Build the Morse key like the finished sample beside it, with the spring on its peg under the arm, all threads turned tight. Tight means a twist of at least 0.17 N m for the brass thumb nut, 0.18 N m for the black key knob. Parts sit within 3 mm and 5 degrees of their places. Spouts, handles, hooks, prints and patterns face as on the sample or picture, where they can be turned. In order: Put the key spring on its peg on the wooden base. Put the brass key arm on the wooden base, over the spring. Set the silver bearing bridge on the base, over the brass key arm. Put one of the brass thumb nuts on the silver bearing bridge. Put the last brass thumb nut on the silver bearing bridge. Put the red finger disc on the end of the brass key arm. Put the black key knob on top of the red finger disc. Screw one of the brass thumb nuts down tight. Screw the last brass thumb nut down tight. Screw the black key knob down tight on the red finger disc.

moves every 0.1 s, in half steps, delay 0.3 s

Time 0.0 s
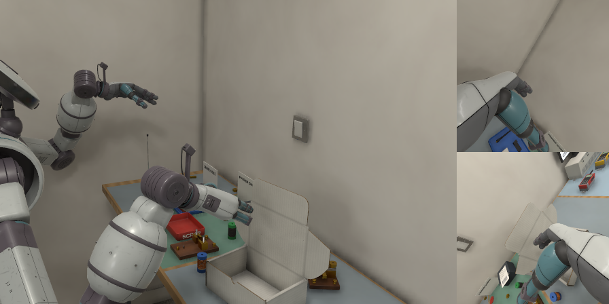C517 R504612520509537592589539476119t521486652i530630654m506630655e416672434 L426576681589544490489500401119t521513652i530370654m506370654e320641707

hold
R500494500e495488489 L500494500e511504495
R500482500e488464471 L498482499e528510483
R498468499e485442461 L499468497e540506476
R498458499e486432462 L499456497501500498500e542494473
R498448499501500498500e491426466 L498446499e546482473
R500448500e495434475 L500448500e543476475
R500454500e497444483 L500456500e529474478
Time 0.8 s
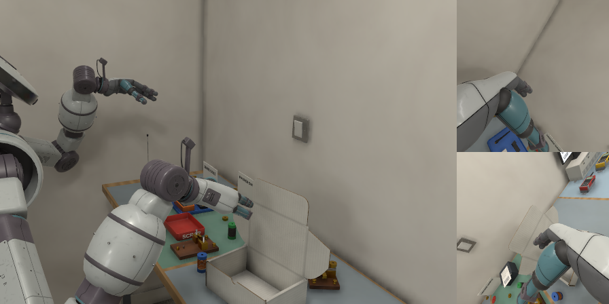C517 R504607520509537593589539476119t521486652i530630654m506630655e414665429 L426571681589544490489500401119t521513652i530370654m506370654e325642704

R500458500e496448488 L500460500e520474480
R500460500e493450488 L500458500e520474480
R500456500e496446488 L500454500e522472478
R500458500e495446489 L501458498e517472478
R500456500e495446489 L501456498e518472476
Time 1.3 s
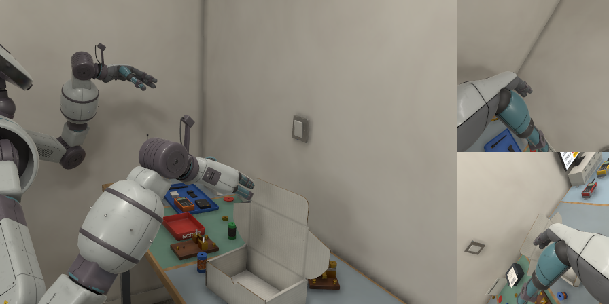C517 R504594520509536593589538476119t521486652i530630654m506630655e413647422 L425558681590543490489500401119t521513652i530370654m506370654e334636698

R500458500e493446488 L500458500e520474473
R501460498e492446487 L500460500e520476470
R500470500e489450488 L502470501e516484465
R500482500499500502500e485458490 L503482502e512494460
R502498501e489474491 L505498503e517510463
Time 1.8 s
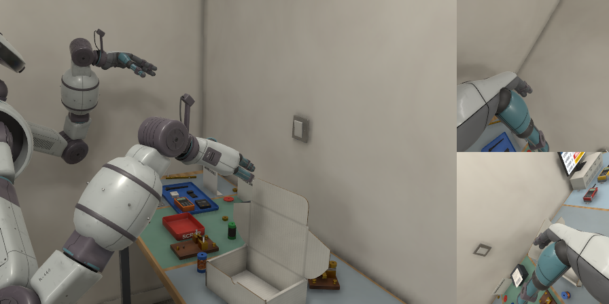C517 R504582520510536593589538476119t521486652i530630654m506630655e412632419 L425546681590543490489500401119t521513652i530370654m506370654e340628691

Re494490494 L504506501e515512477
Le510504492
hold
hold
hold
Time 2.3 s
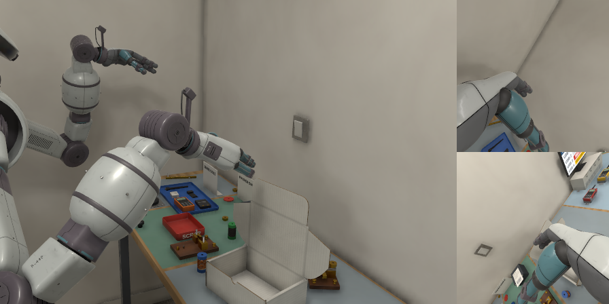C517 R504580520509537593589539476119t521486652i530630654m506630655e409624417 L426544681589544490489500401119t521513652i530370654m506370654e344628682

R499498502
R497498508503498502500
R494498520507496504500
R490496529511494505500e503500502
R486494539516490508500e503500502
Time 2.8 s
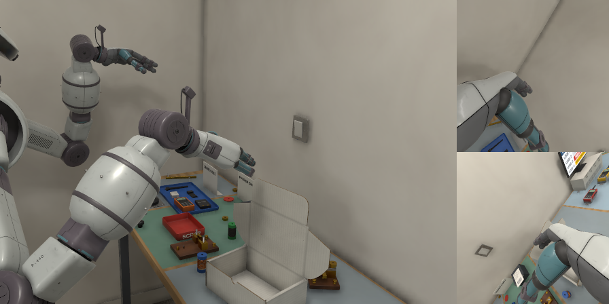C517 R504579520509536593589539476119t521486652i530630654m506630655e409623417 L426543681590543490489500401119t521513652i530370654m506370654e344628682

R482494546521488512500e506502506
R478492552524488514500e507504507
R475490560528486516500e507504507
R472484565533484519500e511504509
R469480566537484524500e511506512
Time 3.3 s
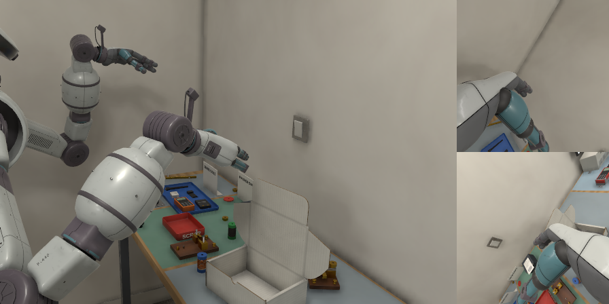C517 R500577530499523597587549489119t521486652i530630654m506630655e411623418 L426543681590543490489500401119t521513652i530370654m506370654e344628682

R466480566538482530500e511506512
R466472566542482535500e513504513
R468470563543484540500e513506513
R473470559544484546500e515506514
R478470555546484550500e515506514
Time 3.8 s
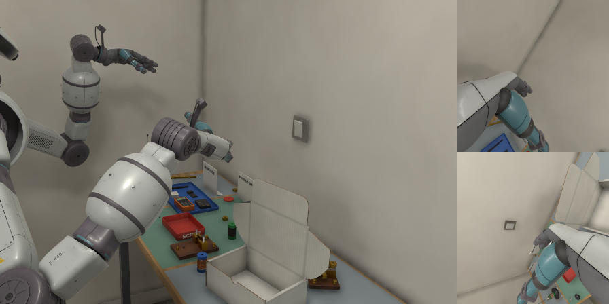C517 R491571548483489598573565520119t521486652i530630654m506630655e413624420 L426543681590543490489500401119t521513652i530370654m506370654e344628682

R486472551547484555500e516506515
R495474544546486561500e516506515
R507480540544488567500e517504518
R516490537541488572500e517502518
R528500533539490576500e517502518
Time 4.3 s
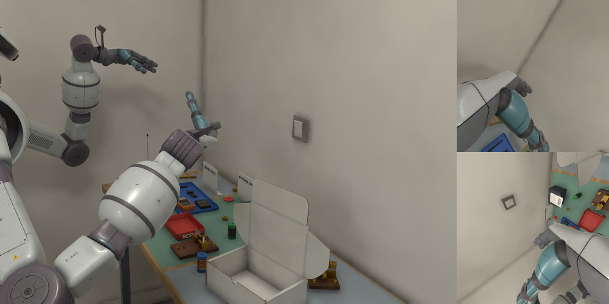C517 R485561563487442581534574558119t521486652i530630654m506630655e418625424 L426543681590544490489500401119t521513652i530370654m506370654e344628683

R537502527538494577500e517504518
R546500518538498577500e517504518
R552504512538498577500e517504518
R554516512534500580500
R555536515529500579500
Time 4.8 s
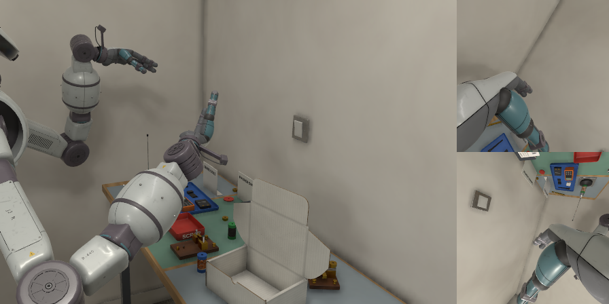C517 R494558571531422554482551584119t521486652i530630654m506630654e422626429 L426543681590544490489500401119t521513652i530370654m506370654e344628682

R549550520527500580500
R541566525523498582500e517502518
R531578530518498581500
R519590534513500578500
R506596535509500578500e517498518
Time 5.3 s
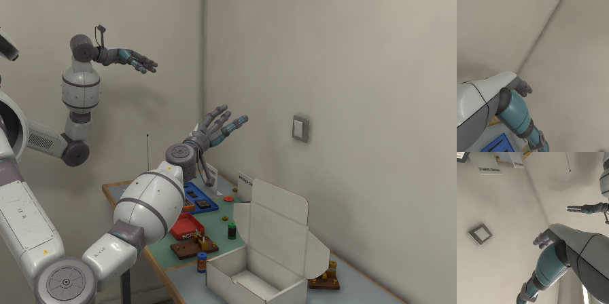C517 R511568574581452534462501593119t521486652i530630654m506630654e427628435 L426543681590544490489500401119t521513652i530370654m506370654e344628683

R493600536505498575500e515498517
R480600535503498572500
R469600532500498569500
R460594531498498565500
R451586527495498562500e515496517
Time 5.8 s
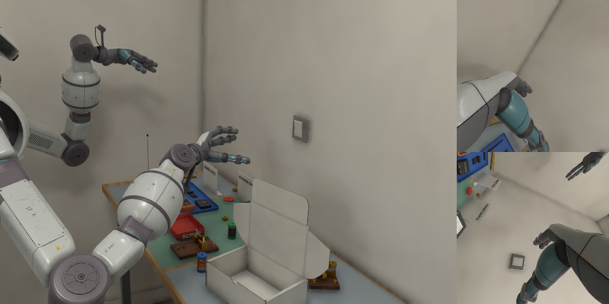C517 R513596584594515532474467591119t521486652i530630654m506630654e431629441 L426543681590543490489500401119t521513652i530370654m506370654e344628683

R446580524493498558500e513498516
R442572519490496551500e515496514
R442562515491496547500e513494513
R445554511490498544500
R448544509490498537500
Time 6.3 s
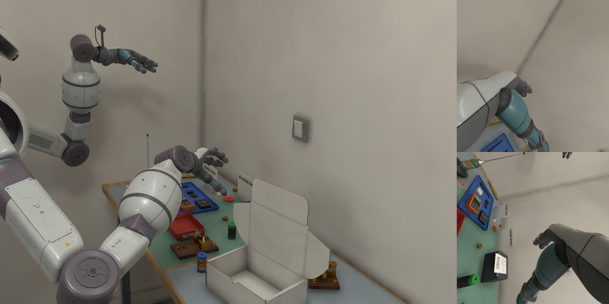C517 R500622591570565531495461592119t521486652i530630654m506630654e434629445 L426543681590543490489500401119t521513652i530370654m506370654e344628682

R453538505490496529500
R459532504492496526500
R466524501493498522500
R474516500495498516500
R483510501496498509500
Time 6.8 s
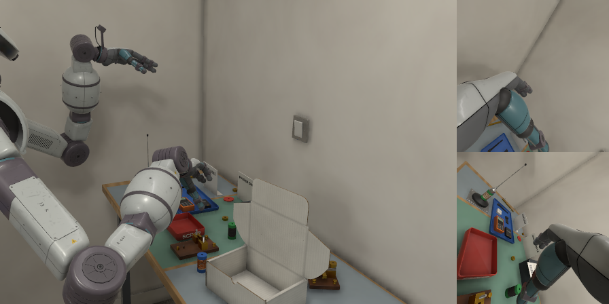C517 R484636593543587526504470595119t521486652i530630654m506630654e437629449 L426543681590543490489500401119t521513652i530370654m506370654e344628682

R493504500498500506500
hold
hold
hold
Rm500499500
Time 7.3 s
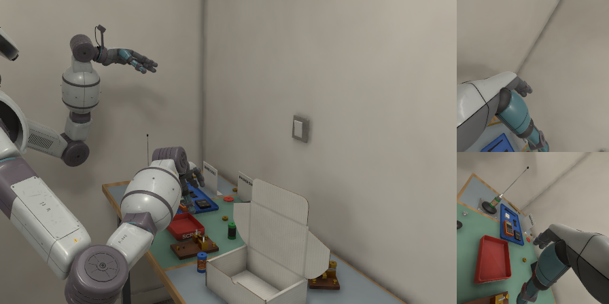C517 R479640593533592523506474596119t521486652i530630654m506630654e438629450 L426543681590543490489500401119t521513652i530370654m506370654e344628682

Ri498500500m500485501
Ri495500500m500448485
Ri493500499m502431456
Ri494500499m503447446
Rm502478461
Rm501495483
Rm500498492
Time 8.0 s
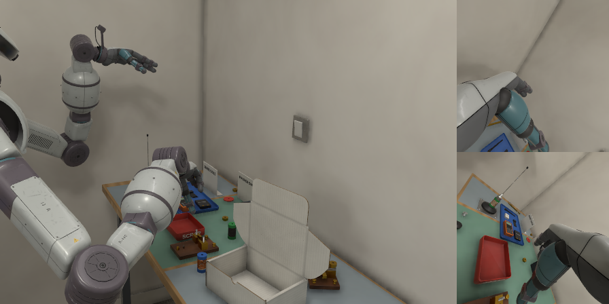C517 R479640593533592523506473596096t521486652i525629653m506576637e438629450 L426543681590543490489500401119t521513652i530370654m506370654e344628682

Rm500500494
hold
R495502504t500503501i500489502
R486506510t500507501i500486502
R478508515499500502500t500510501i500485501
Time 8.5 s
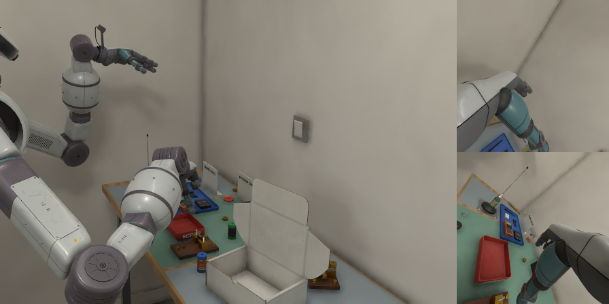C517 R479640593533592523506473596085t522486652i522629653m508554594e438629450 L426543681590543490489500401119t521513652i530370654m506370654e344628682

R475508517499502504500t500510500i500489500
R472510520t500510500i500490500
R466514523501502506500t500510500i500490496
R462514525501502506500t500511500i501489490
R458514527501502506500t500510499i502490485
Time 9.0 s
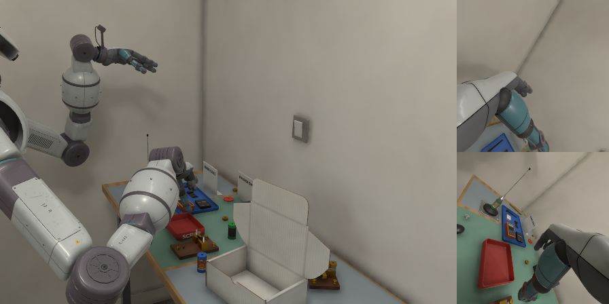C517 R475641596532592523507474596066t522497653i522612654m508555593e437631452 L426543681590543490489500401119t521513652i530370654m506370654e344628682

R457514529500502507500t500510493i502491485
R457516532500502507500t502511486i502492491
R457516532500504507500t502510482i501491497
R456516531499504509500t501509487i501494500
R456514531499502509500t500508494i501495500
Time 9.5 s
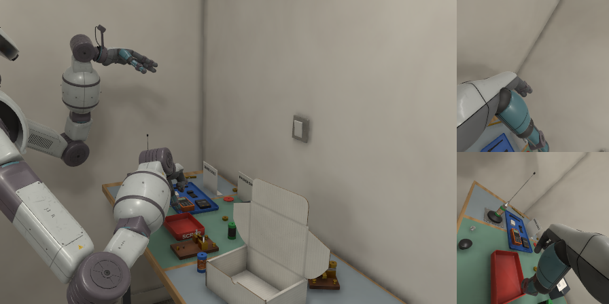C517 R464645603527594523510474596040t522513651i524593639m508555593e436639459 L426543681590543490489500401119t521513652i530370654m506370654e344628682

R456516531499502509500t500509498i501496499
R456516531498504511500t500508499
R456516531495504511500t500504500i500498500
R457518532493504510500
R457518532493504507500t501501500
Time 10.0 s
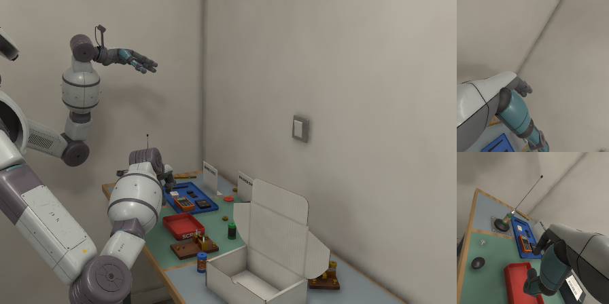C517 R452649612520596521515475596020t524529634i526583635m508555593e433647470 L426543681590543490489500401119t521513652i530370654m506370654e344628682

R456518531493504507500t500499499i500499499
R456520531492504509500t501502498i501496498m500500498
R459524530492504509500t500502500i500499500m500500501
R461524530492504509500t500502500i500499500m500499500
R462526528492504509500i499502501m500500501
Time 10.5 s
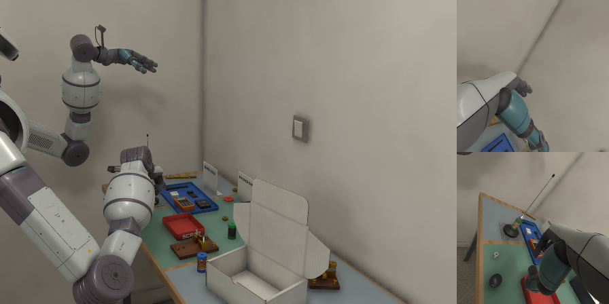C517 R440654620512598515521482596014t524533633i526581635m508555593e431653483 L426543681590544490489500401119t521513652i530370654m506370654e344628683

R464528526493502507500
R467530524494502506500
R475530520494502506500
R480532516495502504500
R486534510496502502500
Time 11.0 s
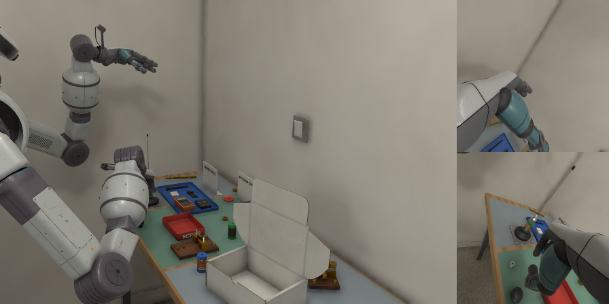C517 R428661627505600507525492596012t524535633i526581635m508554593e428658495 L426543681590544490489500401119t521513652i530370654m506370654e344628683

R491532506
R493526503499500502500
R497522501
R500522500
R500516500
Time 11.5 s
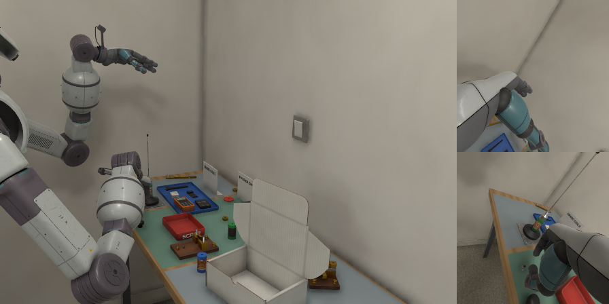C517 R423670631502600503527497596012t524535633i526581635m508554593e424662499 L426543681590543490489500401119t521513652i530370654m506370654e344628682

hold
hold
hold
R498510499
R497520498499500502500
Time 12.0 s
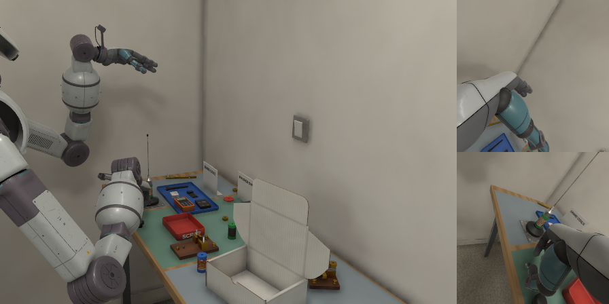C517 R423675631501600503527497596012t524535633i526581635m508554593e422663498 L426543681590543490489500401119t521513652i530370654m506370654e344628682

R497526498
R498524499e497502491
R500522500e498502492
R500518500e496502495
Re497502498
Rt500500501
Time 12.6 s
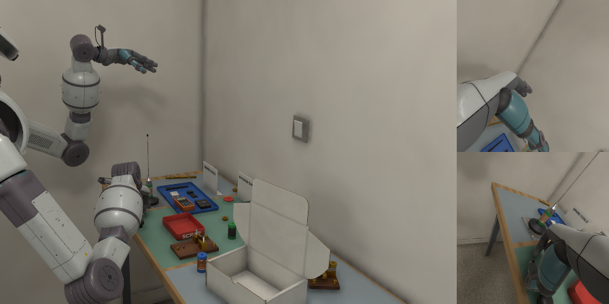C517 R422679631500600502527498596012t524535633i526581635m508554593e421664496 L426543681590543490489500401119t521513652i530370654m506370654e344628682

R500510500
hold
Rt500501501i500500501
Rt500504501i500496501
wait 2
Ri500496501
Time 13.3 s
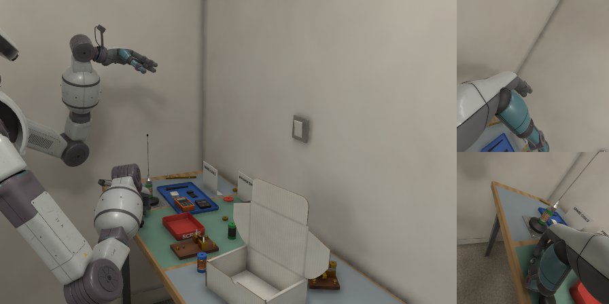C517 R422680631500600503527497596012t524536633i526581634m508554593e421664496 L426543681590543490489500401119t521513652i530370654m506370654e344628682

Ri500496501
Rt500502501i500496501
Rt500503501i500496501
Rt500504500i500496501
Rt500504500i500496501
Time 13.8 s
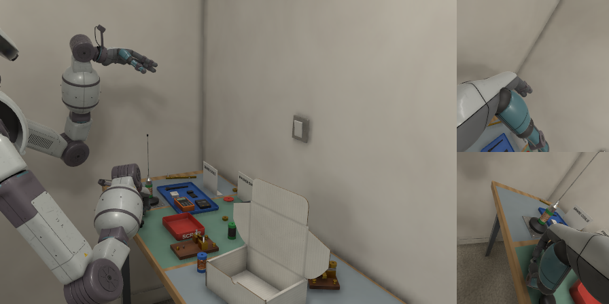C517 R422680631500600503527497596005t524539633i527574635m508554593e421664496 L426543681590543490489500401119t521513652i530370654m506370654e344628683

Rt500500499i500499500
Rt500502499i500498499m500500497
Rm500499496
R499510497t501504499i501497499m500500496
Rm500500496
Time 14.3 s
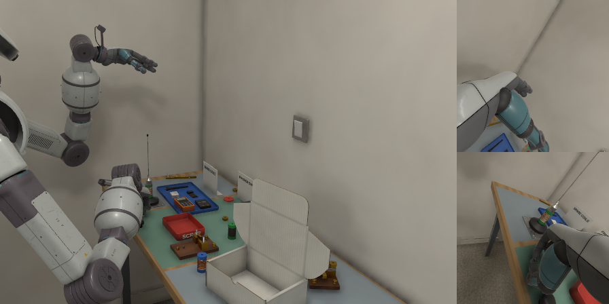C517 R422680631500600503527497596001t524541633i527571635m508554593e421664496 L426543681590543490489500401119t521513652i530370654m506370654e344628683

Ri500497500m500500496
hold
R500506500m500500496
R501488498
R499464497m500500496
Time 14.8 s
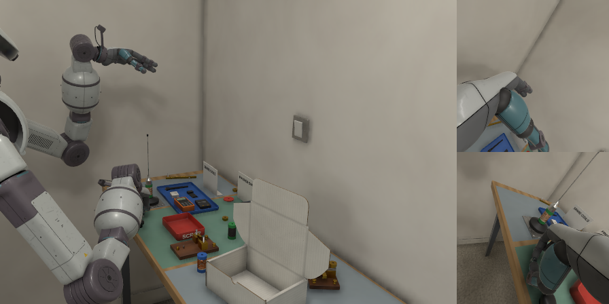C517 R422681631500600503527497596000t524542632i527571634m508554586e421664496 L426543681590543490489500401119t521513652i530370654m506370654e344628683

R504434493503498495500m500500497
R511418483508494491500t500502500i500498499m500501498
R527422463512492486500m500501501
R540438443514490483500m500500503
R552458429514490483500t501502499
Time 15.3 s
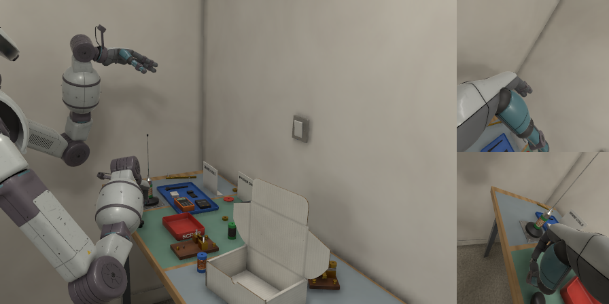C517 R423671630503600504526495596000t524542633i527571635m508554581e423662497 L426543681590543490489500401119t521513652i530370654m506370654e344628683

R559474421514488483500t501503499i500497499
R563486419512488486500 L500500500
R564496420508488488500t501504499m500500499e510434375
R564500420502488494500i501496498m500501497
R566502421496488499500
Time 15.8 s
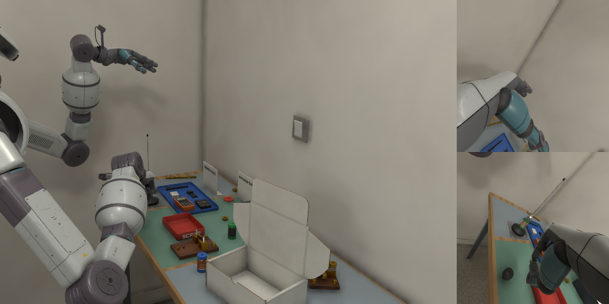C517 R437657613517597518514480597001t524542633i527571635m508555583e429653476 L426543681590543490489500401119t521513652i530370654m506370654e344628682

R568502422491488506500m500501498
R569504424488488511500
R569506424485488516500t501504498i501495498m500500499
R568510425482488517500
R566518429482490517500
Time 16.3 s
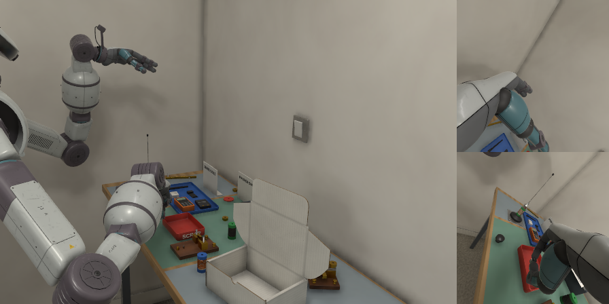C517 R454657592517597518503481598001t524542633i527571635m508556580e433633448 L426543681590543490489500401119t521513652i530370654m506370654e344628682

R562528435485492516500
R545540450490492512500
R528550468493494507500
R513548484
R503538495t501504499i500497498
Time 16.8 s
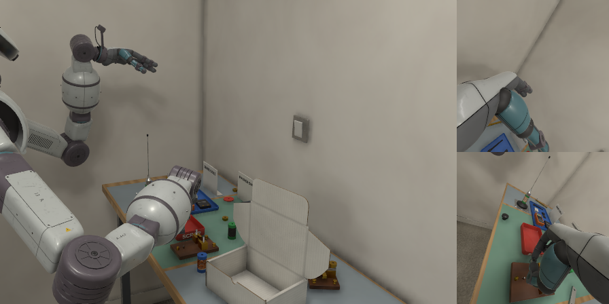C517 R471663572501600505495495600001t524542633i528570635m508556579e437617438 L426543681590543490489500401119t521513652i530370654m506370654e344628683

R500522500t501503499
Rt501502500i500498499m500500502
Rm500499504
hold
Rm500499503
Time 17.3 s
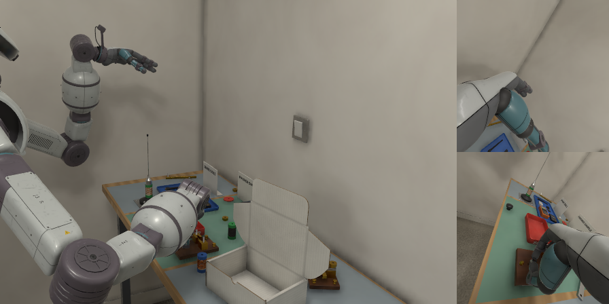C517 R474672569499600503493497600001t524542633i527571635m508556579e436619438 L426543681590543490489500401119t521513652i530370654m506370654e344628683

hold
R500502500
R500506500497500501500
R500510500496500502500
R500508500
R500508500
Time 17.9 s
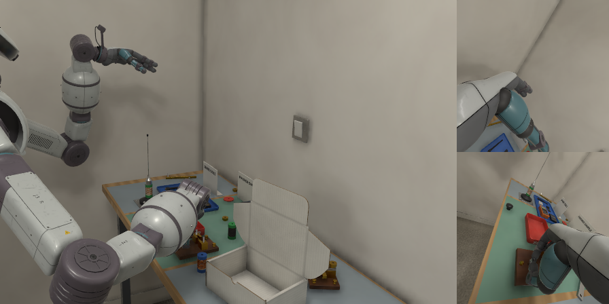C517 R473672569499600503493497600001t525541634i527571635m508554584e436619438 L426543681590543490489500401119t521513652i530370654m506370654e344628683

R500506500
R500506500
R500506500
R500508500
R500506500
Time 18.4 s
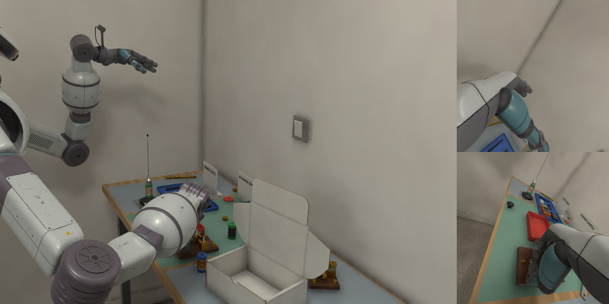C517 R473674569498600501493499600001t525541634i527571635m508554584e436620439 L426543681590543490489500401119t521513652i530370654m506370654e344628683

R500506500
hold
hold
hold
Rt500502499i500499499
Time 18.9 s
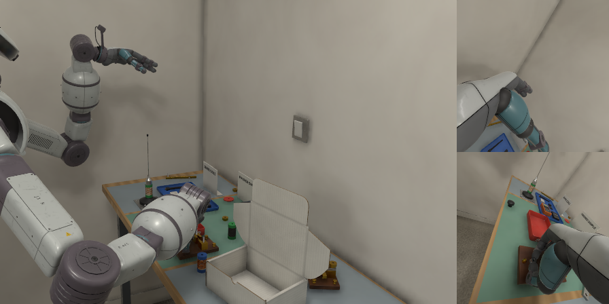C517 R473676569498600501493499600001t525541634i527571635m508554584e436621439 L426543681590543490489500401119t521513652i530370654m506370654e344628683

Rt499500500i500499500
Rt500499500i500501500
hold
Rt501499500i500501500
Rt501498500i500502500
Rt500494500i499506500
Rt500493500i499509500m500500504
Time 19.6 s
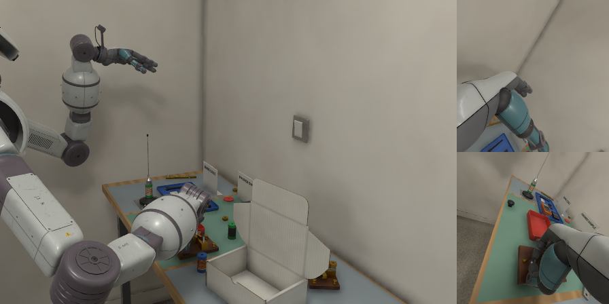C517 R473676569498600501493499600003t524540634i527572635m508554584e436621439 L426543681590543490489500401119t521513652i530370654m506370654e344628683

Rt499496500m500500506
Rt500500499m500500506
Rm500500504
R500498500m500500503
hold
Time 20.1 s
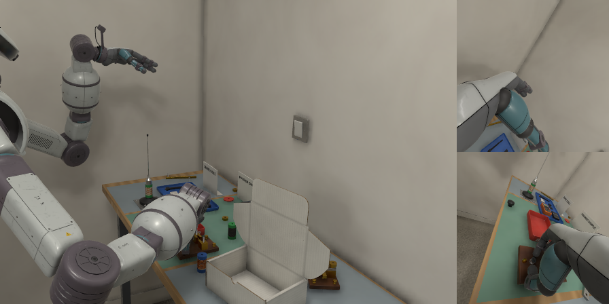C517 R473676569498600501493499600013t525534634i526580636m508554588e436621439 L426543681590543490489500401119t521513652i530370654m506370654e344628683

R500498500
R500488500
R500466500
R497444508501500498500
R491428521505500496500
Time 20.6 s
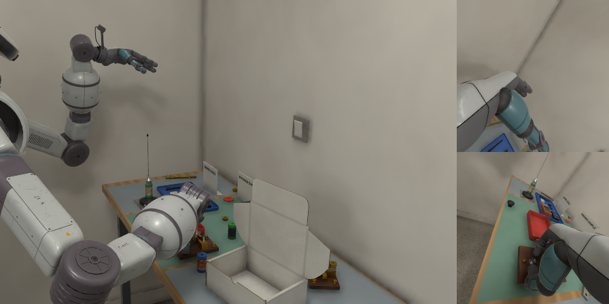C517 R473676569498600501493499600013t525535633i526582636m508554593e436621439 L426543681590543490489500401119t521513652i530370654m506370654e344628683

R484426542507500493500
R479432565511500491500
R473446581513500487500
R473458588514500485500
R470466593514500485500
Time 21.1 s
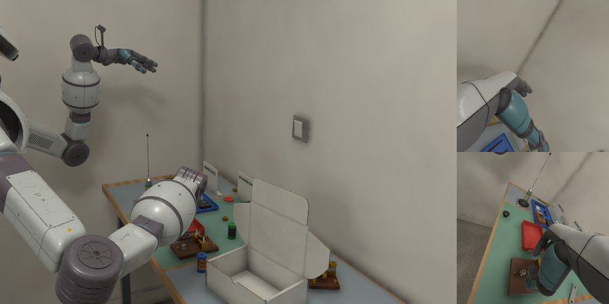C517 R472661574502600504493496600013t525535633i526582636m508554593e438618440 L426543681590543490489500401119t521513652i530370654m506370654e344628683

R469472594516500487500
R470474593515500488500
R471478591513500487500
R473480585512500489500
R477484576511500491500
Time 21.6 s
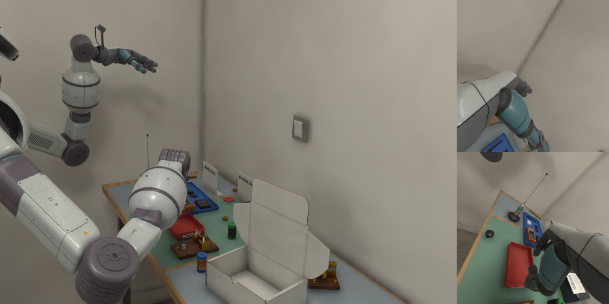C517 R465649598514598517492484598013t525535633i526582636m508554593e442628456 L426543681590544490489500401119t521513652i530370654m506370654e344628683

R480488559507500493500
R486490543505500496500
R491492528504500498500
hold
hold
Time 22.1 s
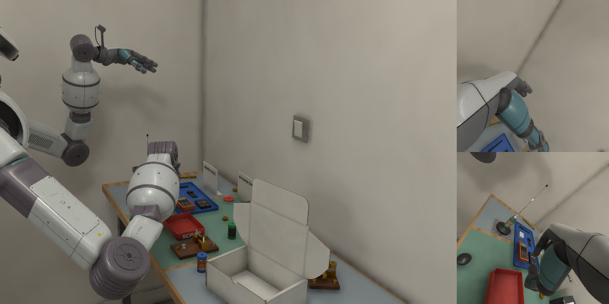C517 R458644620522594526490476597013t525535633i526582636m508554593e444637475 L426543681590544490489500401119t521513652i530370654m506370654e344628683

R501500498
hold
hold
B504501500
B515504500
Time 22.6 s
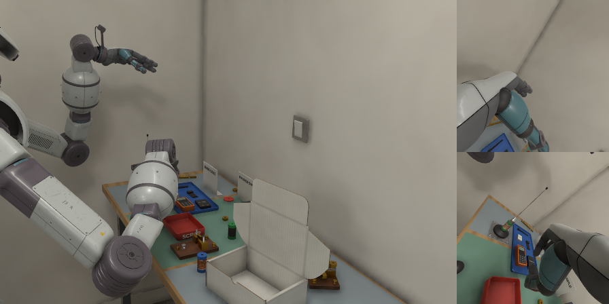C517 R457643624523593527490474596013t525535633i526582636m508554593e444638478 L426543681590543490489500401119t521513652i530370654m506370654e344628683

B531507500
L509508511499500502500 B544510500
R509510511 B551512500
B550512500
B542510500
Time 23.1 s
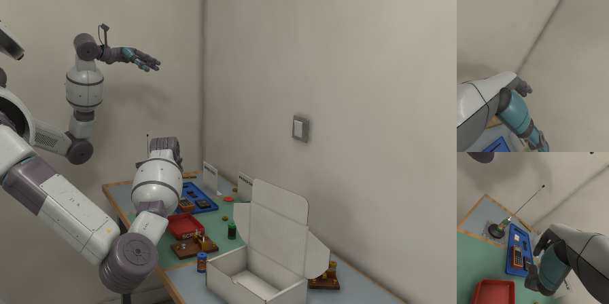C517 R462642629524593528490474596013t525535633i526582636m508554593e448638483 L430542686590543491489501401119t521514652i530370654m506370654e349628687

B529507500
B513503500
hold
hold
hold
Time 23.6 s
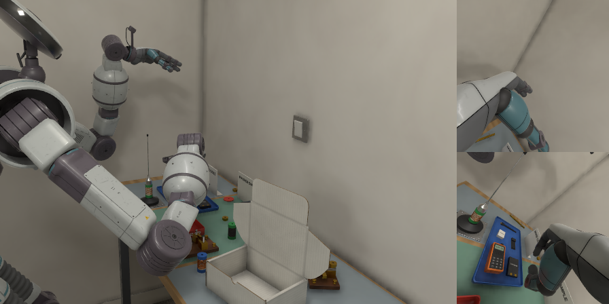C517 R480644648523594527490475596013t525535633i526582636m508554593e465638501 L448544705589544490489500401119t521514652i530370654m506370654e365628705

hold
hold
hold
hold
hold
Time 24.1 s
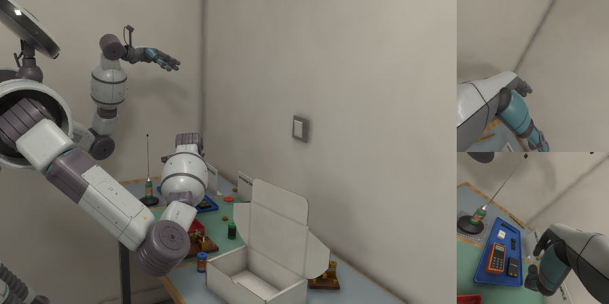C517 R478643646523593527490474596013t525535633i526582636m508554593e465638501 L447543704589544490489500401119t521514652i530370654m506370654e365628705

hold
R495504523499500502500i500498500
R487508549498500503500t500501500i500498499
R480512573497500505500t500503499i501496498m500500497
R477514590497500505500t499500500i500499500m500501500
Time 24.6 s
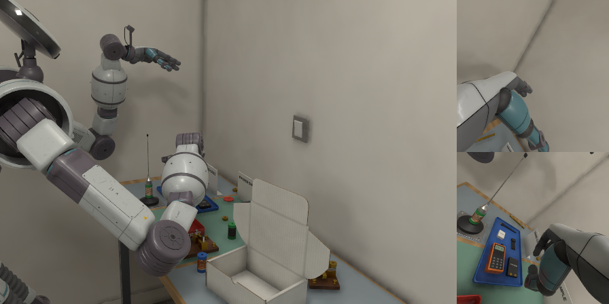C517 R479643647523593527490475596013t525535633i526582636m508554593e465638501 L447543704589544490489500401119t521514652i530370654m506370654e365628705

R473516599496500507500t500501500i500499500m500501500
R472516604496498507500t500503499i500497499m500500497
R472516604496498507500t500501500i500501500m500500501
R471516606495500508500t500500501
R471516606493500510500
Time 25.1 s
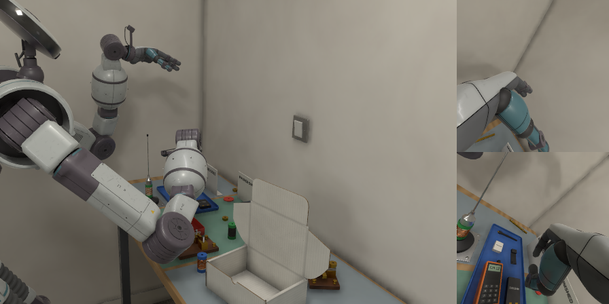C517 R472647669518596524491478597010t524536633i526579635m508555592e466642523 L447543704589544490489500401119t521514652i530370654m506370654e366628706

R471516606495500508500m500500501
R471516606493500507500
R471516606493500507500
R473516607493500507500
R471520606491498506500
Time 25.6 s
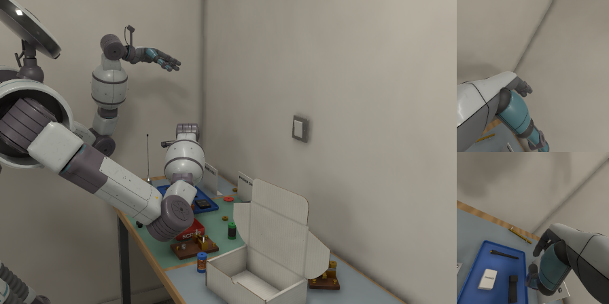C517 R464652698509598518492483598010t524537633i526580635m508555593e463642553 L447543704589544490489500401119t521514652i530370654m506370654e366628706

R471522606492500504500
R472526604492500504500e466458600
R471534598492500504500e481440591
R476540592495500504500e492426578
R485554567496500502500e496438557
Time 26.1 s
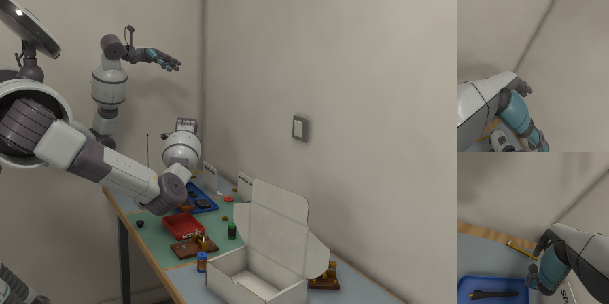C517 R456657726502600508492492599010t524537633i526580635m508555593e455634583 L447543704589544490489500401119t521514652i530370654m506370654e366628706

R493556543499500502500e497456537
R500554519e503476514
R502540504e507488500
R502524497e508496496
R501510498
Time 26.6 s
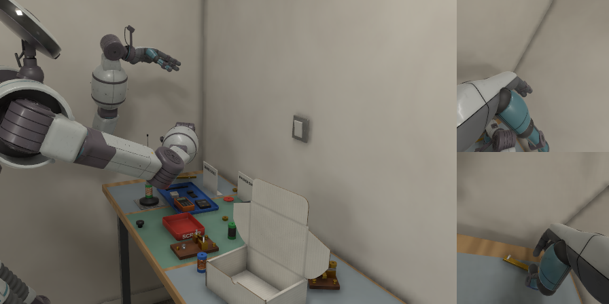C517 R450670744500600502491498600010t524537633i526580635m508555593e451618603 L447543704589544490489500401119t521514652i530370654m506370654e365628705

hold
hold
hold
hold
R498510499
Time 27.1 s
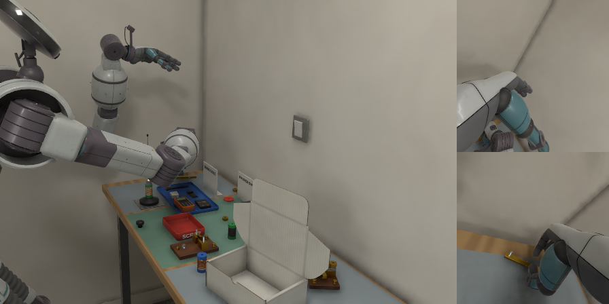C517 R451674744500600503491497600010t524537633i526580635m508555593e452616603 L447543704589544490489500401119t521514652i530370654m506370654e365628705

R497520498499500502500e503496499
R497526498e504492501
R501524498e503494502
R501522498e502496501
R500518500e502494501
hold
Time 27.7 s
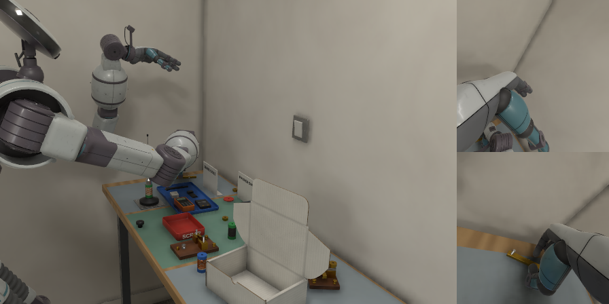C517 R450678744499600503492497600010t524537633i526580635m508555593e452616603 L447543704589544490489500401119t521514652i530370654m506370654e365628705

R500508500
hold
Rt500499501
Rt500501501i500499501
Rt500504501i500496501
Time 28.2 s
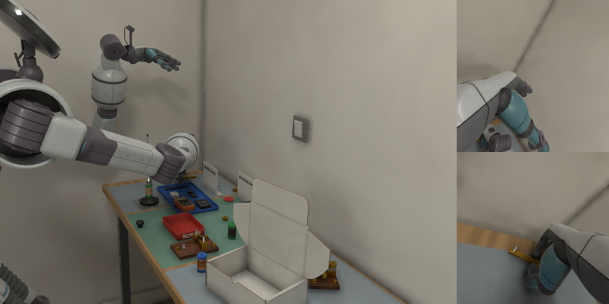C517 R450681744499600503492497600010t524537633i526580635m508555593e453615604 L447543704589544490489500401119t521514652i530370654m506370654e365628705

Rt500504500
Rt500504500i501495500
Rt500499500i501495500
Rt500497500
Ri500496501
Ri500496501
Ri500496501
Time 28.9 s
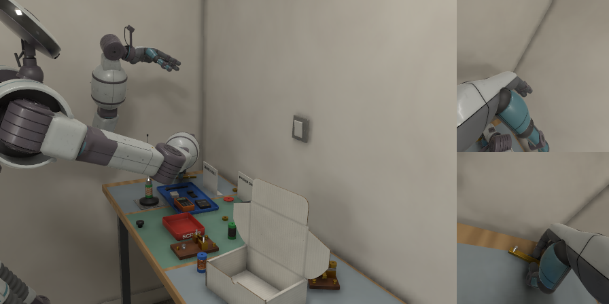C517 R450681744499600503492497600003t524541633i527574635m508555593e453615604 L447543704589544490489500401119t521514652i530370654m506370654e365628705

Rt500503500i500499500
Rt501508498i501496498m500500497
Rt501512496i501492495m500499496
Rt501512496i502491495
Rt501512496i502489495m500500496
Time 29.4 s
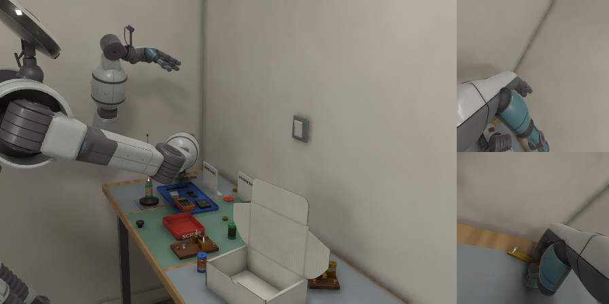C517 R450681744499600503492497600003t524538633i527569635m508555593e453615604 L447543704589544490489500401119t521514652i530370654m506370654e365628705

Rm500500496
Rm500500496
Rm500500496
R500504500
R500484500m500500496e513482499
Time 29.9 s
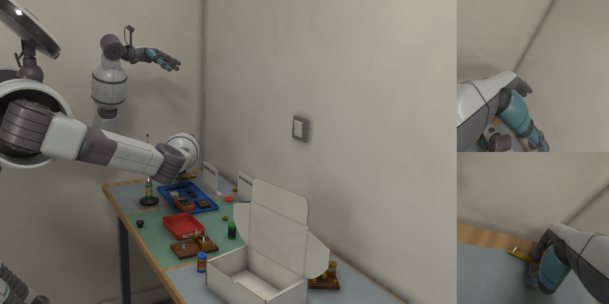C517 R450681744499600503492497600000t524542633i527569635m509554587e453615604 L447543704589544490489500401119t521514652i530370654m506370654e365628705

R501458498e522470495
R503426488m500501497e533464486
R503412471500498500500e541466470
R507418445500496500500e555476445
R512438419499494502500e562488424
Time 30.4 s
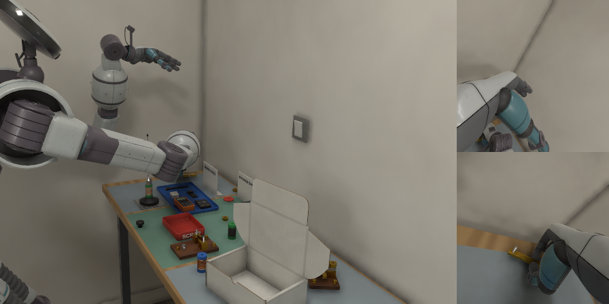C517 R451677744499600503492497600000t524542633i527569636m509554581e455612603 L447543704589544490489500401119t521514652i530370654m506370654e366628706

R517462401e563498408
R516474396499496502500e558500401
R514488392499494502500e550506399
R514494392499494502500e543506399
R517498391497494501500e538506398
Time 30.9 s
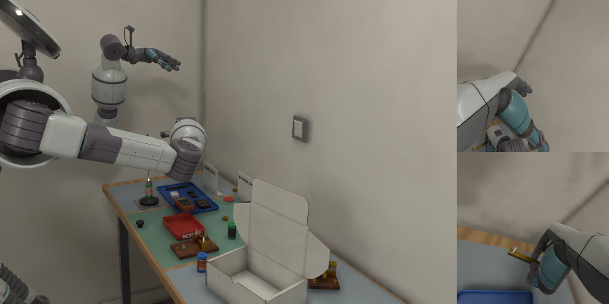C517 R453658725499600504488496599000t524542633i527569636m509555579e473606581 L447543704589544490489500401119t521514652i530370654m506370654e365628705

R515502390496492502500e533504399
R515504390498492503500e528504396
R517500391499494502500e523500396
R517500391497494501500e518498397
R515500390497494501500e513494396
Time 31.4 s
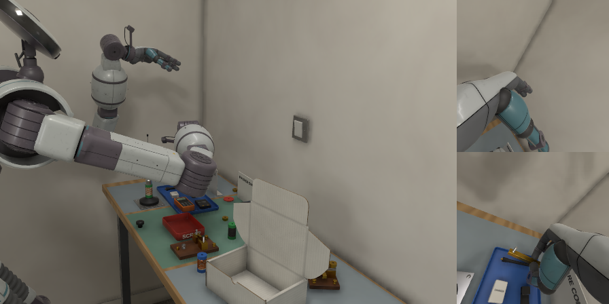C517 R457657698499600503483497599000t524542633i527569636m509555579e482608559 L447543704589544490489500401119t521514652i530370654m506370654e366628705

R517500391499494502500e508492393
R515500390499492502500e504490392
R517500391499492502500e500488395
R517502391499494502500e495486394
R515502390499494502500e490484395
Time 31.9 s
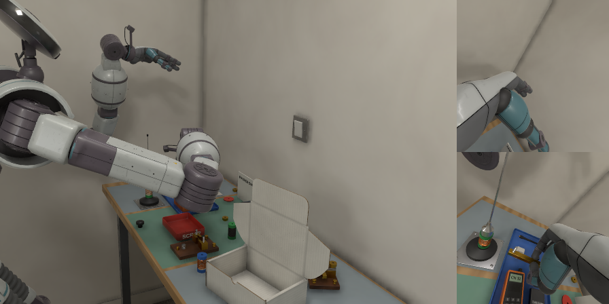C517 R461657669499600504478496598000t524542633i527569636m509555579e486607530 L447543704589544490489500401119t521514652i530370654m506370654e365628705

R517498391497492501500e486478397
R517500391497492501500e482476397
R515500393499494502500e477474396
R515500390499494502500e472472398
R517500391499494502500e467468401
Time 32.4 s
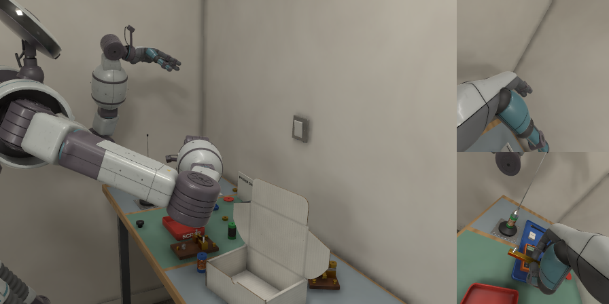C517 R465657640499600504472496596000t524542633i527569636m509555579e484603501 L447543704589544490489500401119t521514652i530370654m506370654e366628705

R515502390499494502500e461466403
R515500390497494501500e459462406
R517500391497496501500e455460408
R515502393499496502500e452458413
R515506393499494502500
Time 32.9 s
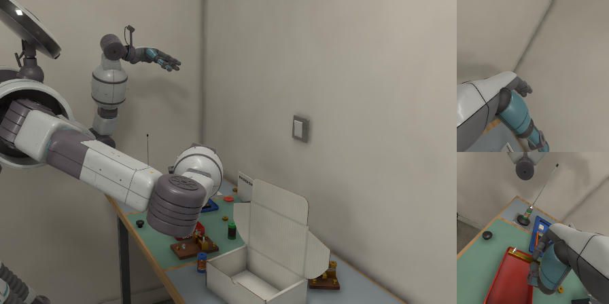C517 R469657611498600504467496594000t524542633i527569636m509555579e476595473 L447543704589544490489500401119t521514652i530370654m506370654e365628705

R515508397
R514512409499496502500
R511518426
R507526452
R504530479
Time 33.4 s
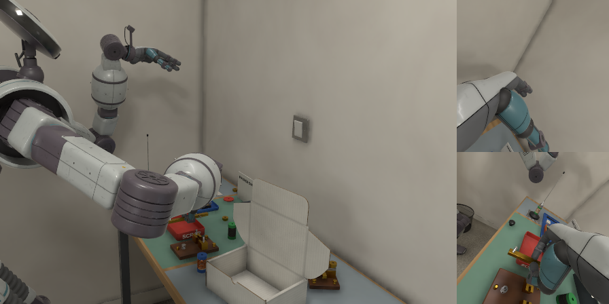C517 R473658582498600503463496593000t524542633i527569636m509555579e462584450 L447543704589544490489500401119t521514652i530370654m506370654e366628705

R502522494
R501508498498500499500
hold
hold
hold
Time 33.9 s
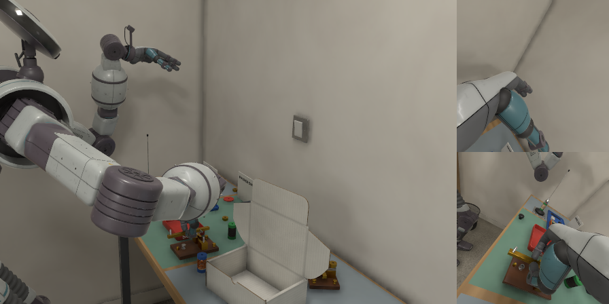C517 R475664571497600503462496592000t524542633i527569636m509555579e457580443 L447543704589544490489500401119t521514652i530370654m506370654e365628705

Rt502511495i502488492m500501499
hold
R502502501498500499500
R502506501
R500508500497502498500
R500510500494502498500
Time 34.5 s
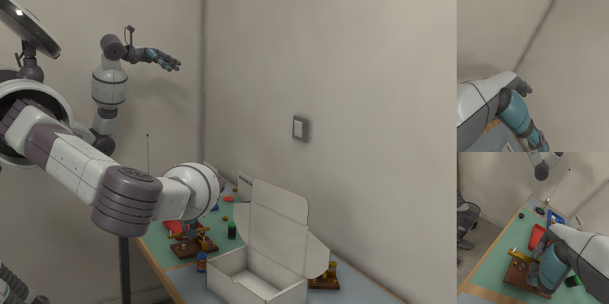C517 R475664571498600503462497592000t524542633i527569635m509556579e457580443 L447543704589544490489500401119t521514652i530370654m506370654e366628705

R500510500
R500508500497500498500
R500508500495502497500
R499508502
R499510502497500498500
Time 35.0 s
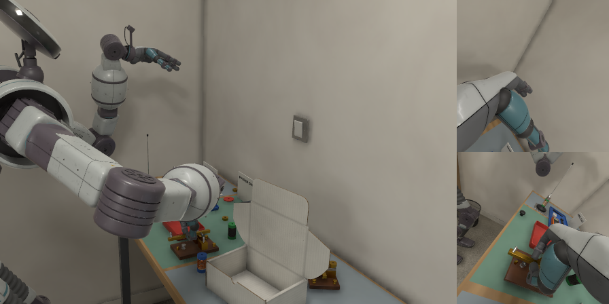C517 R475667571499600499463500593000t524542633i527569635m509556578e458581445 L447543704589544490489500401119t521514652i530370654m506370654e366628705

R500510500
R500508500
R500508500
R500508500
R500506500
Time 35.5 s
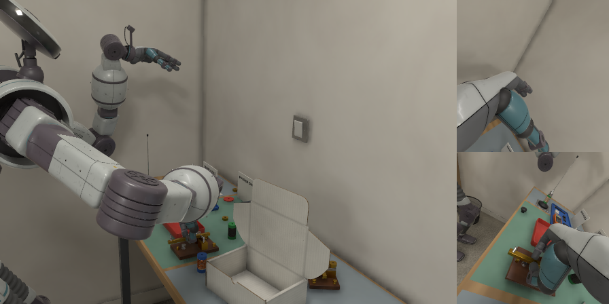C517 R475670571501600496463504593000t524542633i527569635m509556578e459583446 L447543704589544490489500401119t521514652i530370654m506370654e366628705

R499504502
R498502503
R498500503502500501500
R498500503503500502500
R499500502507500504500
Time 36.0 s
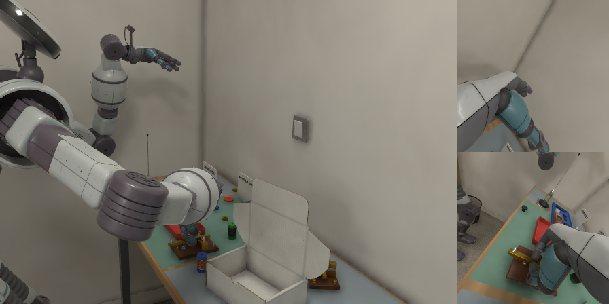C517 R475672571501600496463504593000t524542633i527569635m509556578e459583446 L447543704589544490489500401119t521514652i530370654m506370654e366628705

R501502498510500507500
R499502497513500506500
R501504496513500506500
R502504497511500505500
R501504498507500504500
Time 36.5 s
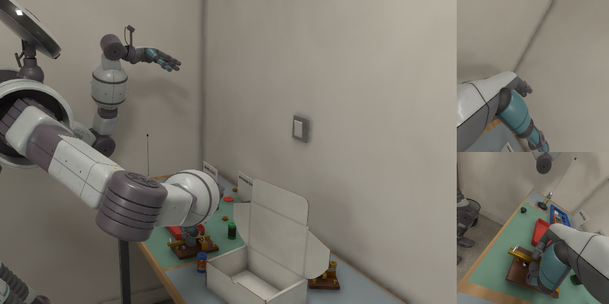C517 R475672571498600501463498593000t524542633i527569635m509556578e458584446 L447543704589544490489500401119t521514652i530370654m506370654e366628705

hold
R500500500
hold
hold
Rt501506498i501494497
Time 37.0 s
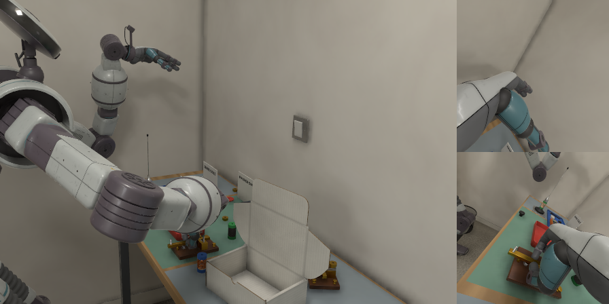C517 R475673571494599509464490593000t524542633i527569635m509556578e457583444 L447543704589544490489500401119t521514652i530370654m506370654e365628705

Rt500499500i500499500
R500498500i500501500
hold
Rt500500499i500501499
Rt500499500i500501500
Rt500495500i499506500m500500501
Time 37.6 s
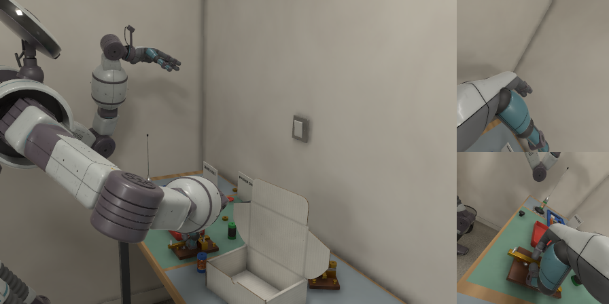C517 R475673571494599509464490593003t524540633i527570636m509556578e457583444 L447543704589544490489500401119t521514652i530370654m506370654e366628705

Rt501491500i499511500m500499506
Rt500491501i498512499m500500507
Rt500496500m500500507
Ri500503500m500500507
Rt500502500m500499506
Rm500499505
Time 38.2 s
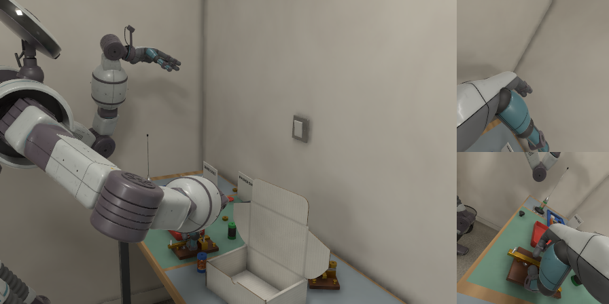C517 R475673571494599509464490593016t524532633i526581635m509555584e457583444 L447543704589544490489500401119t521514652i530370654m506370654e366628705

Rt500501500
R500498500
hold
R500486500500502500500
R500466500500504500500
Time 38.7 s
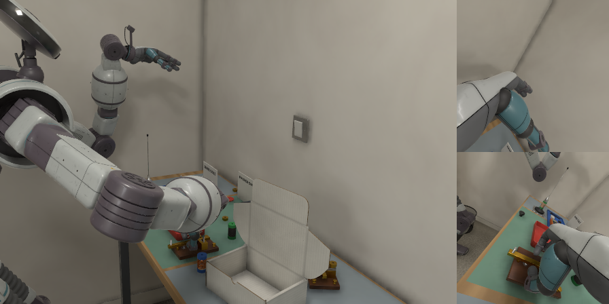C517 R475673571494599509464490593016t524532634i526584635m509554592e457583444 L447543704589544490489500401119t521514652i530370654m506370654e366628705

R501450498499512497500
R502448494498526499500
R503456488497534498500
R506466480498536496500
R510478473498538496500
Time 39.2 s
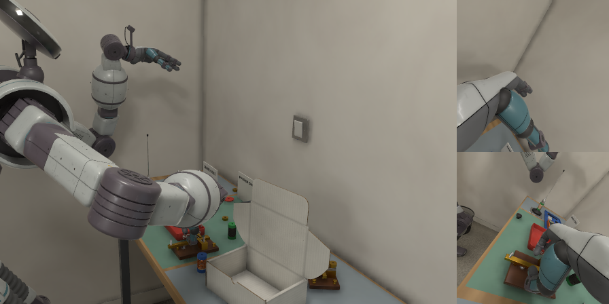C517 R475666571495599509468490594016t524533633i526584635m509554593e455580442 L447543704589544490489500401119t521514652i530370654m506370654e366628705

R514488471498538496500
R521496475501538496500
R527498484501538496500
R530500494501538496500
R531502501499538494500
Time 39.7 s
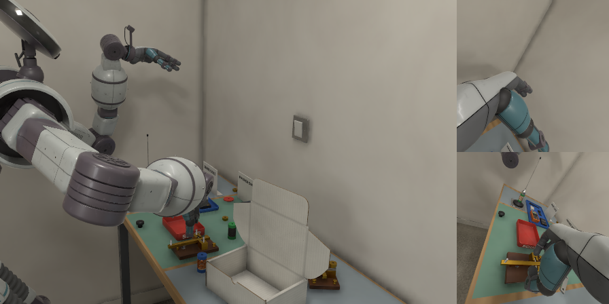C517 R478658565500600506501494600016t524533633i526584635m509554593e447570434 L447543704589544490489500401119t521514652i530370654m506370654e365628705

R531502504501538496500
R532500506501538496500
R529500507501538496500
R529500510501538496500
R529500510502538497500
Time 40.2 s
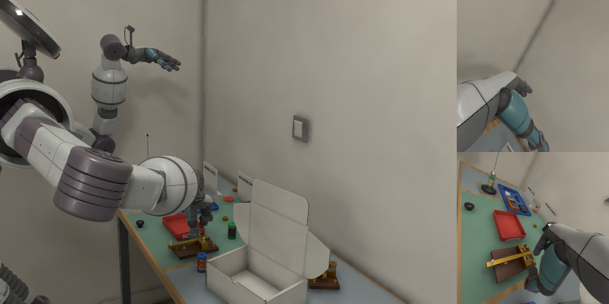C517 R486658564506600506535493593016t524533633i526584635m509554593e445567432 L447543704589544490489500401119t521514652i530370654m506370654e366628705

R529500510502538497500
R529502510501538498500
R528502511501538498500
R527502513501538498500e531526530
R527500513502538501500
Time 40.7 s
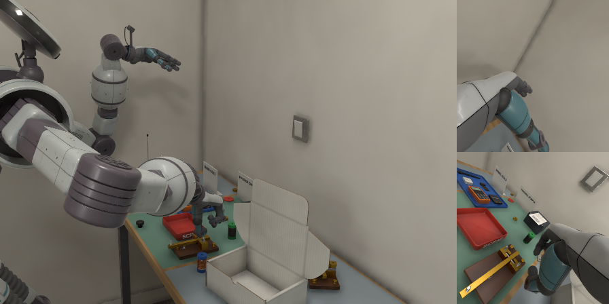C517 R494658566510599504565491575016t524533633i526584635m509554593e449572435 L447543704589544490489500401119t521514652i530370654m506370654e366628705

R530498513502538501500
R527504510500538500500
R527504513500538500500
R527504513501538503500
R529504514501538503500
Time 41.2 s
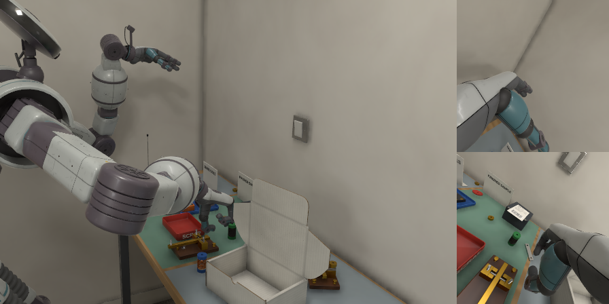C517 R502658569510599503587490547016t524533633i526584635m509554593e456579442 L447543704589544490489500401119t521514652i530370654m506370654e366628705

R530506513499538504500
R530506513499538504500
R530508513499538504500
R531510515499536504500
R531514515499536504500
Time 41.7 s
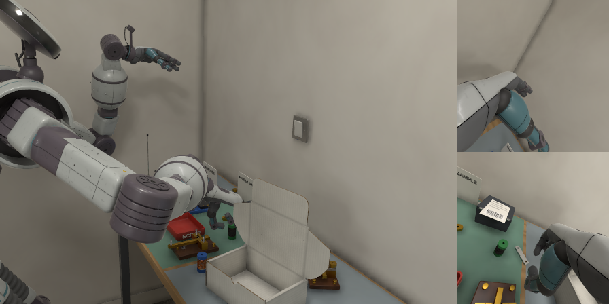C517 R510659572508600501599492514016t524533633i526584635m509554593e464588453 L447543704589544490489500401119t521514652i530370654m506370654e366628705

R531518515499538504500e529530558
R530524513498538503500
R526532512498536503500
R518542509499536502500
R511546505497526501500
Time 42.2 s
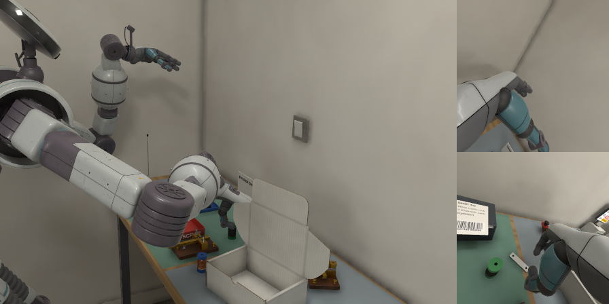C517 R518662576504600500598496478016t524533633i526584635m509554593e472597467 L447543704589544490489500401119t521514652i530370654m506370654e366628706

R505546503497512501500
R502532501
R498516499
hold
hold
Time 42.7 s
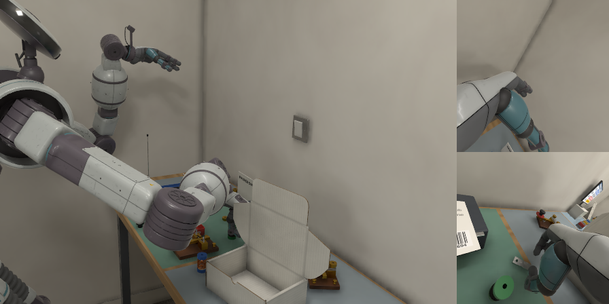C517 R523673578501600498589498454016t524533633i526584635m509554593e475606479 L447543704589544490489500401119t521514652i530370654m506370654e366628706

hold
hold
Re494514498
Re484534499
Re478546500
Re477548502
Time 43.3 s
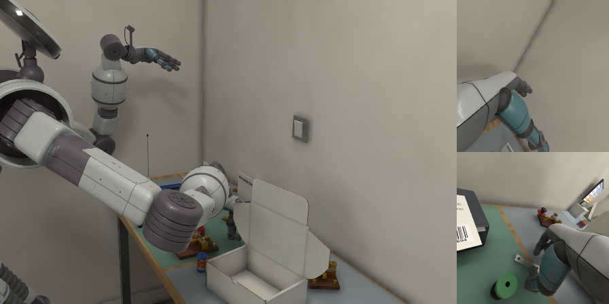C517 R522675578502600498589498454016t524533633i526584635m509554593e474608479 L447543704589544490489500401119t521514652i530370654m506370654e366628706

Re476550503
R502500501501500498500e475550505
Re473552508
Re472554510
Re470554513
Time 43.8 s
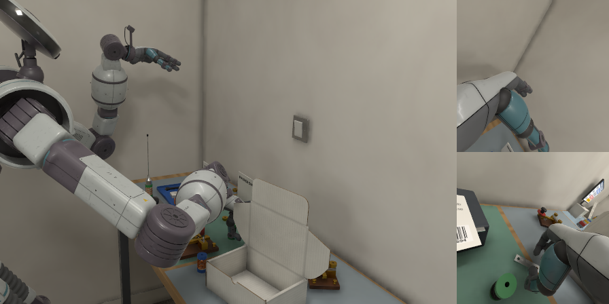C517 R522675578501600498589498454016t524533633i526584635m509554593e469618479 L447543704589544490489500401119t521514652i530370654m506370654e365628705

Re468554515
Re468554520
Re467556521
Re470548521
hold
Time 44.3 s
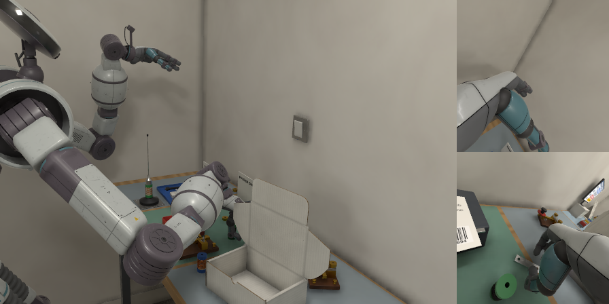C517 R523674578502600499589498454016t524533633i526584635m509554593e462632482 L447543704589544490489500401119t521514652i530370654m506370654e365628705

hold
hold
R498502499
R498510499
R498518496
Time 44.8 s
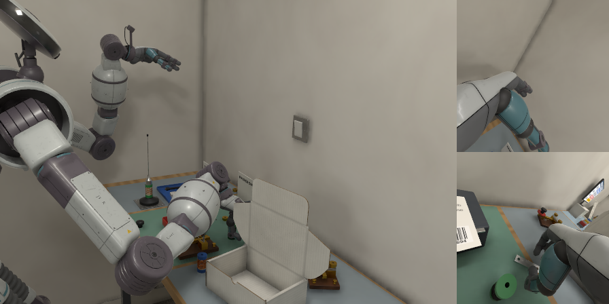C517 R523675578502600499589498454016t524533633i526584635m509554593e456642485 L447543704589544490489500401119t521514652i530370654m506370654e366628705

R498524496
R499526497
R500524500
R500516500
R500508500
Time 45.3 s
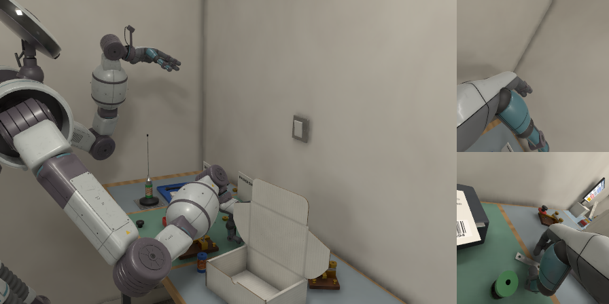C517 R522678577502600499589498454016t524533633i526584635m509554593e455642484 L447543704589544490489500401119t521514652i530370654m506370654e365628705

hold
Ri499500500
hold
Rt501501501i500499501
Rt500505501i500496501
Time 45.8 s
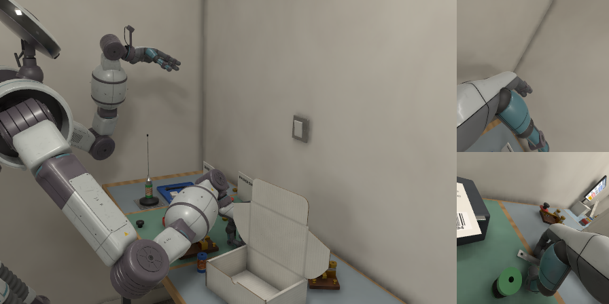C517 R522681577502600499589498454016t524533633i526583635m509554593e454643484 L447543704589544490489500401119t521514652i530370654m506370654e365628705

hold
Rt500504500i500495500
Ri500495500
Ri501495500
Rt500502500i500496500
Ri500496500
Rt500503501i500496501
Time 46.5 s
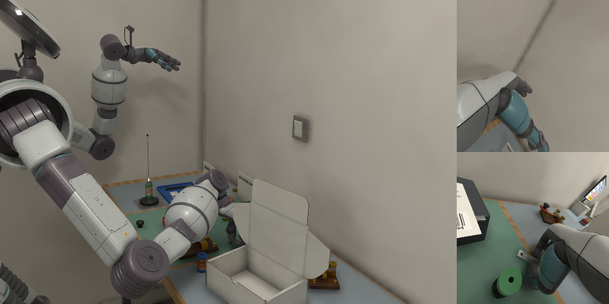C517 R522681577502600499589497454009t524537633i526578635m509554593e454643484 L447543704589544490489500401119t521514652i530370654m506370654e365628705

Rt501499500i500500501
Rt501503498i501497498m500500499
Rt501507496i501494496m500499496
Rt501510496i501491496
Rm500500496
Rt501510497m500500496
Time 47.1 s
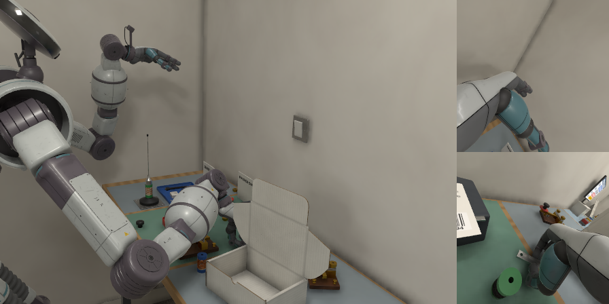C517 R522681577502600499589497454005t524539633i527574635m509554592e454643484 L447543704589544490489500401119t521514652i530370654m506370654e365628705

Ri502490496m500500496
Rt501511496m500500496
R500502500
R500482500m500500496
R497458501499496502500
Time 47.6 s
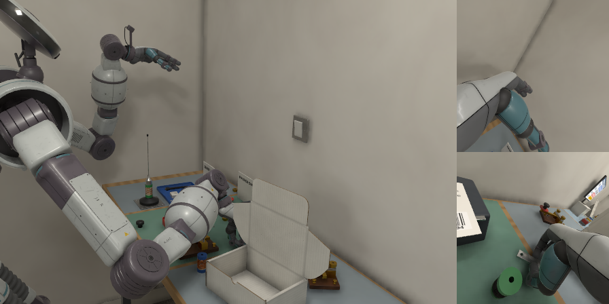C517 R522681577502600499589497454003t524540632i527573634m509554586e454643484 L447543704589544490489500401119t521514652i530370654m506370654e365628705

R491436499500482500500
R482430498501470498500t502510496m500501498e514458457
R470440495501464498500
R457454493500462500500
R449472493502462501500
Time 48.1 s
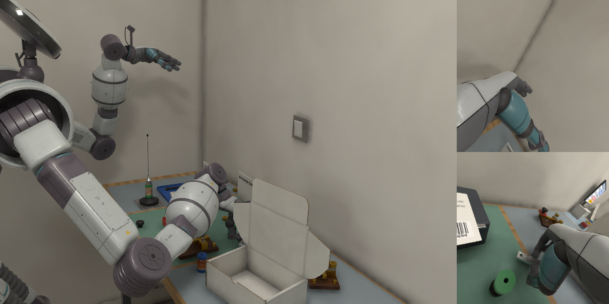C517 R521673577502600499591498459003t523540633i527573635m509554581e455641483 L447543704589544490489500401119t521514652i530370654m506370654e366628705

R448482495502462501500
R446492495502462501500
R444496494502462501500
R442500493499462502500
R441502492499462502500e486444441
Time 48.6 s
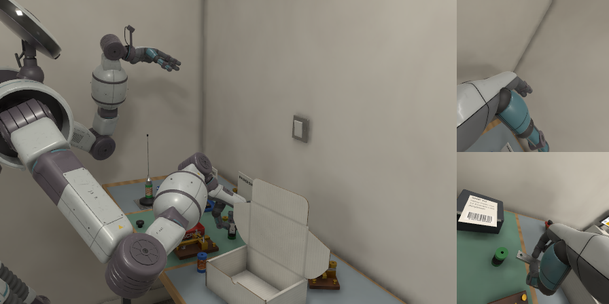C517 R510662576504600500600496493004t524540633i527573635m509555579e454630467 L447543704589544490489500401119t521514652i530370654m506370654e366628705

R438504493501462503500
R438506493501466503500
R448508495501472503500
R462512496501480503500
R481510497
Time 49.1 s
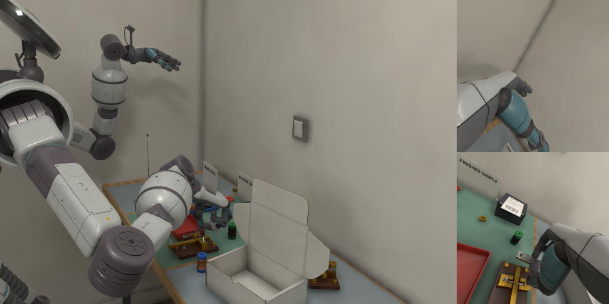C517 R495662574503600500596497528004t524540633i527573635m509555579e450617452 L447543704589544490489500401119t521514652i530370654m506370654e366628706

hold
R500500500
hold
hold
R500500500502500501500
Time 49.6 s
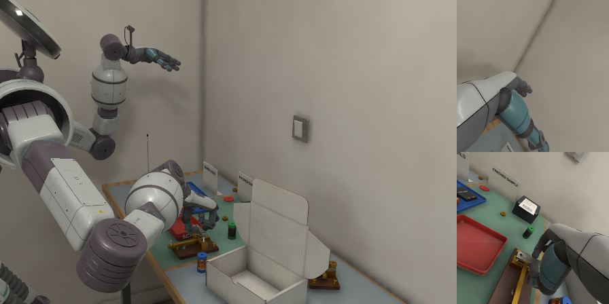C517 R486664573502600501591498542004t524540633i527573635m509555579e448611446 L447543704589544490489500401119t521514652i530370654m506370654e366628706

R500504500504500501500
R501506498504502501500
R501506498504502501500
R501506498504502501500
R500506500
R500506500
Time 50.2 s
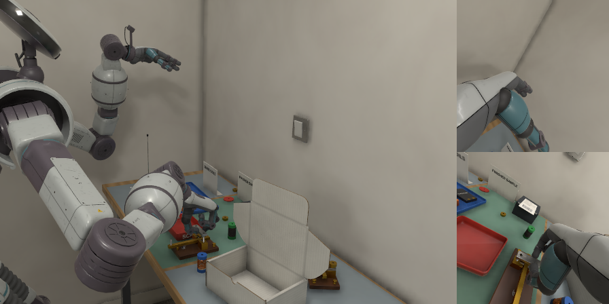C517 R486665573502600503591497541004t524540633i527573635m509555579e447610445 L447543704589544490489500401119t521514652i530370654m506370654e366628706

R500506500
R500506500
R500508500
R500508500
R500506500
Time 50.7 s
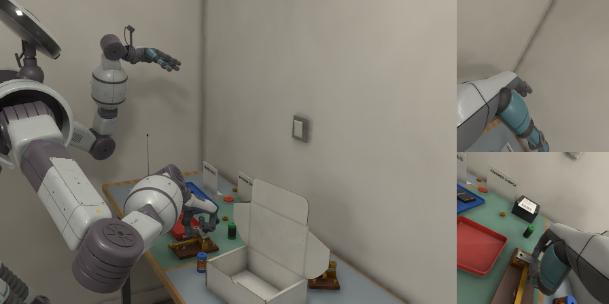C517 R486666573501600505592497540004t524540633i527573635m509555579e446610444 L447543704589544490489500401119t521514652i530370654m506370654e366628706

R500506500
R500506500
R500506500
R500506500
R500506500
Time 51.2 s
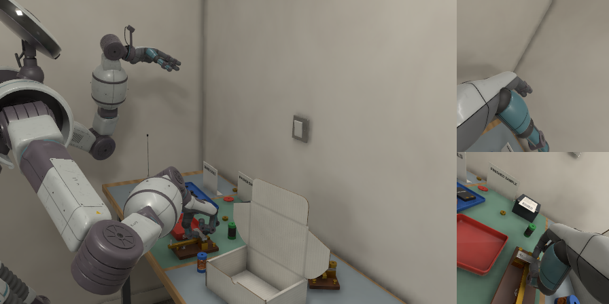C517 R486668573501600505592497540004t524540633i527573635m509555579e446611444 L447543704589544490489500401119t521514652i530370654m506370654e366628706

R500506500
R500504500
R500502500
hold
hold
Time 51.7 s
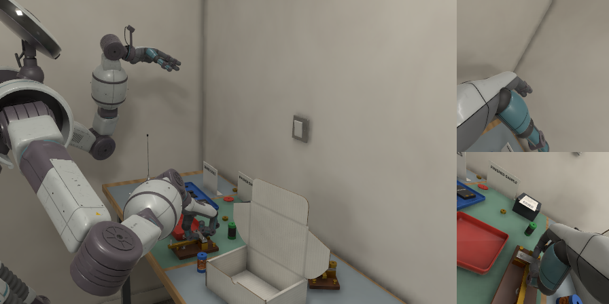C517 R486670573501600505592497540004t524540633i527573635m509555579e445612444 L447543704589544490489500401119t521514652i530370654m506370654e366628706

Rt502507498i501492496m500501499
Rt500502499i500497498m500501500
Rt500499500i500501500m500499500
Rm500499501
Rt500499500i500501500
Rt500499500i500501500
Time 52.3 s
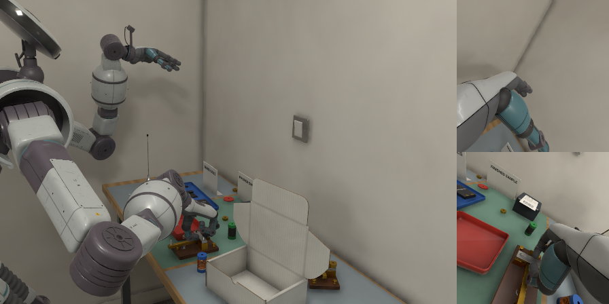C517 R486670573501600505592497540004t524540633i527573635m509556579e445612444 L447543704589544490489500401119t521514652i530370654m506370654e366628706

Rt500497500i500504500
Rt500493500i499508500m500500504
Rt500491502i498510500m500500507
Rt500494501m500499509
Rt500498500i499504500m500500507
Rm500500506
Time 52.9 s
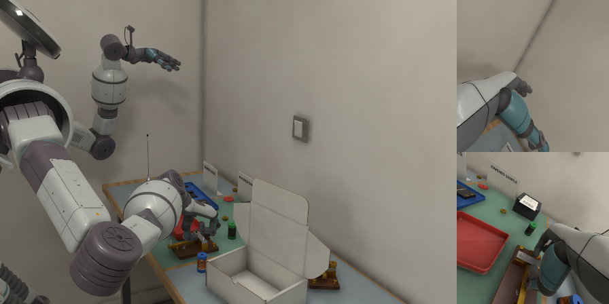C517 R486670573501600505592497540013t524534633i526580635m509555582e445612444 L447543704589544490489500401119t521514652i530370654m506370654e366628706

hold
R500498500
hold
hold
R500496500
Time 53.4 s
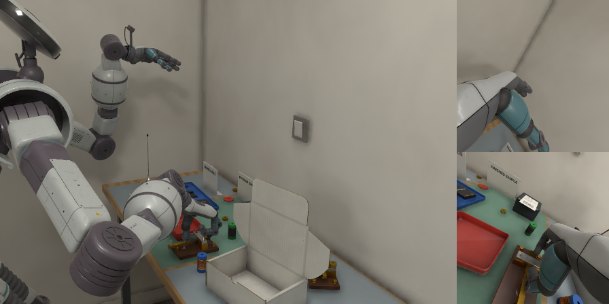C517 R486670573501600505592497540019t524530633i525586635m509554592e445612444 L447543704589544490489500401119t521514652i530370654m506370654e366628706

R500478500
R500456500
R499432504501494496500
R502418511501488491500e518460498
R509416530503484488500e522482514
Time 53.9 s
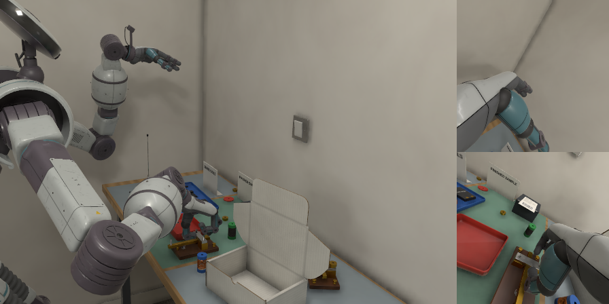C517 R486667573501600505592497540019t524530633i525586635m509554592e446611444 L447543704589544490489500401119t521514652i530370654m506370654e366628706

R516428551503482485500e525518531
R524456573503480485500
R530484589502478487500
R533508596499476490500
R534518597498476492500
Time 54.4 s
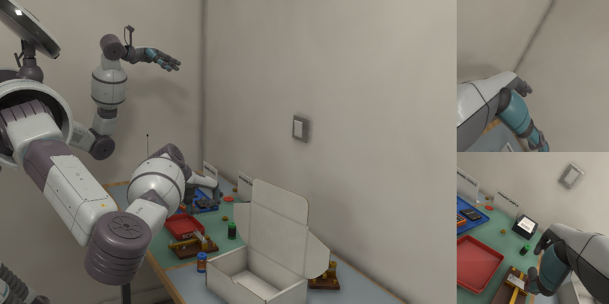C517 R489647582511599508585486551019t524530633i525586635m509554592e451607447 L447543704589544490489500401119t521514652i530370654m506370654e365628705

R534526594497478498500
R532532593495478504500
R533538591493476510500
R533544589491478513500e534520590
R533550581491480513500
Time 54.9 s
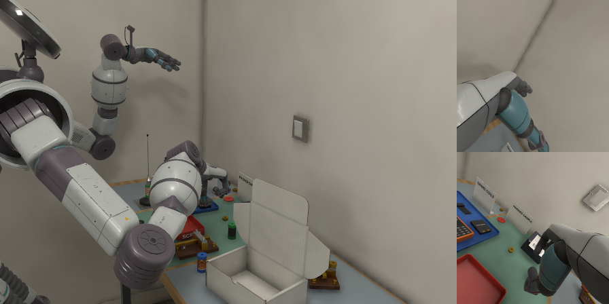C517 R498650607515599508571484569019t524530633i525586635m509554592e459626470 L447543704589544490489500401119t521514652i530370654m506370654e366628706

R528558571494482513500
R519564548496488509500
R510564525499492504500
R503554509501496503500
R500542500
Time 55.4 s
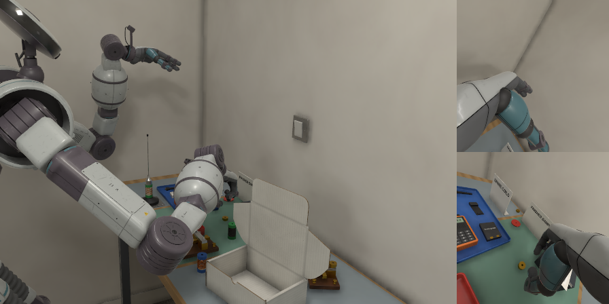C517 R505663629502600502557497582019t524530633i525586635m509554592e467632494 L447543704589544490489500401119t521514652i530370654m506370654e366628706

R501522498
hold
hold
hold
hold
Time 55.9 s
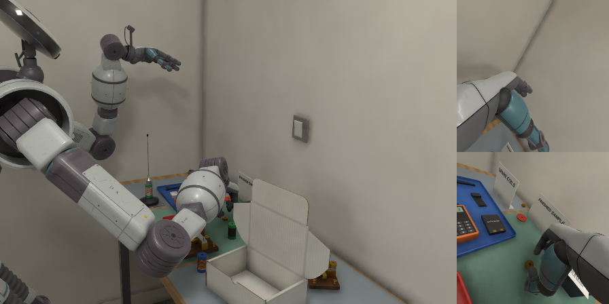C517 R506674631500600502555498583019t524530633i525586635m509554592e466636497 L447543704589544490489500401119t521514652i530370654m506370654e366628705

R500512500
R500522500
R500528500
R501526498
R500524500501500498500
R500518500
hold
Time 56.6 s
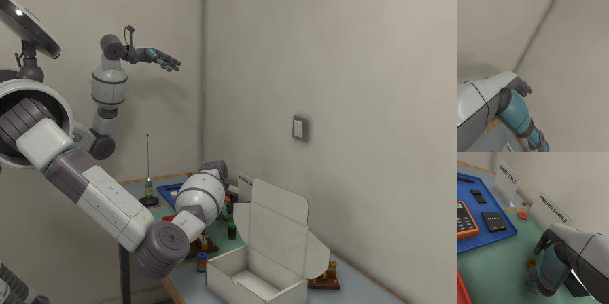C517 R506678631500600502555498583019t524530633i525586635m509554592e464638497 L447543704589544490489500401119t521514652i530370654m506370654e365628705

hold
Rt501500500
hold
Rt500502500i500498500
Rt500505500i500495500
hold
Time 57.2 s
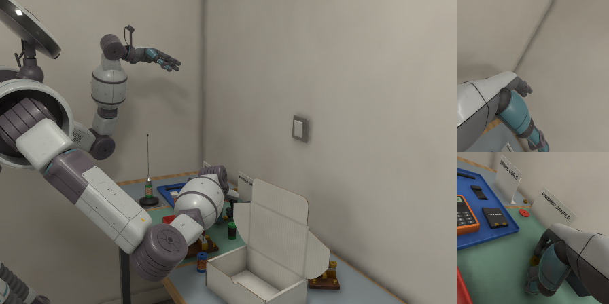C517 R506681631501600503555497583019t524530633i525586635m509554592e463639497 L447543704589544490489500401119t521514652i530370654m506370654e365628705

Ri500495500
Ri500496500
Rt500501500i500496500
Rt500502500i500496500
Rt500503500i500496500
Rt501500500i500499500
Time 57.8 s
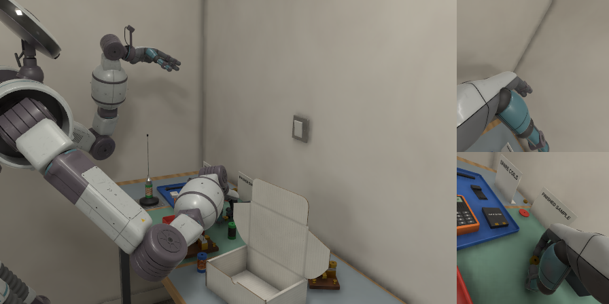C517 R506681631501600502555497583011t524535633i526580635m509554592e463639497 L447543704589544490489500401119t521514652i530370654m506370654e365628705

Rt500502499i500498499m500500498
Rt501505498i501495498m500499496
Ri501495498
Rt501507498i501494498m500500496
Rm500500496
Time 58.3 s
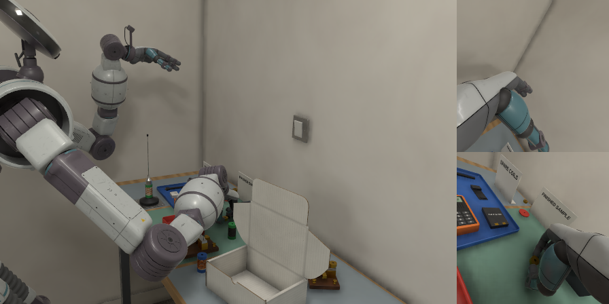C517 R506681631501600502555497583009t524536633i526577635m509554592e463639497 L447543704589544490489500401119t521514652i530370654m506370654e365628705

Ri501494498m500500496
Rm500500496
Rm500500496
R500500500
R500480500m500501497
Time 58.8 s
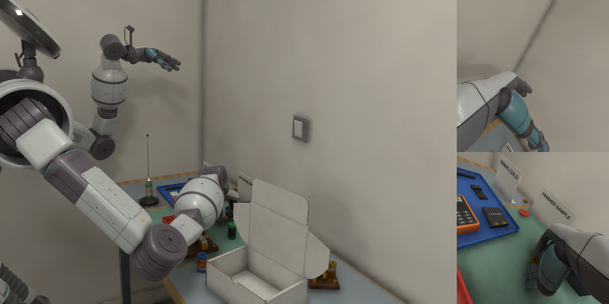C517 R506681631501600502555497583007t524537632i527576634m509554585e463639497 L447543704589544490489500401119t521514652i530370654m506370654e365628705

R499456497
R495428489503496495500e518470483
R487416480504490491500m500501498e516462465
R475424455506488487500e502460435
R462440430506486487500
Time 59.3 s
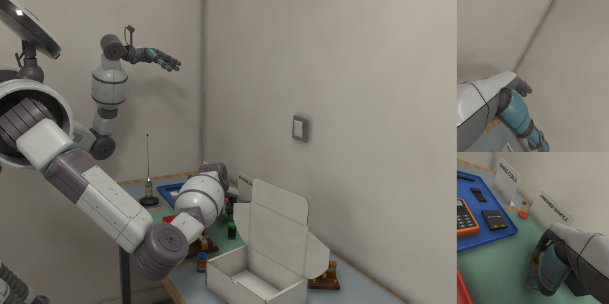C517 R506677631501600502556497583007t524537633i527576635m509555580e464637497 L447543704589544490489500401119t521514652i530370654m506370654e366628706

R455464413504484491500
R455478408502484494500
R454494405497482501500
R456500407495482508500
R457506409493484514500
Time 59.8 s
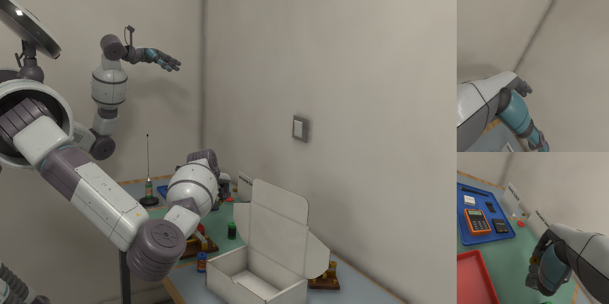C517 R498658614513599508543487589008t524537633i527576635m509556578e462623471 L447543704589544490489500401119t521514652i530370654m506370654e366628705

R458508410492488516500
R463512421493490514500
R471518435495492511500
R480526458
R490528479
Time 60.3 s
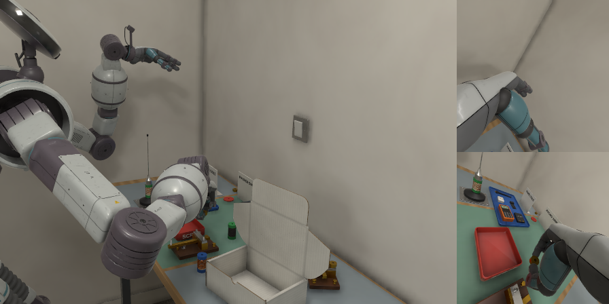C517 R487658592505600505532494594008t524537633i527576635m509556578e457606452 L447543704589544490489500401119t521514652i530370654m506370654e366628705

R498520492
hold
hold
hold
hold
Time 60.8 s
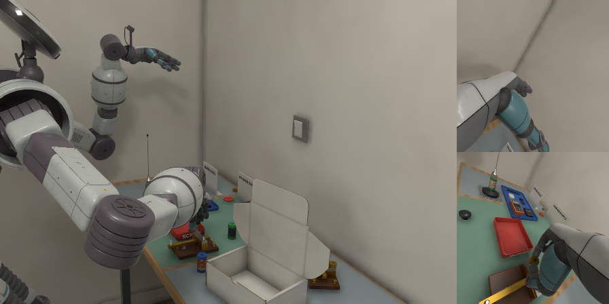C517 R482664582501600503529497596008t524537633i527576635m509556578e453597444 L447543704589544490489500401119t521514652i530370654m506370654e366628706

R500502500
R500506500
R500508500499500497500
R500506500
R499504502
R500506500
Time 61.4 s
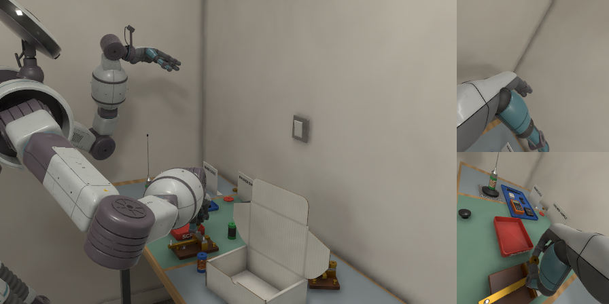C517 R482665582501600503529497596008t524537633i527576635m509556578e453597444 L447543704589544490489500401119t521514652i530370654m506370654e366628706

R500506500
R500506500
R500506500
R500506500
R500506500
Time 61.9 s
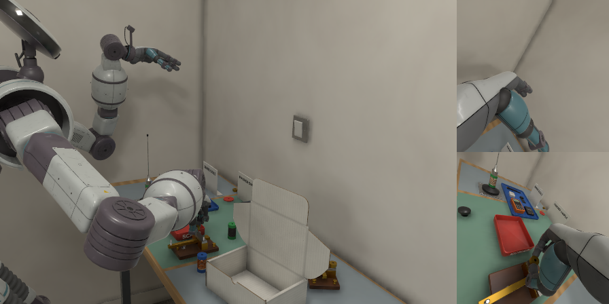C517 R482666582502600503529497596008t524537633i527576635m509556578e452598444 L447543704589544490489500401119t521514652i530370654m506370654e366628706

hold
R498502499
hold
hold
R501502498500516500500
R499500497500532500500
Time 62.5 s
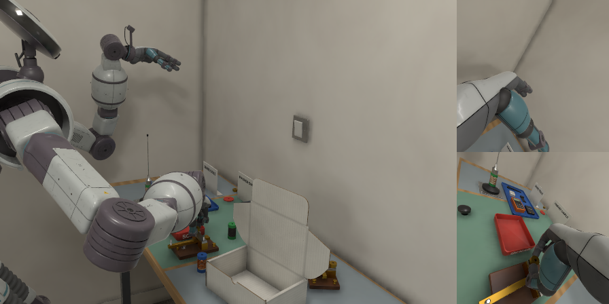C517 R482668582502600503529497596008t524538633i527576635m509556578e452599444 L447543704589544490489500401119t521514652i530370654m506370654e366628706

R498500499501538498500
R498502499501538498500
R499500497500538500500
R499500497498536499500e498526511
R500500500499522497500
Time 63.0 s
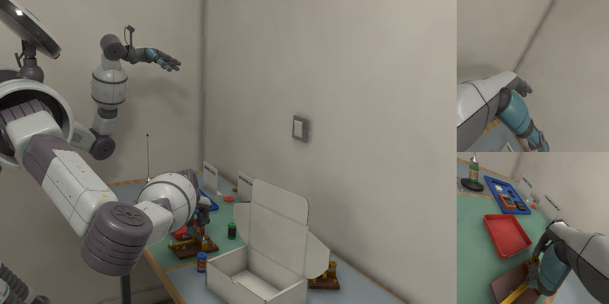C517 R482668582502600503549497587007t524538632i527576635m509556578e451601444 L447543704589544490489500401119t521514652i530370654m506370654e366628705

R500500500
hold
hold
Rt502505499i501495499
Rt500502500i500498500
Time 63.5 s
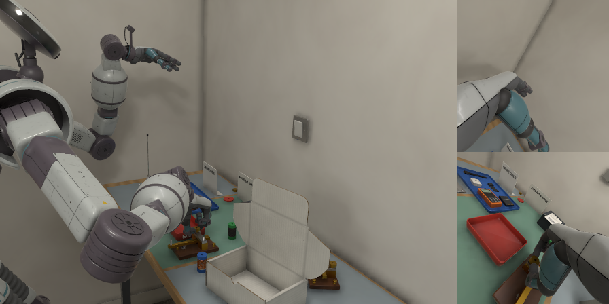C517 R482668581503600502566496575007t524538633i527576635m509556578e450605445 L447543704589544490489500401119t521514652i530370654m506370654e365628705

Rt500499500i500501500
hold
Rt500499499i500501499
Rt500499500
Rt500496500i499503500
Rt501492500i499508500m500499504
Rt501494500i499509500m500499507
Rt500498501i499505500m500501509
Rm500500508
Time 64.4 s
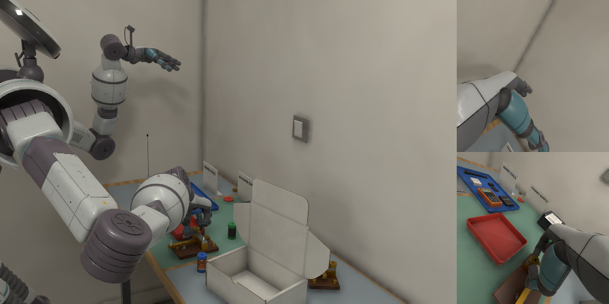C517 R482668581503600502566496575013t523534633i526579635m509555578e450605445 L447543704589544490489500401119t521514652i530370654m506370654e365628705

Rm500500507
R500498500m500499505
hold
R500494500
R498478499t501500500
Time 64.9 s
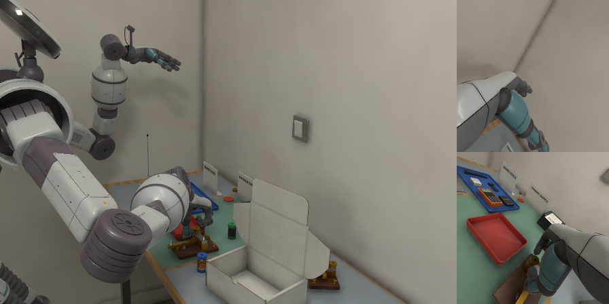C517 R482668581503600502566496575020t524530633i525586635m509555591e450605445 L447543704589544490489500401119t521514652i530370654m506370654e365628705

R501456503
R505436518504498498500
R509428537506494494500
R514440562507492493500
R523458582508492491500
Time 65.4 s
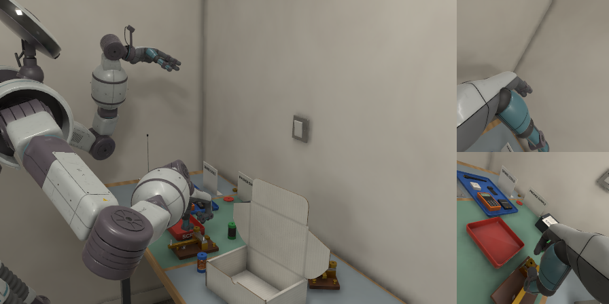C517 R482661582504600502566496575020t524530633i525586635m509554593e451603445 L447543704589544490489500401119t521514652i530370654m506370654e365628705

R527476594512490489500
R526486599513490487500
R526494599513490484500
R528498600513490484500e519556580
R526504599511488483500
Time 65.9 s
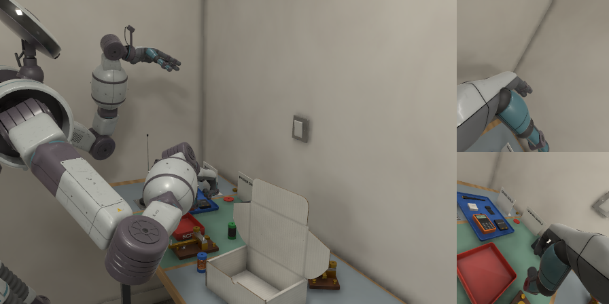C517 R488649602511599511558484580020t524530633i525586635m509554593e458615459 L447543704589544490489500401119t521514652i530370654m506370654e365628705

R526504599510488485500
R528504600506488487500
R529502601503488488500
R529502601500490488500
R527502601497490491500
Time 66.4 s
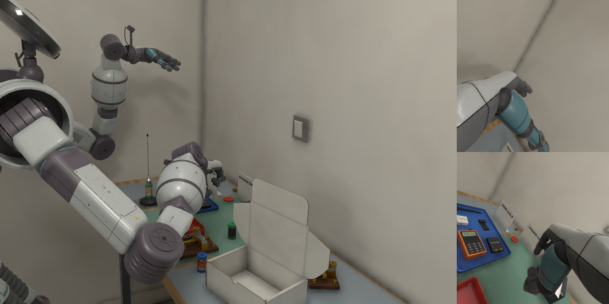C517 R496648629522595522547470583020t524530633i525586635m509554593e463630481 L447543704589544490489500401119t521514652i530370654m506370654e365628705

R527502601491490492500
R528502602488490492500e531486609
R530502604486490496500
R530502604485490497500
R530504604484492499500
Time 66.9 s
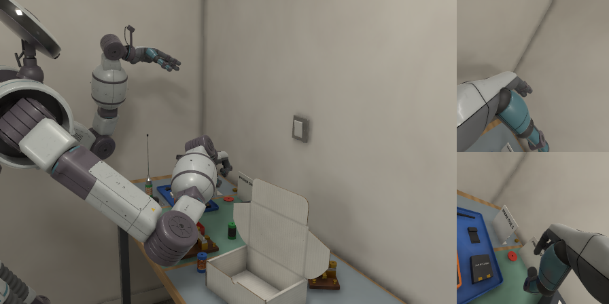C517 R503648657528594520536470589020t524530633i525586635m509554593e469635509 L447543704589544490489500401119t521514652i530370654m506370654e365628706

R530506604481492500500
R530510604481492500500
R529518601483492501500
R528534592484494502500
R525544581487496501500
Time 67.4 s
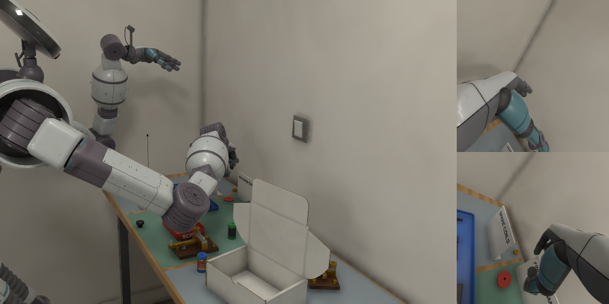C517 R511649685528596507527485595020t524530633i525586635m509554593e476627542 L447543704589544490489500401119t521514652i530370654m506370654e366628706

R516558556491496499500
R510564528494496498500e484502535
R507560507e491510511
R503544499
R502524497
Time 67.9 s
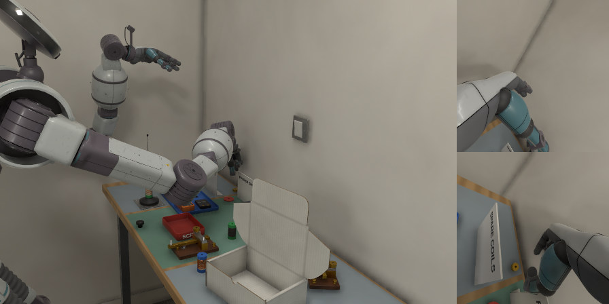C517 R517660706527596496522498598020t524530633i525586635m509554593e472619571 L447543704589544490489500401119t521514652i530370654m506370654e365628706

R501510498
hold
hold
hold
hold
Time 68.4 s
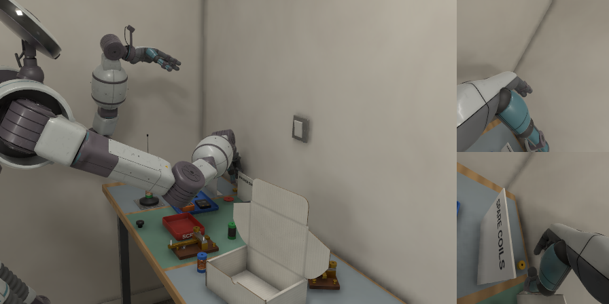C517 R517667706527596496521498598020t524530633i525586635m509554593e470621573 L447543704589544490489500401119t521514652i530370654m506370654e366628706

R501512498
R501524498
R500534500
R502534501
R500536500
R501534498
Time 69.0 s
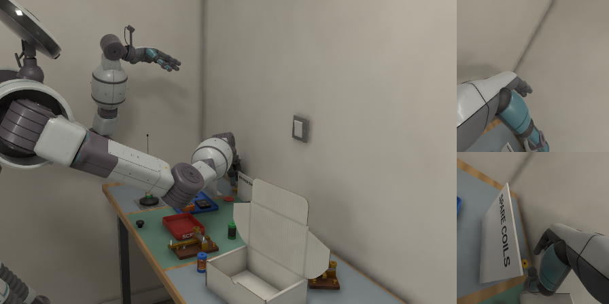C517 R518672706527596496521498598020t524530633i525586635m509554593e469623573 L447543704589544490489500401119t521514652i530370654m506370654e366628705

R500530500
R500522500
R500514500
hold
hold
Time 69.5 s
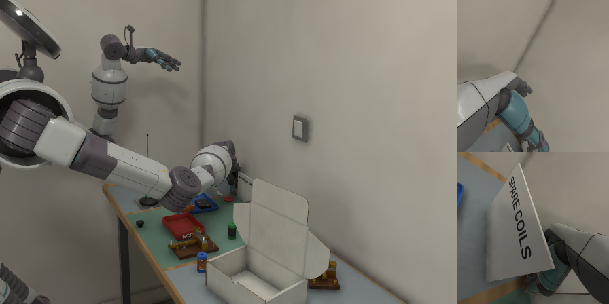C517 R518680706527596496521498598020t524530633i525586635m509554593e468625573 L447543704589544490489500401119t521514652i530370654m506370654e366628706

hold
Rt500502500i500499501
Rt500505500i501496501
hold
Ri501495500
Rt500502500i500495500
Ri500495500
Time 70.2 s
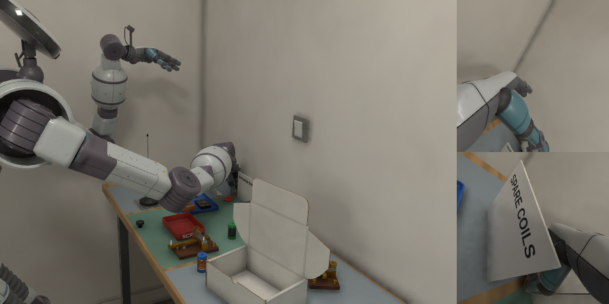C517 R518680706527596496521498598017t524532633i525585635m509554593e467626573 L447543704589544490489500401119t521514652i530370654m506370654e366628705

Rt499502500i500496501
Rt500502500i501496501
Rt500499499i500500501
Rt500501499i500498499m500500499
Rt501504498i501496498m500499496
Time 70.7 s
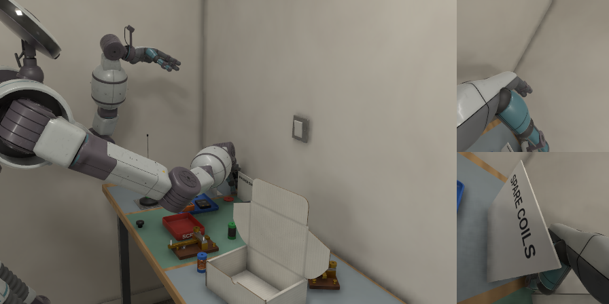C517 R518680706527596496521498598010t524536633i526578635m509554593e467626573 L447543704589544490489500401119t521514652i530370654m506370654e366628706

Rt501506498i501495498
Rm500500496
Rt501506499i501494499m500500496
Rm500500496
Rt501506498m500500496
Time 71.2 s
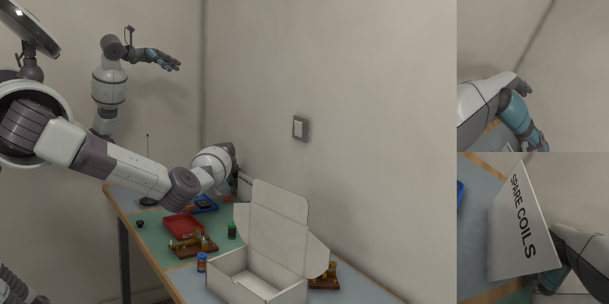C517 R518680706527596496522498598008t524537632i527576634m509553589e467626573 L447543704589544490489500401119t521514652i530370654m506370654e366628705

Rt501507498i501494498m500500496
R498502499m500500496
R498482499
R500456500m500501498
R499426497504500501500t501506498m500501498
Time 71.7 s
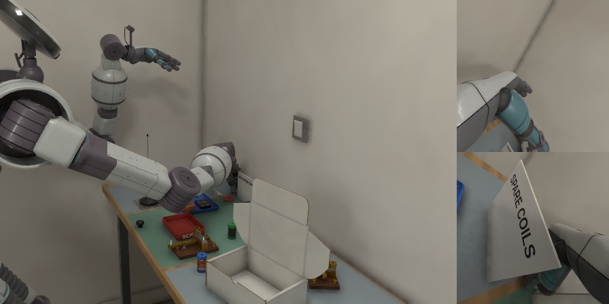C517 R518680706527596496522498598007t524538633i527576634m509554583e467626573 L447543704589544490489500401119t521514652i530370654m506370654e366628706

R496410488507500500500t501504499i500496499m500502498e526476472
R490406467510500499500t501503499i500497499m500501499
R482414450513498502500i500496499
R475438426515498503500t501505498i501495498
R470454411516500501500
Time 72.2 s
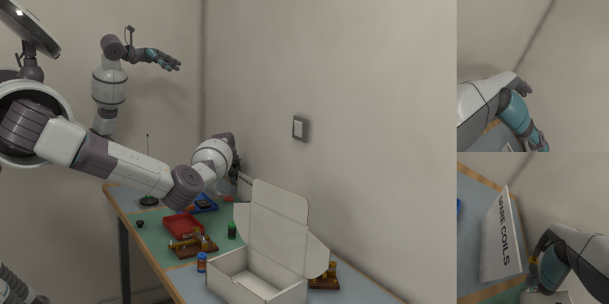C517 R517667705527596499522495598007t524538633i527576635m509555579e471622570 L447543704589544490489500401119t521514652i530370654m506370654e366628705

R465476400515500503500t501506497i501494497
R462490398515498503500t501507497i501493497e500528376
R462500398513498502500
R462504398513500502500
R462508398511500502500
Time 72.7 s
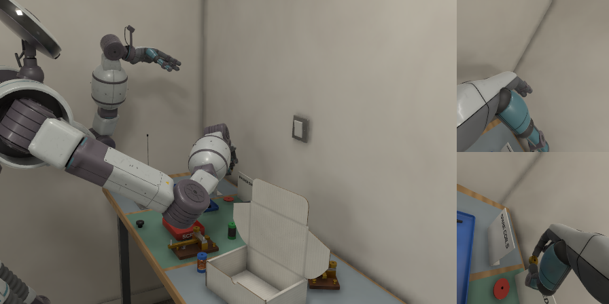C517 R510650685527595513521481596008t524538633i527576635m509556579e475627543 L447543704589544490489500401119t521514652i530370654m506370654e366628705

R463510396508500503500
R466510399506500502500
R466510399
R470508396499502502500e481476394
R474508397493504503500
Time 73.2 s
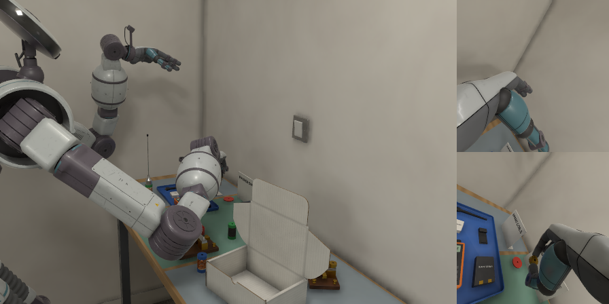C517 R500650658527593524520471593008t524538633i527576635m509556579e471633510 L447543704589544490489500401119t521514652i530370654m506370654e366628705

R479508398492502502500
R481508399489502502500
R484510396484504502500
R487510396484504502500
R494508396483504501500
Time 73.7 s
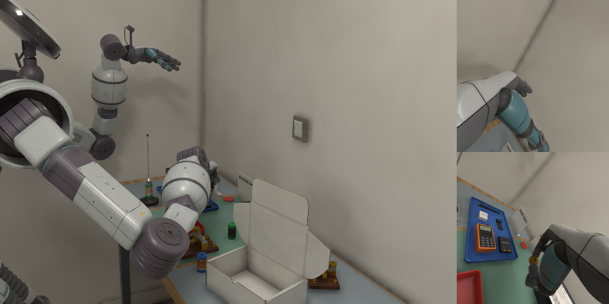C517 R492652631527594522522472593008t524538633i527576635m509556579e465627482 L447543704589544490489500401119t521514652i530370654m506370654e366628705

R497510395482504502500
R499510396482504502500
R500510397483504501500
R502512398486504500500
R503514401487502501500t501506498i501495498
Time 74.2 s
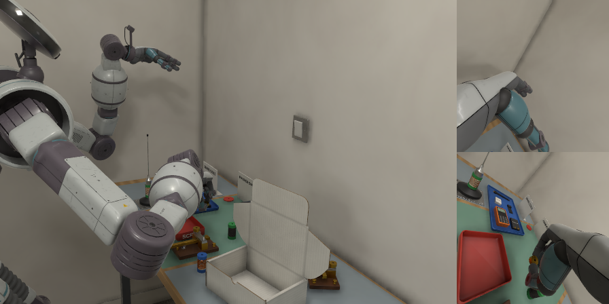C517 R489654602527596508526485595008t524538633i527576635m509556579e460611459 L447543704589544490489500401119t521514652i530370654m506370654e366628705

R504518414489502502500t501503499i500497499
R503520430
R502528453497500501500m500500501
R502530475497500501500t501503499m500500502
R501520491
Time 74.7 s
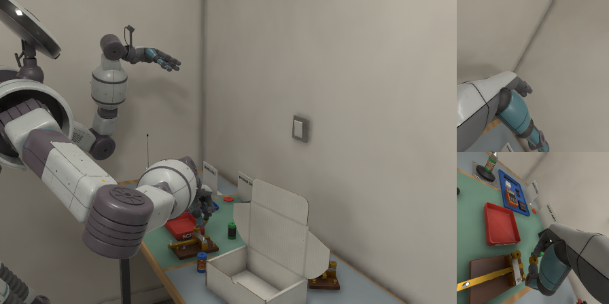C517 R490658575527596496528496596008t524538633i527576635m509556579e452588441 L447543704589544490489500401119t521514652i530370654m506370654e366628705

Rm500500502
hold
hold
hold
R499502502
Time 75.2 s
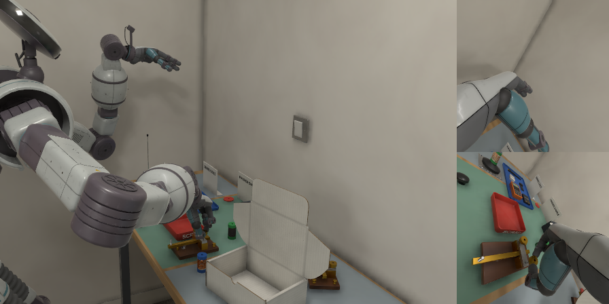C517 R490663568526596494528498596008t525537633i526576635m509556581e450582437 L447543704589544490489500401119t521514652i530370654m506370654e366628706

R499506502502500501500
R498508499
R498508499503500499500
R500506500503500499500
R500504500
R500506500
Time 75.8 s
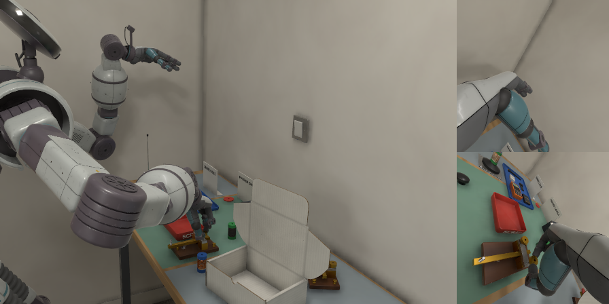C517 R490664569526596494529498596008t525537633i526576635m509556582e450582437 L447543704589544490489500401119t521514652i530370654m506370654e366628706

R500506500
R502506501
R500506500
R500506500
R500504500
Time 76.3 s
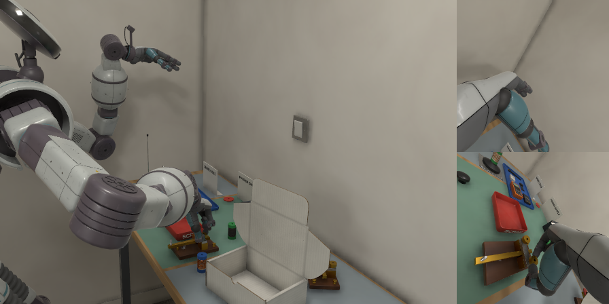C517 R490666569526596496529497596008t525537633i526576635m509556582e450583437 L447543704589544490489500401119t521514652i530370654m506370654e366628706

hold
R500502500
hold
hold
R500500500500516500500t500504499
R498498499500532500500
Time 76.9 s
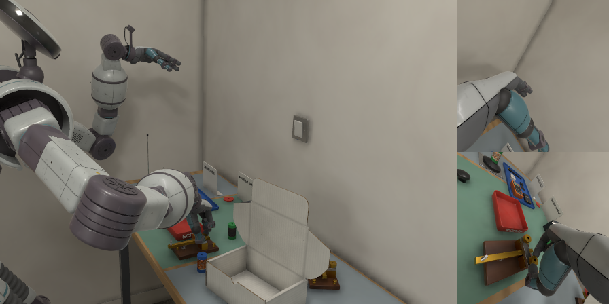C517 R490667569526596496529497596008t525537633i526576635m509556582e450584437 L447543704589544490489500401119t521514652i530370654m506370654e366628706

R498498499500536500500
R500500500499536497500t501504499m500500499e507532514
R500500500499538497500t501505499i501495498m500500498
R498498499500538500500t502505498
R498500499500538500500t502506498i501494498m500500498
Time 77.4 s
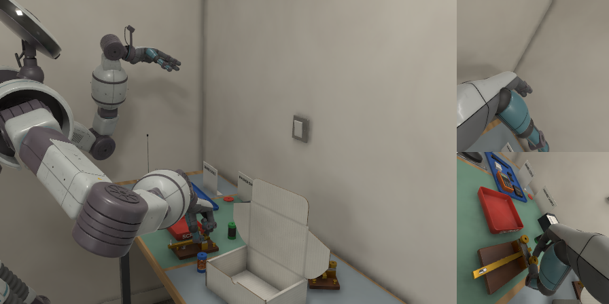C517 R490667568524597490548497588008t524537633i526576635m509556582e450588438 L447543704589544490489500401119t521514652i530370654m506370654e366628706

R500500500498538499500t502507497i501493497
R498498499498536499500
R498500499498534499500i501494497
R497500501498522499500
hold
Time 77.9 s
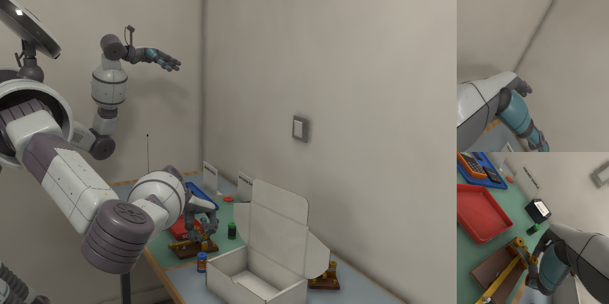C517 R489667568519597483576497565007t525538633i527575635m509556579e452599444 L447543704589544490489500401119t521514652i530370654m506370654e365628705

hold
Rt501505498i501495498
R500498500t500502499i500498499
Rt500499500i500501500
hold
Rt500499500
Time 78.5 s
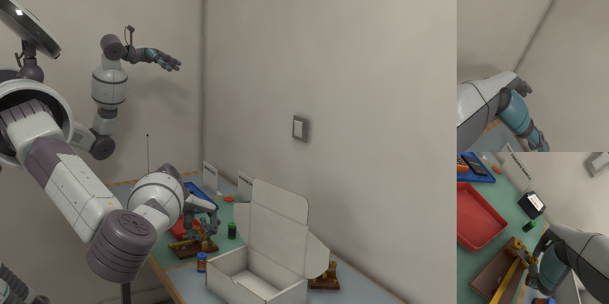C517 R489667567517596480583497555008t524538633i527576635m509556579e452607448 L447543704589544490489500401119t521514652i530370654m506370654e365628705

Rt500499500i500501500
Rt500497500i499503499
Rt500493501i499508500m500499504
Rt500491501i499510500m500498508
Rt500490500i499511500m500498509
Rt500495500i499507500m500500508
Rt500498499m500501506
hold
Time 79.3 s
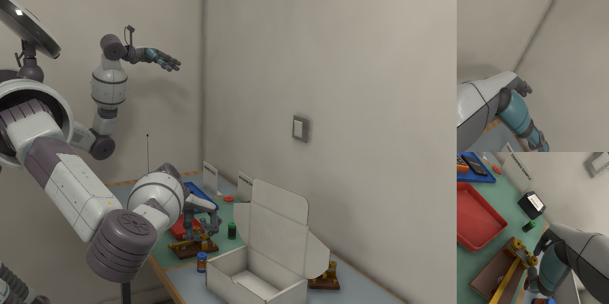C517 R489667567517596480583497555020t524529634i525585635m509554583e452607448 L447543704589544490489500401119t521514652i530370654m506370654e365628705

hold
Rm500500501
R500498500
R500494500
R500476500
R499452502500498500500
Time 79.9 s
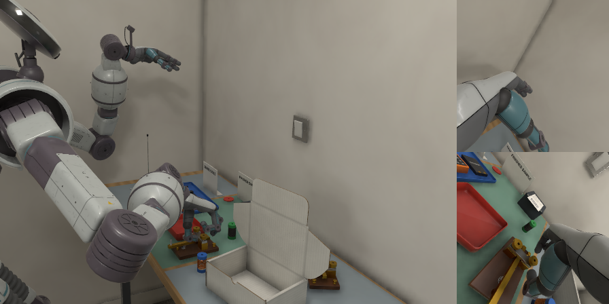C517 R489667567517596480583497555028t524524633i525591635m509554592e452607448 L447543704589544490489500401119t521514652i530370654m506370654e365628705

R501428513504490501500
R504416527509482501500
R510424554512478500500
R515444579513474499500
R518464596516470498500
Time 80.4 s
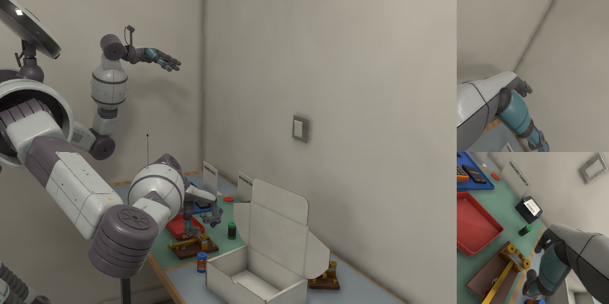C517 R489657569518597481582496558028t524524633i525591635m509554593e454603447 L447543704589544490489500401119t521514652i530370654m506370654e365628705

R519480601517468497500e524542551
R518492603515468495500e524542554
R518496603515466495500
R519500606513464494500
R521504607511464495500
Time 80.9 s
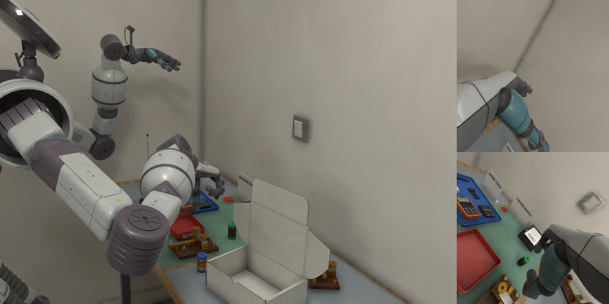C517 R493643591522598498565487575028t524524633i525592635m509554593e460608457 L447543704589544490489500401119t521514652i530370654m506370654e365628705

R521504607508464496500
R521502607504464498500
R521504607500464500500
R521502610496466502500
R523502611492466504500
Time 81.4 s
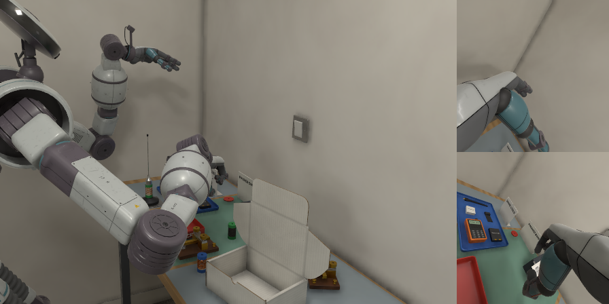C517 R498642620523596515536477590028t524524633i525592635m509554593e467619476 L447543704589544490489500401119t521514652i530370654m506370654e365628705

R523502611489466505500
R521506610486468507500
R521514610485468509500
R521526607486470510500
R519542599488472511500
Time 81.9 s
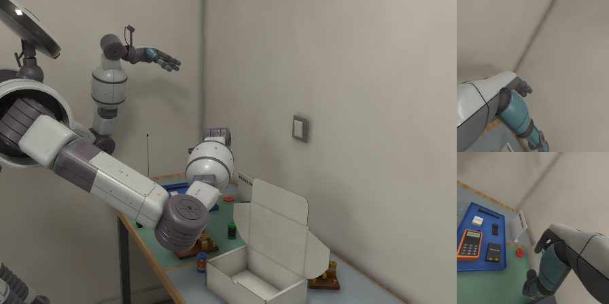C517 R504643652515598515503485599028t524524633i525592635m509554593e480619514 L447543704589544490489500401119t521514652i530370654m506370654e365628705

R515564579489474509500
R512580558491478506500
R508584532494482506500e485510559
R505576511497488505500
R503560499499494502500
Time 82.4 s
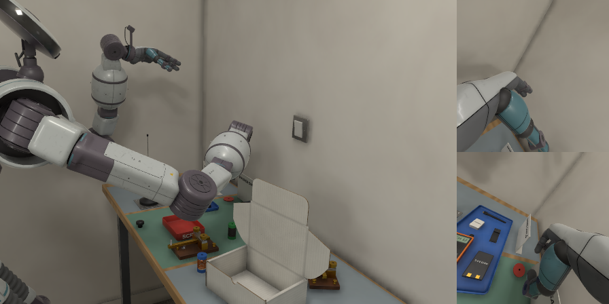C517 R508653676503600505479495598028t524524633i525592635m509554593e481617543 L447543704589544490489500401119t521514652i530370654m506370654e365628705

R501544498
R500522500
hold
R500500500
hold
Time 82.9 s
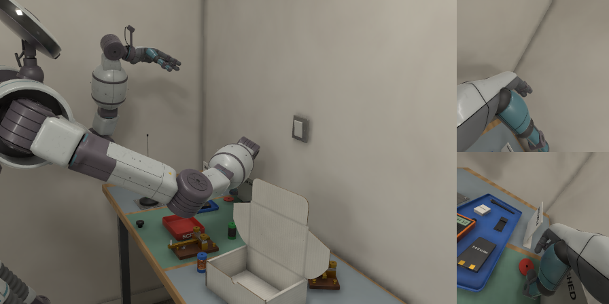C517 R510671680499600502469498595028t524524633i525592635m509554593e477621553 L447543704589544490489500401119t521514652i530370654m506370654e366628705

hold
R500510500
R498520499
R498528499
R500528500
R500524500
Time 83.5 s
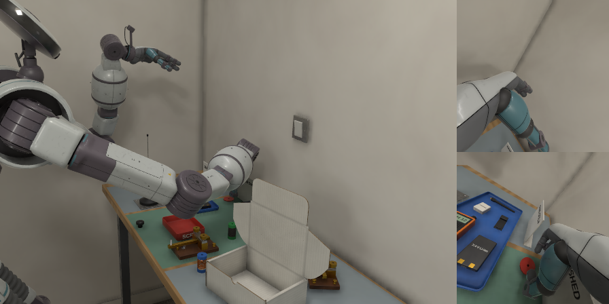C517 R509673680499600502469498595028t524524633i525592635m509554593e476622553 L447543704589544490489500401119t521514652i530370654m506370654e365628705

R500518500
hold
hold
hold
hold
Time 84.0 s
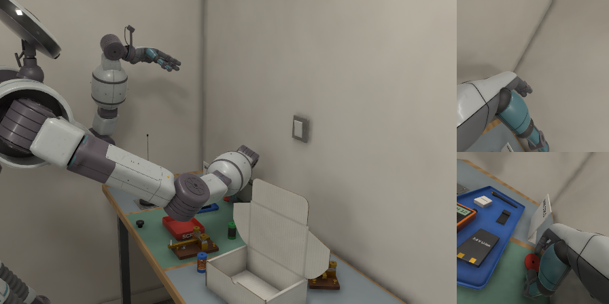C517 R509679680499600502469498595028t524524633i525592635m509554593e475624554 L447543704589544490489500401119t521514652i530370654m506370654e365628705

Rt500502500i500498500
Rt500505500i501495500
Rt500508500i501492500
Rt500509500i501495500
Rt500498500i500499500
R500502500t500499499i500497499m500500499
Rt500502498i501495498m500500496
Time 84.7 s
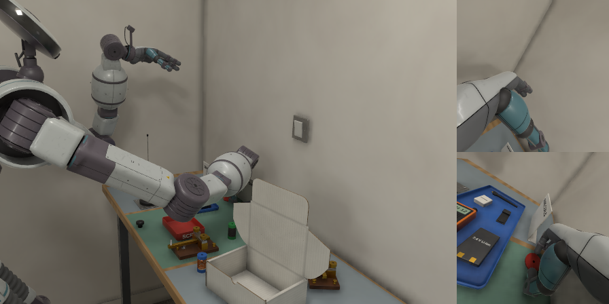C517 R509679680499600502469498595022t524528633i525587635m509554593e475624554 L447543704589544490489500401119t521514652i530370654m506370654e365628705

Rt501504498i501495498
Rm500500496
Rt500506499i501493498m500500496
Rt499505499m500500496
Rm500500496
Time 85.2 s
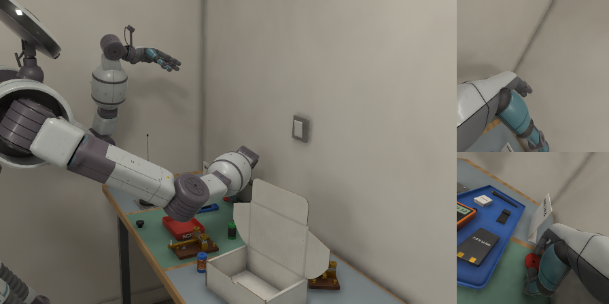C517 R509679680499600502469498595022t525528633i525587635m509554589e475624554 L447543704589544490489500401119t521514652i530370654m506370654e365628705

Rm500500496
R500498500
R500478500m500500496
R500452500t499506498m500501497
R498424499502500497500e520472484
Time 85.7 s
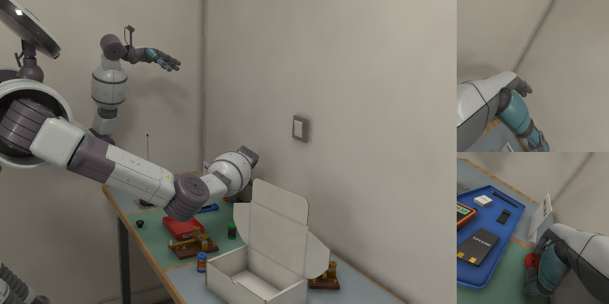C517 R509679680499600502469498595022t525528634i525586635m509554583e475624554 L447543704589544490489500401119t521514652i530370654m506370654e365628705

R493410496504500493500e522470474
R485400490508500491500e521472461
R472402484512500489500
R448432466510500488500
R431466445510500488500
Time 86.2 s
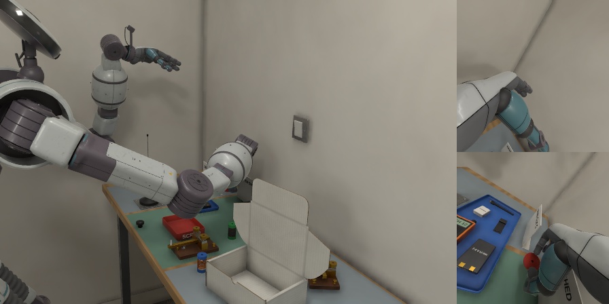C517 R509665680502600504469497595021t524529634i525586635m509555579e479619550 L447543704589544490489500401119t521514652i530370654m506370654e366628706

R431492423513500487500
R443502408513500487500
R453508400512500489500e484514372
R457510398508500491500e481504373
R463512396506502494500e478496378
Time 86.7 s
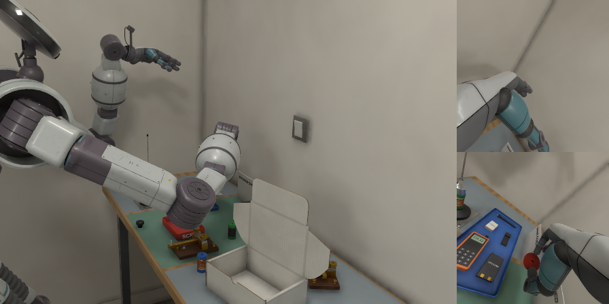C517 R496649669515598514469491595021t524529634i525586635m509555579e480620529 L447543704589544490489500401119t521514652i530370654m506370654e365628705

R467510397505502496500
R470510396
R471510395499500502500
R473510396496500507500
R473508399492500509500
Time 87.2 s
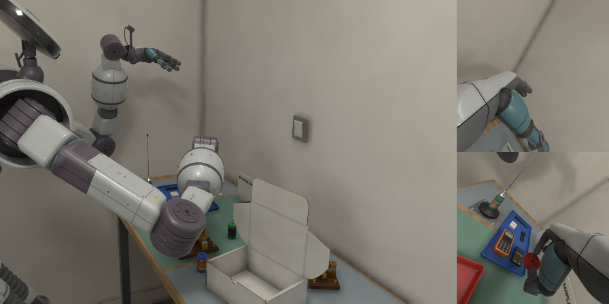C517 R485651642524595522469485594021t524529634i525586635m509555579e475621495 L447543704589544490489500401119t521514652i530370654m506370654e366628705

R473508399490500512500
R473508399488500514500
R474510397487500516500
R476510398487500516500
R476508398487500516500
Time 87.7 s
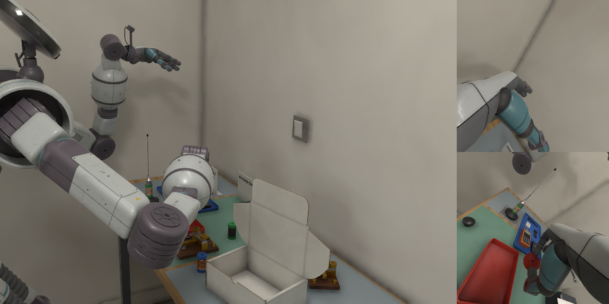C517 R477653613519596519470488595021t524529634i525586635m509555579e467611467 L447543704589544490489500401119t521514652i530370654m506370654e366628705

R473510399485500516500
R475512400486502515500
R477514404490502512500
R479518412492500509500
R482522429495500508500
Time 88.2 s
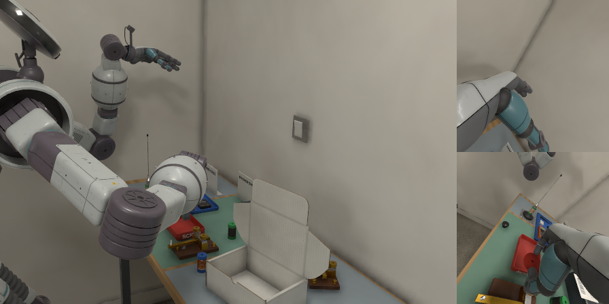C517 R469655585507599508471494596021t524529634i525586635m509555579e457592446 L447543704589544490489500401119t521514652i530370654m506370654e366628705

R489528455497500505500
R495530478
R498520492
hold
R500500500
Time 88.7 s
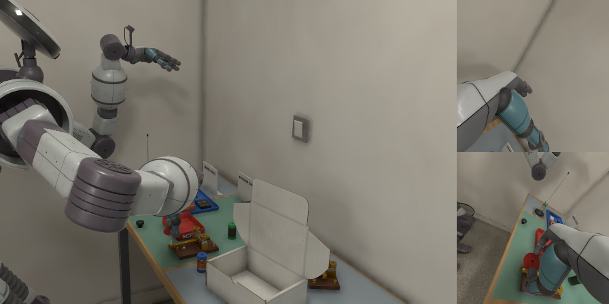C517 R463660565500600502473498596021t524529634i525586635m509555579e448573435 L447543704589544490489500401119t521514652i530370654m506370654e366628705

hold
hold
hold
hold
R502502501497500501500
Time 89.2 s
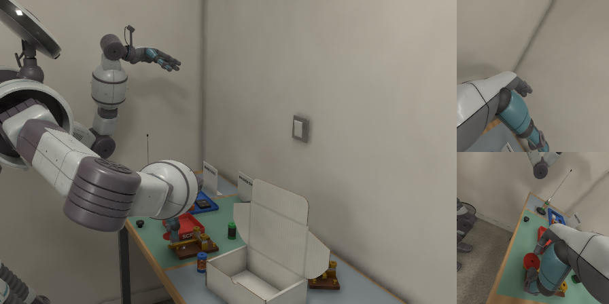C517 R463663563499600501472498596021t524529634i525586635m509555579e448573435 L447543704589544490489500401119t521514652i530370654m506370654e366628705

R505504503494500501500
R504506505493500503500
R503506502495500504500
R502506501496500502500
R502506501
R500508500
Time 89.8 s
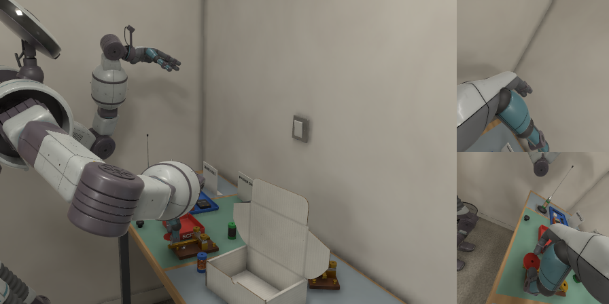C517 R463664564498600498472502596021t524529634i525586635m509555579e449576436 L447543704589544490489500401119t521514652i530370654m506370654e366628706

R498508499
R500508500
R500508500
R500508500t502506498
R500506500
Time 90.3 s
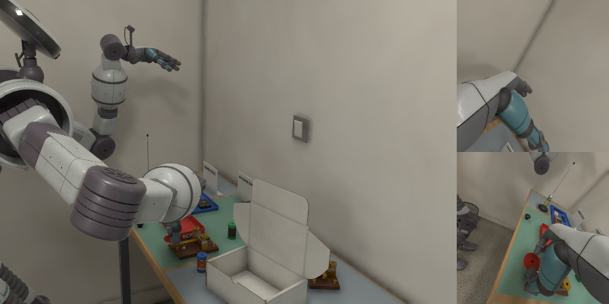C517 R463665564497600497472503596021t524529634i525586635m509555579e450578437 L447543704589544490489500401119t521514652i530370654m506370654e366628706

R500506500
R500508500
R500508500
R500506500
R500504500
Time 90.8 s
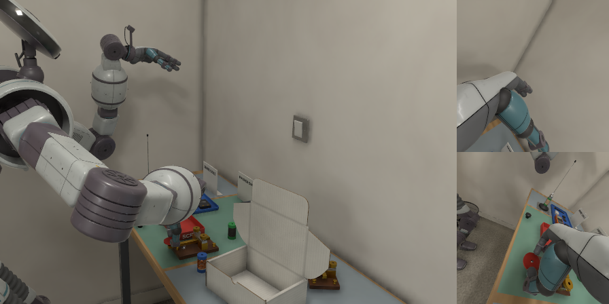C517 R463667564497600497472503596021t525529634i525586635m509555579e450579437 L447543704589544490489500401119t521514652i530370654m506370654e366628706

hold
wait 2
Rt499503499i500497499
Rt499500500i500499500
R500498500t500499500i500501500
hold
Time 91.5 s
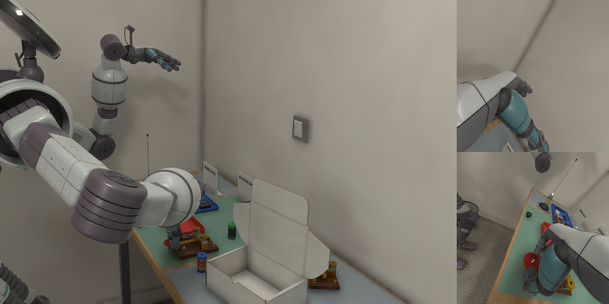C517 R463669564497600497472503596021t525529634i525586635m509555579e450580437 L447543704589544490489500401119t521514652i530370654m506370654e366628706

Rt501498500i500502500
Rt500496500i499505500m500499506
Rt499496500i499505500m500500507
Rm500500507
Rm500500507
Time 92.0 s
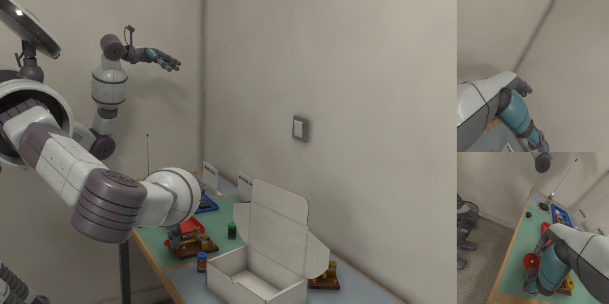C517 R463668564497600497472503596023t525528634i525587635m509555579e450580437 L447543704589544490489500401119t521514652i530370654m506370654e366628705

Rm500499506
Rm500500505
hold
hold
R500498500
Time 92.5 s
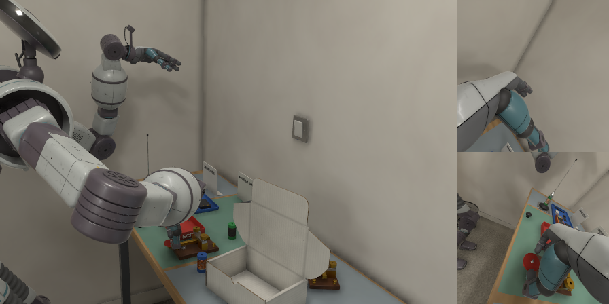C517 R463668564497600497472503596029t524524634i524592636m509554590e450580437 L447543704589544490489500401119t521514652i530370654m506370654e366628705

R500486500
R501466503
R509444511503504495500
R522430524507510490500
R534424539510516485500
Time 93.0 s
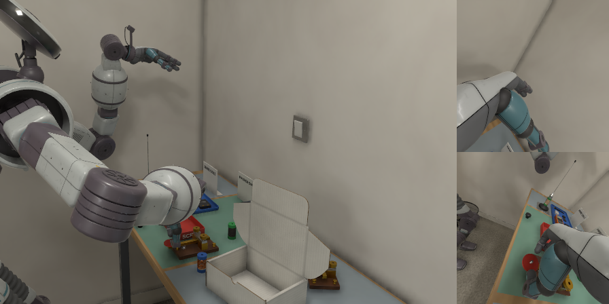C517 R464666564497600497472502596029t524524634i524592636m509555593e450579437 L447543704589544490489500401119t521514652i530370654m506370654e366628706

R544426550512518482500
R549428556516522479500
R552432558519524479500
R552436558519522479500e517516518
R554440560518522480500
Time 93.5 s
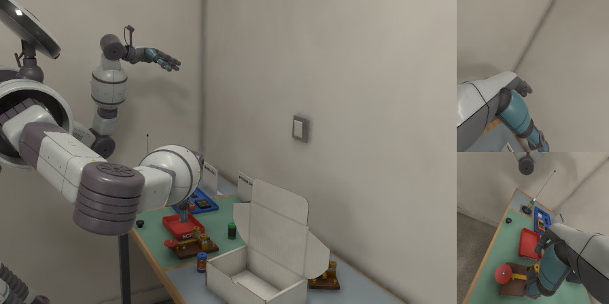C517 R472647574510599504484497599029t524524634i524592636m509555593e450576437 L447543704589544490489500401119t521514652i530370654m506370654e366628705

R552444556517520482500
R545454549514514485500
R536462540512510489500
R526472529507508493500
R517482518503504495500
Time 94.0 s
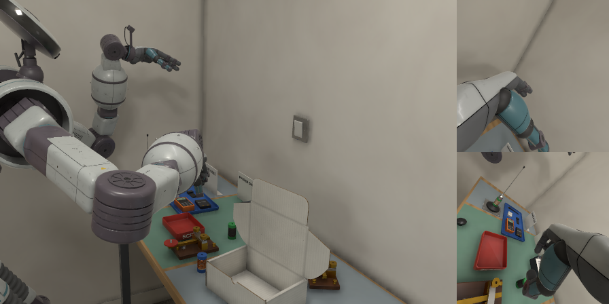C517 R487630590528595515503483599029t524524634i524592636m509555593e456582443 L447543704589544490489500401119t521514652i530370654m506370654e365628705

R506492509502502497500
hold
hold
hold
B499498500
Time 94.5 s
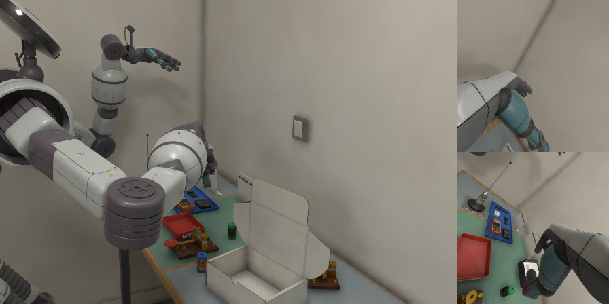C517 R492625596533593518507478597029t524524634i524592636m509555593e459588448 L447543704589544490489500401119t521514652i530370654m506370654e365628705

B497494500
B494490500
B492485500
B489481500
B487477500
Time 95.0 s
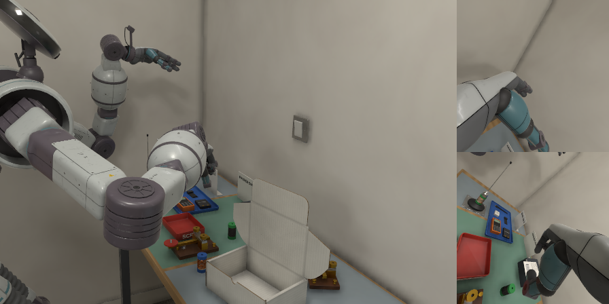C517 R492625595533593518507478597029t524524634i524592636m509555593e459588446 L447544703589544490489500401119t521514652i530370654m506370654e366628704

B486474500
R501500498 B485472500
B483469500
B481466500
B480465500
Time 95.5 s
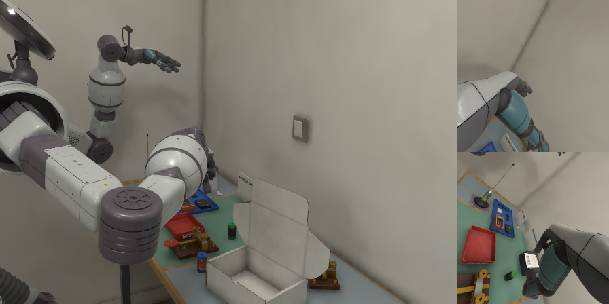C517 R494625581533593518507478597029t524524634i524592636m509555593e460588434 L448543689589544490489500401119t521514652i530370654m506370654e367628692

B480464500
B479462500
B479462500
B479462500
B479463500
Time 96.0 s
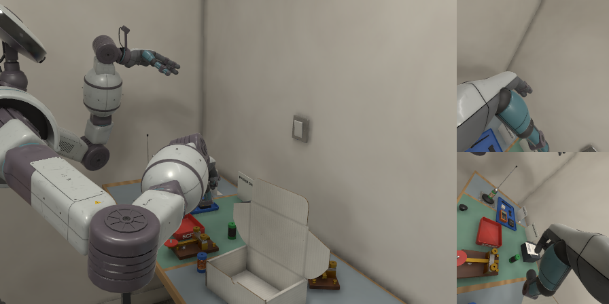C517 R495625559533592519507478597029t524524634i524592636m509555593e462588413 L450543667589544490489500401119t521514652i530370654m506370654e368628671

B480464500
B481465500
B482467500
B483470500
B485473500
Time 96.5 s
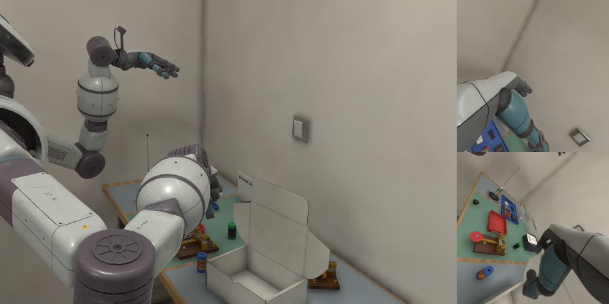C517 R497625536533592519507478597029t524524634i524592636m509555593e464588390 L452543644589544490489500401119t521514652i530370654m506370654e370628648

B487476500
B489479500
B490483500
B493487500
B495491500
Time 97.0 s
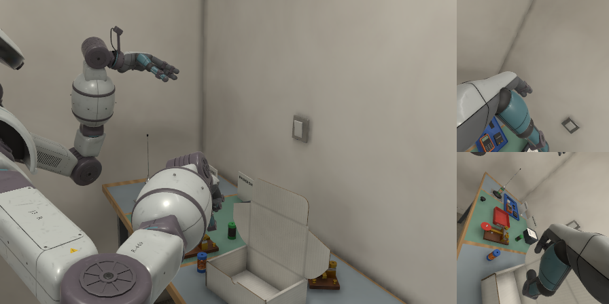C517 R499625519533592519506478597029t524524634i524592636m509555593e466588372 L454543627589544490489500401119t521514652i530370654m506370654e372628630

hold
hold
hold
hold
hold
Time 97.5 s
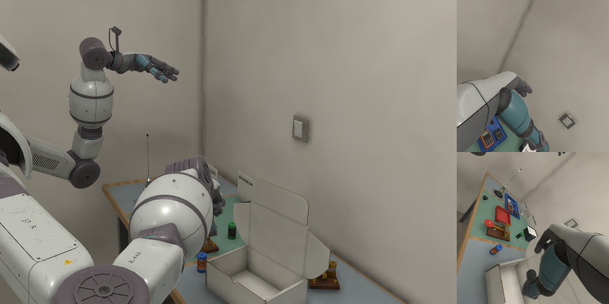C517 R499625512533592519506478597029t524524634i524592636m509555593e466588365 L454543621589544490489500401119t521514652i530370654m506370654e372628623

hold
hold
Li501500500
Li502500500m501500500
Li503500500m502500500
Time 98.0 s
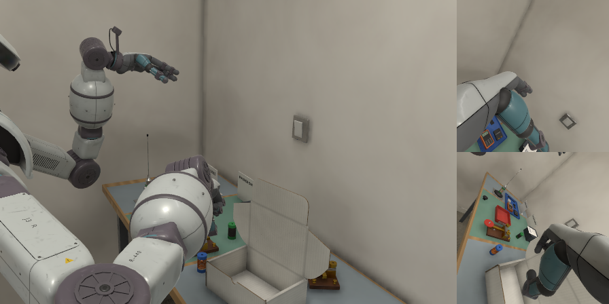C517 R499625513533593519507478597029t524524634i524592636m509555593e466588365 L454543621589544490489500401119t521514652i530370654m506370654e372628623

Lm503500500
hold
hold
hold
hold
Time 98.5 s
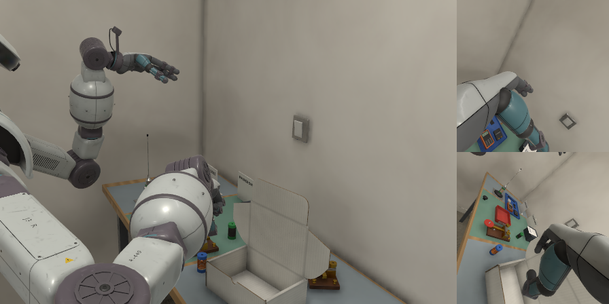C517 R499625513533593518507478597029t524524634i524592636m509555593e466588365 L454543621589544490489500401119t521514652i533371654m508370654e372628623

L496522499505502503500t500498501i501505501m500502500
L491546496512506508500t500495501i501508501m500506500
L484568495518510512500t500492501i500510500m500509500
L480580494523512515500t500490501i500510500m500510500
L480586494525514516500t500489501i500510500m500510500e402546503
L483584493525516516500i500510500m500510500e401536504
L486578493526518519500i500510500m500511500e406528505
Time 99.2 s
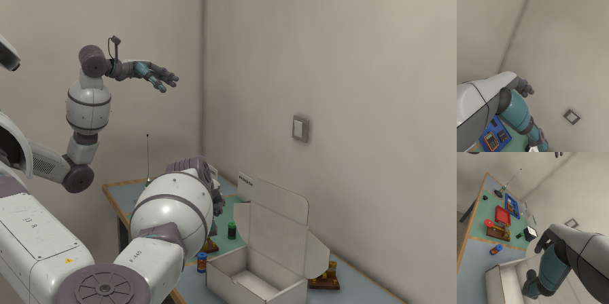C517 R499625513533593519506478597029t524524634i524592636m509555593e466588365 L452552621587549491485508401112t521510653i534379655m509376654e364634623

L486574493526520519500t500498498i500510500m500511500e411520504
L484572495523520520500t500495499i500511500m500511500e414514503
L486572496521520519500t500491499i500511500m500511500e416508504
L487566494521522519500t500490500i500511500m500511500e420502505
L487566494521524519500t500489500i500511500m500511500
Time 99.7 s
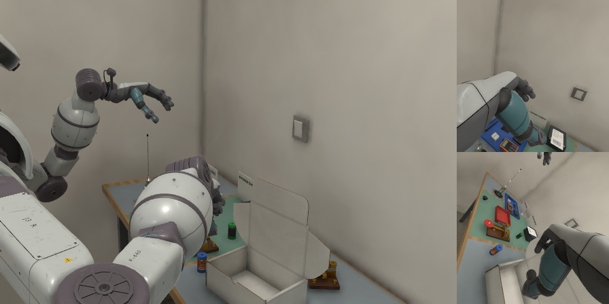C517 R499625513533592519506478597029t524524634i524592636m509555593e466588365 L447574619576565492467527410083t522498654i534396655m509393654e339643624

L487564494521524519500t500489500i500505500m500511500
L486564496518524519500t500489500i500504500m500505500
L488564497518524519500t500489500i500502500m500504500
L489564495518524519500t500499500i500501500m500501500
L489564495516526520500t500494499i500505499m500505499
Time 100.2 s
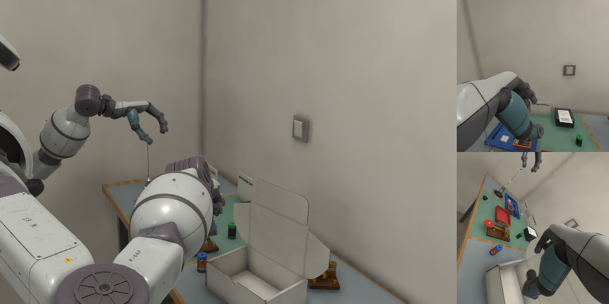C517 R499625513533592519506478597029t524524634i524592636m509555593e466588365 L443594617561579493444537426051t522483653i534412655m509410655e317643625

L488564497514526519500t500499500i500501500m500501500
L488566497514526519500t500496500
L487566494514528519500t500497500i500501500m500501500
L487566494513528520500t500488498i499505499m500505498
L487568494510528521500t499498500i500499500m500499500
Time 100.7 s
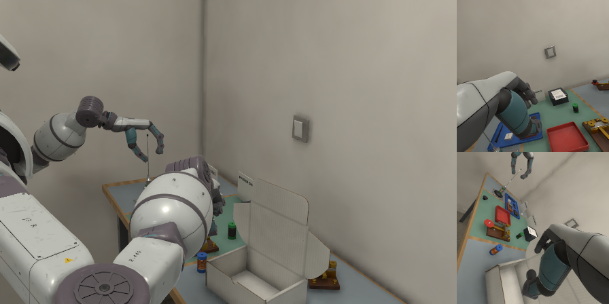C517 R499625513533593519506478597029t524524634i524592636m509555593e466588365 L439612616544590495422535448037t522473653i534416654m509416654e302638627

L488570497508528520500
L488574497508528520500t500504501
L486576496508528520500
L484580495507528522500
L484586495506528520500
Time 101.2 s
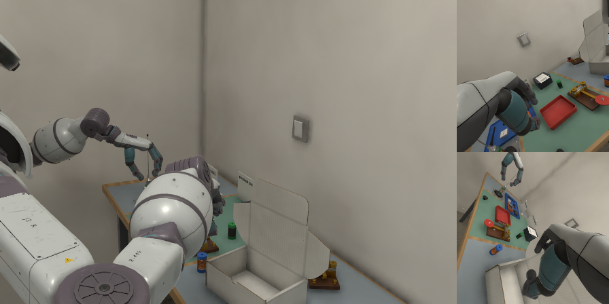C517 R499625513533593519507478597029t524524634i524592636m509555593e466588365 L435631614525597497406523474032t521468653i533416654m509416654e294631630

L486590493504528519500
L486584496502524518500
L488572497501518513500
L494556498
L497542498499502502500
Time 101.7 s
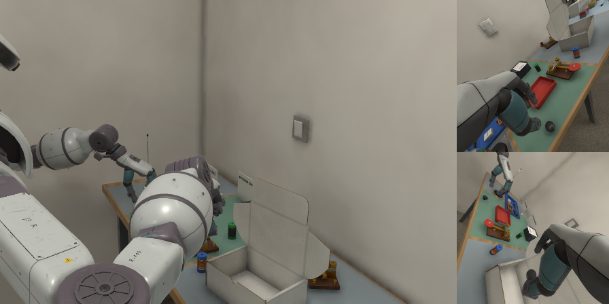C517 R499625513533593518507478597029t524524634i524592636m509555593e466588365 L430654612506600499400506502035t521469653i533415654m509414654e292628631

L498524499
hold
hold
hold
hold
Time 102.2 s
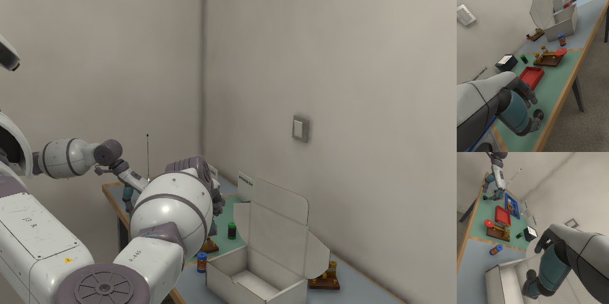C517 R499625513533593519506478597029t524524634i524592636m509555593e466588365 L427668612499600499401499510035t521469653i533415654m509414654e291631630

L500512500
L498526499500502500500
L498530499
L499526502
L500516500
hold
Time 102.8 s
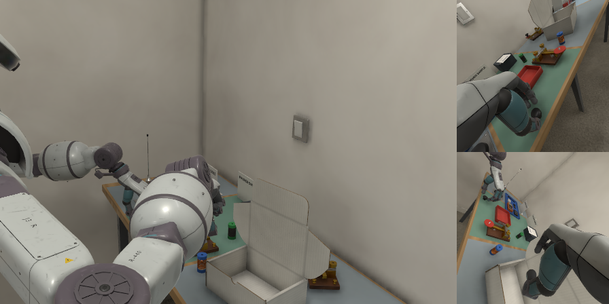C517 R499625513533593519507478597029t524524634i524592636m509555593e466588365 L427671612500600499401500511035t521469653i533415654m509414654e291631629

L500500500
hold
hold
hold
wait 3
Lt500496500i500503500m500503500
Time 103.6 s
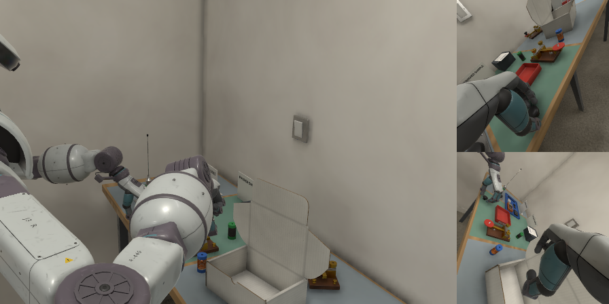C517 R499625513533593519507478597029t524524634i524592636m509555593e466588365 L427674612500600499401500511035t521469653i533415654m509414654e290632628

Lt500495500i500504500m500505500
Lt500495500i500505500
Lt500496500i500505500m500505500
Lt500496500i500505500m500505500
Lt500501500i500499500m500505500
Lt500498500i500501500m500500499
L499500502t500494498i500502499m500501499
Lt500492498i500504499
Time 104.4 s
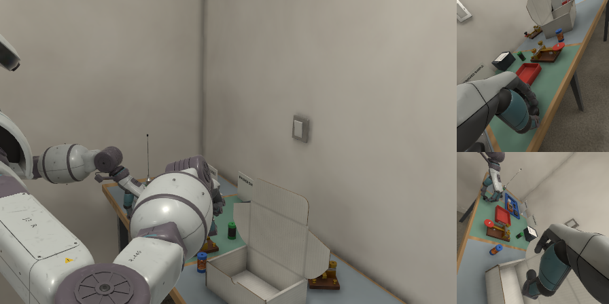C517 R499625513533593519507478597029t524524634i524592636m509555593e466588365 L427674612500600499401500511023t522464653i534421655m509421655e290632628

Lt500494498i499503499
Lm500503499
hold
Lt501494499
hold
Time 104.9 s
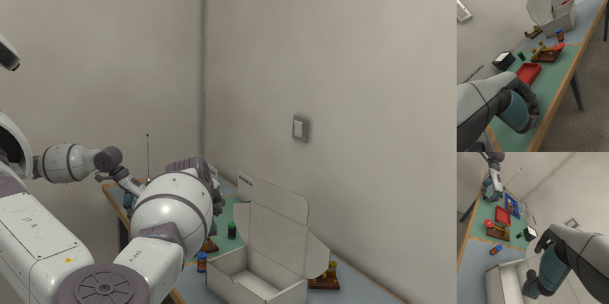C517 R499625513533593519507478597029t524524634i524592636m509555593e466588365 L427674612499600499401500511022t521463653i534421655m509421654e290632628

Li500504499
L500488500
L500464500t501493499
L505438492503504495500m500503499
L512422479507508490500t501492498m500504499
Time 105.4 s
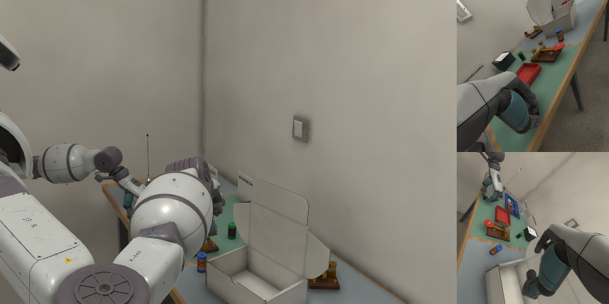C517 R499625513533593519507478597029t524524634i524592636m509555593e466588365 L427674612499600499401500511022t521463653i533421654m509421654e290632628

L523422458509512487500i499505499
L540436435509516482500
L553460420508518484500t501492498m500504498
L559478414507518490500
L563488412504520498500t501491498
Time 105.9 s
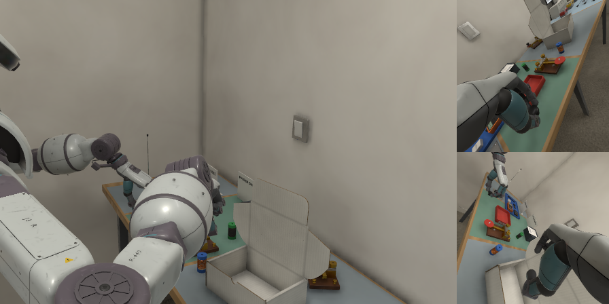C517 R499625513533592518506478597029t524524634i524592636m509555593e466588365 L430658608506600504402506516022t522463653i534421655m509421654e293629631

L564496410500520507500
L564500413495518516500
L566504414491516518500
L562506421491514518500
L551512430493510514500
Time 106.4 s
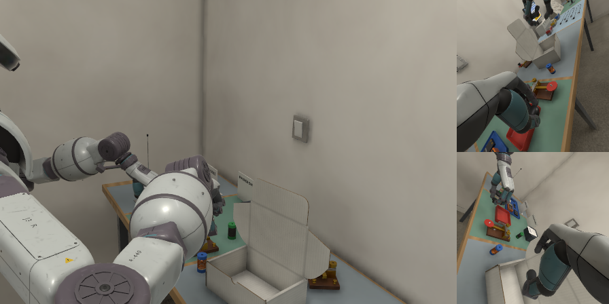C517 R499625513533593518507478597029t524524634i524592636m509555593e466588365 L446651585513599506406510534021t522463653i534421655m509422654e316640628

L536518449496506507500
L520528470
L508524488
L502512497
hold
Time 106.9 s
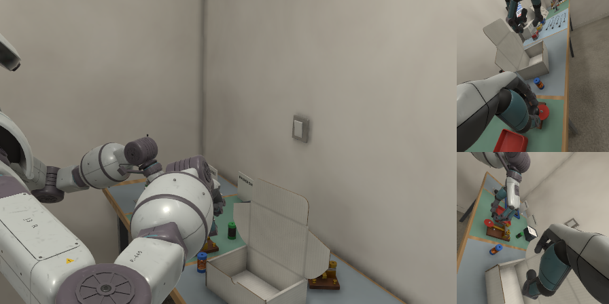C517 R500625513533593518507478597029t524524634i524592636m509555593e466588365 L460654565499600499410499544021t522463653i534421655m509422654e344645621

hold
hold
L500502500497500501500
L500504500
L501506498497500501500
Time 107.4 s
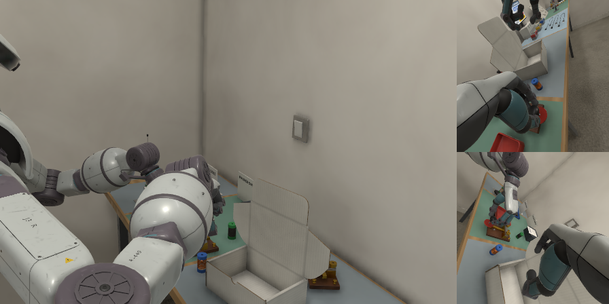C517 R499625513533593519507478597029t524524634i524592636m509555593e466588365 L462657563500600499410500544021t522463653i534421655m509422654e344646619

L503508499497502501500
L502508501497502501500
L500506500
L500506500
L500506500
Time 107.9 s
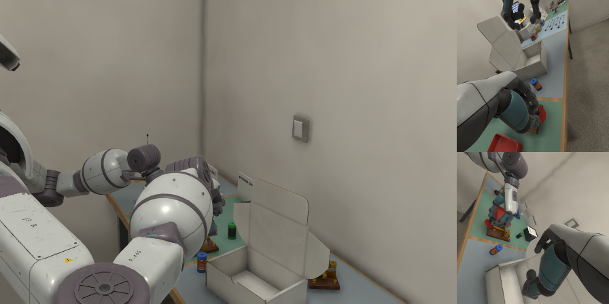C517 R499625513533593518507478597029t524524634i524592636m509555593e466588365 L462659563499600497411501545021t522463653i534421655m509422654e344647619

L500506500
L500506500
L500506500
hold
hold
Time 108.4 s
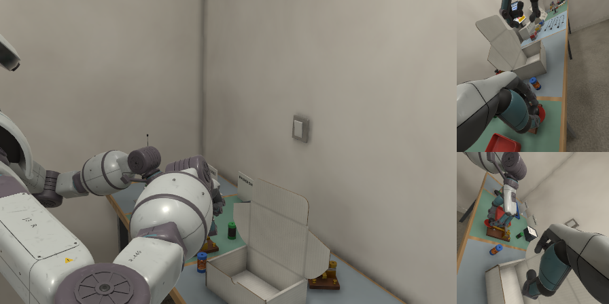C517 R499625513533593519507478597029t524524634i524592636m509555593e466588365 L462660563499600496411501545021t522463653i534421655m509422654e343647619

L500500500498510499500
L501500498498524499500
L501500498498544499500
L500500500499562497500
L502500501499570497500
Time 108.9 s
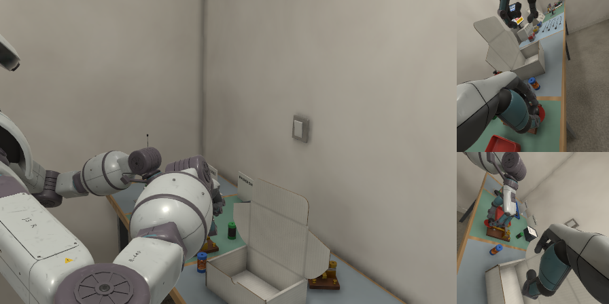C517 R499625513533593519506478597029t524524634i524592636m509555593e466588365 L462661563499600496413501550021t522463653i534421655m509422654e343647619

L501498498499572497500
L501498498498572499500
L500500500500572500500
L501500498501572498500
L501500498501570498500
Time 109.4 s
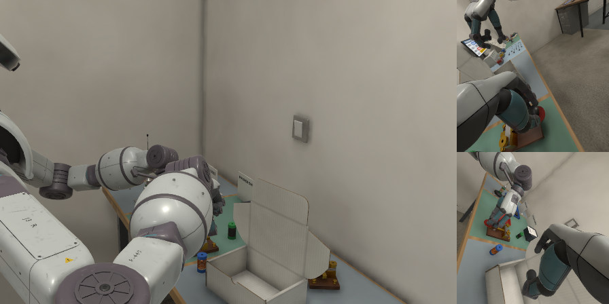C517 R499625513533593518507478597029t524524634i524592636m509555593e466588365 L462661562500600496456504590021t522463653i534421655m509422654e351641622

L501500498500570500500
L500500500500570500500e567462493
L500498500500558500500e554442512
L500498500500544500500e541436522
L499500502500524500500
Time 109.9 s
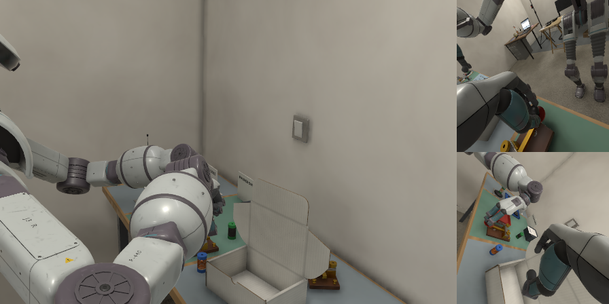C517 R499625513533593518507478597029t524524634i524592636m509555593e466588365 L462661562500600495522504598021t522463653i534421655m509422654e368634620

hold
hold
hold
Ri500501500
Rt516509503i500510503m499500506
Rt546532500i501537508m498514539
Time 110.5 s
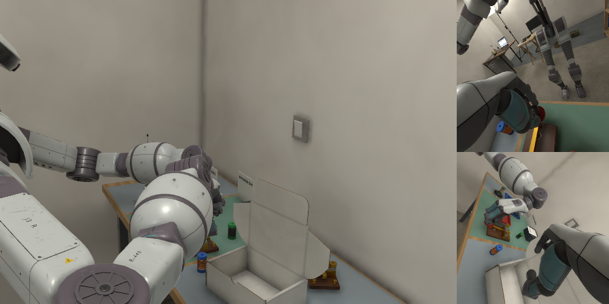C517 R499625513533593518507478597029t524524634i524592636m509555593e466588365 L462661562499600495547505588021t522463653i534421655m509422654e377624623

Rt559556486i503567496m496567561
Rt544573467i511567482m498620533
Rt506573457i510539482m500616490
Rt486551468i509517487m501567470
Rt485525483i504505495m501513490
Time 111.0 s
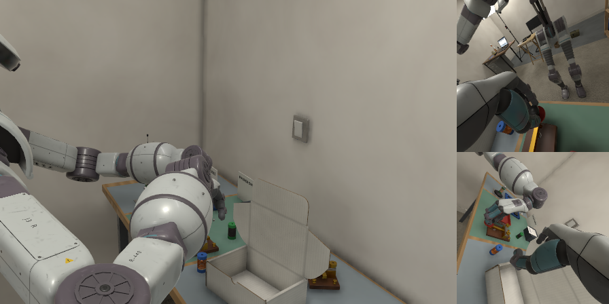C517 R499625513533593518507478597036t580565630i526647640m506594651e466588365 L462661562499600496547504588021t522463653i534421655m509422654e377624623

Rt493504500i503498502m500490509
Rt495490513i503487512m500437527
Rt488481521i503472522m501383497
Rt477475520i502468521m501387445
Rt475481511m501435429
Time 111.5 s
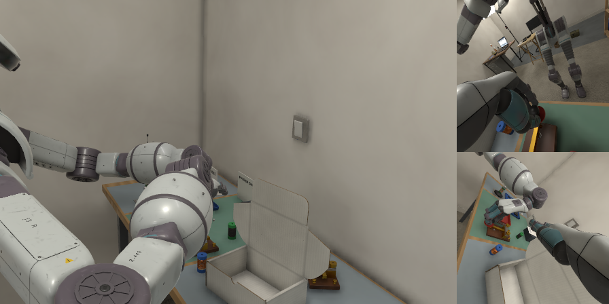C517 R499625513533593519507478597028t576626594i538672625m506675639e466588365 L462661562499600496547504588021t522463653i534421655m509422654e377624623

Rt481492503i500488506
Rt492496500i500496502
Rt498496502m500500492
Lt500493499i500504499m500502500
Rt500497501m500501496 Lt500498500i500501500m500501500
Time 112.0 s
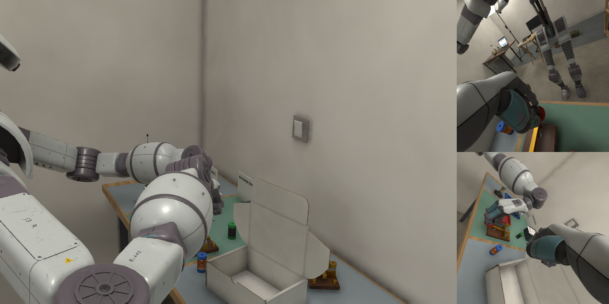C517 R499625513533593519506478597000t545600615i540637649m508549586e466588365 L462661562499600496547504588021t522463653i534421655m509422654e377624623

Lt500501500i500499500m500499500
hold
Lt500501500i500499500
Li500499500m500499500
Lt500503500i500497500m500496500
Lt500505500i500495500m500494500
hold
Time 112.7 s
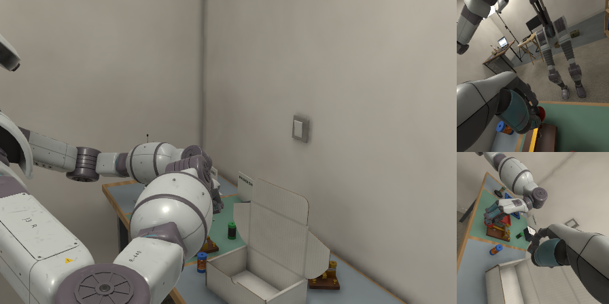C517 R499625513533593519507478597000t545596617i540636649m508550580e466588365 L462661562499600495547504588025t522465653i534419655m509420654e377624623

Lt500502500
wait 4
R500502500 L503482499500498500500t500497500i500503500m500503500
R499504497 L504466501500494500500t500495499m500501500
R501504496 L506468502502484501500t500498500
R499504497 L509482501502474501500t500499500i500502500m499500500e488492511
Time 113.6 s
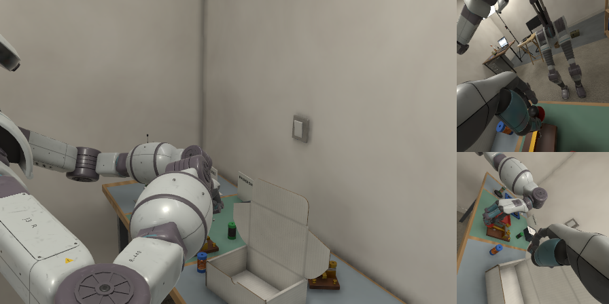C517 R499625513533593519507478597000t545596617i540636649m508550580e466588365 L462661562499600495547505588035t522470653i534414655m509414654e377624623

R499504497 L511488502500468500500t500497499i499503499m500502499
R501504498501502503500 L511492502500466500500t499500500i500500499m500501500
R501504498 L509498504499466502500i500499500m500501500
R501504498 L511496502499466502500t500501501
R499504497 L511496502500466500500
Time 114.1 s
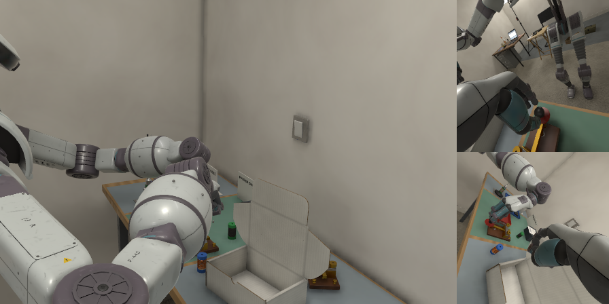C517 R499626512533592519506478597000t545596617i540636649m508550580e466588364 L464654563499600496531504595028t522466653i534419655m509416654e375622625

R499504497 L511498502500466500500
R499502497 L508500503500466500500
R499504497 L508500503500464500500
R501504498 L509498501500466500500
R501504498500502500500 L509500501500466500500
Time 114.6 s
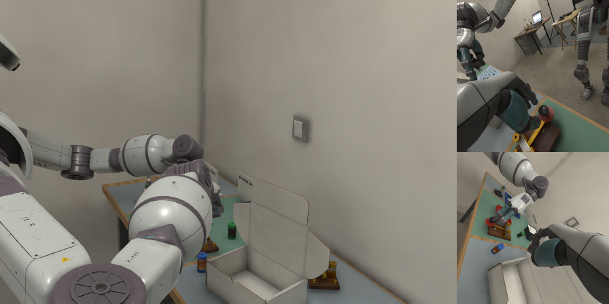C517 R499627512532593519508478597000t545596617i540636649m508550580e465587364 L467653563499600496498504600028t521466654i534418655m509417654e370624627

R501504496 L511500502500466500500e476500511
R499504497 L509500501500466500500
R499504497501500503500 L508500503500466500500
R499506497 L508502503500466500500
R501506496 L509500501500466500500
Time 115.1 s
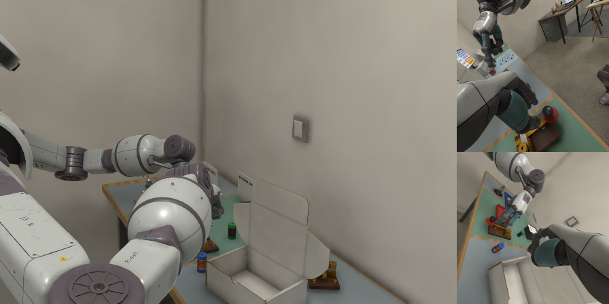C517 R500628511532593518508478597000t545596617i540636649m508550580e464587363 L470654564499600496466503594028t522466654i534418655m509417654e363625629

R499506497500502500500 L507500500500466500500
R499506497 L506502502500466500500
R499506497502502501500 L508500503501466498500
R499506497 L509500501503466499500
R499506497501502503500 L509502501502466501500
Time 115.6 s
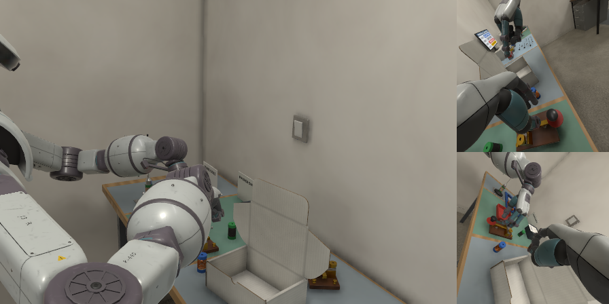C517 R499630510531593518509478597000t545596617i540636649m508550580e464586362 L472653564499600496438502578028t522466654i534418655m509417654e358627630

R499506497 L507502500500466500500
R499508497 L508502503500466500500
R499508497 L509500501500466500500
R499506497501502503500 L509502501502466501500
R499506497 L507502500502466501500
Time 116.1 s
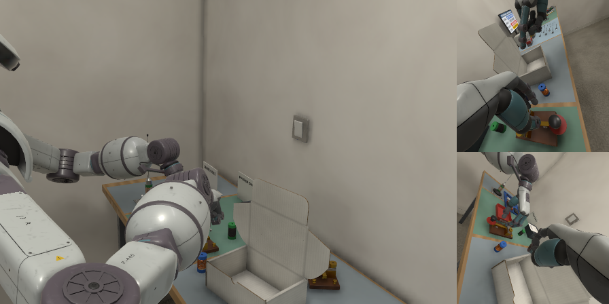C517 R499631509530594519511477597000t545596617i540636649m508550580e463586361 L474654565499600497416501554028t522466654i534418655m509417654e356629630

R499506497 L507502500501466498500
R499506497500502500500 L509502501503466499500
R499506497 L509500501502466501500
R501506496 L509502501502466501500
R499508497501500503500 L508504503502466501500e515510488
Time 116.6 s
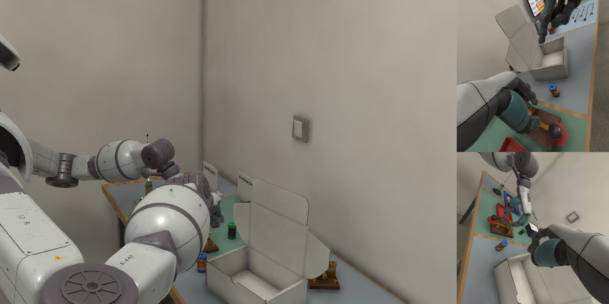C517 R499633509529594519512477597000t545596617i540636649m508550580e463585361 L477654565499600497403500524028t522466654i534418655m509417654e356632627

R498508499501502503500 L507502500502466501500
R498508499 L509500501502466501500
R498506499502502501500 L509502501502466501500
R496506499501502503500 L509504501502466501500
R496506499 L510504499503466499500
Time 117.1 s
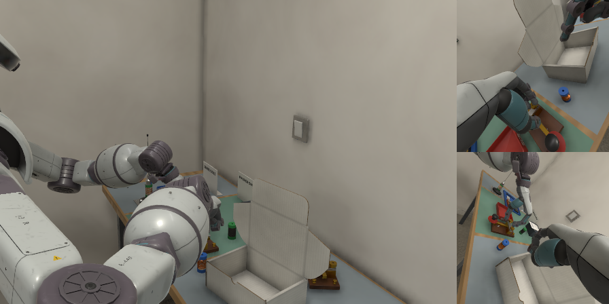C517 R499635508528594518514477596000t545596617i540636649m508550580e462585360 L479654566499600497400499491028t522466654i534418655m509417654e360636623

R496508502 L510502499503466499500
R496508502502502501500 L509502501502466501500
R497506501501502503500 L509502501502466501500
R497506501501502503500 L511502502502466501500e531504475
R497508501 L512504500502468501500e533504476
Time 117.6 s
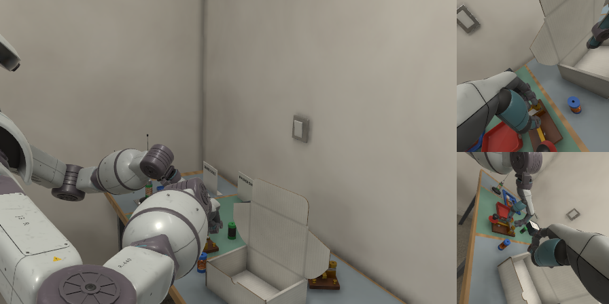C517 R498637508527594518516477596000t545596617i540636649m508550580e462586360 L481655566500600498409499459028t522466654i534418655m509417654e366640616

R496508502502502501500 L512502500502466501500e533506472
R496508502501502503500 L512504500502466501500e533508469
R497506501 L513500502502466501500e535504468
R496508499501502503500 L512504503502466501500
R497506501 L513504502502466501500e535498473
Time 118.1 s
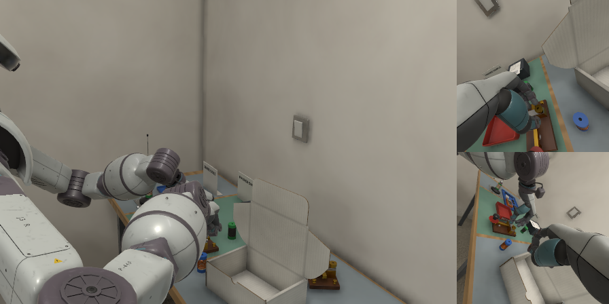C517 R497639508526595519518476596000t545596617i540636649m508550580e462587360 L484656567500600498426498432028t522466654i534418655m509417654e374643609

R496506502 L513504502502468501500e537472498
R491512506501502503500 L509500501502480501500e527466513
R485518512501506506500 L503500502
R475528524503508507500
R464540536502510508500
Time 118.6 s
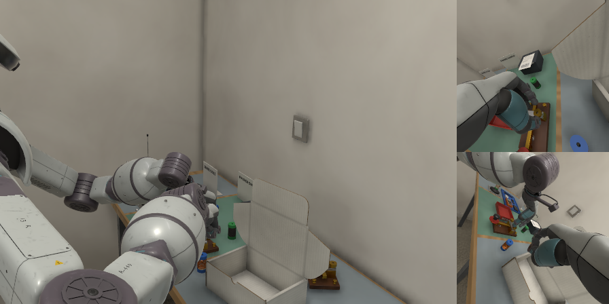C517 R496641508524595519520476595000t545596617i540636649m508550580e462588360 L487657567500600498451498413028t522466654i534418655m509417654e383641603

R454548549502512511500
R447552559502512511500
R444554564502510511500
R444552566502510511500
R446552567501510510500e496598572
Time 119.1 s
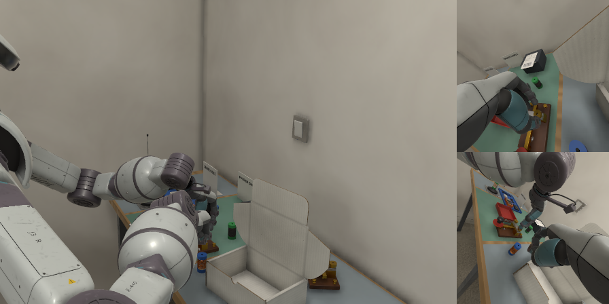C517 R487649516518597519529477593000t545596617i540636649m508550580e464602367 L488656567500600499454498411028t522466654i534418655m509417654e385639604

R450550561500508507500e493586569
R470530538501506503500e492552541
hold
R500498500
hold
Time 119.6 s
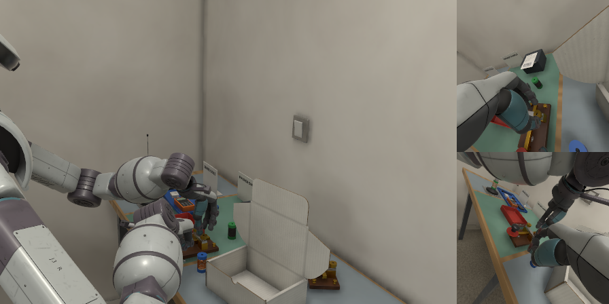C517 R473664534510598518540479589000t545596617i540636649m508550580e463628385 L488656567499600499454498411028t522466654i534418655m509417654e385639604

hold
hold
hold
R502500501
hold
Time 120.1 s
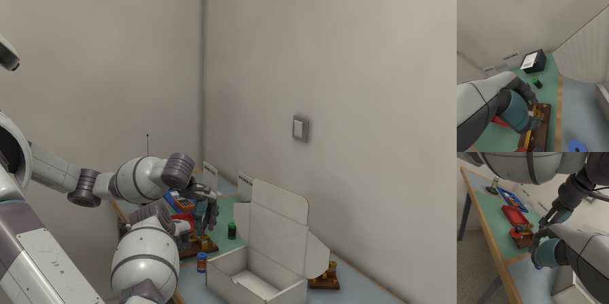C517 R471665535511598518541479589000t545596617i540636649m508550580e462631387 L488657567499600499454498411028t522466654i534418655m509417654e385639604

hold
hold
R489524517501502503500
R481548533501504506500
R482550531
R492536519
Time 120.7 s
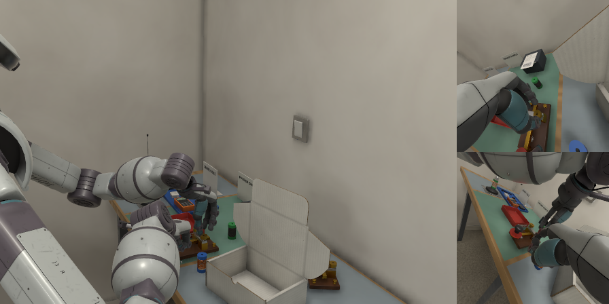C517 R471665536511598518541479589000t545596617i540636649m508550580e463631387 L488657567499600498454498411028t522466654i534418655m509417654e385639604

R497518508
R499506502
hold
hold
R500502500
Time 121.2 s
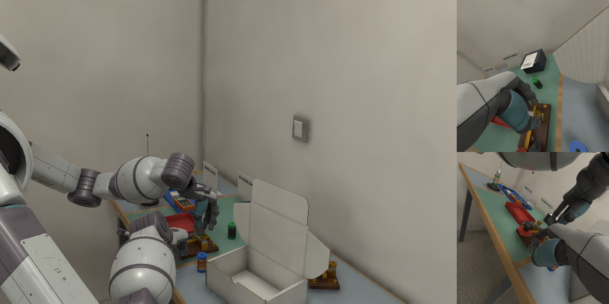C517 R468675541508598519543480588000t545596617i540636649m508550580e459639393 L488657568499600498454498411028t522466654i534418655m509417654e385639604

R500510500
R500520500
R499524502
R499522502
R498524499
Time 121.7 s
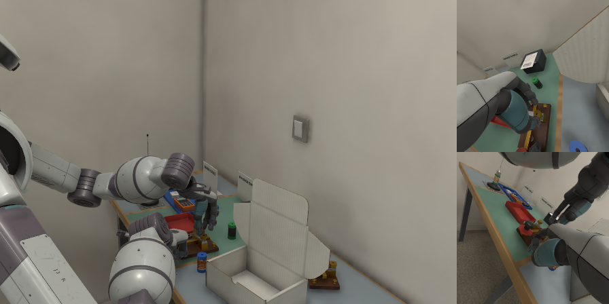C517 R468677541509598519543480588000t545596617i540636649m508550580e459640393 L488657567499600498454498411028t522466654i534418655m509417654e385639604

R500524500
hold
hold
Ri501495503
Ri501494503
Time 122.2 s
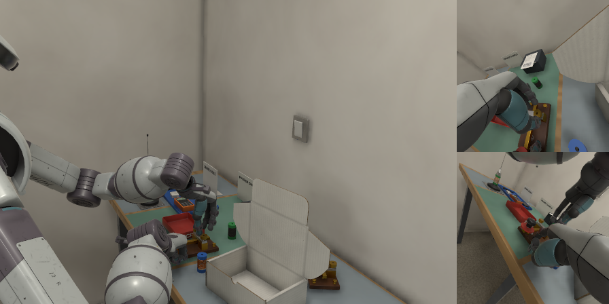C517 R468679542510597522542476587000t545596617i540641647m508550580e456641392 L488656567500600499454499411028t522466654i534418655m509417654e384639604

R502516501i501492504 L502502501
R502520501i501490504 L502512501
R502522501i501489504 L502524501
Ri500487505 L502528501
R502524501 L502524501
Ri500486505 L503514502
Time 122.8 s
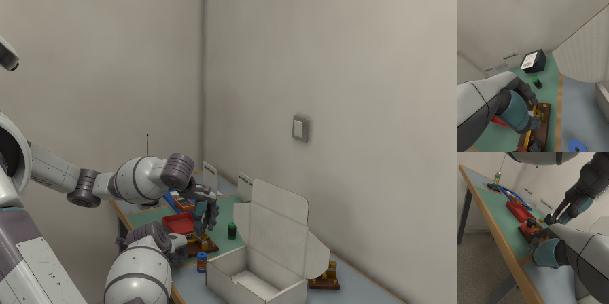C517 R468679542510597523542475587000t545596617i540642647m508550580e456641391 L488657567500600499454499411028t522466654i534418655m509417654e384640604

Ri500485506
Ri500484506
R501524498i500483506
R501526498i500482506
Ri500481507
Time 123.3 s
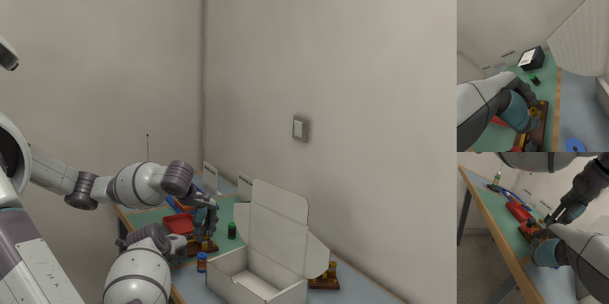C517 R468680542510596525542473587000t545596617i540641648m508550580e455642391 L488662567500600499454498411028t522466654i534418655m509417654e383642603

Ri499480507
Ri499479507
Ri499480507
Ri499479507 L504502505
Ri499479507
L503502502
Ri499478507
Ri499477507
Lt500495500i500504500m500502501
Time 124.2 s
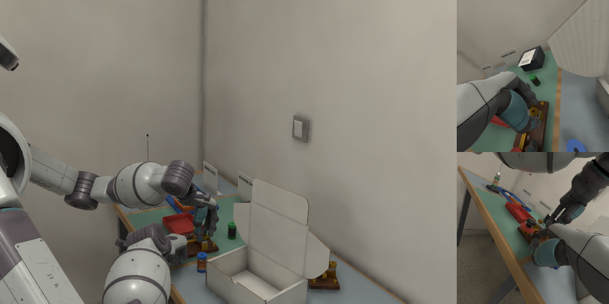C517 R468680542510596525542473586000t545596617i541640648m508550580e455642390 L488662567500600499454499411028t522466654i534418655m509417654e383642603

Ri498476507 L502502501500502500500t500494500i500505500m500504501
L502502501500504500500t500494500i500505500m500505500
Ri498475506 L502502501500504500500t500497500i500506500m500506500
Ri498474506 L503500502500504500500t500500499i500506500m500506500
Ri498473506 L502502504500506500500i500506500m500505500
L502502501500510500500t500495499i500501499m500501499
L500502500500518500500t500490498i499501499m500501499
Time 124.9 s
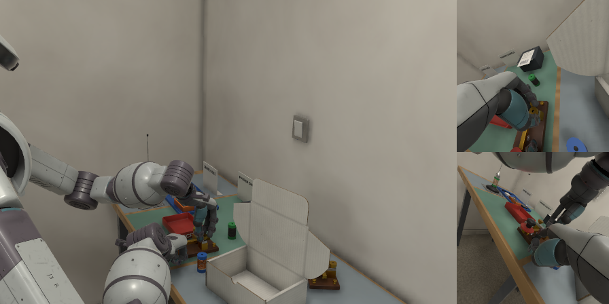C517 R468679542510596525542473586000t545596617i541639649m508550580e455642391 L488662567500600499452499412018t522461654i534424655m509422655e382642604

R499528494i498473507 L502502501500536500500t500486497i499502498m500502498e475484538
L501500503500560500500i499504499
L502500504498582499500t500489497m500504498
Ri497472507 L502500504498596499500e436462573
Ri497471508 L502500504498600499500
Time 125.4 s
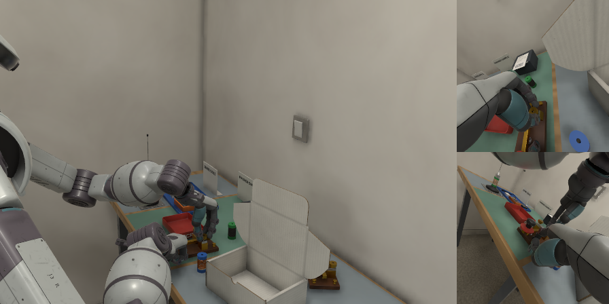C517 R468679543510596525543473586000t545596617i541638648m508550580e455642391 L488662567500600499438499421015t522460653i534426655m509424655e379640608

L502500504497600498500
L502500504496596499500
Ri498471507 L503500502496588499500e487452537
L505500503496582499500e502444533
Ri498470507 L505500503496580499500e518438527
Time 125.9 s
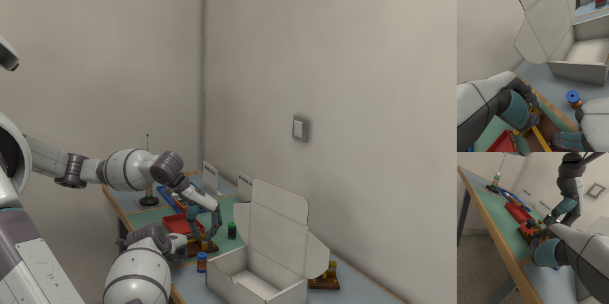C517 R468679543510596525543473586000t545596617i540638649m508550580e455642391 L488662567499600501400499495014t522460653i534426655m509424654e365630625

L503500502496580499500e533428522
Ri497470507 L506500502497582501500e544444505
L506500502498584499500
L506500502497588501500
Ri497470506 L506500499499594502500
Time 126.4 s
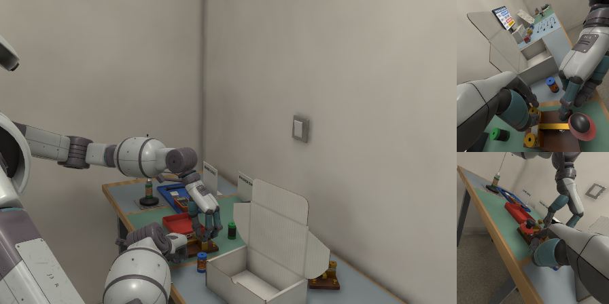C517 R468679543510596525543473586000t545596617i540637649m508550580e455642391 L488663567500600500426500568014t522460653i534426655m509424654e368614633

Ri498469506 L506500499502600501500e595476450
R500528493 L506500499502604501500
L506500499502606501500
L505500496502608501500e597460432
L505500496503608502500e592428441
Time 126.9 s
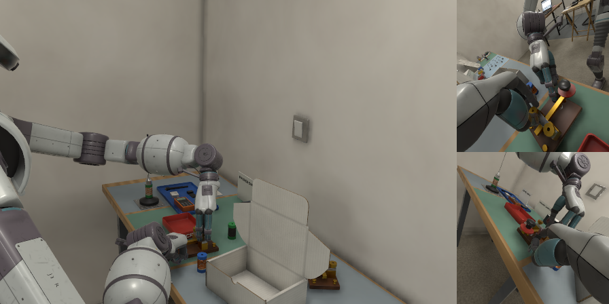C517 R468679543510596525542473586000t545596617i540636649m508550580e455642391 L488663568501600499502501600014t522459653i534425655m509424654e386609625

Ri497471506 L505498496503592502500e577406455
L504498498503572502500e557412468
L503500499502544501500
L503500499502518501500i499505498
hold
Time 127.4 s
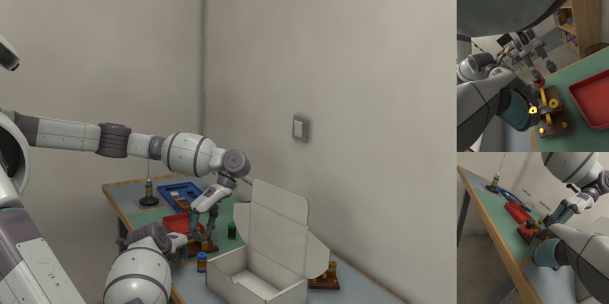C517 R468679543510596525543473586000t545596617i541635650m508550580e455642391 L488663567500600498582501557014t522459653i534425655m509424654e409595611

Ri497472506
R498528492
hold
hold
R499528494i497473507 L501498498
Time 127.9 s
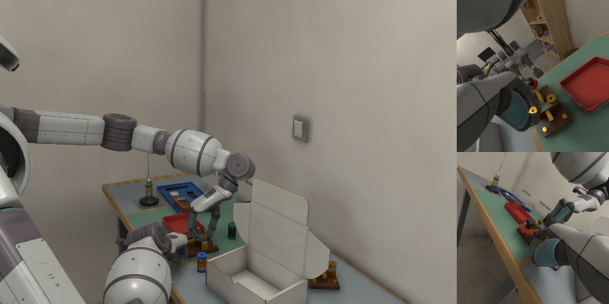C517 R468679543510596525543473586000t545596617i540635650m508550580e455642391 L488663567500600499592501539014t522459653i534425655m509424654e413589608

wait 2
Ri497474506
hold
R500528493 Lt500494499i499503499m500503499
Ri497475505 L502498497t500499500i500501500m500501500
L501498496500496500500t500501500i500499500m500499500
R499528494 L501500498500488500500
L500502500500474500500i500499500m500498500e488502514
Ri498475506 L502502501499450502500t500500499i500499500m500498500
L501502503499426502500t500503500i500496500m500496500e454516544
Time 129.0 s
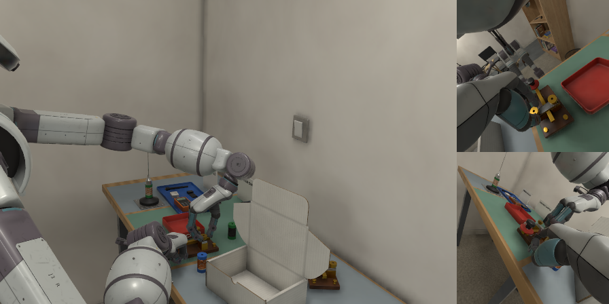C517 R468679543510596525542473587000t545596617i540635650m508550580e455642391 L488662567500600499591500541018t523462654i534424655m509424654e413589608

Ri498476506 L501504503497406501500t499505500i500494500m500495500
L501500503498396499500t499505500e416518574
L499502502498392499500t499502500
L501500503497394498500e403508575
L499502502496398499500
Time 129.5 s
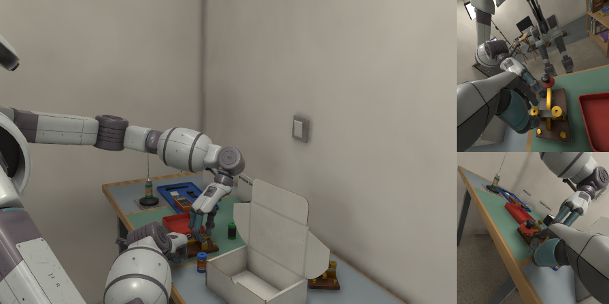C517 R468679543510596525542473587000t545596617i540636650m508550580e455642391 L488662567499600500549500587027t522465653i534419655m509418654e404592617

L501500503497402498500e418472559
L502500501497418498500e442436548
Ri498476505 L500498500497434498500e467412536
L500504500497440498500e482414524
L502502501499442497500
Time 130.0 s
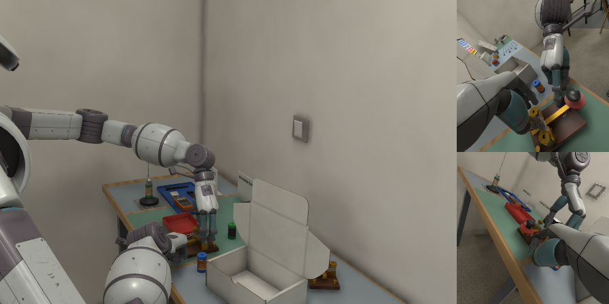C517 R468679543510596525542473587000t545596617i540635650m508550580e455642391 L488662567499600500458499591029t521467653i534417655m509417655e381591635

L500502500498448499500
L500502500498450499500e488480507
L499502502500450500500
L502502501500448500500
L503502499500444500500
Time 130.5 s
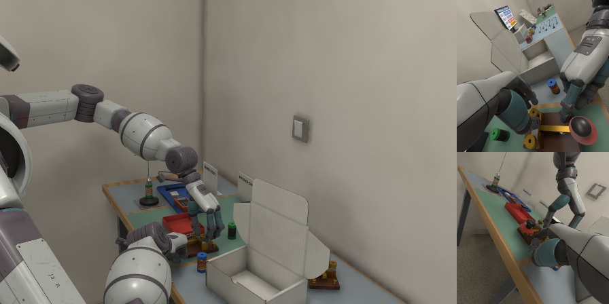C517 R468679543510596525542473587000t545596617i540636649m508550580e455642391 L488662567499600499418500557029t521467653i534417655m509417655e376571640

Ri498477506 L503504499502438501500
L502502501502434501500
L503502499502424501500e525538483
L503502499502412501500
L503502499502402501500e565534456
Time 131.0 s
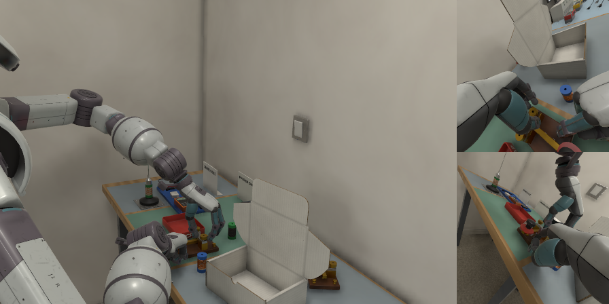C517 R468679543510596525542473587000t545596617i540636649m508550580e455642391 L488662567499600499400499507029t521467653i534417655m509417655e375575641

L503504499503396502500
Ri498476507 L503504499503406502500e577532441
L501508498505424503500
L503502499503452502500
R501528496 L501504498502480504500
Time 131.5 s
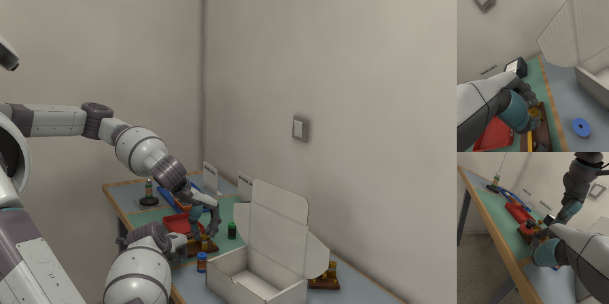C517 R468679543510596525542473587000t545596617i540636649m508550580e455642391 L488662567501600497430498429029t521467653i534417655m509417655e386585633

Ri498477506
L500502500
hold
Ri498478506
hold
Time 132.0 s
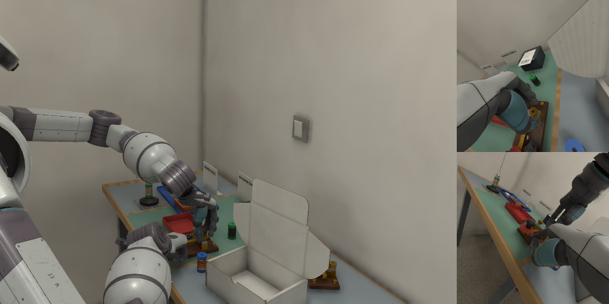C517 R468679542510596525542473587000t545596617i540636650m508550580e455642391 L488662567500600499454499411029t521467653i534417655m509417655e395590625

Ri498478505
hold
L503504502
hold
L502504501
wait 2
Lt500496500i499503500m500502500
L501502503500502500500t500494500i499506500m500505500
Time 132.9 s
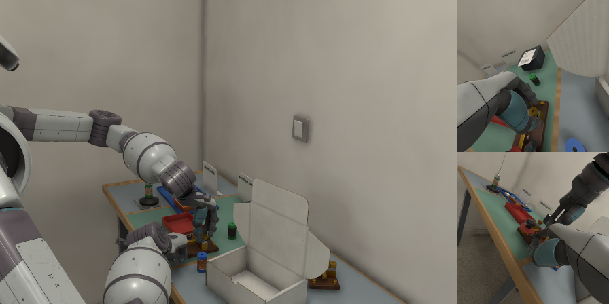C517 R468679542510596525542473587000t545596617i540636649m508550580e455642391 L488662567500600499454499411029t521467653i534417655m509417655e395590625

L502502504500504500500t500494500i500506500m500505500
L503502502500504500500t500495500i500506500m500505500
L503502499500506500500t500500499i500506500m500505500
Ri497477506 L502502501500508500500i500506500m500505500
L502502501500514500500t500497499i500503499m500500499
L502502501500524500500t501492499i499503498m500500499e482484517
L502502501500548500500t501489498i499504498m500502499
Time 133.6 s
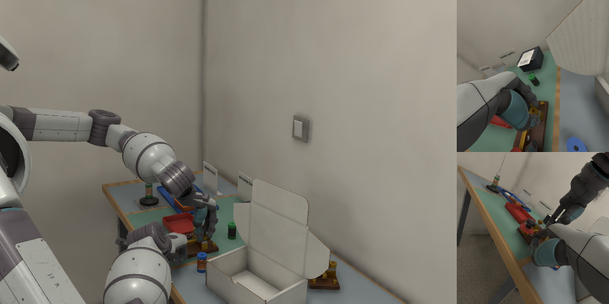C517 R468679542510596525542473587000t545596617i540636649m508550580e455642391 L488662567500600499451499413017t521462654i534425655m509424655e395590626

Ri498477506 L501502503498570499500t501488497i499506498m500504498e447472544
L501504503497588501500m500504499
L501502503497600501500e429464549
R501528496 L502502504497596498500t499491498
L502502504497586498500e454460530
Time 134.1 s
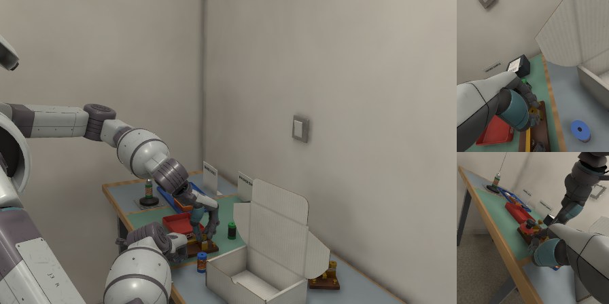C517 R468679542510596525542473587000t545596617i540637649m508550580e455642391 L488663567500600500424500436014t522460653i534427655m509425654e388585632

L502504504497576498500
L503504502497564498500e489458509
L503502502496552499500e503446502
L503502502497548501500
L503502502500548500500
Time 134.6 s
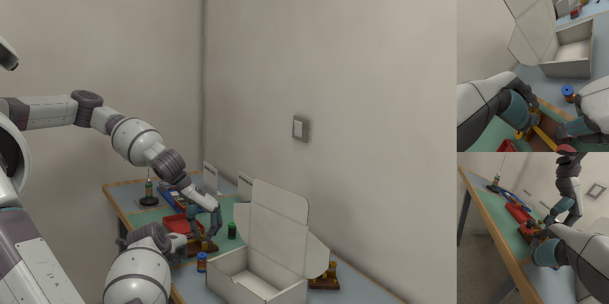C517 R468679542510596525542473587000t545596617i540636649m508550580e455642391 L488663567499600501401499513013t522460653i534427655m509425654e375575640

L503502502500548500500
L503504502497548501500e508508496
Ri498476506 L503504502497548501500
L503502499500548500500
L503502499500556500500e515552488
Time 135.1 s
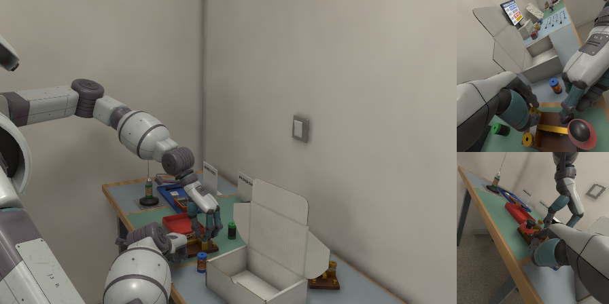C517 R468679542510596525542473587000t545596617i540636649m508550580e455642391 L487663567500600500418500557013t522460653i534427655m509425654e377567640

L503502499499568502500
L503502499499576502500e544546469
L503502499501586503500
L504502498502598501500e583524440
L504502498502606501500
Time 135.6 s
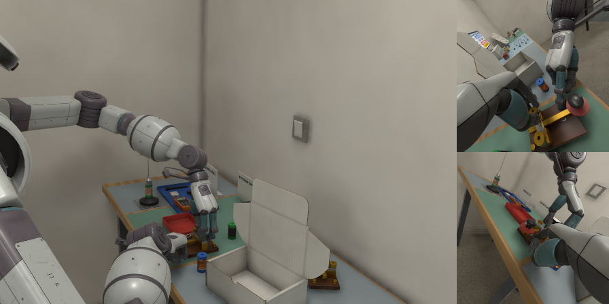C517 R468679542510596525542473587000t545596617i540636650m508550580e455642391 L487663567501600499457501590013t522460653i534427655m509425654e381578637

L504502498502606501500t498491497i499504499m500504498e597500422
L502502497503606502500
L502502497503604502500e583484421
L504502498503590502500
L502502497503568502500
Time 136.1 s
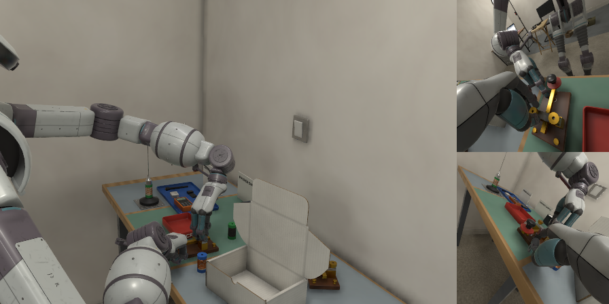C517 R468679542510596525542473587000t545596617i540636650m508550580e455642391 L488663567501600498544501590013t522460653i534427655m509425654e400584622

L501502498503538502500
L501502498503514502500
hold
hold
L503500499t499495499i500502500m500501500
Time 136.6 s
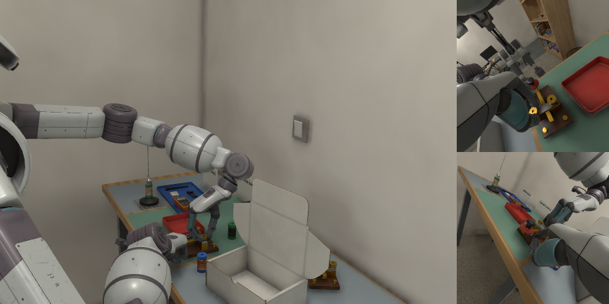C517 R468679542510596525542473586000t545596617i540636650m508550580e455642391 L488663567500600498592500540013t522460653i534427655m509426654e414581609

L503500499500496500500t500499500i500501500m500501500
L503500499500488500500t500501500i500499500m500499500e496496507
L503500499500478500500
L502500501499456502500t500501500i500499500
L502502501499430502500t500501500i499499500m500499500e460510543
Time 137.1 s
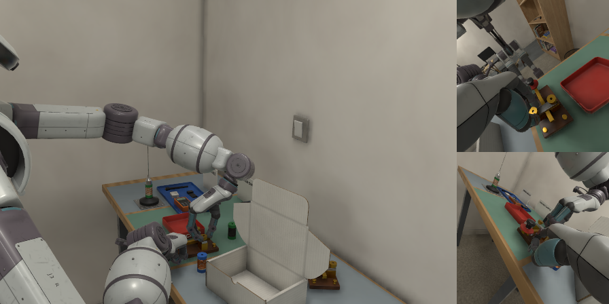C517 R468679542510596525542473586000t545596617i540636650m508550580e455642391 L488663567500600499592500540014t521461653i534427655m509425654e414581608

L502502504499410502500t500504500i499496499m500495500
Ri498477506 L501502503497398501500t500506500i499492499m500494500e422508575
L499504504498392499500t500504500i500492499m500495500
L499500504498392499500t500501500i500496500e405496579
L499500502497398498500
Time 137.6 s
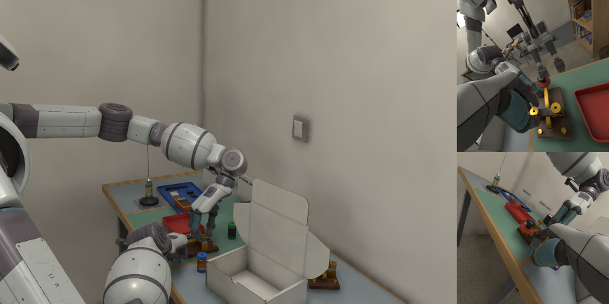C517 R468679542510596525542473587000t545596617i540636650m508550580e455642391 L488662567499600500561500579020t521464653i534424655m509423654e406583617

L500500500497404498500i500501500e419472557
L500502500497416498500i500501500
L502502501497430498500t500499500e457454529
L500506500497438498500
L502502501498442499500e493420507
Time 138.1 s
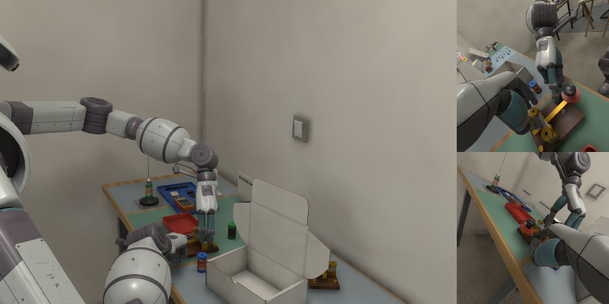C517 R468679542510596525542473586000t545596617i540636650m508550580e455642391 L488663567499600501470499595029t521467653i534417654m509418654e384579635

L502502501498450499500
L502500501498456499500
L497504501500458500500e497478501
L500504500500458500500e485522509
L502504501500456500500e480554513
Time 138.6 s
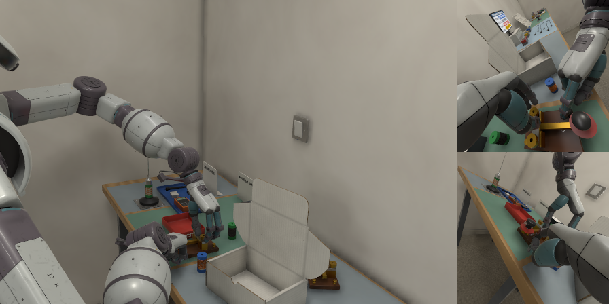C517 R468679542510596525542473586000t545596617i540636650m508550580e455642391 L488663567499600499422500563028t521466653i534418654m509418654e380562639

L503502502500448500500
L502504501501440503500
Ri498476506 L503500499502438501500
L503502499502426501500e522542485
L504504501502410501500e542540473
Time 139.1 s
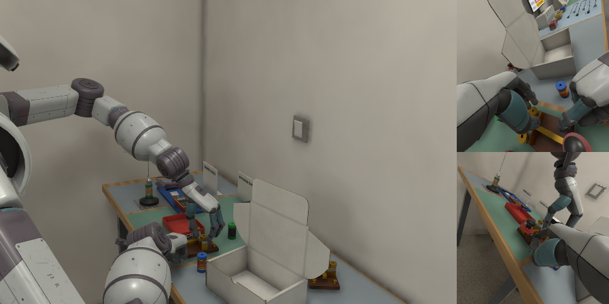C517 R468679542510596525542473586000t545596617i540636650m508550580e455642391 L487663567499600499403500525028t521466653i534418654m509418654e377567640

L503504499502398501500e564538458
L503504499503394502500
L501506498503404502500e575534444
L501506498503424502500
L501504498502452504500
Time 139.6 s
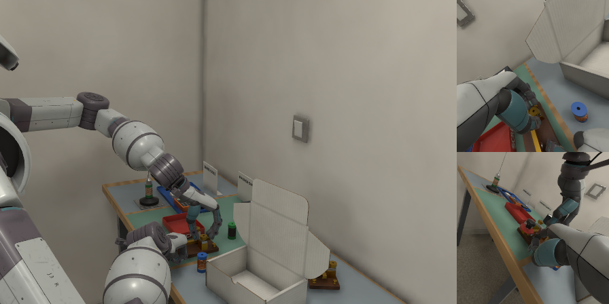C517 R468679542510596525542473586000t545596617i540636650m508550580e455642391 L488662567500600497413499451028t521466653i534418654m509418654e384578635

L500504500502480504500
hold
hold
Lt500499500i500499500
Lt500496500i500503500m500503500
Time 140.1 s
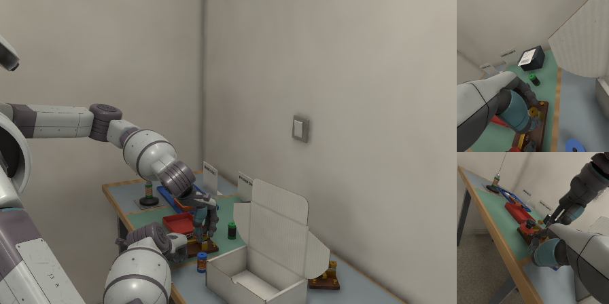C517 R468679542510596525542473586000t545596617i540636650m508550580e455642391 L488663567501600498454499411028t521466653i534418654m509418654e396585625

L502502501499504502500t500494500i500504500m500505500
Li500504500
L502502501500504500500t500495500i500504500m500505500
L502502501500504500500t500500499i500504500m500505500
L503502502500506500500i500504500m500505500
L503502502500514500500t500501500i500505500m500499500
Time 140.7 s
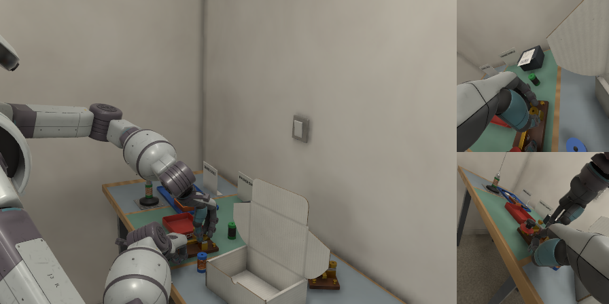C517 R468679542510596525542473586000t545596617i540636650m508550580e455642391 L488663567500600499452499412020t521462654i534421654m509422654e396585626

L502502501500526500500i500505500e485484516
L502502501500548500500t500499500i500500499m500502500
L502502501500572500500t500495499i499501499m500505499e448472542
L501502503498590499500t500492498i499502499m500507498e432466549
L501502503498598499500t500491498i499504499
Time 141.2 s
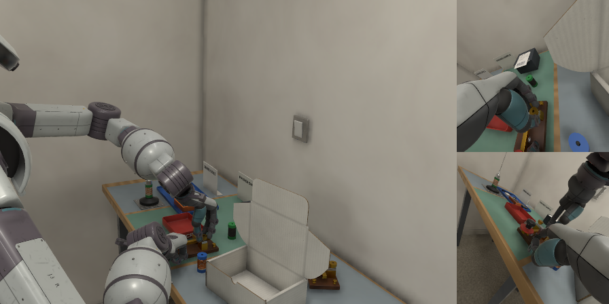C517 R468679542510596525542473586000t545596617i540636650m508550580e455642391 L488663567500600499442499418017t521463654i534426655m509424655e394583628

L500500500497594498500t500491497e439466539
L500502500496588499500i499505498
L502502501496576499500t500493498e475458517
L502500501497560498500
L501500498497550498500e507446497
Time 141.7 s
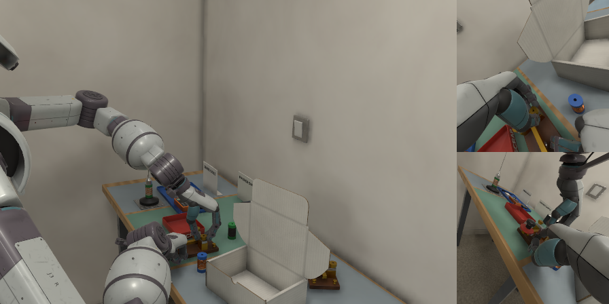C517 R468679542510596525542473586000t545596617i540636650m508550580e455641391 L488663567499600501401499484014t522460653i534425655m509428654e380575638

L500500500497546501500
L500500500499544502500
L502502501499542502500
Ri497477506 L502500501498542499500e495532504
L500500500498542499500e491562506
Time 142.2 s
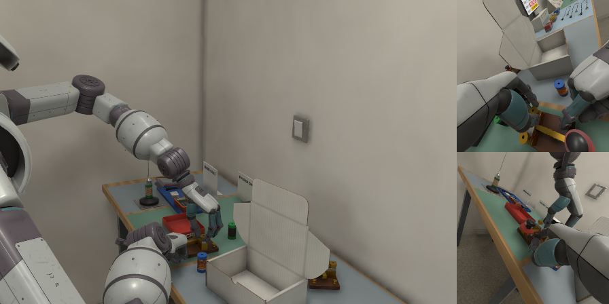C517 R468679542510596525542473586000t545596617i540636650m508550580e455642391 L488663567500600500408500540014t522460653i533425654m509427654e378562639

L500502500499542502500
L501500498499544502500
L501500498500554500500
L500500500500566500500e528550480
L502500501502572501500
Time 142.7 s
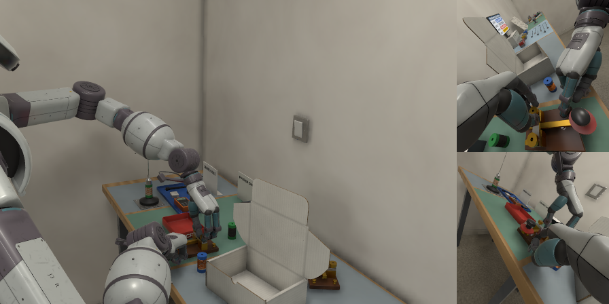C517 R468679542510596525542473587000t545596617i540636650m508550580e455642391 L488663567500600499434501575014t522460653i533425654m509427654e378573639

L503500499502586501500e563532455
L503500499502598501500
L503500499502604501500e591508431
L502500501502606501500t499493498
Ri498478506 L502500501504606501500e590488421
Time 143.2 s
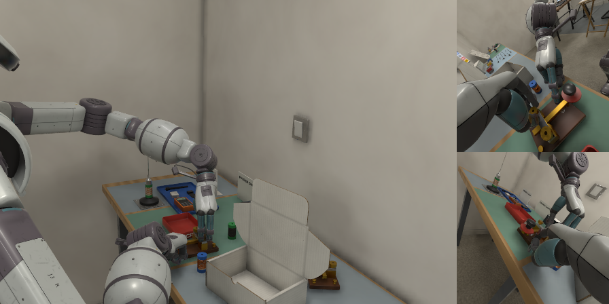C517 R468679542510596525542473587000t545596617i540636650m508550580e455642391 L488663567500600499487501599014t522460653i533426654m509427655e387582633

L502500501504604501500
L503500502504588501500e561480437
L503500502504568501500
L503500502504538501500
L503500502504514501500
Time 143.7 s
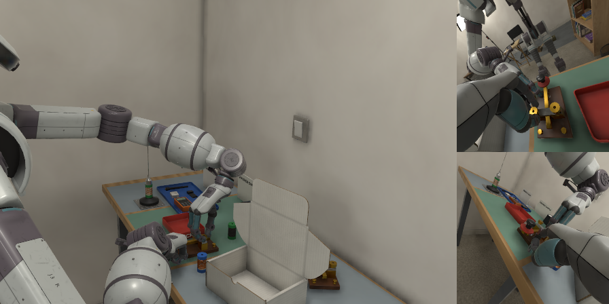C517 R468679542510596525542473587000t545596617i540636650m508550580e455642391 L488663567501600497575501566014t522461653i533426654m509428654e409583614

hold
Lt498495499i500502500m499502499
Ri498477505
Lm500502499
hold
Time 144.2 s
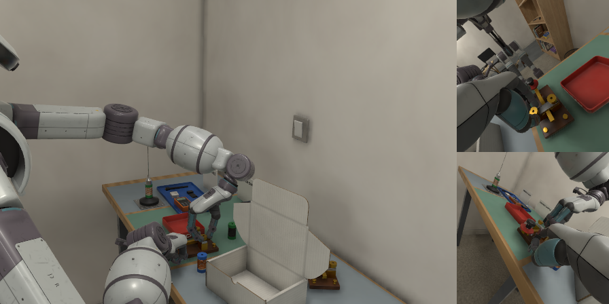C517 R468679542510596525542473587000t545596617i540636650m508550580e455642391 L488663567500600498592501538014t522461653i533426654m509428654e414581608

L502500504
Ri498477506
hold
Lt501494498i499504499m500504498
Ri498477506 Lt501493498
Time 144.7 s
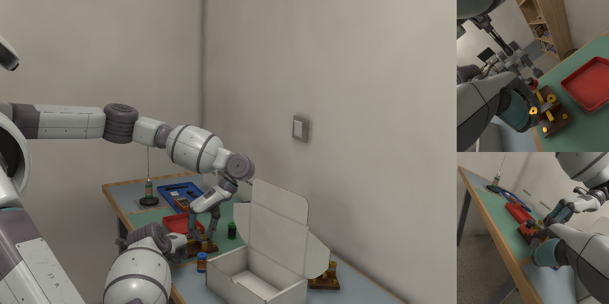C517 R468679542510596525542473587000t545596617i540636649m508550580e455642391 L488663567500600499592501539014t520461653i534425655m509427655e414581608

Lt500496499i500502499m500503499
L503498502500498500500t499500500i501500500m500501500
L503496502500492500500t500501500i500499500m500499500
L502498504500486500500t500501500
Ri498477507 L501502503500470500500t500502500i499499500m500499499e486500517
L501502503499444502500t500502500i500499500
L502502504499420502500t500505500i500495500m500496500e451512552
L501504503497404501500t501505500i500493499m500492499
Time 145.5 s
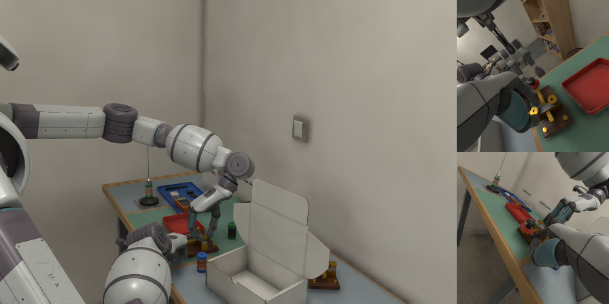C517 R468679542510596525542473587000t545596617i540636649m508550580e455642391 L488662567500600499590500544017t520461653i534424655m509425655e414581609

Ri498478506 L501502503498396499500t501503500i500495499m500492499e418508578
L501502503498392499500i500498500m500496500e408498578
L501500503496394499500m500500501
L499502502496400499500e412482564
L499502502497408498500
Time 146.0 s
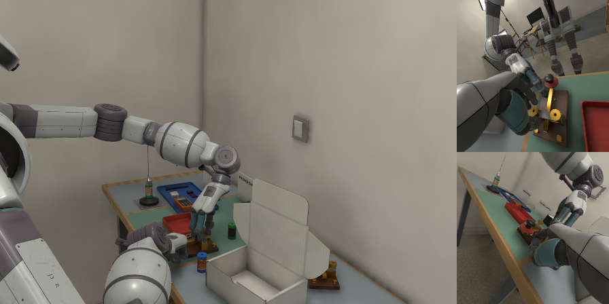C517 R468679542510596525542473586000t545596617i540636650m508550580e455642390 L488663567499600501537500593029t521467653i534417654m509417654e400583623

R501528496i498479505 L500500500497422498500e446458539
L500502500497434498500
L503502499498438499500e480436516
Ri498478505 L501502498498444499500e498418503
L500502500499452497500
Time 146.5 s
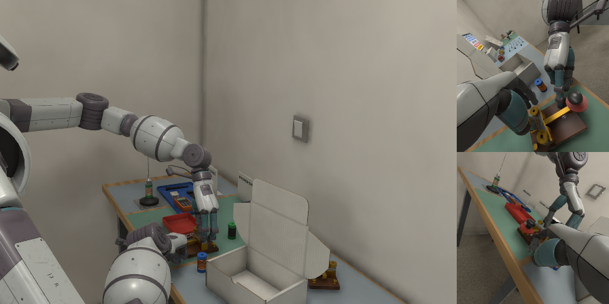C517 R468679542510596525542473586000t545596617i540636650m508550580e455642391 L488662567499600500452499588029t521467653i534417655m509417655e381576637

L500502500498456499500e497456501
L498506499499458502500e488504507
L500506500500458500500e480542513
L503502502500452500500
L501504503500442500500
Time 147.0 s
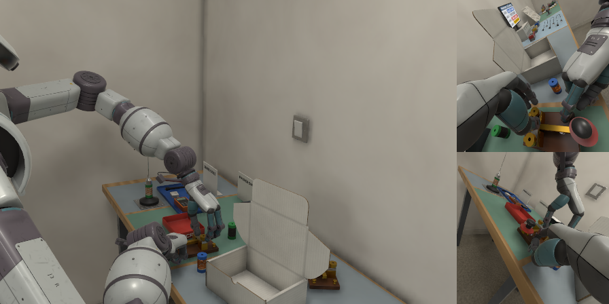C517 R468679542510596525542473587000t545596617i540636649m508550580e455642391 L488662567499600499415500553029t521467653i534417655m509417655e379559638

Ri498478506 L504498501500438500500
L503502499502432501500
L503502499502418501500e533544479
L503504499502404501500
L504504498503396502500e572536452
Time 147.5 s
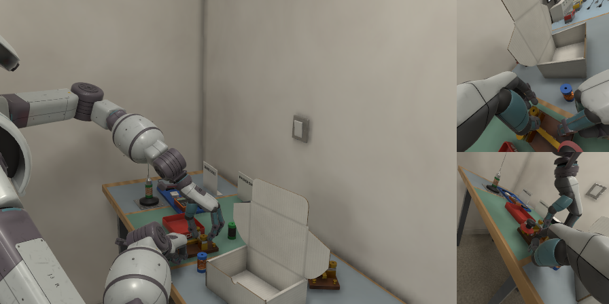C517 R468679542510596525542473587000t545596617i540636649m508550580e455642391 L488663567499600498400500507029t521467653i534417655m509417655e376571640

L504504498503398502500
Ri498477507 L504504498503414502500e570528445
L499508497502438504500
L500504500502466504500
hold
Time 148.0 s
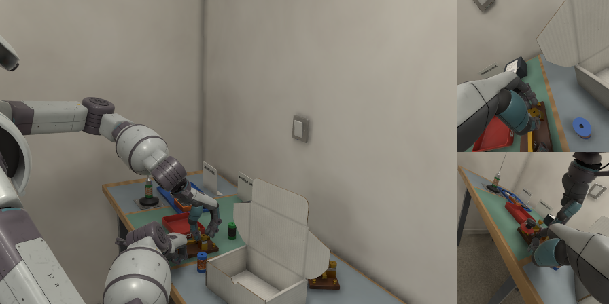C517 R468679542510596525542473587000t545596617i540636649m508550580e455642391 L488662567501600498430499428029t521467653i534417655m509417655e390582631

Ri498478506
hold
hold
hold
L502504501
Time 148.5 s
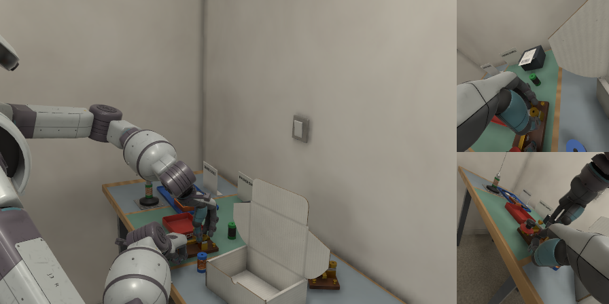C517 R468679542510596525542473587000t545596617i540636650m508550580e455642391 L488663567500600499454499411029t521467653i534417655m509417655e396586625

Ri498479505
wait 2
Ri498478505 L503502499500502500500t501499500i500502500m500503499
L503502499500504500500t501496500i500505500m500506499
L502502501500504500500m500505500
L502502501500504500500t500497500i500505500m500504500
L502502501500504500500t500497500i500505500m500504500
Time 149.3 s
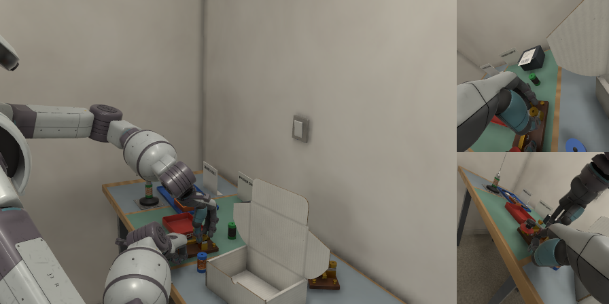C517 R468679542510596525542473587000t545596617i540636649m508550580e455642391 L488663567500600499453499412027t521466653i534418655m509419654e396586625

L502502501500506500500t500497500i500505500m500505500
L502502501500514500500t500497500i500505500m500505500
Ri498478506 L502502501500526500500t499500500i499501500m499500500e485484516
L502502501500548500500t500496499i499502499m500501499
L502502501500570500500t500494498i499503498m500502498e448472542
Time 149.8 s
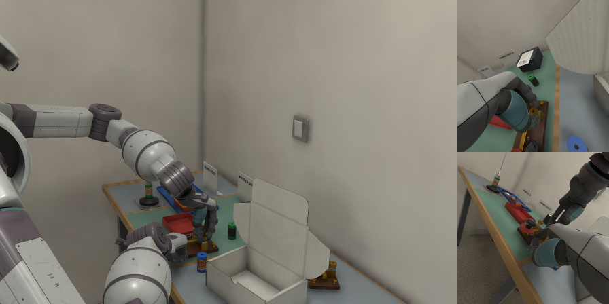C517 R468679542510596525542473587000t545596617i540636649m508550580e455642391 L488663567500600499449499414016t522462653i534426655m509426655e395585626

L501502503498588499500t500493498
L501502503497600501500t500493498m500503499e429464549
L501500503497596498500t500493498i499504499m500504499
L502502501497586498500e455460528
L503502502496576499500
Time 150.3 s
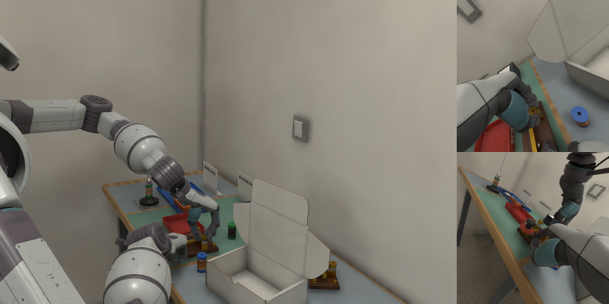C517 R468679542510596525542473587000t545596617i540636649m508550580e455642391 L488663567499600500409499458014t522461653i534426654m509426654e385579634

L502500501496562499500e491454506
Ri497478507 L502500501497550498500e507446497
L502502501498544499500
L502500501499544502500
Ri498479506 L503502502499544502500
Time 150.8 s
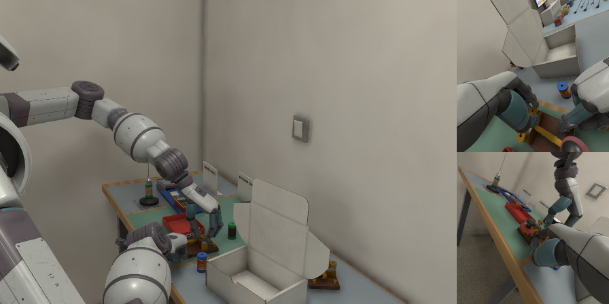C517 R468679542510596525542473587000t545596617i540636649m508550580e455642391 L488663567500600500404500528014t522460652i534426654m509426654e377568640

Ri498480506 L503502502500544500500e499536502
L502500501500544500500
Ri498480505 L502502501497544501500
L502502501497546501500
L502500501500556500500
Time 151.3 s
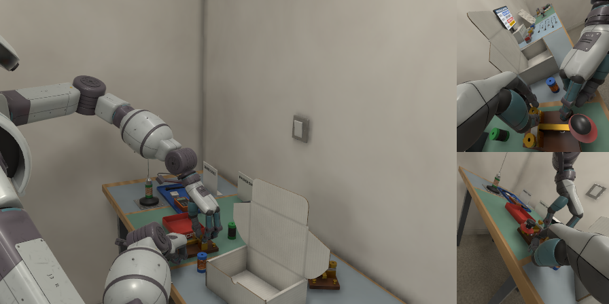C517 R468679542510596525542473587000t545596617i540637650m508550580e455642391 L488664567500600500424500564014t521461652i533426654m509426654e379564639

Ri498479505 L502500501503566499500
L503500502502574501500e548538467
L504500501502588501500e568526451
L504500501502600501500e584516438
L504500501502606501500
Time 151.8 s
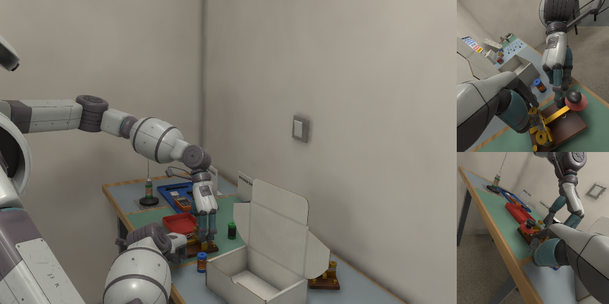C517 R468679542510596525542473587000t545596617i540636650m508550580e455642391 L487663567500600499466501594014t521461652i533426654m509426655e381580637

R501528496i499479505 L504502501502606501500e591496423
L504500501503606499500
L504500501504602501500e576480425
L504500501506584502500
L504500501506562502500
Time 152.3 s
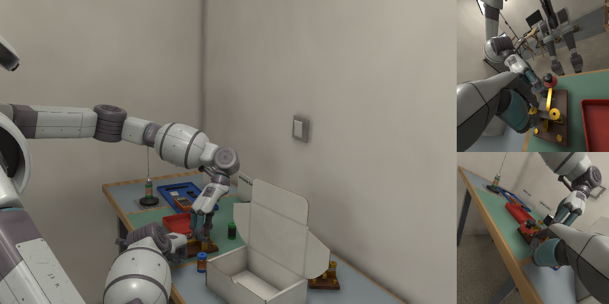C517 R468679542510596525542473587000t545596617i540636649m508550580e455642391 L488663567501600497556502583014t522461652i533426655m509426655e401585621

L502500501504534501500
Ri498479506
hold
L503500502
Lt500495499i500503499m500503498
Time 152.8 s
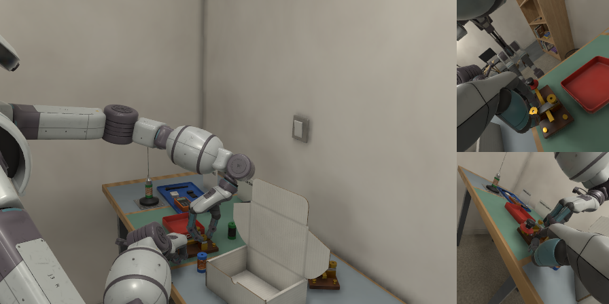C517 R468679542510596525542473587000t545596617i541636649m508550580e455642391 L488663567499600498592502539014t522461652i533426655m509427654e414582608

L503500502501498498500t500499500i500501500m500501500
Ri497479506 L503498502500494500500t500501500i500499500m500499500
L503498502500488500500e496494507
L502500501500476500500t500501500i500499500m500499500
L501502503500452500500t500501500
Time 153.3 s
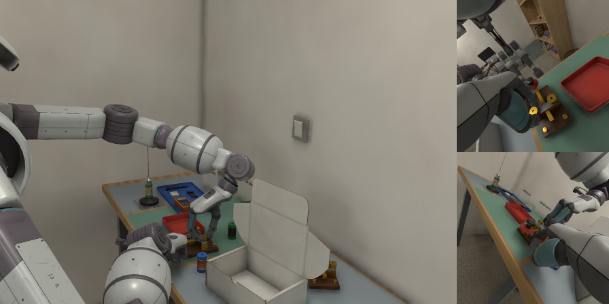C517 R468679542510596525542473587000t545596617i541636649m508550580e455642391 L488663567500600499592500540015t522461653i534425655m509426655e414582608

L502504504499428502500t500504500i499497500m500497500e456510545
L502504504497410501500t500505500i499493499m500493499
L501502503498398499500i499492499e422508575
Ri498479506 L498502503497392501500t500501501i500495500m500496500
L499500504496394499500i501499500e406494577
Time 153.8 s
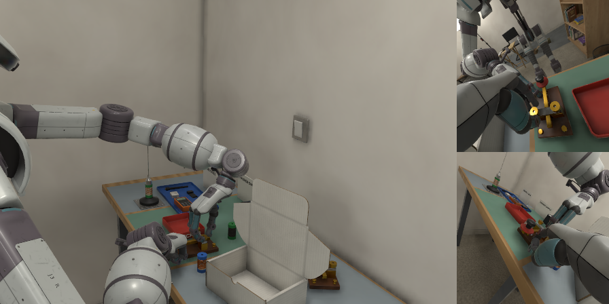C517 R468679542510596525542473587000t545596617i540636650m508550580e455642391 L488663567500600500567500575021t522464653i533422655m509423655e409583614

L501502503497398498500i501502500
L502502501497404498500e423472555
L500502500497418498500
L499502502497432498500
Ri499479505 L500504500498438499500e476446518
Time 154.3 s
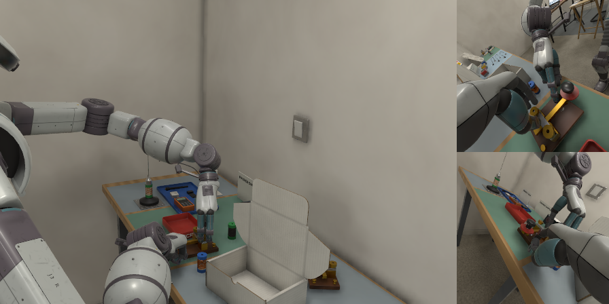C517 R468679542510596525542473587000t545596617i540636650m508550580e455642391 L488663567499600501476499597029t522466654i534417654m509418654e388581633

L503504499498442499500e496418507
L502502501498450499500
L499502502498456499500e501446498
L500502500500458500500e493488503
L500504500500458500500e485530509
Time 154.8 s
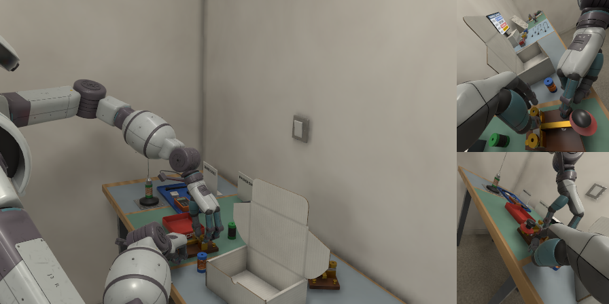C517 R468679542510596525542473587000t545596617i540636650m508550580e455642391 L488663567499600499424500565028t522466654i534418654m509418654e379567639

Ri498479506 L499506502500454500500e478554512
L501504503500446500500
L504500501502438501500
L504502501502434501500
L504502501502422501500e528538483
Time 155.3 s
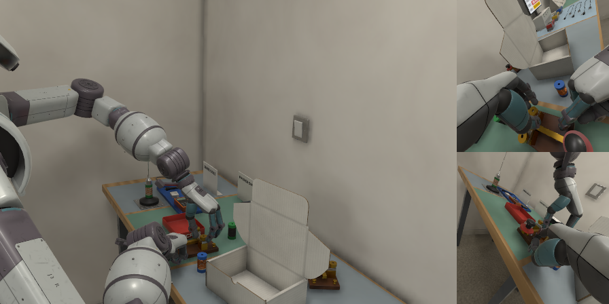C517 R468679542510596525542473586000t545596617i540636650m508550580e455642391 L487663567499600499404500528028t522466654i534418654m509418654e377566640

L503504499502408501500
L504504498502398501500e567538456
L503504499502394501500
L503504499503408502500e573532443
L501506498504430505500
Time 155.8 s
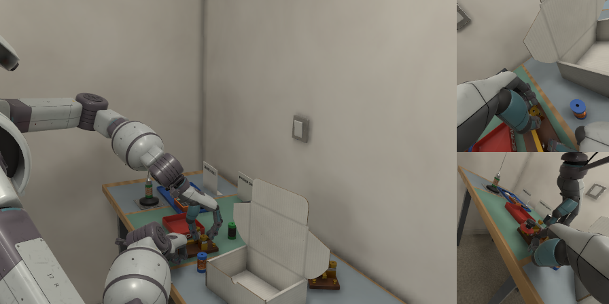C517 R468679542510596525542473586000t545596617i540636650m508550580e455642391 L488663567500600498415499448028t522466654i534418654m509418654e384580635

L501504498502458504500
hold
Ri497479506
hold
L502502501
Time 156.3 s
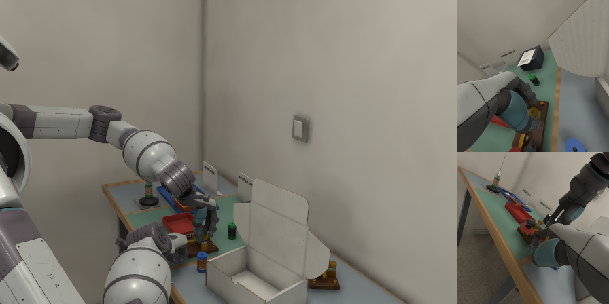C517 R468679542510596525542473587000t545596617i541636650m508550580e455642391 L488663567501600498454499411028t522466654i534418654m509418654e395587626

hold
Lt499498499m500501500
Ri498479505 Lt499494499i500503500m500505500
L502502501500502500500
L502502501500504500500t500496500i500504500m500505500
L503502502500504500500t500502500i500504500m500505500
L503502502500504500500i500504500m500505500
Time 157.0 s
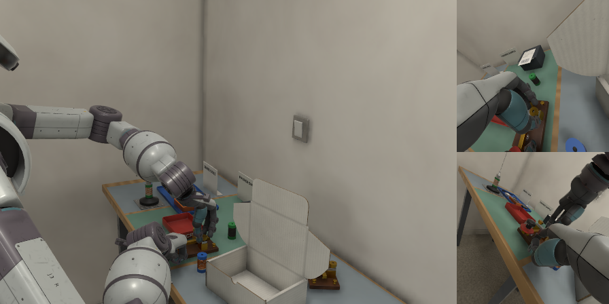C517 R468679542510596525542473587000t545596617i540636650m508550580e455642391 L488663567500600499454499411025t521464653i534419654m509419654e396587625

Ri499479506 L503502502500506500500i500504500m500501500
L502502501500514500500i500504500e495488508
L502502501500522500500i500504500
L502502501499542502500t500499500i499500500m500502499
L502502501499566502500t501495499i499501499m500504499e450474539
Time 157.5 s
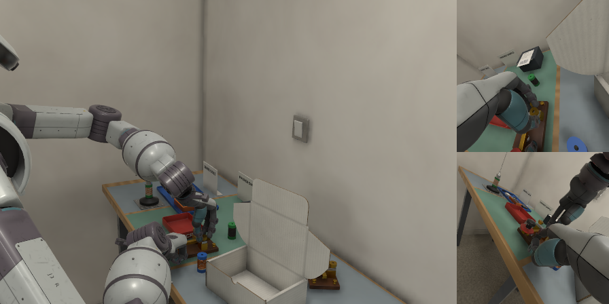C517 R468679542510596525542473587000t545596617i540636649m508550580e455642391 L488663567500600499450499413019t521464653i534425654m509425655e395586626

L499502502498586499500t501492498i499503498m499505498
L499502502497598498500t501492498e429464549
L499504502497596498500i499503499m500504498
L502502501497588498500i499504499e454462530
L502502501497580498500t499495499m500504499
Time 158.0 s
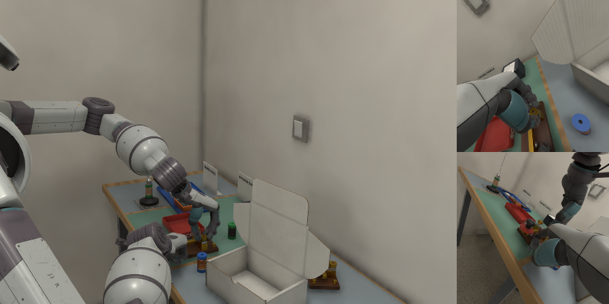C517 R468679542510596525542473587000t545596617i541636650m508550580e455641391 L488663567499600500415499447015t522462652i534426654m509427654e386580634

L502502501497564501500
Ri498479505 L502502501497552501500e506448499
L502502501497546501500e511444495
L502502501498544499500
L502502501498544499500
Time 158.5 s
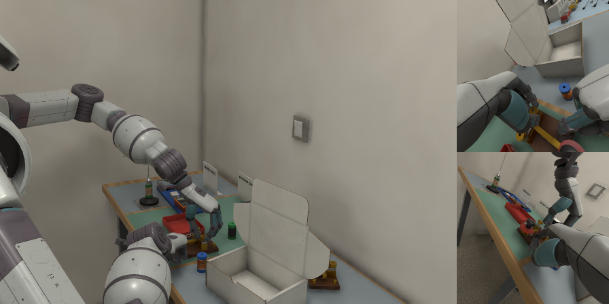C517 R468679542510596525542473586000t545596617i540636650m508550580e455642391 L488663567499600500402499521014t522460652i533426654m509427654e376570640

L502502501499544502500e500526500
L502502501499544502500
Ri497480506 L502502501500546500500
L502502501498548499500
L502502501500556500500
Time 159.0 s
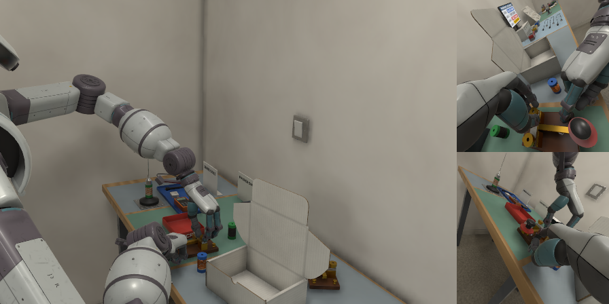C517 R468679542510596525542473587000t545596617i540636649m508550580e455642391 L488663566500600500420500560014t522461652i533426654m509427654e379564639

L502502501500566500500
L502502501500574500500e544540469
L504502501502586501500
Ri499480506 L504502501502598501500e585518441
L504502501502604501500
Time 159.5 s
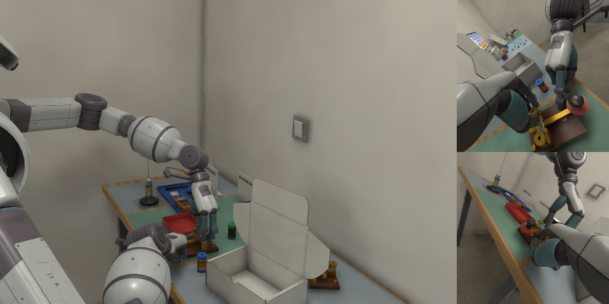C517 R468679542510596525542473587000t545596617i540636650m508550580e455641391 L487663567500600499459501591014t522461652i533426654m509427654e381580637

L504502501503606499500e591496423
L504502501504606501500t499494498
Ri498480505 L504500501504602501500e579480423
L504502501504586501500
L503500502504566501500
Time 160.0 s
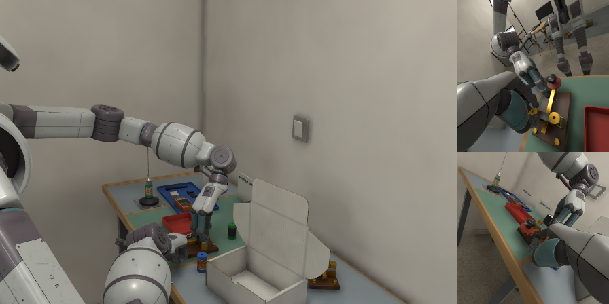C517 R468679542510596525542473587000t545596617i540636650m508550580e455642391 L488663567501600497546502589014t522461653i533427654m509428654e401585622

L503502502504536501500
L503502502504512501500
hold
Lt497497500i500502500m500502499
hold
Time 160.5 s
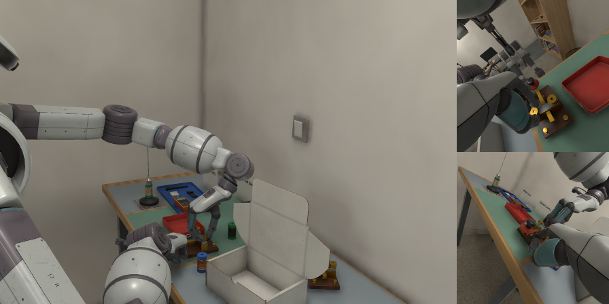C517 R468679542510596525542473587000t545596617i540636650m508550580e455642391 L488663567500600497592501540014t522461652i533426654m509428654e414582608

hold
L503502502t499496499
hold
hold
L503500502500498500500t500498499i500501499m500501499
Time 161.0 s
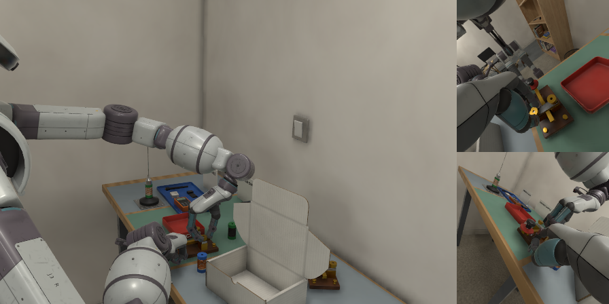C517 R468679542510596525542473587000t545596617i540636650m508550580e455642391 L488663567500600499592501539014t520461653i534426655m509427654e414582608

L503500502500496500500t500501500i500501500m500501500
L503500502500490500500i500499500m500499500e497494505
L503500502500478500500t500501500e492496512
L503500502500454500500t500502500i500499499
L501502503499430502500i500499499m500499499e459514545
L501502503497410501500t500505500i499495500m500495499
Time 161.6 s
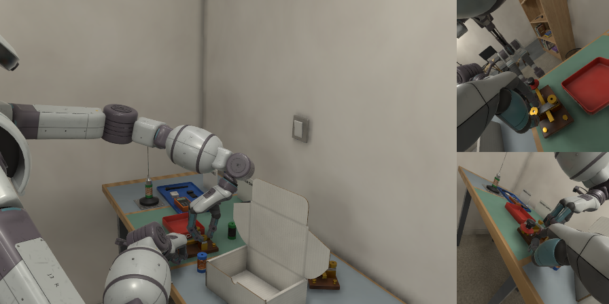C517 R468679542510596525542473587000t545596617i540636650m508550580e455642391 L488663567500600499591500542016t520462653i534425655m509426655e414581609

L502502504497398501500t501504500i499493500m500491499e423510574
L499502504497394501500t501502500i500495500m500493500
L501500503498394499500m500497501e406496577
L499502502497398498500e409486569
L501502503497404498500
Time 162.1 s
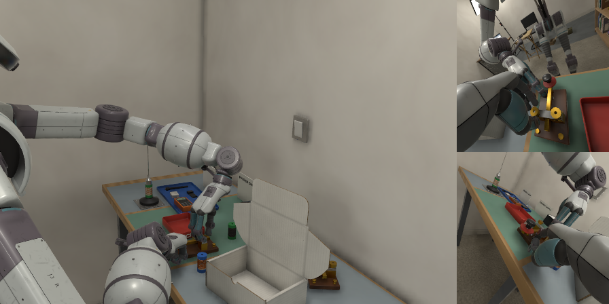C517 R468679542510596525542473587000t545596617i540636650m508550580e455642391 L488663567499600500544500590026t520466653i534420654m509420654e402584621

L502502501497416498500e435464544
L500502500497430498500
L500502500497438498500e472446520
L500504500498442499500e489424509
L502502501498448499500
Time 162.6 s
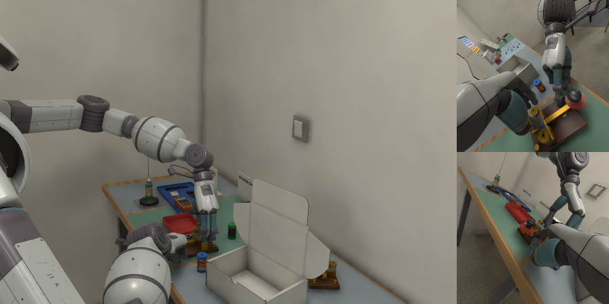C517 R468679542510596525542473587000t545596617i540636650m508550580e455642391 L488663567499600500456499590029t521466653i534418654m509417655e382578637

L500500500498454499500
L498506499500456500500e492486504
L500504500500456500500e485532509
L501506503500454500500e478558512
L503502502500446500500
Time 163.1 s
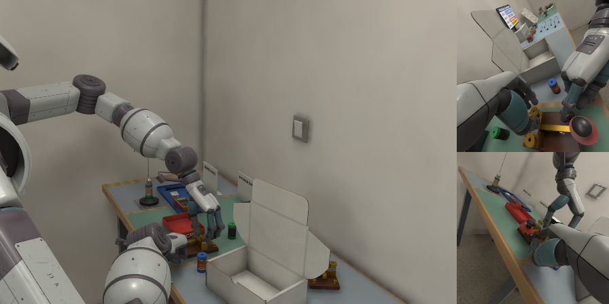C517 R468679542510596525542473587000t545596617i540636649m508550580e455642391 L488663567499600499417500556029t521466653i534418654m509417655e379561639

L503502499502438501500
L503502499502432501500
L503502499502418501500e529540481
L502504501502406501500
L503504499502398501500e569536454
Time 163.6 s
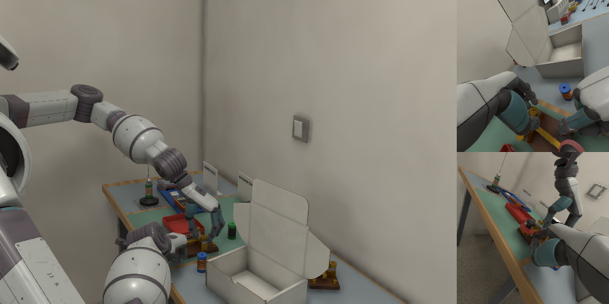C517 R468679542510596525542473587000t545596617i540636650m508550580e455641391 L488663567499600499401499511029t521466653i534418654m509417655e376572640

L504506498503396502500
Ri499481505 L504504498503410502500e575530444
L501506498502432504500
L500504500502460504500
Ri498480506
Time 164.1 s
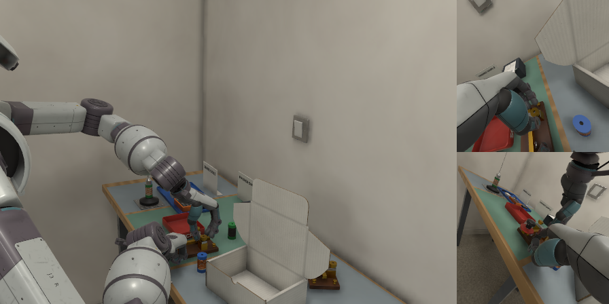C517 R468679542510596525542473587000t545596617i540636650m508550580e455642391 L488662567501600498428499431029t521466653i534418654m509417655e388583632

hold
hold
hold
hold
Lt501498501i500501501m500503500
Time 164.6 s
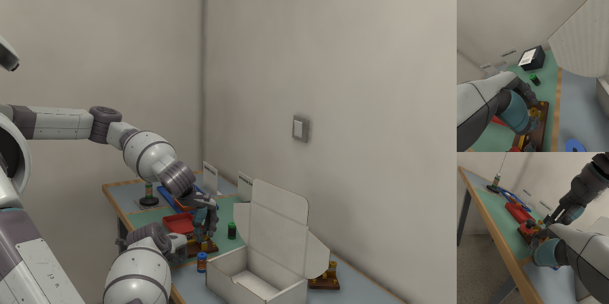C517 R468679542510596525542473587000t545596617i540636649m508550580e455642391 L488663567500600499454499411029t521466653i534418654m509417655e396587625

L503502502500502500500t501496501i500503501m500505500
L503502502500504500500t501496500i500504500m500505500
L502502501500506500500t500495500i500507500m500505500
Lt500495500i500506500m500505500
L502502501500506500500t500501500i500506500m500505500
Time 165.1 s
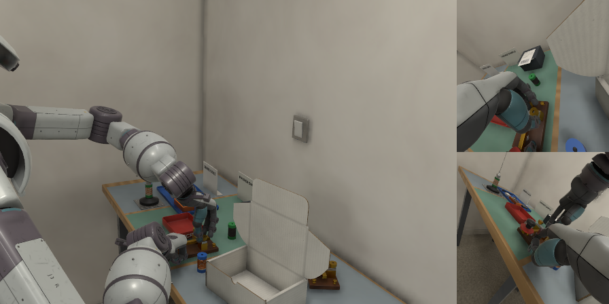C517 R468679542510596525542473587000t545596617i540636649m508550580e455642391 L488663567500600499453499412022t521463653i534420655m509422655e396587625

L503504502499514502500i500507500m500501500
Ri498479506 L502504504499526502500t500497499i499502499m500501499e482484517
L502504501500548500500t500492499i499501499m500502499
L502502501498570499500t500488497i499502498m500504498e448470542
L501502503498590499500t500487497i499504499m500505498
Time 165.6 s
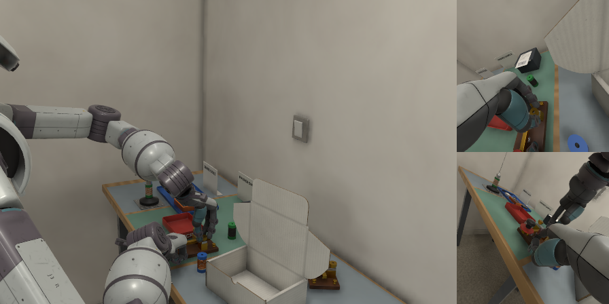C517 R468679542510596525542473587000t545596617i540636650m508550580e455642391 L488663567500600499445499417017t522464654i535428656m509426655e395586627

L499502504498600499500e427466550
Ri498479505 L501502506497596498500t500489497i499505499
L502502504497586498500e455462528
L502504504497576498500
L502502504496562499500e490456508
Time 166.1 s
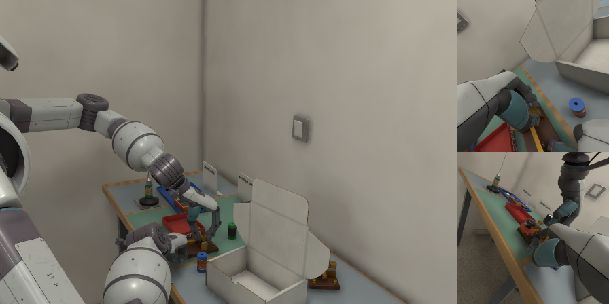C517 R468679542510596525542473587000t545596617i540636650m508550580e455642391 L488663567499600501403499476015t522460653i534426655m509425655e382579637

L502502504497550501500e504444501
L502502504498546499500
L502502504498546499500
Ri498480506 L504502505499544502500
L505502503499544502500e500534500
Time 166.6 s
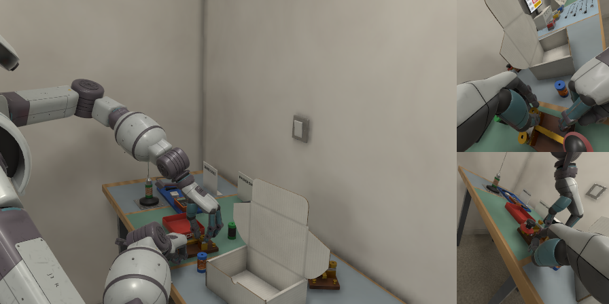C517 R468679542510596525542473587000t545596617i540636649m508550580e455642391 L488663567500600500407500536014t522460653i534426655m509425655e377567640

L503502502500544500500
L503502502498546499500
L503502502499550502500
L503502502499558502500
L504502501500568500500e534548474
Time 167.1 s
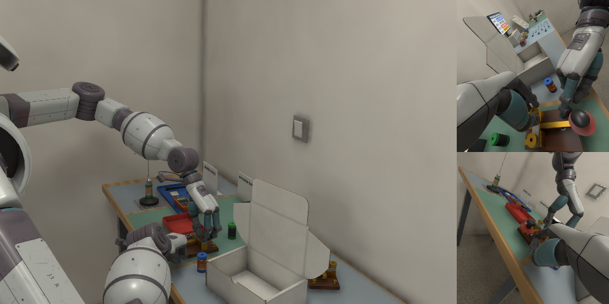C517 R468679542510596525542473587000t545596617i540636649m508550580e455642391 L487663567500600500430500571014t522460653i534426655m509425655e378569640

L504502501500578500500
L506502502502592501500e572528449
L506502502501602503500e588514436
L504502501501606503500t499491498i499506498
L504500501502606501500e592496422
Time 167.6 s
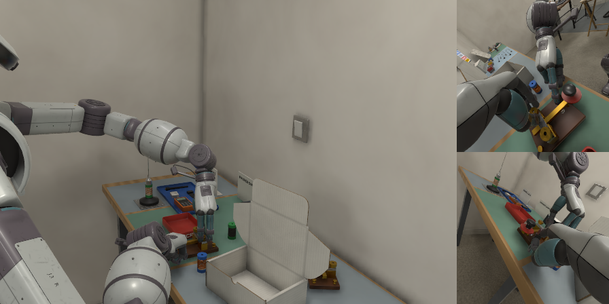C517 R468679542510596525542473587000t545596617i540636650m508550580e455641391 L487663567501600499485501599014t522460653i534426655m509425655e384583635

L504500501503606502500
L504500501503600502500e576480425
L506500499503582502500
L504500501503556502500
L503500499502528501500
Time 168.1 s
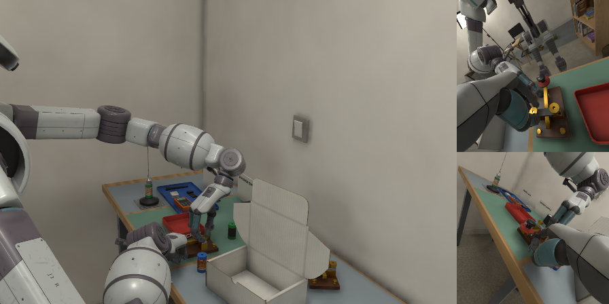C517 R468679542510596525542473587000t545596617i540636650m508550580e455642391 L488663567501600498573501568014t521460653i534427655m509425655e406584617

hold
Lt500492498i499504499
L503502499502500501500t500494498m500505498
Ri498479505 L503500499t500496499i499502499m500503499
L503498502500498500500t500499500i500501500m500501500
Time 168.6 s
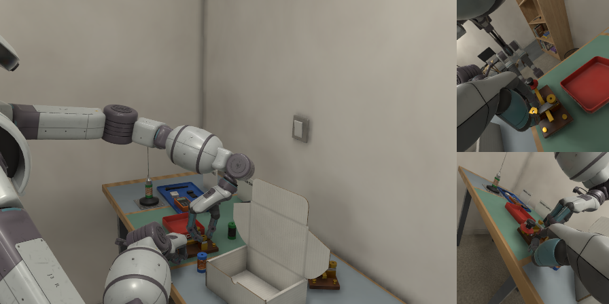C517 R468679542510596525542473587000t545596617i540636650m508550580e455642391 L488663567500600498592501539014t521460653i534427655m509425655e414582608

L503498502500494500500t499500500i500499500m500499500
L502500501500486500500t500501500e496496507
L502502501500472500500i500499499m500500499
L502502501499448502500t500501500m500499500
Ri498480506 L501504503499424502500t500504500i500496500m500496500e454514549
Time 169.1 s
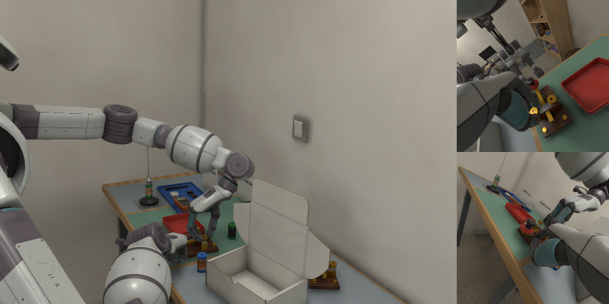C517 R468679542510596525542473587000t545596617i540636649m508550580e455642391 L488662567500600499591500542017t521461654i534425655m509423656e414582608

L502502504497406501500t500506500i499491500m500494500
L502500504498396499500t500504500e418508578
L501502503497392501500i500497500e407500580
L499500502496394499500
L501500503497402498500e411486566
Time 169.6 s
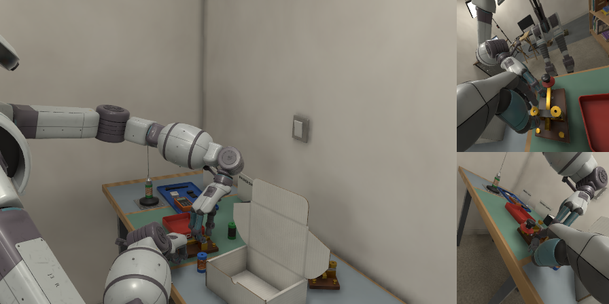C517 R468679542510596525542473587000t545596617i540636650m508550580e455641391 L488662567499600500548500588027t521466654i534418655m509419655e405584618

L499502502497410498500i500501500
L500502500497422498500e443464539
L500502500497436498500
Ri499480505 L502502501499442497500e479438517
L502506501498446499500e492424509
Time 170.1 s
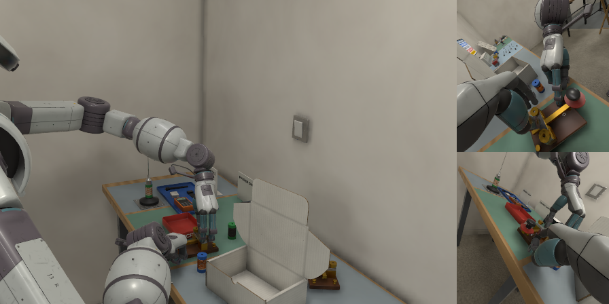C517 R468679542510596525542473587000t545596617i540636650m508550580e455642391 L488663567498600500459499591029t521467654i534417655m509417655e383581635

L502500501498450499500
L501500503500454500500e497452501
L497504501500456500500e489496505
L500506500500456500500e481536511
L502506501500450500500e482556510
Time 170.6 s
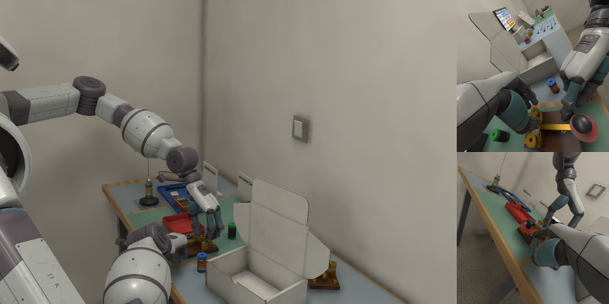C517 R468679542510596525542473587000t545596617i540636650m508550580e455642391 L488663567499600499419500559029t521467654i534418655m509417655e379564639

L502502501500442500500
Ri498480506 L504500501500438500500
L504502501500432500500
L503502499502420501500e530540479
L503502499502408501500
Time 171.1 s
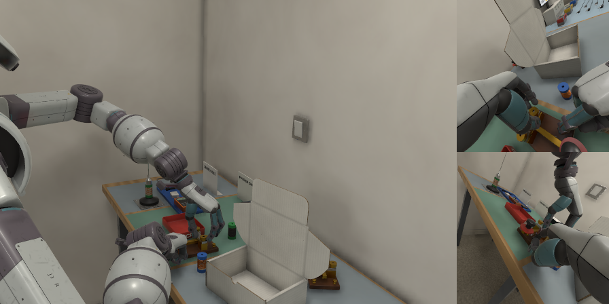C517 R468679542510596525542473587000t545596617i540636649m508550580e455642391 L488663567499600499401500515029t521467654i534418655m509417655e375571641

L504504498503400502500e570534455
L503506499502398504500
L503504499503410502500e572528445
L503504499503432502500
L502504501502462504500
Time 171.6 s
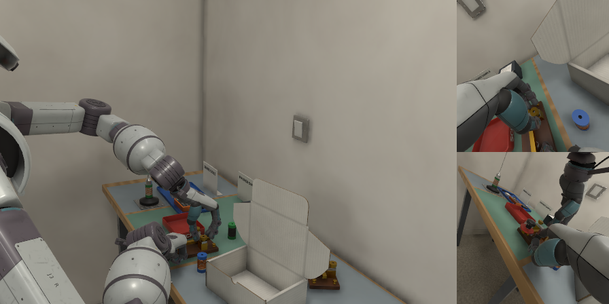C517 R468679542510596525542473587000t545596617i540636650m508550580e455642391 L488663567500600498421499438029t521467654i534418655m509417655e384583635

Ri498480505 L500504500502486504500
hold
hold
hold
hold
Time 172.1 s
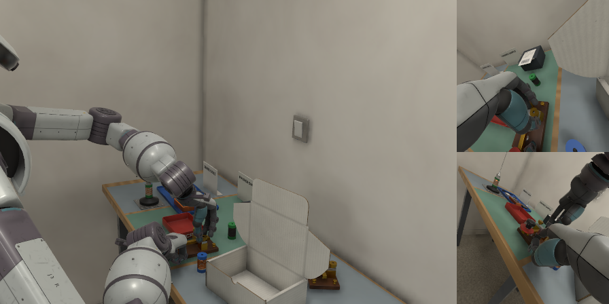C517 R468679542510596525542473587000t545596617i540636650m508550580e455642391 L488662567501600499454499411029t521467654i534418655m509417655e395588625

L502504501
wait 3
L502502501t500495500i500504500m500504500
L502502501500502500500t500494500i500506500m500506500
L502502501500504500500t500494500i500506500m500506500
L502502501499504502500t500494500i500506500m500506500
L502502501499506502500t500499499i500506499m500506499
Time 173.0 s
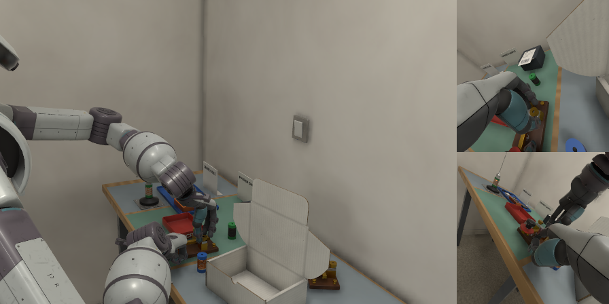C517 R468679542510596525542473587000t545596617i540636650m508550580e455642391 L488663567500600499454499411027t521466654i534419655m509418655e396588625

L503502502500508500500t500497499i500502499m500502499
L502502501500514500500t500493498i499502499m500502498
L502502501500526500500t501489497i499503499m500503498e483484518
Ri498481506 L502502501500548500500t501488497i499505499m499504498
L502502504498570499500t500489497e445472543
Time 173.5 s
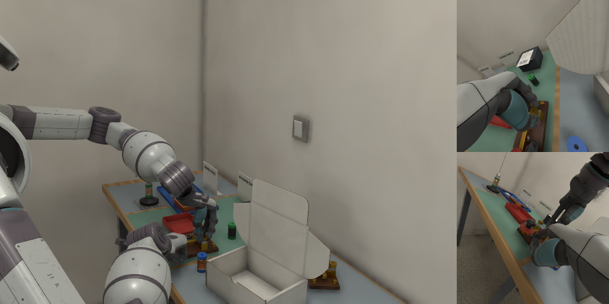C517 R468679542510596525542473587000t545596617i540636650m508550580e455642391 L488663567500600499450499414017t521463654i534426655m509425655e395588626

L502502504498588499500i499506498
L502500504498598499500m500504499e429464549
L502500504497596498500
Ri498481505 L502502504497588498500e454460530
L502502504497576498500
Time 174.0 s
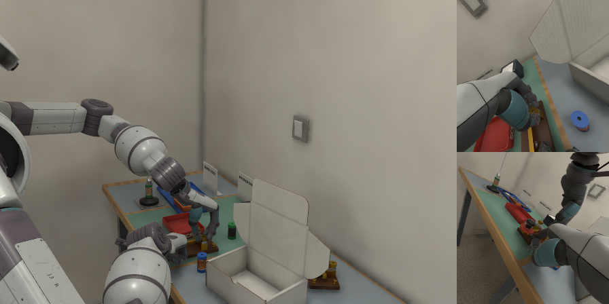C517 R468679542510596525542473587000t545596617i540636650m508550580e455641391 L488663566499600500413499450013t523460653i534426655m508426654e385582634

L503500502496562499500e490454508
Ri498481505 L503500502496552499500e504444501
L503502502498548499500
Ri499481505 L503502502500546500500
L503500502499546502500t498491498
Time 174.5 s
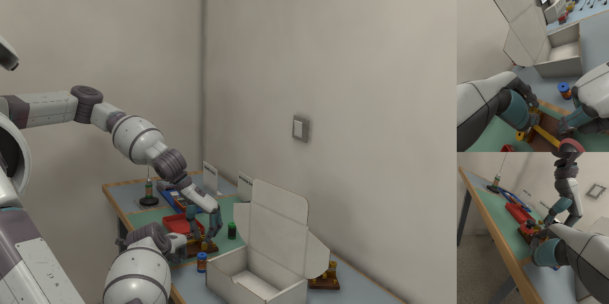C517 R468679542510596525542473587000t545596617i540636650m508550580e455641391 L487663567500600500403500524013t523459653i534426654m508426654e376571640

L503500502497546501500e508508496
L503500502498544499500
L504502501500544500500e505542496
L503502499500550500500
L503502499500562500500
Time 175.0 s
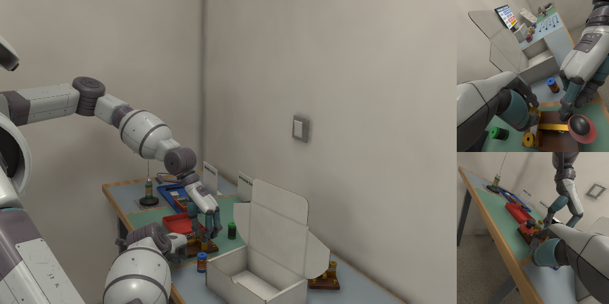C517 R468679542510596525542473587000t545596617i540636650m508550580e455642391 L487663567500600499423500563013t522459653i534426654m508426654e378565639

L504502501499568502500e535550475
L504502501501578503500
L504500501502592501500e572530449
L504500501502602501500
L504502498502606501500e593506425
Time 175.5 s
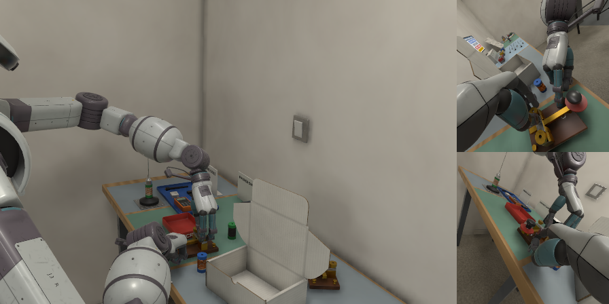C517 R468679542510596525542473587000t545596617i540636650m508550580e455642391 L487663567500600499464501593013t522459653i534426654m508426655e382578636

L504502498503606502500
L503500499504606501500e589486420
L503500499504598501500
L503500499505580503500
L503502499505554503500e535488461
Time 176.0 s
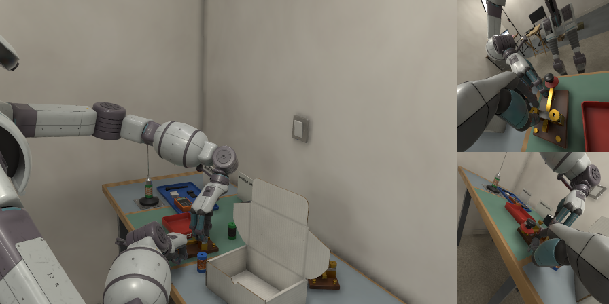C517 R468679542510596525542473587000t545596617i540636650m508550580e455641391 L488663567501600498552501585013t522459653i534426654m508426655e403583620

L500502500503526502500
Ri498482505
L502500501
hold
Lt499495498i499502499m500502499
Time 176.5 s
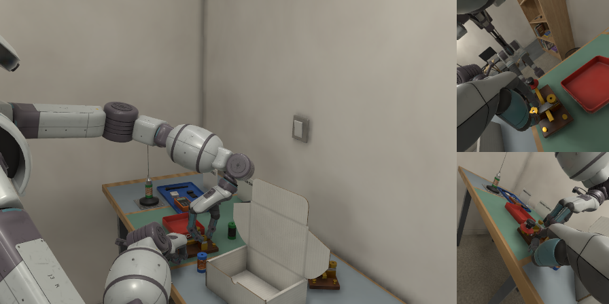C517 R468679542510596525542473587000t545596617i540636649m508550580e455642391 L488663567500600498592501539013t522459653i534426654m509426654e414580608

L500500500502498501500t500499500i500501500m500501500
L500498500502492501500t500501500i500499500m500499500
L502500501500486500500
L502502501500470500500t500500499i500499500m500498500
L501504503500444500500t500501500i500498500m500498500e471508533
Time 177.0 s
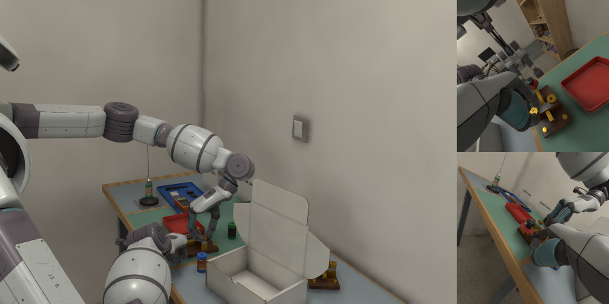C517 R468679542510596525542473587000t545596617i540636649m508550580e455642391 L488663567500600499592501540014t522460653i534426654m509426655e415580608

L501502506500424500500t500504500i500495500m500495500
L502502504497410501500t500506500i500493500m500493500e437508564
L501504503497402501500t500504500i500495500
Ri498481506 L499502504497400501500e414502575
L499502504497400498500
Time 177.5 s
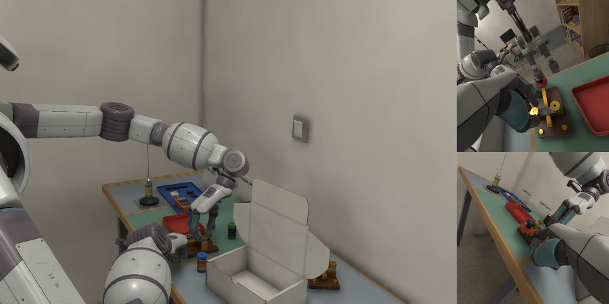C517 R468679542510596525542473587000t545596617i540636649m508550580e455642391 L488662567500600500569500572020t521463654i534423654m509423655e408581615

L501502503497400498500t500499500e411482566
L501502503497406498500
L502500501497420498500e443460539
L500504500497430498500
Ri499481505 L502502501497438498500e473440518
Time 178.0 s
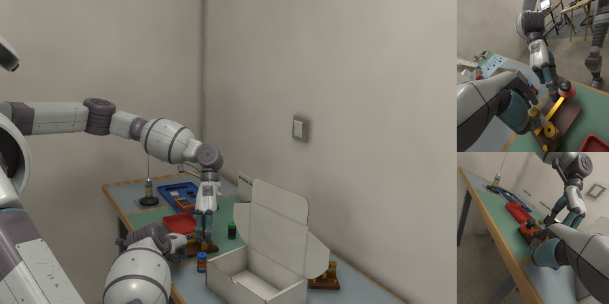C517 R468679542510596525542473587000t545596617i540636650m508550580e455642390 L488663567499600500485499599029t521467654i534418655m509417655e388580633

L502502501498448499500
L501502503500454500500
L499504502500458500500e501448498
L500504500500458500500e502468497
L500504500500458500500
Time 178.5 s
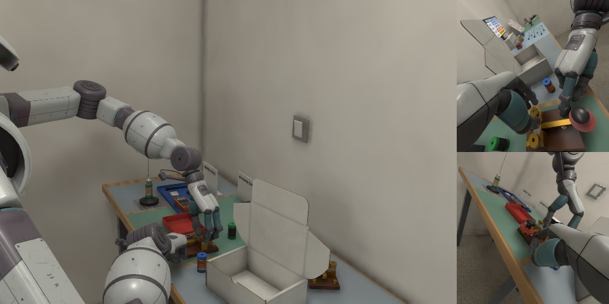C517 R468679542510596525542473587000t545596617i540636650m508550580e455642391 L488663567499600499428500570028t521466654i534418655m509417655e379566639

L502502501500456500500
Ri498481505 L502504501500454500500
L503504502500454500500
L503502502500444500500e499542502
L503502502501428503500
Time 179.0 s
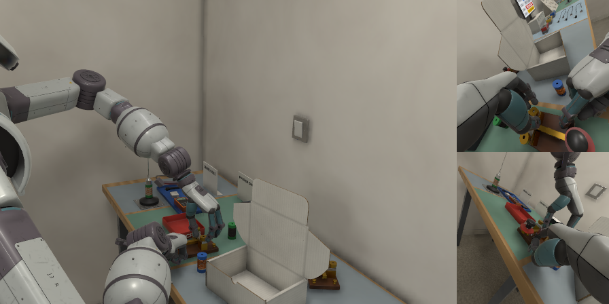C517 R468679542510596525542473587000t545596617i540636650m508550580e455641391 L487663567499600499407500536028t521466654i534418655m509417655e379559639

L503502499502416501500e531542482
L503502499502408501500
L503504499502402501500e567534456
L503506499502400504500
L504506498503406502500e576534440
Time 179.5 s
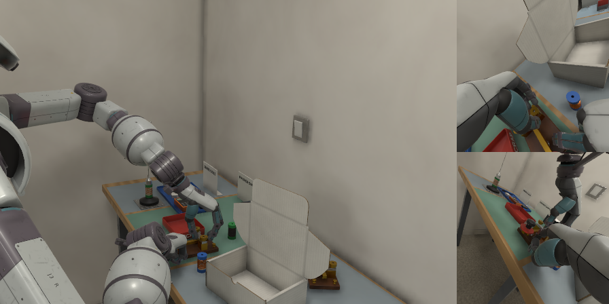C517 R468679542510596525542473587000t545596617i540636649m508550580e455642391 L487663567500600498403499477028t521466654i534418655m509417655e381571638

L501510498502422504500
L500508500502444504500
L500508500502472504500
Lm501500500
hold
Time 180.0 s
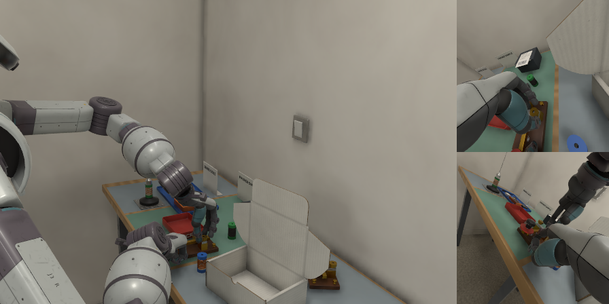C517 R468679542510596525542473587000t545596617i540636649m508550580e455641391 L488663567501600498453499412028t521466654i534418655m509417655e397580626

hold
hold
L502504501t500497500i500502500m500502500
L504502501t500494500i500505500m500505500e503492499
hold
Lt500495500i500505500m500505500
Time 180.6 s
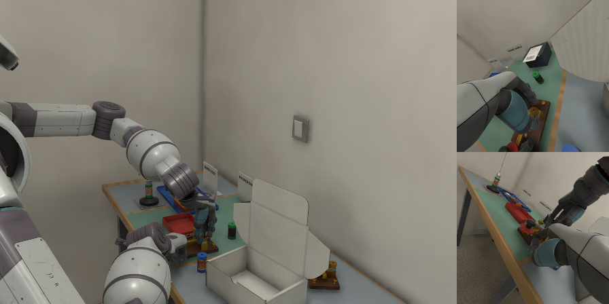C517 R468679542510596525542473587000t545596617i540636649m508550580e455641391 L488663567500600499465499406028t521466654i534418655m509418654e400582623

Lt500500499i500505500m500505500
Li500505500m500505500
Li499505500m499500500
Lt501494499i499502499m499502499
Lt502483496i498506498m499506497
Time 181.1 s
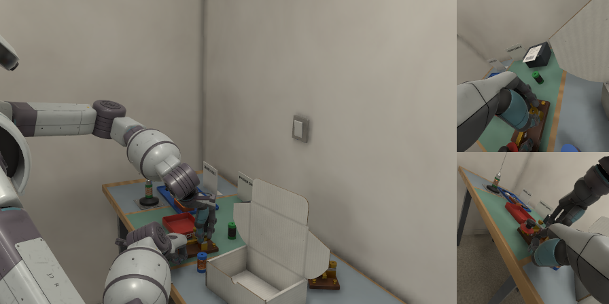C517 R468679542510596525542473587000t545596617i540636649m508550580e455641391 L488663566500600499465499407017t521462653i534425655m509425655e400581623

Lt502479494i498508497m500509496
hold
Li499510496
Ri499481506
hold
L501502503500502500500i498508497m499508497
L502502504500504500500
L503502502500508500500
L501502503500512500500t502479493i498510497m500509496
L501502503500514500500t503476491i498511496m500510495
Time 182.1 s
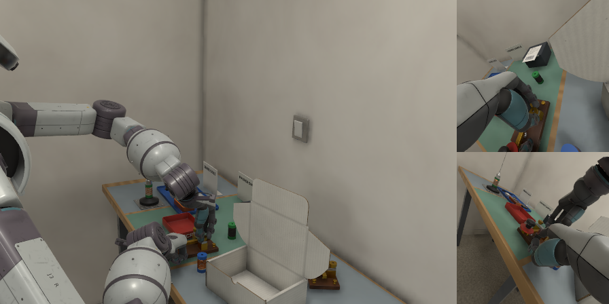C517 R468679542510596525542473587000t545596617i541636650m508550580e455641391 L488663566500600499464499407012t521459653i534427654m509427654e400581623

Ri498481505 L502502504500520500500t502475491i498512496m499511495
L503502502500524500500t502474491i497513495
Ri498480505 L503502502500524500500m499511495
L502502504500524500500e485484516
L502502504497526501500
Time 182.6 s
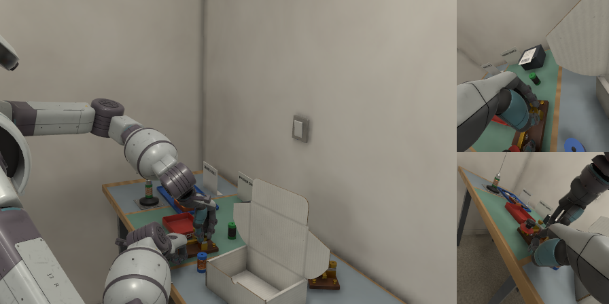C517 R468679542510596525542473587000t545596617i541636650m508550580e455641391 L488663566500600499453499412011t522459653i534427654m509427654e398580625

Ri498481505 L502502504497526501500
L502502504500526500500
L502502504500526500500
L503502502498524499500e480488516
L503502502498524499500t500474490
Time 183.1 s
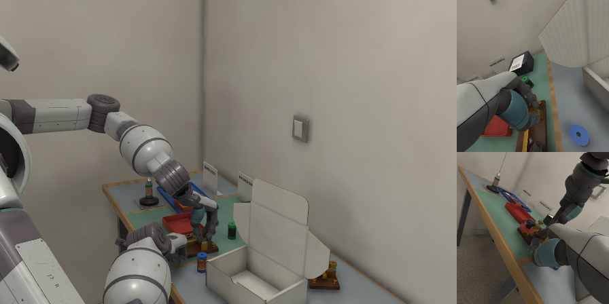C517 R468679542510596525542473587000t545596617i540636649m508550580e455642391 L488663566499600499434499425011t522459653i534427654m508428653e393578629

L502502504500526500500
L502502504500526500500
L503502502498526499500
L503502502498526499500e482486512
L503502502500526500500
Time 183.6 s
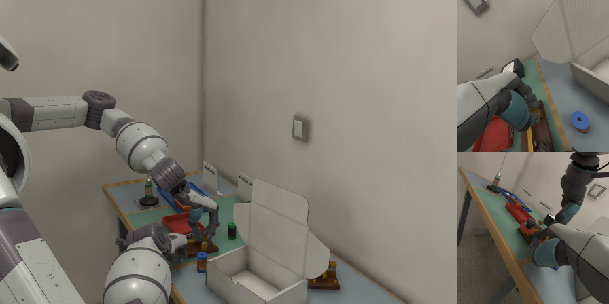C517 R468679542510596525542473587000t545596617i540636649m508550580e455642391 L488663566500600499418499443011t522458653i534427654m508428653e389575633

L503502502500524500500
L503502502498524499500
L503502502498526499500
Ri498480506 L503502502500526500500
L503502502499526502500
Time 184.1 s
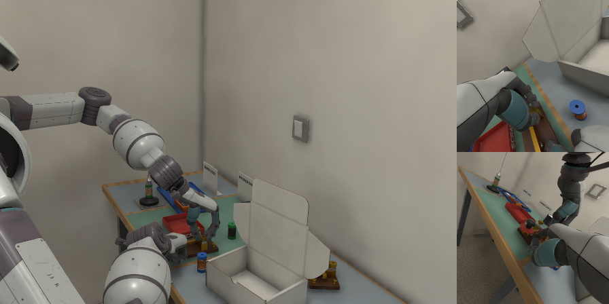C517 R468679542510596525542473587000t545596617i540636649m508550580e455642391 L488663566500600500407500463011t522458653i534427654m508428653e384573636

L503502502497526501500t499475490e487484508
L503502502498526499500
L503502502500526500500
L503502502500526500500
L503502502498526499500
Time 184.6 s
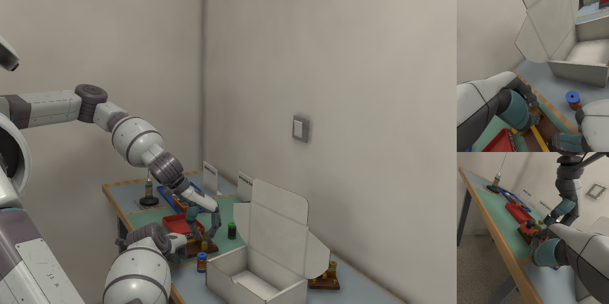C517 R468679542510596525542473587000t545596617i540636650m508550580e455642391 L488664567500600499401500486011t523458653i534426654m508428653e380570638

L503502502498524499500t497475491i498514495m500510496
L504502501500518500500
L504502501499512502500e504482498
L504502501499510502500
L504502501500510500500
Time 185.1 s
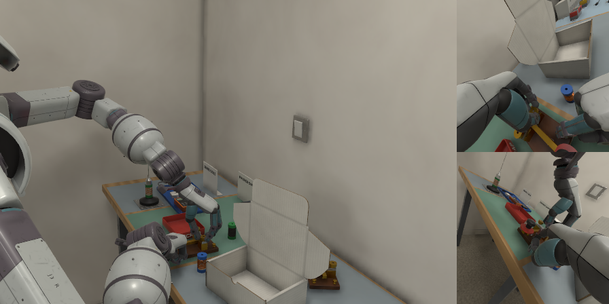C517 R468679542510596525542473587000t545596617i540636650m508550580e455642391 L487664567500600499400500509011t523458652i534426654m508428653e378567640

L503502502500510500500
Ri499480505 L503502502500508500500
L504502501498508499500
L504502501497510501500
L504502501499510502500
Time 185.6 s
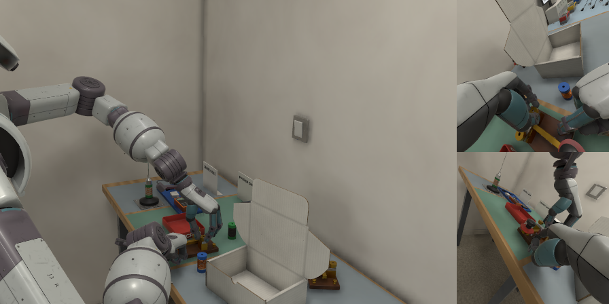C517 R468679542510596525542473587000t545596617i540636650m508550580e455642391 L488664567500600500402500519011t523458653i534427654m508428654e378564639

L504502501500510500500t495475490
L503502499500510500500
L502502501500498500500
hold
hold
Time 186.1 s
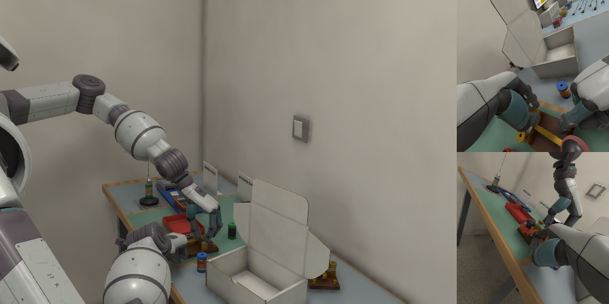C517 R468679542510596525542473587000t545596617i540636650m508550580e455642391 L488664567500600499404500526011t524459653i534427654m508429654e378563639

L504502501
hold
Lt495482494i498509497m500506497
Ri498481506 Lt499495498i499503499m500502499
Lt500501500i500499500m500499500
hold
Lt499500500i500499500m500499500
Li500499500m500499500
Lt499502500i500496500m500496500
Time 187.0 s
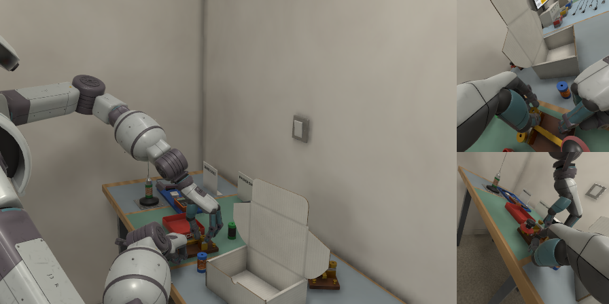C517 R468679542510596525542473587000t545596617i540636650m508550580e455642391 L488664567500600499403500525015t524461653i535425655m508427654e378563639

Lt498506500i500493500m500491500
Ri498480505 Lt498507500m501489500
Lt498504500i499497500m501494500
Lt499500500i499499500m501499501
hold
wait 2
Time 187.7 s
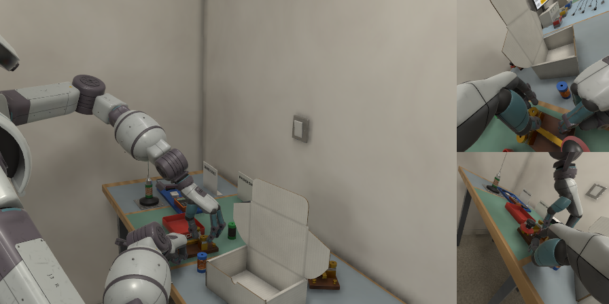C517 R468679542510596525542473587000t545596617i540636650m508550580e455642391 L488664567500600499403500525030t522468653i534418655m509417654e378563639

L502502501499498502500
L502500501499496502500
Ri498481505 L503498502500488500500
L503498502500478500500
L502500501501456503500e504526498
L503500499501434503500
L504500498502422501500e531536482
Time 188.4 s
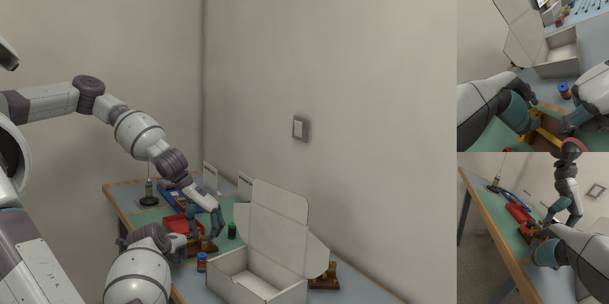C517 R468679542510596525542473587000t545596617i540636650m508550580e455642391 L488663567500600499402500521029t522467653i534418655m509418655e378564639

L503502499503420499500
L504502498503420499500e554526466
L503504499502420501500
L504502501502420501500e564524454
L503506499502422504500
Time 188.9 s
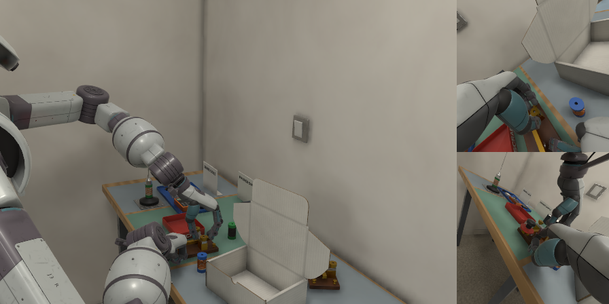C517 R468679542510596525542473587000t545596617i540636649m508550580e455642391 L488662567500600498407499463029t522467653i534418655m509418655e383573636

L504506498503436502500
L503508499503452502500e539518463
Ri498481506 L502506501502472504500
hold
hold
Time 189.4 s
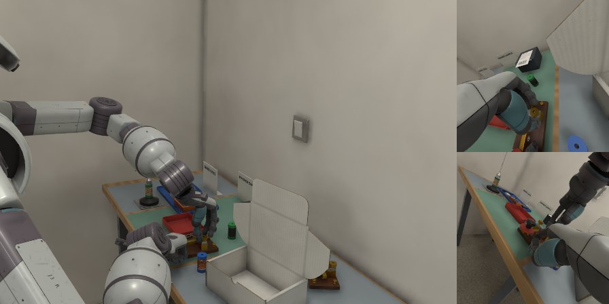C517 R468679542510596525542473587000t545596617i540636649m508550580e455642391 L488663567501600498453499412029t522467653i534418655m509418655e397580626

hold
Ri499480506
hold
hold
Lt500496500i500503500m500504500
Ri498481505 L504504501t500495500i500505500m500506500
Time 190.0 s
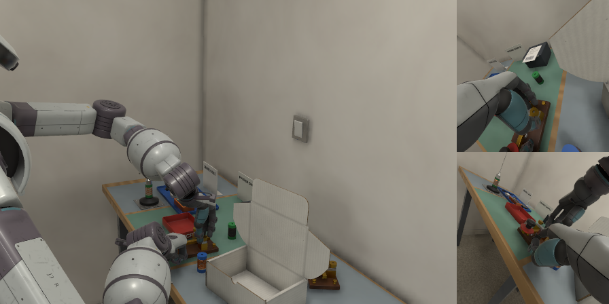C517 R468679542510596525542473587000t545596617i540636650m508550580e455641391 L488663567499600499464499407029t522467653i534418655m509418655e400581623

Lt500495500i500505500m500506500
Lt500496500i500505500m500506500
Ri498481505 Lt500501500i500505500m500506500
Li500505500m500501500
Li500505500m500500499
L502504501498500499500t500497500i500501500m500503499
Lt501487497i499504498m499508497
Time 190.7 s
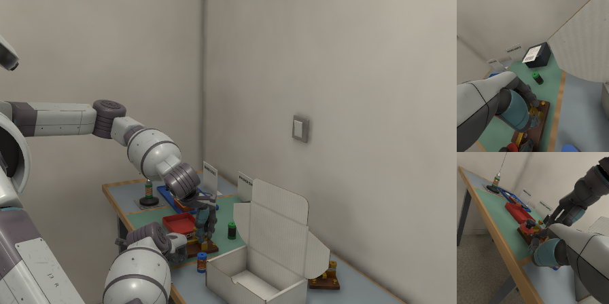C517 R468679542510596525542473587000t545596617i540636650m508550580e455641391 L488663567499600499464499407018t522463654i534425655m509425655e401581622

L502502501500500500500t502478493i498509496m499512495
Lt502473491i498512495m499514494
Lt502474491m499514494
Lt501477492i498511496
Lt501481494i498508497m499511495
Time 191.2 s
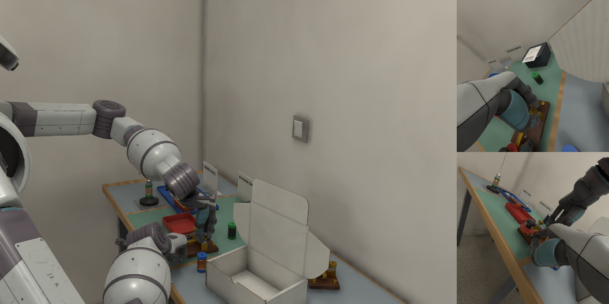C517 R468679542510596525542473587000t545596617i540636650m508550580e455642391 L488663567500600499464499407014t522461653i534428654m509426655e400581623

hold
Lm499511496
Lt500481494
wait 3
L502502501500502500500
Ri499481505
L502502501500504500500
L502502501500508500500
L502502501498512499500
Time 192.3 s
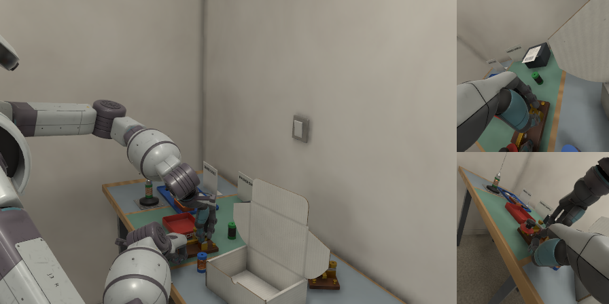C517 R468679542510596525542473587000t545596617i540636650m508550580e455641391 L488663567500600499463499407013t522461653i534428654m509427655e400581623

L502502501498516499500
L502502501500520500500
L502502501499524502500
L501502503499524502500t499478493i498510497m500511495e483484518
Ri498481505 L502502504498524499500t498480493i498509497
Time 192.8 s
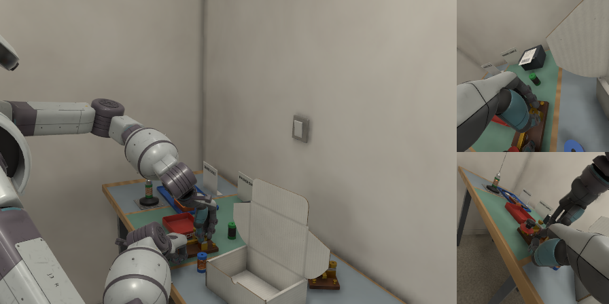C517 R468679542510596525542473587000t545596617i540636650m508550580e455641391 L488663566500600499454500411013t523461653i534428654m509427655e399581624

L503502502498526499500t498478493i498510497
L503502502498526499500t498476492i498511496m499511495
L503502502500524500500t498473490i498512495m499513494
L503502502500524500500t497473490e480488516
L503502502498526499500
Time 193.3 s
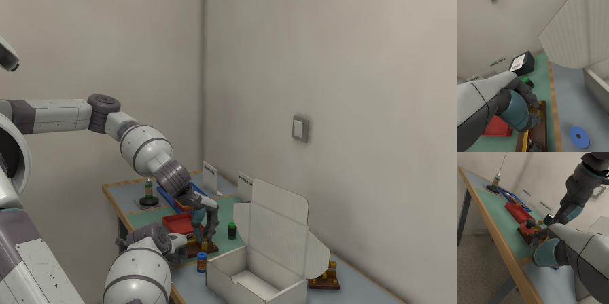C517 R468679542510596525542473587000t545596617i540636649m508550580e455642391 L488663566500600499435499424012t524461653i534429654m509428654e394578628

L503502502498526499500m499511495
L503502502498526499500
L504502501500526500500e485486512
L504500501500526500500
L504500501498524499500
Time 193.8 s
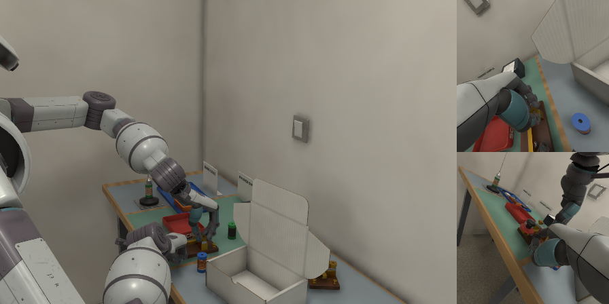C517 R468679542510596525542473587000t545596617i540636649m508550580e455642391 L488663567500600499419500442010t523460653i535428654m508430654e389576632

L504500501498518499500t495474490i497514495m500508496
L504500501500512500500
L504502501499510502500
L504502501497510501500
Ri498481506 L504500501498510499500
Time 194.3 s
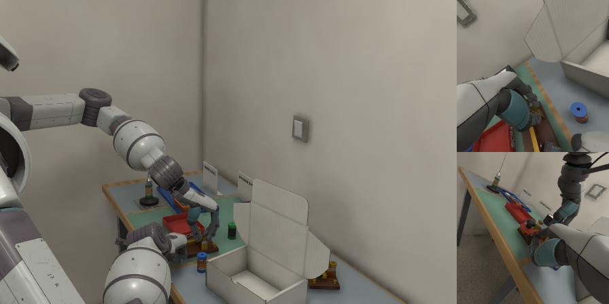C517 R468679542510596525542473587000t545596617i540636649m508550580e455642391 L488663567500600500409500458010t526460653i535427654m508432653e385574635

L504500501500510500500t493475491
L504502501500510500500
L506502499500510500500
L504500501500510500500t492474490m500507497
L504502501500510500500e499486502
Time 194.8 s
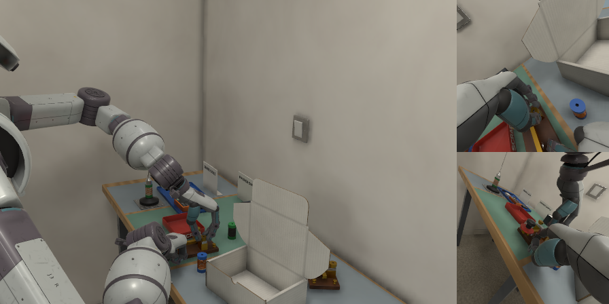C517 R468679542510596525542473587000t545596617i540636650m508550580e455642391 L488663567500600499406500466010t525460653i535427654m508432653e383573636

L504502501500510500500e495490504
L502502501500498500500e500506500
Lt491475490i496515494
hold
hold
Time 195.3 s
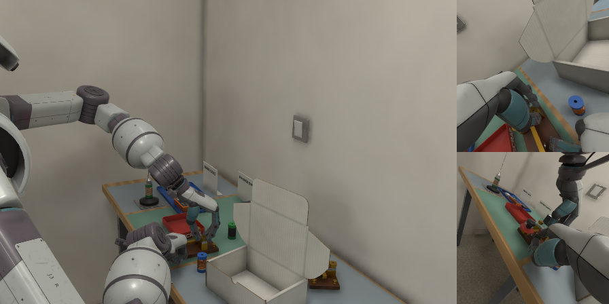C517 R468679542510596525542473587000t545596617i540636650m508550580e455642391 L488663567500600500404500472010t525460653i535427655m508432654e382572637

hold
Ri499480505 Lt495482494i498511496m500505497
Lt498495498i499503499m500502499
Lt500501500i500499500m500499500
hold
Ri498481505 Lt499500500m500499500
Lt499500500i500499500m500499500
Lt499503500i500497500m500496500
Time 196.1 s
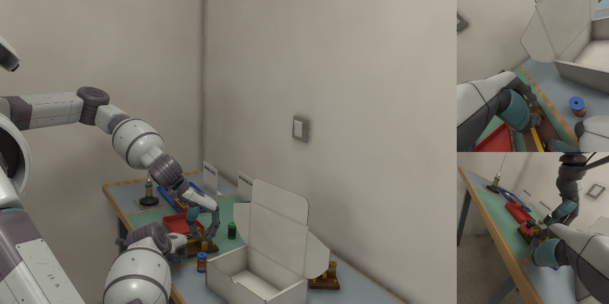C517 R468679542510596525542473587000t545596617i540636650m508550580e455642391 L488663567500600500405500470014t525462653i534425655m508430654e382573637

Lt498507500i499492500m500489500
Lt497507500m501486500
Lt498503500i500496500
Lt499499500m501497501
Li500501500
Lt499498500m500502500
hold
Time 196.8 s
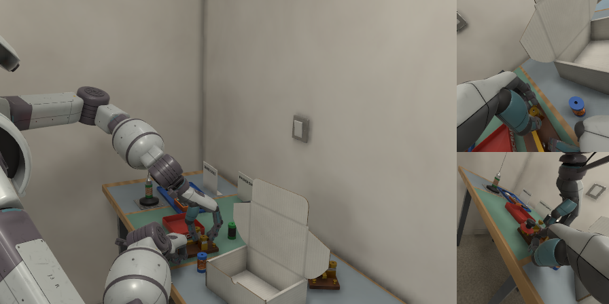C517 R468679542510596525542473587000t545596617i540636649m508550580e455642391 L488663567500600500405500470032t522469653i534417655m508416654e382573637

Lm500501500
Ri498481506
L503500502499498502500
L503498502499496502500
L504498501500494500500
L502500501500492500500
Ri498480505 L502500501500484500500
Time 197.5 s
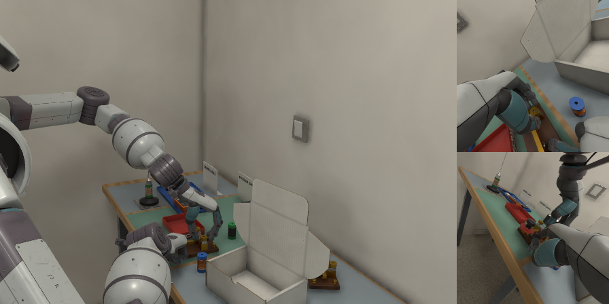C517 R468679542510596525542473587000t545596617i540637650m508550580e455642391 L488663567500600499405500469028t521466653i534418655m509418655e382573637

L503498502500474500500
L504498501502454501500e534510477
L504498501502438501500
L504500498502430501500e555518460
L503502499501432503500
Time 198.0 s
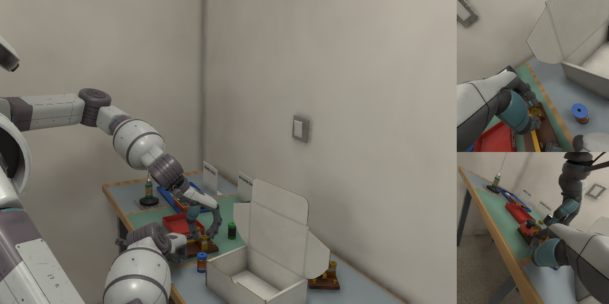C517 R468679542510596525542473587000t545596617i540636650m508550580e455642391 L488662567500600499412500453028t521466653i534418655m509418655e384574636

L504500501502444501500
L503498502502458501500e533512472
L501482503502478501500
L500468507
L491474521501500503500
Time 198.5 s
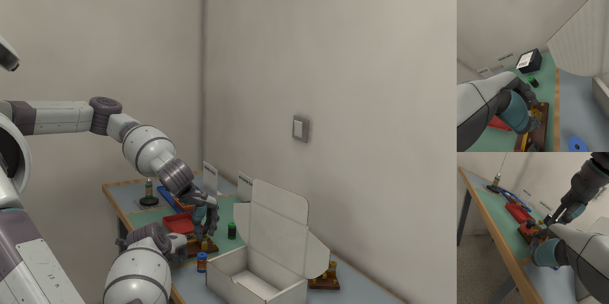C517 R468679542510596525542473587000t545596617i540636649m508550580e455642391 L488661567501600499451499413028t521466653i534418655m509418655e396579627

L484490535e476484522
Ri498480506 L482500546e468488527
L482504546e466492526
L484504539
L486504532
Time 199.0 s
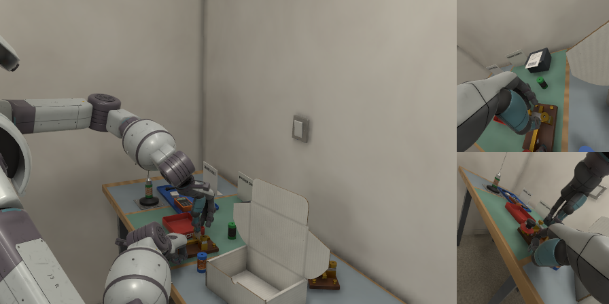C517 R468679542510596525542473587000t545596617i540636649m508550580e455642391 L485656572500600500457499410028t521466653i534418655m509418655e395577628

L493506517
L500504507502500501500
hold
hold
hold
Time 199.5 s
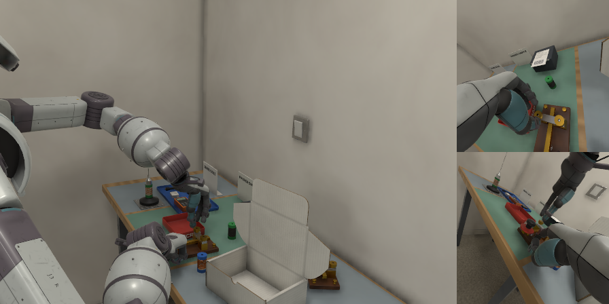C517 R468679542510596525542473587000t545596617i540636650m508550580e455642391 L482656580500600500456499410028t521466653i534418655m509418655e388576633

L502504501
L503516499
L503526499
L503530499
L503526502
L502518501
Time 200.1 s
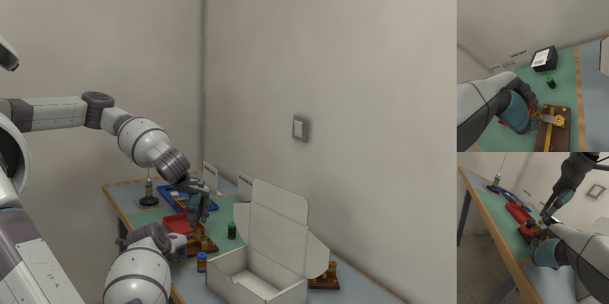C517 R468679542510596525542473587000t545596617i540636650m508550580e455642391 L482657580499600500456500410028t521466653i534418655m509418655e388576633

L502508501
hold
hold
Ri499480505 Lt500497500i500504500m500504500
L503502502500504500500t500495500i500506500m500505500
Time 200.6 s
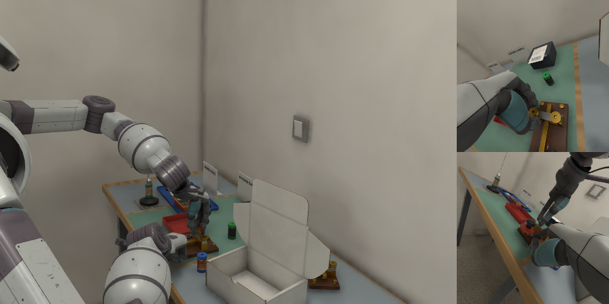C517 R468679542510596525542473587000t545596617i540636650m508550580e455642391 L482662579499600500456500410028t521466653i534418655m509418655e389579632

Li500506500m500506500
L502502501499504502500t500496500i500506500m500506500
L502502501499504502500t500501500i500506500m500506500e499492502
L503502502498506499500i500504500m500506500e495490504
L502504501498514499500t500496499i500502499m500501499
L502504501500526500500t501490498i499502499m500501498
Ri498481506 L502504501500548500500t501487497i499503498m500502497
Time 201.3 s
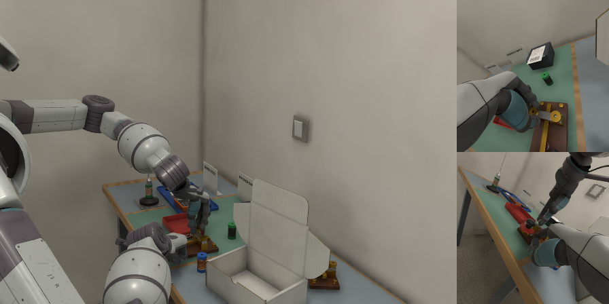C517 R468679542510596525542473587000t545596617i541636649m508550580e455642391 L482662579499600500453500412017t521463654i534426655m509425655e388579633

L502502501498570499500t501489497e443476536
L502502504498590499500i499504499m500504499
L502502504497600501500t500491498e426466540
Ri498480505 L502500504497594498500
L502502504497586498500e458458520
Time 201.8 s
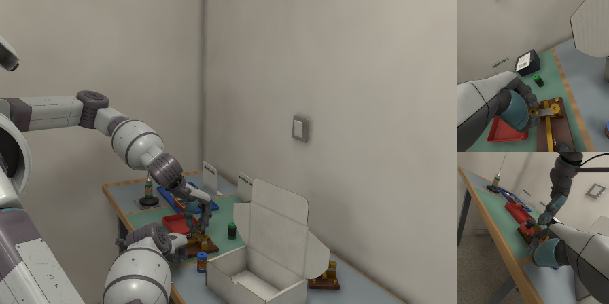C517 R468679542510596525542473587000t545596617i541637650m508550580e455642391 L482662579499600500425499433014t522461653i534427654m509426654e380575638

L502502504496576499500
L503502502497558501500t498492497e497448501
L503502502498544499500e512446493
L503502502498540499500
L503502502497540501500
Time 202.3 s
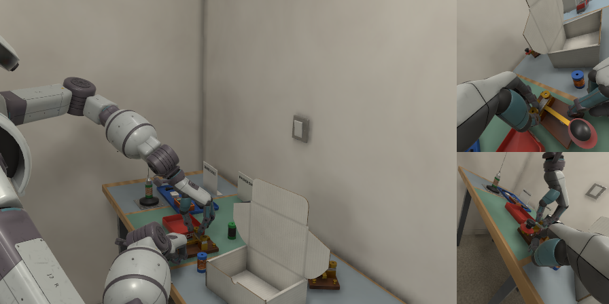C517 R468679542510596525542473587000t545596617i540636650m508550580e455642391 L481663579499600501401499510013t523460653i533427655m509427654e368565644

L505502503499540502500
L505502503499540502500e507506497
L503500502499540502500
L503500502500540500500e494552506
L503502502500542500500
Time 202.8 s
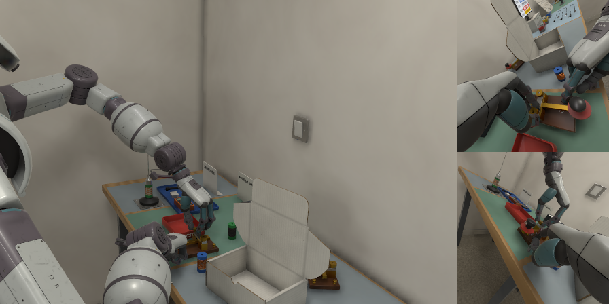C517 R468679542510596525542473587000t545596617i540636649m508550580e455642391 L481663579499600501412499548013t523461652i533427655m509427654e371555642

L503500502497544501500e503554499
L504502501499556502500t497492498
L504500501499570502500
L503500502499580502500e552546472
L504502501501592503500
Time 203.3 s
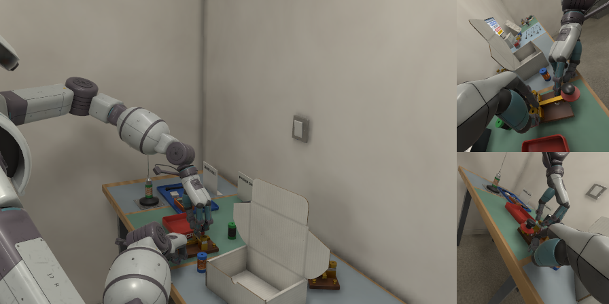C517 R468679542510596525542473587000t545596617i540636649m508550580e455642391 L481663579500600500437500578013t522460652i533427655m509427654e371567643

L504500501501602503500e592520443
L504500501501606503500
Ri498481506 L506502499502608501500e597500430
L504502501503608502500
L504500501505602503500e581486431
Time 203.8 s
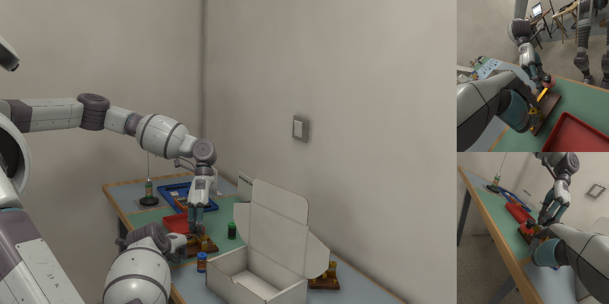C517 R468679542510596525542473587000t545596617i540636649m508550580e455642391 L481662580500600499511501599013t521460652i534427655m509426655e385578634

L506502499504584505500
L503500499502560504500
L503500499502532501500
Ri498480505 Lt500493499i499506498
hold
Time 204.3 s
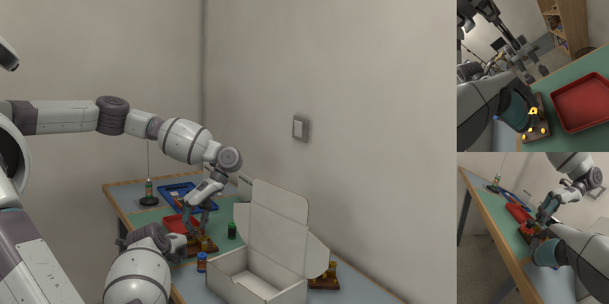C517 R468679542510596525542473587000t545596617i540637650m508550580e455642391 L482663580500600499586501551013t521460652i534426655m509426655e406577618

hold
L504500501502498501500t500495499i499504499m500503499
L504500501502494501500t500499500i500501500m500501500e501492498
L503500502502488501500t500501500i500499500m500499500
L503500502500478500500
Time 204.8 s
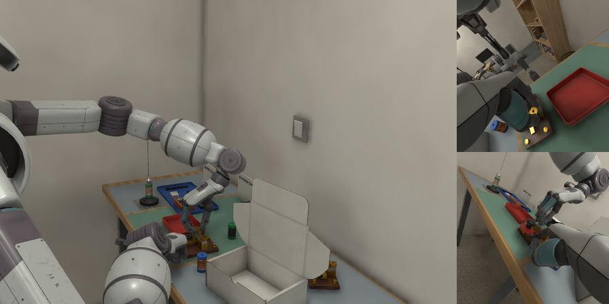C517 R468679542510596525542473587000t545596617i540636650m508550580e455642391 L482662579500600499592501539013t521460653i534427655m509426655e408577616

Ri499481505 L502502501499454502500t500501499i499500499m500500499
L502502501499430502500t500502499i499500499m500499499e460510539
L502502504500410500500t500504500i499497500m500496500
L502502504498398499500t500507500i500492499m500493500e420504567
L501502503497392498500t501505501i500492499
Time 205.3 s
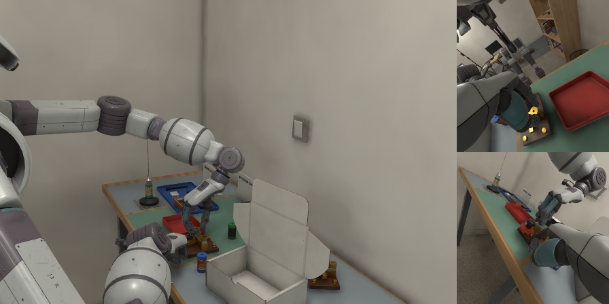C517 R468679542510596525542473587000t545596617i540636649m508550580e455642391 L482662579499600500583501556017t521461653i534424655m509425655e405577618

L499500504498392499500t501502501i500496500e400492568
L499502502498396499500t501499500i500500501e406480560
Ri498481506 L500500500498400496500i500502500
L500504500498414496500t500499500e431462539
L499502502497430498500
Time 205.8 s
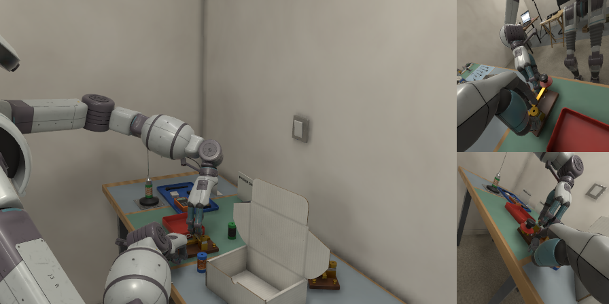C517 R468679542510596525542473587000t545596617i540636649m508550580e455642391 L482662580498600501505499600031t521468653i533416654m509418655e386577634

L502502501497438498500e471442515
L502504501499442497500
Ri498480505 L502502501501450498500
L500502500500458500500
L501502503500462500500e504458493
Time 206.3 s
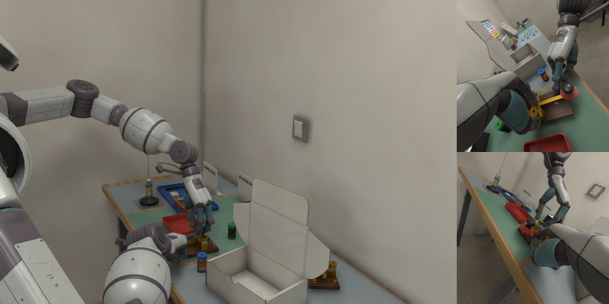C517 R468679542510596525542473587000t545596617i540636650m508550580e455642391 L482663579498600500434499575028t521466653i533418654m509418655e371566643

L501504503500462500500e489500505
L500506500500462500500e480534513
L500506500500454500500e471570519
L503500502500442500500e470592516
L503504502500434500500
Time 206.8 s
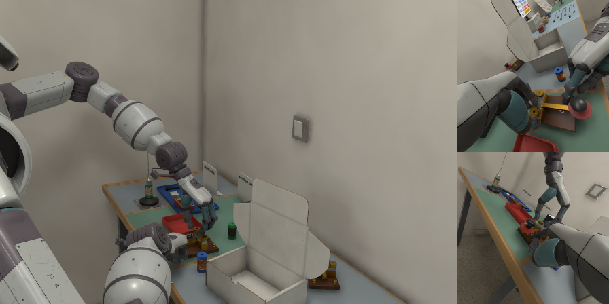C517 R468679542510596525542473587000t545596617i540636650m508550580e455642391 L481662580499600500409499542028t521466653i533418654m509418655e372553642

L505498503503426499500
L503502499503414499500
L504504498502406501500e556538472
L503506499502398501500
L503504499503400502500e585532451
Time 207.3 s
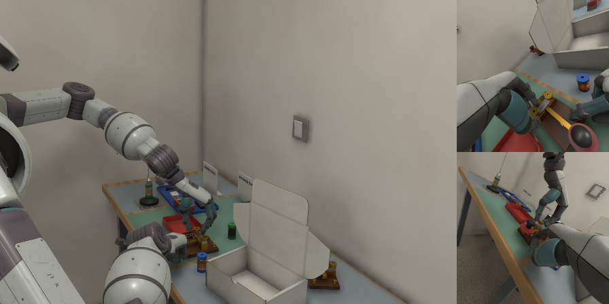C517 R468679542510596525542473587000t545596617i540636649m508550580e455642391 L482662580499600499401499488028t521466653i533418654m509418655e368571644

L503506499503416502500
L503504499505440503500
L501506498502468504500e534508477
hold
hold
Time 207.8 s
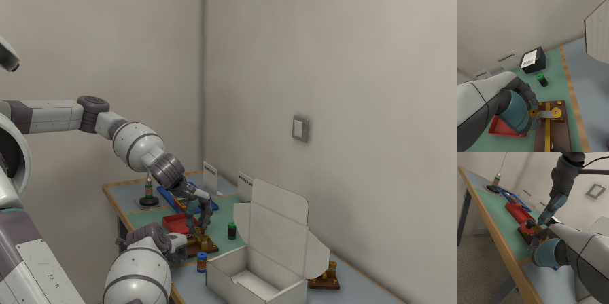C517 R468679542510596525542473587000t545596617i540636649m508550580e455642391 L482662580501600498445499416028t521466653i533418654m509418655e384581635

L499504502
Ri499481506
hold
Lt500498500i500501500m500503500
L502502501502502501500t500495500i500504500m500505500
L502500501500504500500t500495500m500505500
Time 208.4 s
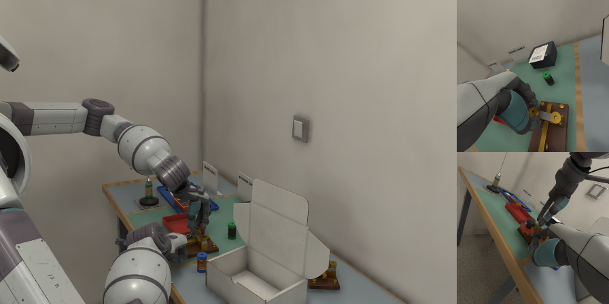C517 R468679542510596525542473587000t545596617i540636650m508550580e455642391 L482662579500600500457499410028t521466653i533418654m509418655e388582633

L502500501500504500500t500495500i500504500m500505500
L503502502500504500500t500495500i500504500m500505500
Ri498480505 L503504502499504502500t500501500i500504500m500505500
L502504504499508502500i500504500m500500499
L502504501500516500500i500505500m500500499
L502502501500530500500i500502500m500499500
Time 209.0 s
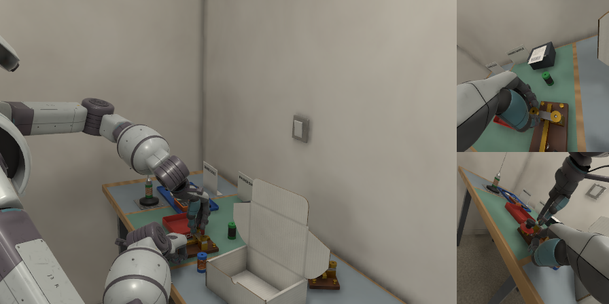C517 R468679542510596525542473587000t545596617i541636650m508550580e455642391 L482662579500600500455500411017t522461654i533423654m509425655e387582633

L502502501498552499500t500494499i500500499m500503500e458478527
L501502503498574499500t500491498i499502499m500505499
L501502503497592501500t500488497i499504498m500506498e426470543
Ri497481505 L501502503497600501500t500489497
L502502504497594498500e440464530
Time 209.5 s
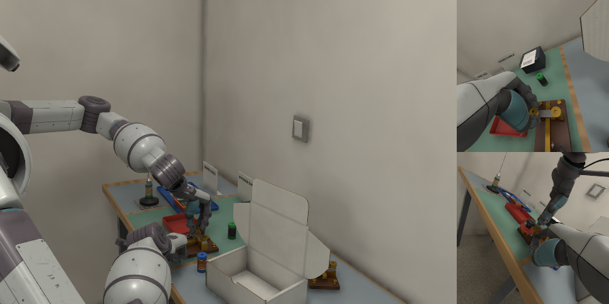C517 R468679542510596525542473587000t545596617i540636650m508550580e455642391 L482662579499600500435500424017t522463654i534426655m509425655e382579636

L501502503497584498500
L501500503496572499500
L503502502496558499500e499448502
Ri499481506 L503502502497548501500
L503500502498544499500e514456493
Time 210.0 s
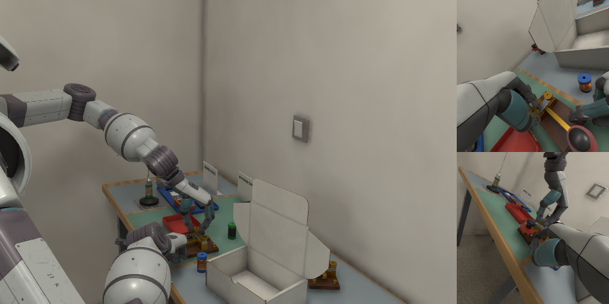C517 R468679542510596525542473587000t545596617i540636650m508550580e455642391 L481663579499600501400499499015t523461653i534426654m509426655e367570644

L502502504498542499500
L502502504499542502500t498491498
L503502502499544502500e507514497
L503502502499544502500
L503500502499544502500
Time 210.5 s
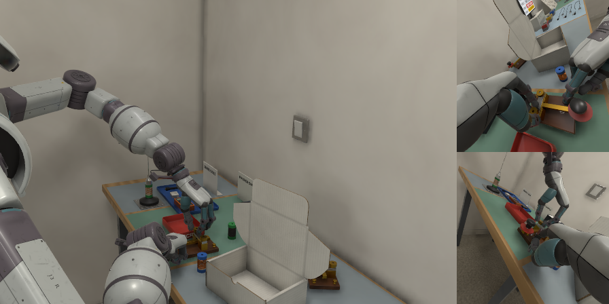C517 R468679542510596525542473587000t545596617i540637650m508550580e455642391 L481663579500600501412499548015t523461653i534426654m509426655e369559644

Ri498481505 L502500501499546502500e507552497
L503502502499558502500
L504500501499572502500e536552481
L504500501499582502500
L504500501502592501500e574532457
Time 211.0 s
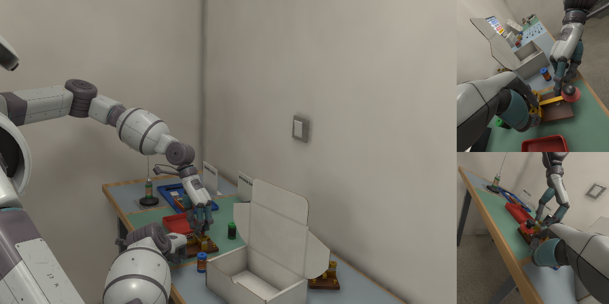C517 R468679542510596525542473587000t545596617i540636650m508550580e455642391 L481663579499600500436499577015t522461653i534426654m509426655e370568643

Ri498481505 L504500501502602501500e592516443
L504500501501608503500
L504500501502608504500i499504499m499506497e601502427
L504500501503608502500e593488427
L504500501503602502500
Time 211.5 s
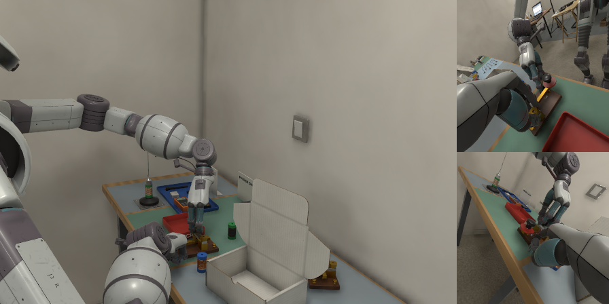C517 R468679542510596525542473587000t545596617i540636650m508550580e455642391 L481663579501600500511500599015t522461654i534426654m509426655e385579635

L504500501503584502500e558486448
L503500499503560502500
L503500499503530502500
Ri499481505 L504500501503510502500
hold
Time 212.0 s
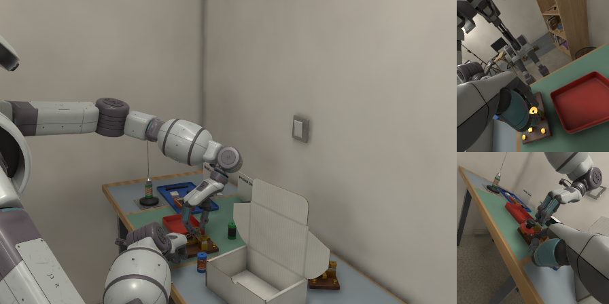C517 R468679542510596525542473587000t545596617i540636650m508550580e455642391 L482663580500600498586501551015t522461654i533425654m508426654e405578619

hold
L503500499502498501500t498494498i500503499m500504498
L502498501502494501500t500499500i500501500m500501500
L502498501502488501500t500501500i500499500m500499500
Ri498482505 L503500502502478501500
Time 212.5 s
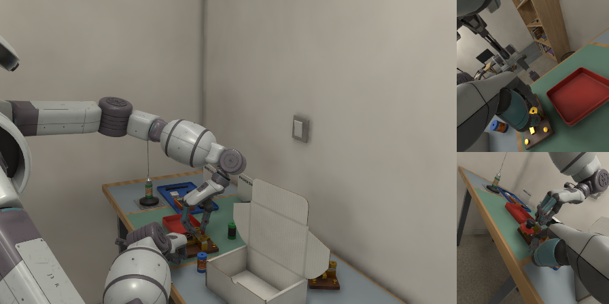C517 R468679542510596525542473587000t545596617i540636649m508550580e455642391 L482663579499600499592501538015t522461654i533425654m508426654e408577616

L503502502500454500500t500501500i500499500m500499500e477504523
L501502503501430498500i500499500m500499500
L499502504500410500500t500504500i500496500m500496500e437508556
L499502504498398499500t500504500i500494500m500493500
Ri498481506 L501502503498392499500t499503500e406502570
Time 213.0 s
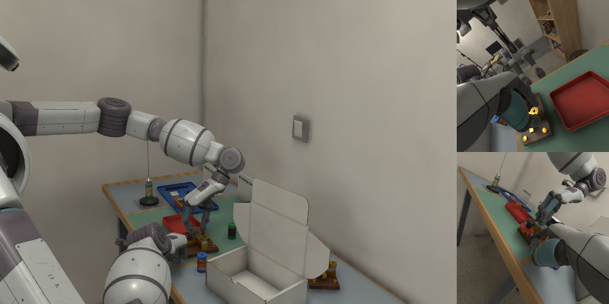C517 R468679542510596525542473587000t545596617i540637649m508550580e455642391 L482662579499600500583501556018t522463654i534424655m508425655e406578618

L499504502498390499500i500498500
L501502503497396498500m501499500e406484560
L499504502497402498500
L501500503497414498500e431464539
Ri498481505 L500502500497430498500
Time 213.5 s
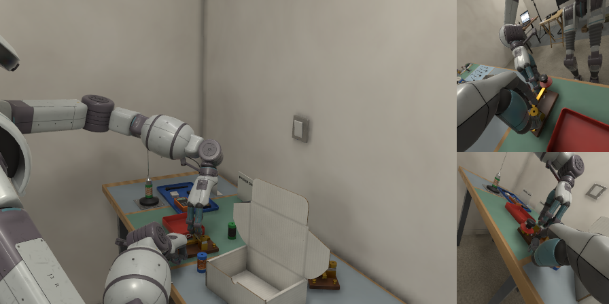C517 R468679542510596525542473587000t545596617i540636650m508550580e455642391 L482662579499600502505498600028t522467654i534418655m508418655e385578635

L502504501499438497500e470448516
L502504501499440497500
L502502501498448499500e498428499
L500502500498456499500e503438495
L500504500500458500500e498470499
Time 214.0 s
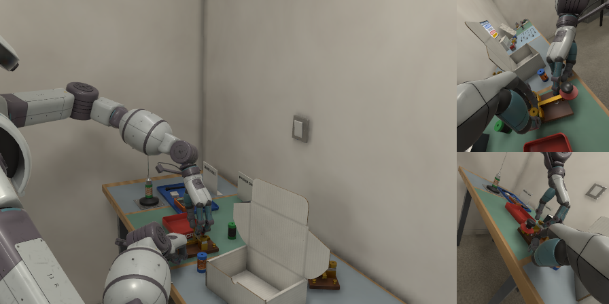C517 R468679542510596525542473587000t545596617i540636650m508550580e455642391 L481663579498600501435498576029t521467654i534418655m509418655e371568643

L499506502500458500500e486510507
Ri499481505 L501506503500458500500e477544513
L502502501500448500500e468580515
L502504501502438501500e472604510
L505500503503432499500
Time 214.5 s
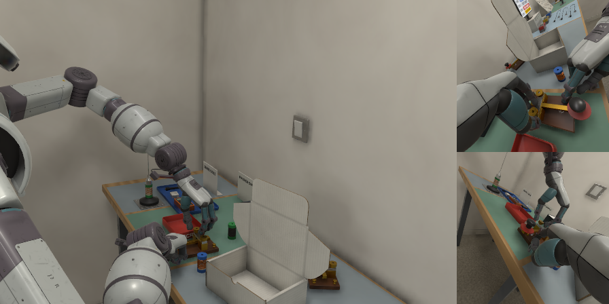C517 R468679542510596525542473587000t545596617i540637649m508550580e455642391 L481663579498600500409499541029t521467654i534418655m509418655e370558643

L503502502503422499500
L504502498503412499500
Ri498481506 L504504498502404501500e561540469
L503506499502396501500
L503506499503404502500e582526451
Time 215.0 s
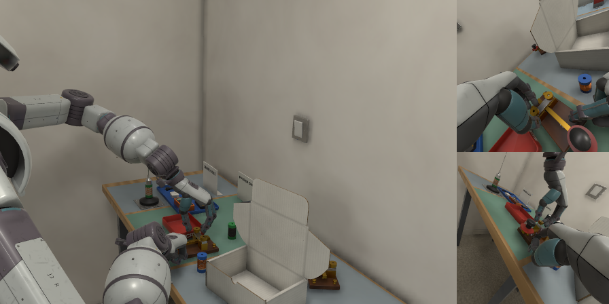C517 R468679542510596525542473587000t545596617i540636649m508550580e455642391 L482662580499600499401499483029t521467654i534418655m509418655e366578644

L501506498503422502500e576506454
L503502499503448502500
L500504500502476504500
hold
Ri498480505
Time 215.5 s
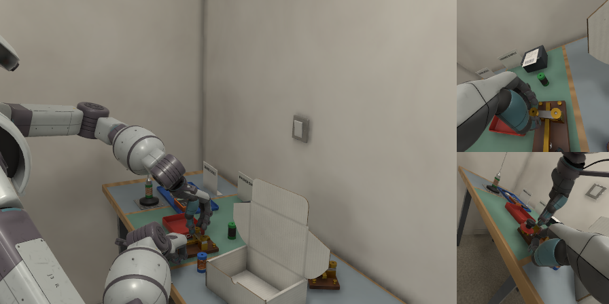C517 R468679542510596525542473587000t545596617i540636650m508550580e455642391 L482662580501600499448499414029t521467654i534418655m509418655e383586635

hold
L503504499502502501500t500494500i500504500m500504500
L503504502500504500500t500493500i500505500m500506500
L503502502499504502500t500493500i500505500
L502502501499504502500t500498500i500506500m500506500
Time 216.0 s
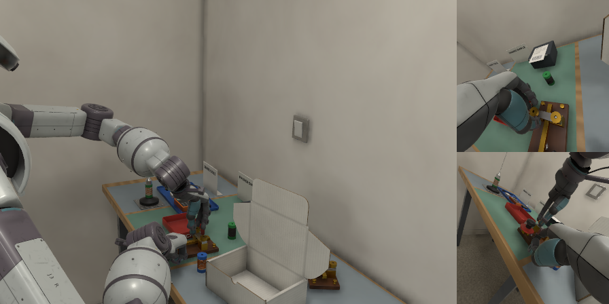C517 R468679542510596525542473587000t545596617i540636650m508550580e455642391 L482662579500600500458499409029t521467654i534418655m509418655e386586632

L502502501500504500500t500499499i500506500m500506500
L502502504500504500500i500506500m500501500
L502502501500510500500t500493498i499501499m499501499
Ri498481505 L502502501500518500500t501488497i499501498m499502498
L502502501500536500500t501487497i499502498m500503498e472482520
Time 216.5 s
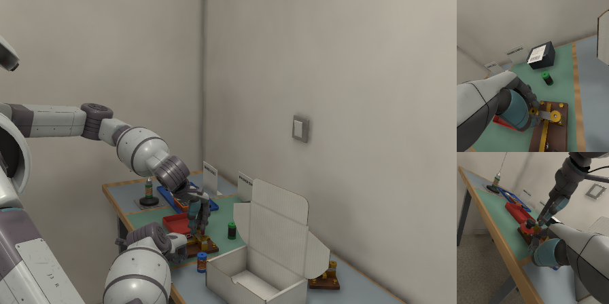C517 R468679542510596525542473587000t545596617i540636650m508550580e455642391 L482662579499600500455500411017t522462654i534425655m509425655e386586633

L502502504500560500500t500490498
L502502504497582501500i499503499m500503499e434468543
L502502504497596501500t500490497i499504499
L502502504497598498500t500489497m500504498e430466538
L502502504497590498500
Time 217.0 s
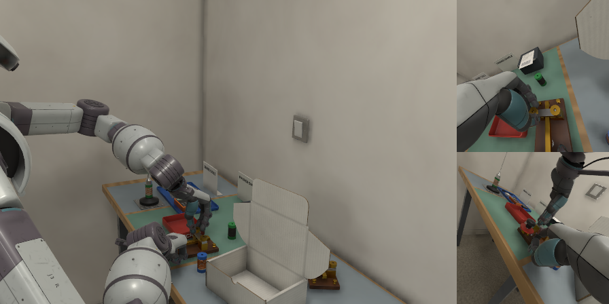C517 R468679542510596525542473587000t545596617i540636649m508550580e455642391 L482663579499600501431500427014t522460653i534426654m509426654e380583637

Ri499481506 L502502504496582499500t499490497e465460517
L503502502496570499500m500504499e485454509
L503502502497556498500e502446501
L503502502498548499500
L503502502497546501500
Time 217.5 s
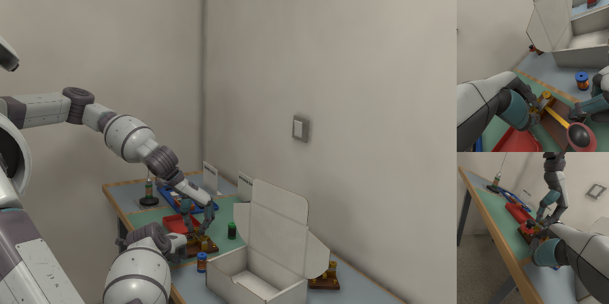C517 R468679542510596525542473587000t545596617i540636649m508550580e455642391 L481663579498600501400498503013t523459653i533426654m509426654e366573645

L505502503497546501500
Ri498480505 L503502502499546502500e511500495
L504502501500548500500e511518495
L504502501500548500500
L503500499499548502500
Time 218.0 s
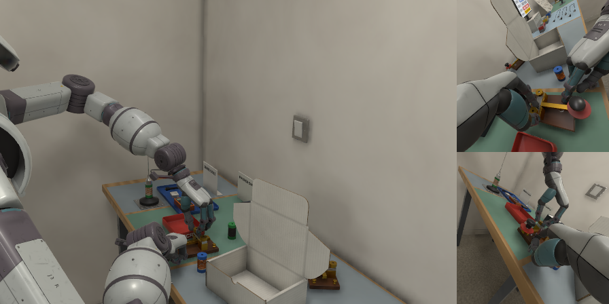C517 R468679542510596525542473587000t545596617i540637650m508550580e455642391 L481663579499600500413499549013t523459653i534426654m509426654e367564645

L504502501499558502500t498490497e522552488
L504502501499570502500
L504500501499580502500e553542470
L504500501501592503500
L506500499501602503500e592520443
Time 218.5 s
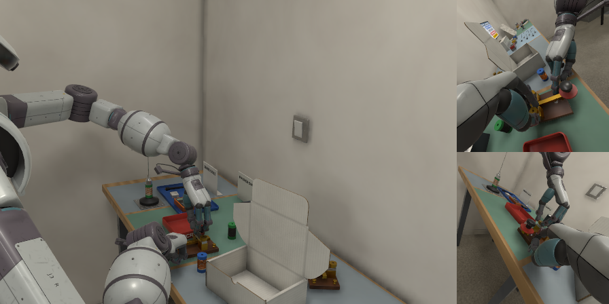C517 R468679542510596525542473587000t545596617i540636650m508550580e455642391 L481663579500600501445500583013t523459653i534426654m509426654e371573643

L506500499501608503500
L504500498502608504500e599498429
Ri499482505 L503500499502608504500
L503500499503604502500e583484432
L503500499503586502500
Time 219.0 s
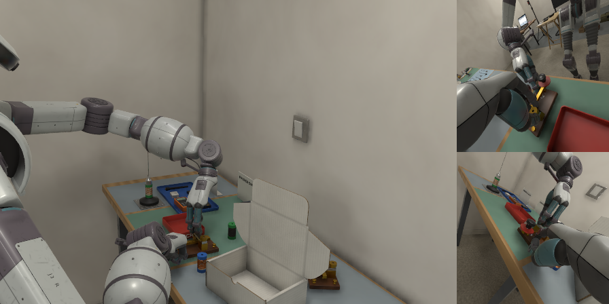C517 R468679542510596525542473587000t545596617i540636650m508550580e455642391 L482663580501600499529501596013t522459653i534425654m509426655e389581631

L501500498505562503500
L501500498503534502500t498491498m500505498
Ri498482506
hold
hold
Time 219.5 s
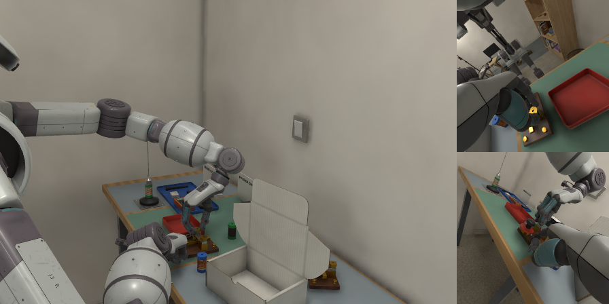C517 R468679542510596525542473587000t545596617i541636649m508550580e455642391 L482663580500600499590501543013t522459653i534425654m509426655e407579617

L502500501502498501500t499493498i500503499m500503498
Ri498482505 L502498501502496501500t500498500i500501500m500501500
L502498501501488503500t500501500i500499500m500499500
L502500501499478502500e492498509
L501502503500456500500t500501500i500499500m500499500
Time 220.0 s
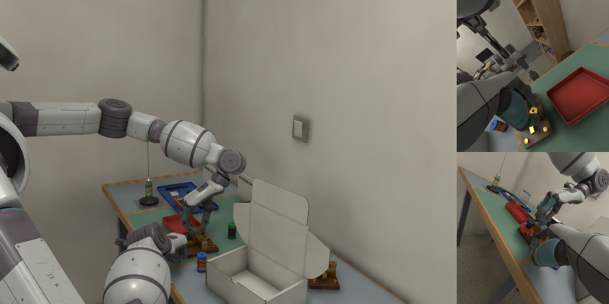C517 R468679542510596525542473587000t545596617i540636650m508550580e455642390 L482663579500600500592500539014t521459653i534425654m509426655e408579616

L501502503500430500500i500499500m500499500e458508539
L501504503498410499500t500503500i499497500m500497500
L499502504498398499500t501506499i499494500m500493500e417510568
L499504504498392499500i500495500e408502571
L501502503498390499500t500503500
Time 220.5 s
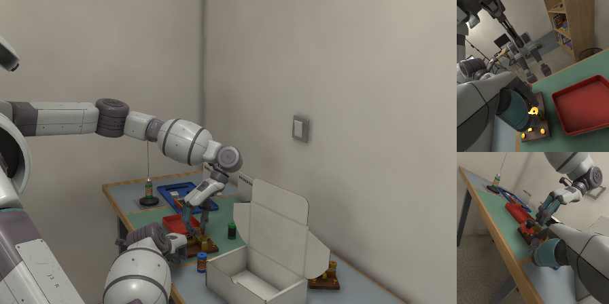C517 R468679542510596525542473587000t545596617i540636650m508550580e455642391 L482662579499600501574500567018t521462654i534423655m509424655e403579621

Ri498482504 L501500503497396498500t499500500m500499500e403488560
L501502503497402498500t500499500
L501500503497414498500e431466539
Ri499481505 L499504502497430498500
Ri499480505 L502502501498438496500e466450519
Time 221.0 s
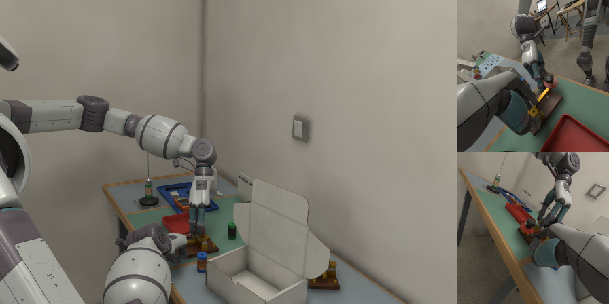C517 R468679542510596525542473587000t545596617i540636650m508550580e455642390 L481663579498600501486498599030t521468653i534418655m509417655e380579637

L502504501499440497500
Ri498480506 L502502501501448498500e500420500
Ri498479506 L502502501500454500500
L502502501498458499500e498468499
Ri498480506 L500504500500458500500e486514507
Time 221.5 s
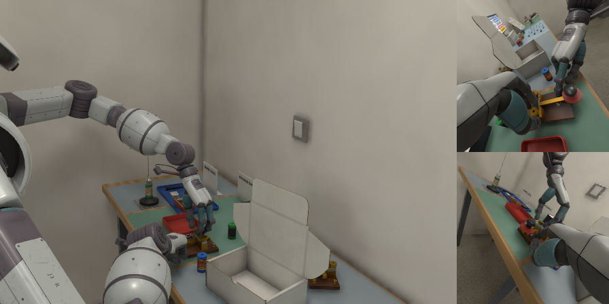C517 R468679542510596525542473587000t545596617i540636649m508550580e455642391 L482663579499600500427499568029t521467653i534418655m509417655e369566644

L499506502500456500500e478550512
L502504501500446500500e470584513
L503502502500436500500e476590508
L503502502502432501500
L503502502503422499500
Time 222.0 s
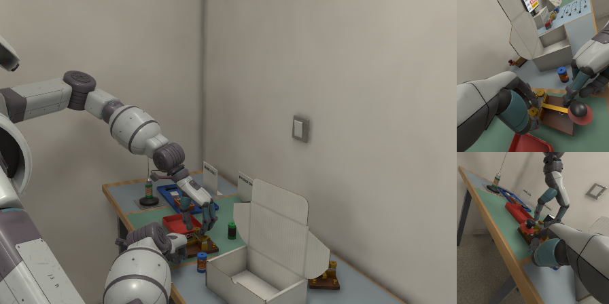C517 R468679542510596525542473587000t545596617i540636649m508550580e455642391 L481663579498600500406499533029t521467653i534418655m509417655e368562644

L504502501503412499500e543542478
L503504499502402501500
Ri499480506 L503504499503396502500e583534454
L503506499503406502500
L504504498503424502500e573510455
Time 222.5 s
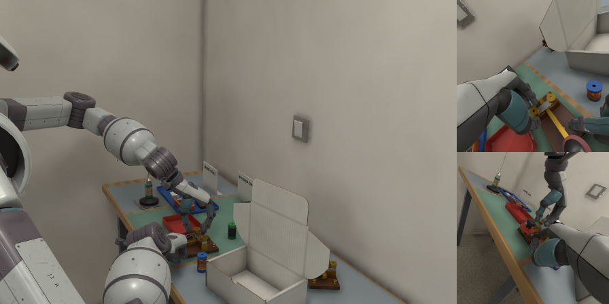C517 R468679542510596525542473587000t545596617i540636649m508550580e455642391 L482662580499600499406499465029t521467653i534418655m509417655e369579643

L499506497502452504500
L502502501503480502500
L499506502502494504500
hold
Ri498480506 Li500501500m500501500
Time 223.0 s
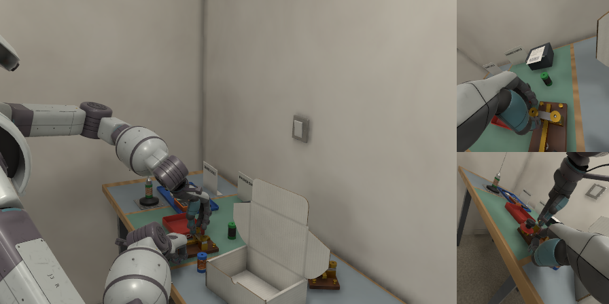C517 R468679542510596525542473587000t545596617i541636650m508550580e455642391 L482662579501600499455499411029t521467653i534418655m509417655e386585633

L503502502500502500500t500496500i500504500m500505500
L503502502500504500500t500495500i500505500m500506500
Ri498481505 Li500505500m500506500
L502502501499504502500t500496500i500505500m500506499
Ri498481505 L502502501499506502500t500496500i500505500m500506500
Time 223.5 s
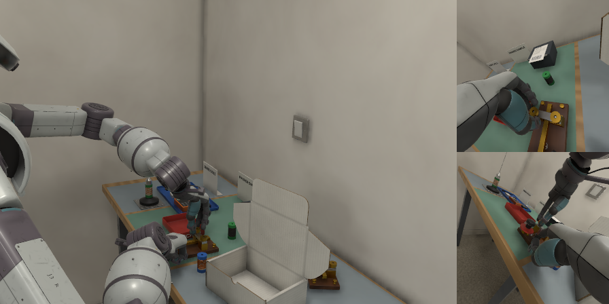C517 R468679542510596525542473587000t545596617i540636650m508550580e455642391 L482662579500600500457500410027t521466653i534419655m509419655e387586632

L503502502500506500500t500501500i500506500m500501500
L502504501500510500500t500499499i500501499m500501499e494490506
L502504501500520500500t500494498i499501499m499502498e488486511
L502502501500538500500t500490498i499502499m499504498
L502502501499562502500t500493499e449478534
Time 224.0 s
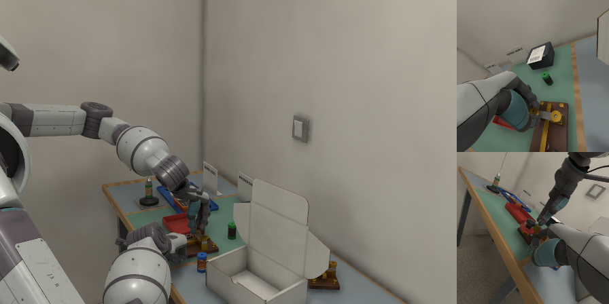C517 R468679542510596525542473587000t545596617i540636650m508550580e455642391 L482662580499600500453500412016t522462654i534426655m509426655e386585633

Ri498481505 L502502504497582501500t500493499i499504499
L502502504497598498500t500493498e425466541
L501502503497598498500t500491498i499504499m500504499
L501502503497588498500
L502502504496580499500e468460515
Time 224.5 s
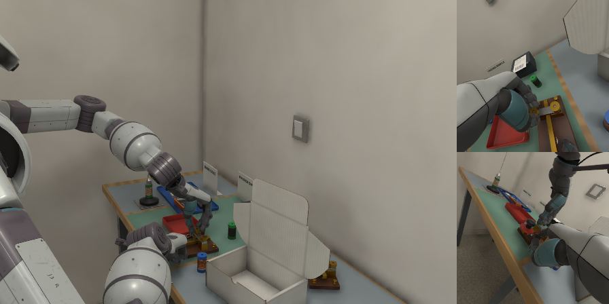C517 R468679542510596525542473587000t545596617i540636650m508550580e455642391 L482663579498600501419499441014t522461653i534426655m508427654e376580639

L503502502497568501500i499505498m500505498e491450506
L503502502498554499500e506446499
L502502501497546501500
L502502501497546501500
L503502502497546501500
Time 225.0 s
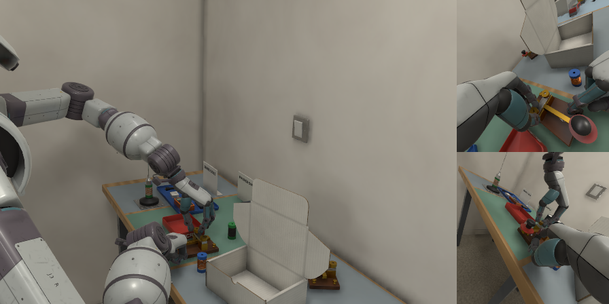C517 R468679542510596525542473587000t545596617i540636650m508550580e455642391 L481663579499600501401499516014t522460653i533426655m509426655e366569645

L502502504498546499500e509500497
L503502502500546500500
L503502502499546502500
Ri499481505 L502502501499546502500e508548496
L502502501499556502500
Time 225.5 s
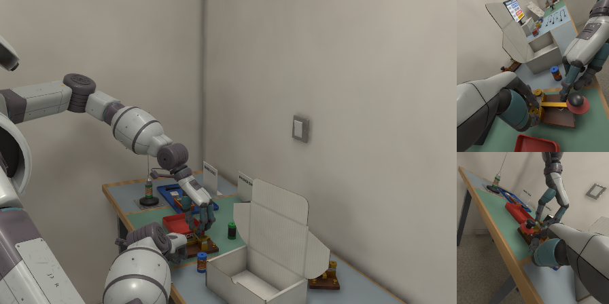C517 R468679542510596525542473587000t545596617i540636650m508550580e455642391 L481663579500600500418500557014t522460653i533426654m509426655e369563644

L503502499500570500500e534550481
L504502501500578500500
L503502502501590503500e572532459
L504500501501602503500
L504500501502606501500e599510436
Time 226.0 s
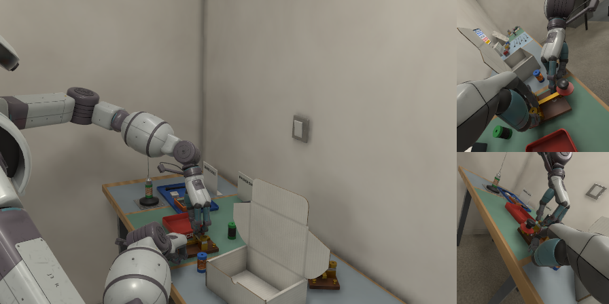C517 R468679542510596525542473587000t545596617i540636649m508550580e455642391 L481663579500600500456500590014t522460653i533426654m509427655e373575642

L504502501502608501500
L503500499503608502500t499491497m500504498e593490427
L503502499505604503500
L504500501506588502500e563480444
L503500502503566502500
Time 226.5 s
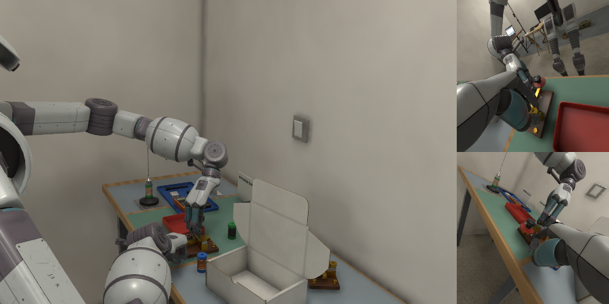C517 R468679542510596525542473587000t545596617i541636649m508550580e455642391 L482663579501600498545501589014t522460653i533426654m509427655e394581628

Ri498482506 L502500501503536502500
hold
L502500501504502501500
Ri498482505
Lt499493498i500503499m500503499
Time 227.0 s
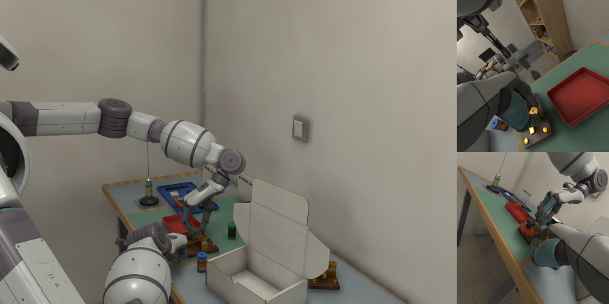C517 R468679542510596525542473587000t545596617i541636649m508550580e455642391 L482663579499600498592501540014t521460653i533426654m509427654e407579616

Lt500498500i500501500m500501500
L502498501502496501500t500501500i500499500m500499500
L503498502500488500500
L502500504500478500500i500499500m500499500e490498512
L501504503500454500500t500501500i500499500m500498500
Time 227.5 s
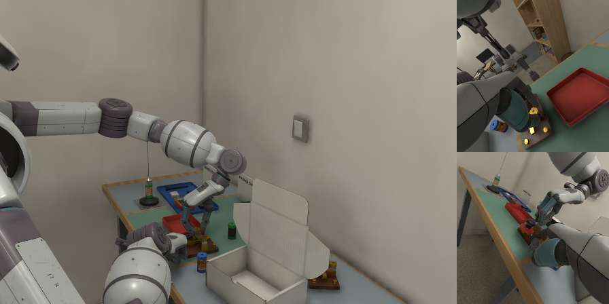C517 R468679542510596525542473587000t545596617i540636650m508550580e455641391 L482663579499600499592501539015t522461653i534426655m509426655e408578616

Ri498482505 L501504503500430500500t500503500i500497500m500496500e456508541
L501502506500410500500t500506500i500493500m500493500
L502502504500398500500t500506500i500494500m500494500e422508564
L501504503498392499500t500502500
L501500503497390498500i500499500e399494570
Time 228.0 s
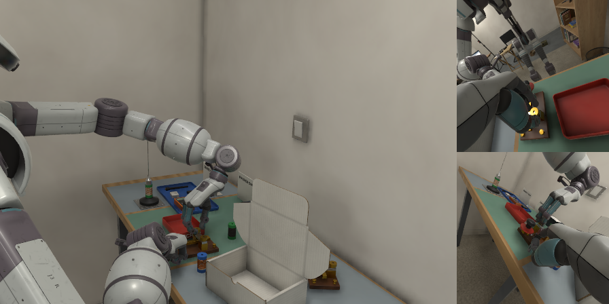C517 R468679542510596525542473587000t545596617i540636650m508550580e455642391 L482662579499600500568500573021t521464653i534423655m509423654e403579621

L499500504497396498500
L501500503498402496500t500499500e414472551
L502502501498414496500
L502500501498430496500
L502504501498438499500e470450516
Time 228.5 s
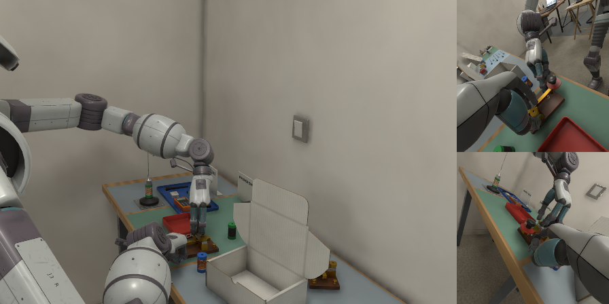C517 R468679542510596525542473587000t545596617i540636650m508550580e455641390 L481663579498600501469498595029t521467653i534418655m509418654e376576640

L502504501498440499500
L503502502499448497500
L502502501499454497500
Ri499482505 L502502501500456500500e493476503
L500504500500458500500e486518507
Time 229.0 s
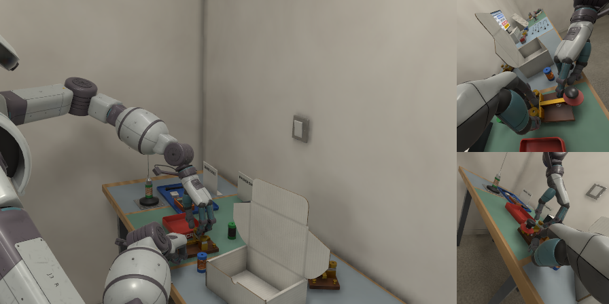C517 R468679542510596525542473587000t545596617i540636650m508550580e455641391 L481663579499600500421499561029t521467653i534418655m509418654e370563644

L499506502500454500500e475552512
L503500502500446500500e477562509
L503504502500438500500
L504502501502434501500
L504504501502424501500e525540488
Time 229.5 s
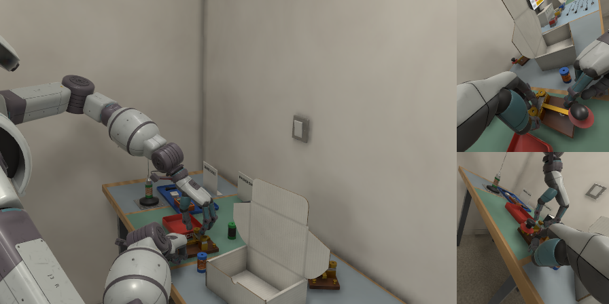C517 R468679542510596525542473587000t545596617i540636649m508550580e455642391 L481663579499600500404499527029t521467653i534418655m509418654e367564645

L504502501503412499500
L503504499503402499500e564534468
L503504499503396502500
L503504499503406502500e582530451
L501506498503424502500
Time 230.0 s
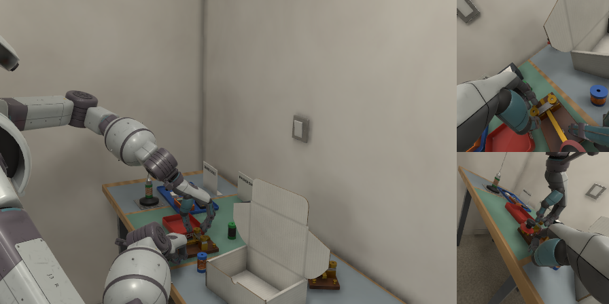C517 R468679542510596525542473587000t545596617i540636649m508550580e455642391 L482662580500600499410499457029t521467653i534418655m509418654e370577643

L500504500502450504500
L500504500
hold
hold
Ri498482505 L502504501502500501500
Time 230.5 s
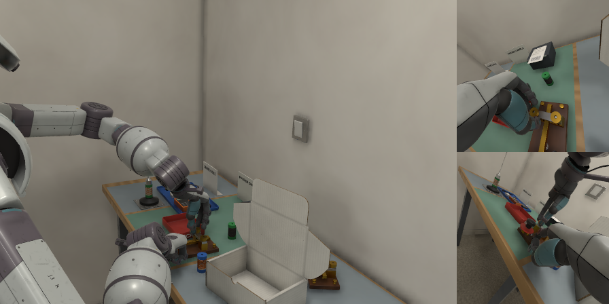C517 R468679542510596525542473587000t545596617i541636649m508550580e455642391 L482662579500600499457499410028t521467653i534418655m509418654e386585633

hold
Li500501500
L503502502t500496500i500504500m500504500
L504502501500502500500t500495500i500505500m500505500
L504502501500504500500t500495500i500505500m500505500
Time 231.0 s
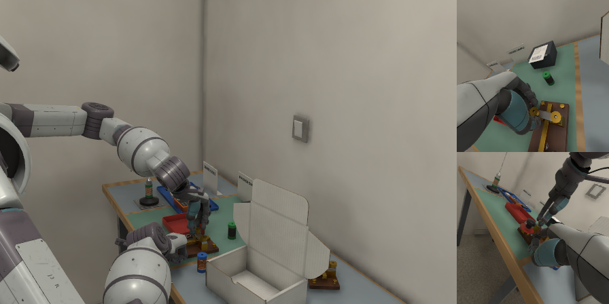C517 R468679542510596525542473587000t545596617i540636649m508550580e455642391 L482663579499600500457500410028t521467653i534418655m509418654e387585632

L503502502499504502500t500496500i500505500m500505500
Ri498481505 L503502502499504502500t500501500i500505500m500505500
L503502502500506500500t500501500i500506500m500505500
L502502501500512500500i500506500m500500499e491490506
L500502500500520500500t500497499i500501499m500501499
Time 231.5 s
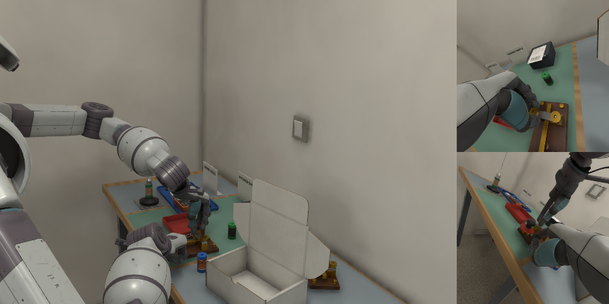C517 R468679542510596525542473587000t545596617i540636649m508550580e455642391 L482662579499600500455499411017t521462654i534425655m509424655e387585633

L500502500498538499500t500493499i499502499m500502499
L502504501497562501500t500490498i499503498m500505499e449478534
L501502503497582501500t500490497i499506498m500506498
Ri498482506 L501502503498598499500e426466543
L501502503498598499500
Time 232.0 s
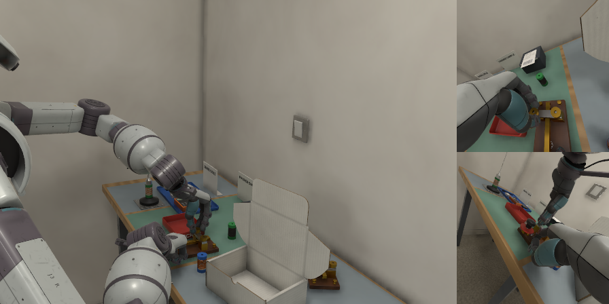C517 R468679542510596525542473587000t545596617i540636649m508550580e455642391 L482662579499600500436500424016t522462653i534427655m509426654e383583635

L501502503497588498500t500491498e450464525
L501502503496580499500
L501502503496568499500e486454507
Ri499481505 L502502501496554499500e506448499
L501502503497548501500
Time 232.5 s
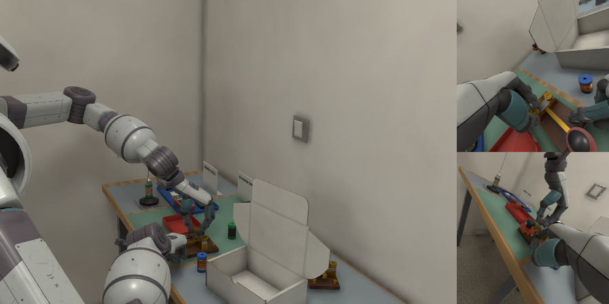C517 R468679542510596525542473587000t545596617i540636650m508550580e455642390 L482663579499600501400499497014t522461653i534428655m509426654e368574644

L502502504497546501500
L502502504497544501500
L502502504500546500500e507502497
L503502502500546500500e509518497
L503502502499546502500
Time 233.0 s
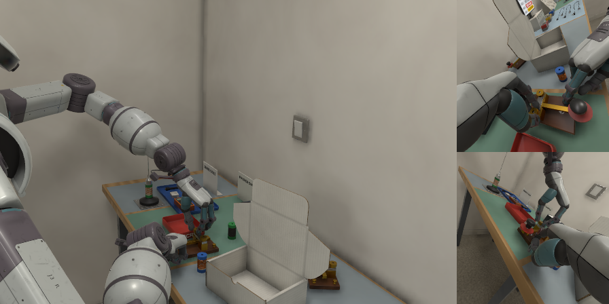C517 R468679542510596525542473587000t545596617i541636650m508550580e455642391 L482663579499600500411499545014t522461653i534428655m509426655e368562644

Ri498481505 L502502501499546502500
L503502502499556502500e517552489
L503502502499570502500
L503502502499578502500e549542473
Ri498482505 L503502502501590503500
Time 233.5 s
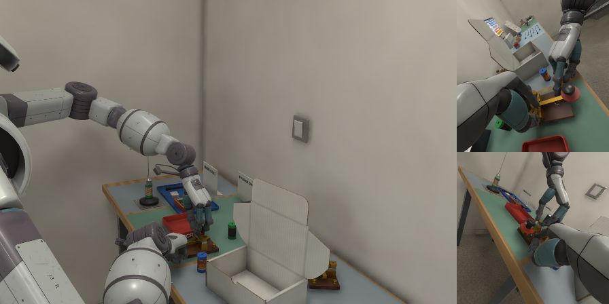C517 R468679542510596525542473587000t545596617i540636650m508550580e455642391 L481663579500600501439499579014t522461653i534428655m509426655e370570644

L506500502501602503500e588520446
L506502502501606503500
L504502501502608501500e598498431
L504502501503608502500
L506500502503604502500e584484431
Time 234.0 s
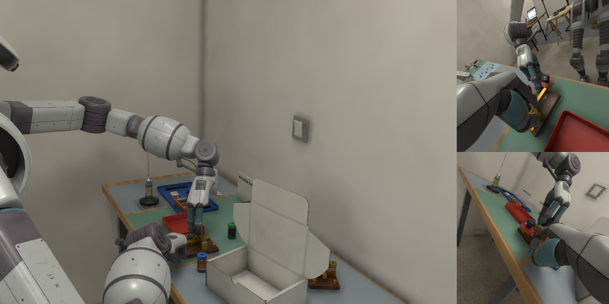C517 R468679542510596525542473587000t545596617i540636650m508550580e455642391 L481663579500600499517501599014t522461653i534427655m509426655e384580635

L506500502503586502500
L504500501505566503500
L504500501505536503500
L504502501503512502500
hold
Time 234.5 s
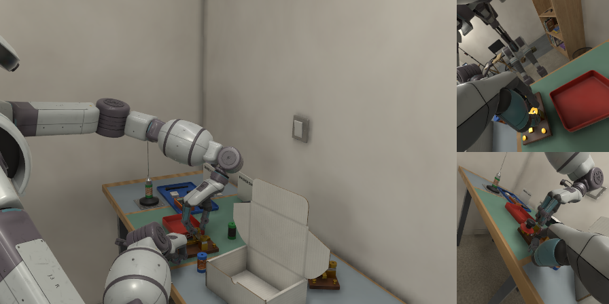C517 R468679542510596525542473587000t545596617i540636649m508550580e455642391 L482663579500600498588501548014t522461653i534427655m509426655e405579619

hold
L503500502503498499500t499494499i499504499m500504499
L504498501503496499500t500498500i500501500m500501500
L504498501500488500500t500501500i500499500m500499500e498494503
L503500502500478500500
L502502504500454500500t500501500
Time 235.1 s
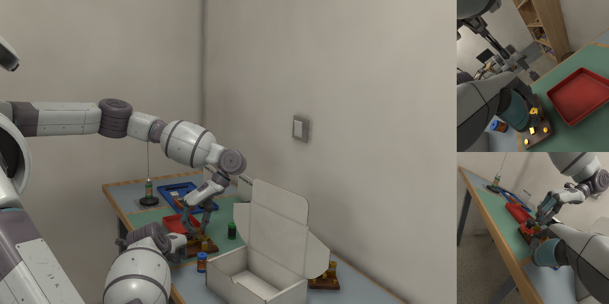C517 R468679542510596525542473587000t545596617i540636649m508550580e455642391 L482663579499600499592501539014t522461653i534427655m509426655e408579616

L502504501500430500500t500502500i500499500m500499500e458512539
L501504503500410500500t500504500i500497500m500497500
L501502503498396499500t500506500i500492500m500493500e421506565
L501502506498392499500t500504500i499492499
L501500506497392498500t499501500i499495500e402494569
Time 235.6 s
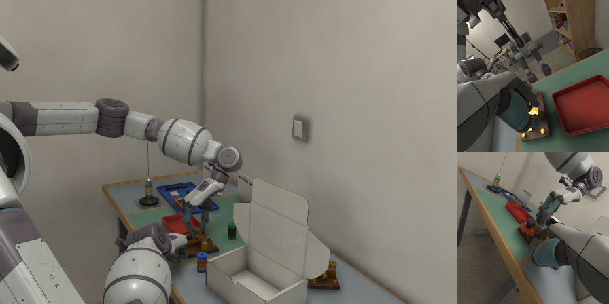C517 R468679542510596525542473587000t545596617i540636649m508550580e455642391 L482662579499600500574500567017t522462653i535425655m509425655e403579621

L499504502497396498500i499499500
L499500502497402498500e413474553
L502498501497414498500
L502502501497428498500e452458526
L502504501499438497500
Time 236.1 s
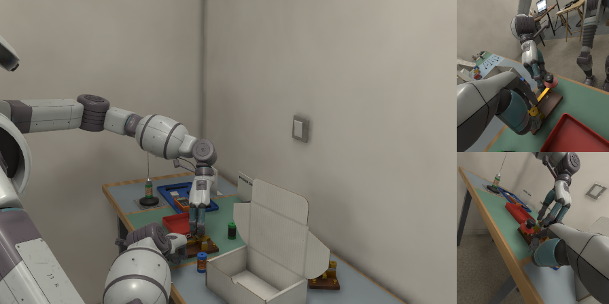C517 R468679542510596525542473587000t545596617i540636649m508550580e455642390 L482663579498600501486498599029t522467653i534417655m509418655e381579637

L502502501499442497500
L500502500499448497500
L500502500498452499500
L502502501498456499500e494474501
L502504501500458500500e486518507
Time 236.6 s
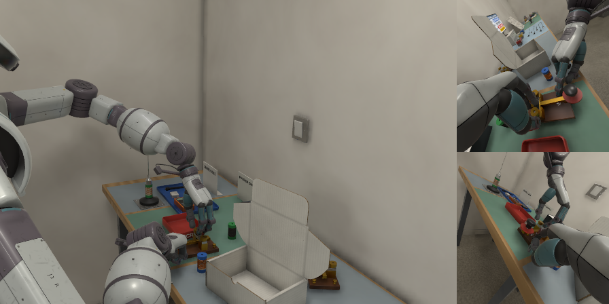C517 R468679542510596525542473587000t545596617i540636649m508550580e455642391 L482663579498600500427499569029t521467653i534417655m509418655e370566643

L500506500500454500500e475552512
Ri498481506 L502504501500446500500e480564508
L503502502502438501500
L503502502502434501500
L504502501502422501500e522540488
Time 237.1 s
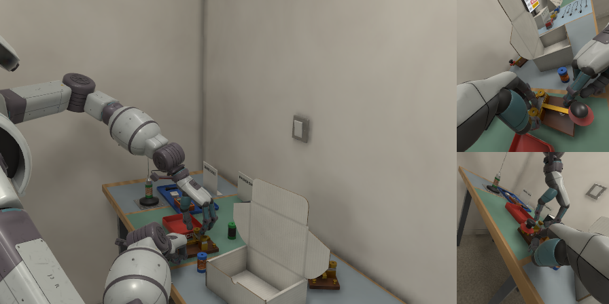C517 R468679542510596525542473587000t545596617i540636649m508550580e455642391 L481663579499600500405499532029t521467653i534417655m509418655e367564645

L504502501502412501500
L503504499503404499500e561536469
L503506499504396501500e582534456
L503504499503404502500
Ri499481505 L503504499503424502500e567526456
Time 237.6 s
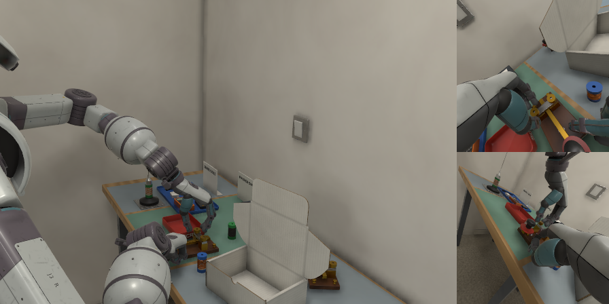C517 R468679542510596525542473587000t545596617i540636650m508550580e455641391 L482662579499600499406498465029t521467653i534417655m509418655e370577643

L500506500502452504500
L501504498502480504500
L500504500
hold
Ri498482505 Lt500499500i500501500m500501500
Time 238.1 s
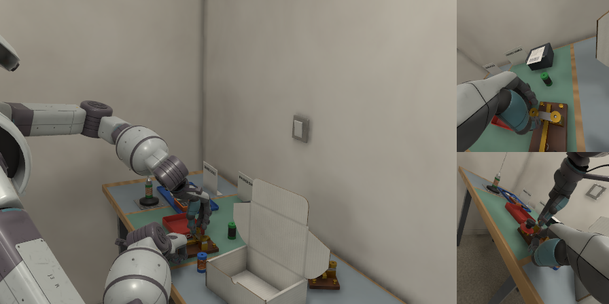C517 R468679542510596525542473587000t545596617i541636650m508550580e455642391 L482662579501600499455499411029t521467653i534417655m509418655e386584633

Lt500495500i500504500m500505500
L503502502500502500500t500494500i500506500m500506500
L503502502500504500500t500495500i500506500m500506500
Lt500498500i500506500m500506500
L502502504500504500500t500501500i500506500m500503500
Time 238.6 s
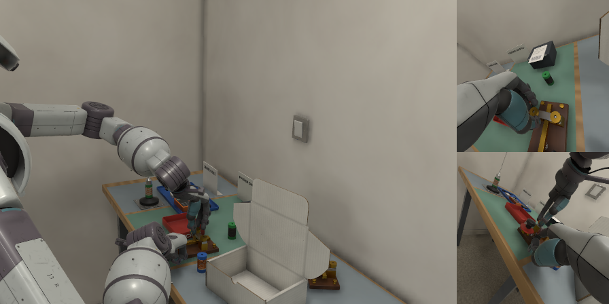C517 R468679542510596525542473587000t545596617i540636650m508550580e455642391 L482662579499600500457500410023t521464653i534420655m509421655e387585632

L503502502499506502500i500506499m500500499
L502504501499512502500t500495499i500501499m500503499
L502504501500520500500t500490498i499502499m500504499
L502502501500538500500t500490498m500505499e471482522
L502502501498560499500t500490497i499504499
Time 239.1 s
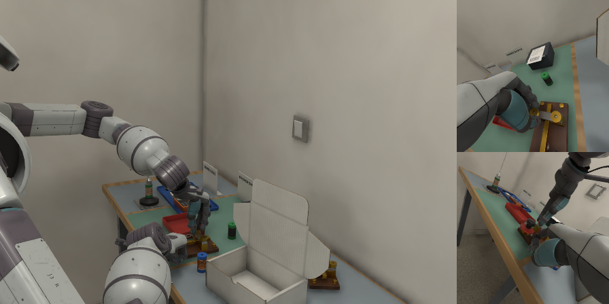C517 R468679542510596525542473587000t545596617i540636650m508550580e455642391 L482662579499600500453499412018t522464654i534427655m509425655e386584633

L501504503498582499500t500490497i499505498m499505498e432472541
L501504503497598501500t500489497
L502502504497598501500e431464536
L502502504497590498500
L502502504497580498500e467458517
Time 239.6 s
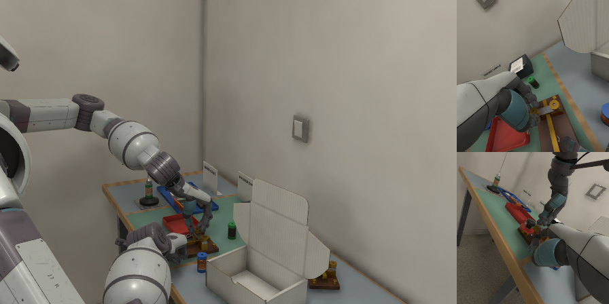C517 R468679542510596525542473587000t545596617i540636650m508550580e455642391 L482663579499600501414499449015t522461653i534426655m509426655e377580639

L501504503496566499500
Ri499482505 L503502502496554499500e506446499
L503502502497548501500t498492497i499506498
L503502502497546501500
L503502502497544501500
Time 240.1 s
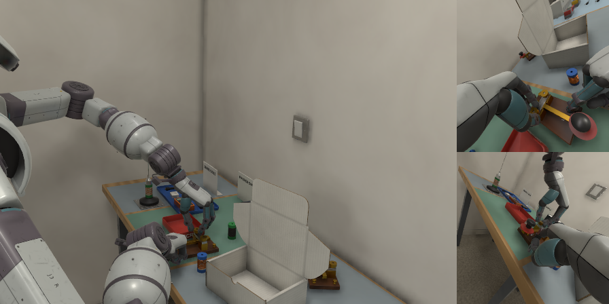C517 R468679542510596525542473587000t545596617i540636650m508550580e455642391 L481663579499600501402499521013t523460653i534426654m508427655e366569645

L503502502500544500500e507502497
L503502502500546500500e509518497
L503502502500548500500
L503502499499548502500
L502502501499556502500e515552491
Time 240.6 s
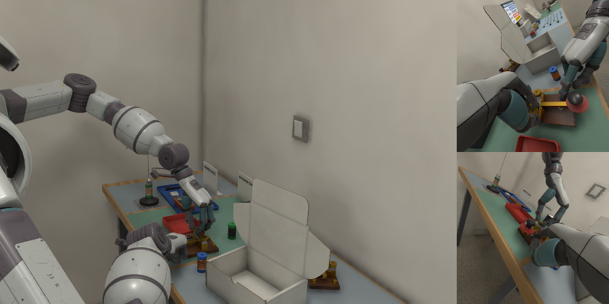C517 R468679542510596525542473587000t545596617i540636650m508550580e455642391 L481663579499600501420499560013t522460652i534426654m508427655e369562644

L502502501499568502500
L504500501500578500500e549544473
L504502501502592501500
Ri498482505 L504502501502602501500e591522445
L504502501501606503500
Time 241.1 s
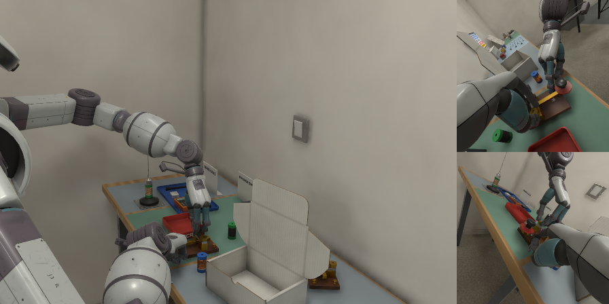C517 R468679542510596525542473587000t545596617i540636649m508550580e455642391 L481663579500600500462500593013t522460652i534426654m508427655e373575642

L504502501502608504500e599500429
Ri498482505 L504504501503608502500e596490427
L504504501503604502500t499494499i499504499m501501499
L503504502505588503500t498496500i500503500e563486444
L503506502505566503500
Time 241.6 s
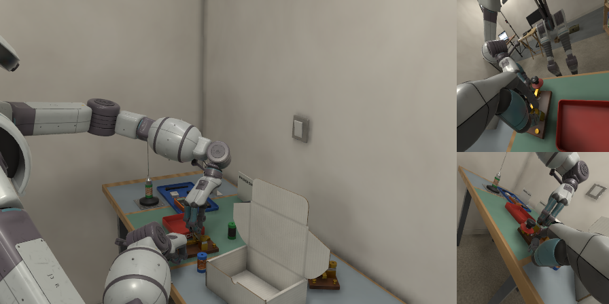C517 R468679542510596525542473587000t545596617i540636649m508550580e455642391 L482662579501600498554501584011t521459652i534427654m508428654e394581628

L503506502504536501500
L503506502504512501500
Ri498481505
hold
L503506502502500501500t500497499m500501500
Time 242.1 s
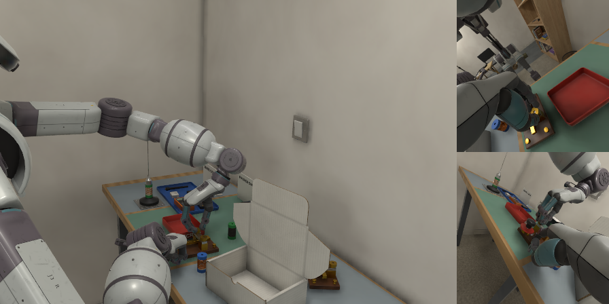C517 R468679542510596525542473587000t545596617i540636649m508550580e455642391 L482662579500600499592501539011t521459653i534427655m509428654e407578617

Lt500499500i500501500
L503504502502496501500t500501500i500499500m500499500
L502504504503488499500
L502504504503478499500t500501500i500499500m500499500e488498511
Ri499481506 L501504503500454500500t500502500i500499500m500499500
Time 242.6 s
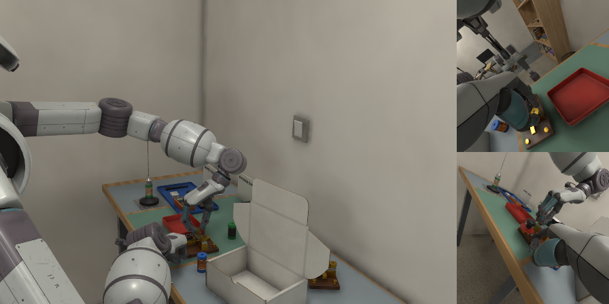C517 R468679542510596525542473587000t545596617i540636649m508550580e455642391 L482662579499600499592501539012t521459653i534426655m509428654e408578616

L503504502500430500500t500503500i500497500m500496500e456510538
L502506504500410500500t500507500i500491499m500492500e439510553
L501502506498396499500t501506500i499491499
L499502504498390499500t501503500i499495500m500495500e404504573
L499500504498392499500i499500500e402490569
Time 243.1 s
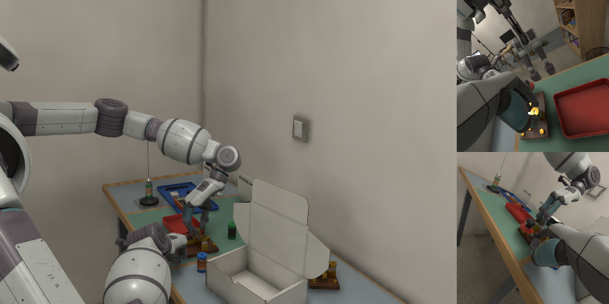C517 R468679542510596525542473587000t545596617i541636649m508550580e455642391 L482662579499600501568500573019t520463653i535423655m509424654e403579621

Ri498481505 L499500502497398498500
L501502503497402498500e411476552
L501502503498414496500
Ri498481505 L502502501498428496500e452458526
L500504500498438499500
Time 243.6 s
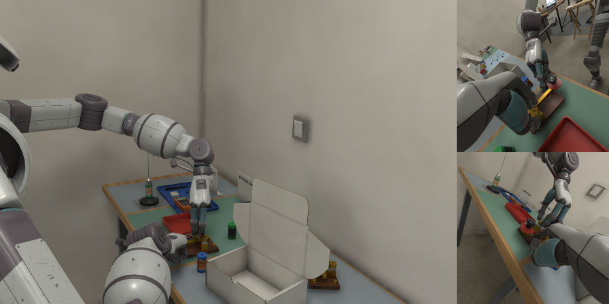C517 R468679542510596525542473587000t545596617i540636650m508550580e455642390 L482662579498600501478499597029t521467653i533417654m509418654e381578637

L502502501499442497500
L502502501499448497500e493432503
Ri498482505 L502502501498454499500e501442498
L502502501500456500500e494476501
L500506500500456500500e486518507
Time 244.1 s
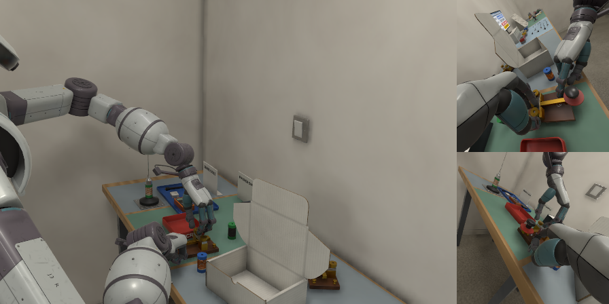C517 R468679542510596525542473587000t545596617i540636650m508550580e455642391 L482663579499600500424499565029t521467653i533417654m509418654e370566643

L500504500500454500500e475550512
L500506500500446500500e480568508
Ri498481506 L505500503500438500500
L503502502502434501500
L503502502503424499500e522542488
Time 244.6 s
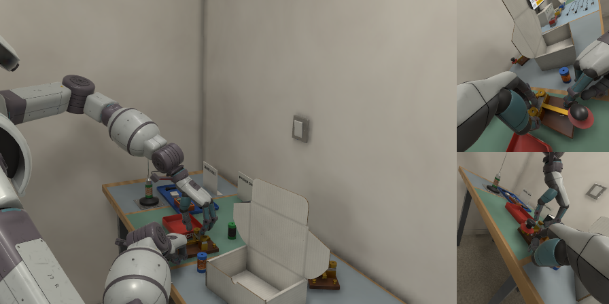C517 R468679542510596525542473587000t545596617i540636649m508550580e455642391 L481663579498600499404499527029t521467653i533417654m509418654e367564645

L503504499503412499500e543536478
L503504499502402501500
L504504501503396502500e583536454
L503506499503406502500
Ri499481505 L504504498503424502500e570526455
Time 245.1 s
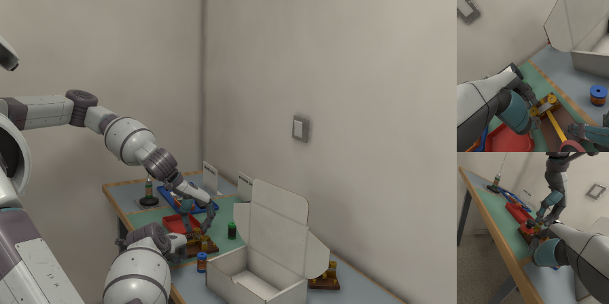C517 R468679542510596525542473587000t545596617i540636650m508550580e455642391 L482662580500600499410499457029t521467653i533417654m509418654e370576643

L501506498502450504500
L500504500
hold
hold
L502504501502500501500
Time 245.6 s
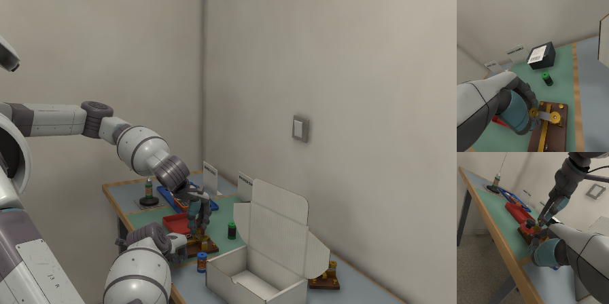C517 R468679542510596525542473587000t545596617i540636650m508550580e455642391 L482662579500600499457499410029t521467653i533417654m509418654e386585633

hold
Lt500498500i500501500m500501500
L502502501499502502500t500495500i500504500m500504500
hold
L503502502500504500500t500496500i500504500m500504500
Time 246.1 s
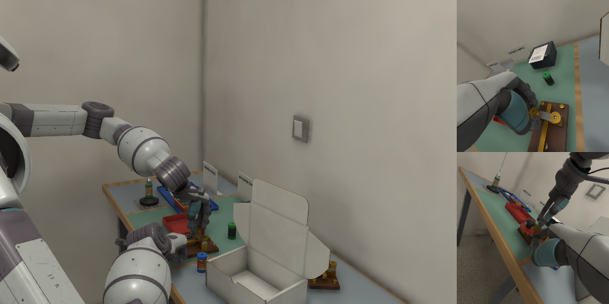C517 R468679542510596525542473587000t545596617i540636650m508550580e455642391 L482663579500600500457500410029t521467653i533417654m509418654e387585632

Ri498482505 L503502502500504500500t500496500i500504500m500504500
L502502501500504500500t500501500i500504500m500504500
L502502501500508500500i500505500m500505500
L503502502500516500500i500505500m499500500
L503502502500528500500t500499500i501500500m499500500e478486515
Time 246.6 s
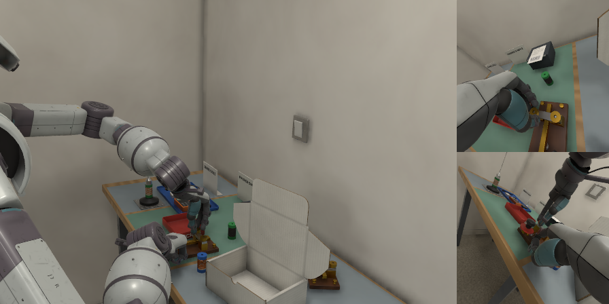C517 R468679542510596525542473587000t545596617i540636650m508550580e455642391 L482662579499600500455500411018t521462653i533423655m509423654e387584633

L502504501499550502500t500495499i500500499m500501499
L501504503497572501500t501491498i499502499m500504499e441472538
L501504503497590501500i499503499
L499502504497600498500t500491498m500504499e425466542
Ri498481505 L501502506497594498500t499492498i499504499m500504498
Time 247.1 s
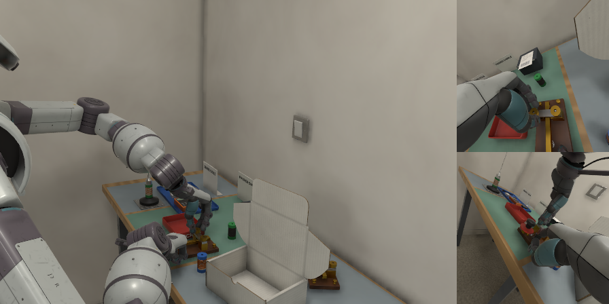C517 R468679542510596525542473587000t545596617i540636650m508550580e455641391 L482663579498600501430499428016t522462653i534426654m509425654e382582636

L501502506497584498500e458462520
L502504504496574499500t498492498
L502502504496560499500e496448502
L502502504497550501500
L502502504498546499500e511458495
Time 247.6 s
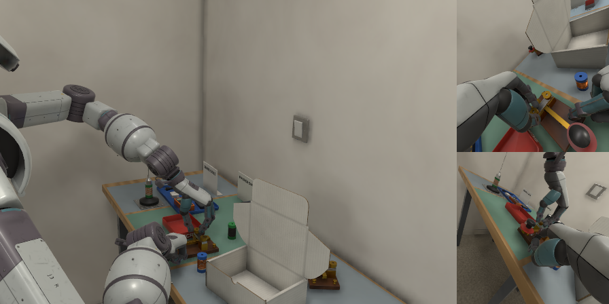C517 R468679542510596525542473587000t545596617i540636649m508550580e455642391 L482663579499600501400499504015t523461653i533426655m509426654e367572644

L502504504498546499500
L504504505499546502500
L505504503499546502500t497493498e509516497
L503504502499546502500
L503502502499546502500
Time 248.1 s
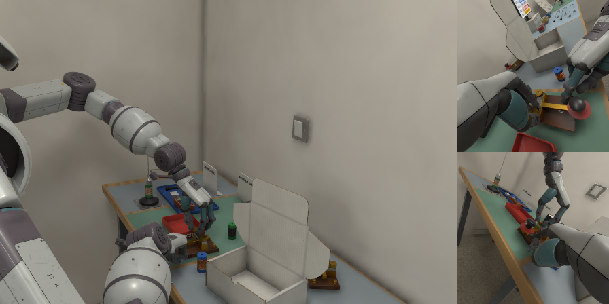C517 R468679542510596525542473587000t545596617i540636649m508550580e455642391 L481663579500600501413499549014t523460653i533426655m509426654e368561644

Ri498481506 L503504502497550501500e511552495
L504504501497562501500
L504504501499574502500e541550477
L504504501501586503500t500493498i500506498
L504504501501598503500e583528450
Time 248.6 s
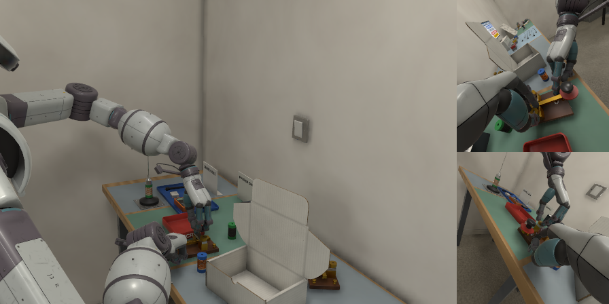C517 R468679542510596525542473587000t545596617i540636649m508550580e455642391 L481663579500600500444500583013t521459653i533426655m509427653e370570643

L504504501501604503500
L504504501501606503500e597506432
L503504499501608503500t499497499i499503499m500502500
Ri499481505 L504504501503608502500e591490428
L504506501503598502500
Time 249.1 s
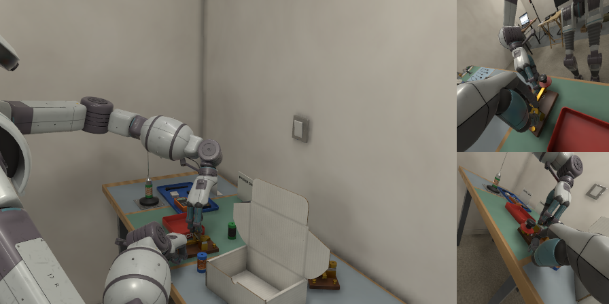C517 R468679542510596525542473587000t545596617i540636650m508550580e455642391 L482662579500600500526500596011t521458652i534427654m509427653e387580633

L504504501503578502500e554484451
L502504501502552504500t500498500m500501500
Ri498481505
hold
L503506502502500501500
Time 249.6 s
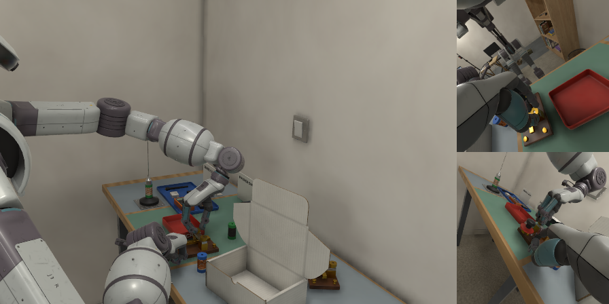C517 R468679542510596525542473587000t545596617i540636650m508550580e455642391 L482662579500600499590500544011t521458652i534427654m509427654e406578618

hold
Lt500499500i500501500
L502504501500498500500t500501500i500501500
L502502501500492500500i500499500m500499500
L503504502502484501500t500501500
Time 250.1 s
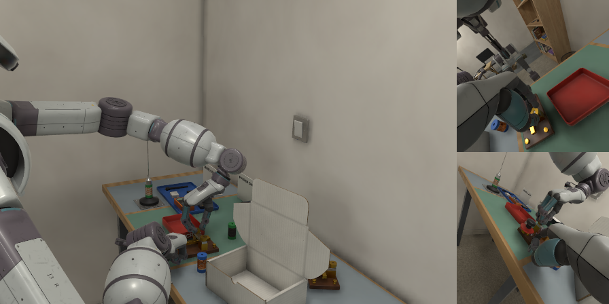C517 R468679542510596525542473587000t545596617i540636649m508550580e455642391 L482662579499600500592501539011t520459653i534427654m509427654e408578616

L503504502500468500500t500501500i500498500m500498500
L502504501500442500500t500502500m500498500e467506531
L501502503499422502500t500505500i500494500m500494500
Ri498481506 L502502504497408501500t501506500i499492500m500492500e434508557
L501504503498402499500m500494500
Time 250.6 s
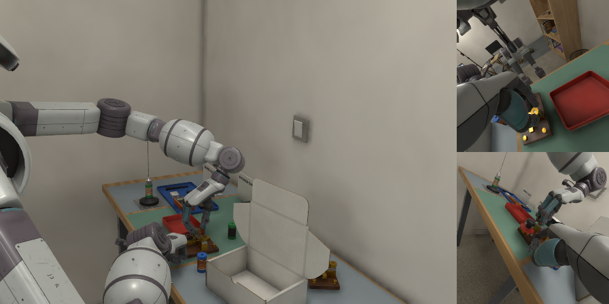C517 R468679542510596525542473587000t545596617i540636649m508550580e455642391 L482662579500600500583500556015t520460653i534425654m509426654e406579618

L501500503498400499500i500498500e411498566
L501500503497398498500
L501500503498398496500e407482558
Ri498481505 L499502502497406498500
L502498501497418498500e438460536
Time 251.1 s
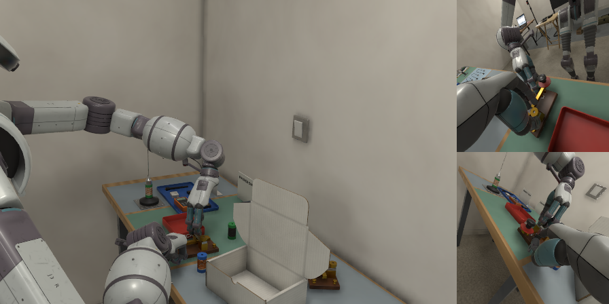C517 R468679542510596525542473587000t545596617i540636650m508550580e455642390 L482662579498600501510499599028t521466653i534417654m509418654e389580632

L502504501498426496500
L503502499499438497500
L500502500498450499500e487442506
L502502501498456499500
L502502501501458498500
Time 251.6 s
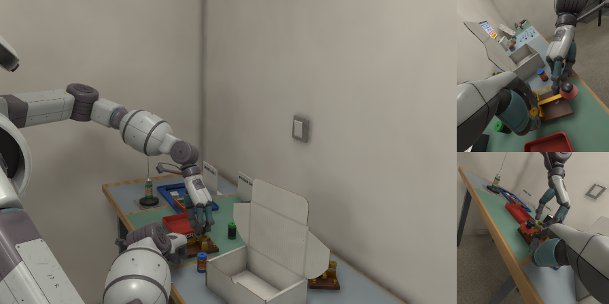C517 R468679542510596525542473587000t545596617i540636650m508550580e455642391 L482663579498600500436499577028t521466653i534418654m509418654e371571643

L500506500500458500500e501466498
L500502500500456500500e486512507
L501504503500454500500e478540512
L503500502500454500500
L503504502500454500500
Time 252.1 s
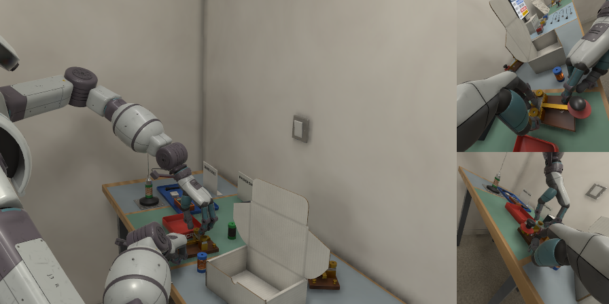C517 R468679542510596525542473587000t545596617i540636649m508550580e455642391 L481663579499600500410499544028t521466653i534418654m509418654e370557643

L504504501502444501500
L504504501502430501500e513542494
L503502499502420501500
L503502499503410499500e550534475
L503502499503402499500
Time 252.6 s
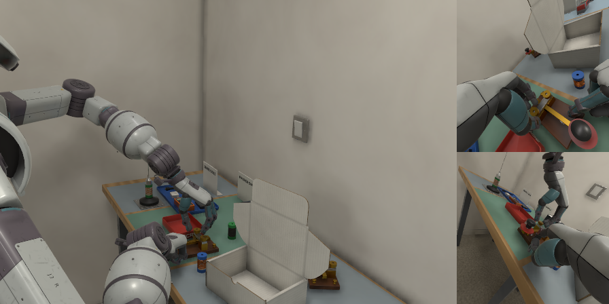C517 R468679542510596525542473587000t545596617i540636650m508550580e455642391 L482663579498600499400498497028t521466653i534418654m509418654e367567645

L504504501503400502500e580534455
L503510499502406504500e583530450
L503508499503422502500e570526452
L501508498503444502500e550524464
L500504500502470504500
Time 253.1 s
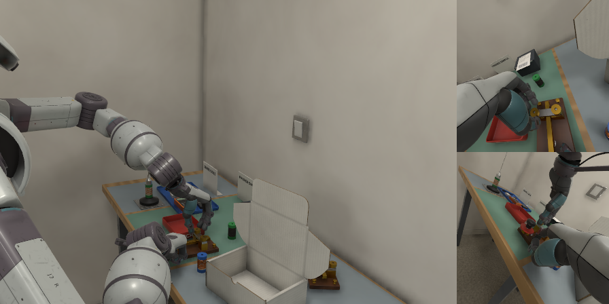C517 R468679542510596525542473587000t545596617i540636650m508550580e455642391 L482662580500600498437499422028t521466653i534418654m509418654e380577638

Ri498482505
hold
L502504501
hold
hold
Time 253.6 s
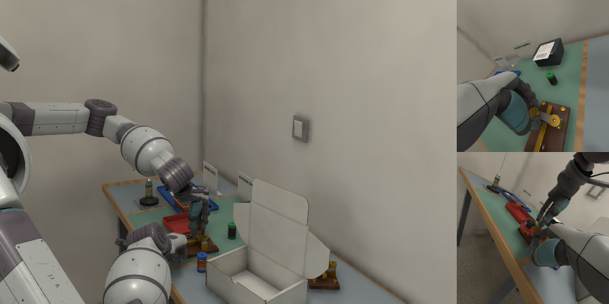C517 R468679542510596525542473587000t545596617i540636650m508550580e455642391 L482663579500600500468500405028t521466653i534418654m509418654e391582631

hold
L503502502t500497500i500503500m500504500
Lt500496500i500504500
Li500504500m500504500
L503502499t500497500i500504500m500504500
Li500504500m500504500
Lt500497500i500505500m500504500
Li500505500m500499500
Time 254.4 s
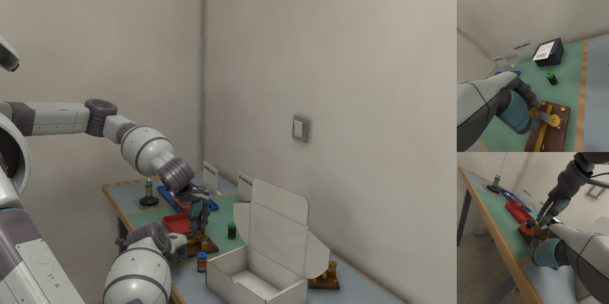C517 R468679542510596525542473587000t545596617i540636649m508550580e455642391 L482663579499600500468500405021t521463653i534422654m509422654e391582630

Lt500502500i500505500m500499500
Lt500496499i499502499m500503499
Lt501486496i498506497m500508497
Lt501484496i498506497m500508497
Lt502482495i498508497m499509497
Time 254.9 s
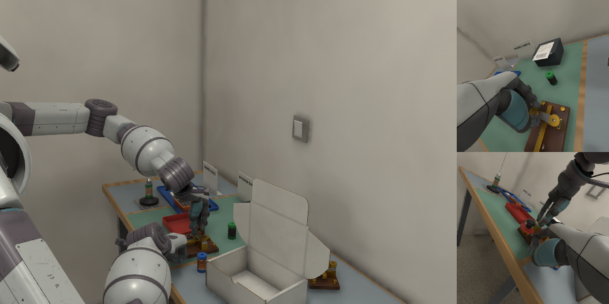C517 R468679542510596525542473587000t545596617i540636649m508550580e455642391 L482663579499600500468500405016t521462653i534427655m509424654e391582630

L502502501500502500500t502483495
hold
Ri498481506 L502502504500504500500i499509497m500508496
L502502504500508500500
L501502503500512500500
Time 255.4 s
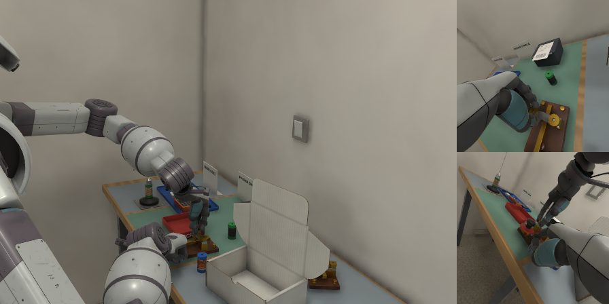C517 R468679542510596525542473587000t545596617i540636649m508550580e455642391 L482663579499600500467500406012t521459652i533427654m508426654e391582630

L502502501500514500500t501482494m500508496
L503502502500518500500t501481494i498509497m499509496
Ri498481505 L503502502500524500500t501480493i498510496e482486512
L503502502500526500500t501478492i498511496m499510495
L502502504500526500500t501476491i497512496m500511495
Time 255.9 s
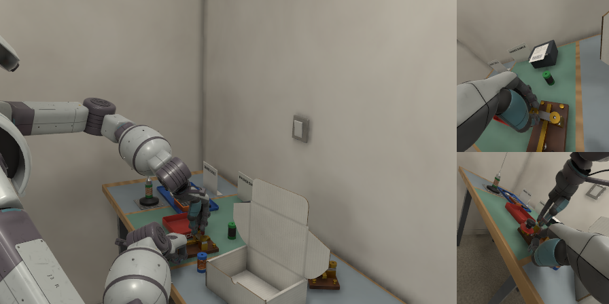C517 R468679542510596525542473587000t545596617i540636650m508550580e455642391 L482663579499600500458500409012t522459652i534428654m509426654e389581632

L502502504498524499500
L502502504498524499500
L502502504499526502500i498512495e480486516
L503502502500526500500
L502502504498524499500
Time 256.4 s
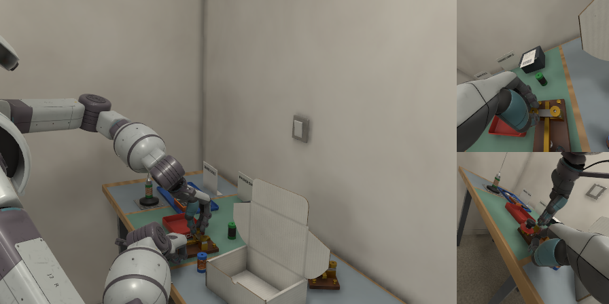C517 R468679542510596525542473587000t545596617i540636650m508550580e455642391 L482663579499600500436500423011t522459652i533428654m509427654e383579636

L502502504498524499500
L503502502500526500500
L503502502500526500500e481486511
L502502504498524499500
L502502504498524499500
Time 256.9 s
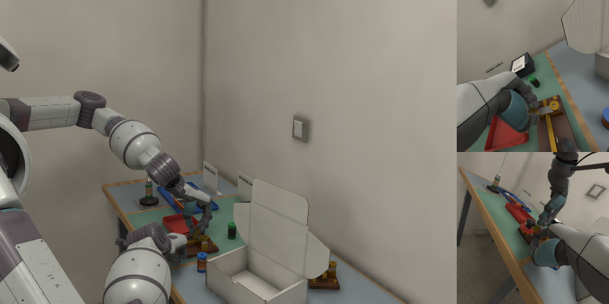C517 R468679542510596525542473587000t545596617i540636650m508550580e455642391 L482663579499600500421500438011t522459652i534428654m509427654e379577639

L502502504499526502500
L505502503499526502500
L505502503498524499500e482488510
L503502502498524499500
L503502502498526499500
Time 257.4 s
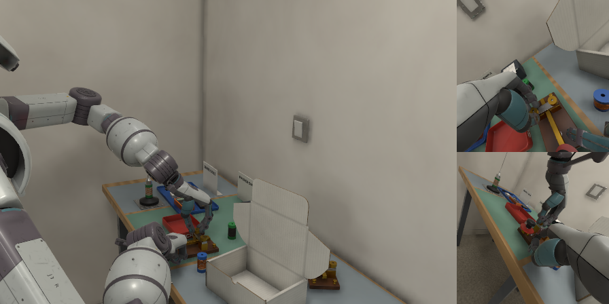C517 R468679542510596525542473587000t545596617i540636650m508550580e455642391 L482663579499600500409499459011t522459652i534428654m509427654e374574641

L503502502500526500500
L503502502500526500500
L505502503498526499500
L503502502498524499500e489484505
L503502502498524499500
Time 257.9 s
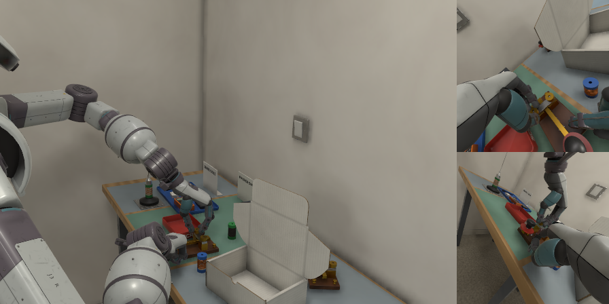C517 R468679542510596525542473587000t545596617i540636650m508550580e455642391 L482663579499600501402499481011t522459652i534428654m509427654e370572643

L503502502500526500500
L503502502499526502500
L503502502497526501500t498476491
L504502501498526499500
L504502501500526500500e503476499
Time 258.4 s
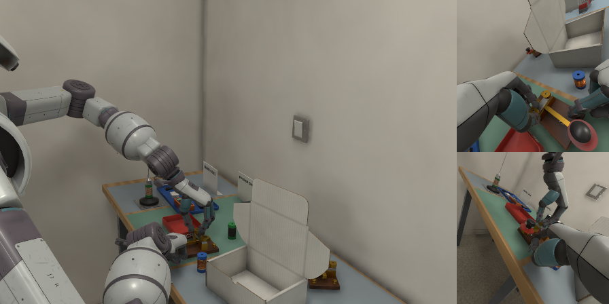C517 R468679542510596525542473587000t545596617i540636650m508550580e455642391 L482663579499600501400499505011t524459652i534427654m509427654e367568644

L504502501500524500500
L504502501500520500500
Ri499481505 L502502501499516502500
Lt496476491
L503502499498504499500
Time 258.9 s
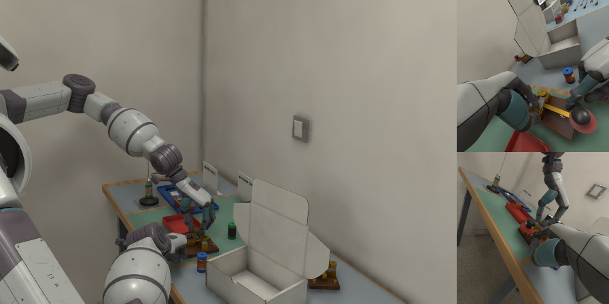C517 R468679542510596525542473587000t545596617i540636650m508550580e455642391 L482663579499600500404499527011t524459652i534427654m509428653e368563644

hold
hold
Lt496482494i498509497m500507497
Ri498482505 Lt498494498i499503499m500502499
Lt500501500i500499500m500499500
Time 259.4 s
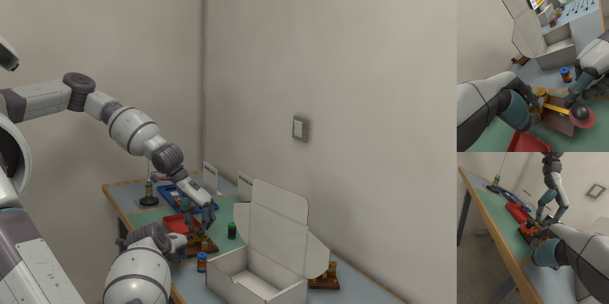C517 R468679542510596525542473587000t545596617i540636650m508550580e455642391 L482663579500600500405500532012t525459652i534426654m509428654e368562644

hold
Lm500499500
Lt499500500i500499500m500499500
Lt499502500i500497500m500497500
Lt498506500i500493500m500492500
Lt497506500m500491500
Lt497504500m500494500
Lt498500500m500499500
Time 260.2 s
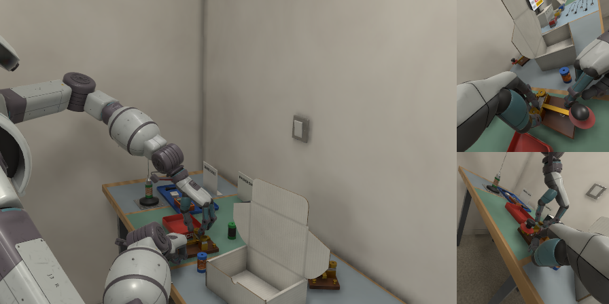C517 R468679542510596525542473587000t545596617i540636649m508550580e455642391 L482663579500600500405500533019t525463653i534423654m509424654e368562644

hold
hold
R502524497 L495490497501486503500t500503500i499497500m500497500
R502522497 L488478490501472503500e491498503
R501518498 L484474485500466500500i500497500e487504506
R499516497 L483478482500466500500e489510505
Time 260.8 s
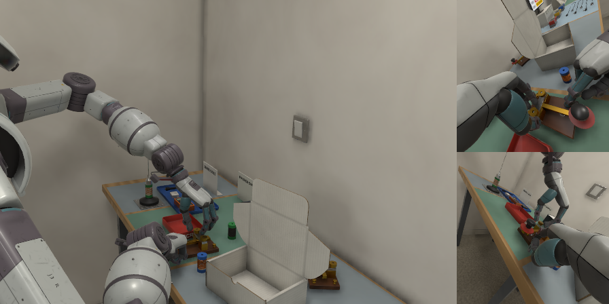C517 R468679542510596525542473587000t545596617i540636649m508550580e455642391 L481663579499600500405499531029t522467653i534418654m509418654e368562644

R501510498 L484482485502466501500e496512502
R501504498 L485480486502464501500e503508499
R501500498 L485484486500464500500e507508497
R499496497i498486504 L485484486500464500500
R499492497i499489503 L485482486502466501500
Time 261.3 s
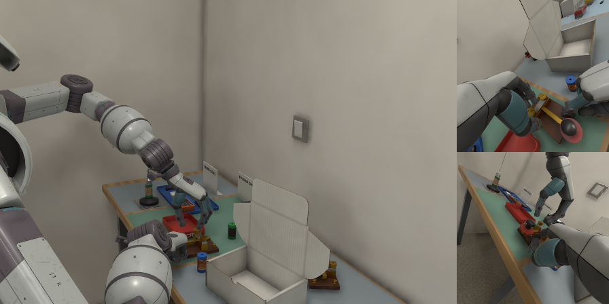C517 R468678542510597523542475587000t545596617i540634650m508550580e456641391 L477656575499600500400499500035t521470653i534414654m509415654e365563645

R499490497i499493502 L484486485502466501500
R501486498i500497501 L487486484502464501500
R503484502497498501500i500501500 L485488483502464501500e534496484
R513478509497490501500i501509498 L485486486502466501500
R523476515494482501500i501511497 L484486485502466501500
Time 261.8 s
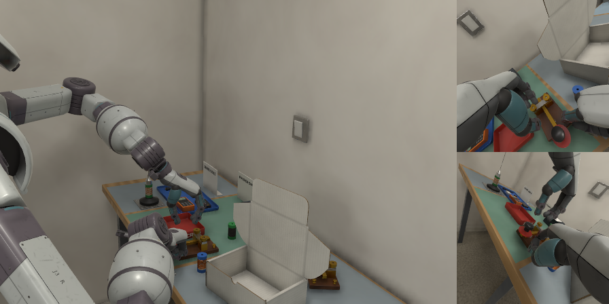C517 R468675542509598520543479588000t545596617i539621654m508550580e459640393 L472651571500600500407500463035t521470653i534414654m509415654e369566644

R538482523496474502500i501511496 L484488485501464503500
R548492529496468502500i501507497 L482490483501464503500e539498480
R552500530496464502500 L483490482502466501500
R552502530498464503500 L480492480502466501500
R552502530501466503500i500501500 L477500480501464503500
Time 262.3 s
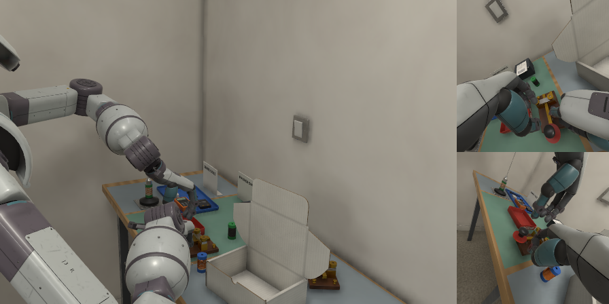C517 R474670546506598518529481594000t545596617i540633651m508550580e466634396 L468647568500600500422500437035t521470653i534414654m509415654e376566641

R550502530501468503500 L477510480501464503500e541516474
R543502526501476503500 L484528485501468503500e539522473
R536502521501484503500 L492542490501472503500
R523504513499492502500i497503499 L498546496501482503500
L500538500
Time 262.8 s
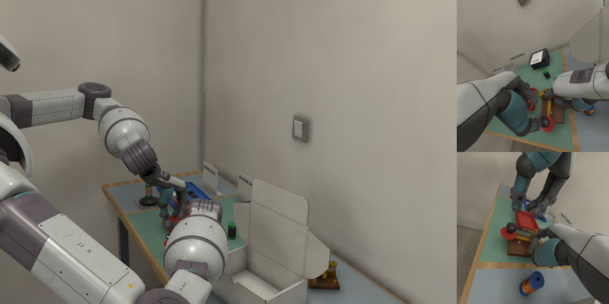C517 R487670554499599517498483599000t545596617i543633651m508550580e477625406 L463646563501600500447500415035t521470653i534414654m509415654e385568635

Ri496503498 L499524502
hold
Ri496503499
R502502501i497502499
hold
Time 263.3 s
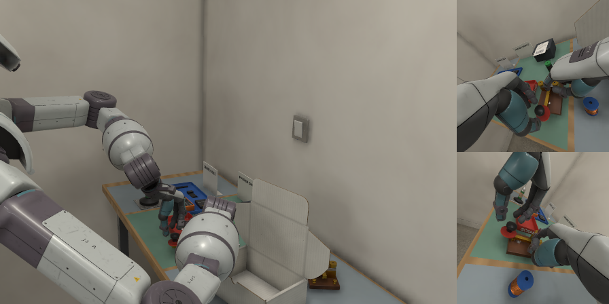C517 R491670556497599517491483598000t545596617i541635650m508550580e479624410 L462655562499600500457500410035t521470653i534414654m509415654e390575632

Ri497503499
Ri498501500
Ri498501500
Ri499502500 L499500497
hold
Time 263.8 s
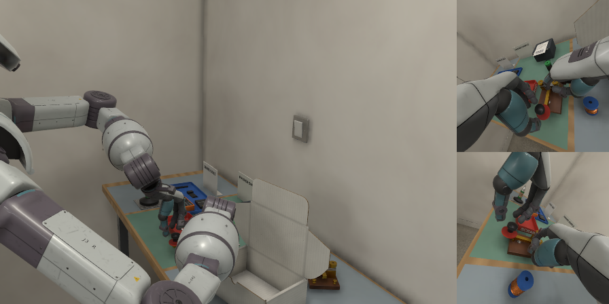C517 R491670556497599516492483598000t545596617i539636649m508550580e479624410 L462655562499600500457500410035t521470653i534414654m509415654e390575632

hold
L500500500
hold
Ri500501499
Le497510501
Le492536502
Le484560502
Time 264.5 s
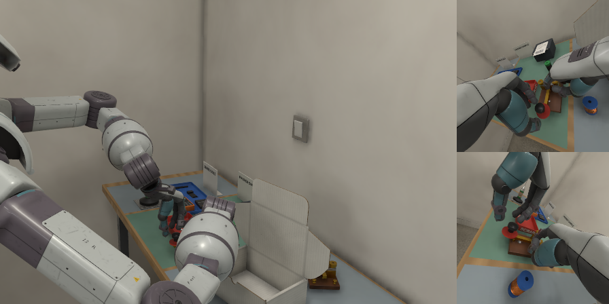C517 R491670556497599516492483598000t545596617i539637650m508550580e479624410 L462655562499600500457500410035t521470653i534414654m509415654e390575632

Le483564501
Ri501499501 Le483564496
Le484564495
Le486562493
Ri500499500 L501502498e485560490
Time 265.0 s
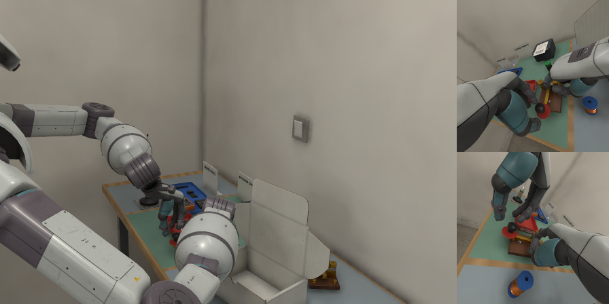C517 R491670556497599516492483598000t545596617i539637649m508550580e479624410 L462654562499600500457500410035t521470653i534414654m509415654e387585632

Le488554490
hold
hold
L500498500
hold
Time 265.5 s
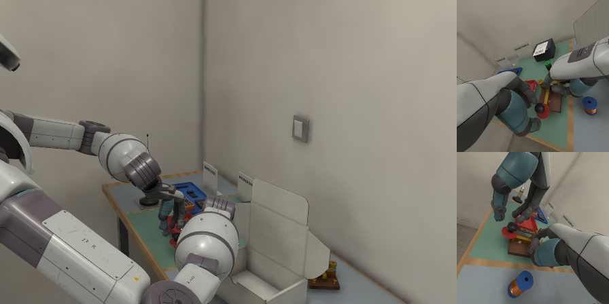C517 R491671556497599516493483598000t545596617i540636649m508550580e479624410 L462655562499600500457499410035t521470653i534414654m509415654e383601630

hold
hold
R503504502
R508508505503502499500
R512510508504502498500
R514512507504502498500
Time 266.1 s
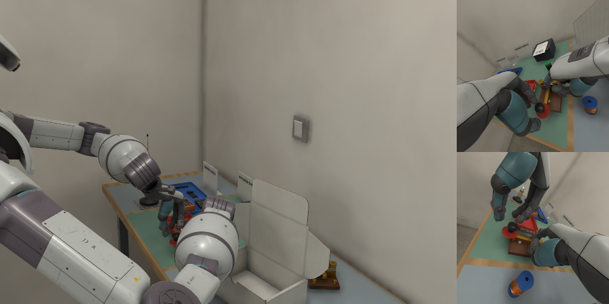C517 R491671556497599516493483598000t545596617i540636649m508550580e479624410 L462655562499600500457500410035t521470653i534414654m509415654e383602630

R518516509503502499500i497501500
R519516510501504498500
R516516508i496502500
R513518506i492503500
R511518505i491502500
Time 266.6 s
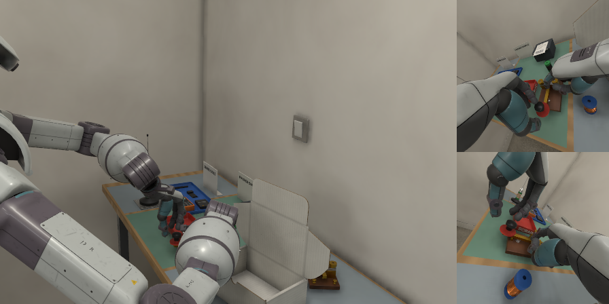C517 R493672558497598522492478597000t545596617i545634650m508550580e478626410 L462654561499600500457500410035t521470653i534414654m509415654e383602630

Ri490501500
Ri492500500
Ri491499501
Ri491498501
R506516502i491497502
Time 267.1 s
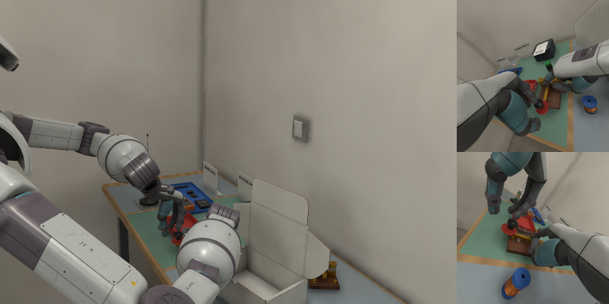C517 R494673558498597523492476597000t545596617i544638649m508550580e478627410 L462654562499600500457500410035t521470653i534414654m509415654e383602630

R506518502i492496502
R507520500i493495502
R507522500493504500500
Ri494492503
R506522502i495491504
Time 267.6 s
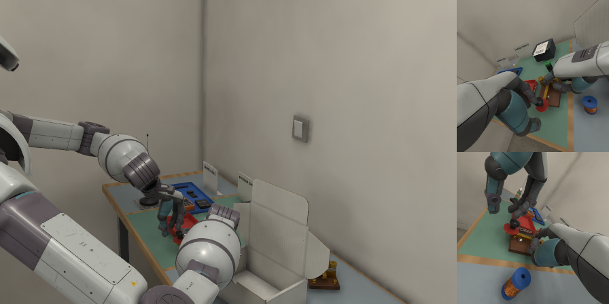C517 R494673559498597524492476597000t545596617i539641648m508550580e477627410 L462654562499600500457500410035t521470653i534414654m509415654e383602630

R506522502i496490504
R506524499i496489504
Ri497487505
R506524499
R503524499i498486505
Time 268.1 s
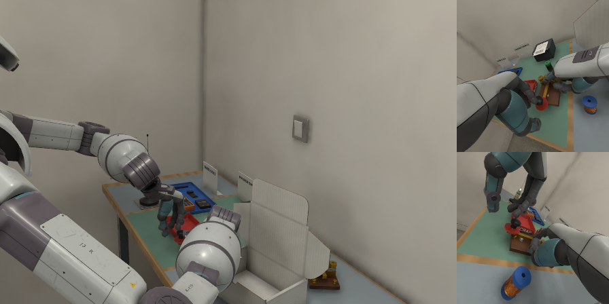C517 R494674559497597525492475596000t545596617i538642647m508550580e477628410 L462654562499600500457500410035t521470653i534414654m509415654e383602630

R503526499i498485506
Ri498484506
Ri499483506
Ri499482506
R502526497i499481507
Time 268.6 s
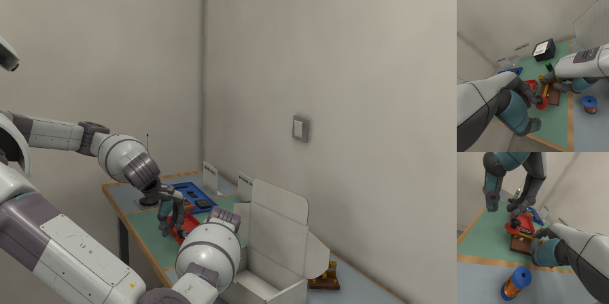C517 R495674559497596526493474596000t545596617i538642647m508550580e477628410 L462654562499600500457500410035t521470653i534414654m509415654e383602630

Ri499481507
Ri499480507
Ri499478507
Ri499477507
R499528497i498476508
Ri498476507
Ri498475507
Ri498474507
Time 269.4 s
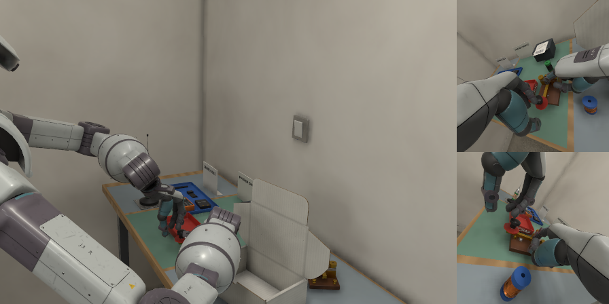C517 R495674560497596527494473596000t545596617i540641648m508550580e476628410 L462654562499600500457500410035t521470653i534414654m509415654e383602630

Ri498474507
Ri498474507
hold
R501530496i498474507
Ri498473507
R501530496
hold
Ri497474507
R501530496
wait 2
R502530494
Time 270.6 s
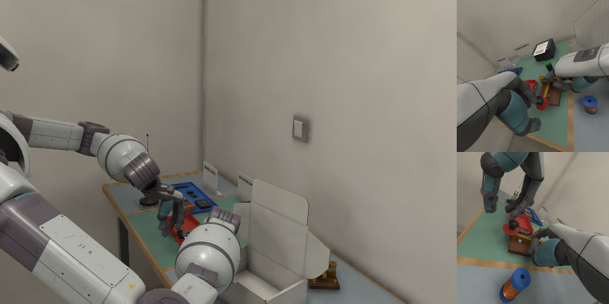C517 R495673560497596528495472596000t545596617i540636649m508550580e476628410 L462654562499600500457500410035t521470653i534414654m509415654e383602630

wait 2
Ri497477506
hold
R501530496i497478505 L503504502
L510508507
Ri498479505 L517512514e502486504
L522516517e506468506
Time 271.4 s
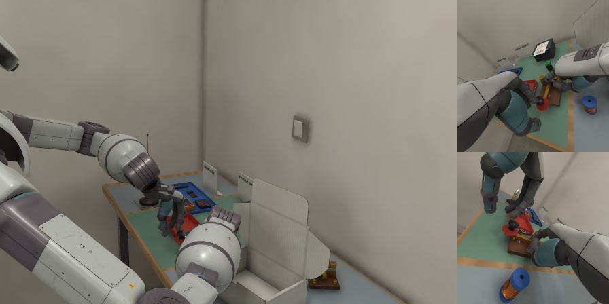C517 R495673560497596527494473596000t545596617i540634651m508550580e477628410 L462654562499600500457500410035t521470653i534414654m509415654e383602630

Ri498481504 L524516518e509458508
Ri498482504 L521518519i500498501m500500501e510458507
L521522519i500495502e507476504
Ri499482505 L521526519i501492502e502496501
Ri499483505 L521528516i501490503e498506499
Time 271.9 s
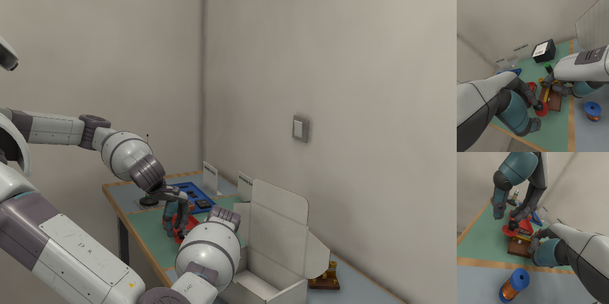C517 R495673560497596527494473596000t545596617i539633650m508550580e477628410 L466656565500600501457501410032t521470653i533420653m509415654e384596631

Ri499483505 L514516512
R499528497 Li500501500
Ri498483504
R499528497 Li500503499
Ri499484504
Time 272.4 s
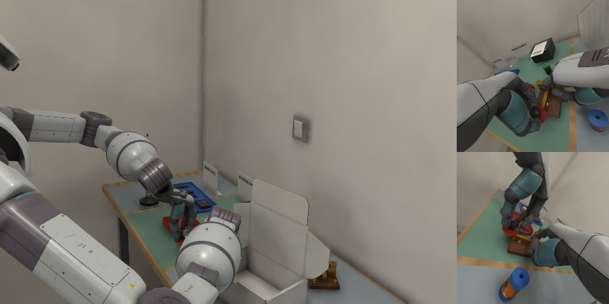C517 R495673559497596527494473596000t545596617i540635650m508550580e477628410 L470660568499600500457500410037t521470653i534411656m509414655e385593632

hold
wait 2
Ri499485505 L504504501
L506504502
Ri499486505
hold
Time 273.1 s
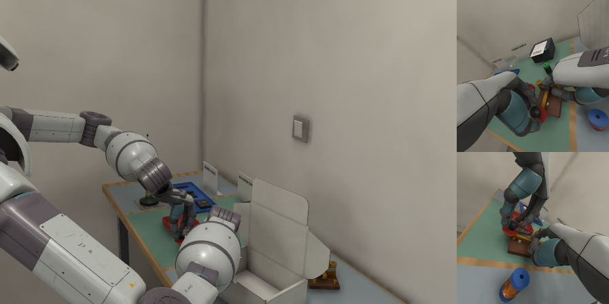C517 R495673560497596527494473596000t545596617i540634650m508550580e477628410 L470660568499600500457500410035t521470653i534415655m509414655e385593632

hold
Ri498485504
Ri498485504 L503504502500502500500t500498501i500504500m500504500
Lt500496501i500505500m500506500
L501504503500504500500t500496500i500505500m500506500
L501502503500504500500t500498500i500505500m500506500
R499528497 L503502502500504500500t500500499i500505500m500506500
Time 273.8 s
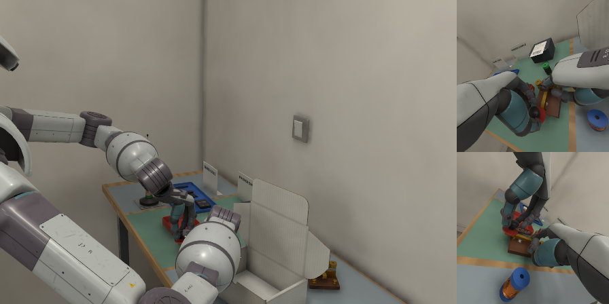C517 R495673559497596527494473596000t545596617i540636650m508550580e477628410 L470660568499600500456500410034t521470653i534415655m509415655e385593632

L503504502500504500500i500505500m500506500
L503504502500510500500i500506500m500501500
L502502501500520500500t500497500i500501500m500501499
L502502501500536500500t500493499i499501499m500502498e473478523
L501504503499558502500t500490498i499503498m500504498
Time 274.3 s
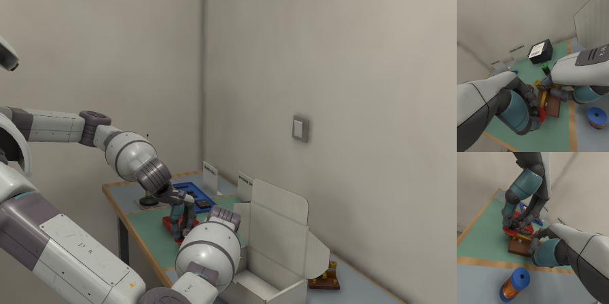C517 R495673559497596527494473596000t545596617i540636649m508550580e477628410 L470660568500600501453500412024t522468653i534423655m509425655e384593632

L501502503497580501500t500493499m500503499e430462545
L502502504497596501500t500493499i499505499
L501502503497600501500t500492499m500504499e419456543
Ri498484505 L499502504496594499500t500492498i499506498
R502530497 L501504503496586499500m500505498e450454525
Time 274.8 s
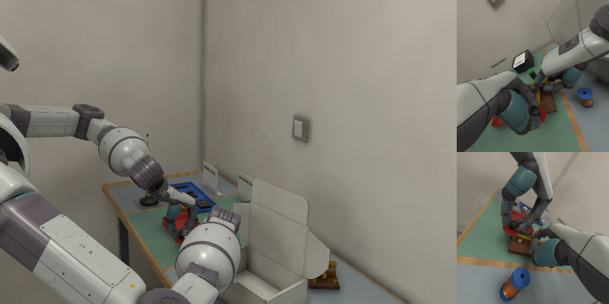C517 R495673559497596527494473596000t545596617i540637649m508550580e477628410 L470661568499600501415500447021t522466653i534423655m509425654e370585642

L501504503496574499500
L502502504497562501500
L501502503497558501500e507442500
L502502501497556501500
Ri497483505 L503502502497552501500e519454493
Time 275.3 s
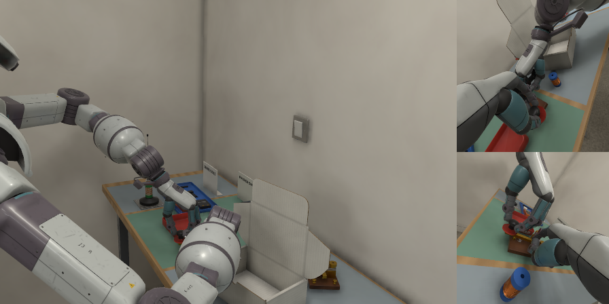C517 R495673559497596527494473596000t545596617i541637649m508550580e476628410 L470661568500600502402499519021t522465653i534423655m509425654e361575647

L502502504499548502500
L502502504499548502500e516500494
L503502502499550502500e515518495
Ri497482505 L503502502499556502500
L504502501499562502500
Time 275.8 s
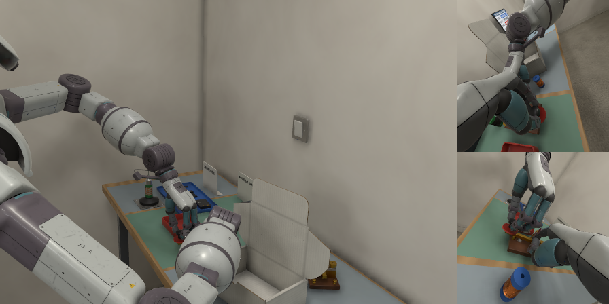C517 R495673559497596527494473596000t545596617i541637649m508550580e476628410 L469661568500600502423499564021t522466653i534423654m509426654e364563646

R502528497 L504500501499566502500e535542483
Ri497482506 L504502501501578503500
L504502501502594501500e576528461
Ri497482506 L504502501502604501500
L506500502503608502500t498491498m500503499e599506441
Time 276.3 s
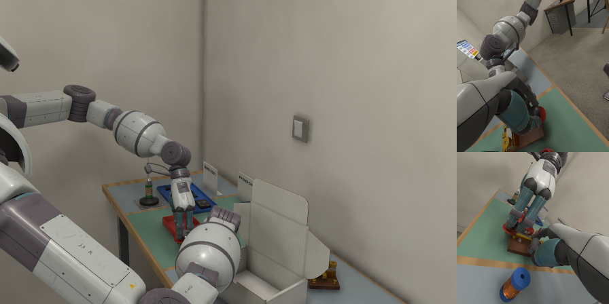C517 R495673560497596527494473596000t545596617i541636649m508550580e477628410 L469661568500600500467500595021t522466653i534423654m509426654e369573644

L506500502502608504500e601494434
L506502502503606502500
Ri497482505 L506502502503592502500e573488443
L506500502506574502500
L505500503506546502500
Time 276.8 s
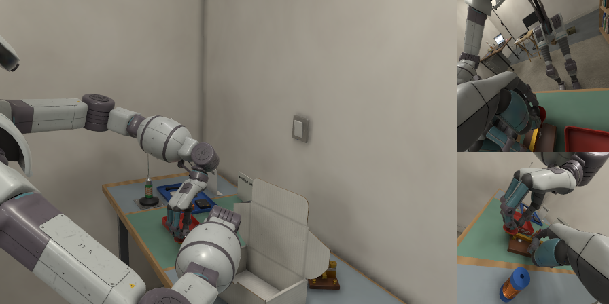C517 R495673560497596527494473596000t545596617i540637650m508550580e477628410 L470661568501600499558501582021t522466653i534423654m509426655e391578631

Ri498481505
hold
Ri499481505
hold
hold
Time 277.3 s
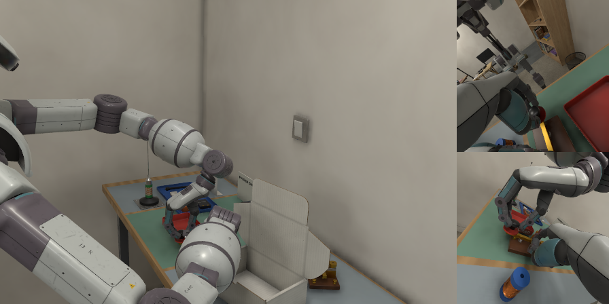C517 R495673559497596527494473596000t545596617i539637649m508550580e477628410 L470661568500600500592501539021t521465653i534423654m509425655e402576622

Ri500481505
L503502502500502500500
hold
L503500502500500500500
Lt501492498m500505498
hold
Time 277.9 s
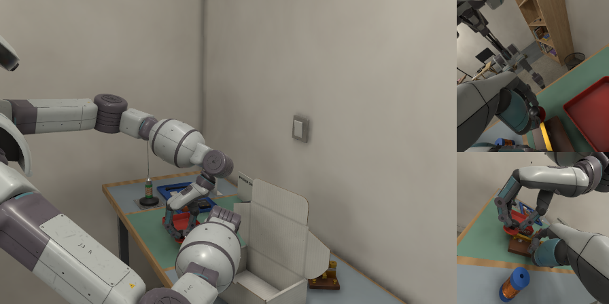C517 R495673560497596527494473596000t545596617i539636649m508550580e477628410 L470661568500600501592500539021t521465653i534423654m509425655e402576622

Ri500482505
hold
hold
Ri500482505
hold
Ri501482505
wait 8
Ri500482506
hold
hold
Ri499482505
Ri499483505
hold
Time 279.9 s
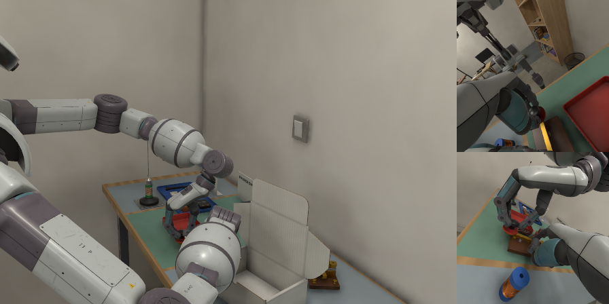C517 R495673559497596527495473596000t545596617i541637650m508550580e476628410 L470661568500600501592500539021t521465653i534423654m509425655e402576622

Ri500482505
hold
Lt501495499i500504499m500503499
L505500503500498500500t500498500i500501500m500501500
L504500505500494500500t500501500i500499500m500499500
L504500505500488500500
Ri499481505 L504502505500476500500t500501500i499500500e488498511
L504502505500452500500t500502500i499499500m500500499
L502502504500428500500t500504500i500497499m500498499e452506540
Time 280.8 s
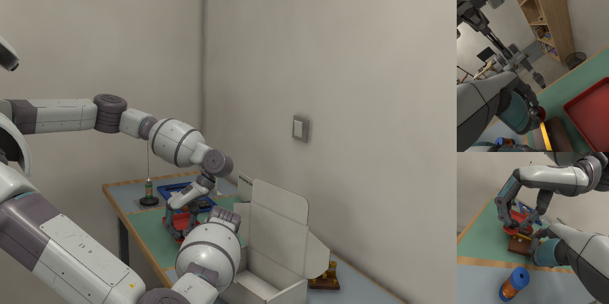C517 R495673559497596527495473596000t545596617i540637650m508550580e476628410 L470661569500600501591500542024t521466653i534421655m509423655e402576622

L502504504498408499500t500505500i500493499m500493499
L502502504498396499500t500503500m500491499e414504561
Ri499481505 L499502504497392498500t500501500i500497500m500494499
L501502503498394496500t500499500m500499500e402488558
L499502502497400498500
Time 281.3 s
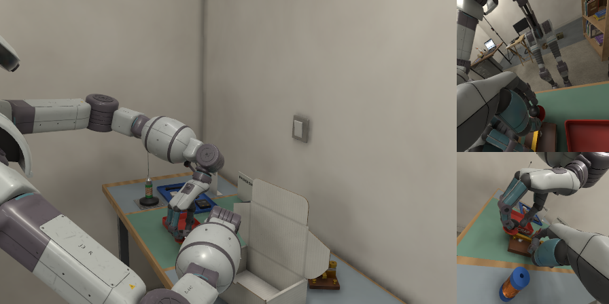C517 R495673560497596527495473596000t545596617i540636649m508550580e477628410 L470661569499600502542499591035t521471653i534415654m509415654e388577633

L500500500497408498500e424466539
L500504500497422498500
L502502501498438496500e462458518
L499504502498448496500
L502502501498452499500e493436503
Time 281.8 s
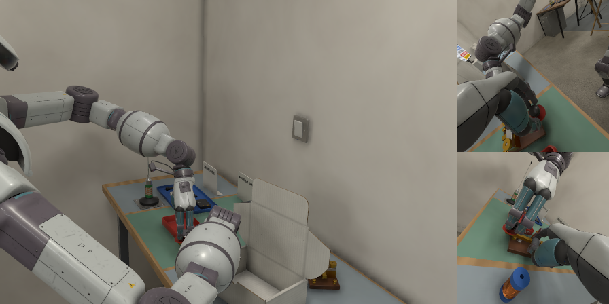C517 R495673560497596527495473596000t545596617i540636649m508550580e476628410 L470661569498600502462498593035t521470653i534415654m509414654e371572643

L502502501498454499500
L502502501498456499500e496462499
L500502500500456500500e488500504
L500504500500456500500
L502504501500456500500
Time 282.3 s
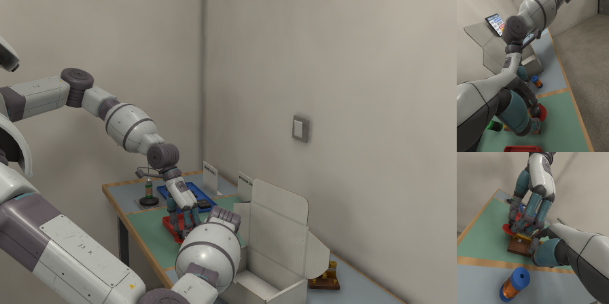C517 R495673559497596527495473596000t545596617i541636649m508550580e477628410 L470661569499600501424499565035t521470653i534415654m509414654e367558645

L502504501500452500500
Ri498483506 L503502502500442500500
L503504502500434500500e504552498
L503502502501424498500
L504502501503412499500e544548481
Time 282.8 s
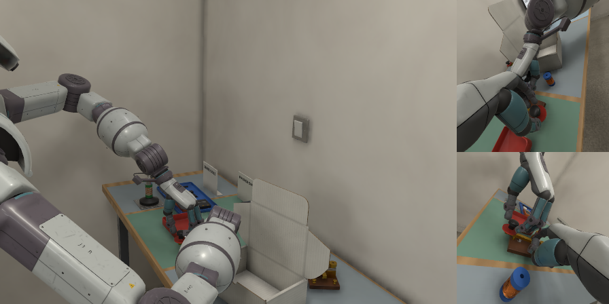C517 R495673559497596527494473596000t545596617i541636649m508550580e476628410 L470661569499600500403499526035t521470653i534415654m509414654e363563646

Ri498484505 L503504499502400501500e572542466
L504504498502394501500
L503506499503398502500e593544446
Ri498483505 L503506499505414503500
L503504499505436503500
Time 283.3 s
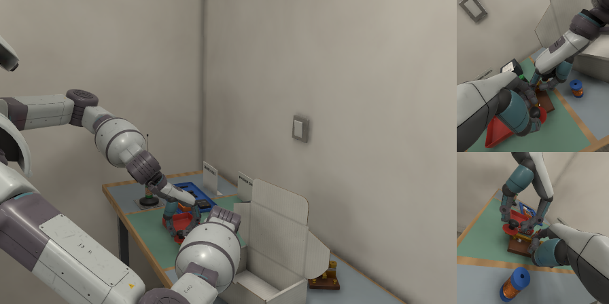C517 R495673559497596527494473596000t545596617i541637650m508550580e477628410 L470660569500600499415499448035t521470653i534415654m509414654e370576643

Ri497483504 L500506500503466502500
Ri497484504
Ri497483505
Ri498482505
hold
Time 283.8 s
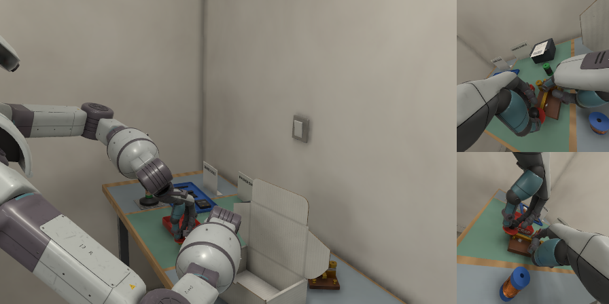C517 R495673559497596527494473596000t545596617i540637649m508550580e477628410 L470661569501600500458501409035t521470653i534415654m509414654e386586633

hold
hold
hold
hold
hold
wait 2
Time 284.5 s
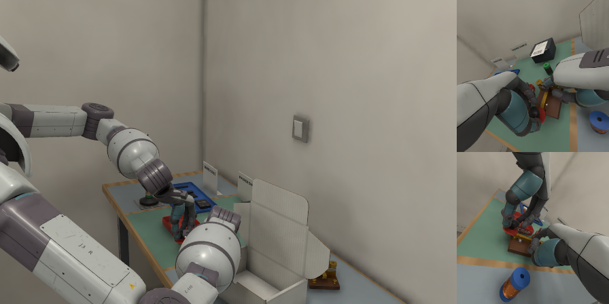C517 R495673560497596527494473596000t545596617i540636649m508550580e477628410 L470661569500600501457501410035t521470653i534415654m509414654e387586632

Ri498482506
hold
hold
hold
Ri499481505
hold
hold
hold
hold
Ri498482505
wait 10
Ri498483505
hold
hold
hold
hold
hold
hold
hold
hold
hold
L503502499t500498500i500501500m500503500e503492499
L501502498499502502500t500496500i500503500m500505500
L501502498499504502500t500496500i500503500m500505500
L502504501500504500500t500496500i500503500m500505500
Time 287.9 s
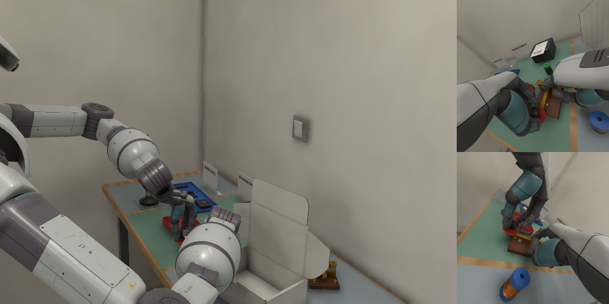C517 R495673559497596527494473596000t545596617i540636650m508550580e477628410 L470661569500600501457501410035t521470653i534415654m509414654e387586632

Ri498483505 L503504502500506500500t500496500i500503500m500505500
L502504504500508500500t500501500i500503500m500505500
L501502503500514500500t500502500i500503500m499500500
L502504501500524500500i500503501m500499500
L503504502499548502500i500504501e464476526
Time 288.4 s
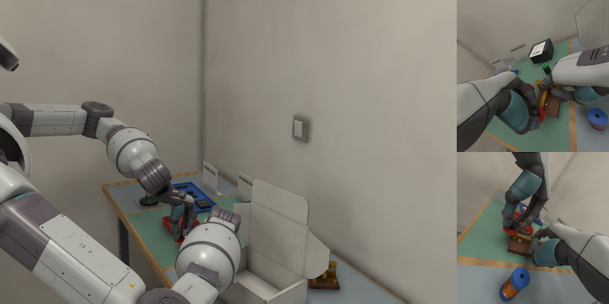C517 R495673559497596527494473596000t545596617i540636650m508550580e477628410 L470661568500600501454500411025t521466653i534419654m509421655e387585633

L502502504499570502500t500499500i500499500m500501500
L501500503497590501500t500495499i499501499m500503499e422460547
L501502503496600499500t501491498i499502498m500504498e415456545
L502500504496598499500t501490498i499504499m500504498
L502502504496594499500t500492499i500505499e442456526
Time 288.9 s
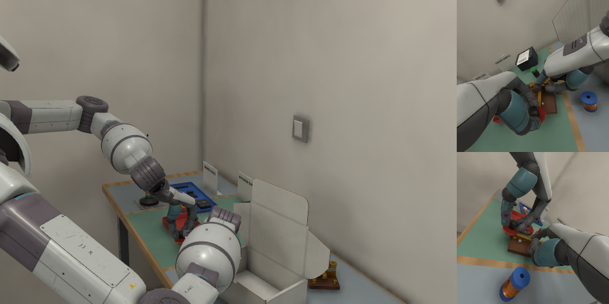C517 R495673559497596527494473596000t545596617i540636650m508550580e477628410 L470661568499600502426500433025t521468653i534422655m509422655e379580638

L503500502496584499500m500504499
L502500501496570499500e487446506
L502502501497562501500
L502502501497560501500e523420487
L503500502497552501500e532426480
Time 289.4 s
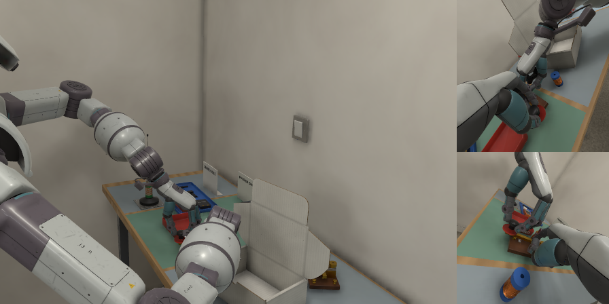C517 R495673559497596527494473596000t545596617i540636650m508550580e477628410 L470661569499600502401499514022t522464653i534421655m509423654e364568646

L505500503498542499500
Ri497484505 L503502502500540500500e497526505
L503502502499540502500e488568511
L502502504499542502500e486582510
Ri498483505 L502502504499550502500
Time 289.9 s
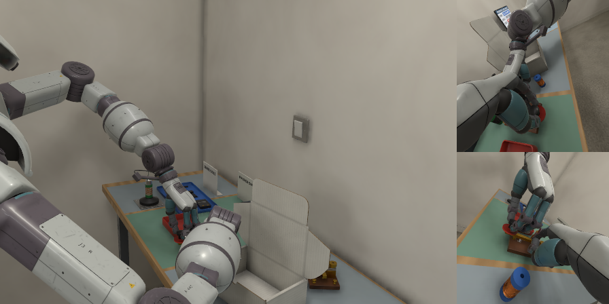C517 R495673559497596527494473596000t545596617i541636650m508550580e476628410 L469662568500600501421499561022t522464653i534421655m509423654e368552643

L502502501499560502500
L503502499499566502500
L504502501502578501500e553536475
L504500501502592501500
L504500501501602503500e587518452
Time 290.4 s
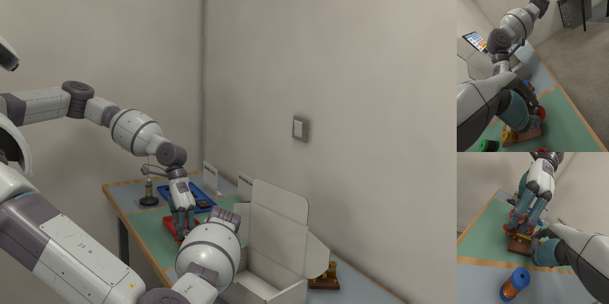C517 R495673559497596527494473596000t545596617i540637649m508550580e477628410 L469661569500600501455499589022t522464653i534421655m509423654e367571645

L504502501501606503500e595504443
L504502501503606502500
Ri497482505 L504502501503606502500e593490435
L506502502505596503500
L506500502506576502500e560482453
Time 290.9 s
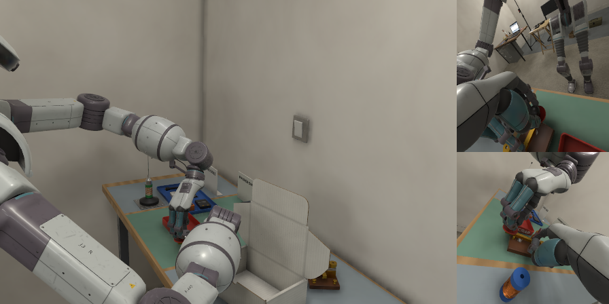C517 R495673560497596527494473596000t545596617i540636649m508550580e477628410 L469661569501600499538501592021t522464653i534422655m509424654e385578635

L505500503504548501500
L504502505504520501500
hold
hold
Ri499482505
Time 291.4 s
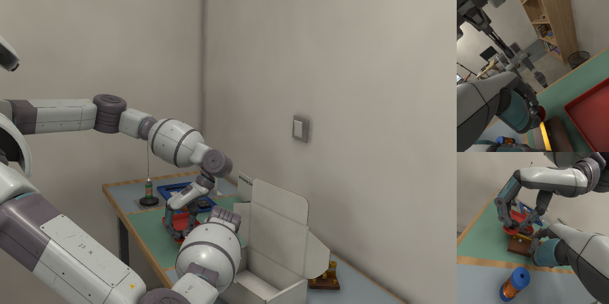C517 R495673559497596527494473596000t545596617i540637649m508550580e477628410 L470661568500600499591501541021t522464653i534422655m509424654e402576622

hold
Lt500495499i499503499m500502499
L503500502500498500500t500499500i500501500m500501500
L503500502500494500500t500501500i500499500m500499500
L503500502500488500500
L502500501500474500500t500501500i500499500m500499500
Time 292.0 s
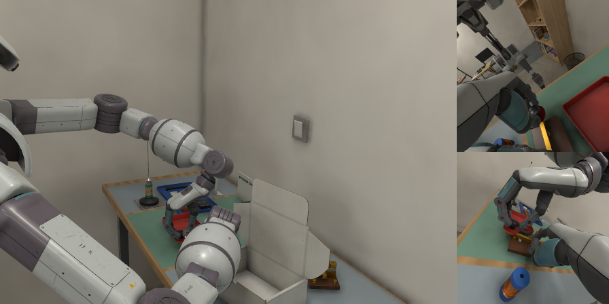C517 R495673559497596527494473596000t545596617i539636649m508550580e477628410 L470661569500600501592500539022t522464653i534422655m509424654e402576622

L502502501500450500500t500501500i500499500e468504527
Ri499482506 L501504503498426499500t500504500i500496500m500496500
L502502504498408499500t500506500i500494500m500493500e429506554
Ri499482506 L501502506498396499500t500503500i500496500
L501500503497392498500e404496562
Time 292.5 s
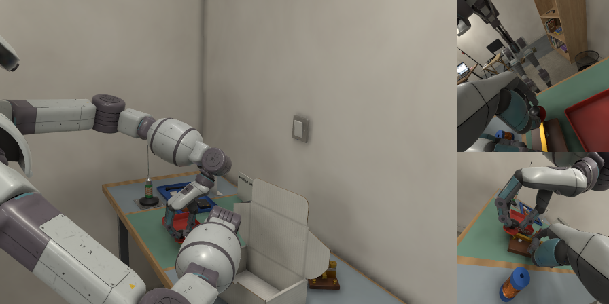C517 R495673559497596527494473596000t545596617i540636649m508550580e477628410 L470661568499600501581500558025t522466654i534420655m509422655e399577625

Ri499483505 L499504502497394498500
L501502503497402498500i499500500e413478548
L501502503498410496500
L502500501498424496500e444460528
L502502501498438496500
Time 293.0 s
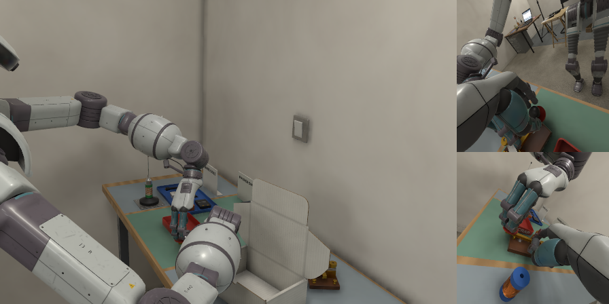C517 R495673559497596527494473596000t545596617i540637650m508550580e476628410 L470661569499600502501498600035t522470654i534415655m509415655e378576639

L502504501497448498500e480452508
Ri499483504 L500504500498452499500
L501502503498452499500e492456502
Ri499482504 L500502500498454499500e488482504
Ri499482505 L500504500500454500500
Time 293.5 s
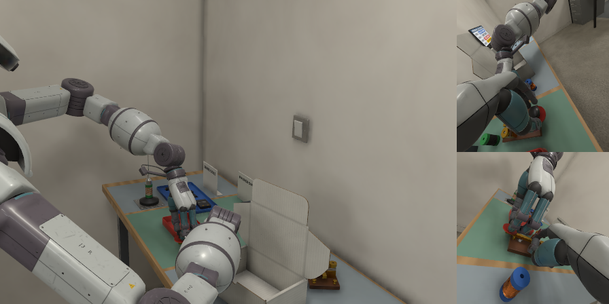C517 R495673559497596527494473596000t545596617i540637650m508550580e477628410 L470661569499600501439499579035t522470654i533415655m509415655e366565645

L502502501500454500500
Ri499481506 L503502502500454500500
Ri498481506 L502504501500448500500
L502504501501436498500
L503502502503426499500e514554493
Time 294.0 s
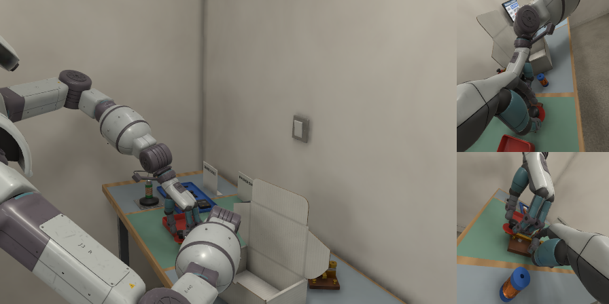C517 R495673560497596527494473596000t545596617i541637649m508550580e477628410 L469661569499600500411499545035t522470654i533415655m509415655e364560646

L504502501503416499500
L506502499503406499500e558544474
L503506499502398501500
L504504501502392501500e593544449
L503506499503404502500
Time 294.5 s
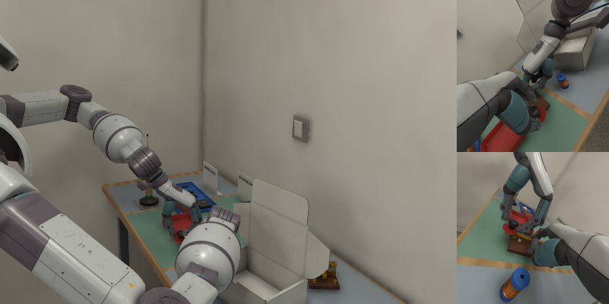C517 R495673560497596527494473596000t545596617i541636649m508550580e477628410 L470660569500600500401500484035t522470654i533415655m509415655e365574645

L501506498503424502500e571536451
Ri497481506 L501506498503452502500
L500504500503480502500
hold
L502504501501500503500
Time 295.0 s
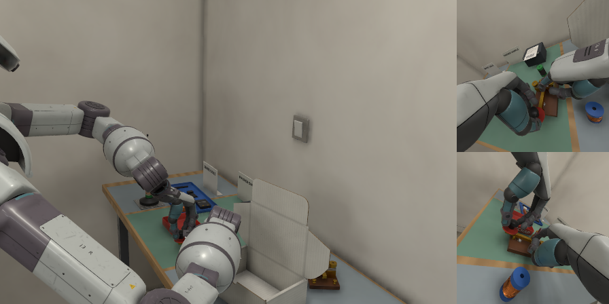C517 R495673559497596527494473596000t545596617i541636649m508550580e477628410 L470661569501600499449500414035t522470654i533415655m509415655e384586634

hold
hold
Ri498481505 Lt500498500i500502500m500502500
L502502501500504500500t500494500i500506500m500505500
Li500506500m500506500
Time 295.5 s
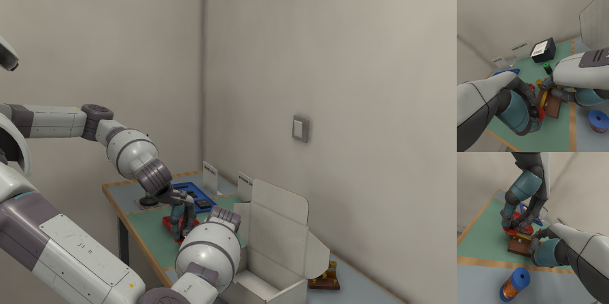C517 R495673559497596527494473596000t545596617i540636650m508550580e477628410 L470661568500600500458500409035t522470654i533415655m509415655e387587632

L503502502499504502500t500495500i500506500m500506500
L503502502499504502500t500499500i500506500m500506500
L503502502500506500500i500507500m500501500
L502504501500514500500t500495499i500502499m500502499
L502504501500526500500t500491497i500502498m499502498e483482515
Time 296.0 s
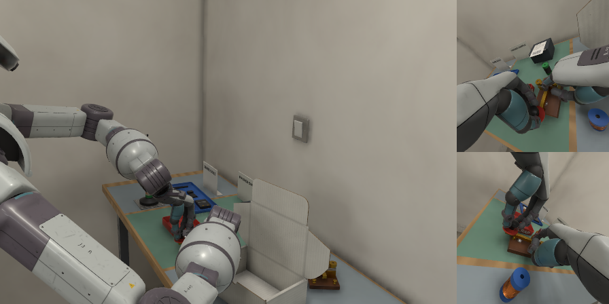C517 R495673560497596527494473596000t545596617i540636650m508550580e477628410 L470661568500600500455500411024t522465654i533421655m509421655e386587632

Ri498482505 L503504502499550502500t500488497i499504498m499504498
L502502504499572502500e440466540
Ri498482505 L502502504497590501500
L501502506497600501500e415460545
L501502506498598499500e425454537
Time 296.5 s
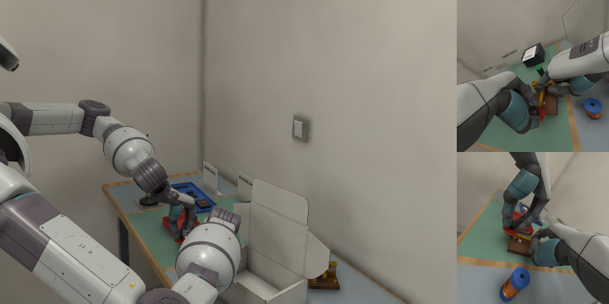C517 R495673559497596527494473596000t545596617i540636650m508550580e477628410 L470661568499600501436500423021t522464653i534423655m509422654e382583636

Ri499483505 L502502504496592499500
L502502504496582499500e463452516
L502504504496572499500
L503502502497564501500
L503502502497558501500e521424490
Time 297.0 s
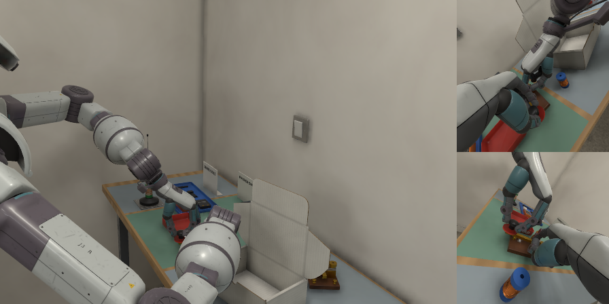C517 R495673559497596527494473596000t545596617i540636650m508550580e477628410 L470661568499600502400499498021t522464653i534423655m508422654e364572645

L505502503497552501500
L507502504499544502500
L505502503499542502500e502526501
Ri498483505 L503502502499542502500
L503502502499544502500
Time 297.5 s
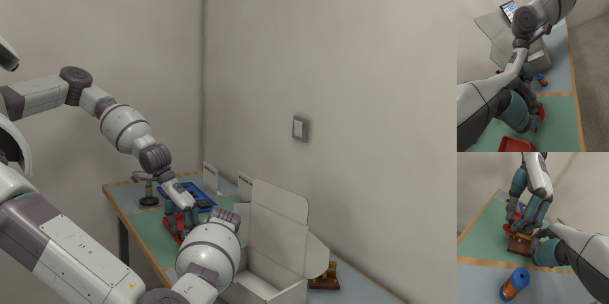C517 R495673559497596527494473596000t545596617i540636650m508550580e477628410 L469662568500600501416499555021t522464653i534423655m508422654e366555645

L504502501499554502500t498491498
L504502501499562502500e520558492
L504502501499568502500
L506502502501580503500e554540473
L506500502501594503500e577528460
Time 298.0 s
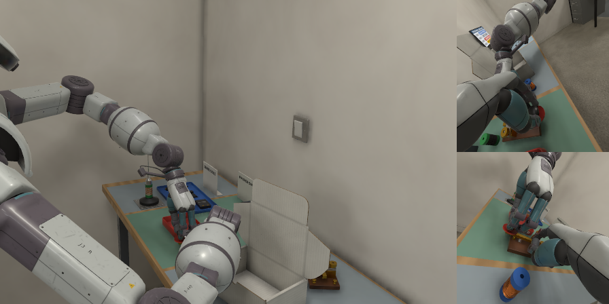C517 R495673559497596527494473596000t545596617i540636650m508550580e477628410 L469662569500600501447499585021t523464653i534423655m508422654e367566645

Ri499483504 L507500500501602503500
L506502499502606504500e596510441
L504502501502608504500e598496435
L504500501502606504500
Ri499482505 L504500501505590503500e573488443
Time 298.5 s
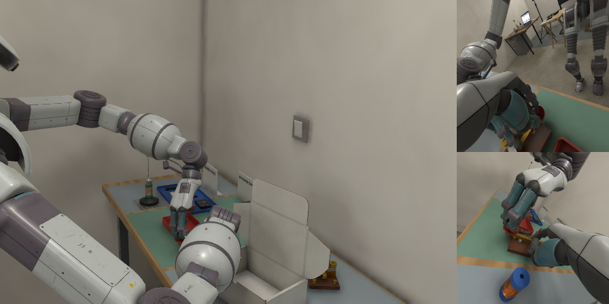C517 R495673560497596527494473596000t545596617i540636650m508550580e477628410 L469661569501600500523500597021t522464653i534423655m508422654e382577637

L504500501505570503500
Ri499481506 L502500501503542502500
L502502501503516502500
hold
Ri499482505
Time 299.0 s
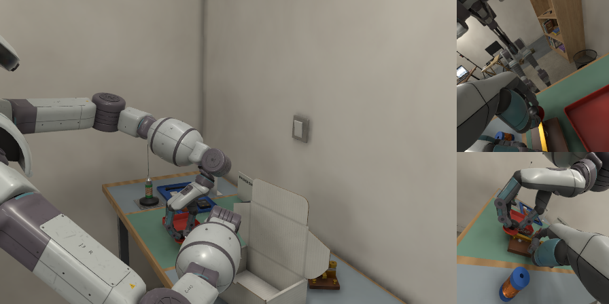C517 R495673559497596527494473596000t545596617i540636649m508550580e477628410 L470661568500600499589500546021t522463653i534422655m508422655e401575623

L503500502500500500500
Lt499492498m501504499
Lt499496499i500502499m500502499
Ri498483505 L503500502500498500500t500501500i500499500m499500500
L503500502500490500500m499500500
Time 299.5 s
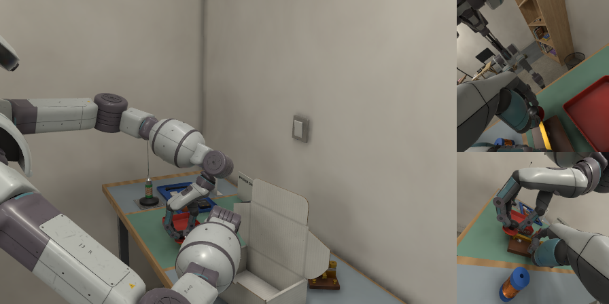C517 R495673559497596527494473596000t545596617i540636650m508550580e477628410 L470661568500600500592500539021t522463653i534422655m508422655e403575622

L502500501500482500500t500501500m500499500e492496509
L501502503500462500500t500501500i500499500
L502502504500438500500t500502500i500498500m500498499e459506533
L502504504498416499500t500505500i500493500m500495500
L501502503498400499500m501494500e421506558
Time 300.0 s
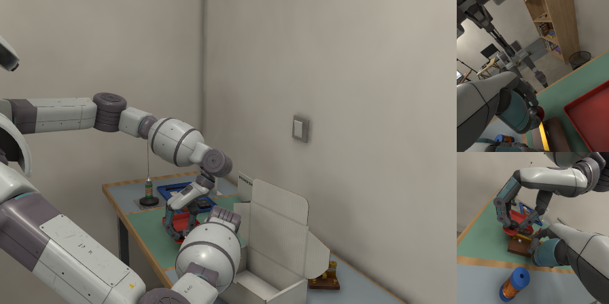C517 R495673559497596527494473596000t545596617i540636650m508550580e477628410 L470661568500600501587500548024t521465653i534421655m508420655e402575623

Ri499483505 L499504504498392499500m501496500e408498564
L502500504497392498500i500499500e403490560
L501500503495398497500
L501500503497406498500e419472543
L499504502497416498500
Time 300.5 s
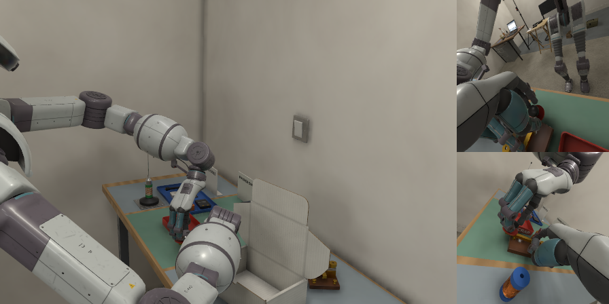C517 R495673559497596527494473596000t545596617i540636650m508550580e476628410 L470661569499600503521498598036t521470653i534414655m509414655e385576635

L500502500498432496500e458456520
Ri498484506 L500502500498446496500
L502502501498452499500
R499528497 L502504501498452499500e499440497
Ri499485505 L502502501498454499500e499452497
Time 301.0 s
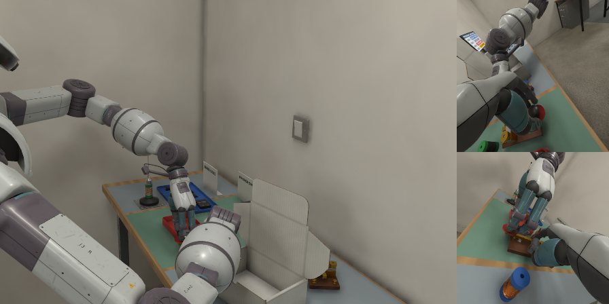C517 R495673559497596527494473596000t545596617i540636650m508550580e476628410 L469661569499600501447498585036t521470653i534414655m509414655e368567644

L502502501500456500500e494478501
L499506502500458500500
L502502501500458500500
L503502502500456500500
Ri498485504 L503504502500448500500
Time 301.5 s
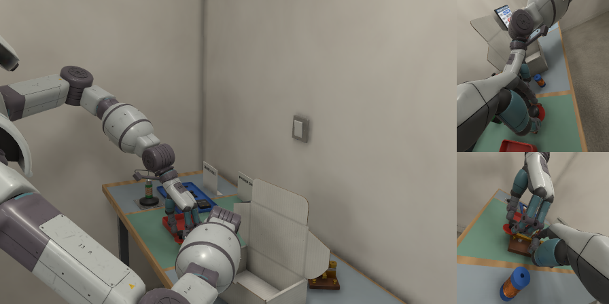C517 R495673559497596527494473596000t545596617i540637650m508550580e477628410 L469661568499600501416499554036t521470653i534414655m509414655e366556645

L503504502500436500500e496556502
L503502502501426498500
Ri498482505 L504502501503414499500e537550484
Ri498481505 L503504499502400501500
L504504498503392499500e582548458
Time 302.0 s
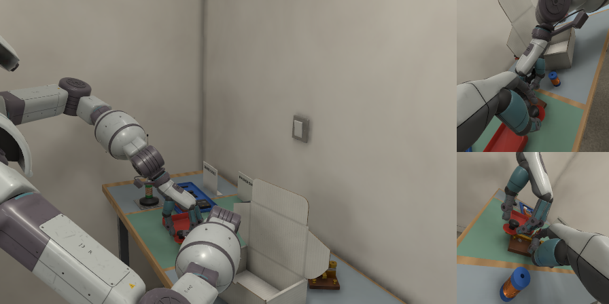C517 R495673559497596527494473596000t545596617i540638649m508550580e477628410 L470661569499600500400499506036t521470653i534414655m509414655e363566646

R501530496 L503506499504392501500e595542447
R501530496 L503504499503408502500
L501506498503428502500m500501500e566534455
Ri499481505 L500506500503458502500
L502504501502484504500
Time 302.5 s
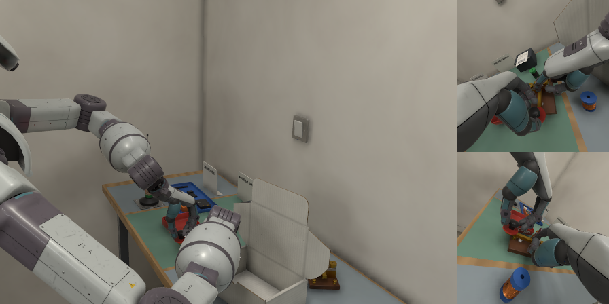C517 R495673560497596527494473596000t545596617i540637649m508550580e477628410 L470661569501600499435500424036t521470653i534414655m509414655e379579638

hold
Ri498480506
hold
hold
hold
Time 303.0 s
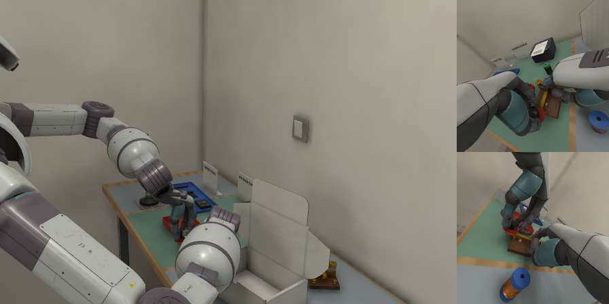C517 R495673560497596527494473596000t545596617i540636649m508550580e476628410 L470661569500600500458500409035t521470653i534414655m509415655e387584632

L502502501t500499500i500502500
L502502501500502500500t500496500i500506500m500504500
L503502499500504500500t500495500i500507500m500505500
Lt500495500i500507500m500505500
L503502502500504500500t500495500i500507500m500505500
L502502504500506500500t500501500i500507500m500505500
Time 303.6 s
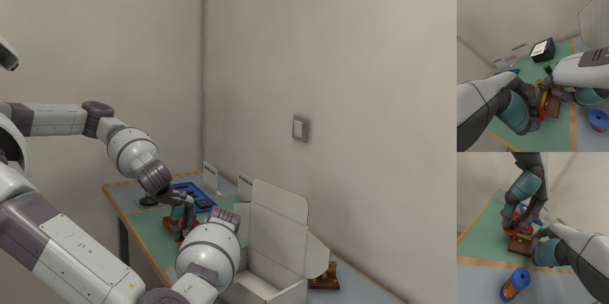C517 R495673559497596527494473596000t545596617i540636649m508550580e476628410 L470661568500600501457501410030t521468653i534418655m509417655e387584632

L502502504499506502500t500499500i500503499m500501500
L503504502499514502500t500494498i499503498m500501499
L503504499500526500500t500490497i499504498m500502498
L502502501500548500500t500488497i499505498m500503498e464474526
Ri497480506 L502502504499570502500
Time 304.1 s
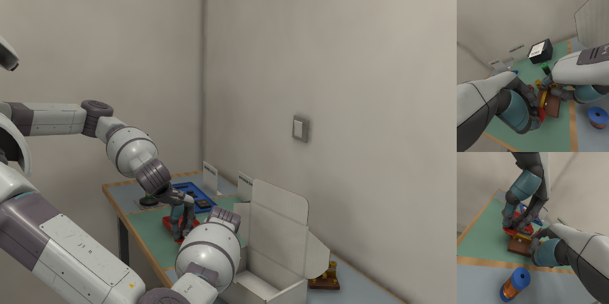C517 R495673559497596527494473596000t545596617i540636649m508550580e476628410 L470661569499600500452500412023t522467654i534424655m509422655e386584633

L502502504497590501500e424460546
L502502504496600499500t500490498
L502502504496598499500e425456537
Ri498481506 L502502504496594499500
L502502504497582501500e467448514
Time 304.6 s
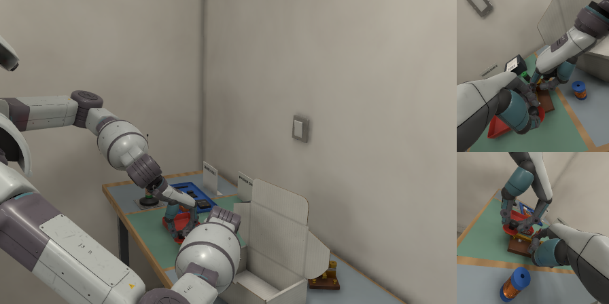C517 R495673559497596527494473596000t545596617i540636650m508550580e476628410 L470661568499600502410499455021t522464653i534424655m509422654e375577640

L502502504496568499500
L502502504496560499500e501442498
Ri498482505 L503502502497556501500e527420484
L505502503497550501500
R502530497i499482505 L507502504498542499500
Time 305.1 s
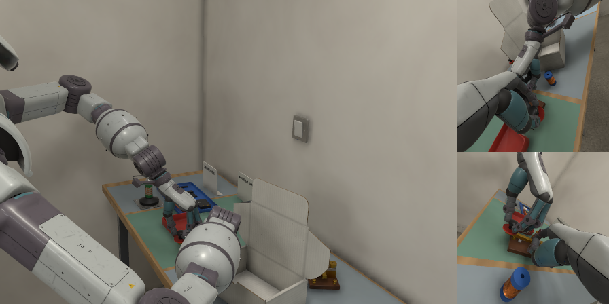C517 R495673559497596527494473596000t545596617i540636650m508550580e476628410 L469662568499600501405499530021t521464653i534424655m509422654e364564646

L507502504500538500500e506508499
L505502503499538502500e492552509
L503502502499540502500e485580512
L503502502499546502500
L503502502499556502500
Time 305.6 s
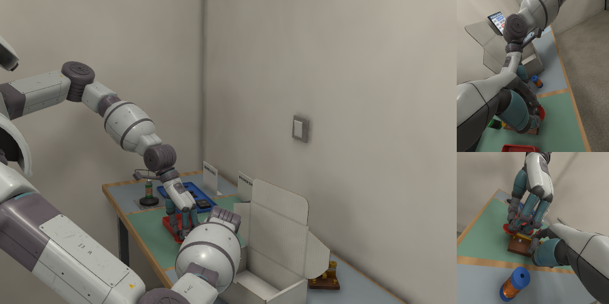C517 R495673559497596527494473596000t545596617i540636650m508550580e476628410 L469662568500600501426499567021t522464653i534424655m509422654e368552643

L504502501499564502500
L504502501501572503500e542548480
Ri499482504 L506500502501586503500
L507500500501598503500e585526455
L506502499501604503500
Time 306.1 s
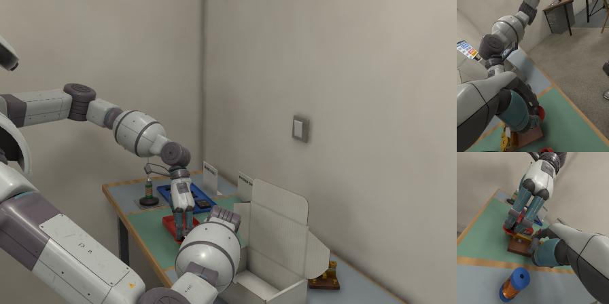C517 R495673560497596527494473596000t545596617i540636650m508550580e476628410 L469662569500600501468499595021t522464653i534424655m509422654e368571644

L506500499502606504500e598502438
Ri498482505 L504500501502608504500e596492434
Ri498481505 L504500501502602504500
L504500501505584503500e565488449
L504500501505560503500
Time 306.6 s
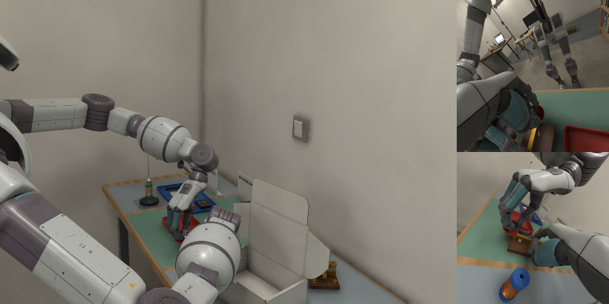C517 R495673560497596527494473596000t545596617i540636649m508550580e477628410 L470662569501600499557500582021t522464653i534423655m509421654e388577633

R498528496 L502500501503532502500
Ri499481506
Lt499492498
L503500502t499494498i499505499m500503499
Ri499482505
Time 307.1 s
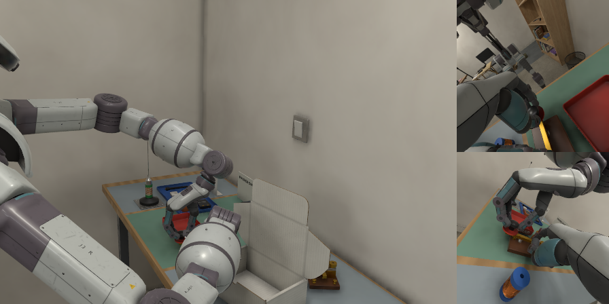C517 R495673559497596527494473596000t545596617i540635649m508550580e477628410 L470662568500600500592500539021t522464653i534424655m509421654e402576622

Ri499483505 Lt499495499i499504499m500502500
L503500502500498500500t500498500i500502500m500501500
L503500502500496500500t501500500i500500499m500500499
L503500502500490500500t500501500i500500499m500500499
Ri499483505 L502500501500482500500i500499500m500499500e492498509
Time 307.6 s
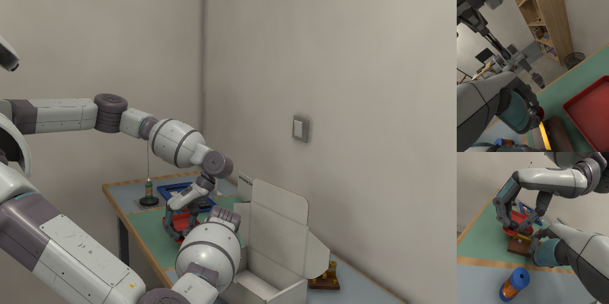C517 R495673559497596527494473596000t545596617i540635650m508550580e477628410 L470661568500600500592500539022t521464653i535423655m509421655e402576622

L502502501500460500500t500501500i500499500m500499500
L503502502500436500500t500502500i500498500m500498500e459506533
L501504506498414499500t500505500i499493500m500495500
L499502504497398498500t500504500i499491500e417506560
Ri499483505 L498504503497392498500
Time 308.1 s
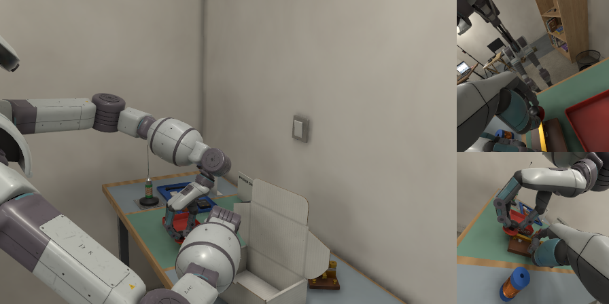C517 R495673559497596527494473596000t545596617i540636650m508550580e477628410 L470661568500600502580499559025t522465653i535421655m509419654e400576624

L501500503497392498500i500499500e404488559
L501502503497398498500
L501500503497406498500i500502500e423470540
L500502500497418498500
L502500501498436496500
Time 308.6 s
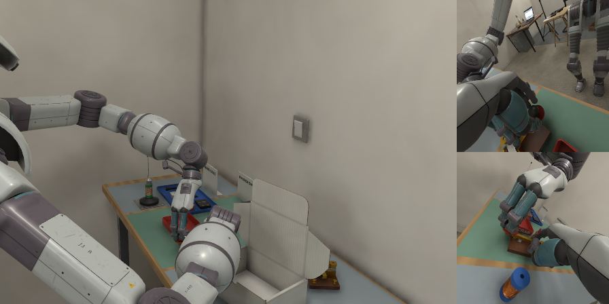C517 R495673559497596527494473596000t545596617i540636650m508550580e476628410 L470661569499600502499498600035t521470653i534413655m509415654e380576638

L502504501498448496500e476456511
L502504501498452499500e493440503
L502502501498454499500e502426497
Ri499484504 L502502501498456499500e499446497
L502502501500458500500e491486503
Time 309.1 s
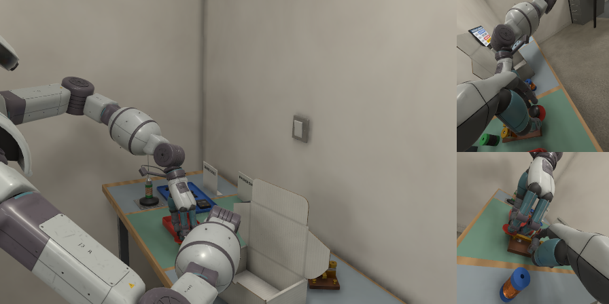C517 R495673559497596527494473596000t545596617i540636650m508550580e476628410 L470661569499600501439499579035t521470653i534414655m509415654e367565645

L499506502500458500500
L501504503500458500500
Ri498483505 L503500502500458500500
Ri498483505 L503502502500448500500
L502504501500436500500
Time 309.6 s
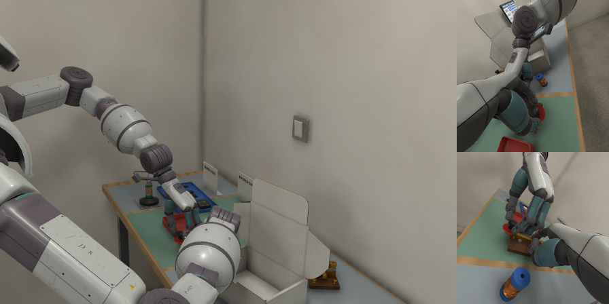C517 R495673559497596527494473596000t545596617i541636649m508550580e477628410 L469662569499600501412499548035t521470653i534415655m509415654e366557645

Ri498483506 L502504501501428498500e511556495
L504502501503416499500
L506502499502402501500e563546470
L504504498502392501500
L504504501503392499500e592546448
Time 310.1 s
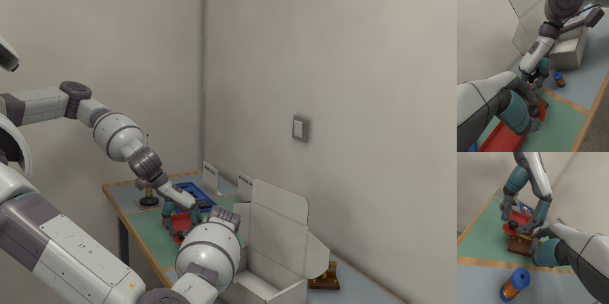C517 R495673559497596527494473596000t545596617i540636650m508550580e477628410 L470661569500600500400500493035t521470653i534415655m509415654e364570646

L503508499504406501500
L503506499503426502500e570534452
L500506500502454504500
hold
Ri497482505
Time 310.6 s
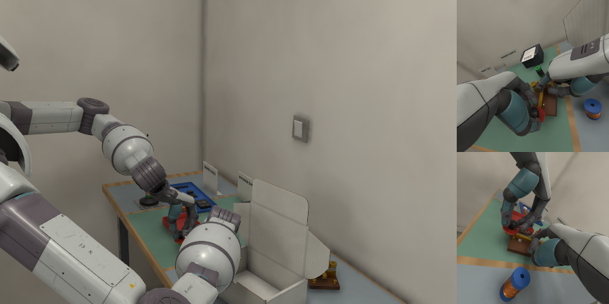C517 R495673559497596527494473596000t545596617i541637650m508550580e477628410 L470661568501600499450500413035t521470653i534415655m509415654e385584634

hold
hold
hold
hold
hold
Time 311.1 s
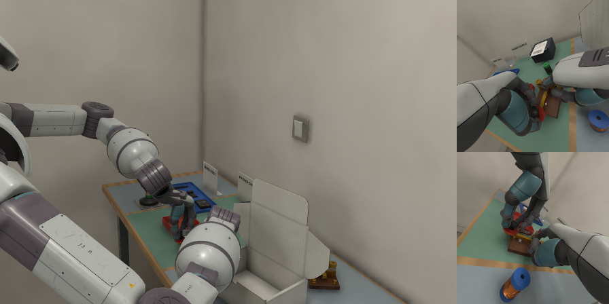C517 R495673559497596527494473596000t545596617i540636650m508550580e477628410 L470661568500600500457500410035t521470653i534415655m509415654e387585632

hold
hold
Ri499482504
hold
hold
Ri498481505
Ri498482505
hold
Ri498482506
hold
Ri498481506
Ri498482505
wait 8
Ri498483505
hold
hold
Ri499484505
hold
hold
hold
hold
hold
hold
hold
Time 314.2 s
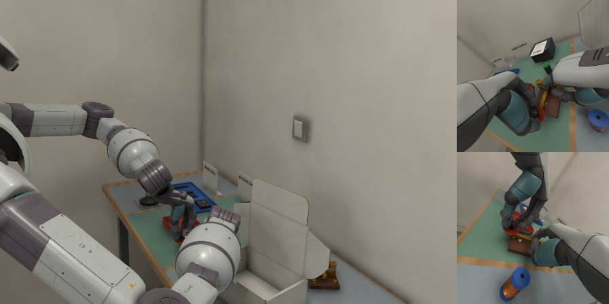C517 R495673559497596527494473596000t545596617i540637649m508550580e477628410 L470661568500600500457500410035t521470653i534415655m509415654e387585632

Ri498482506
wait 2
Ri498483505 Lt500497500i500504500m500503500
Ri498484505 L502502501500502500500t500495500i500506500m500505500
L502502501500504500500i500506500
L503502502500504500500t500496500i500506500m500505500
L503504502500504500500t500496500i500506500m500505500
L503504502500506500500t500501500i500506500m500505500
Ri498484504 L502502501499514502500t500498499i499502499m500500499
L502504501499526502500t500493498i499502498m500501498
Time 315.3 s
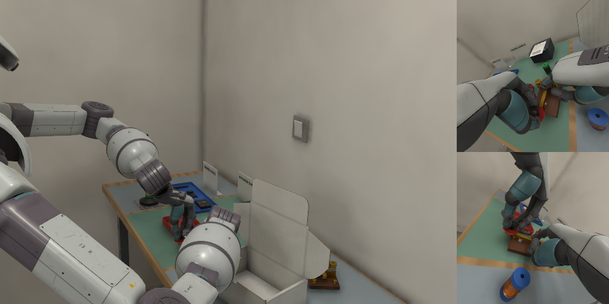C517 R495673559497596527494473596000t545596617i540637650m508550580e477628410 L470661568500600501455500411025t522465653i534421655m509420654e387585633

L502504501500548500500t500489497i499504498m499502498e464474526
Ri498483505 L502502504500570500500m499503499
Ri498482505 L502502504497590501500t500491498e424460546
L502502504497600501500
R501528498 L501502506497600501500e421456539
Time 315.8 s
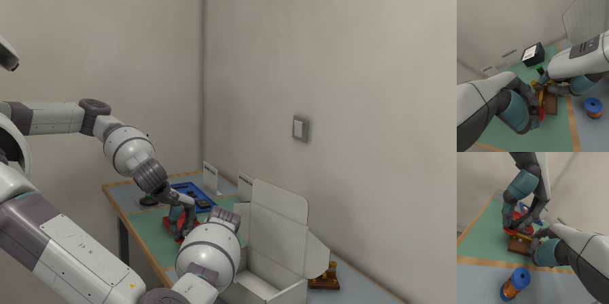C517 R495673559497596527494473596000t545596617i540637649m508550580e477628410 L470661568499600501437500422022t522464653i534423654m509422653e382582636

L501502506496594499500e442448526
R501530496 L502502504496582499500
Ri498483505 L503502502496570499500
L503502502497562501500e504440498
Ri498482506 L503502502497558501500e527416484
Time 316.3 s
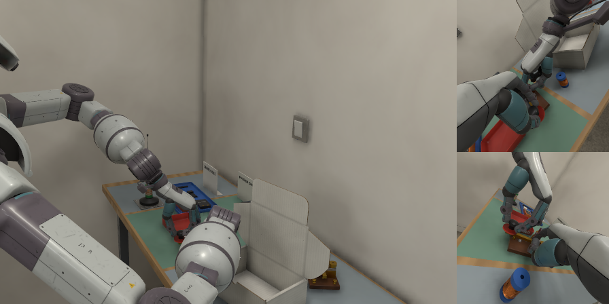C517 R495673560497596527494473596000t545596617i540636649m508550580e477628410 L469662569499600502400499499021t522464653i534423655m508422654e365570645

L505502503497550501500
L507500504499542502500
L505502503499538502500e506512499
L503502502499538502500e488560511
L503502502499540502500e481584514
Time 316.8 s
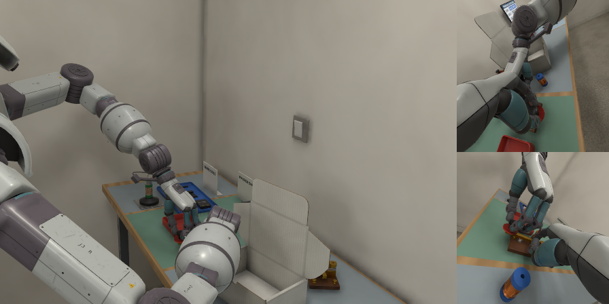C517 R495673559497596527494473596000t545596617i540637649m508550580e476628410 L469662568500600501418499557021t522464653i534423655m508422654e368551643

Ri499481506 L503502502499548502500
L504502501499560502500
Ri499481505 L504502501499566502500
L504500501499574502500e546540478
L506500502502588501500
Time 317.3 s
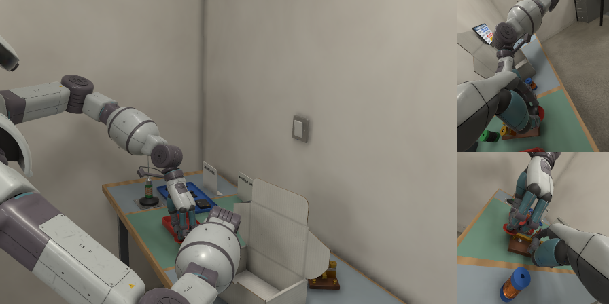C517 R495673560497596527494473596000t545596617i540637650m508550580e476628410 L469662569500600501443499582021t522464653i534423655m508422654e366566645

L506500502502600501500e586520453
R501530496 L506502499502604504500
L506500499502606504500e598500438
L506500499503608502500t498492498i499506498m501503499
L504500501503600502500e581486438
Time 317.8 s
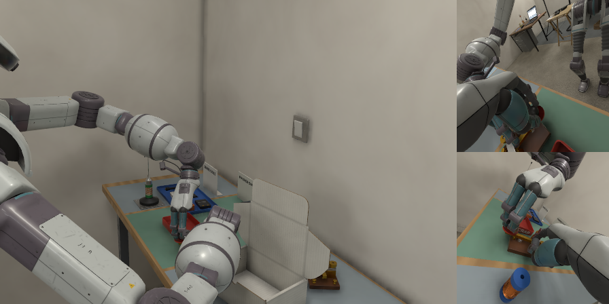C517 R495673560497596527494473596000t545596617i540636650m508550580e476628410 L469662569501600500515500599021t522464653i534423655m508422654e379577638

L504500501505580503500
L504500501505554503500
L503500502503526502500
hold
hold
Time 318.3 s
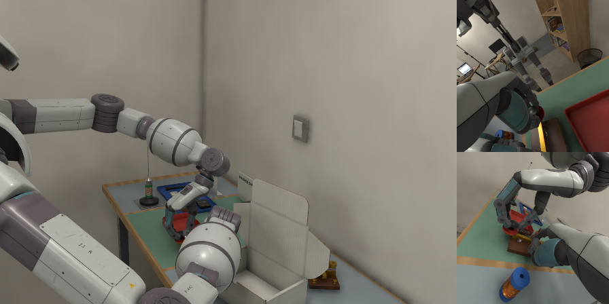C517 R495673560497596527494473596000t545596617i540636650m508550580e476628410 L470662568500600499587500549021t521464653i534424654m509421654e400576624

hold
L503500502
Ri498483505 Lt501492498
L503498502
hold
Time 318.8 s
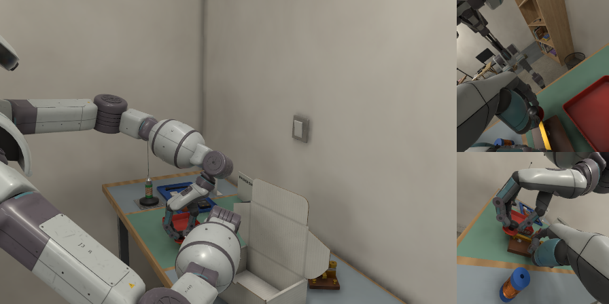C517 R495673559497596527494473596000t545596617i540636650m508550580e476628410 L470662568499600500592501539021t520464653i534424654m509421654e402576622

hold
L503500502
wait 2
L503498502500498500500t501493499i499504499
L503498502500496500500t500497499i499502499m500502499
L503498502500490500500t500501500i500499500m500499500e497492505
L502500501500478500500e490494512
L502500501500454500500t500501500
L501504503500430500500t500501500i500499500m500499500e453512539
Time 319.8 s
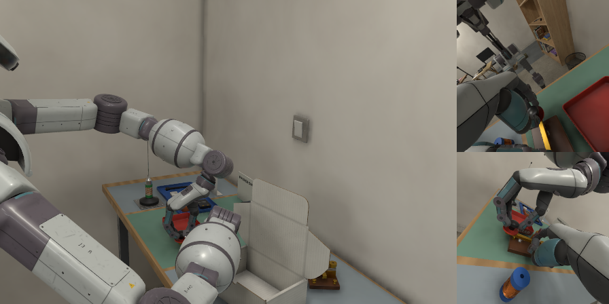C517 R495673559497596527494473596000t545596617i540636650m508550580e476628410 L470661569499600500592500540021t521464653i534423655m509421654e402576622

Ri499482505 L501504506498410499500t500502500i500498500m500498500
L501504506497398498500t500505500i500494500m500495500e414506561
L501504503497392498500t501504500i499492500m500495500
L501500503498392499500i499494500e405488557
L501502503497400498500i499498500m500499500
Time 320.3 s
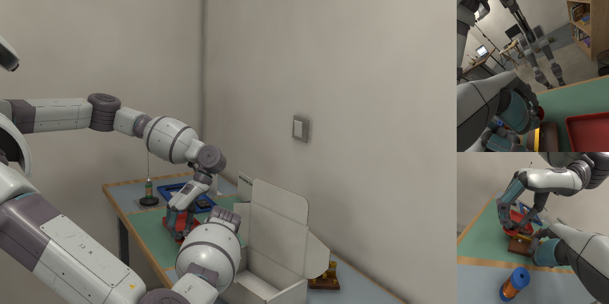C517 R495673559497596527494473596000t545596617i540636650m508550580e477628410 L470661569499600502561499580026t520466653i535421655m509418655e393577630

Ri499483505 L502500501498408496500e424466539
L500504500497422498500i500501500
L502502501498438496500e462458518
L499506502498448496500
L502504501499452497500e491438503
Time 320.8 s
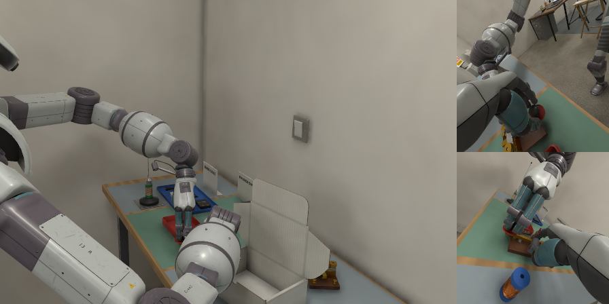C517 R495673560497596527494473596000t545596617i540636650m508550580e476628410 L470661569498600502470498596035t521469653i533414655m509414655e371572643

L502504501498454499500e506426494
L502502501498456499500e503452495
L500504500500458500500e487494506
L499504502500458500500
L501504503500458500500
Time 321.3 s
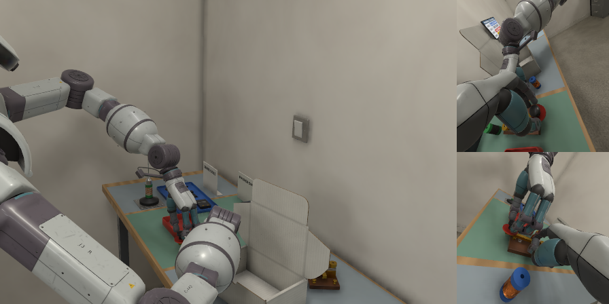C517 R495673559497596527494473596000t545596617i540636650m508550580e476628410 L470661569499600501427499569035t521469653i533415655m509414655e367557644

L503502502500456500500
L503504502500444500500
L504504501500432500500e499556502
L504502501500424500500
L504500501503412499500e541548481
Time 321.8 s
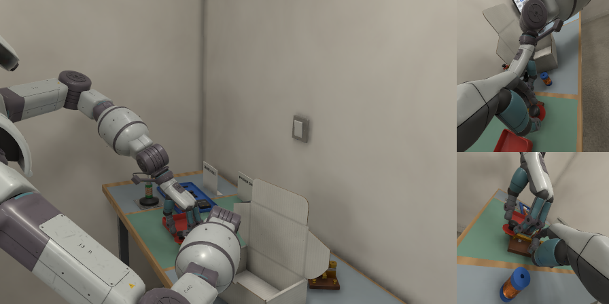C517 R495673559497596527494473596000t545596617i540636649m508550580e476628410 L469661569499600501406499535035t521469653i533415655m509414655e363562646

L503504499503398499500e570546467
L503504499503392499500
L503506499502394501500e592546448
L503506499503412502500
Ri498482505 L503506499505434503500
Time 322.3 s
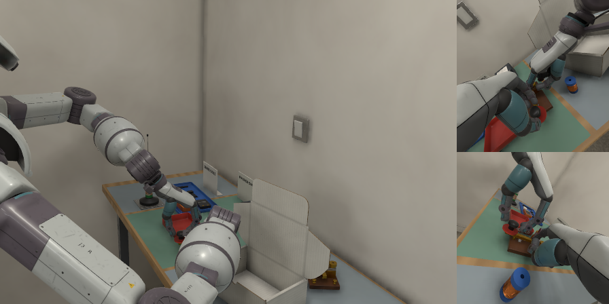C517 R495673560497596527494473596000t545596617i541636649m508550580e476628410 L470661569500600499409500459035t521469653i533415655m509414655e370575643

L500506500502464504500
Ri497482505 L500504500502488504500
hold
hold
hold
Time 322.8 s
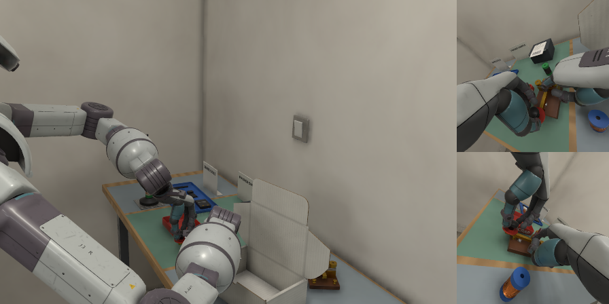C517 R495673559497596527494473596000t545596617i541636649m508550580e477628410 L470661569501600500457500410035t521469653i533415655m509414655e386586633

hold
L503504502
Ri498482506 L503506502
hold
L502504501
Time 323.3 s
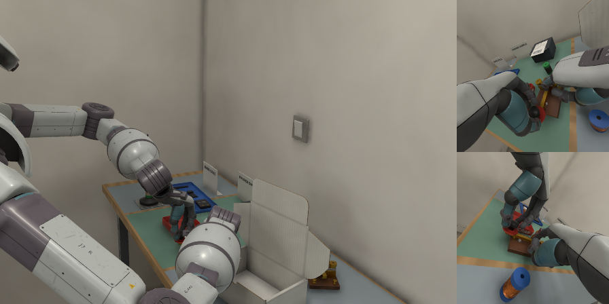C517 R495673560497596527494473596000t545596617i540636649m508550580e477628410 L470661569500600501457501410035t521469653i533415655m509414655e387586632

Ri498482505
Ri498483505
hold
Ri498482505 Li500502500m500502500
Lt500496500i500505500m500505500
L503502502500502500500i500505500m500505500e499492502
L503502502500504500500i500505500m500505500e498490503
L503502502500504500500t500497500i500505500m500505500
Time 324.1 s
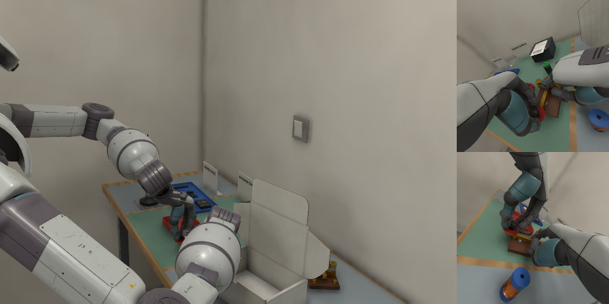C517 R495673559497596527494473596000t545596617i540636650m508550580e477628410 L470662569499600501457501410035t521469653i533415655m509414654e387586632

L502504501499504502500t500502500i500505500m500505500
L503502502499506502500i500501500m500505500
L502502501500514500500t500499500i500502500m500501500
L502502501498526499500t501494499i500503499m499501499
L502502501498548499500t501491498i499505498m499502498e460476529
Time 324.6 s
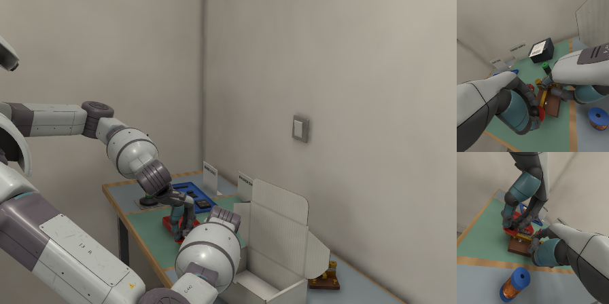C517 R495673559497596527494473596000t545596617i540636650m508550580e476628410 L470661569499600501455501411024t521466653i534422655m509422655e387585632

Ri499482504 L502504504499572502500t500493499
L501502503499590502500t500493499e424460546
L501502503497600501500t500492499m500503499e417456546
L501502503496598499500
Ri498481505 L502502504496594499500i499506499e442454526
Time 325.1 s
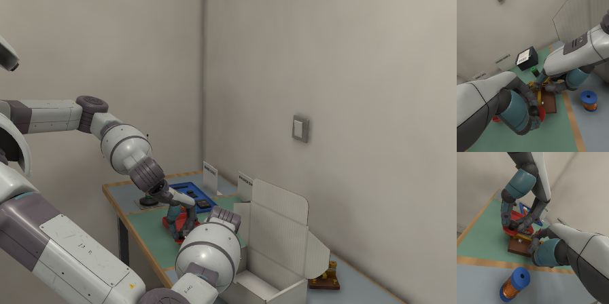C517 R495673559497596527494473596000t545596617i540636650m508550580e476628410 L470662568499600501426500433022t522465653i534423654m509424654e379580638

L502502504496582499500
Ri498481505 L502502504496568499500t499493498e488448504
Ri497481506 L502504504497560501500
L503504502497556501500e526420486
L503502502497550501500
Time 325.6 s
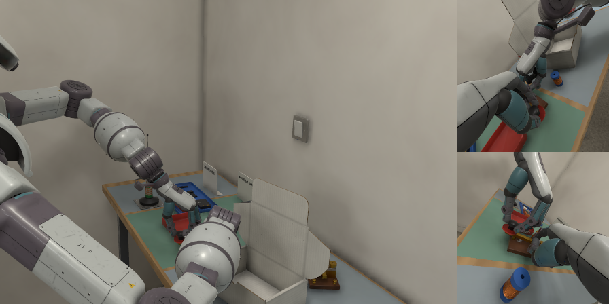C517 R495673560497596527494473596000t545596617i541635649m508550580e477628410 L470662569499600502401499513021t522464653i534422655m509423654e364568646

Ri497482506 L505502503500542500500
L505502503500540500500e507508497
L505502503499540502500e489556509
Ri498482505 L502502504499540502500e485582512
L502504504499548502500
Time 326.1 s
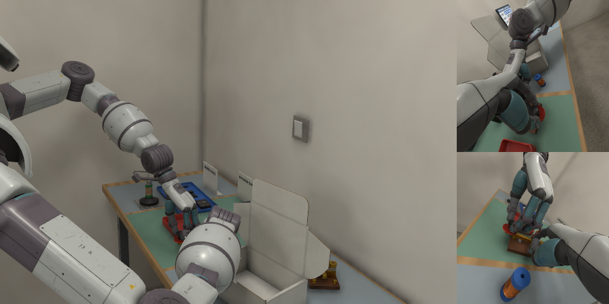C517 R495673559497596527494473596000t545596617i540636650m508550580e477628410 L469662568500600501419499559021t521465653i533423655m509424654e368551643

L503502502499558502500
L504502501499564502500
L504502501502574501500e546542478
L504502501502588501500
L506502502502598501500e585522455
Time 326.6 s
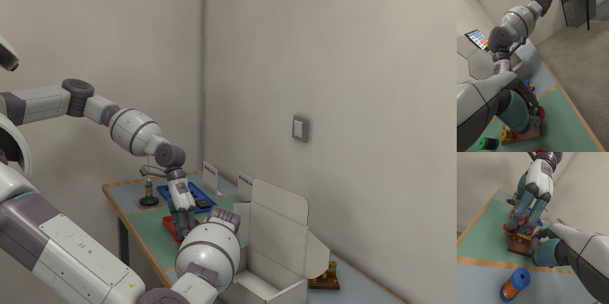C517 R495673560497596527494473596000t545596617i540636650m508550580e476628410 L469662569500600501452499588021t521465653i533423655m509424654e367569645

L506500502501604503500
L507500500503608502500e598500438
R501528496 L507502500503608502500e596488434
L506500502505600503500
Ri498483504 L506500502505582503500e562486450
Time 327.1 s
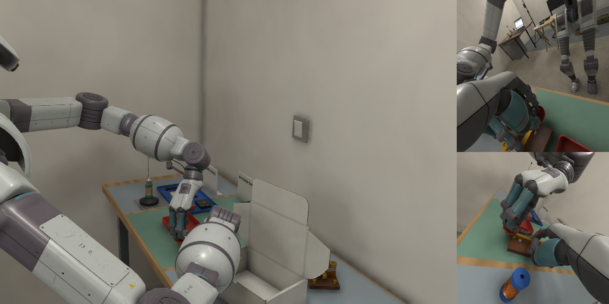C517 R495673560497596527494473596000t545596617i540636650m508550580e477628410 L469662569501600499532500595021t521465653i533423655m509424654e384578636

R499530497 L503500502504556501500
L503500502504528501500m500502499
hold
Ri499482505
Ri499482505
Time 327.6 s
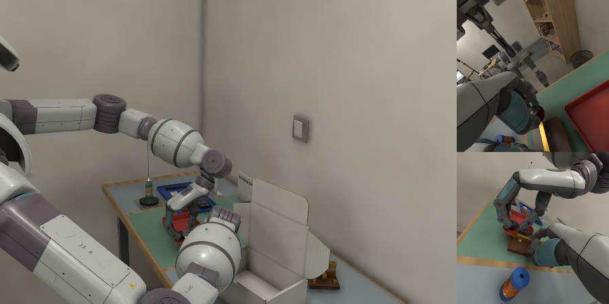C517 R495673559497596527494473596000t545596617i540636649m508550580e477628410 L470662568500600499590501543021t521465653i534423655m509424654e401576623

hold
hold
L502498504
Ri499481506
hold
Ri499482506
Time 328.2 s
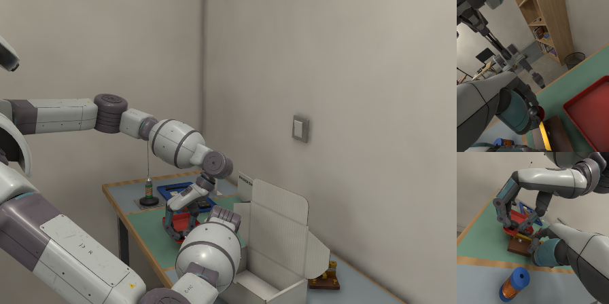C517 R495673560497596527494473596000t545596617i540636649m508550580e477628410 L470662568499600500592500539021t521465653i534423655m509424654e403576622

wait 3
Lt500496499i500503499m500501500
L504500501500496500500t500499500i500501500m500501500
L503500502500488500500t500501500i500499500m500499500
L503500502500478500500e489498509
L503502502500456500500t500501500i499499500m500499500
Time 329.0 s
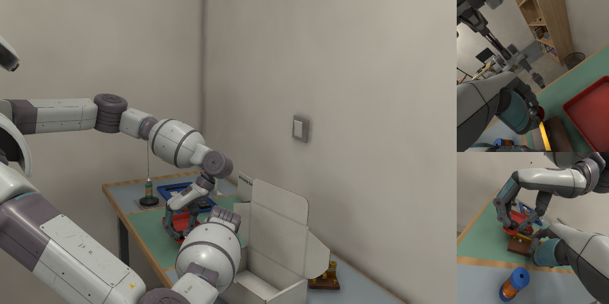C517 R495673559497596527494473596000t545596617i540636650m508550580e477628410 L470662569500600500592500539022t521465653i534423655m509423654e402576622

Ri499481505 L503502502498432499500t500502500i500499500e454508537
L499506504498412499500t500505500i500496500m500495500
L499502504498402499500i500492499m500493499e421504558
L499502504498398499500t501502500m500494500
L501500503497398498500i500497499e408490557
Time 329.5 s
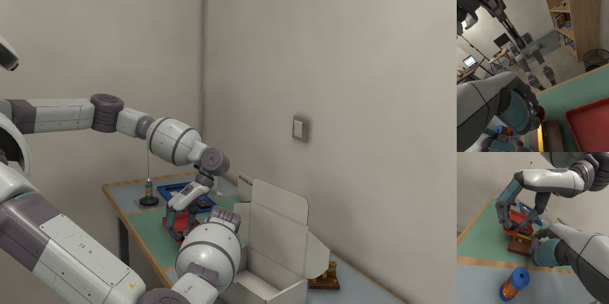C517 R495673559497596527494473596000t545596617i540636650m508550580e476628410 L470661568500600501574499567025t521466653i534420655m509421655e397577626

L501502503497402498500
Ri499482505 L501502503497406498500i500501500e422470542
L500504500498420496500
Ri499483505 L500502500498434496500
L502502501498440496500e473450511
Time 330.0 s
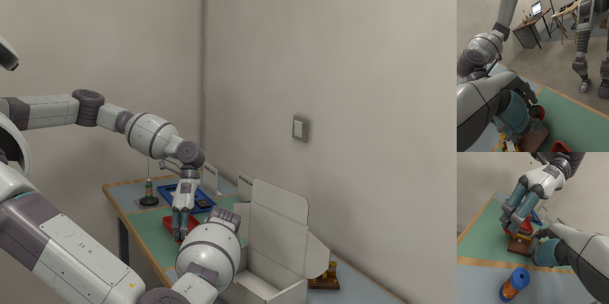C517 R495673560497596527494473596000t545596617i540636650m508550580e476628410 L470661569498600502491498600036t521470653i534414654m509414655e375575640

L501504503498444499500
L502502501498450499500
L500504500498454499500e492472502
R499528497 L500504500500456500500e480516508
Ri498483504 L500504500500456500500e470558513
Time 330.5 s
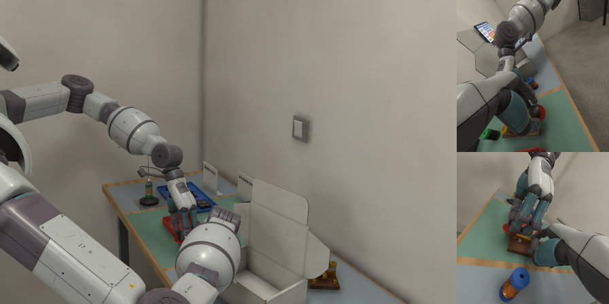C517 R495673560497596527494473596000t545596617i541636650m508550580e477628410 L470662569499600501433498574035t521470653i534414654m509414655e366562645

R499530497 L502504501500448500500e465590513
L502504504500438500500
Ri498482505 L502502504501432498500
L504500501501424498500
L506504499503416499500
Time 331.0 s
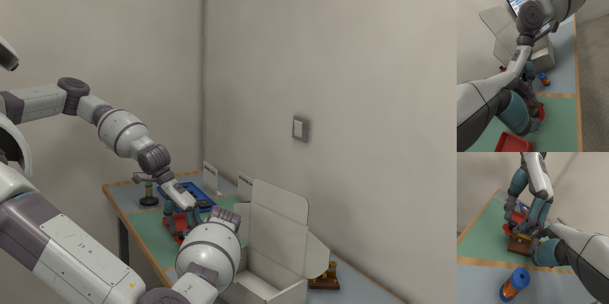C517 R495673560497596527494473596000t545596617i540636649m508550580e477628410 L469662568499600500408499538035t521470653i534414654m509414655e361569647

Ri498481506 L504504501503418499500e550546475
L503504499503432499500
L502504501502456501500
Ri497482506 L502504501502480501500
L502504501
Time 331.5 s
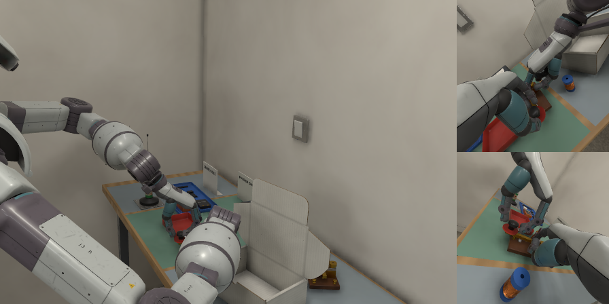C517 R495673559497596527494473596000t545596617i540636649m508550580e477628410 L470661569500600500408500462035t521470653i534414654m509414655e367586643

hold
Ri498482505
hold
Ri498482505
hold
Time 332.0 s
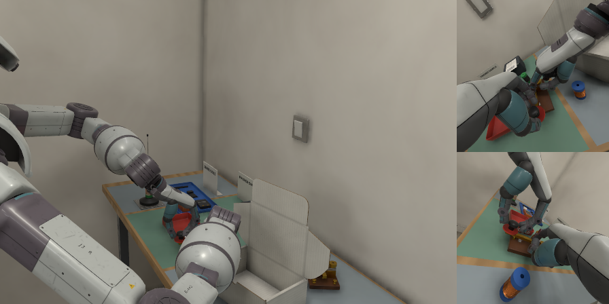C517 R495673559497596527494473596000t545596617i540636650m508550580e477628410 L470661569500600500414500449035t521470653i534414654m509414655e370588641

hold
hold
Ri498482504
L502504501
hold
Ri499482505
hold
Ri499482505
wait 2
Ri498481506
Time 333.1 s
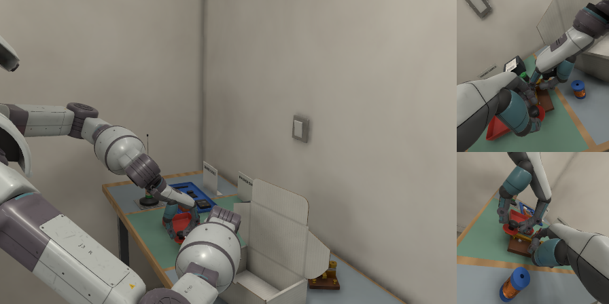C517 R495673559497596527494473596000t545596617i540636649m508550580e477628410 L470662569500600500414500449035t521470653i534414654m509414655e370588641

hold
hold
Ri498482505
L503504502
hold
hold
Ri498483505
hold
hold
hold
hold
hold
Ri498483505
hold
hold
hold
hold
hold
Ri498484505
hold
hold
hold
hold
hold
Ri499483505
Ri499482505
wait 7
Lt500497500i500502500m500504500
Lt500496500i500504500m500505500
Lt500496500i500504500m500505500
Lt500497500i500504500m500505500
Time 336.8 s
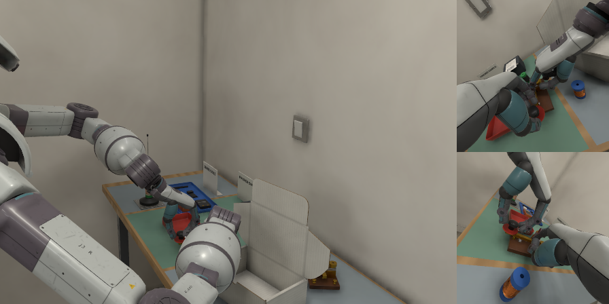C517 R495673559497596527494473596000t545596617i540636650m508550580e477628410 L470662569500600500414500449035t521470653i534414654m509414655e370588641

Lt500497500i500504500m500505500
Ri498483505 Lt500501500i500504500m500505500
Lt500502500i500504500m500500499
Li500501500m500500499
Lt501490498i499503499m500506498
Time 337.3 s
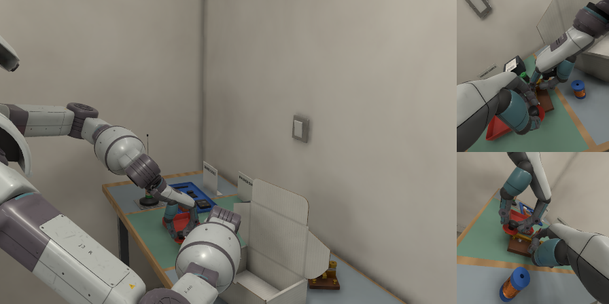C517 R495673559497596527494473596000t545596617i540636650m508550580e477628410 L470662569500600500414500449025t522466653i534420654m509421655e370588641

Lt501481496i499507498m500510497
Lt501483496
Lt501482495i499508497m499510496
Ri497482505
hold
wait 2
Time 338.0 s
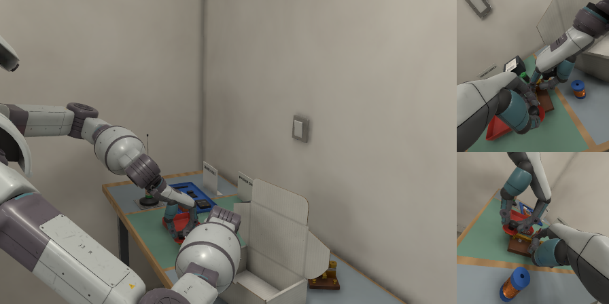C517 R495673559497596527494473596000t545596617i540636650m508550580e477628410 L470662569500600500414500449021t522464653i534423654m509424654e370588641

L503502502499502502500
hold
Ri498483505 L503502502500504500500
L503502502500506500500
L503502502500508500500
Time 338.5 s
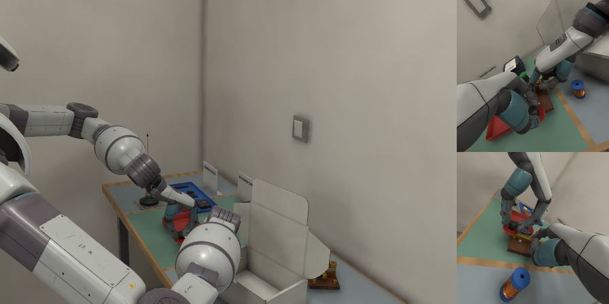C517 R495673559497596527494473596000t545596617i540636650m508550580e477628410 L470662569500600500413500450020t522464653i534423654m508424654e370588641

Ri499483505 L503502502500514500500e491486506
L503502502500536500500
L503502502499556502500
L502502504499564502500t500481495m500510496e460466521
L502502504498566499500t501478493i498509497m500511495
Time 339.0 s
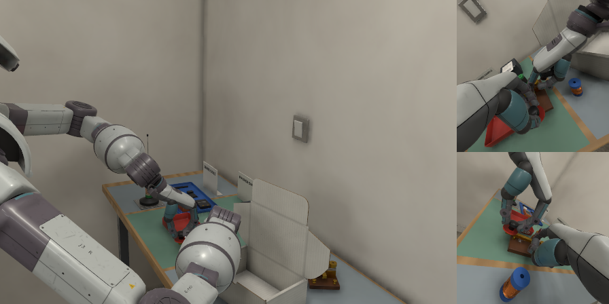C517 R495673559497596527494473596000t545596617i540636650m508550580e477628410 L470662569500600501409500460020t522464653i534423654m508424654e368586642

L501502503497566501500t501476492i498511497m500512494
L501504503497566501500t501474491m500513494e487452508
L503502502497562501500t501475492
L503502502497558501500e517440497
L503502502497554501500
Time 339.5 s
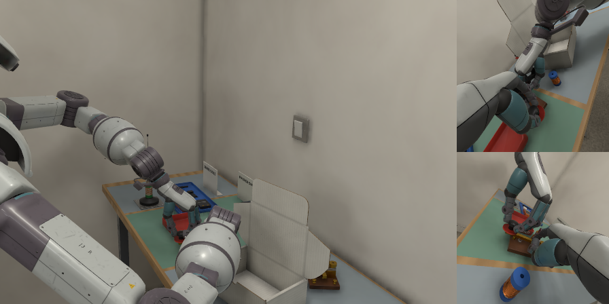C517 R495673559497596527494473596000t545596617i540636650m508550580e477628410 L470662569499600502402499518019t522463653i533423654m509424654e360578647

L503502502499550502500
L503502502499548502500
L503502502499542502500e512510496
L503502502499536502500
L504502501500534500500
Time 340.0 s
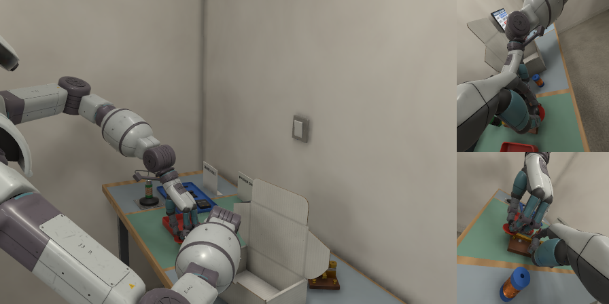C517 R495673559497596527494473596000t545596617i540636650m508550580e476628410 L469662569500600501424499565019t523463653i533423654m509424654e363566646

L503500499500534500500
L503502499499532502500t499478493i499510497m499512495e514522493
L504502501499532502500
L503500502501532503500t498483495i499507498m499509496
L502500501502532501500t498480494i498508498m499511496
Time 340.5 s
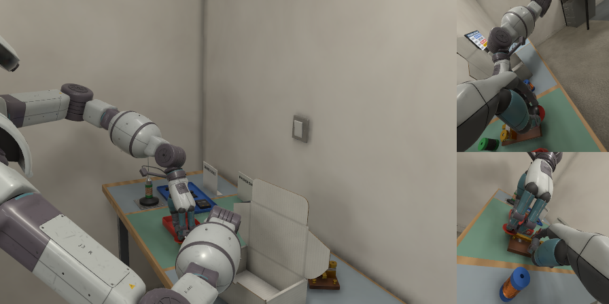C517 R495673559497596527494473596000t545596617i540636650m508550580e477628410 L469662569500600501450500587019t523463653i534423654m509424654e365571645

L503502499500532500500t499482495m500510496e524512489
L503500502500534500500t499479493i498509497m500511495
L503500502501534503500t499481494i499508497m500510495
L504502501501532503500t499482495i499507498
L504500501502532501500t499480493i499508497m499511495e530502484
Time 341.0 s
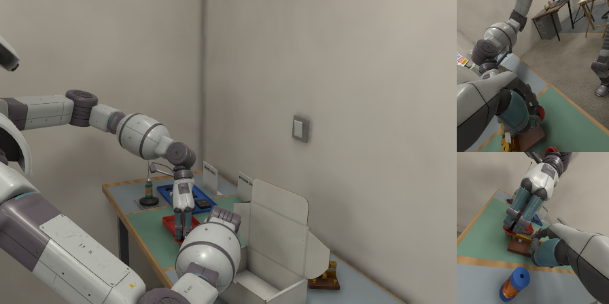C517 R495673559497596527494473596000t545596617i540636650m508550580e477628410 L469662568500600500478500598020t522464653i534423654m509424654e370576643

L503500502502532501500t499477493i498509497m499512495
L503500502502532501500t500474491i498511496m499513494
L503502499502532501500
L504500501502532501500m500513494e534496481
L504500501502534501500
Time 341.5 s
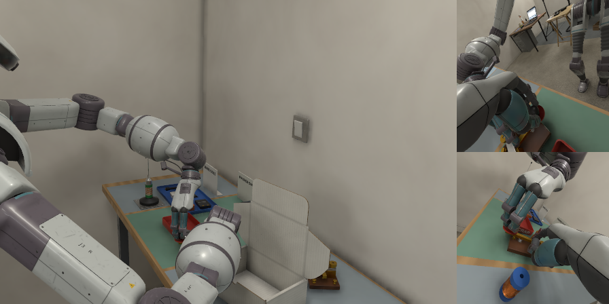C517 R495673559497596527494473596000t545596617i540636650m508550580e476628410 L469662569500600500509500600019t522463653i534423654m508424654e377579639

L504500501502534501500
L503500502501532503500
L503500502502532501500e532494480
L503500499502534501500t498475492i498511497
L503500499502534501500
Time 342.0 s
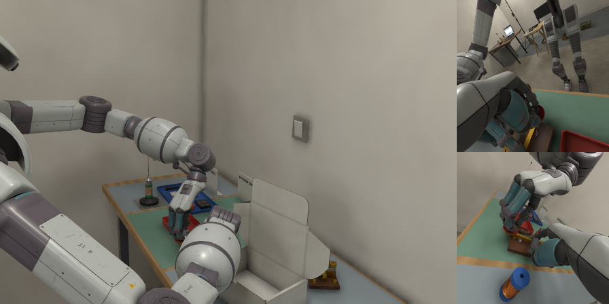C517 R495673559497596527494473596000t545596617i540636650m508550580e476628410 L470662569500600500539500592019t523463653i534423654m509425654e385580634

L504500501502532501500
L503500502502534501500e530490479
L502500501502532501500
L503500499502526501500t496475491
L503500499502518501500
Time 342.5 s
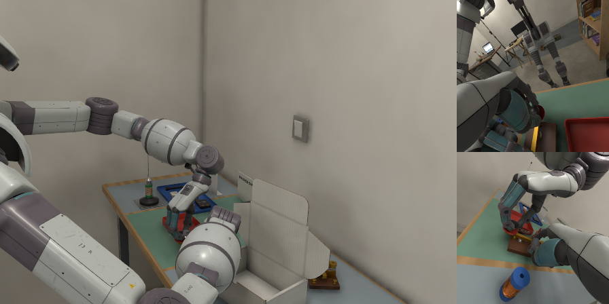C517 R495673559497596527494473596000t545596617i540636650m508550580e476628410 L470662569500600500565500576019t524463653i534422654m509425654e392580629

L503500499502512501500
L502500501500512500500e509488494
L503500502501512498500t494476491
L504500501503512499500e513482492
L503500499502512501500
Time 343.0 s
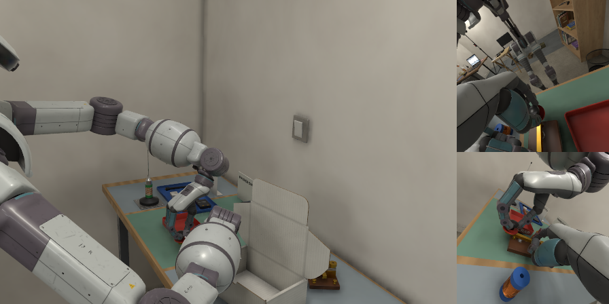C517 R495673559497596527494473596000t545596617i540636650m508550580e476628410 L470662569499600500578501563019t525463653i534422654m509425654e397579626

L503500499500512500500
L504500501500512500500
L502500501500512500500
L503500499500512500500t493476491
Ri499484505 L504500501503512499500
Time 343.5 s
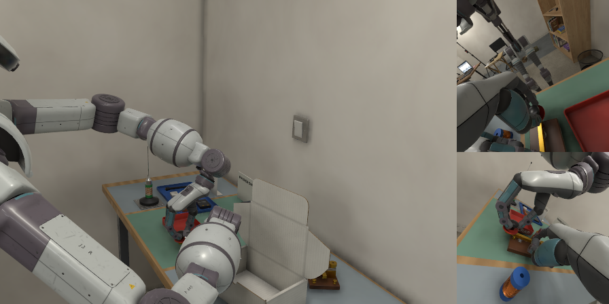C517 R495673559497596527494473596000t545596617i540636650m508550580e477628410 L470662569500600500584500555019t525463653i534422654m509425654e399576624

L504500501503510499500
L503500499500508500500
L502500501500508500500t492476491e505490496
L503500502500508500500
L503500499500508500500
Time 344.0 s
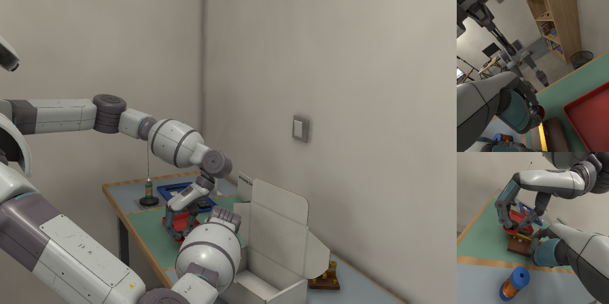C517 R495673559497596527494473596000t545596617i540636650m508550580e476628410 L470662569499600500588500547019t525463653i533422654m508425654e401576623

L503502499
L503500499503504499500t491476491m500511495
hold
L503500499500504500500
hold
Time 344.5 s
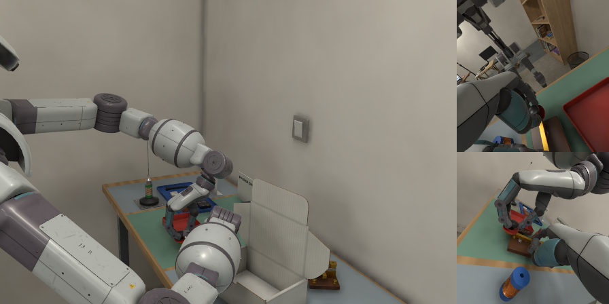C517 R495673559497596527494473596000t545596617i540636650m508550580e476628410 L470662569499600500591500543019t524463653i533422654m509425654e402575622

Lt490476491
Lt495481494i499509497m500509496
Lt497493498i500504499m500504499
Ri499485505 Lt500501500i500499500m500499500
hold
L503502502
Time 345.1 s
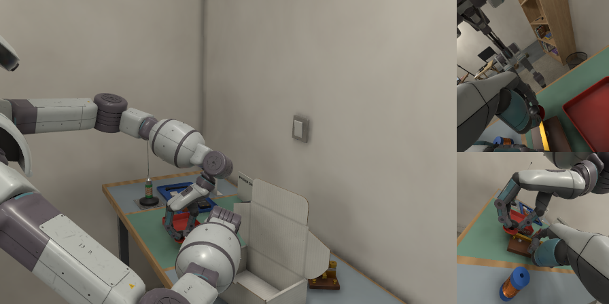C517 R495673559497596527494473596000t545596617i540636650m508550580e476628410 L470662569499600500591501541020t525463653i534422655m509425654e402575622

Lt499500500i499500500m500499500
Lt500502500i500498500m500497500
Lt499506500i500494500m500492500
Lt498506500i500494500m500490500
Lt498503500i500497500m500494500
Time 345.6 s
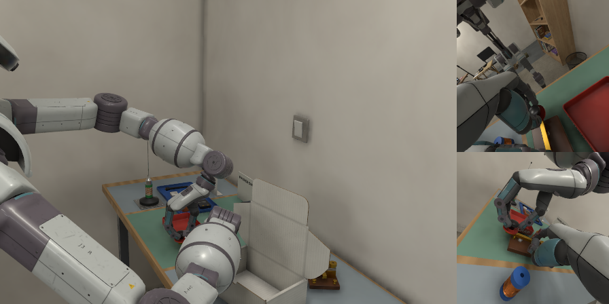C517 R495673559497596527494473596000t545596617i540637650m508550580e476628410 L470662568500600500591500541024t524465653i534419655m509423654e403575622

Lt498500500
Ri499483505
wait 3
Ri499482505
Ri498482505
hold
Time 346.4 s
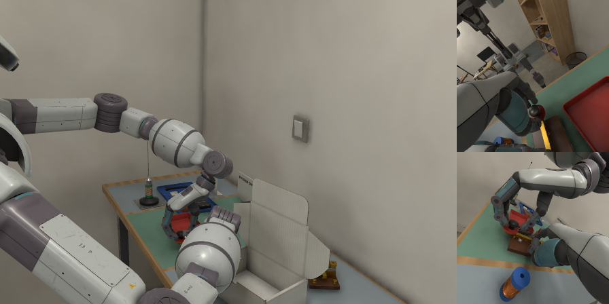C517 R495673559497596527494473596000t545596617i540637649m508550580e476628410 L470662569500600501591500541036t522470653i534414655m509414654e402575622

Ri498482505
hold
Ri498482505
Ri498481505
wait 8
Ri498482506
hold
hold
hold
hold
hold
hold
hold
Ri498481505
hold
hold
hold
hold
Ri498482505
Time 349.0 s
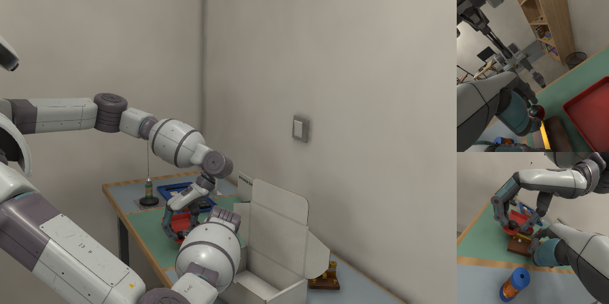C517 R495673560497596527494473596000t545596617i540636650m508550580e477628410 L470662569500600501591500541036t522470653i534414655m509414654e402575622

hold
hold
hold
hold
hold
Ri498483505
hold
hold
hold
hold
hold
Ri498483504
hold
hold
Ri498482505
Ri498481505
hold
Ri498481506
Ri498481506
hold
Ri498482505
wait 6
Ri498483506
hold
hold
Ri499484505
Ri499484505
hold
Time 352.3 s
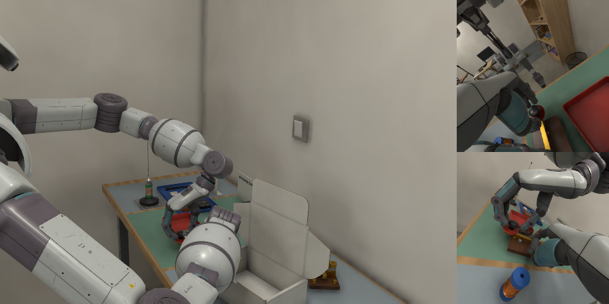C517 R495673559497596527494473596000t545596617i540637650m508550580e476628410 L470662568500600501591500541036t522470653i534414655m509414654e402575622

Ri499484505
hold
Ri499485504
hold
Ri498484504
Ri498482505
R499526497 L502500501
R499520497i498481505 L501482503500498500500
R499514497 L499464509500494500500
R499502497 L496462517501482498500e476474522
R499490497i498482505 L492472523501470496500
R499480497i499486504 L490478527502466494500
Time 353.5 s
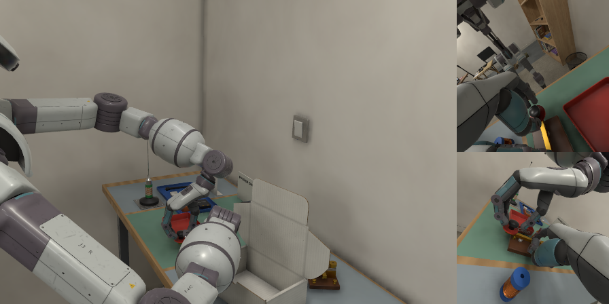C517 R495673559497596526494473596000t545596617i540637649m508550580e477628410 L470660569500600501591500542036t522470653i534414655m509414654e402575622

R499472497492500497500 L488484526502464494500
R502460494i500502500 L491486525502464494500e454488534
R504452483497500498500i501512497 L489488524502464494500e452488533
R506450454497504493500i501514496 L489490524500464493500e453492531
R511450426496508488500i501511496 L487492523500466493500
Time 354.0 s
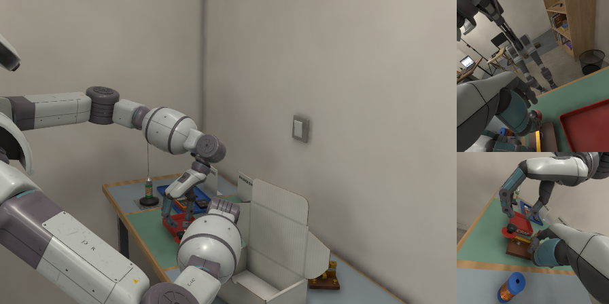C517 R495668559498598522494478597000t545596617i539619654m508550580e479625411 L468652575503600503577495563036t522470653i534414655m509414654e392570631

R513454408495510485500i501506498 L488492521500466493500
R514458402495512482500 L490492519498464492500
R515466397496512481500i500501500 L491494521498464492500
R514468399497512479500 L490494522497466493500e447492525
R514468399497514479500e464424405 L490494522498466492500
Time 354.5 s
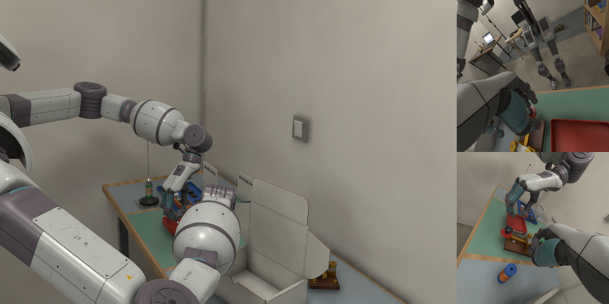C517 R498655544508598519497481598000t545596617i540635650m508550580e478615397 L465649581508599507552490585036t522470653i534414655m509414654e379568639

R514470402498512482500 L490494519498466492500
R512474412498510484500 L490492519498466492500
R511480426498508489500 L490496522497464491500
R509482443498504492500 L492496523497464491500
R508488459499502494500 L490496522497466491500e444494516
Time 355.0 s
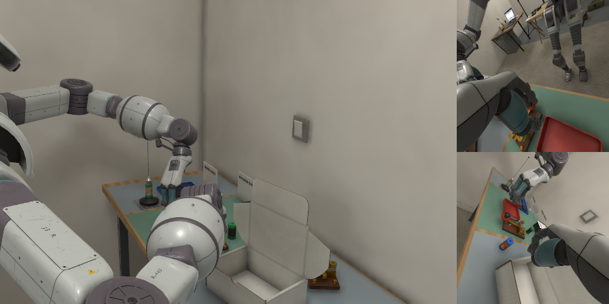C517 R503645517528595515506483598000t545596617i540636650m508550580e469596371 L463647587513599509520488597036t522470653i534414655m509414654e364566646

R504496479 L491494521497466491500e445490514
L491494521497466491500e443494513
L490498519495466489500e445498511
L490496519496466488500
L490496522496466488500
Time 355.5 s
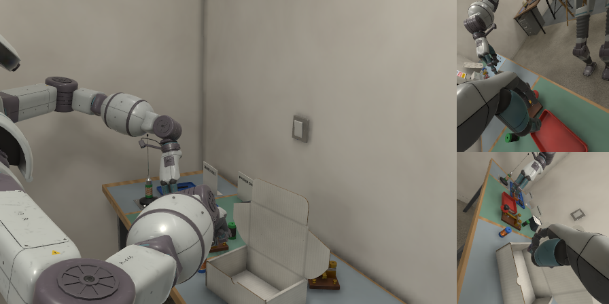C517 R505641503536592513508483598000t545596617i540636650m508550580e462583359 L461645593517598512486490599036t522470653i534414655m509414654e349565650

L490494522495466489500
L488496521495466489500
L490496519495468489500
L490496522495468489500e456492502
L489496524494466487500e454492501
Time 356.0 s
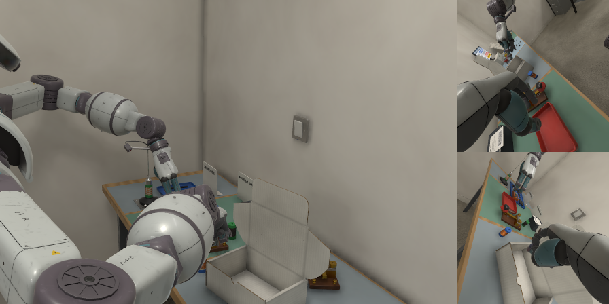C517 R505641503536593513508483598000t545596617i540636650m508550580e462583359 L459644599522596515454496589036t522470653i534414655m509414654e335564653

L487494523494466487500
L487496523493468488500
L489494524493468488500
L488496526493468488500
L487494527493468488500
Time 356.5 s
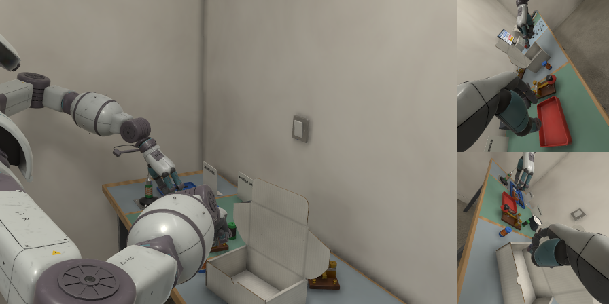C517 R505641503535593513509483598000t545596617i540636650m508550580e462583359 L456643605527595518429507570036t522470653i534414655m509414654e322563654

L487492527492468487500
L486494529493468486500
L487494530493472488500
L492496519497484493500
hold
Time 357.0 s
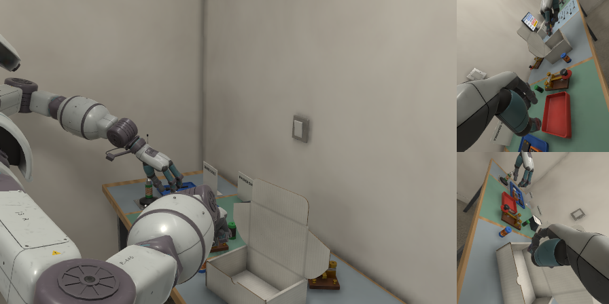C517 R505641503535593513508483598000t545596617i540636650m508550580e462583359 L453641612531593520412519544036t522470653i534414655m509414654e310569653

hold
hold
hold
hold
hold
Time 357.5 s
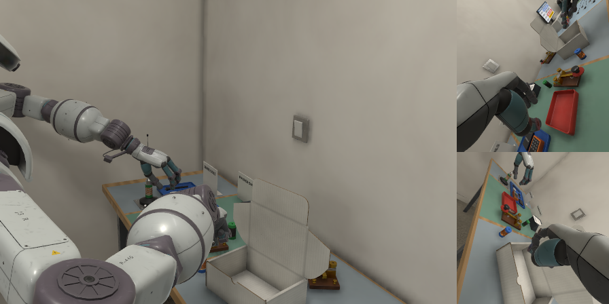C517 R505641503536593513509483598000t545596617i540636650m508550580e462583359 L452640616533592522409526532036t522470653i534414655m509414654e304572652

hold
R499500497 L499500497
L497500498
hold
hold
hold
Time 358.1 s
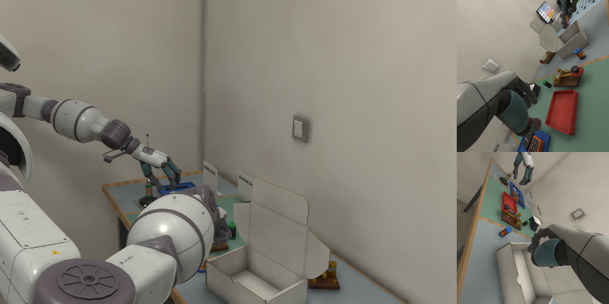C517 R505641502536593513509483598000t545596617i540636650m508550580e462582359 L451640616533592522409525532036t522470653i534414655m509414654e304572652

hold
hold
hold
hold
hold
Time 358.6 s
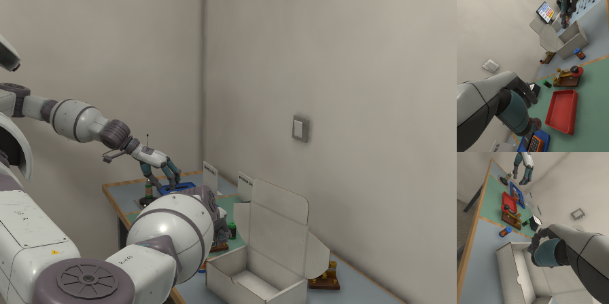C517 R505641502535593513509483598000t545596617i540636650m508550580e462582359 L451640616533592522409525532036t522470653i534414655m509414654e304572652

hold
hold
hold
hold
hold
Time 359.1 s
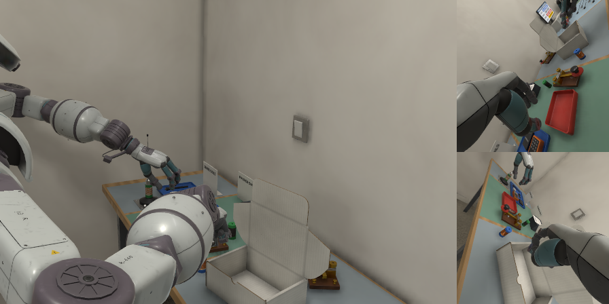C517 R505641502536593513509483598000t545596617i540636650m508550580e462582359 L451640616533592522409525532036t522470653i534414655m509414654e304572652

done
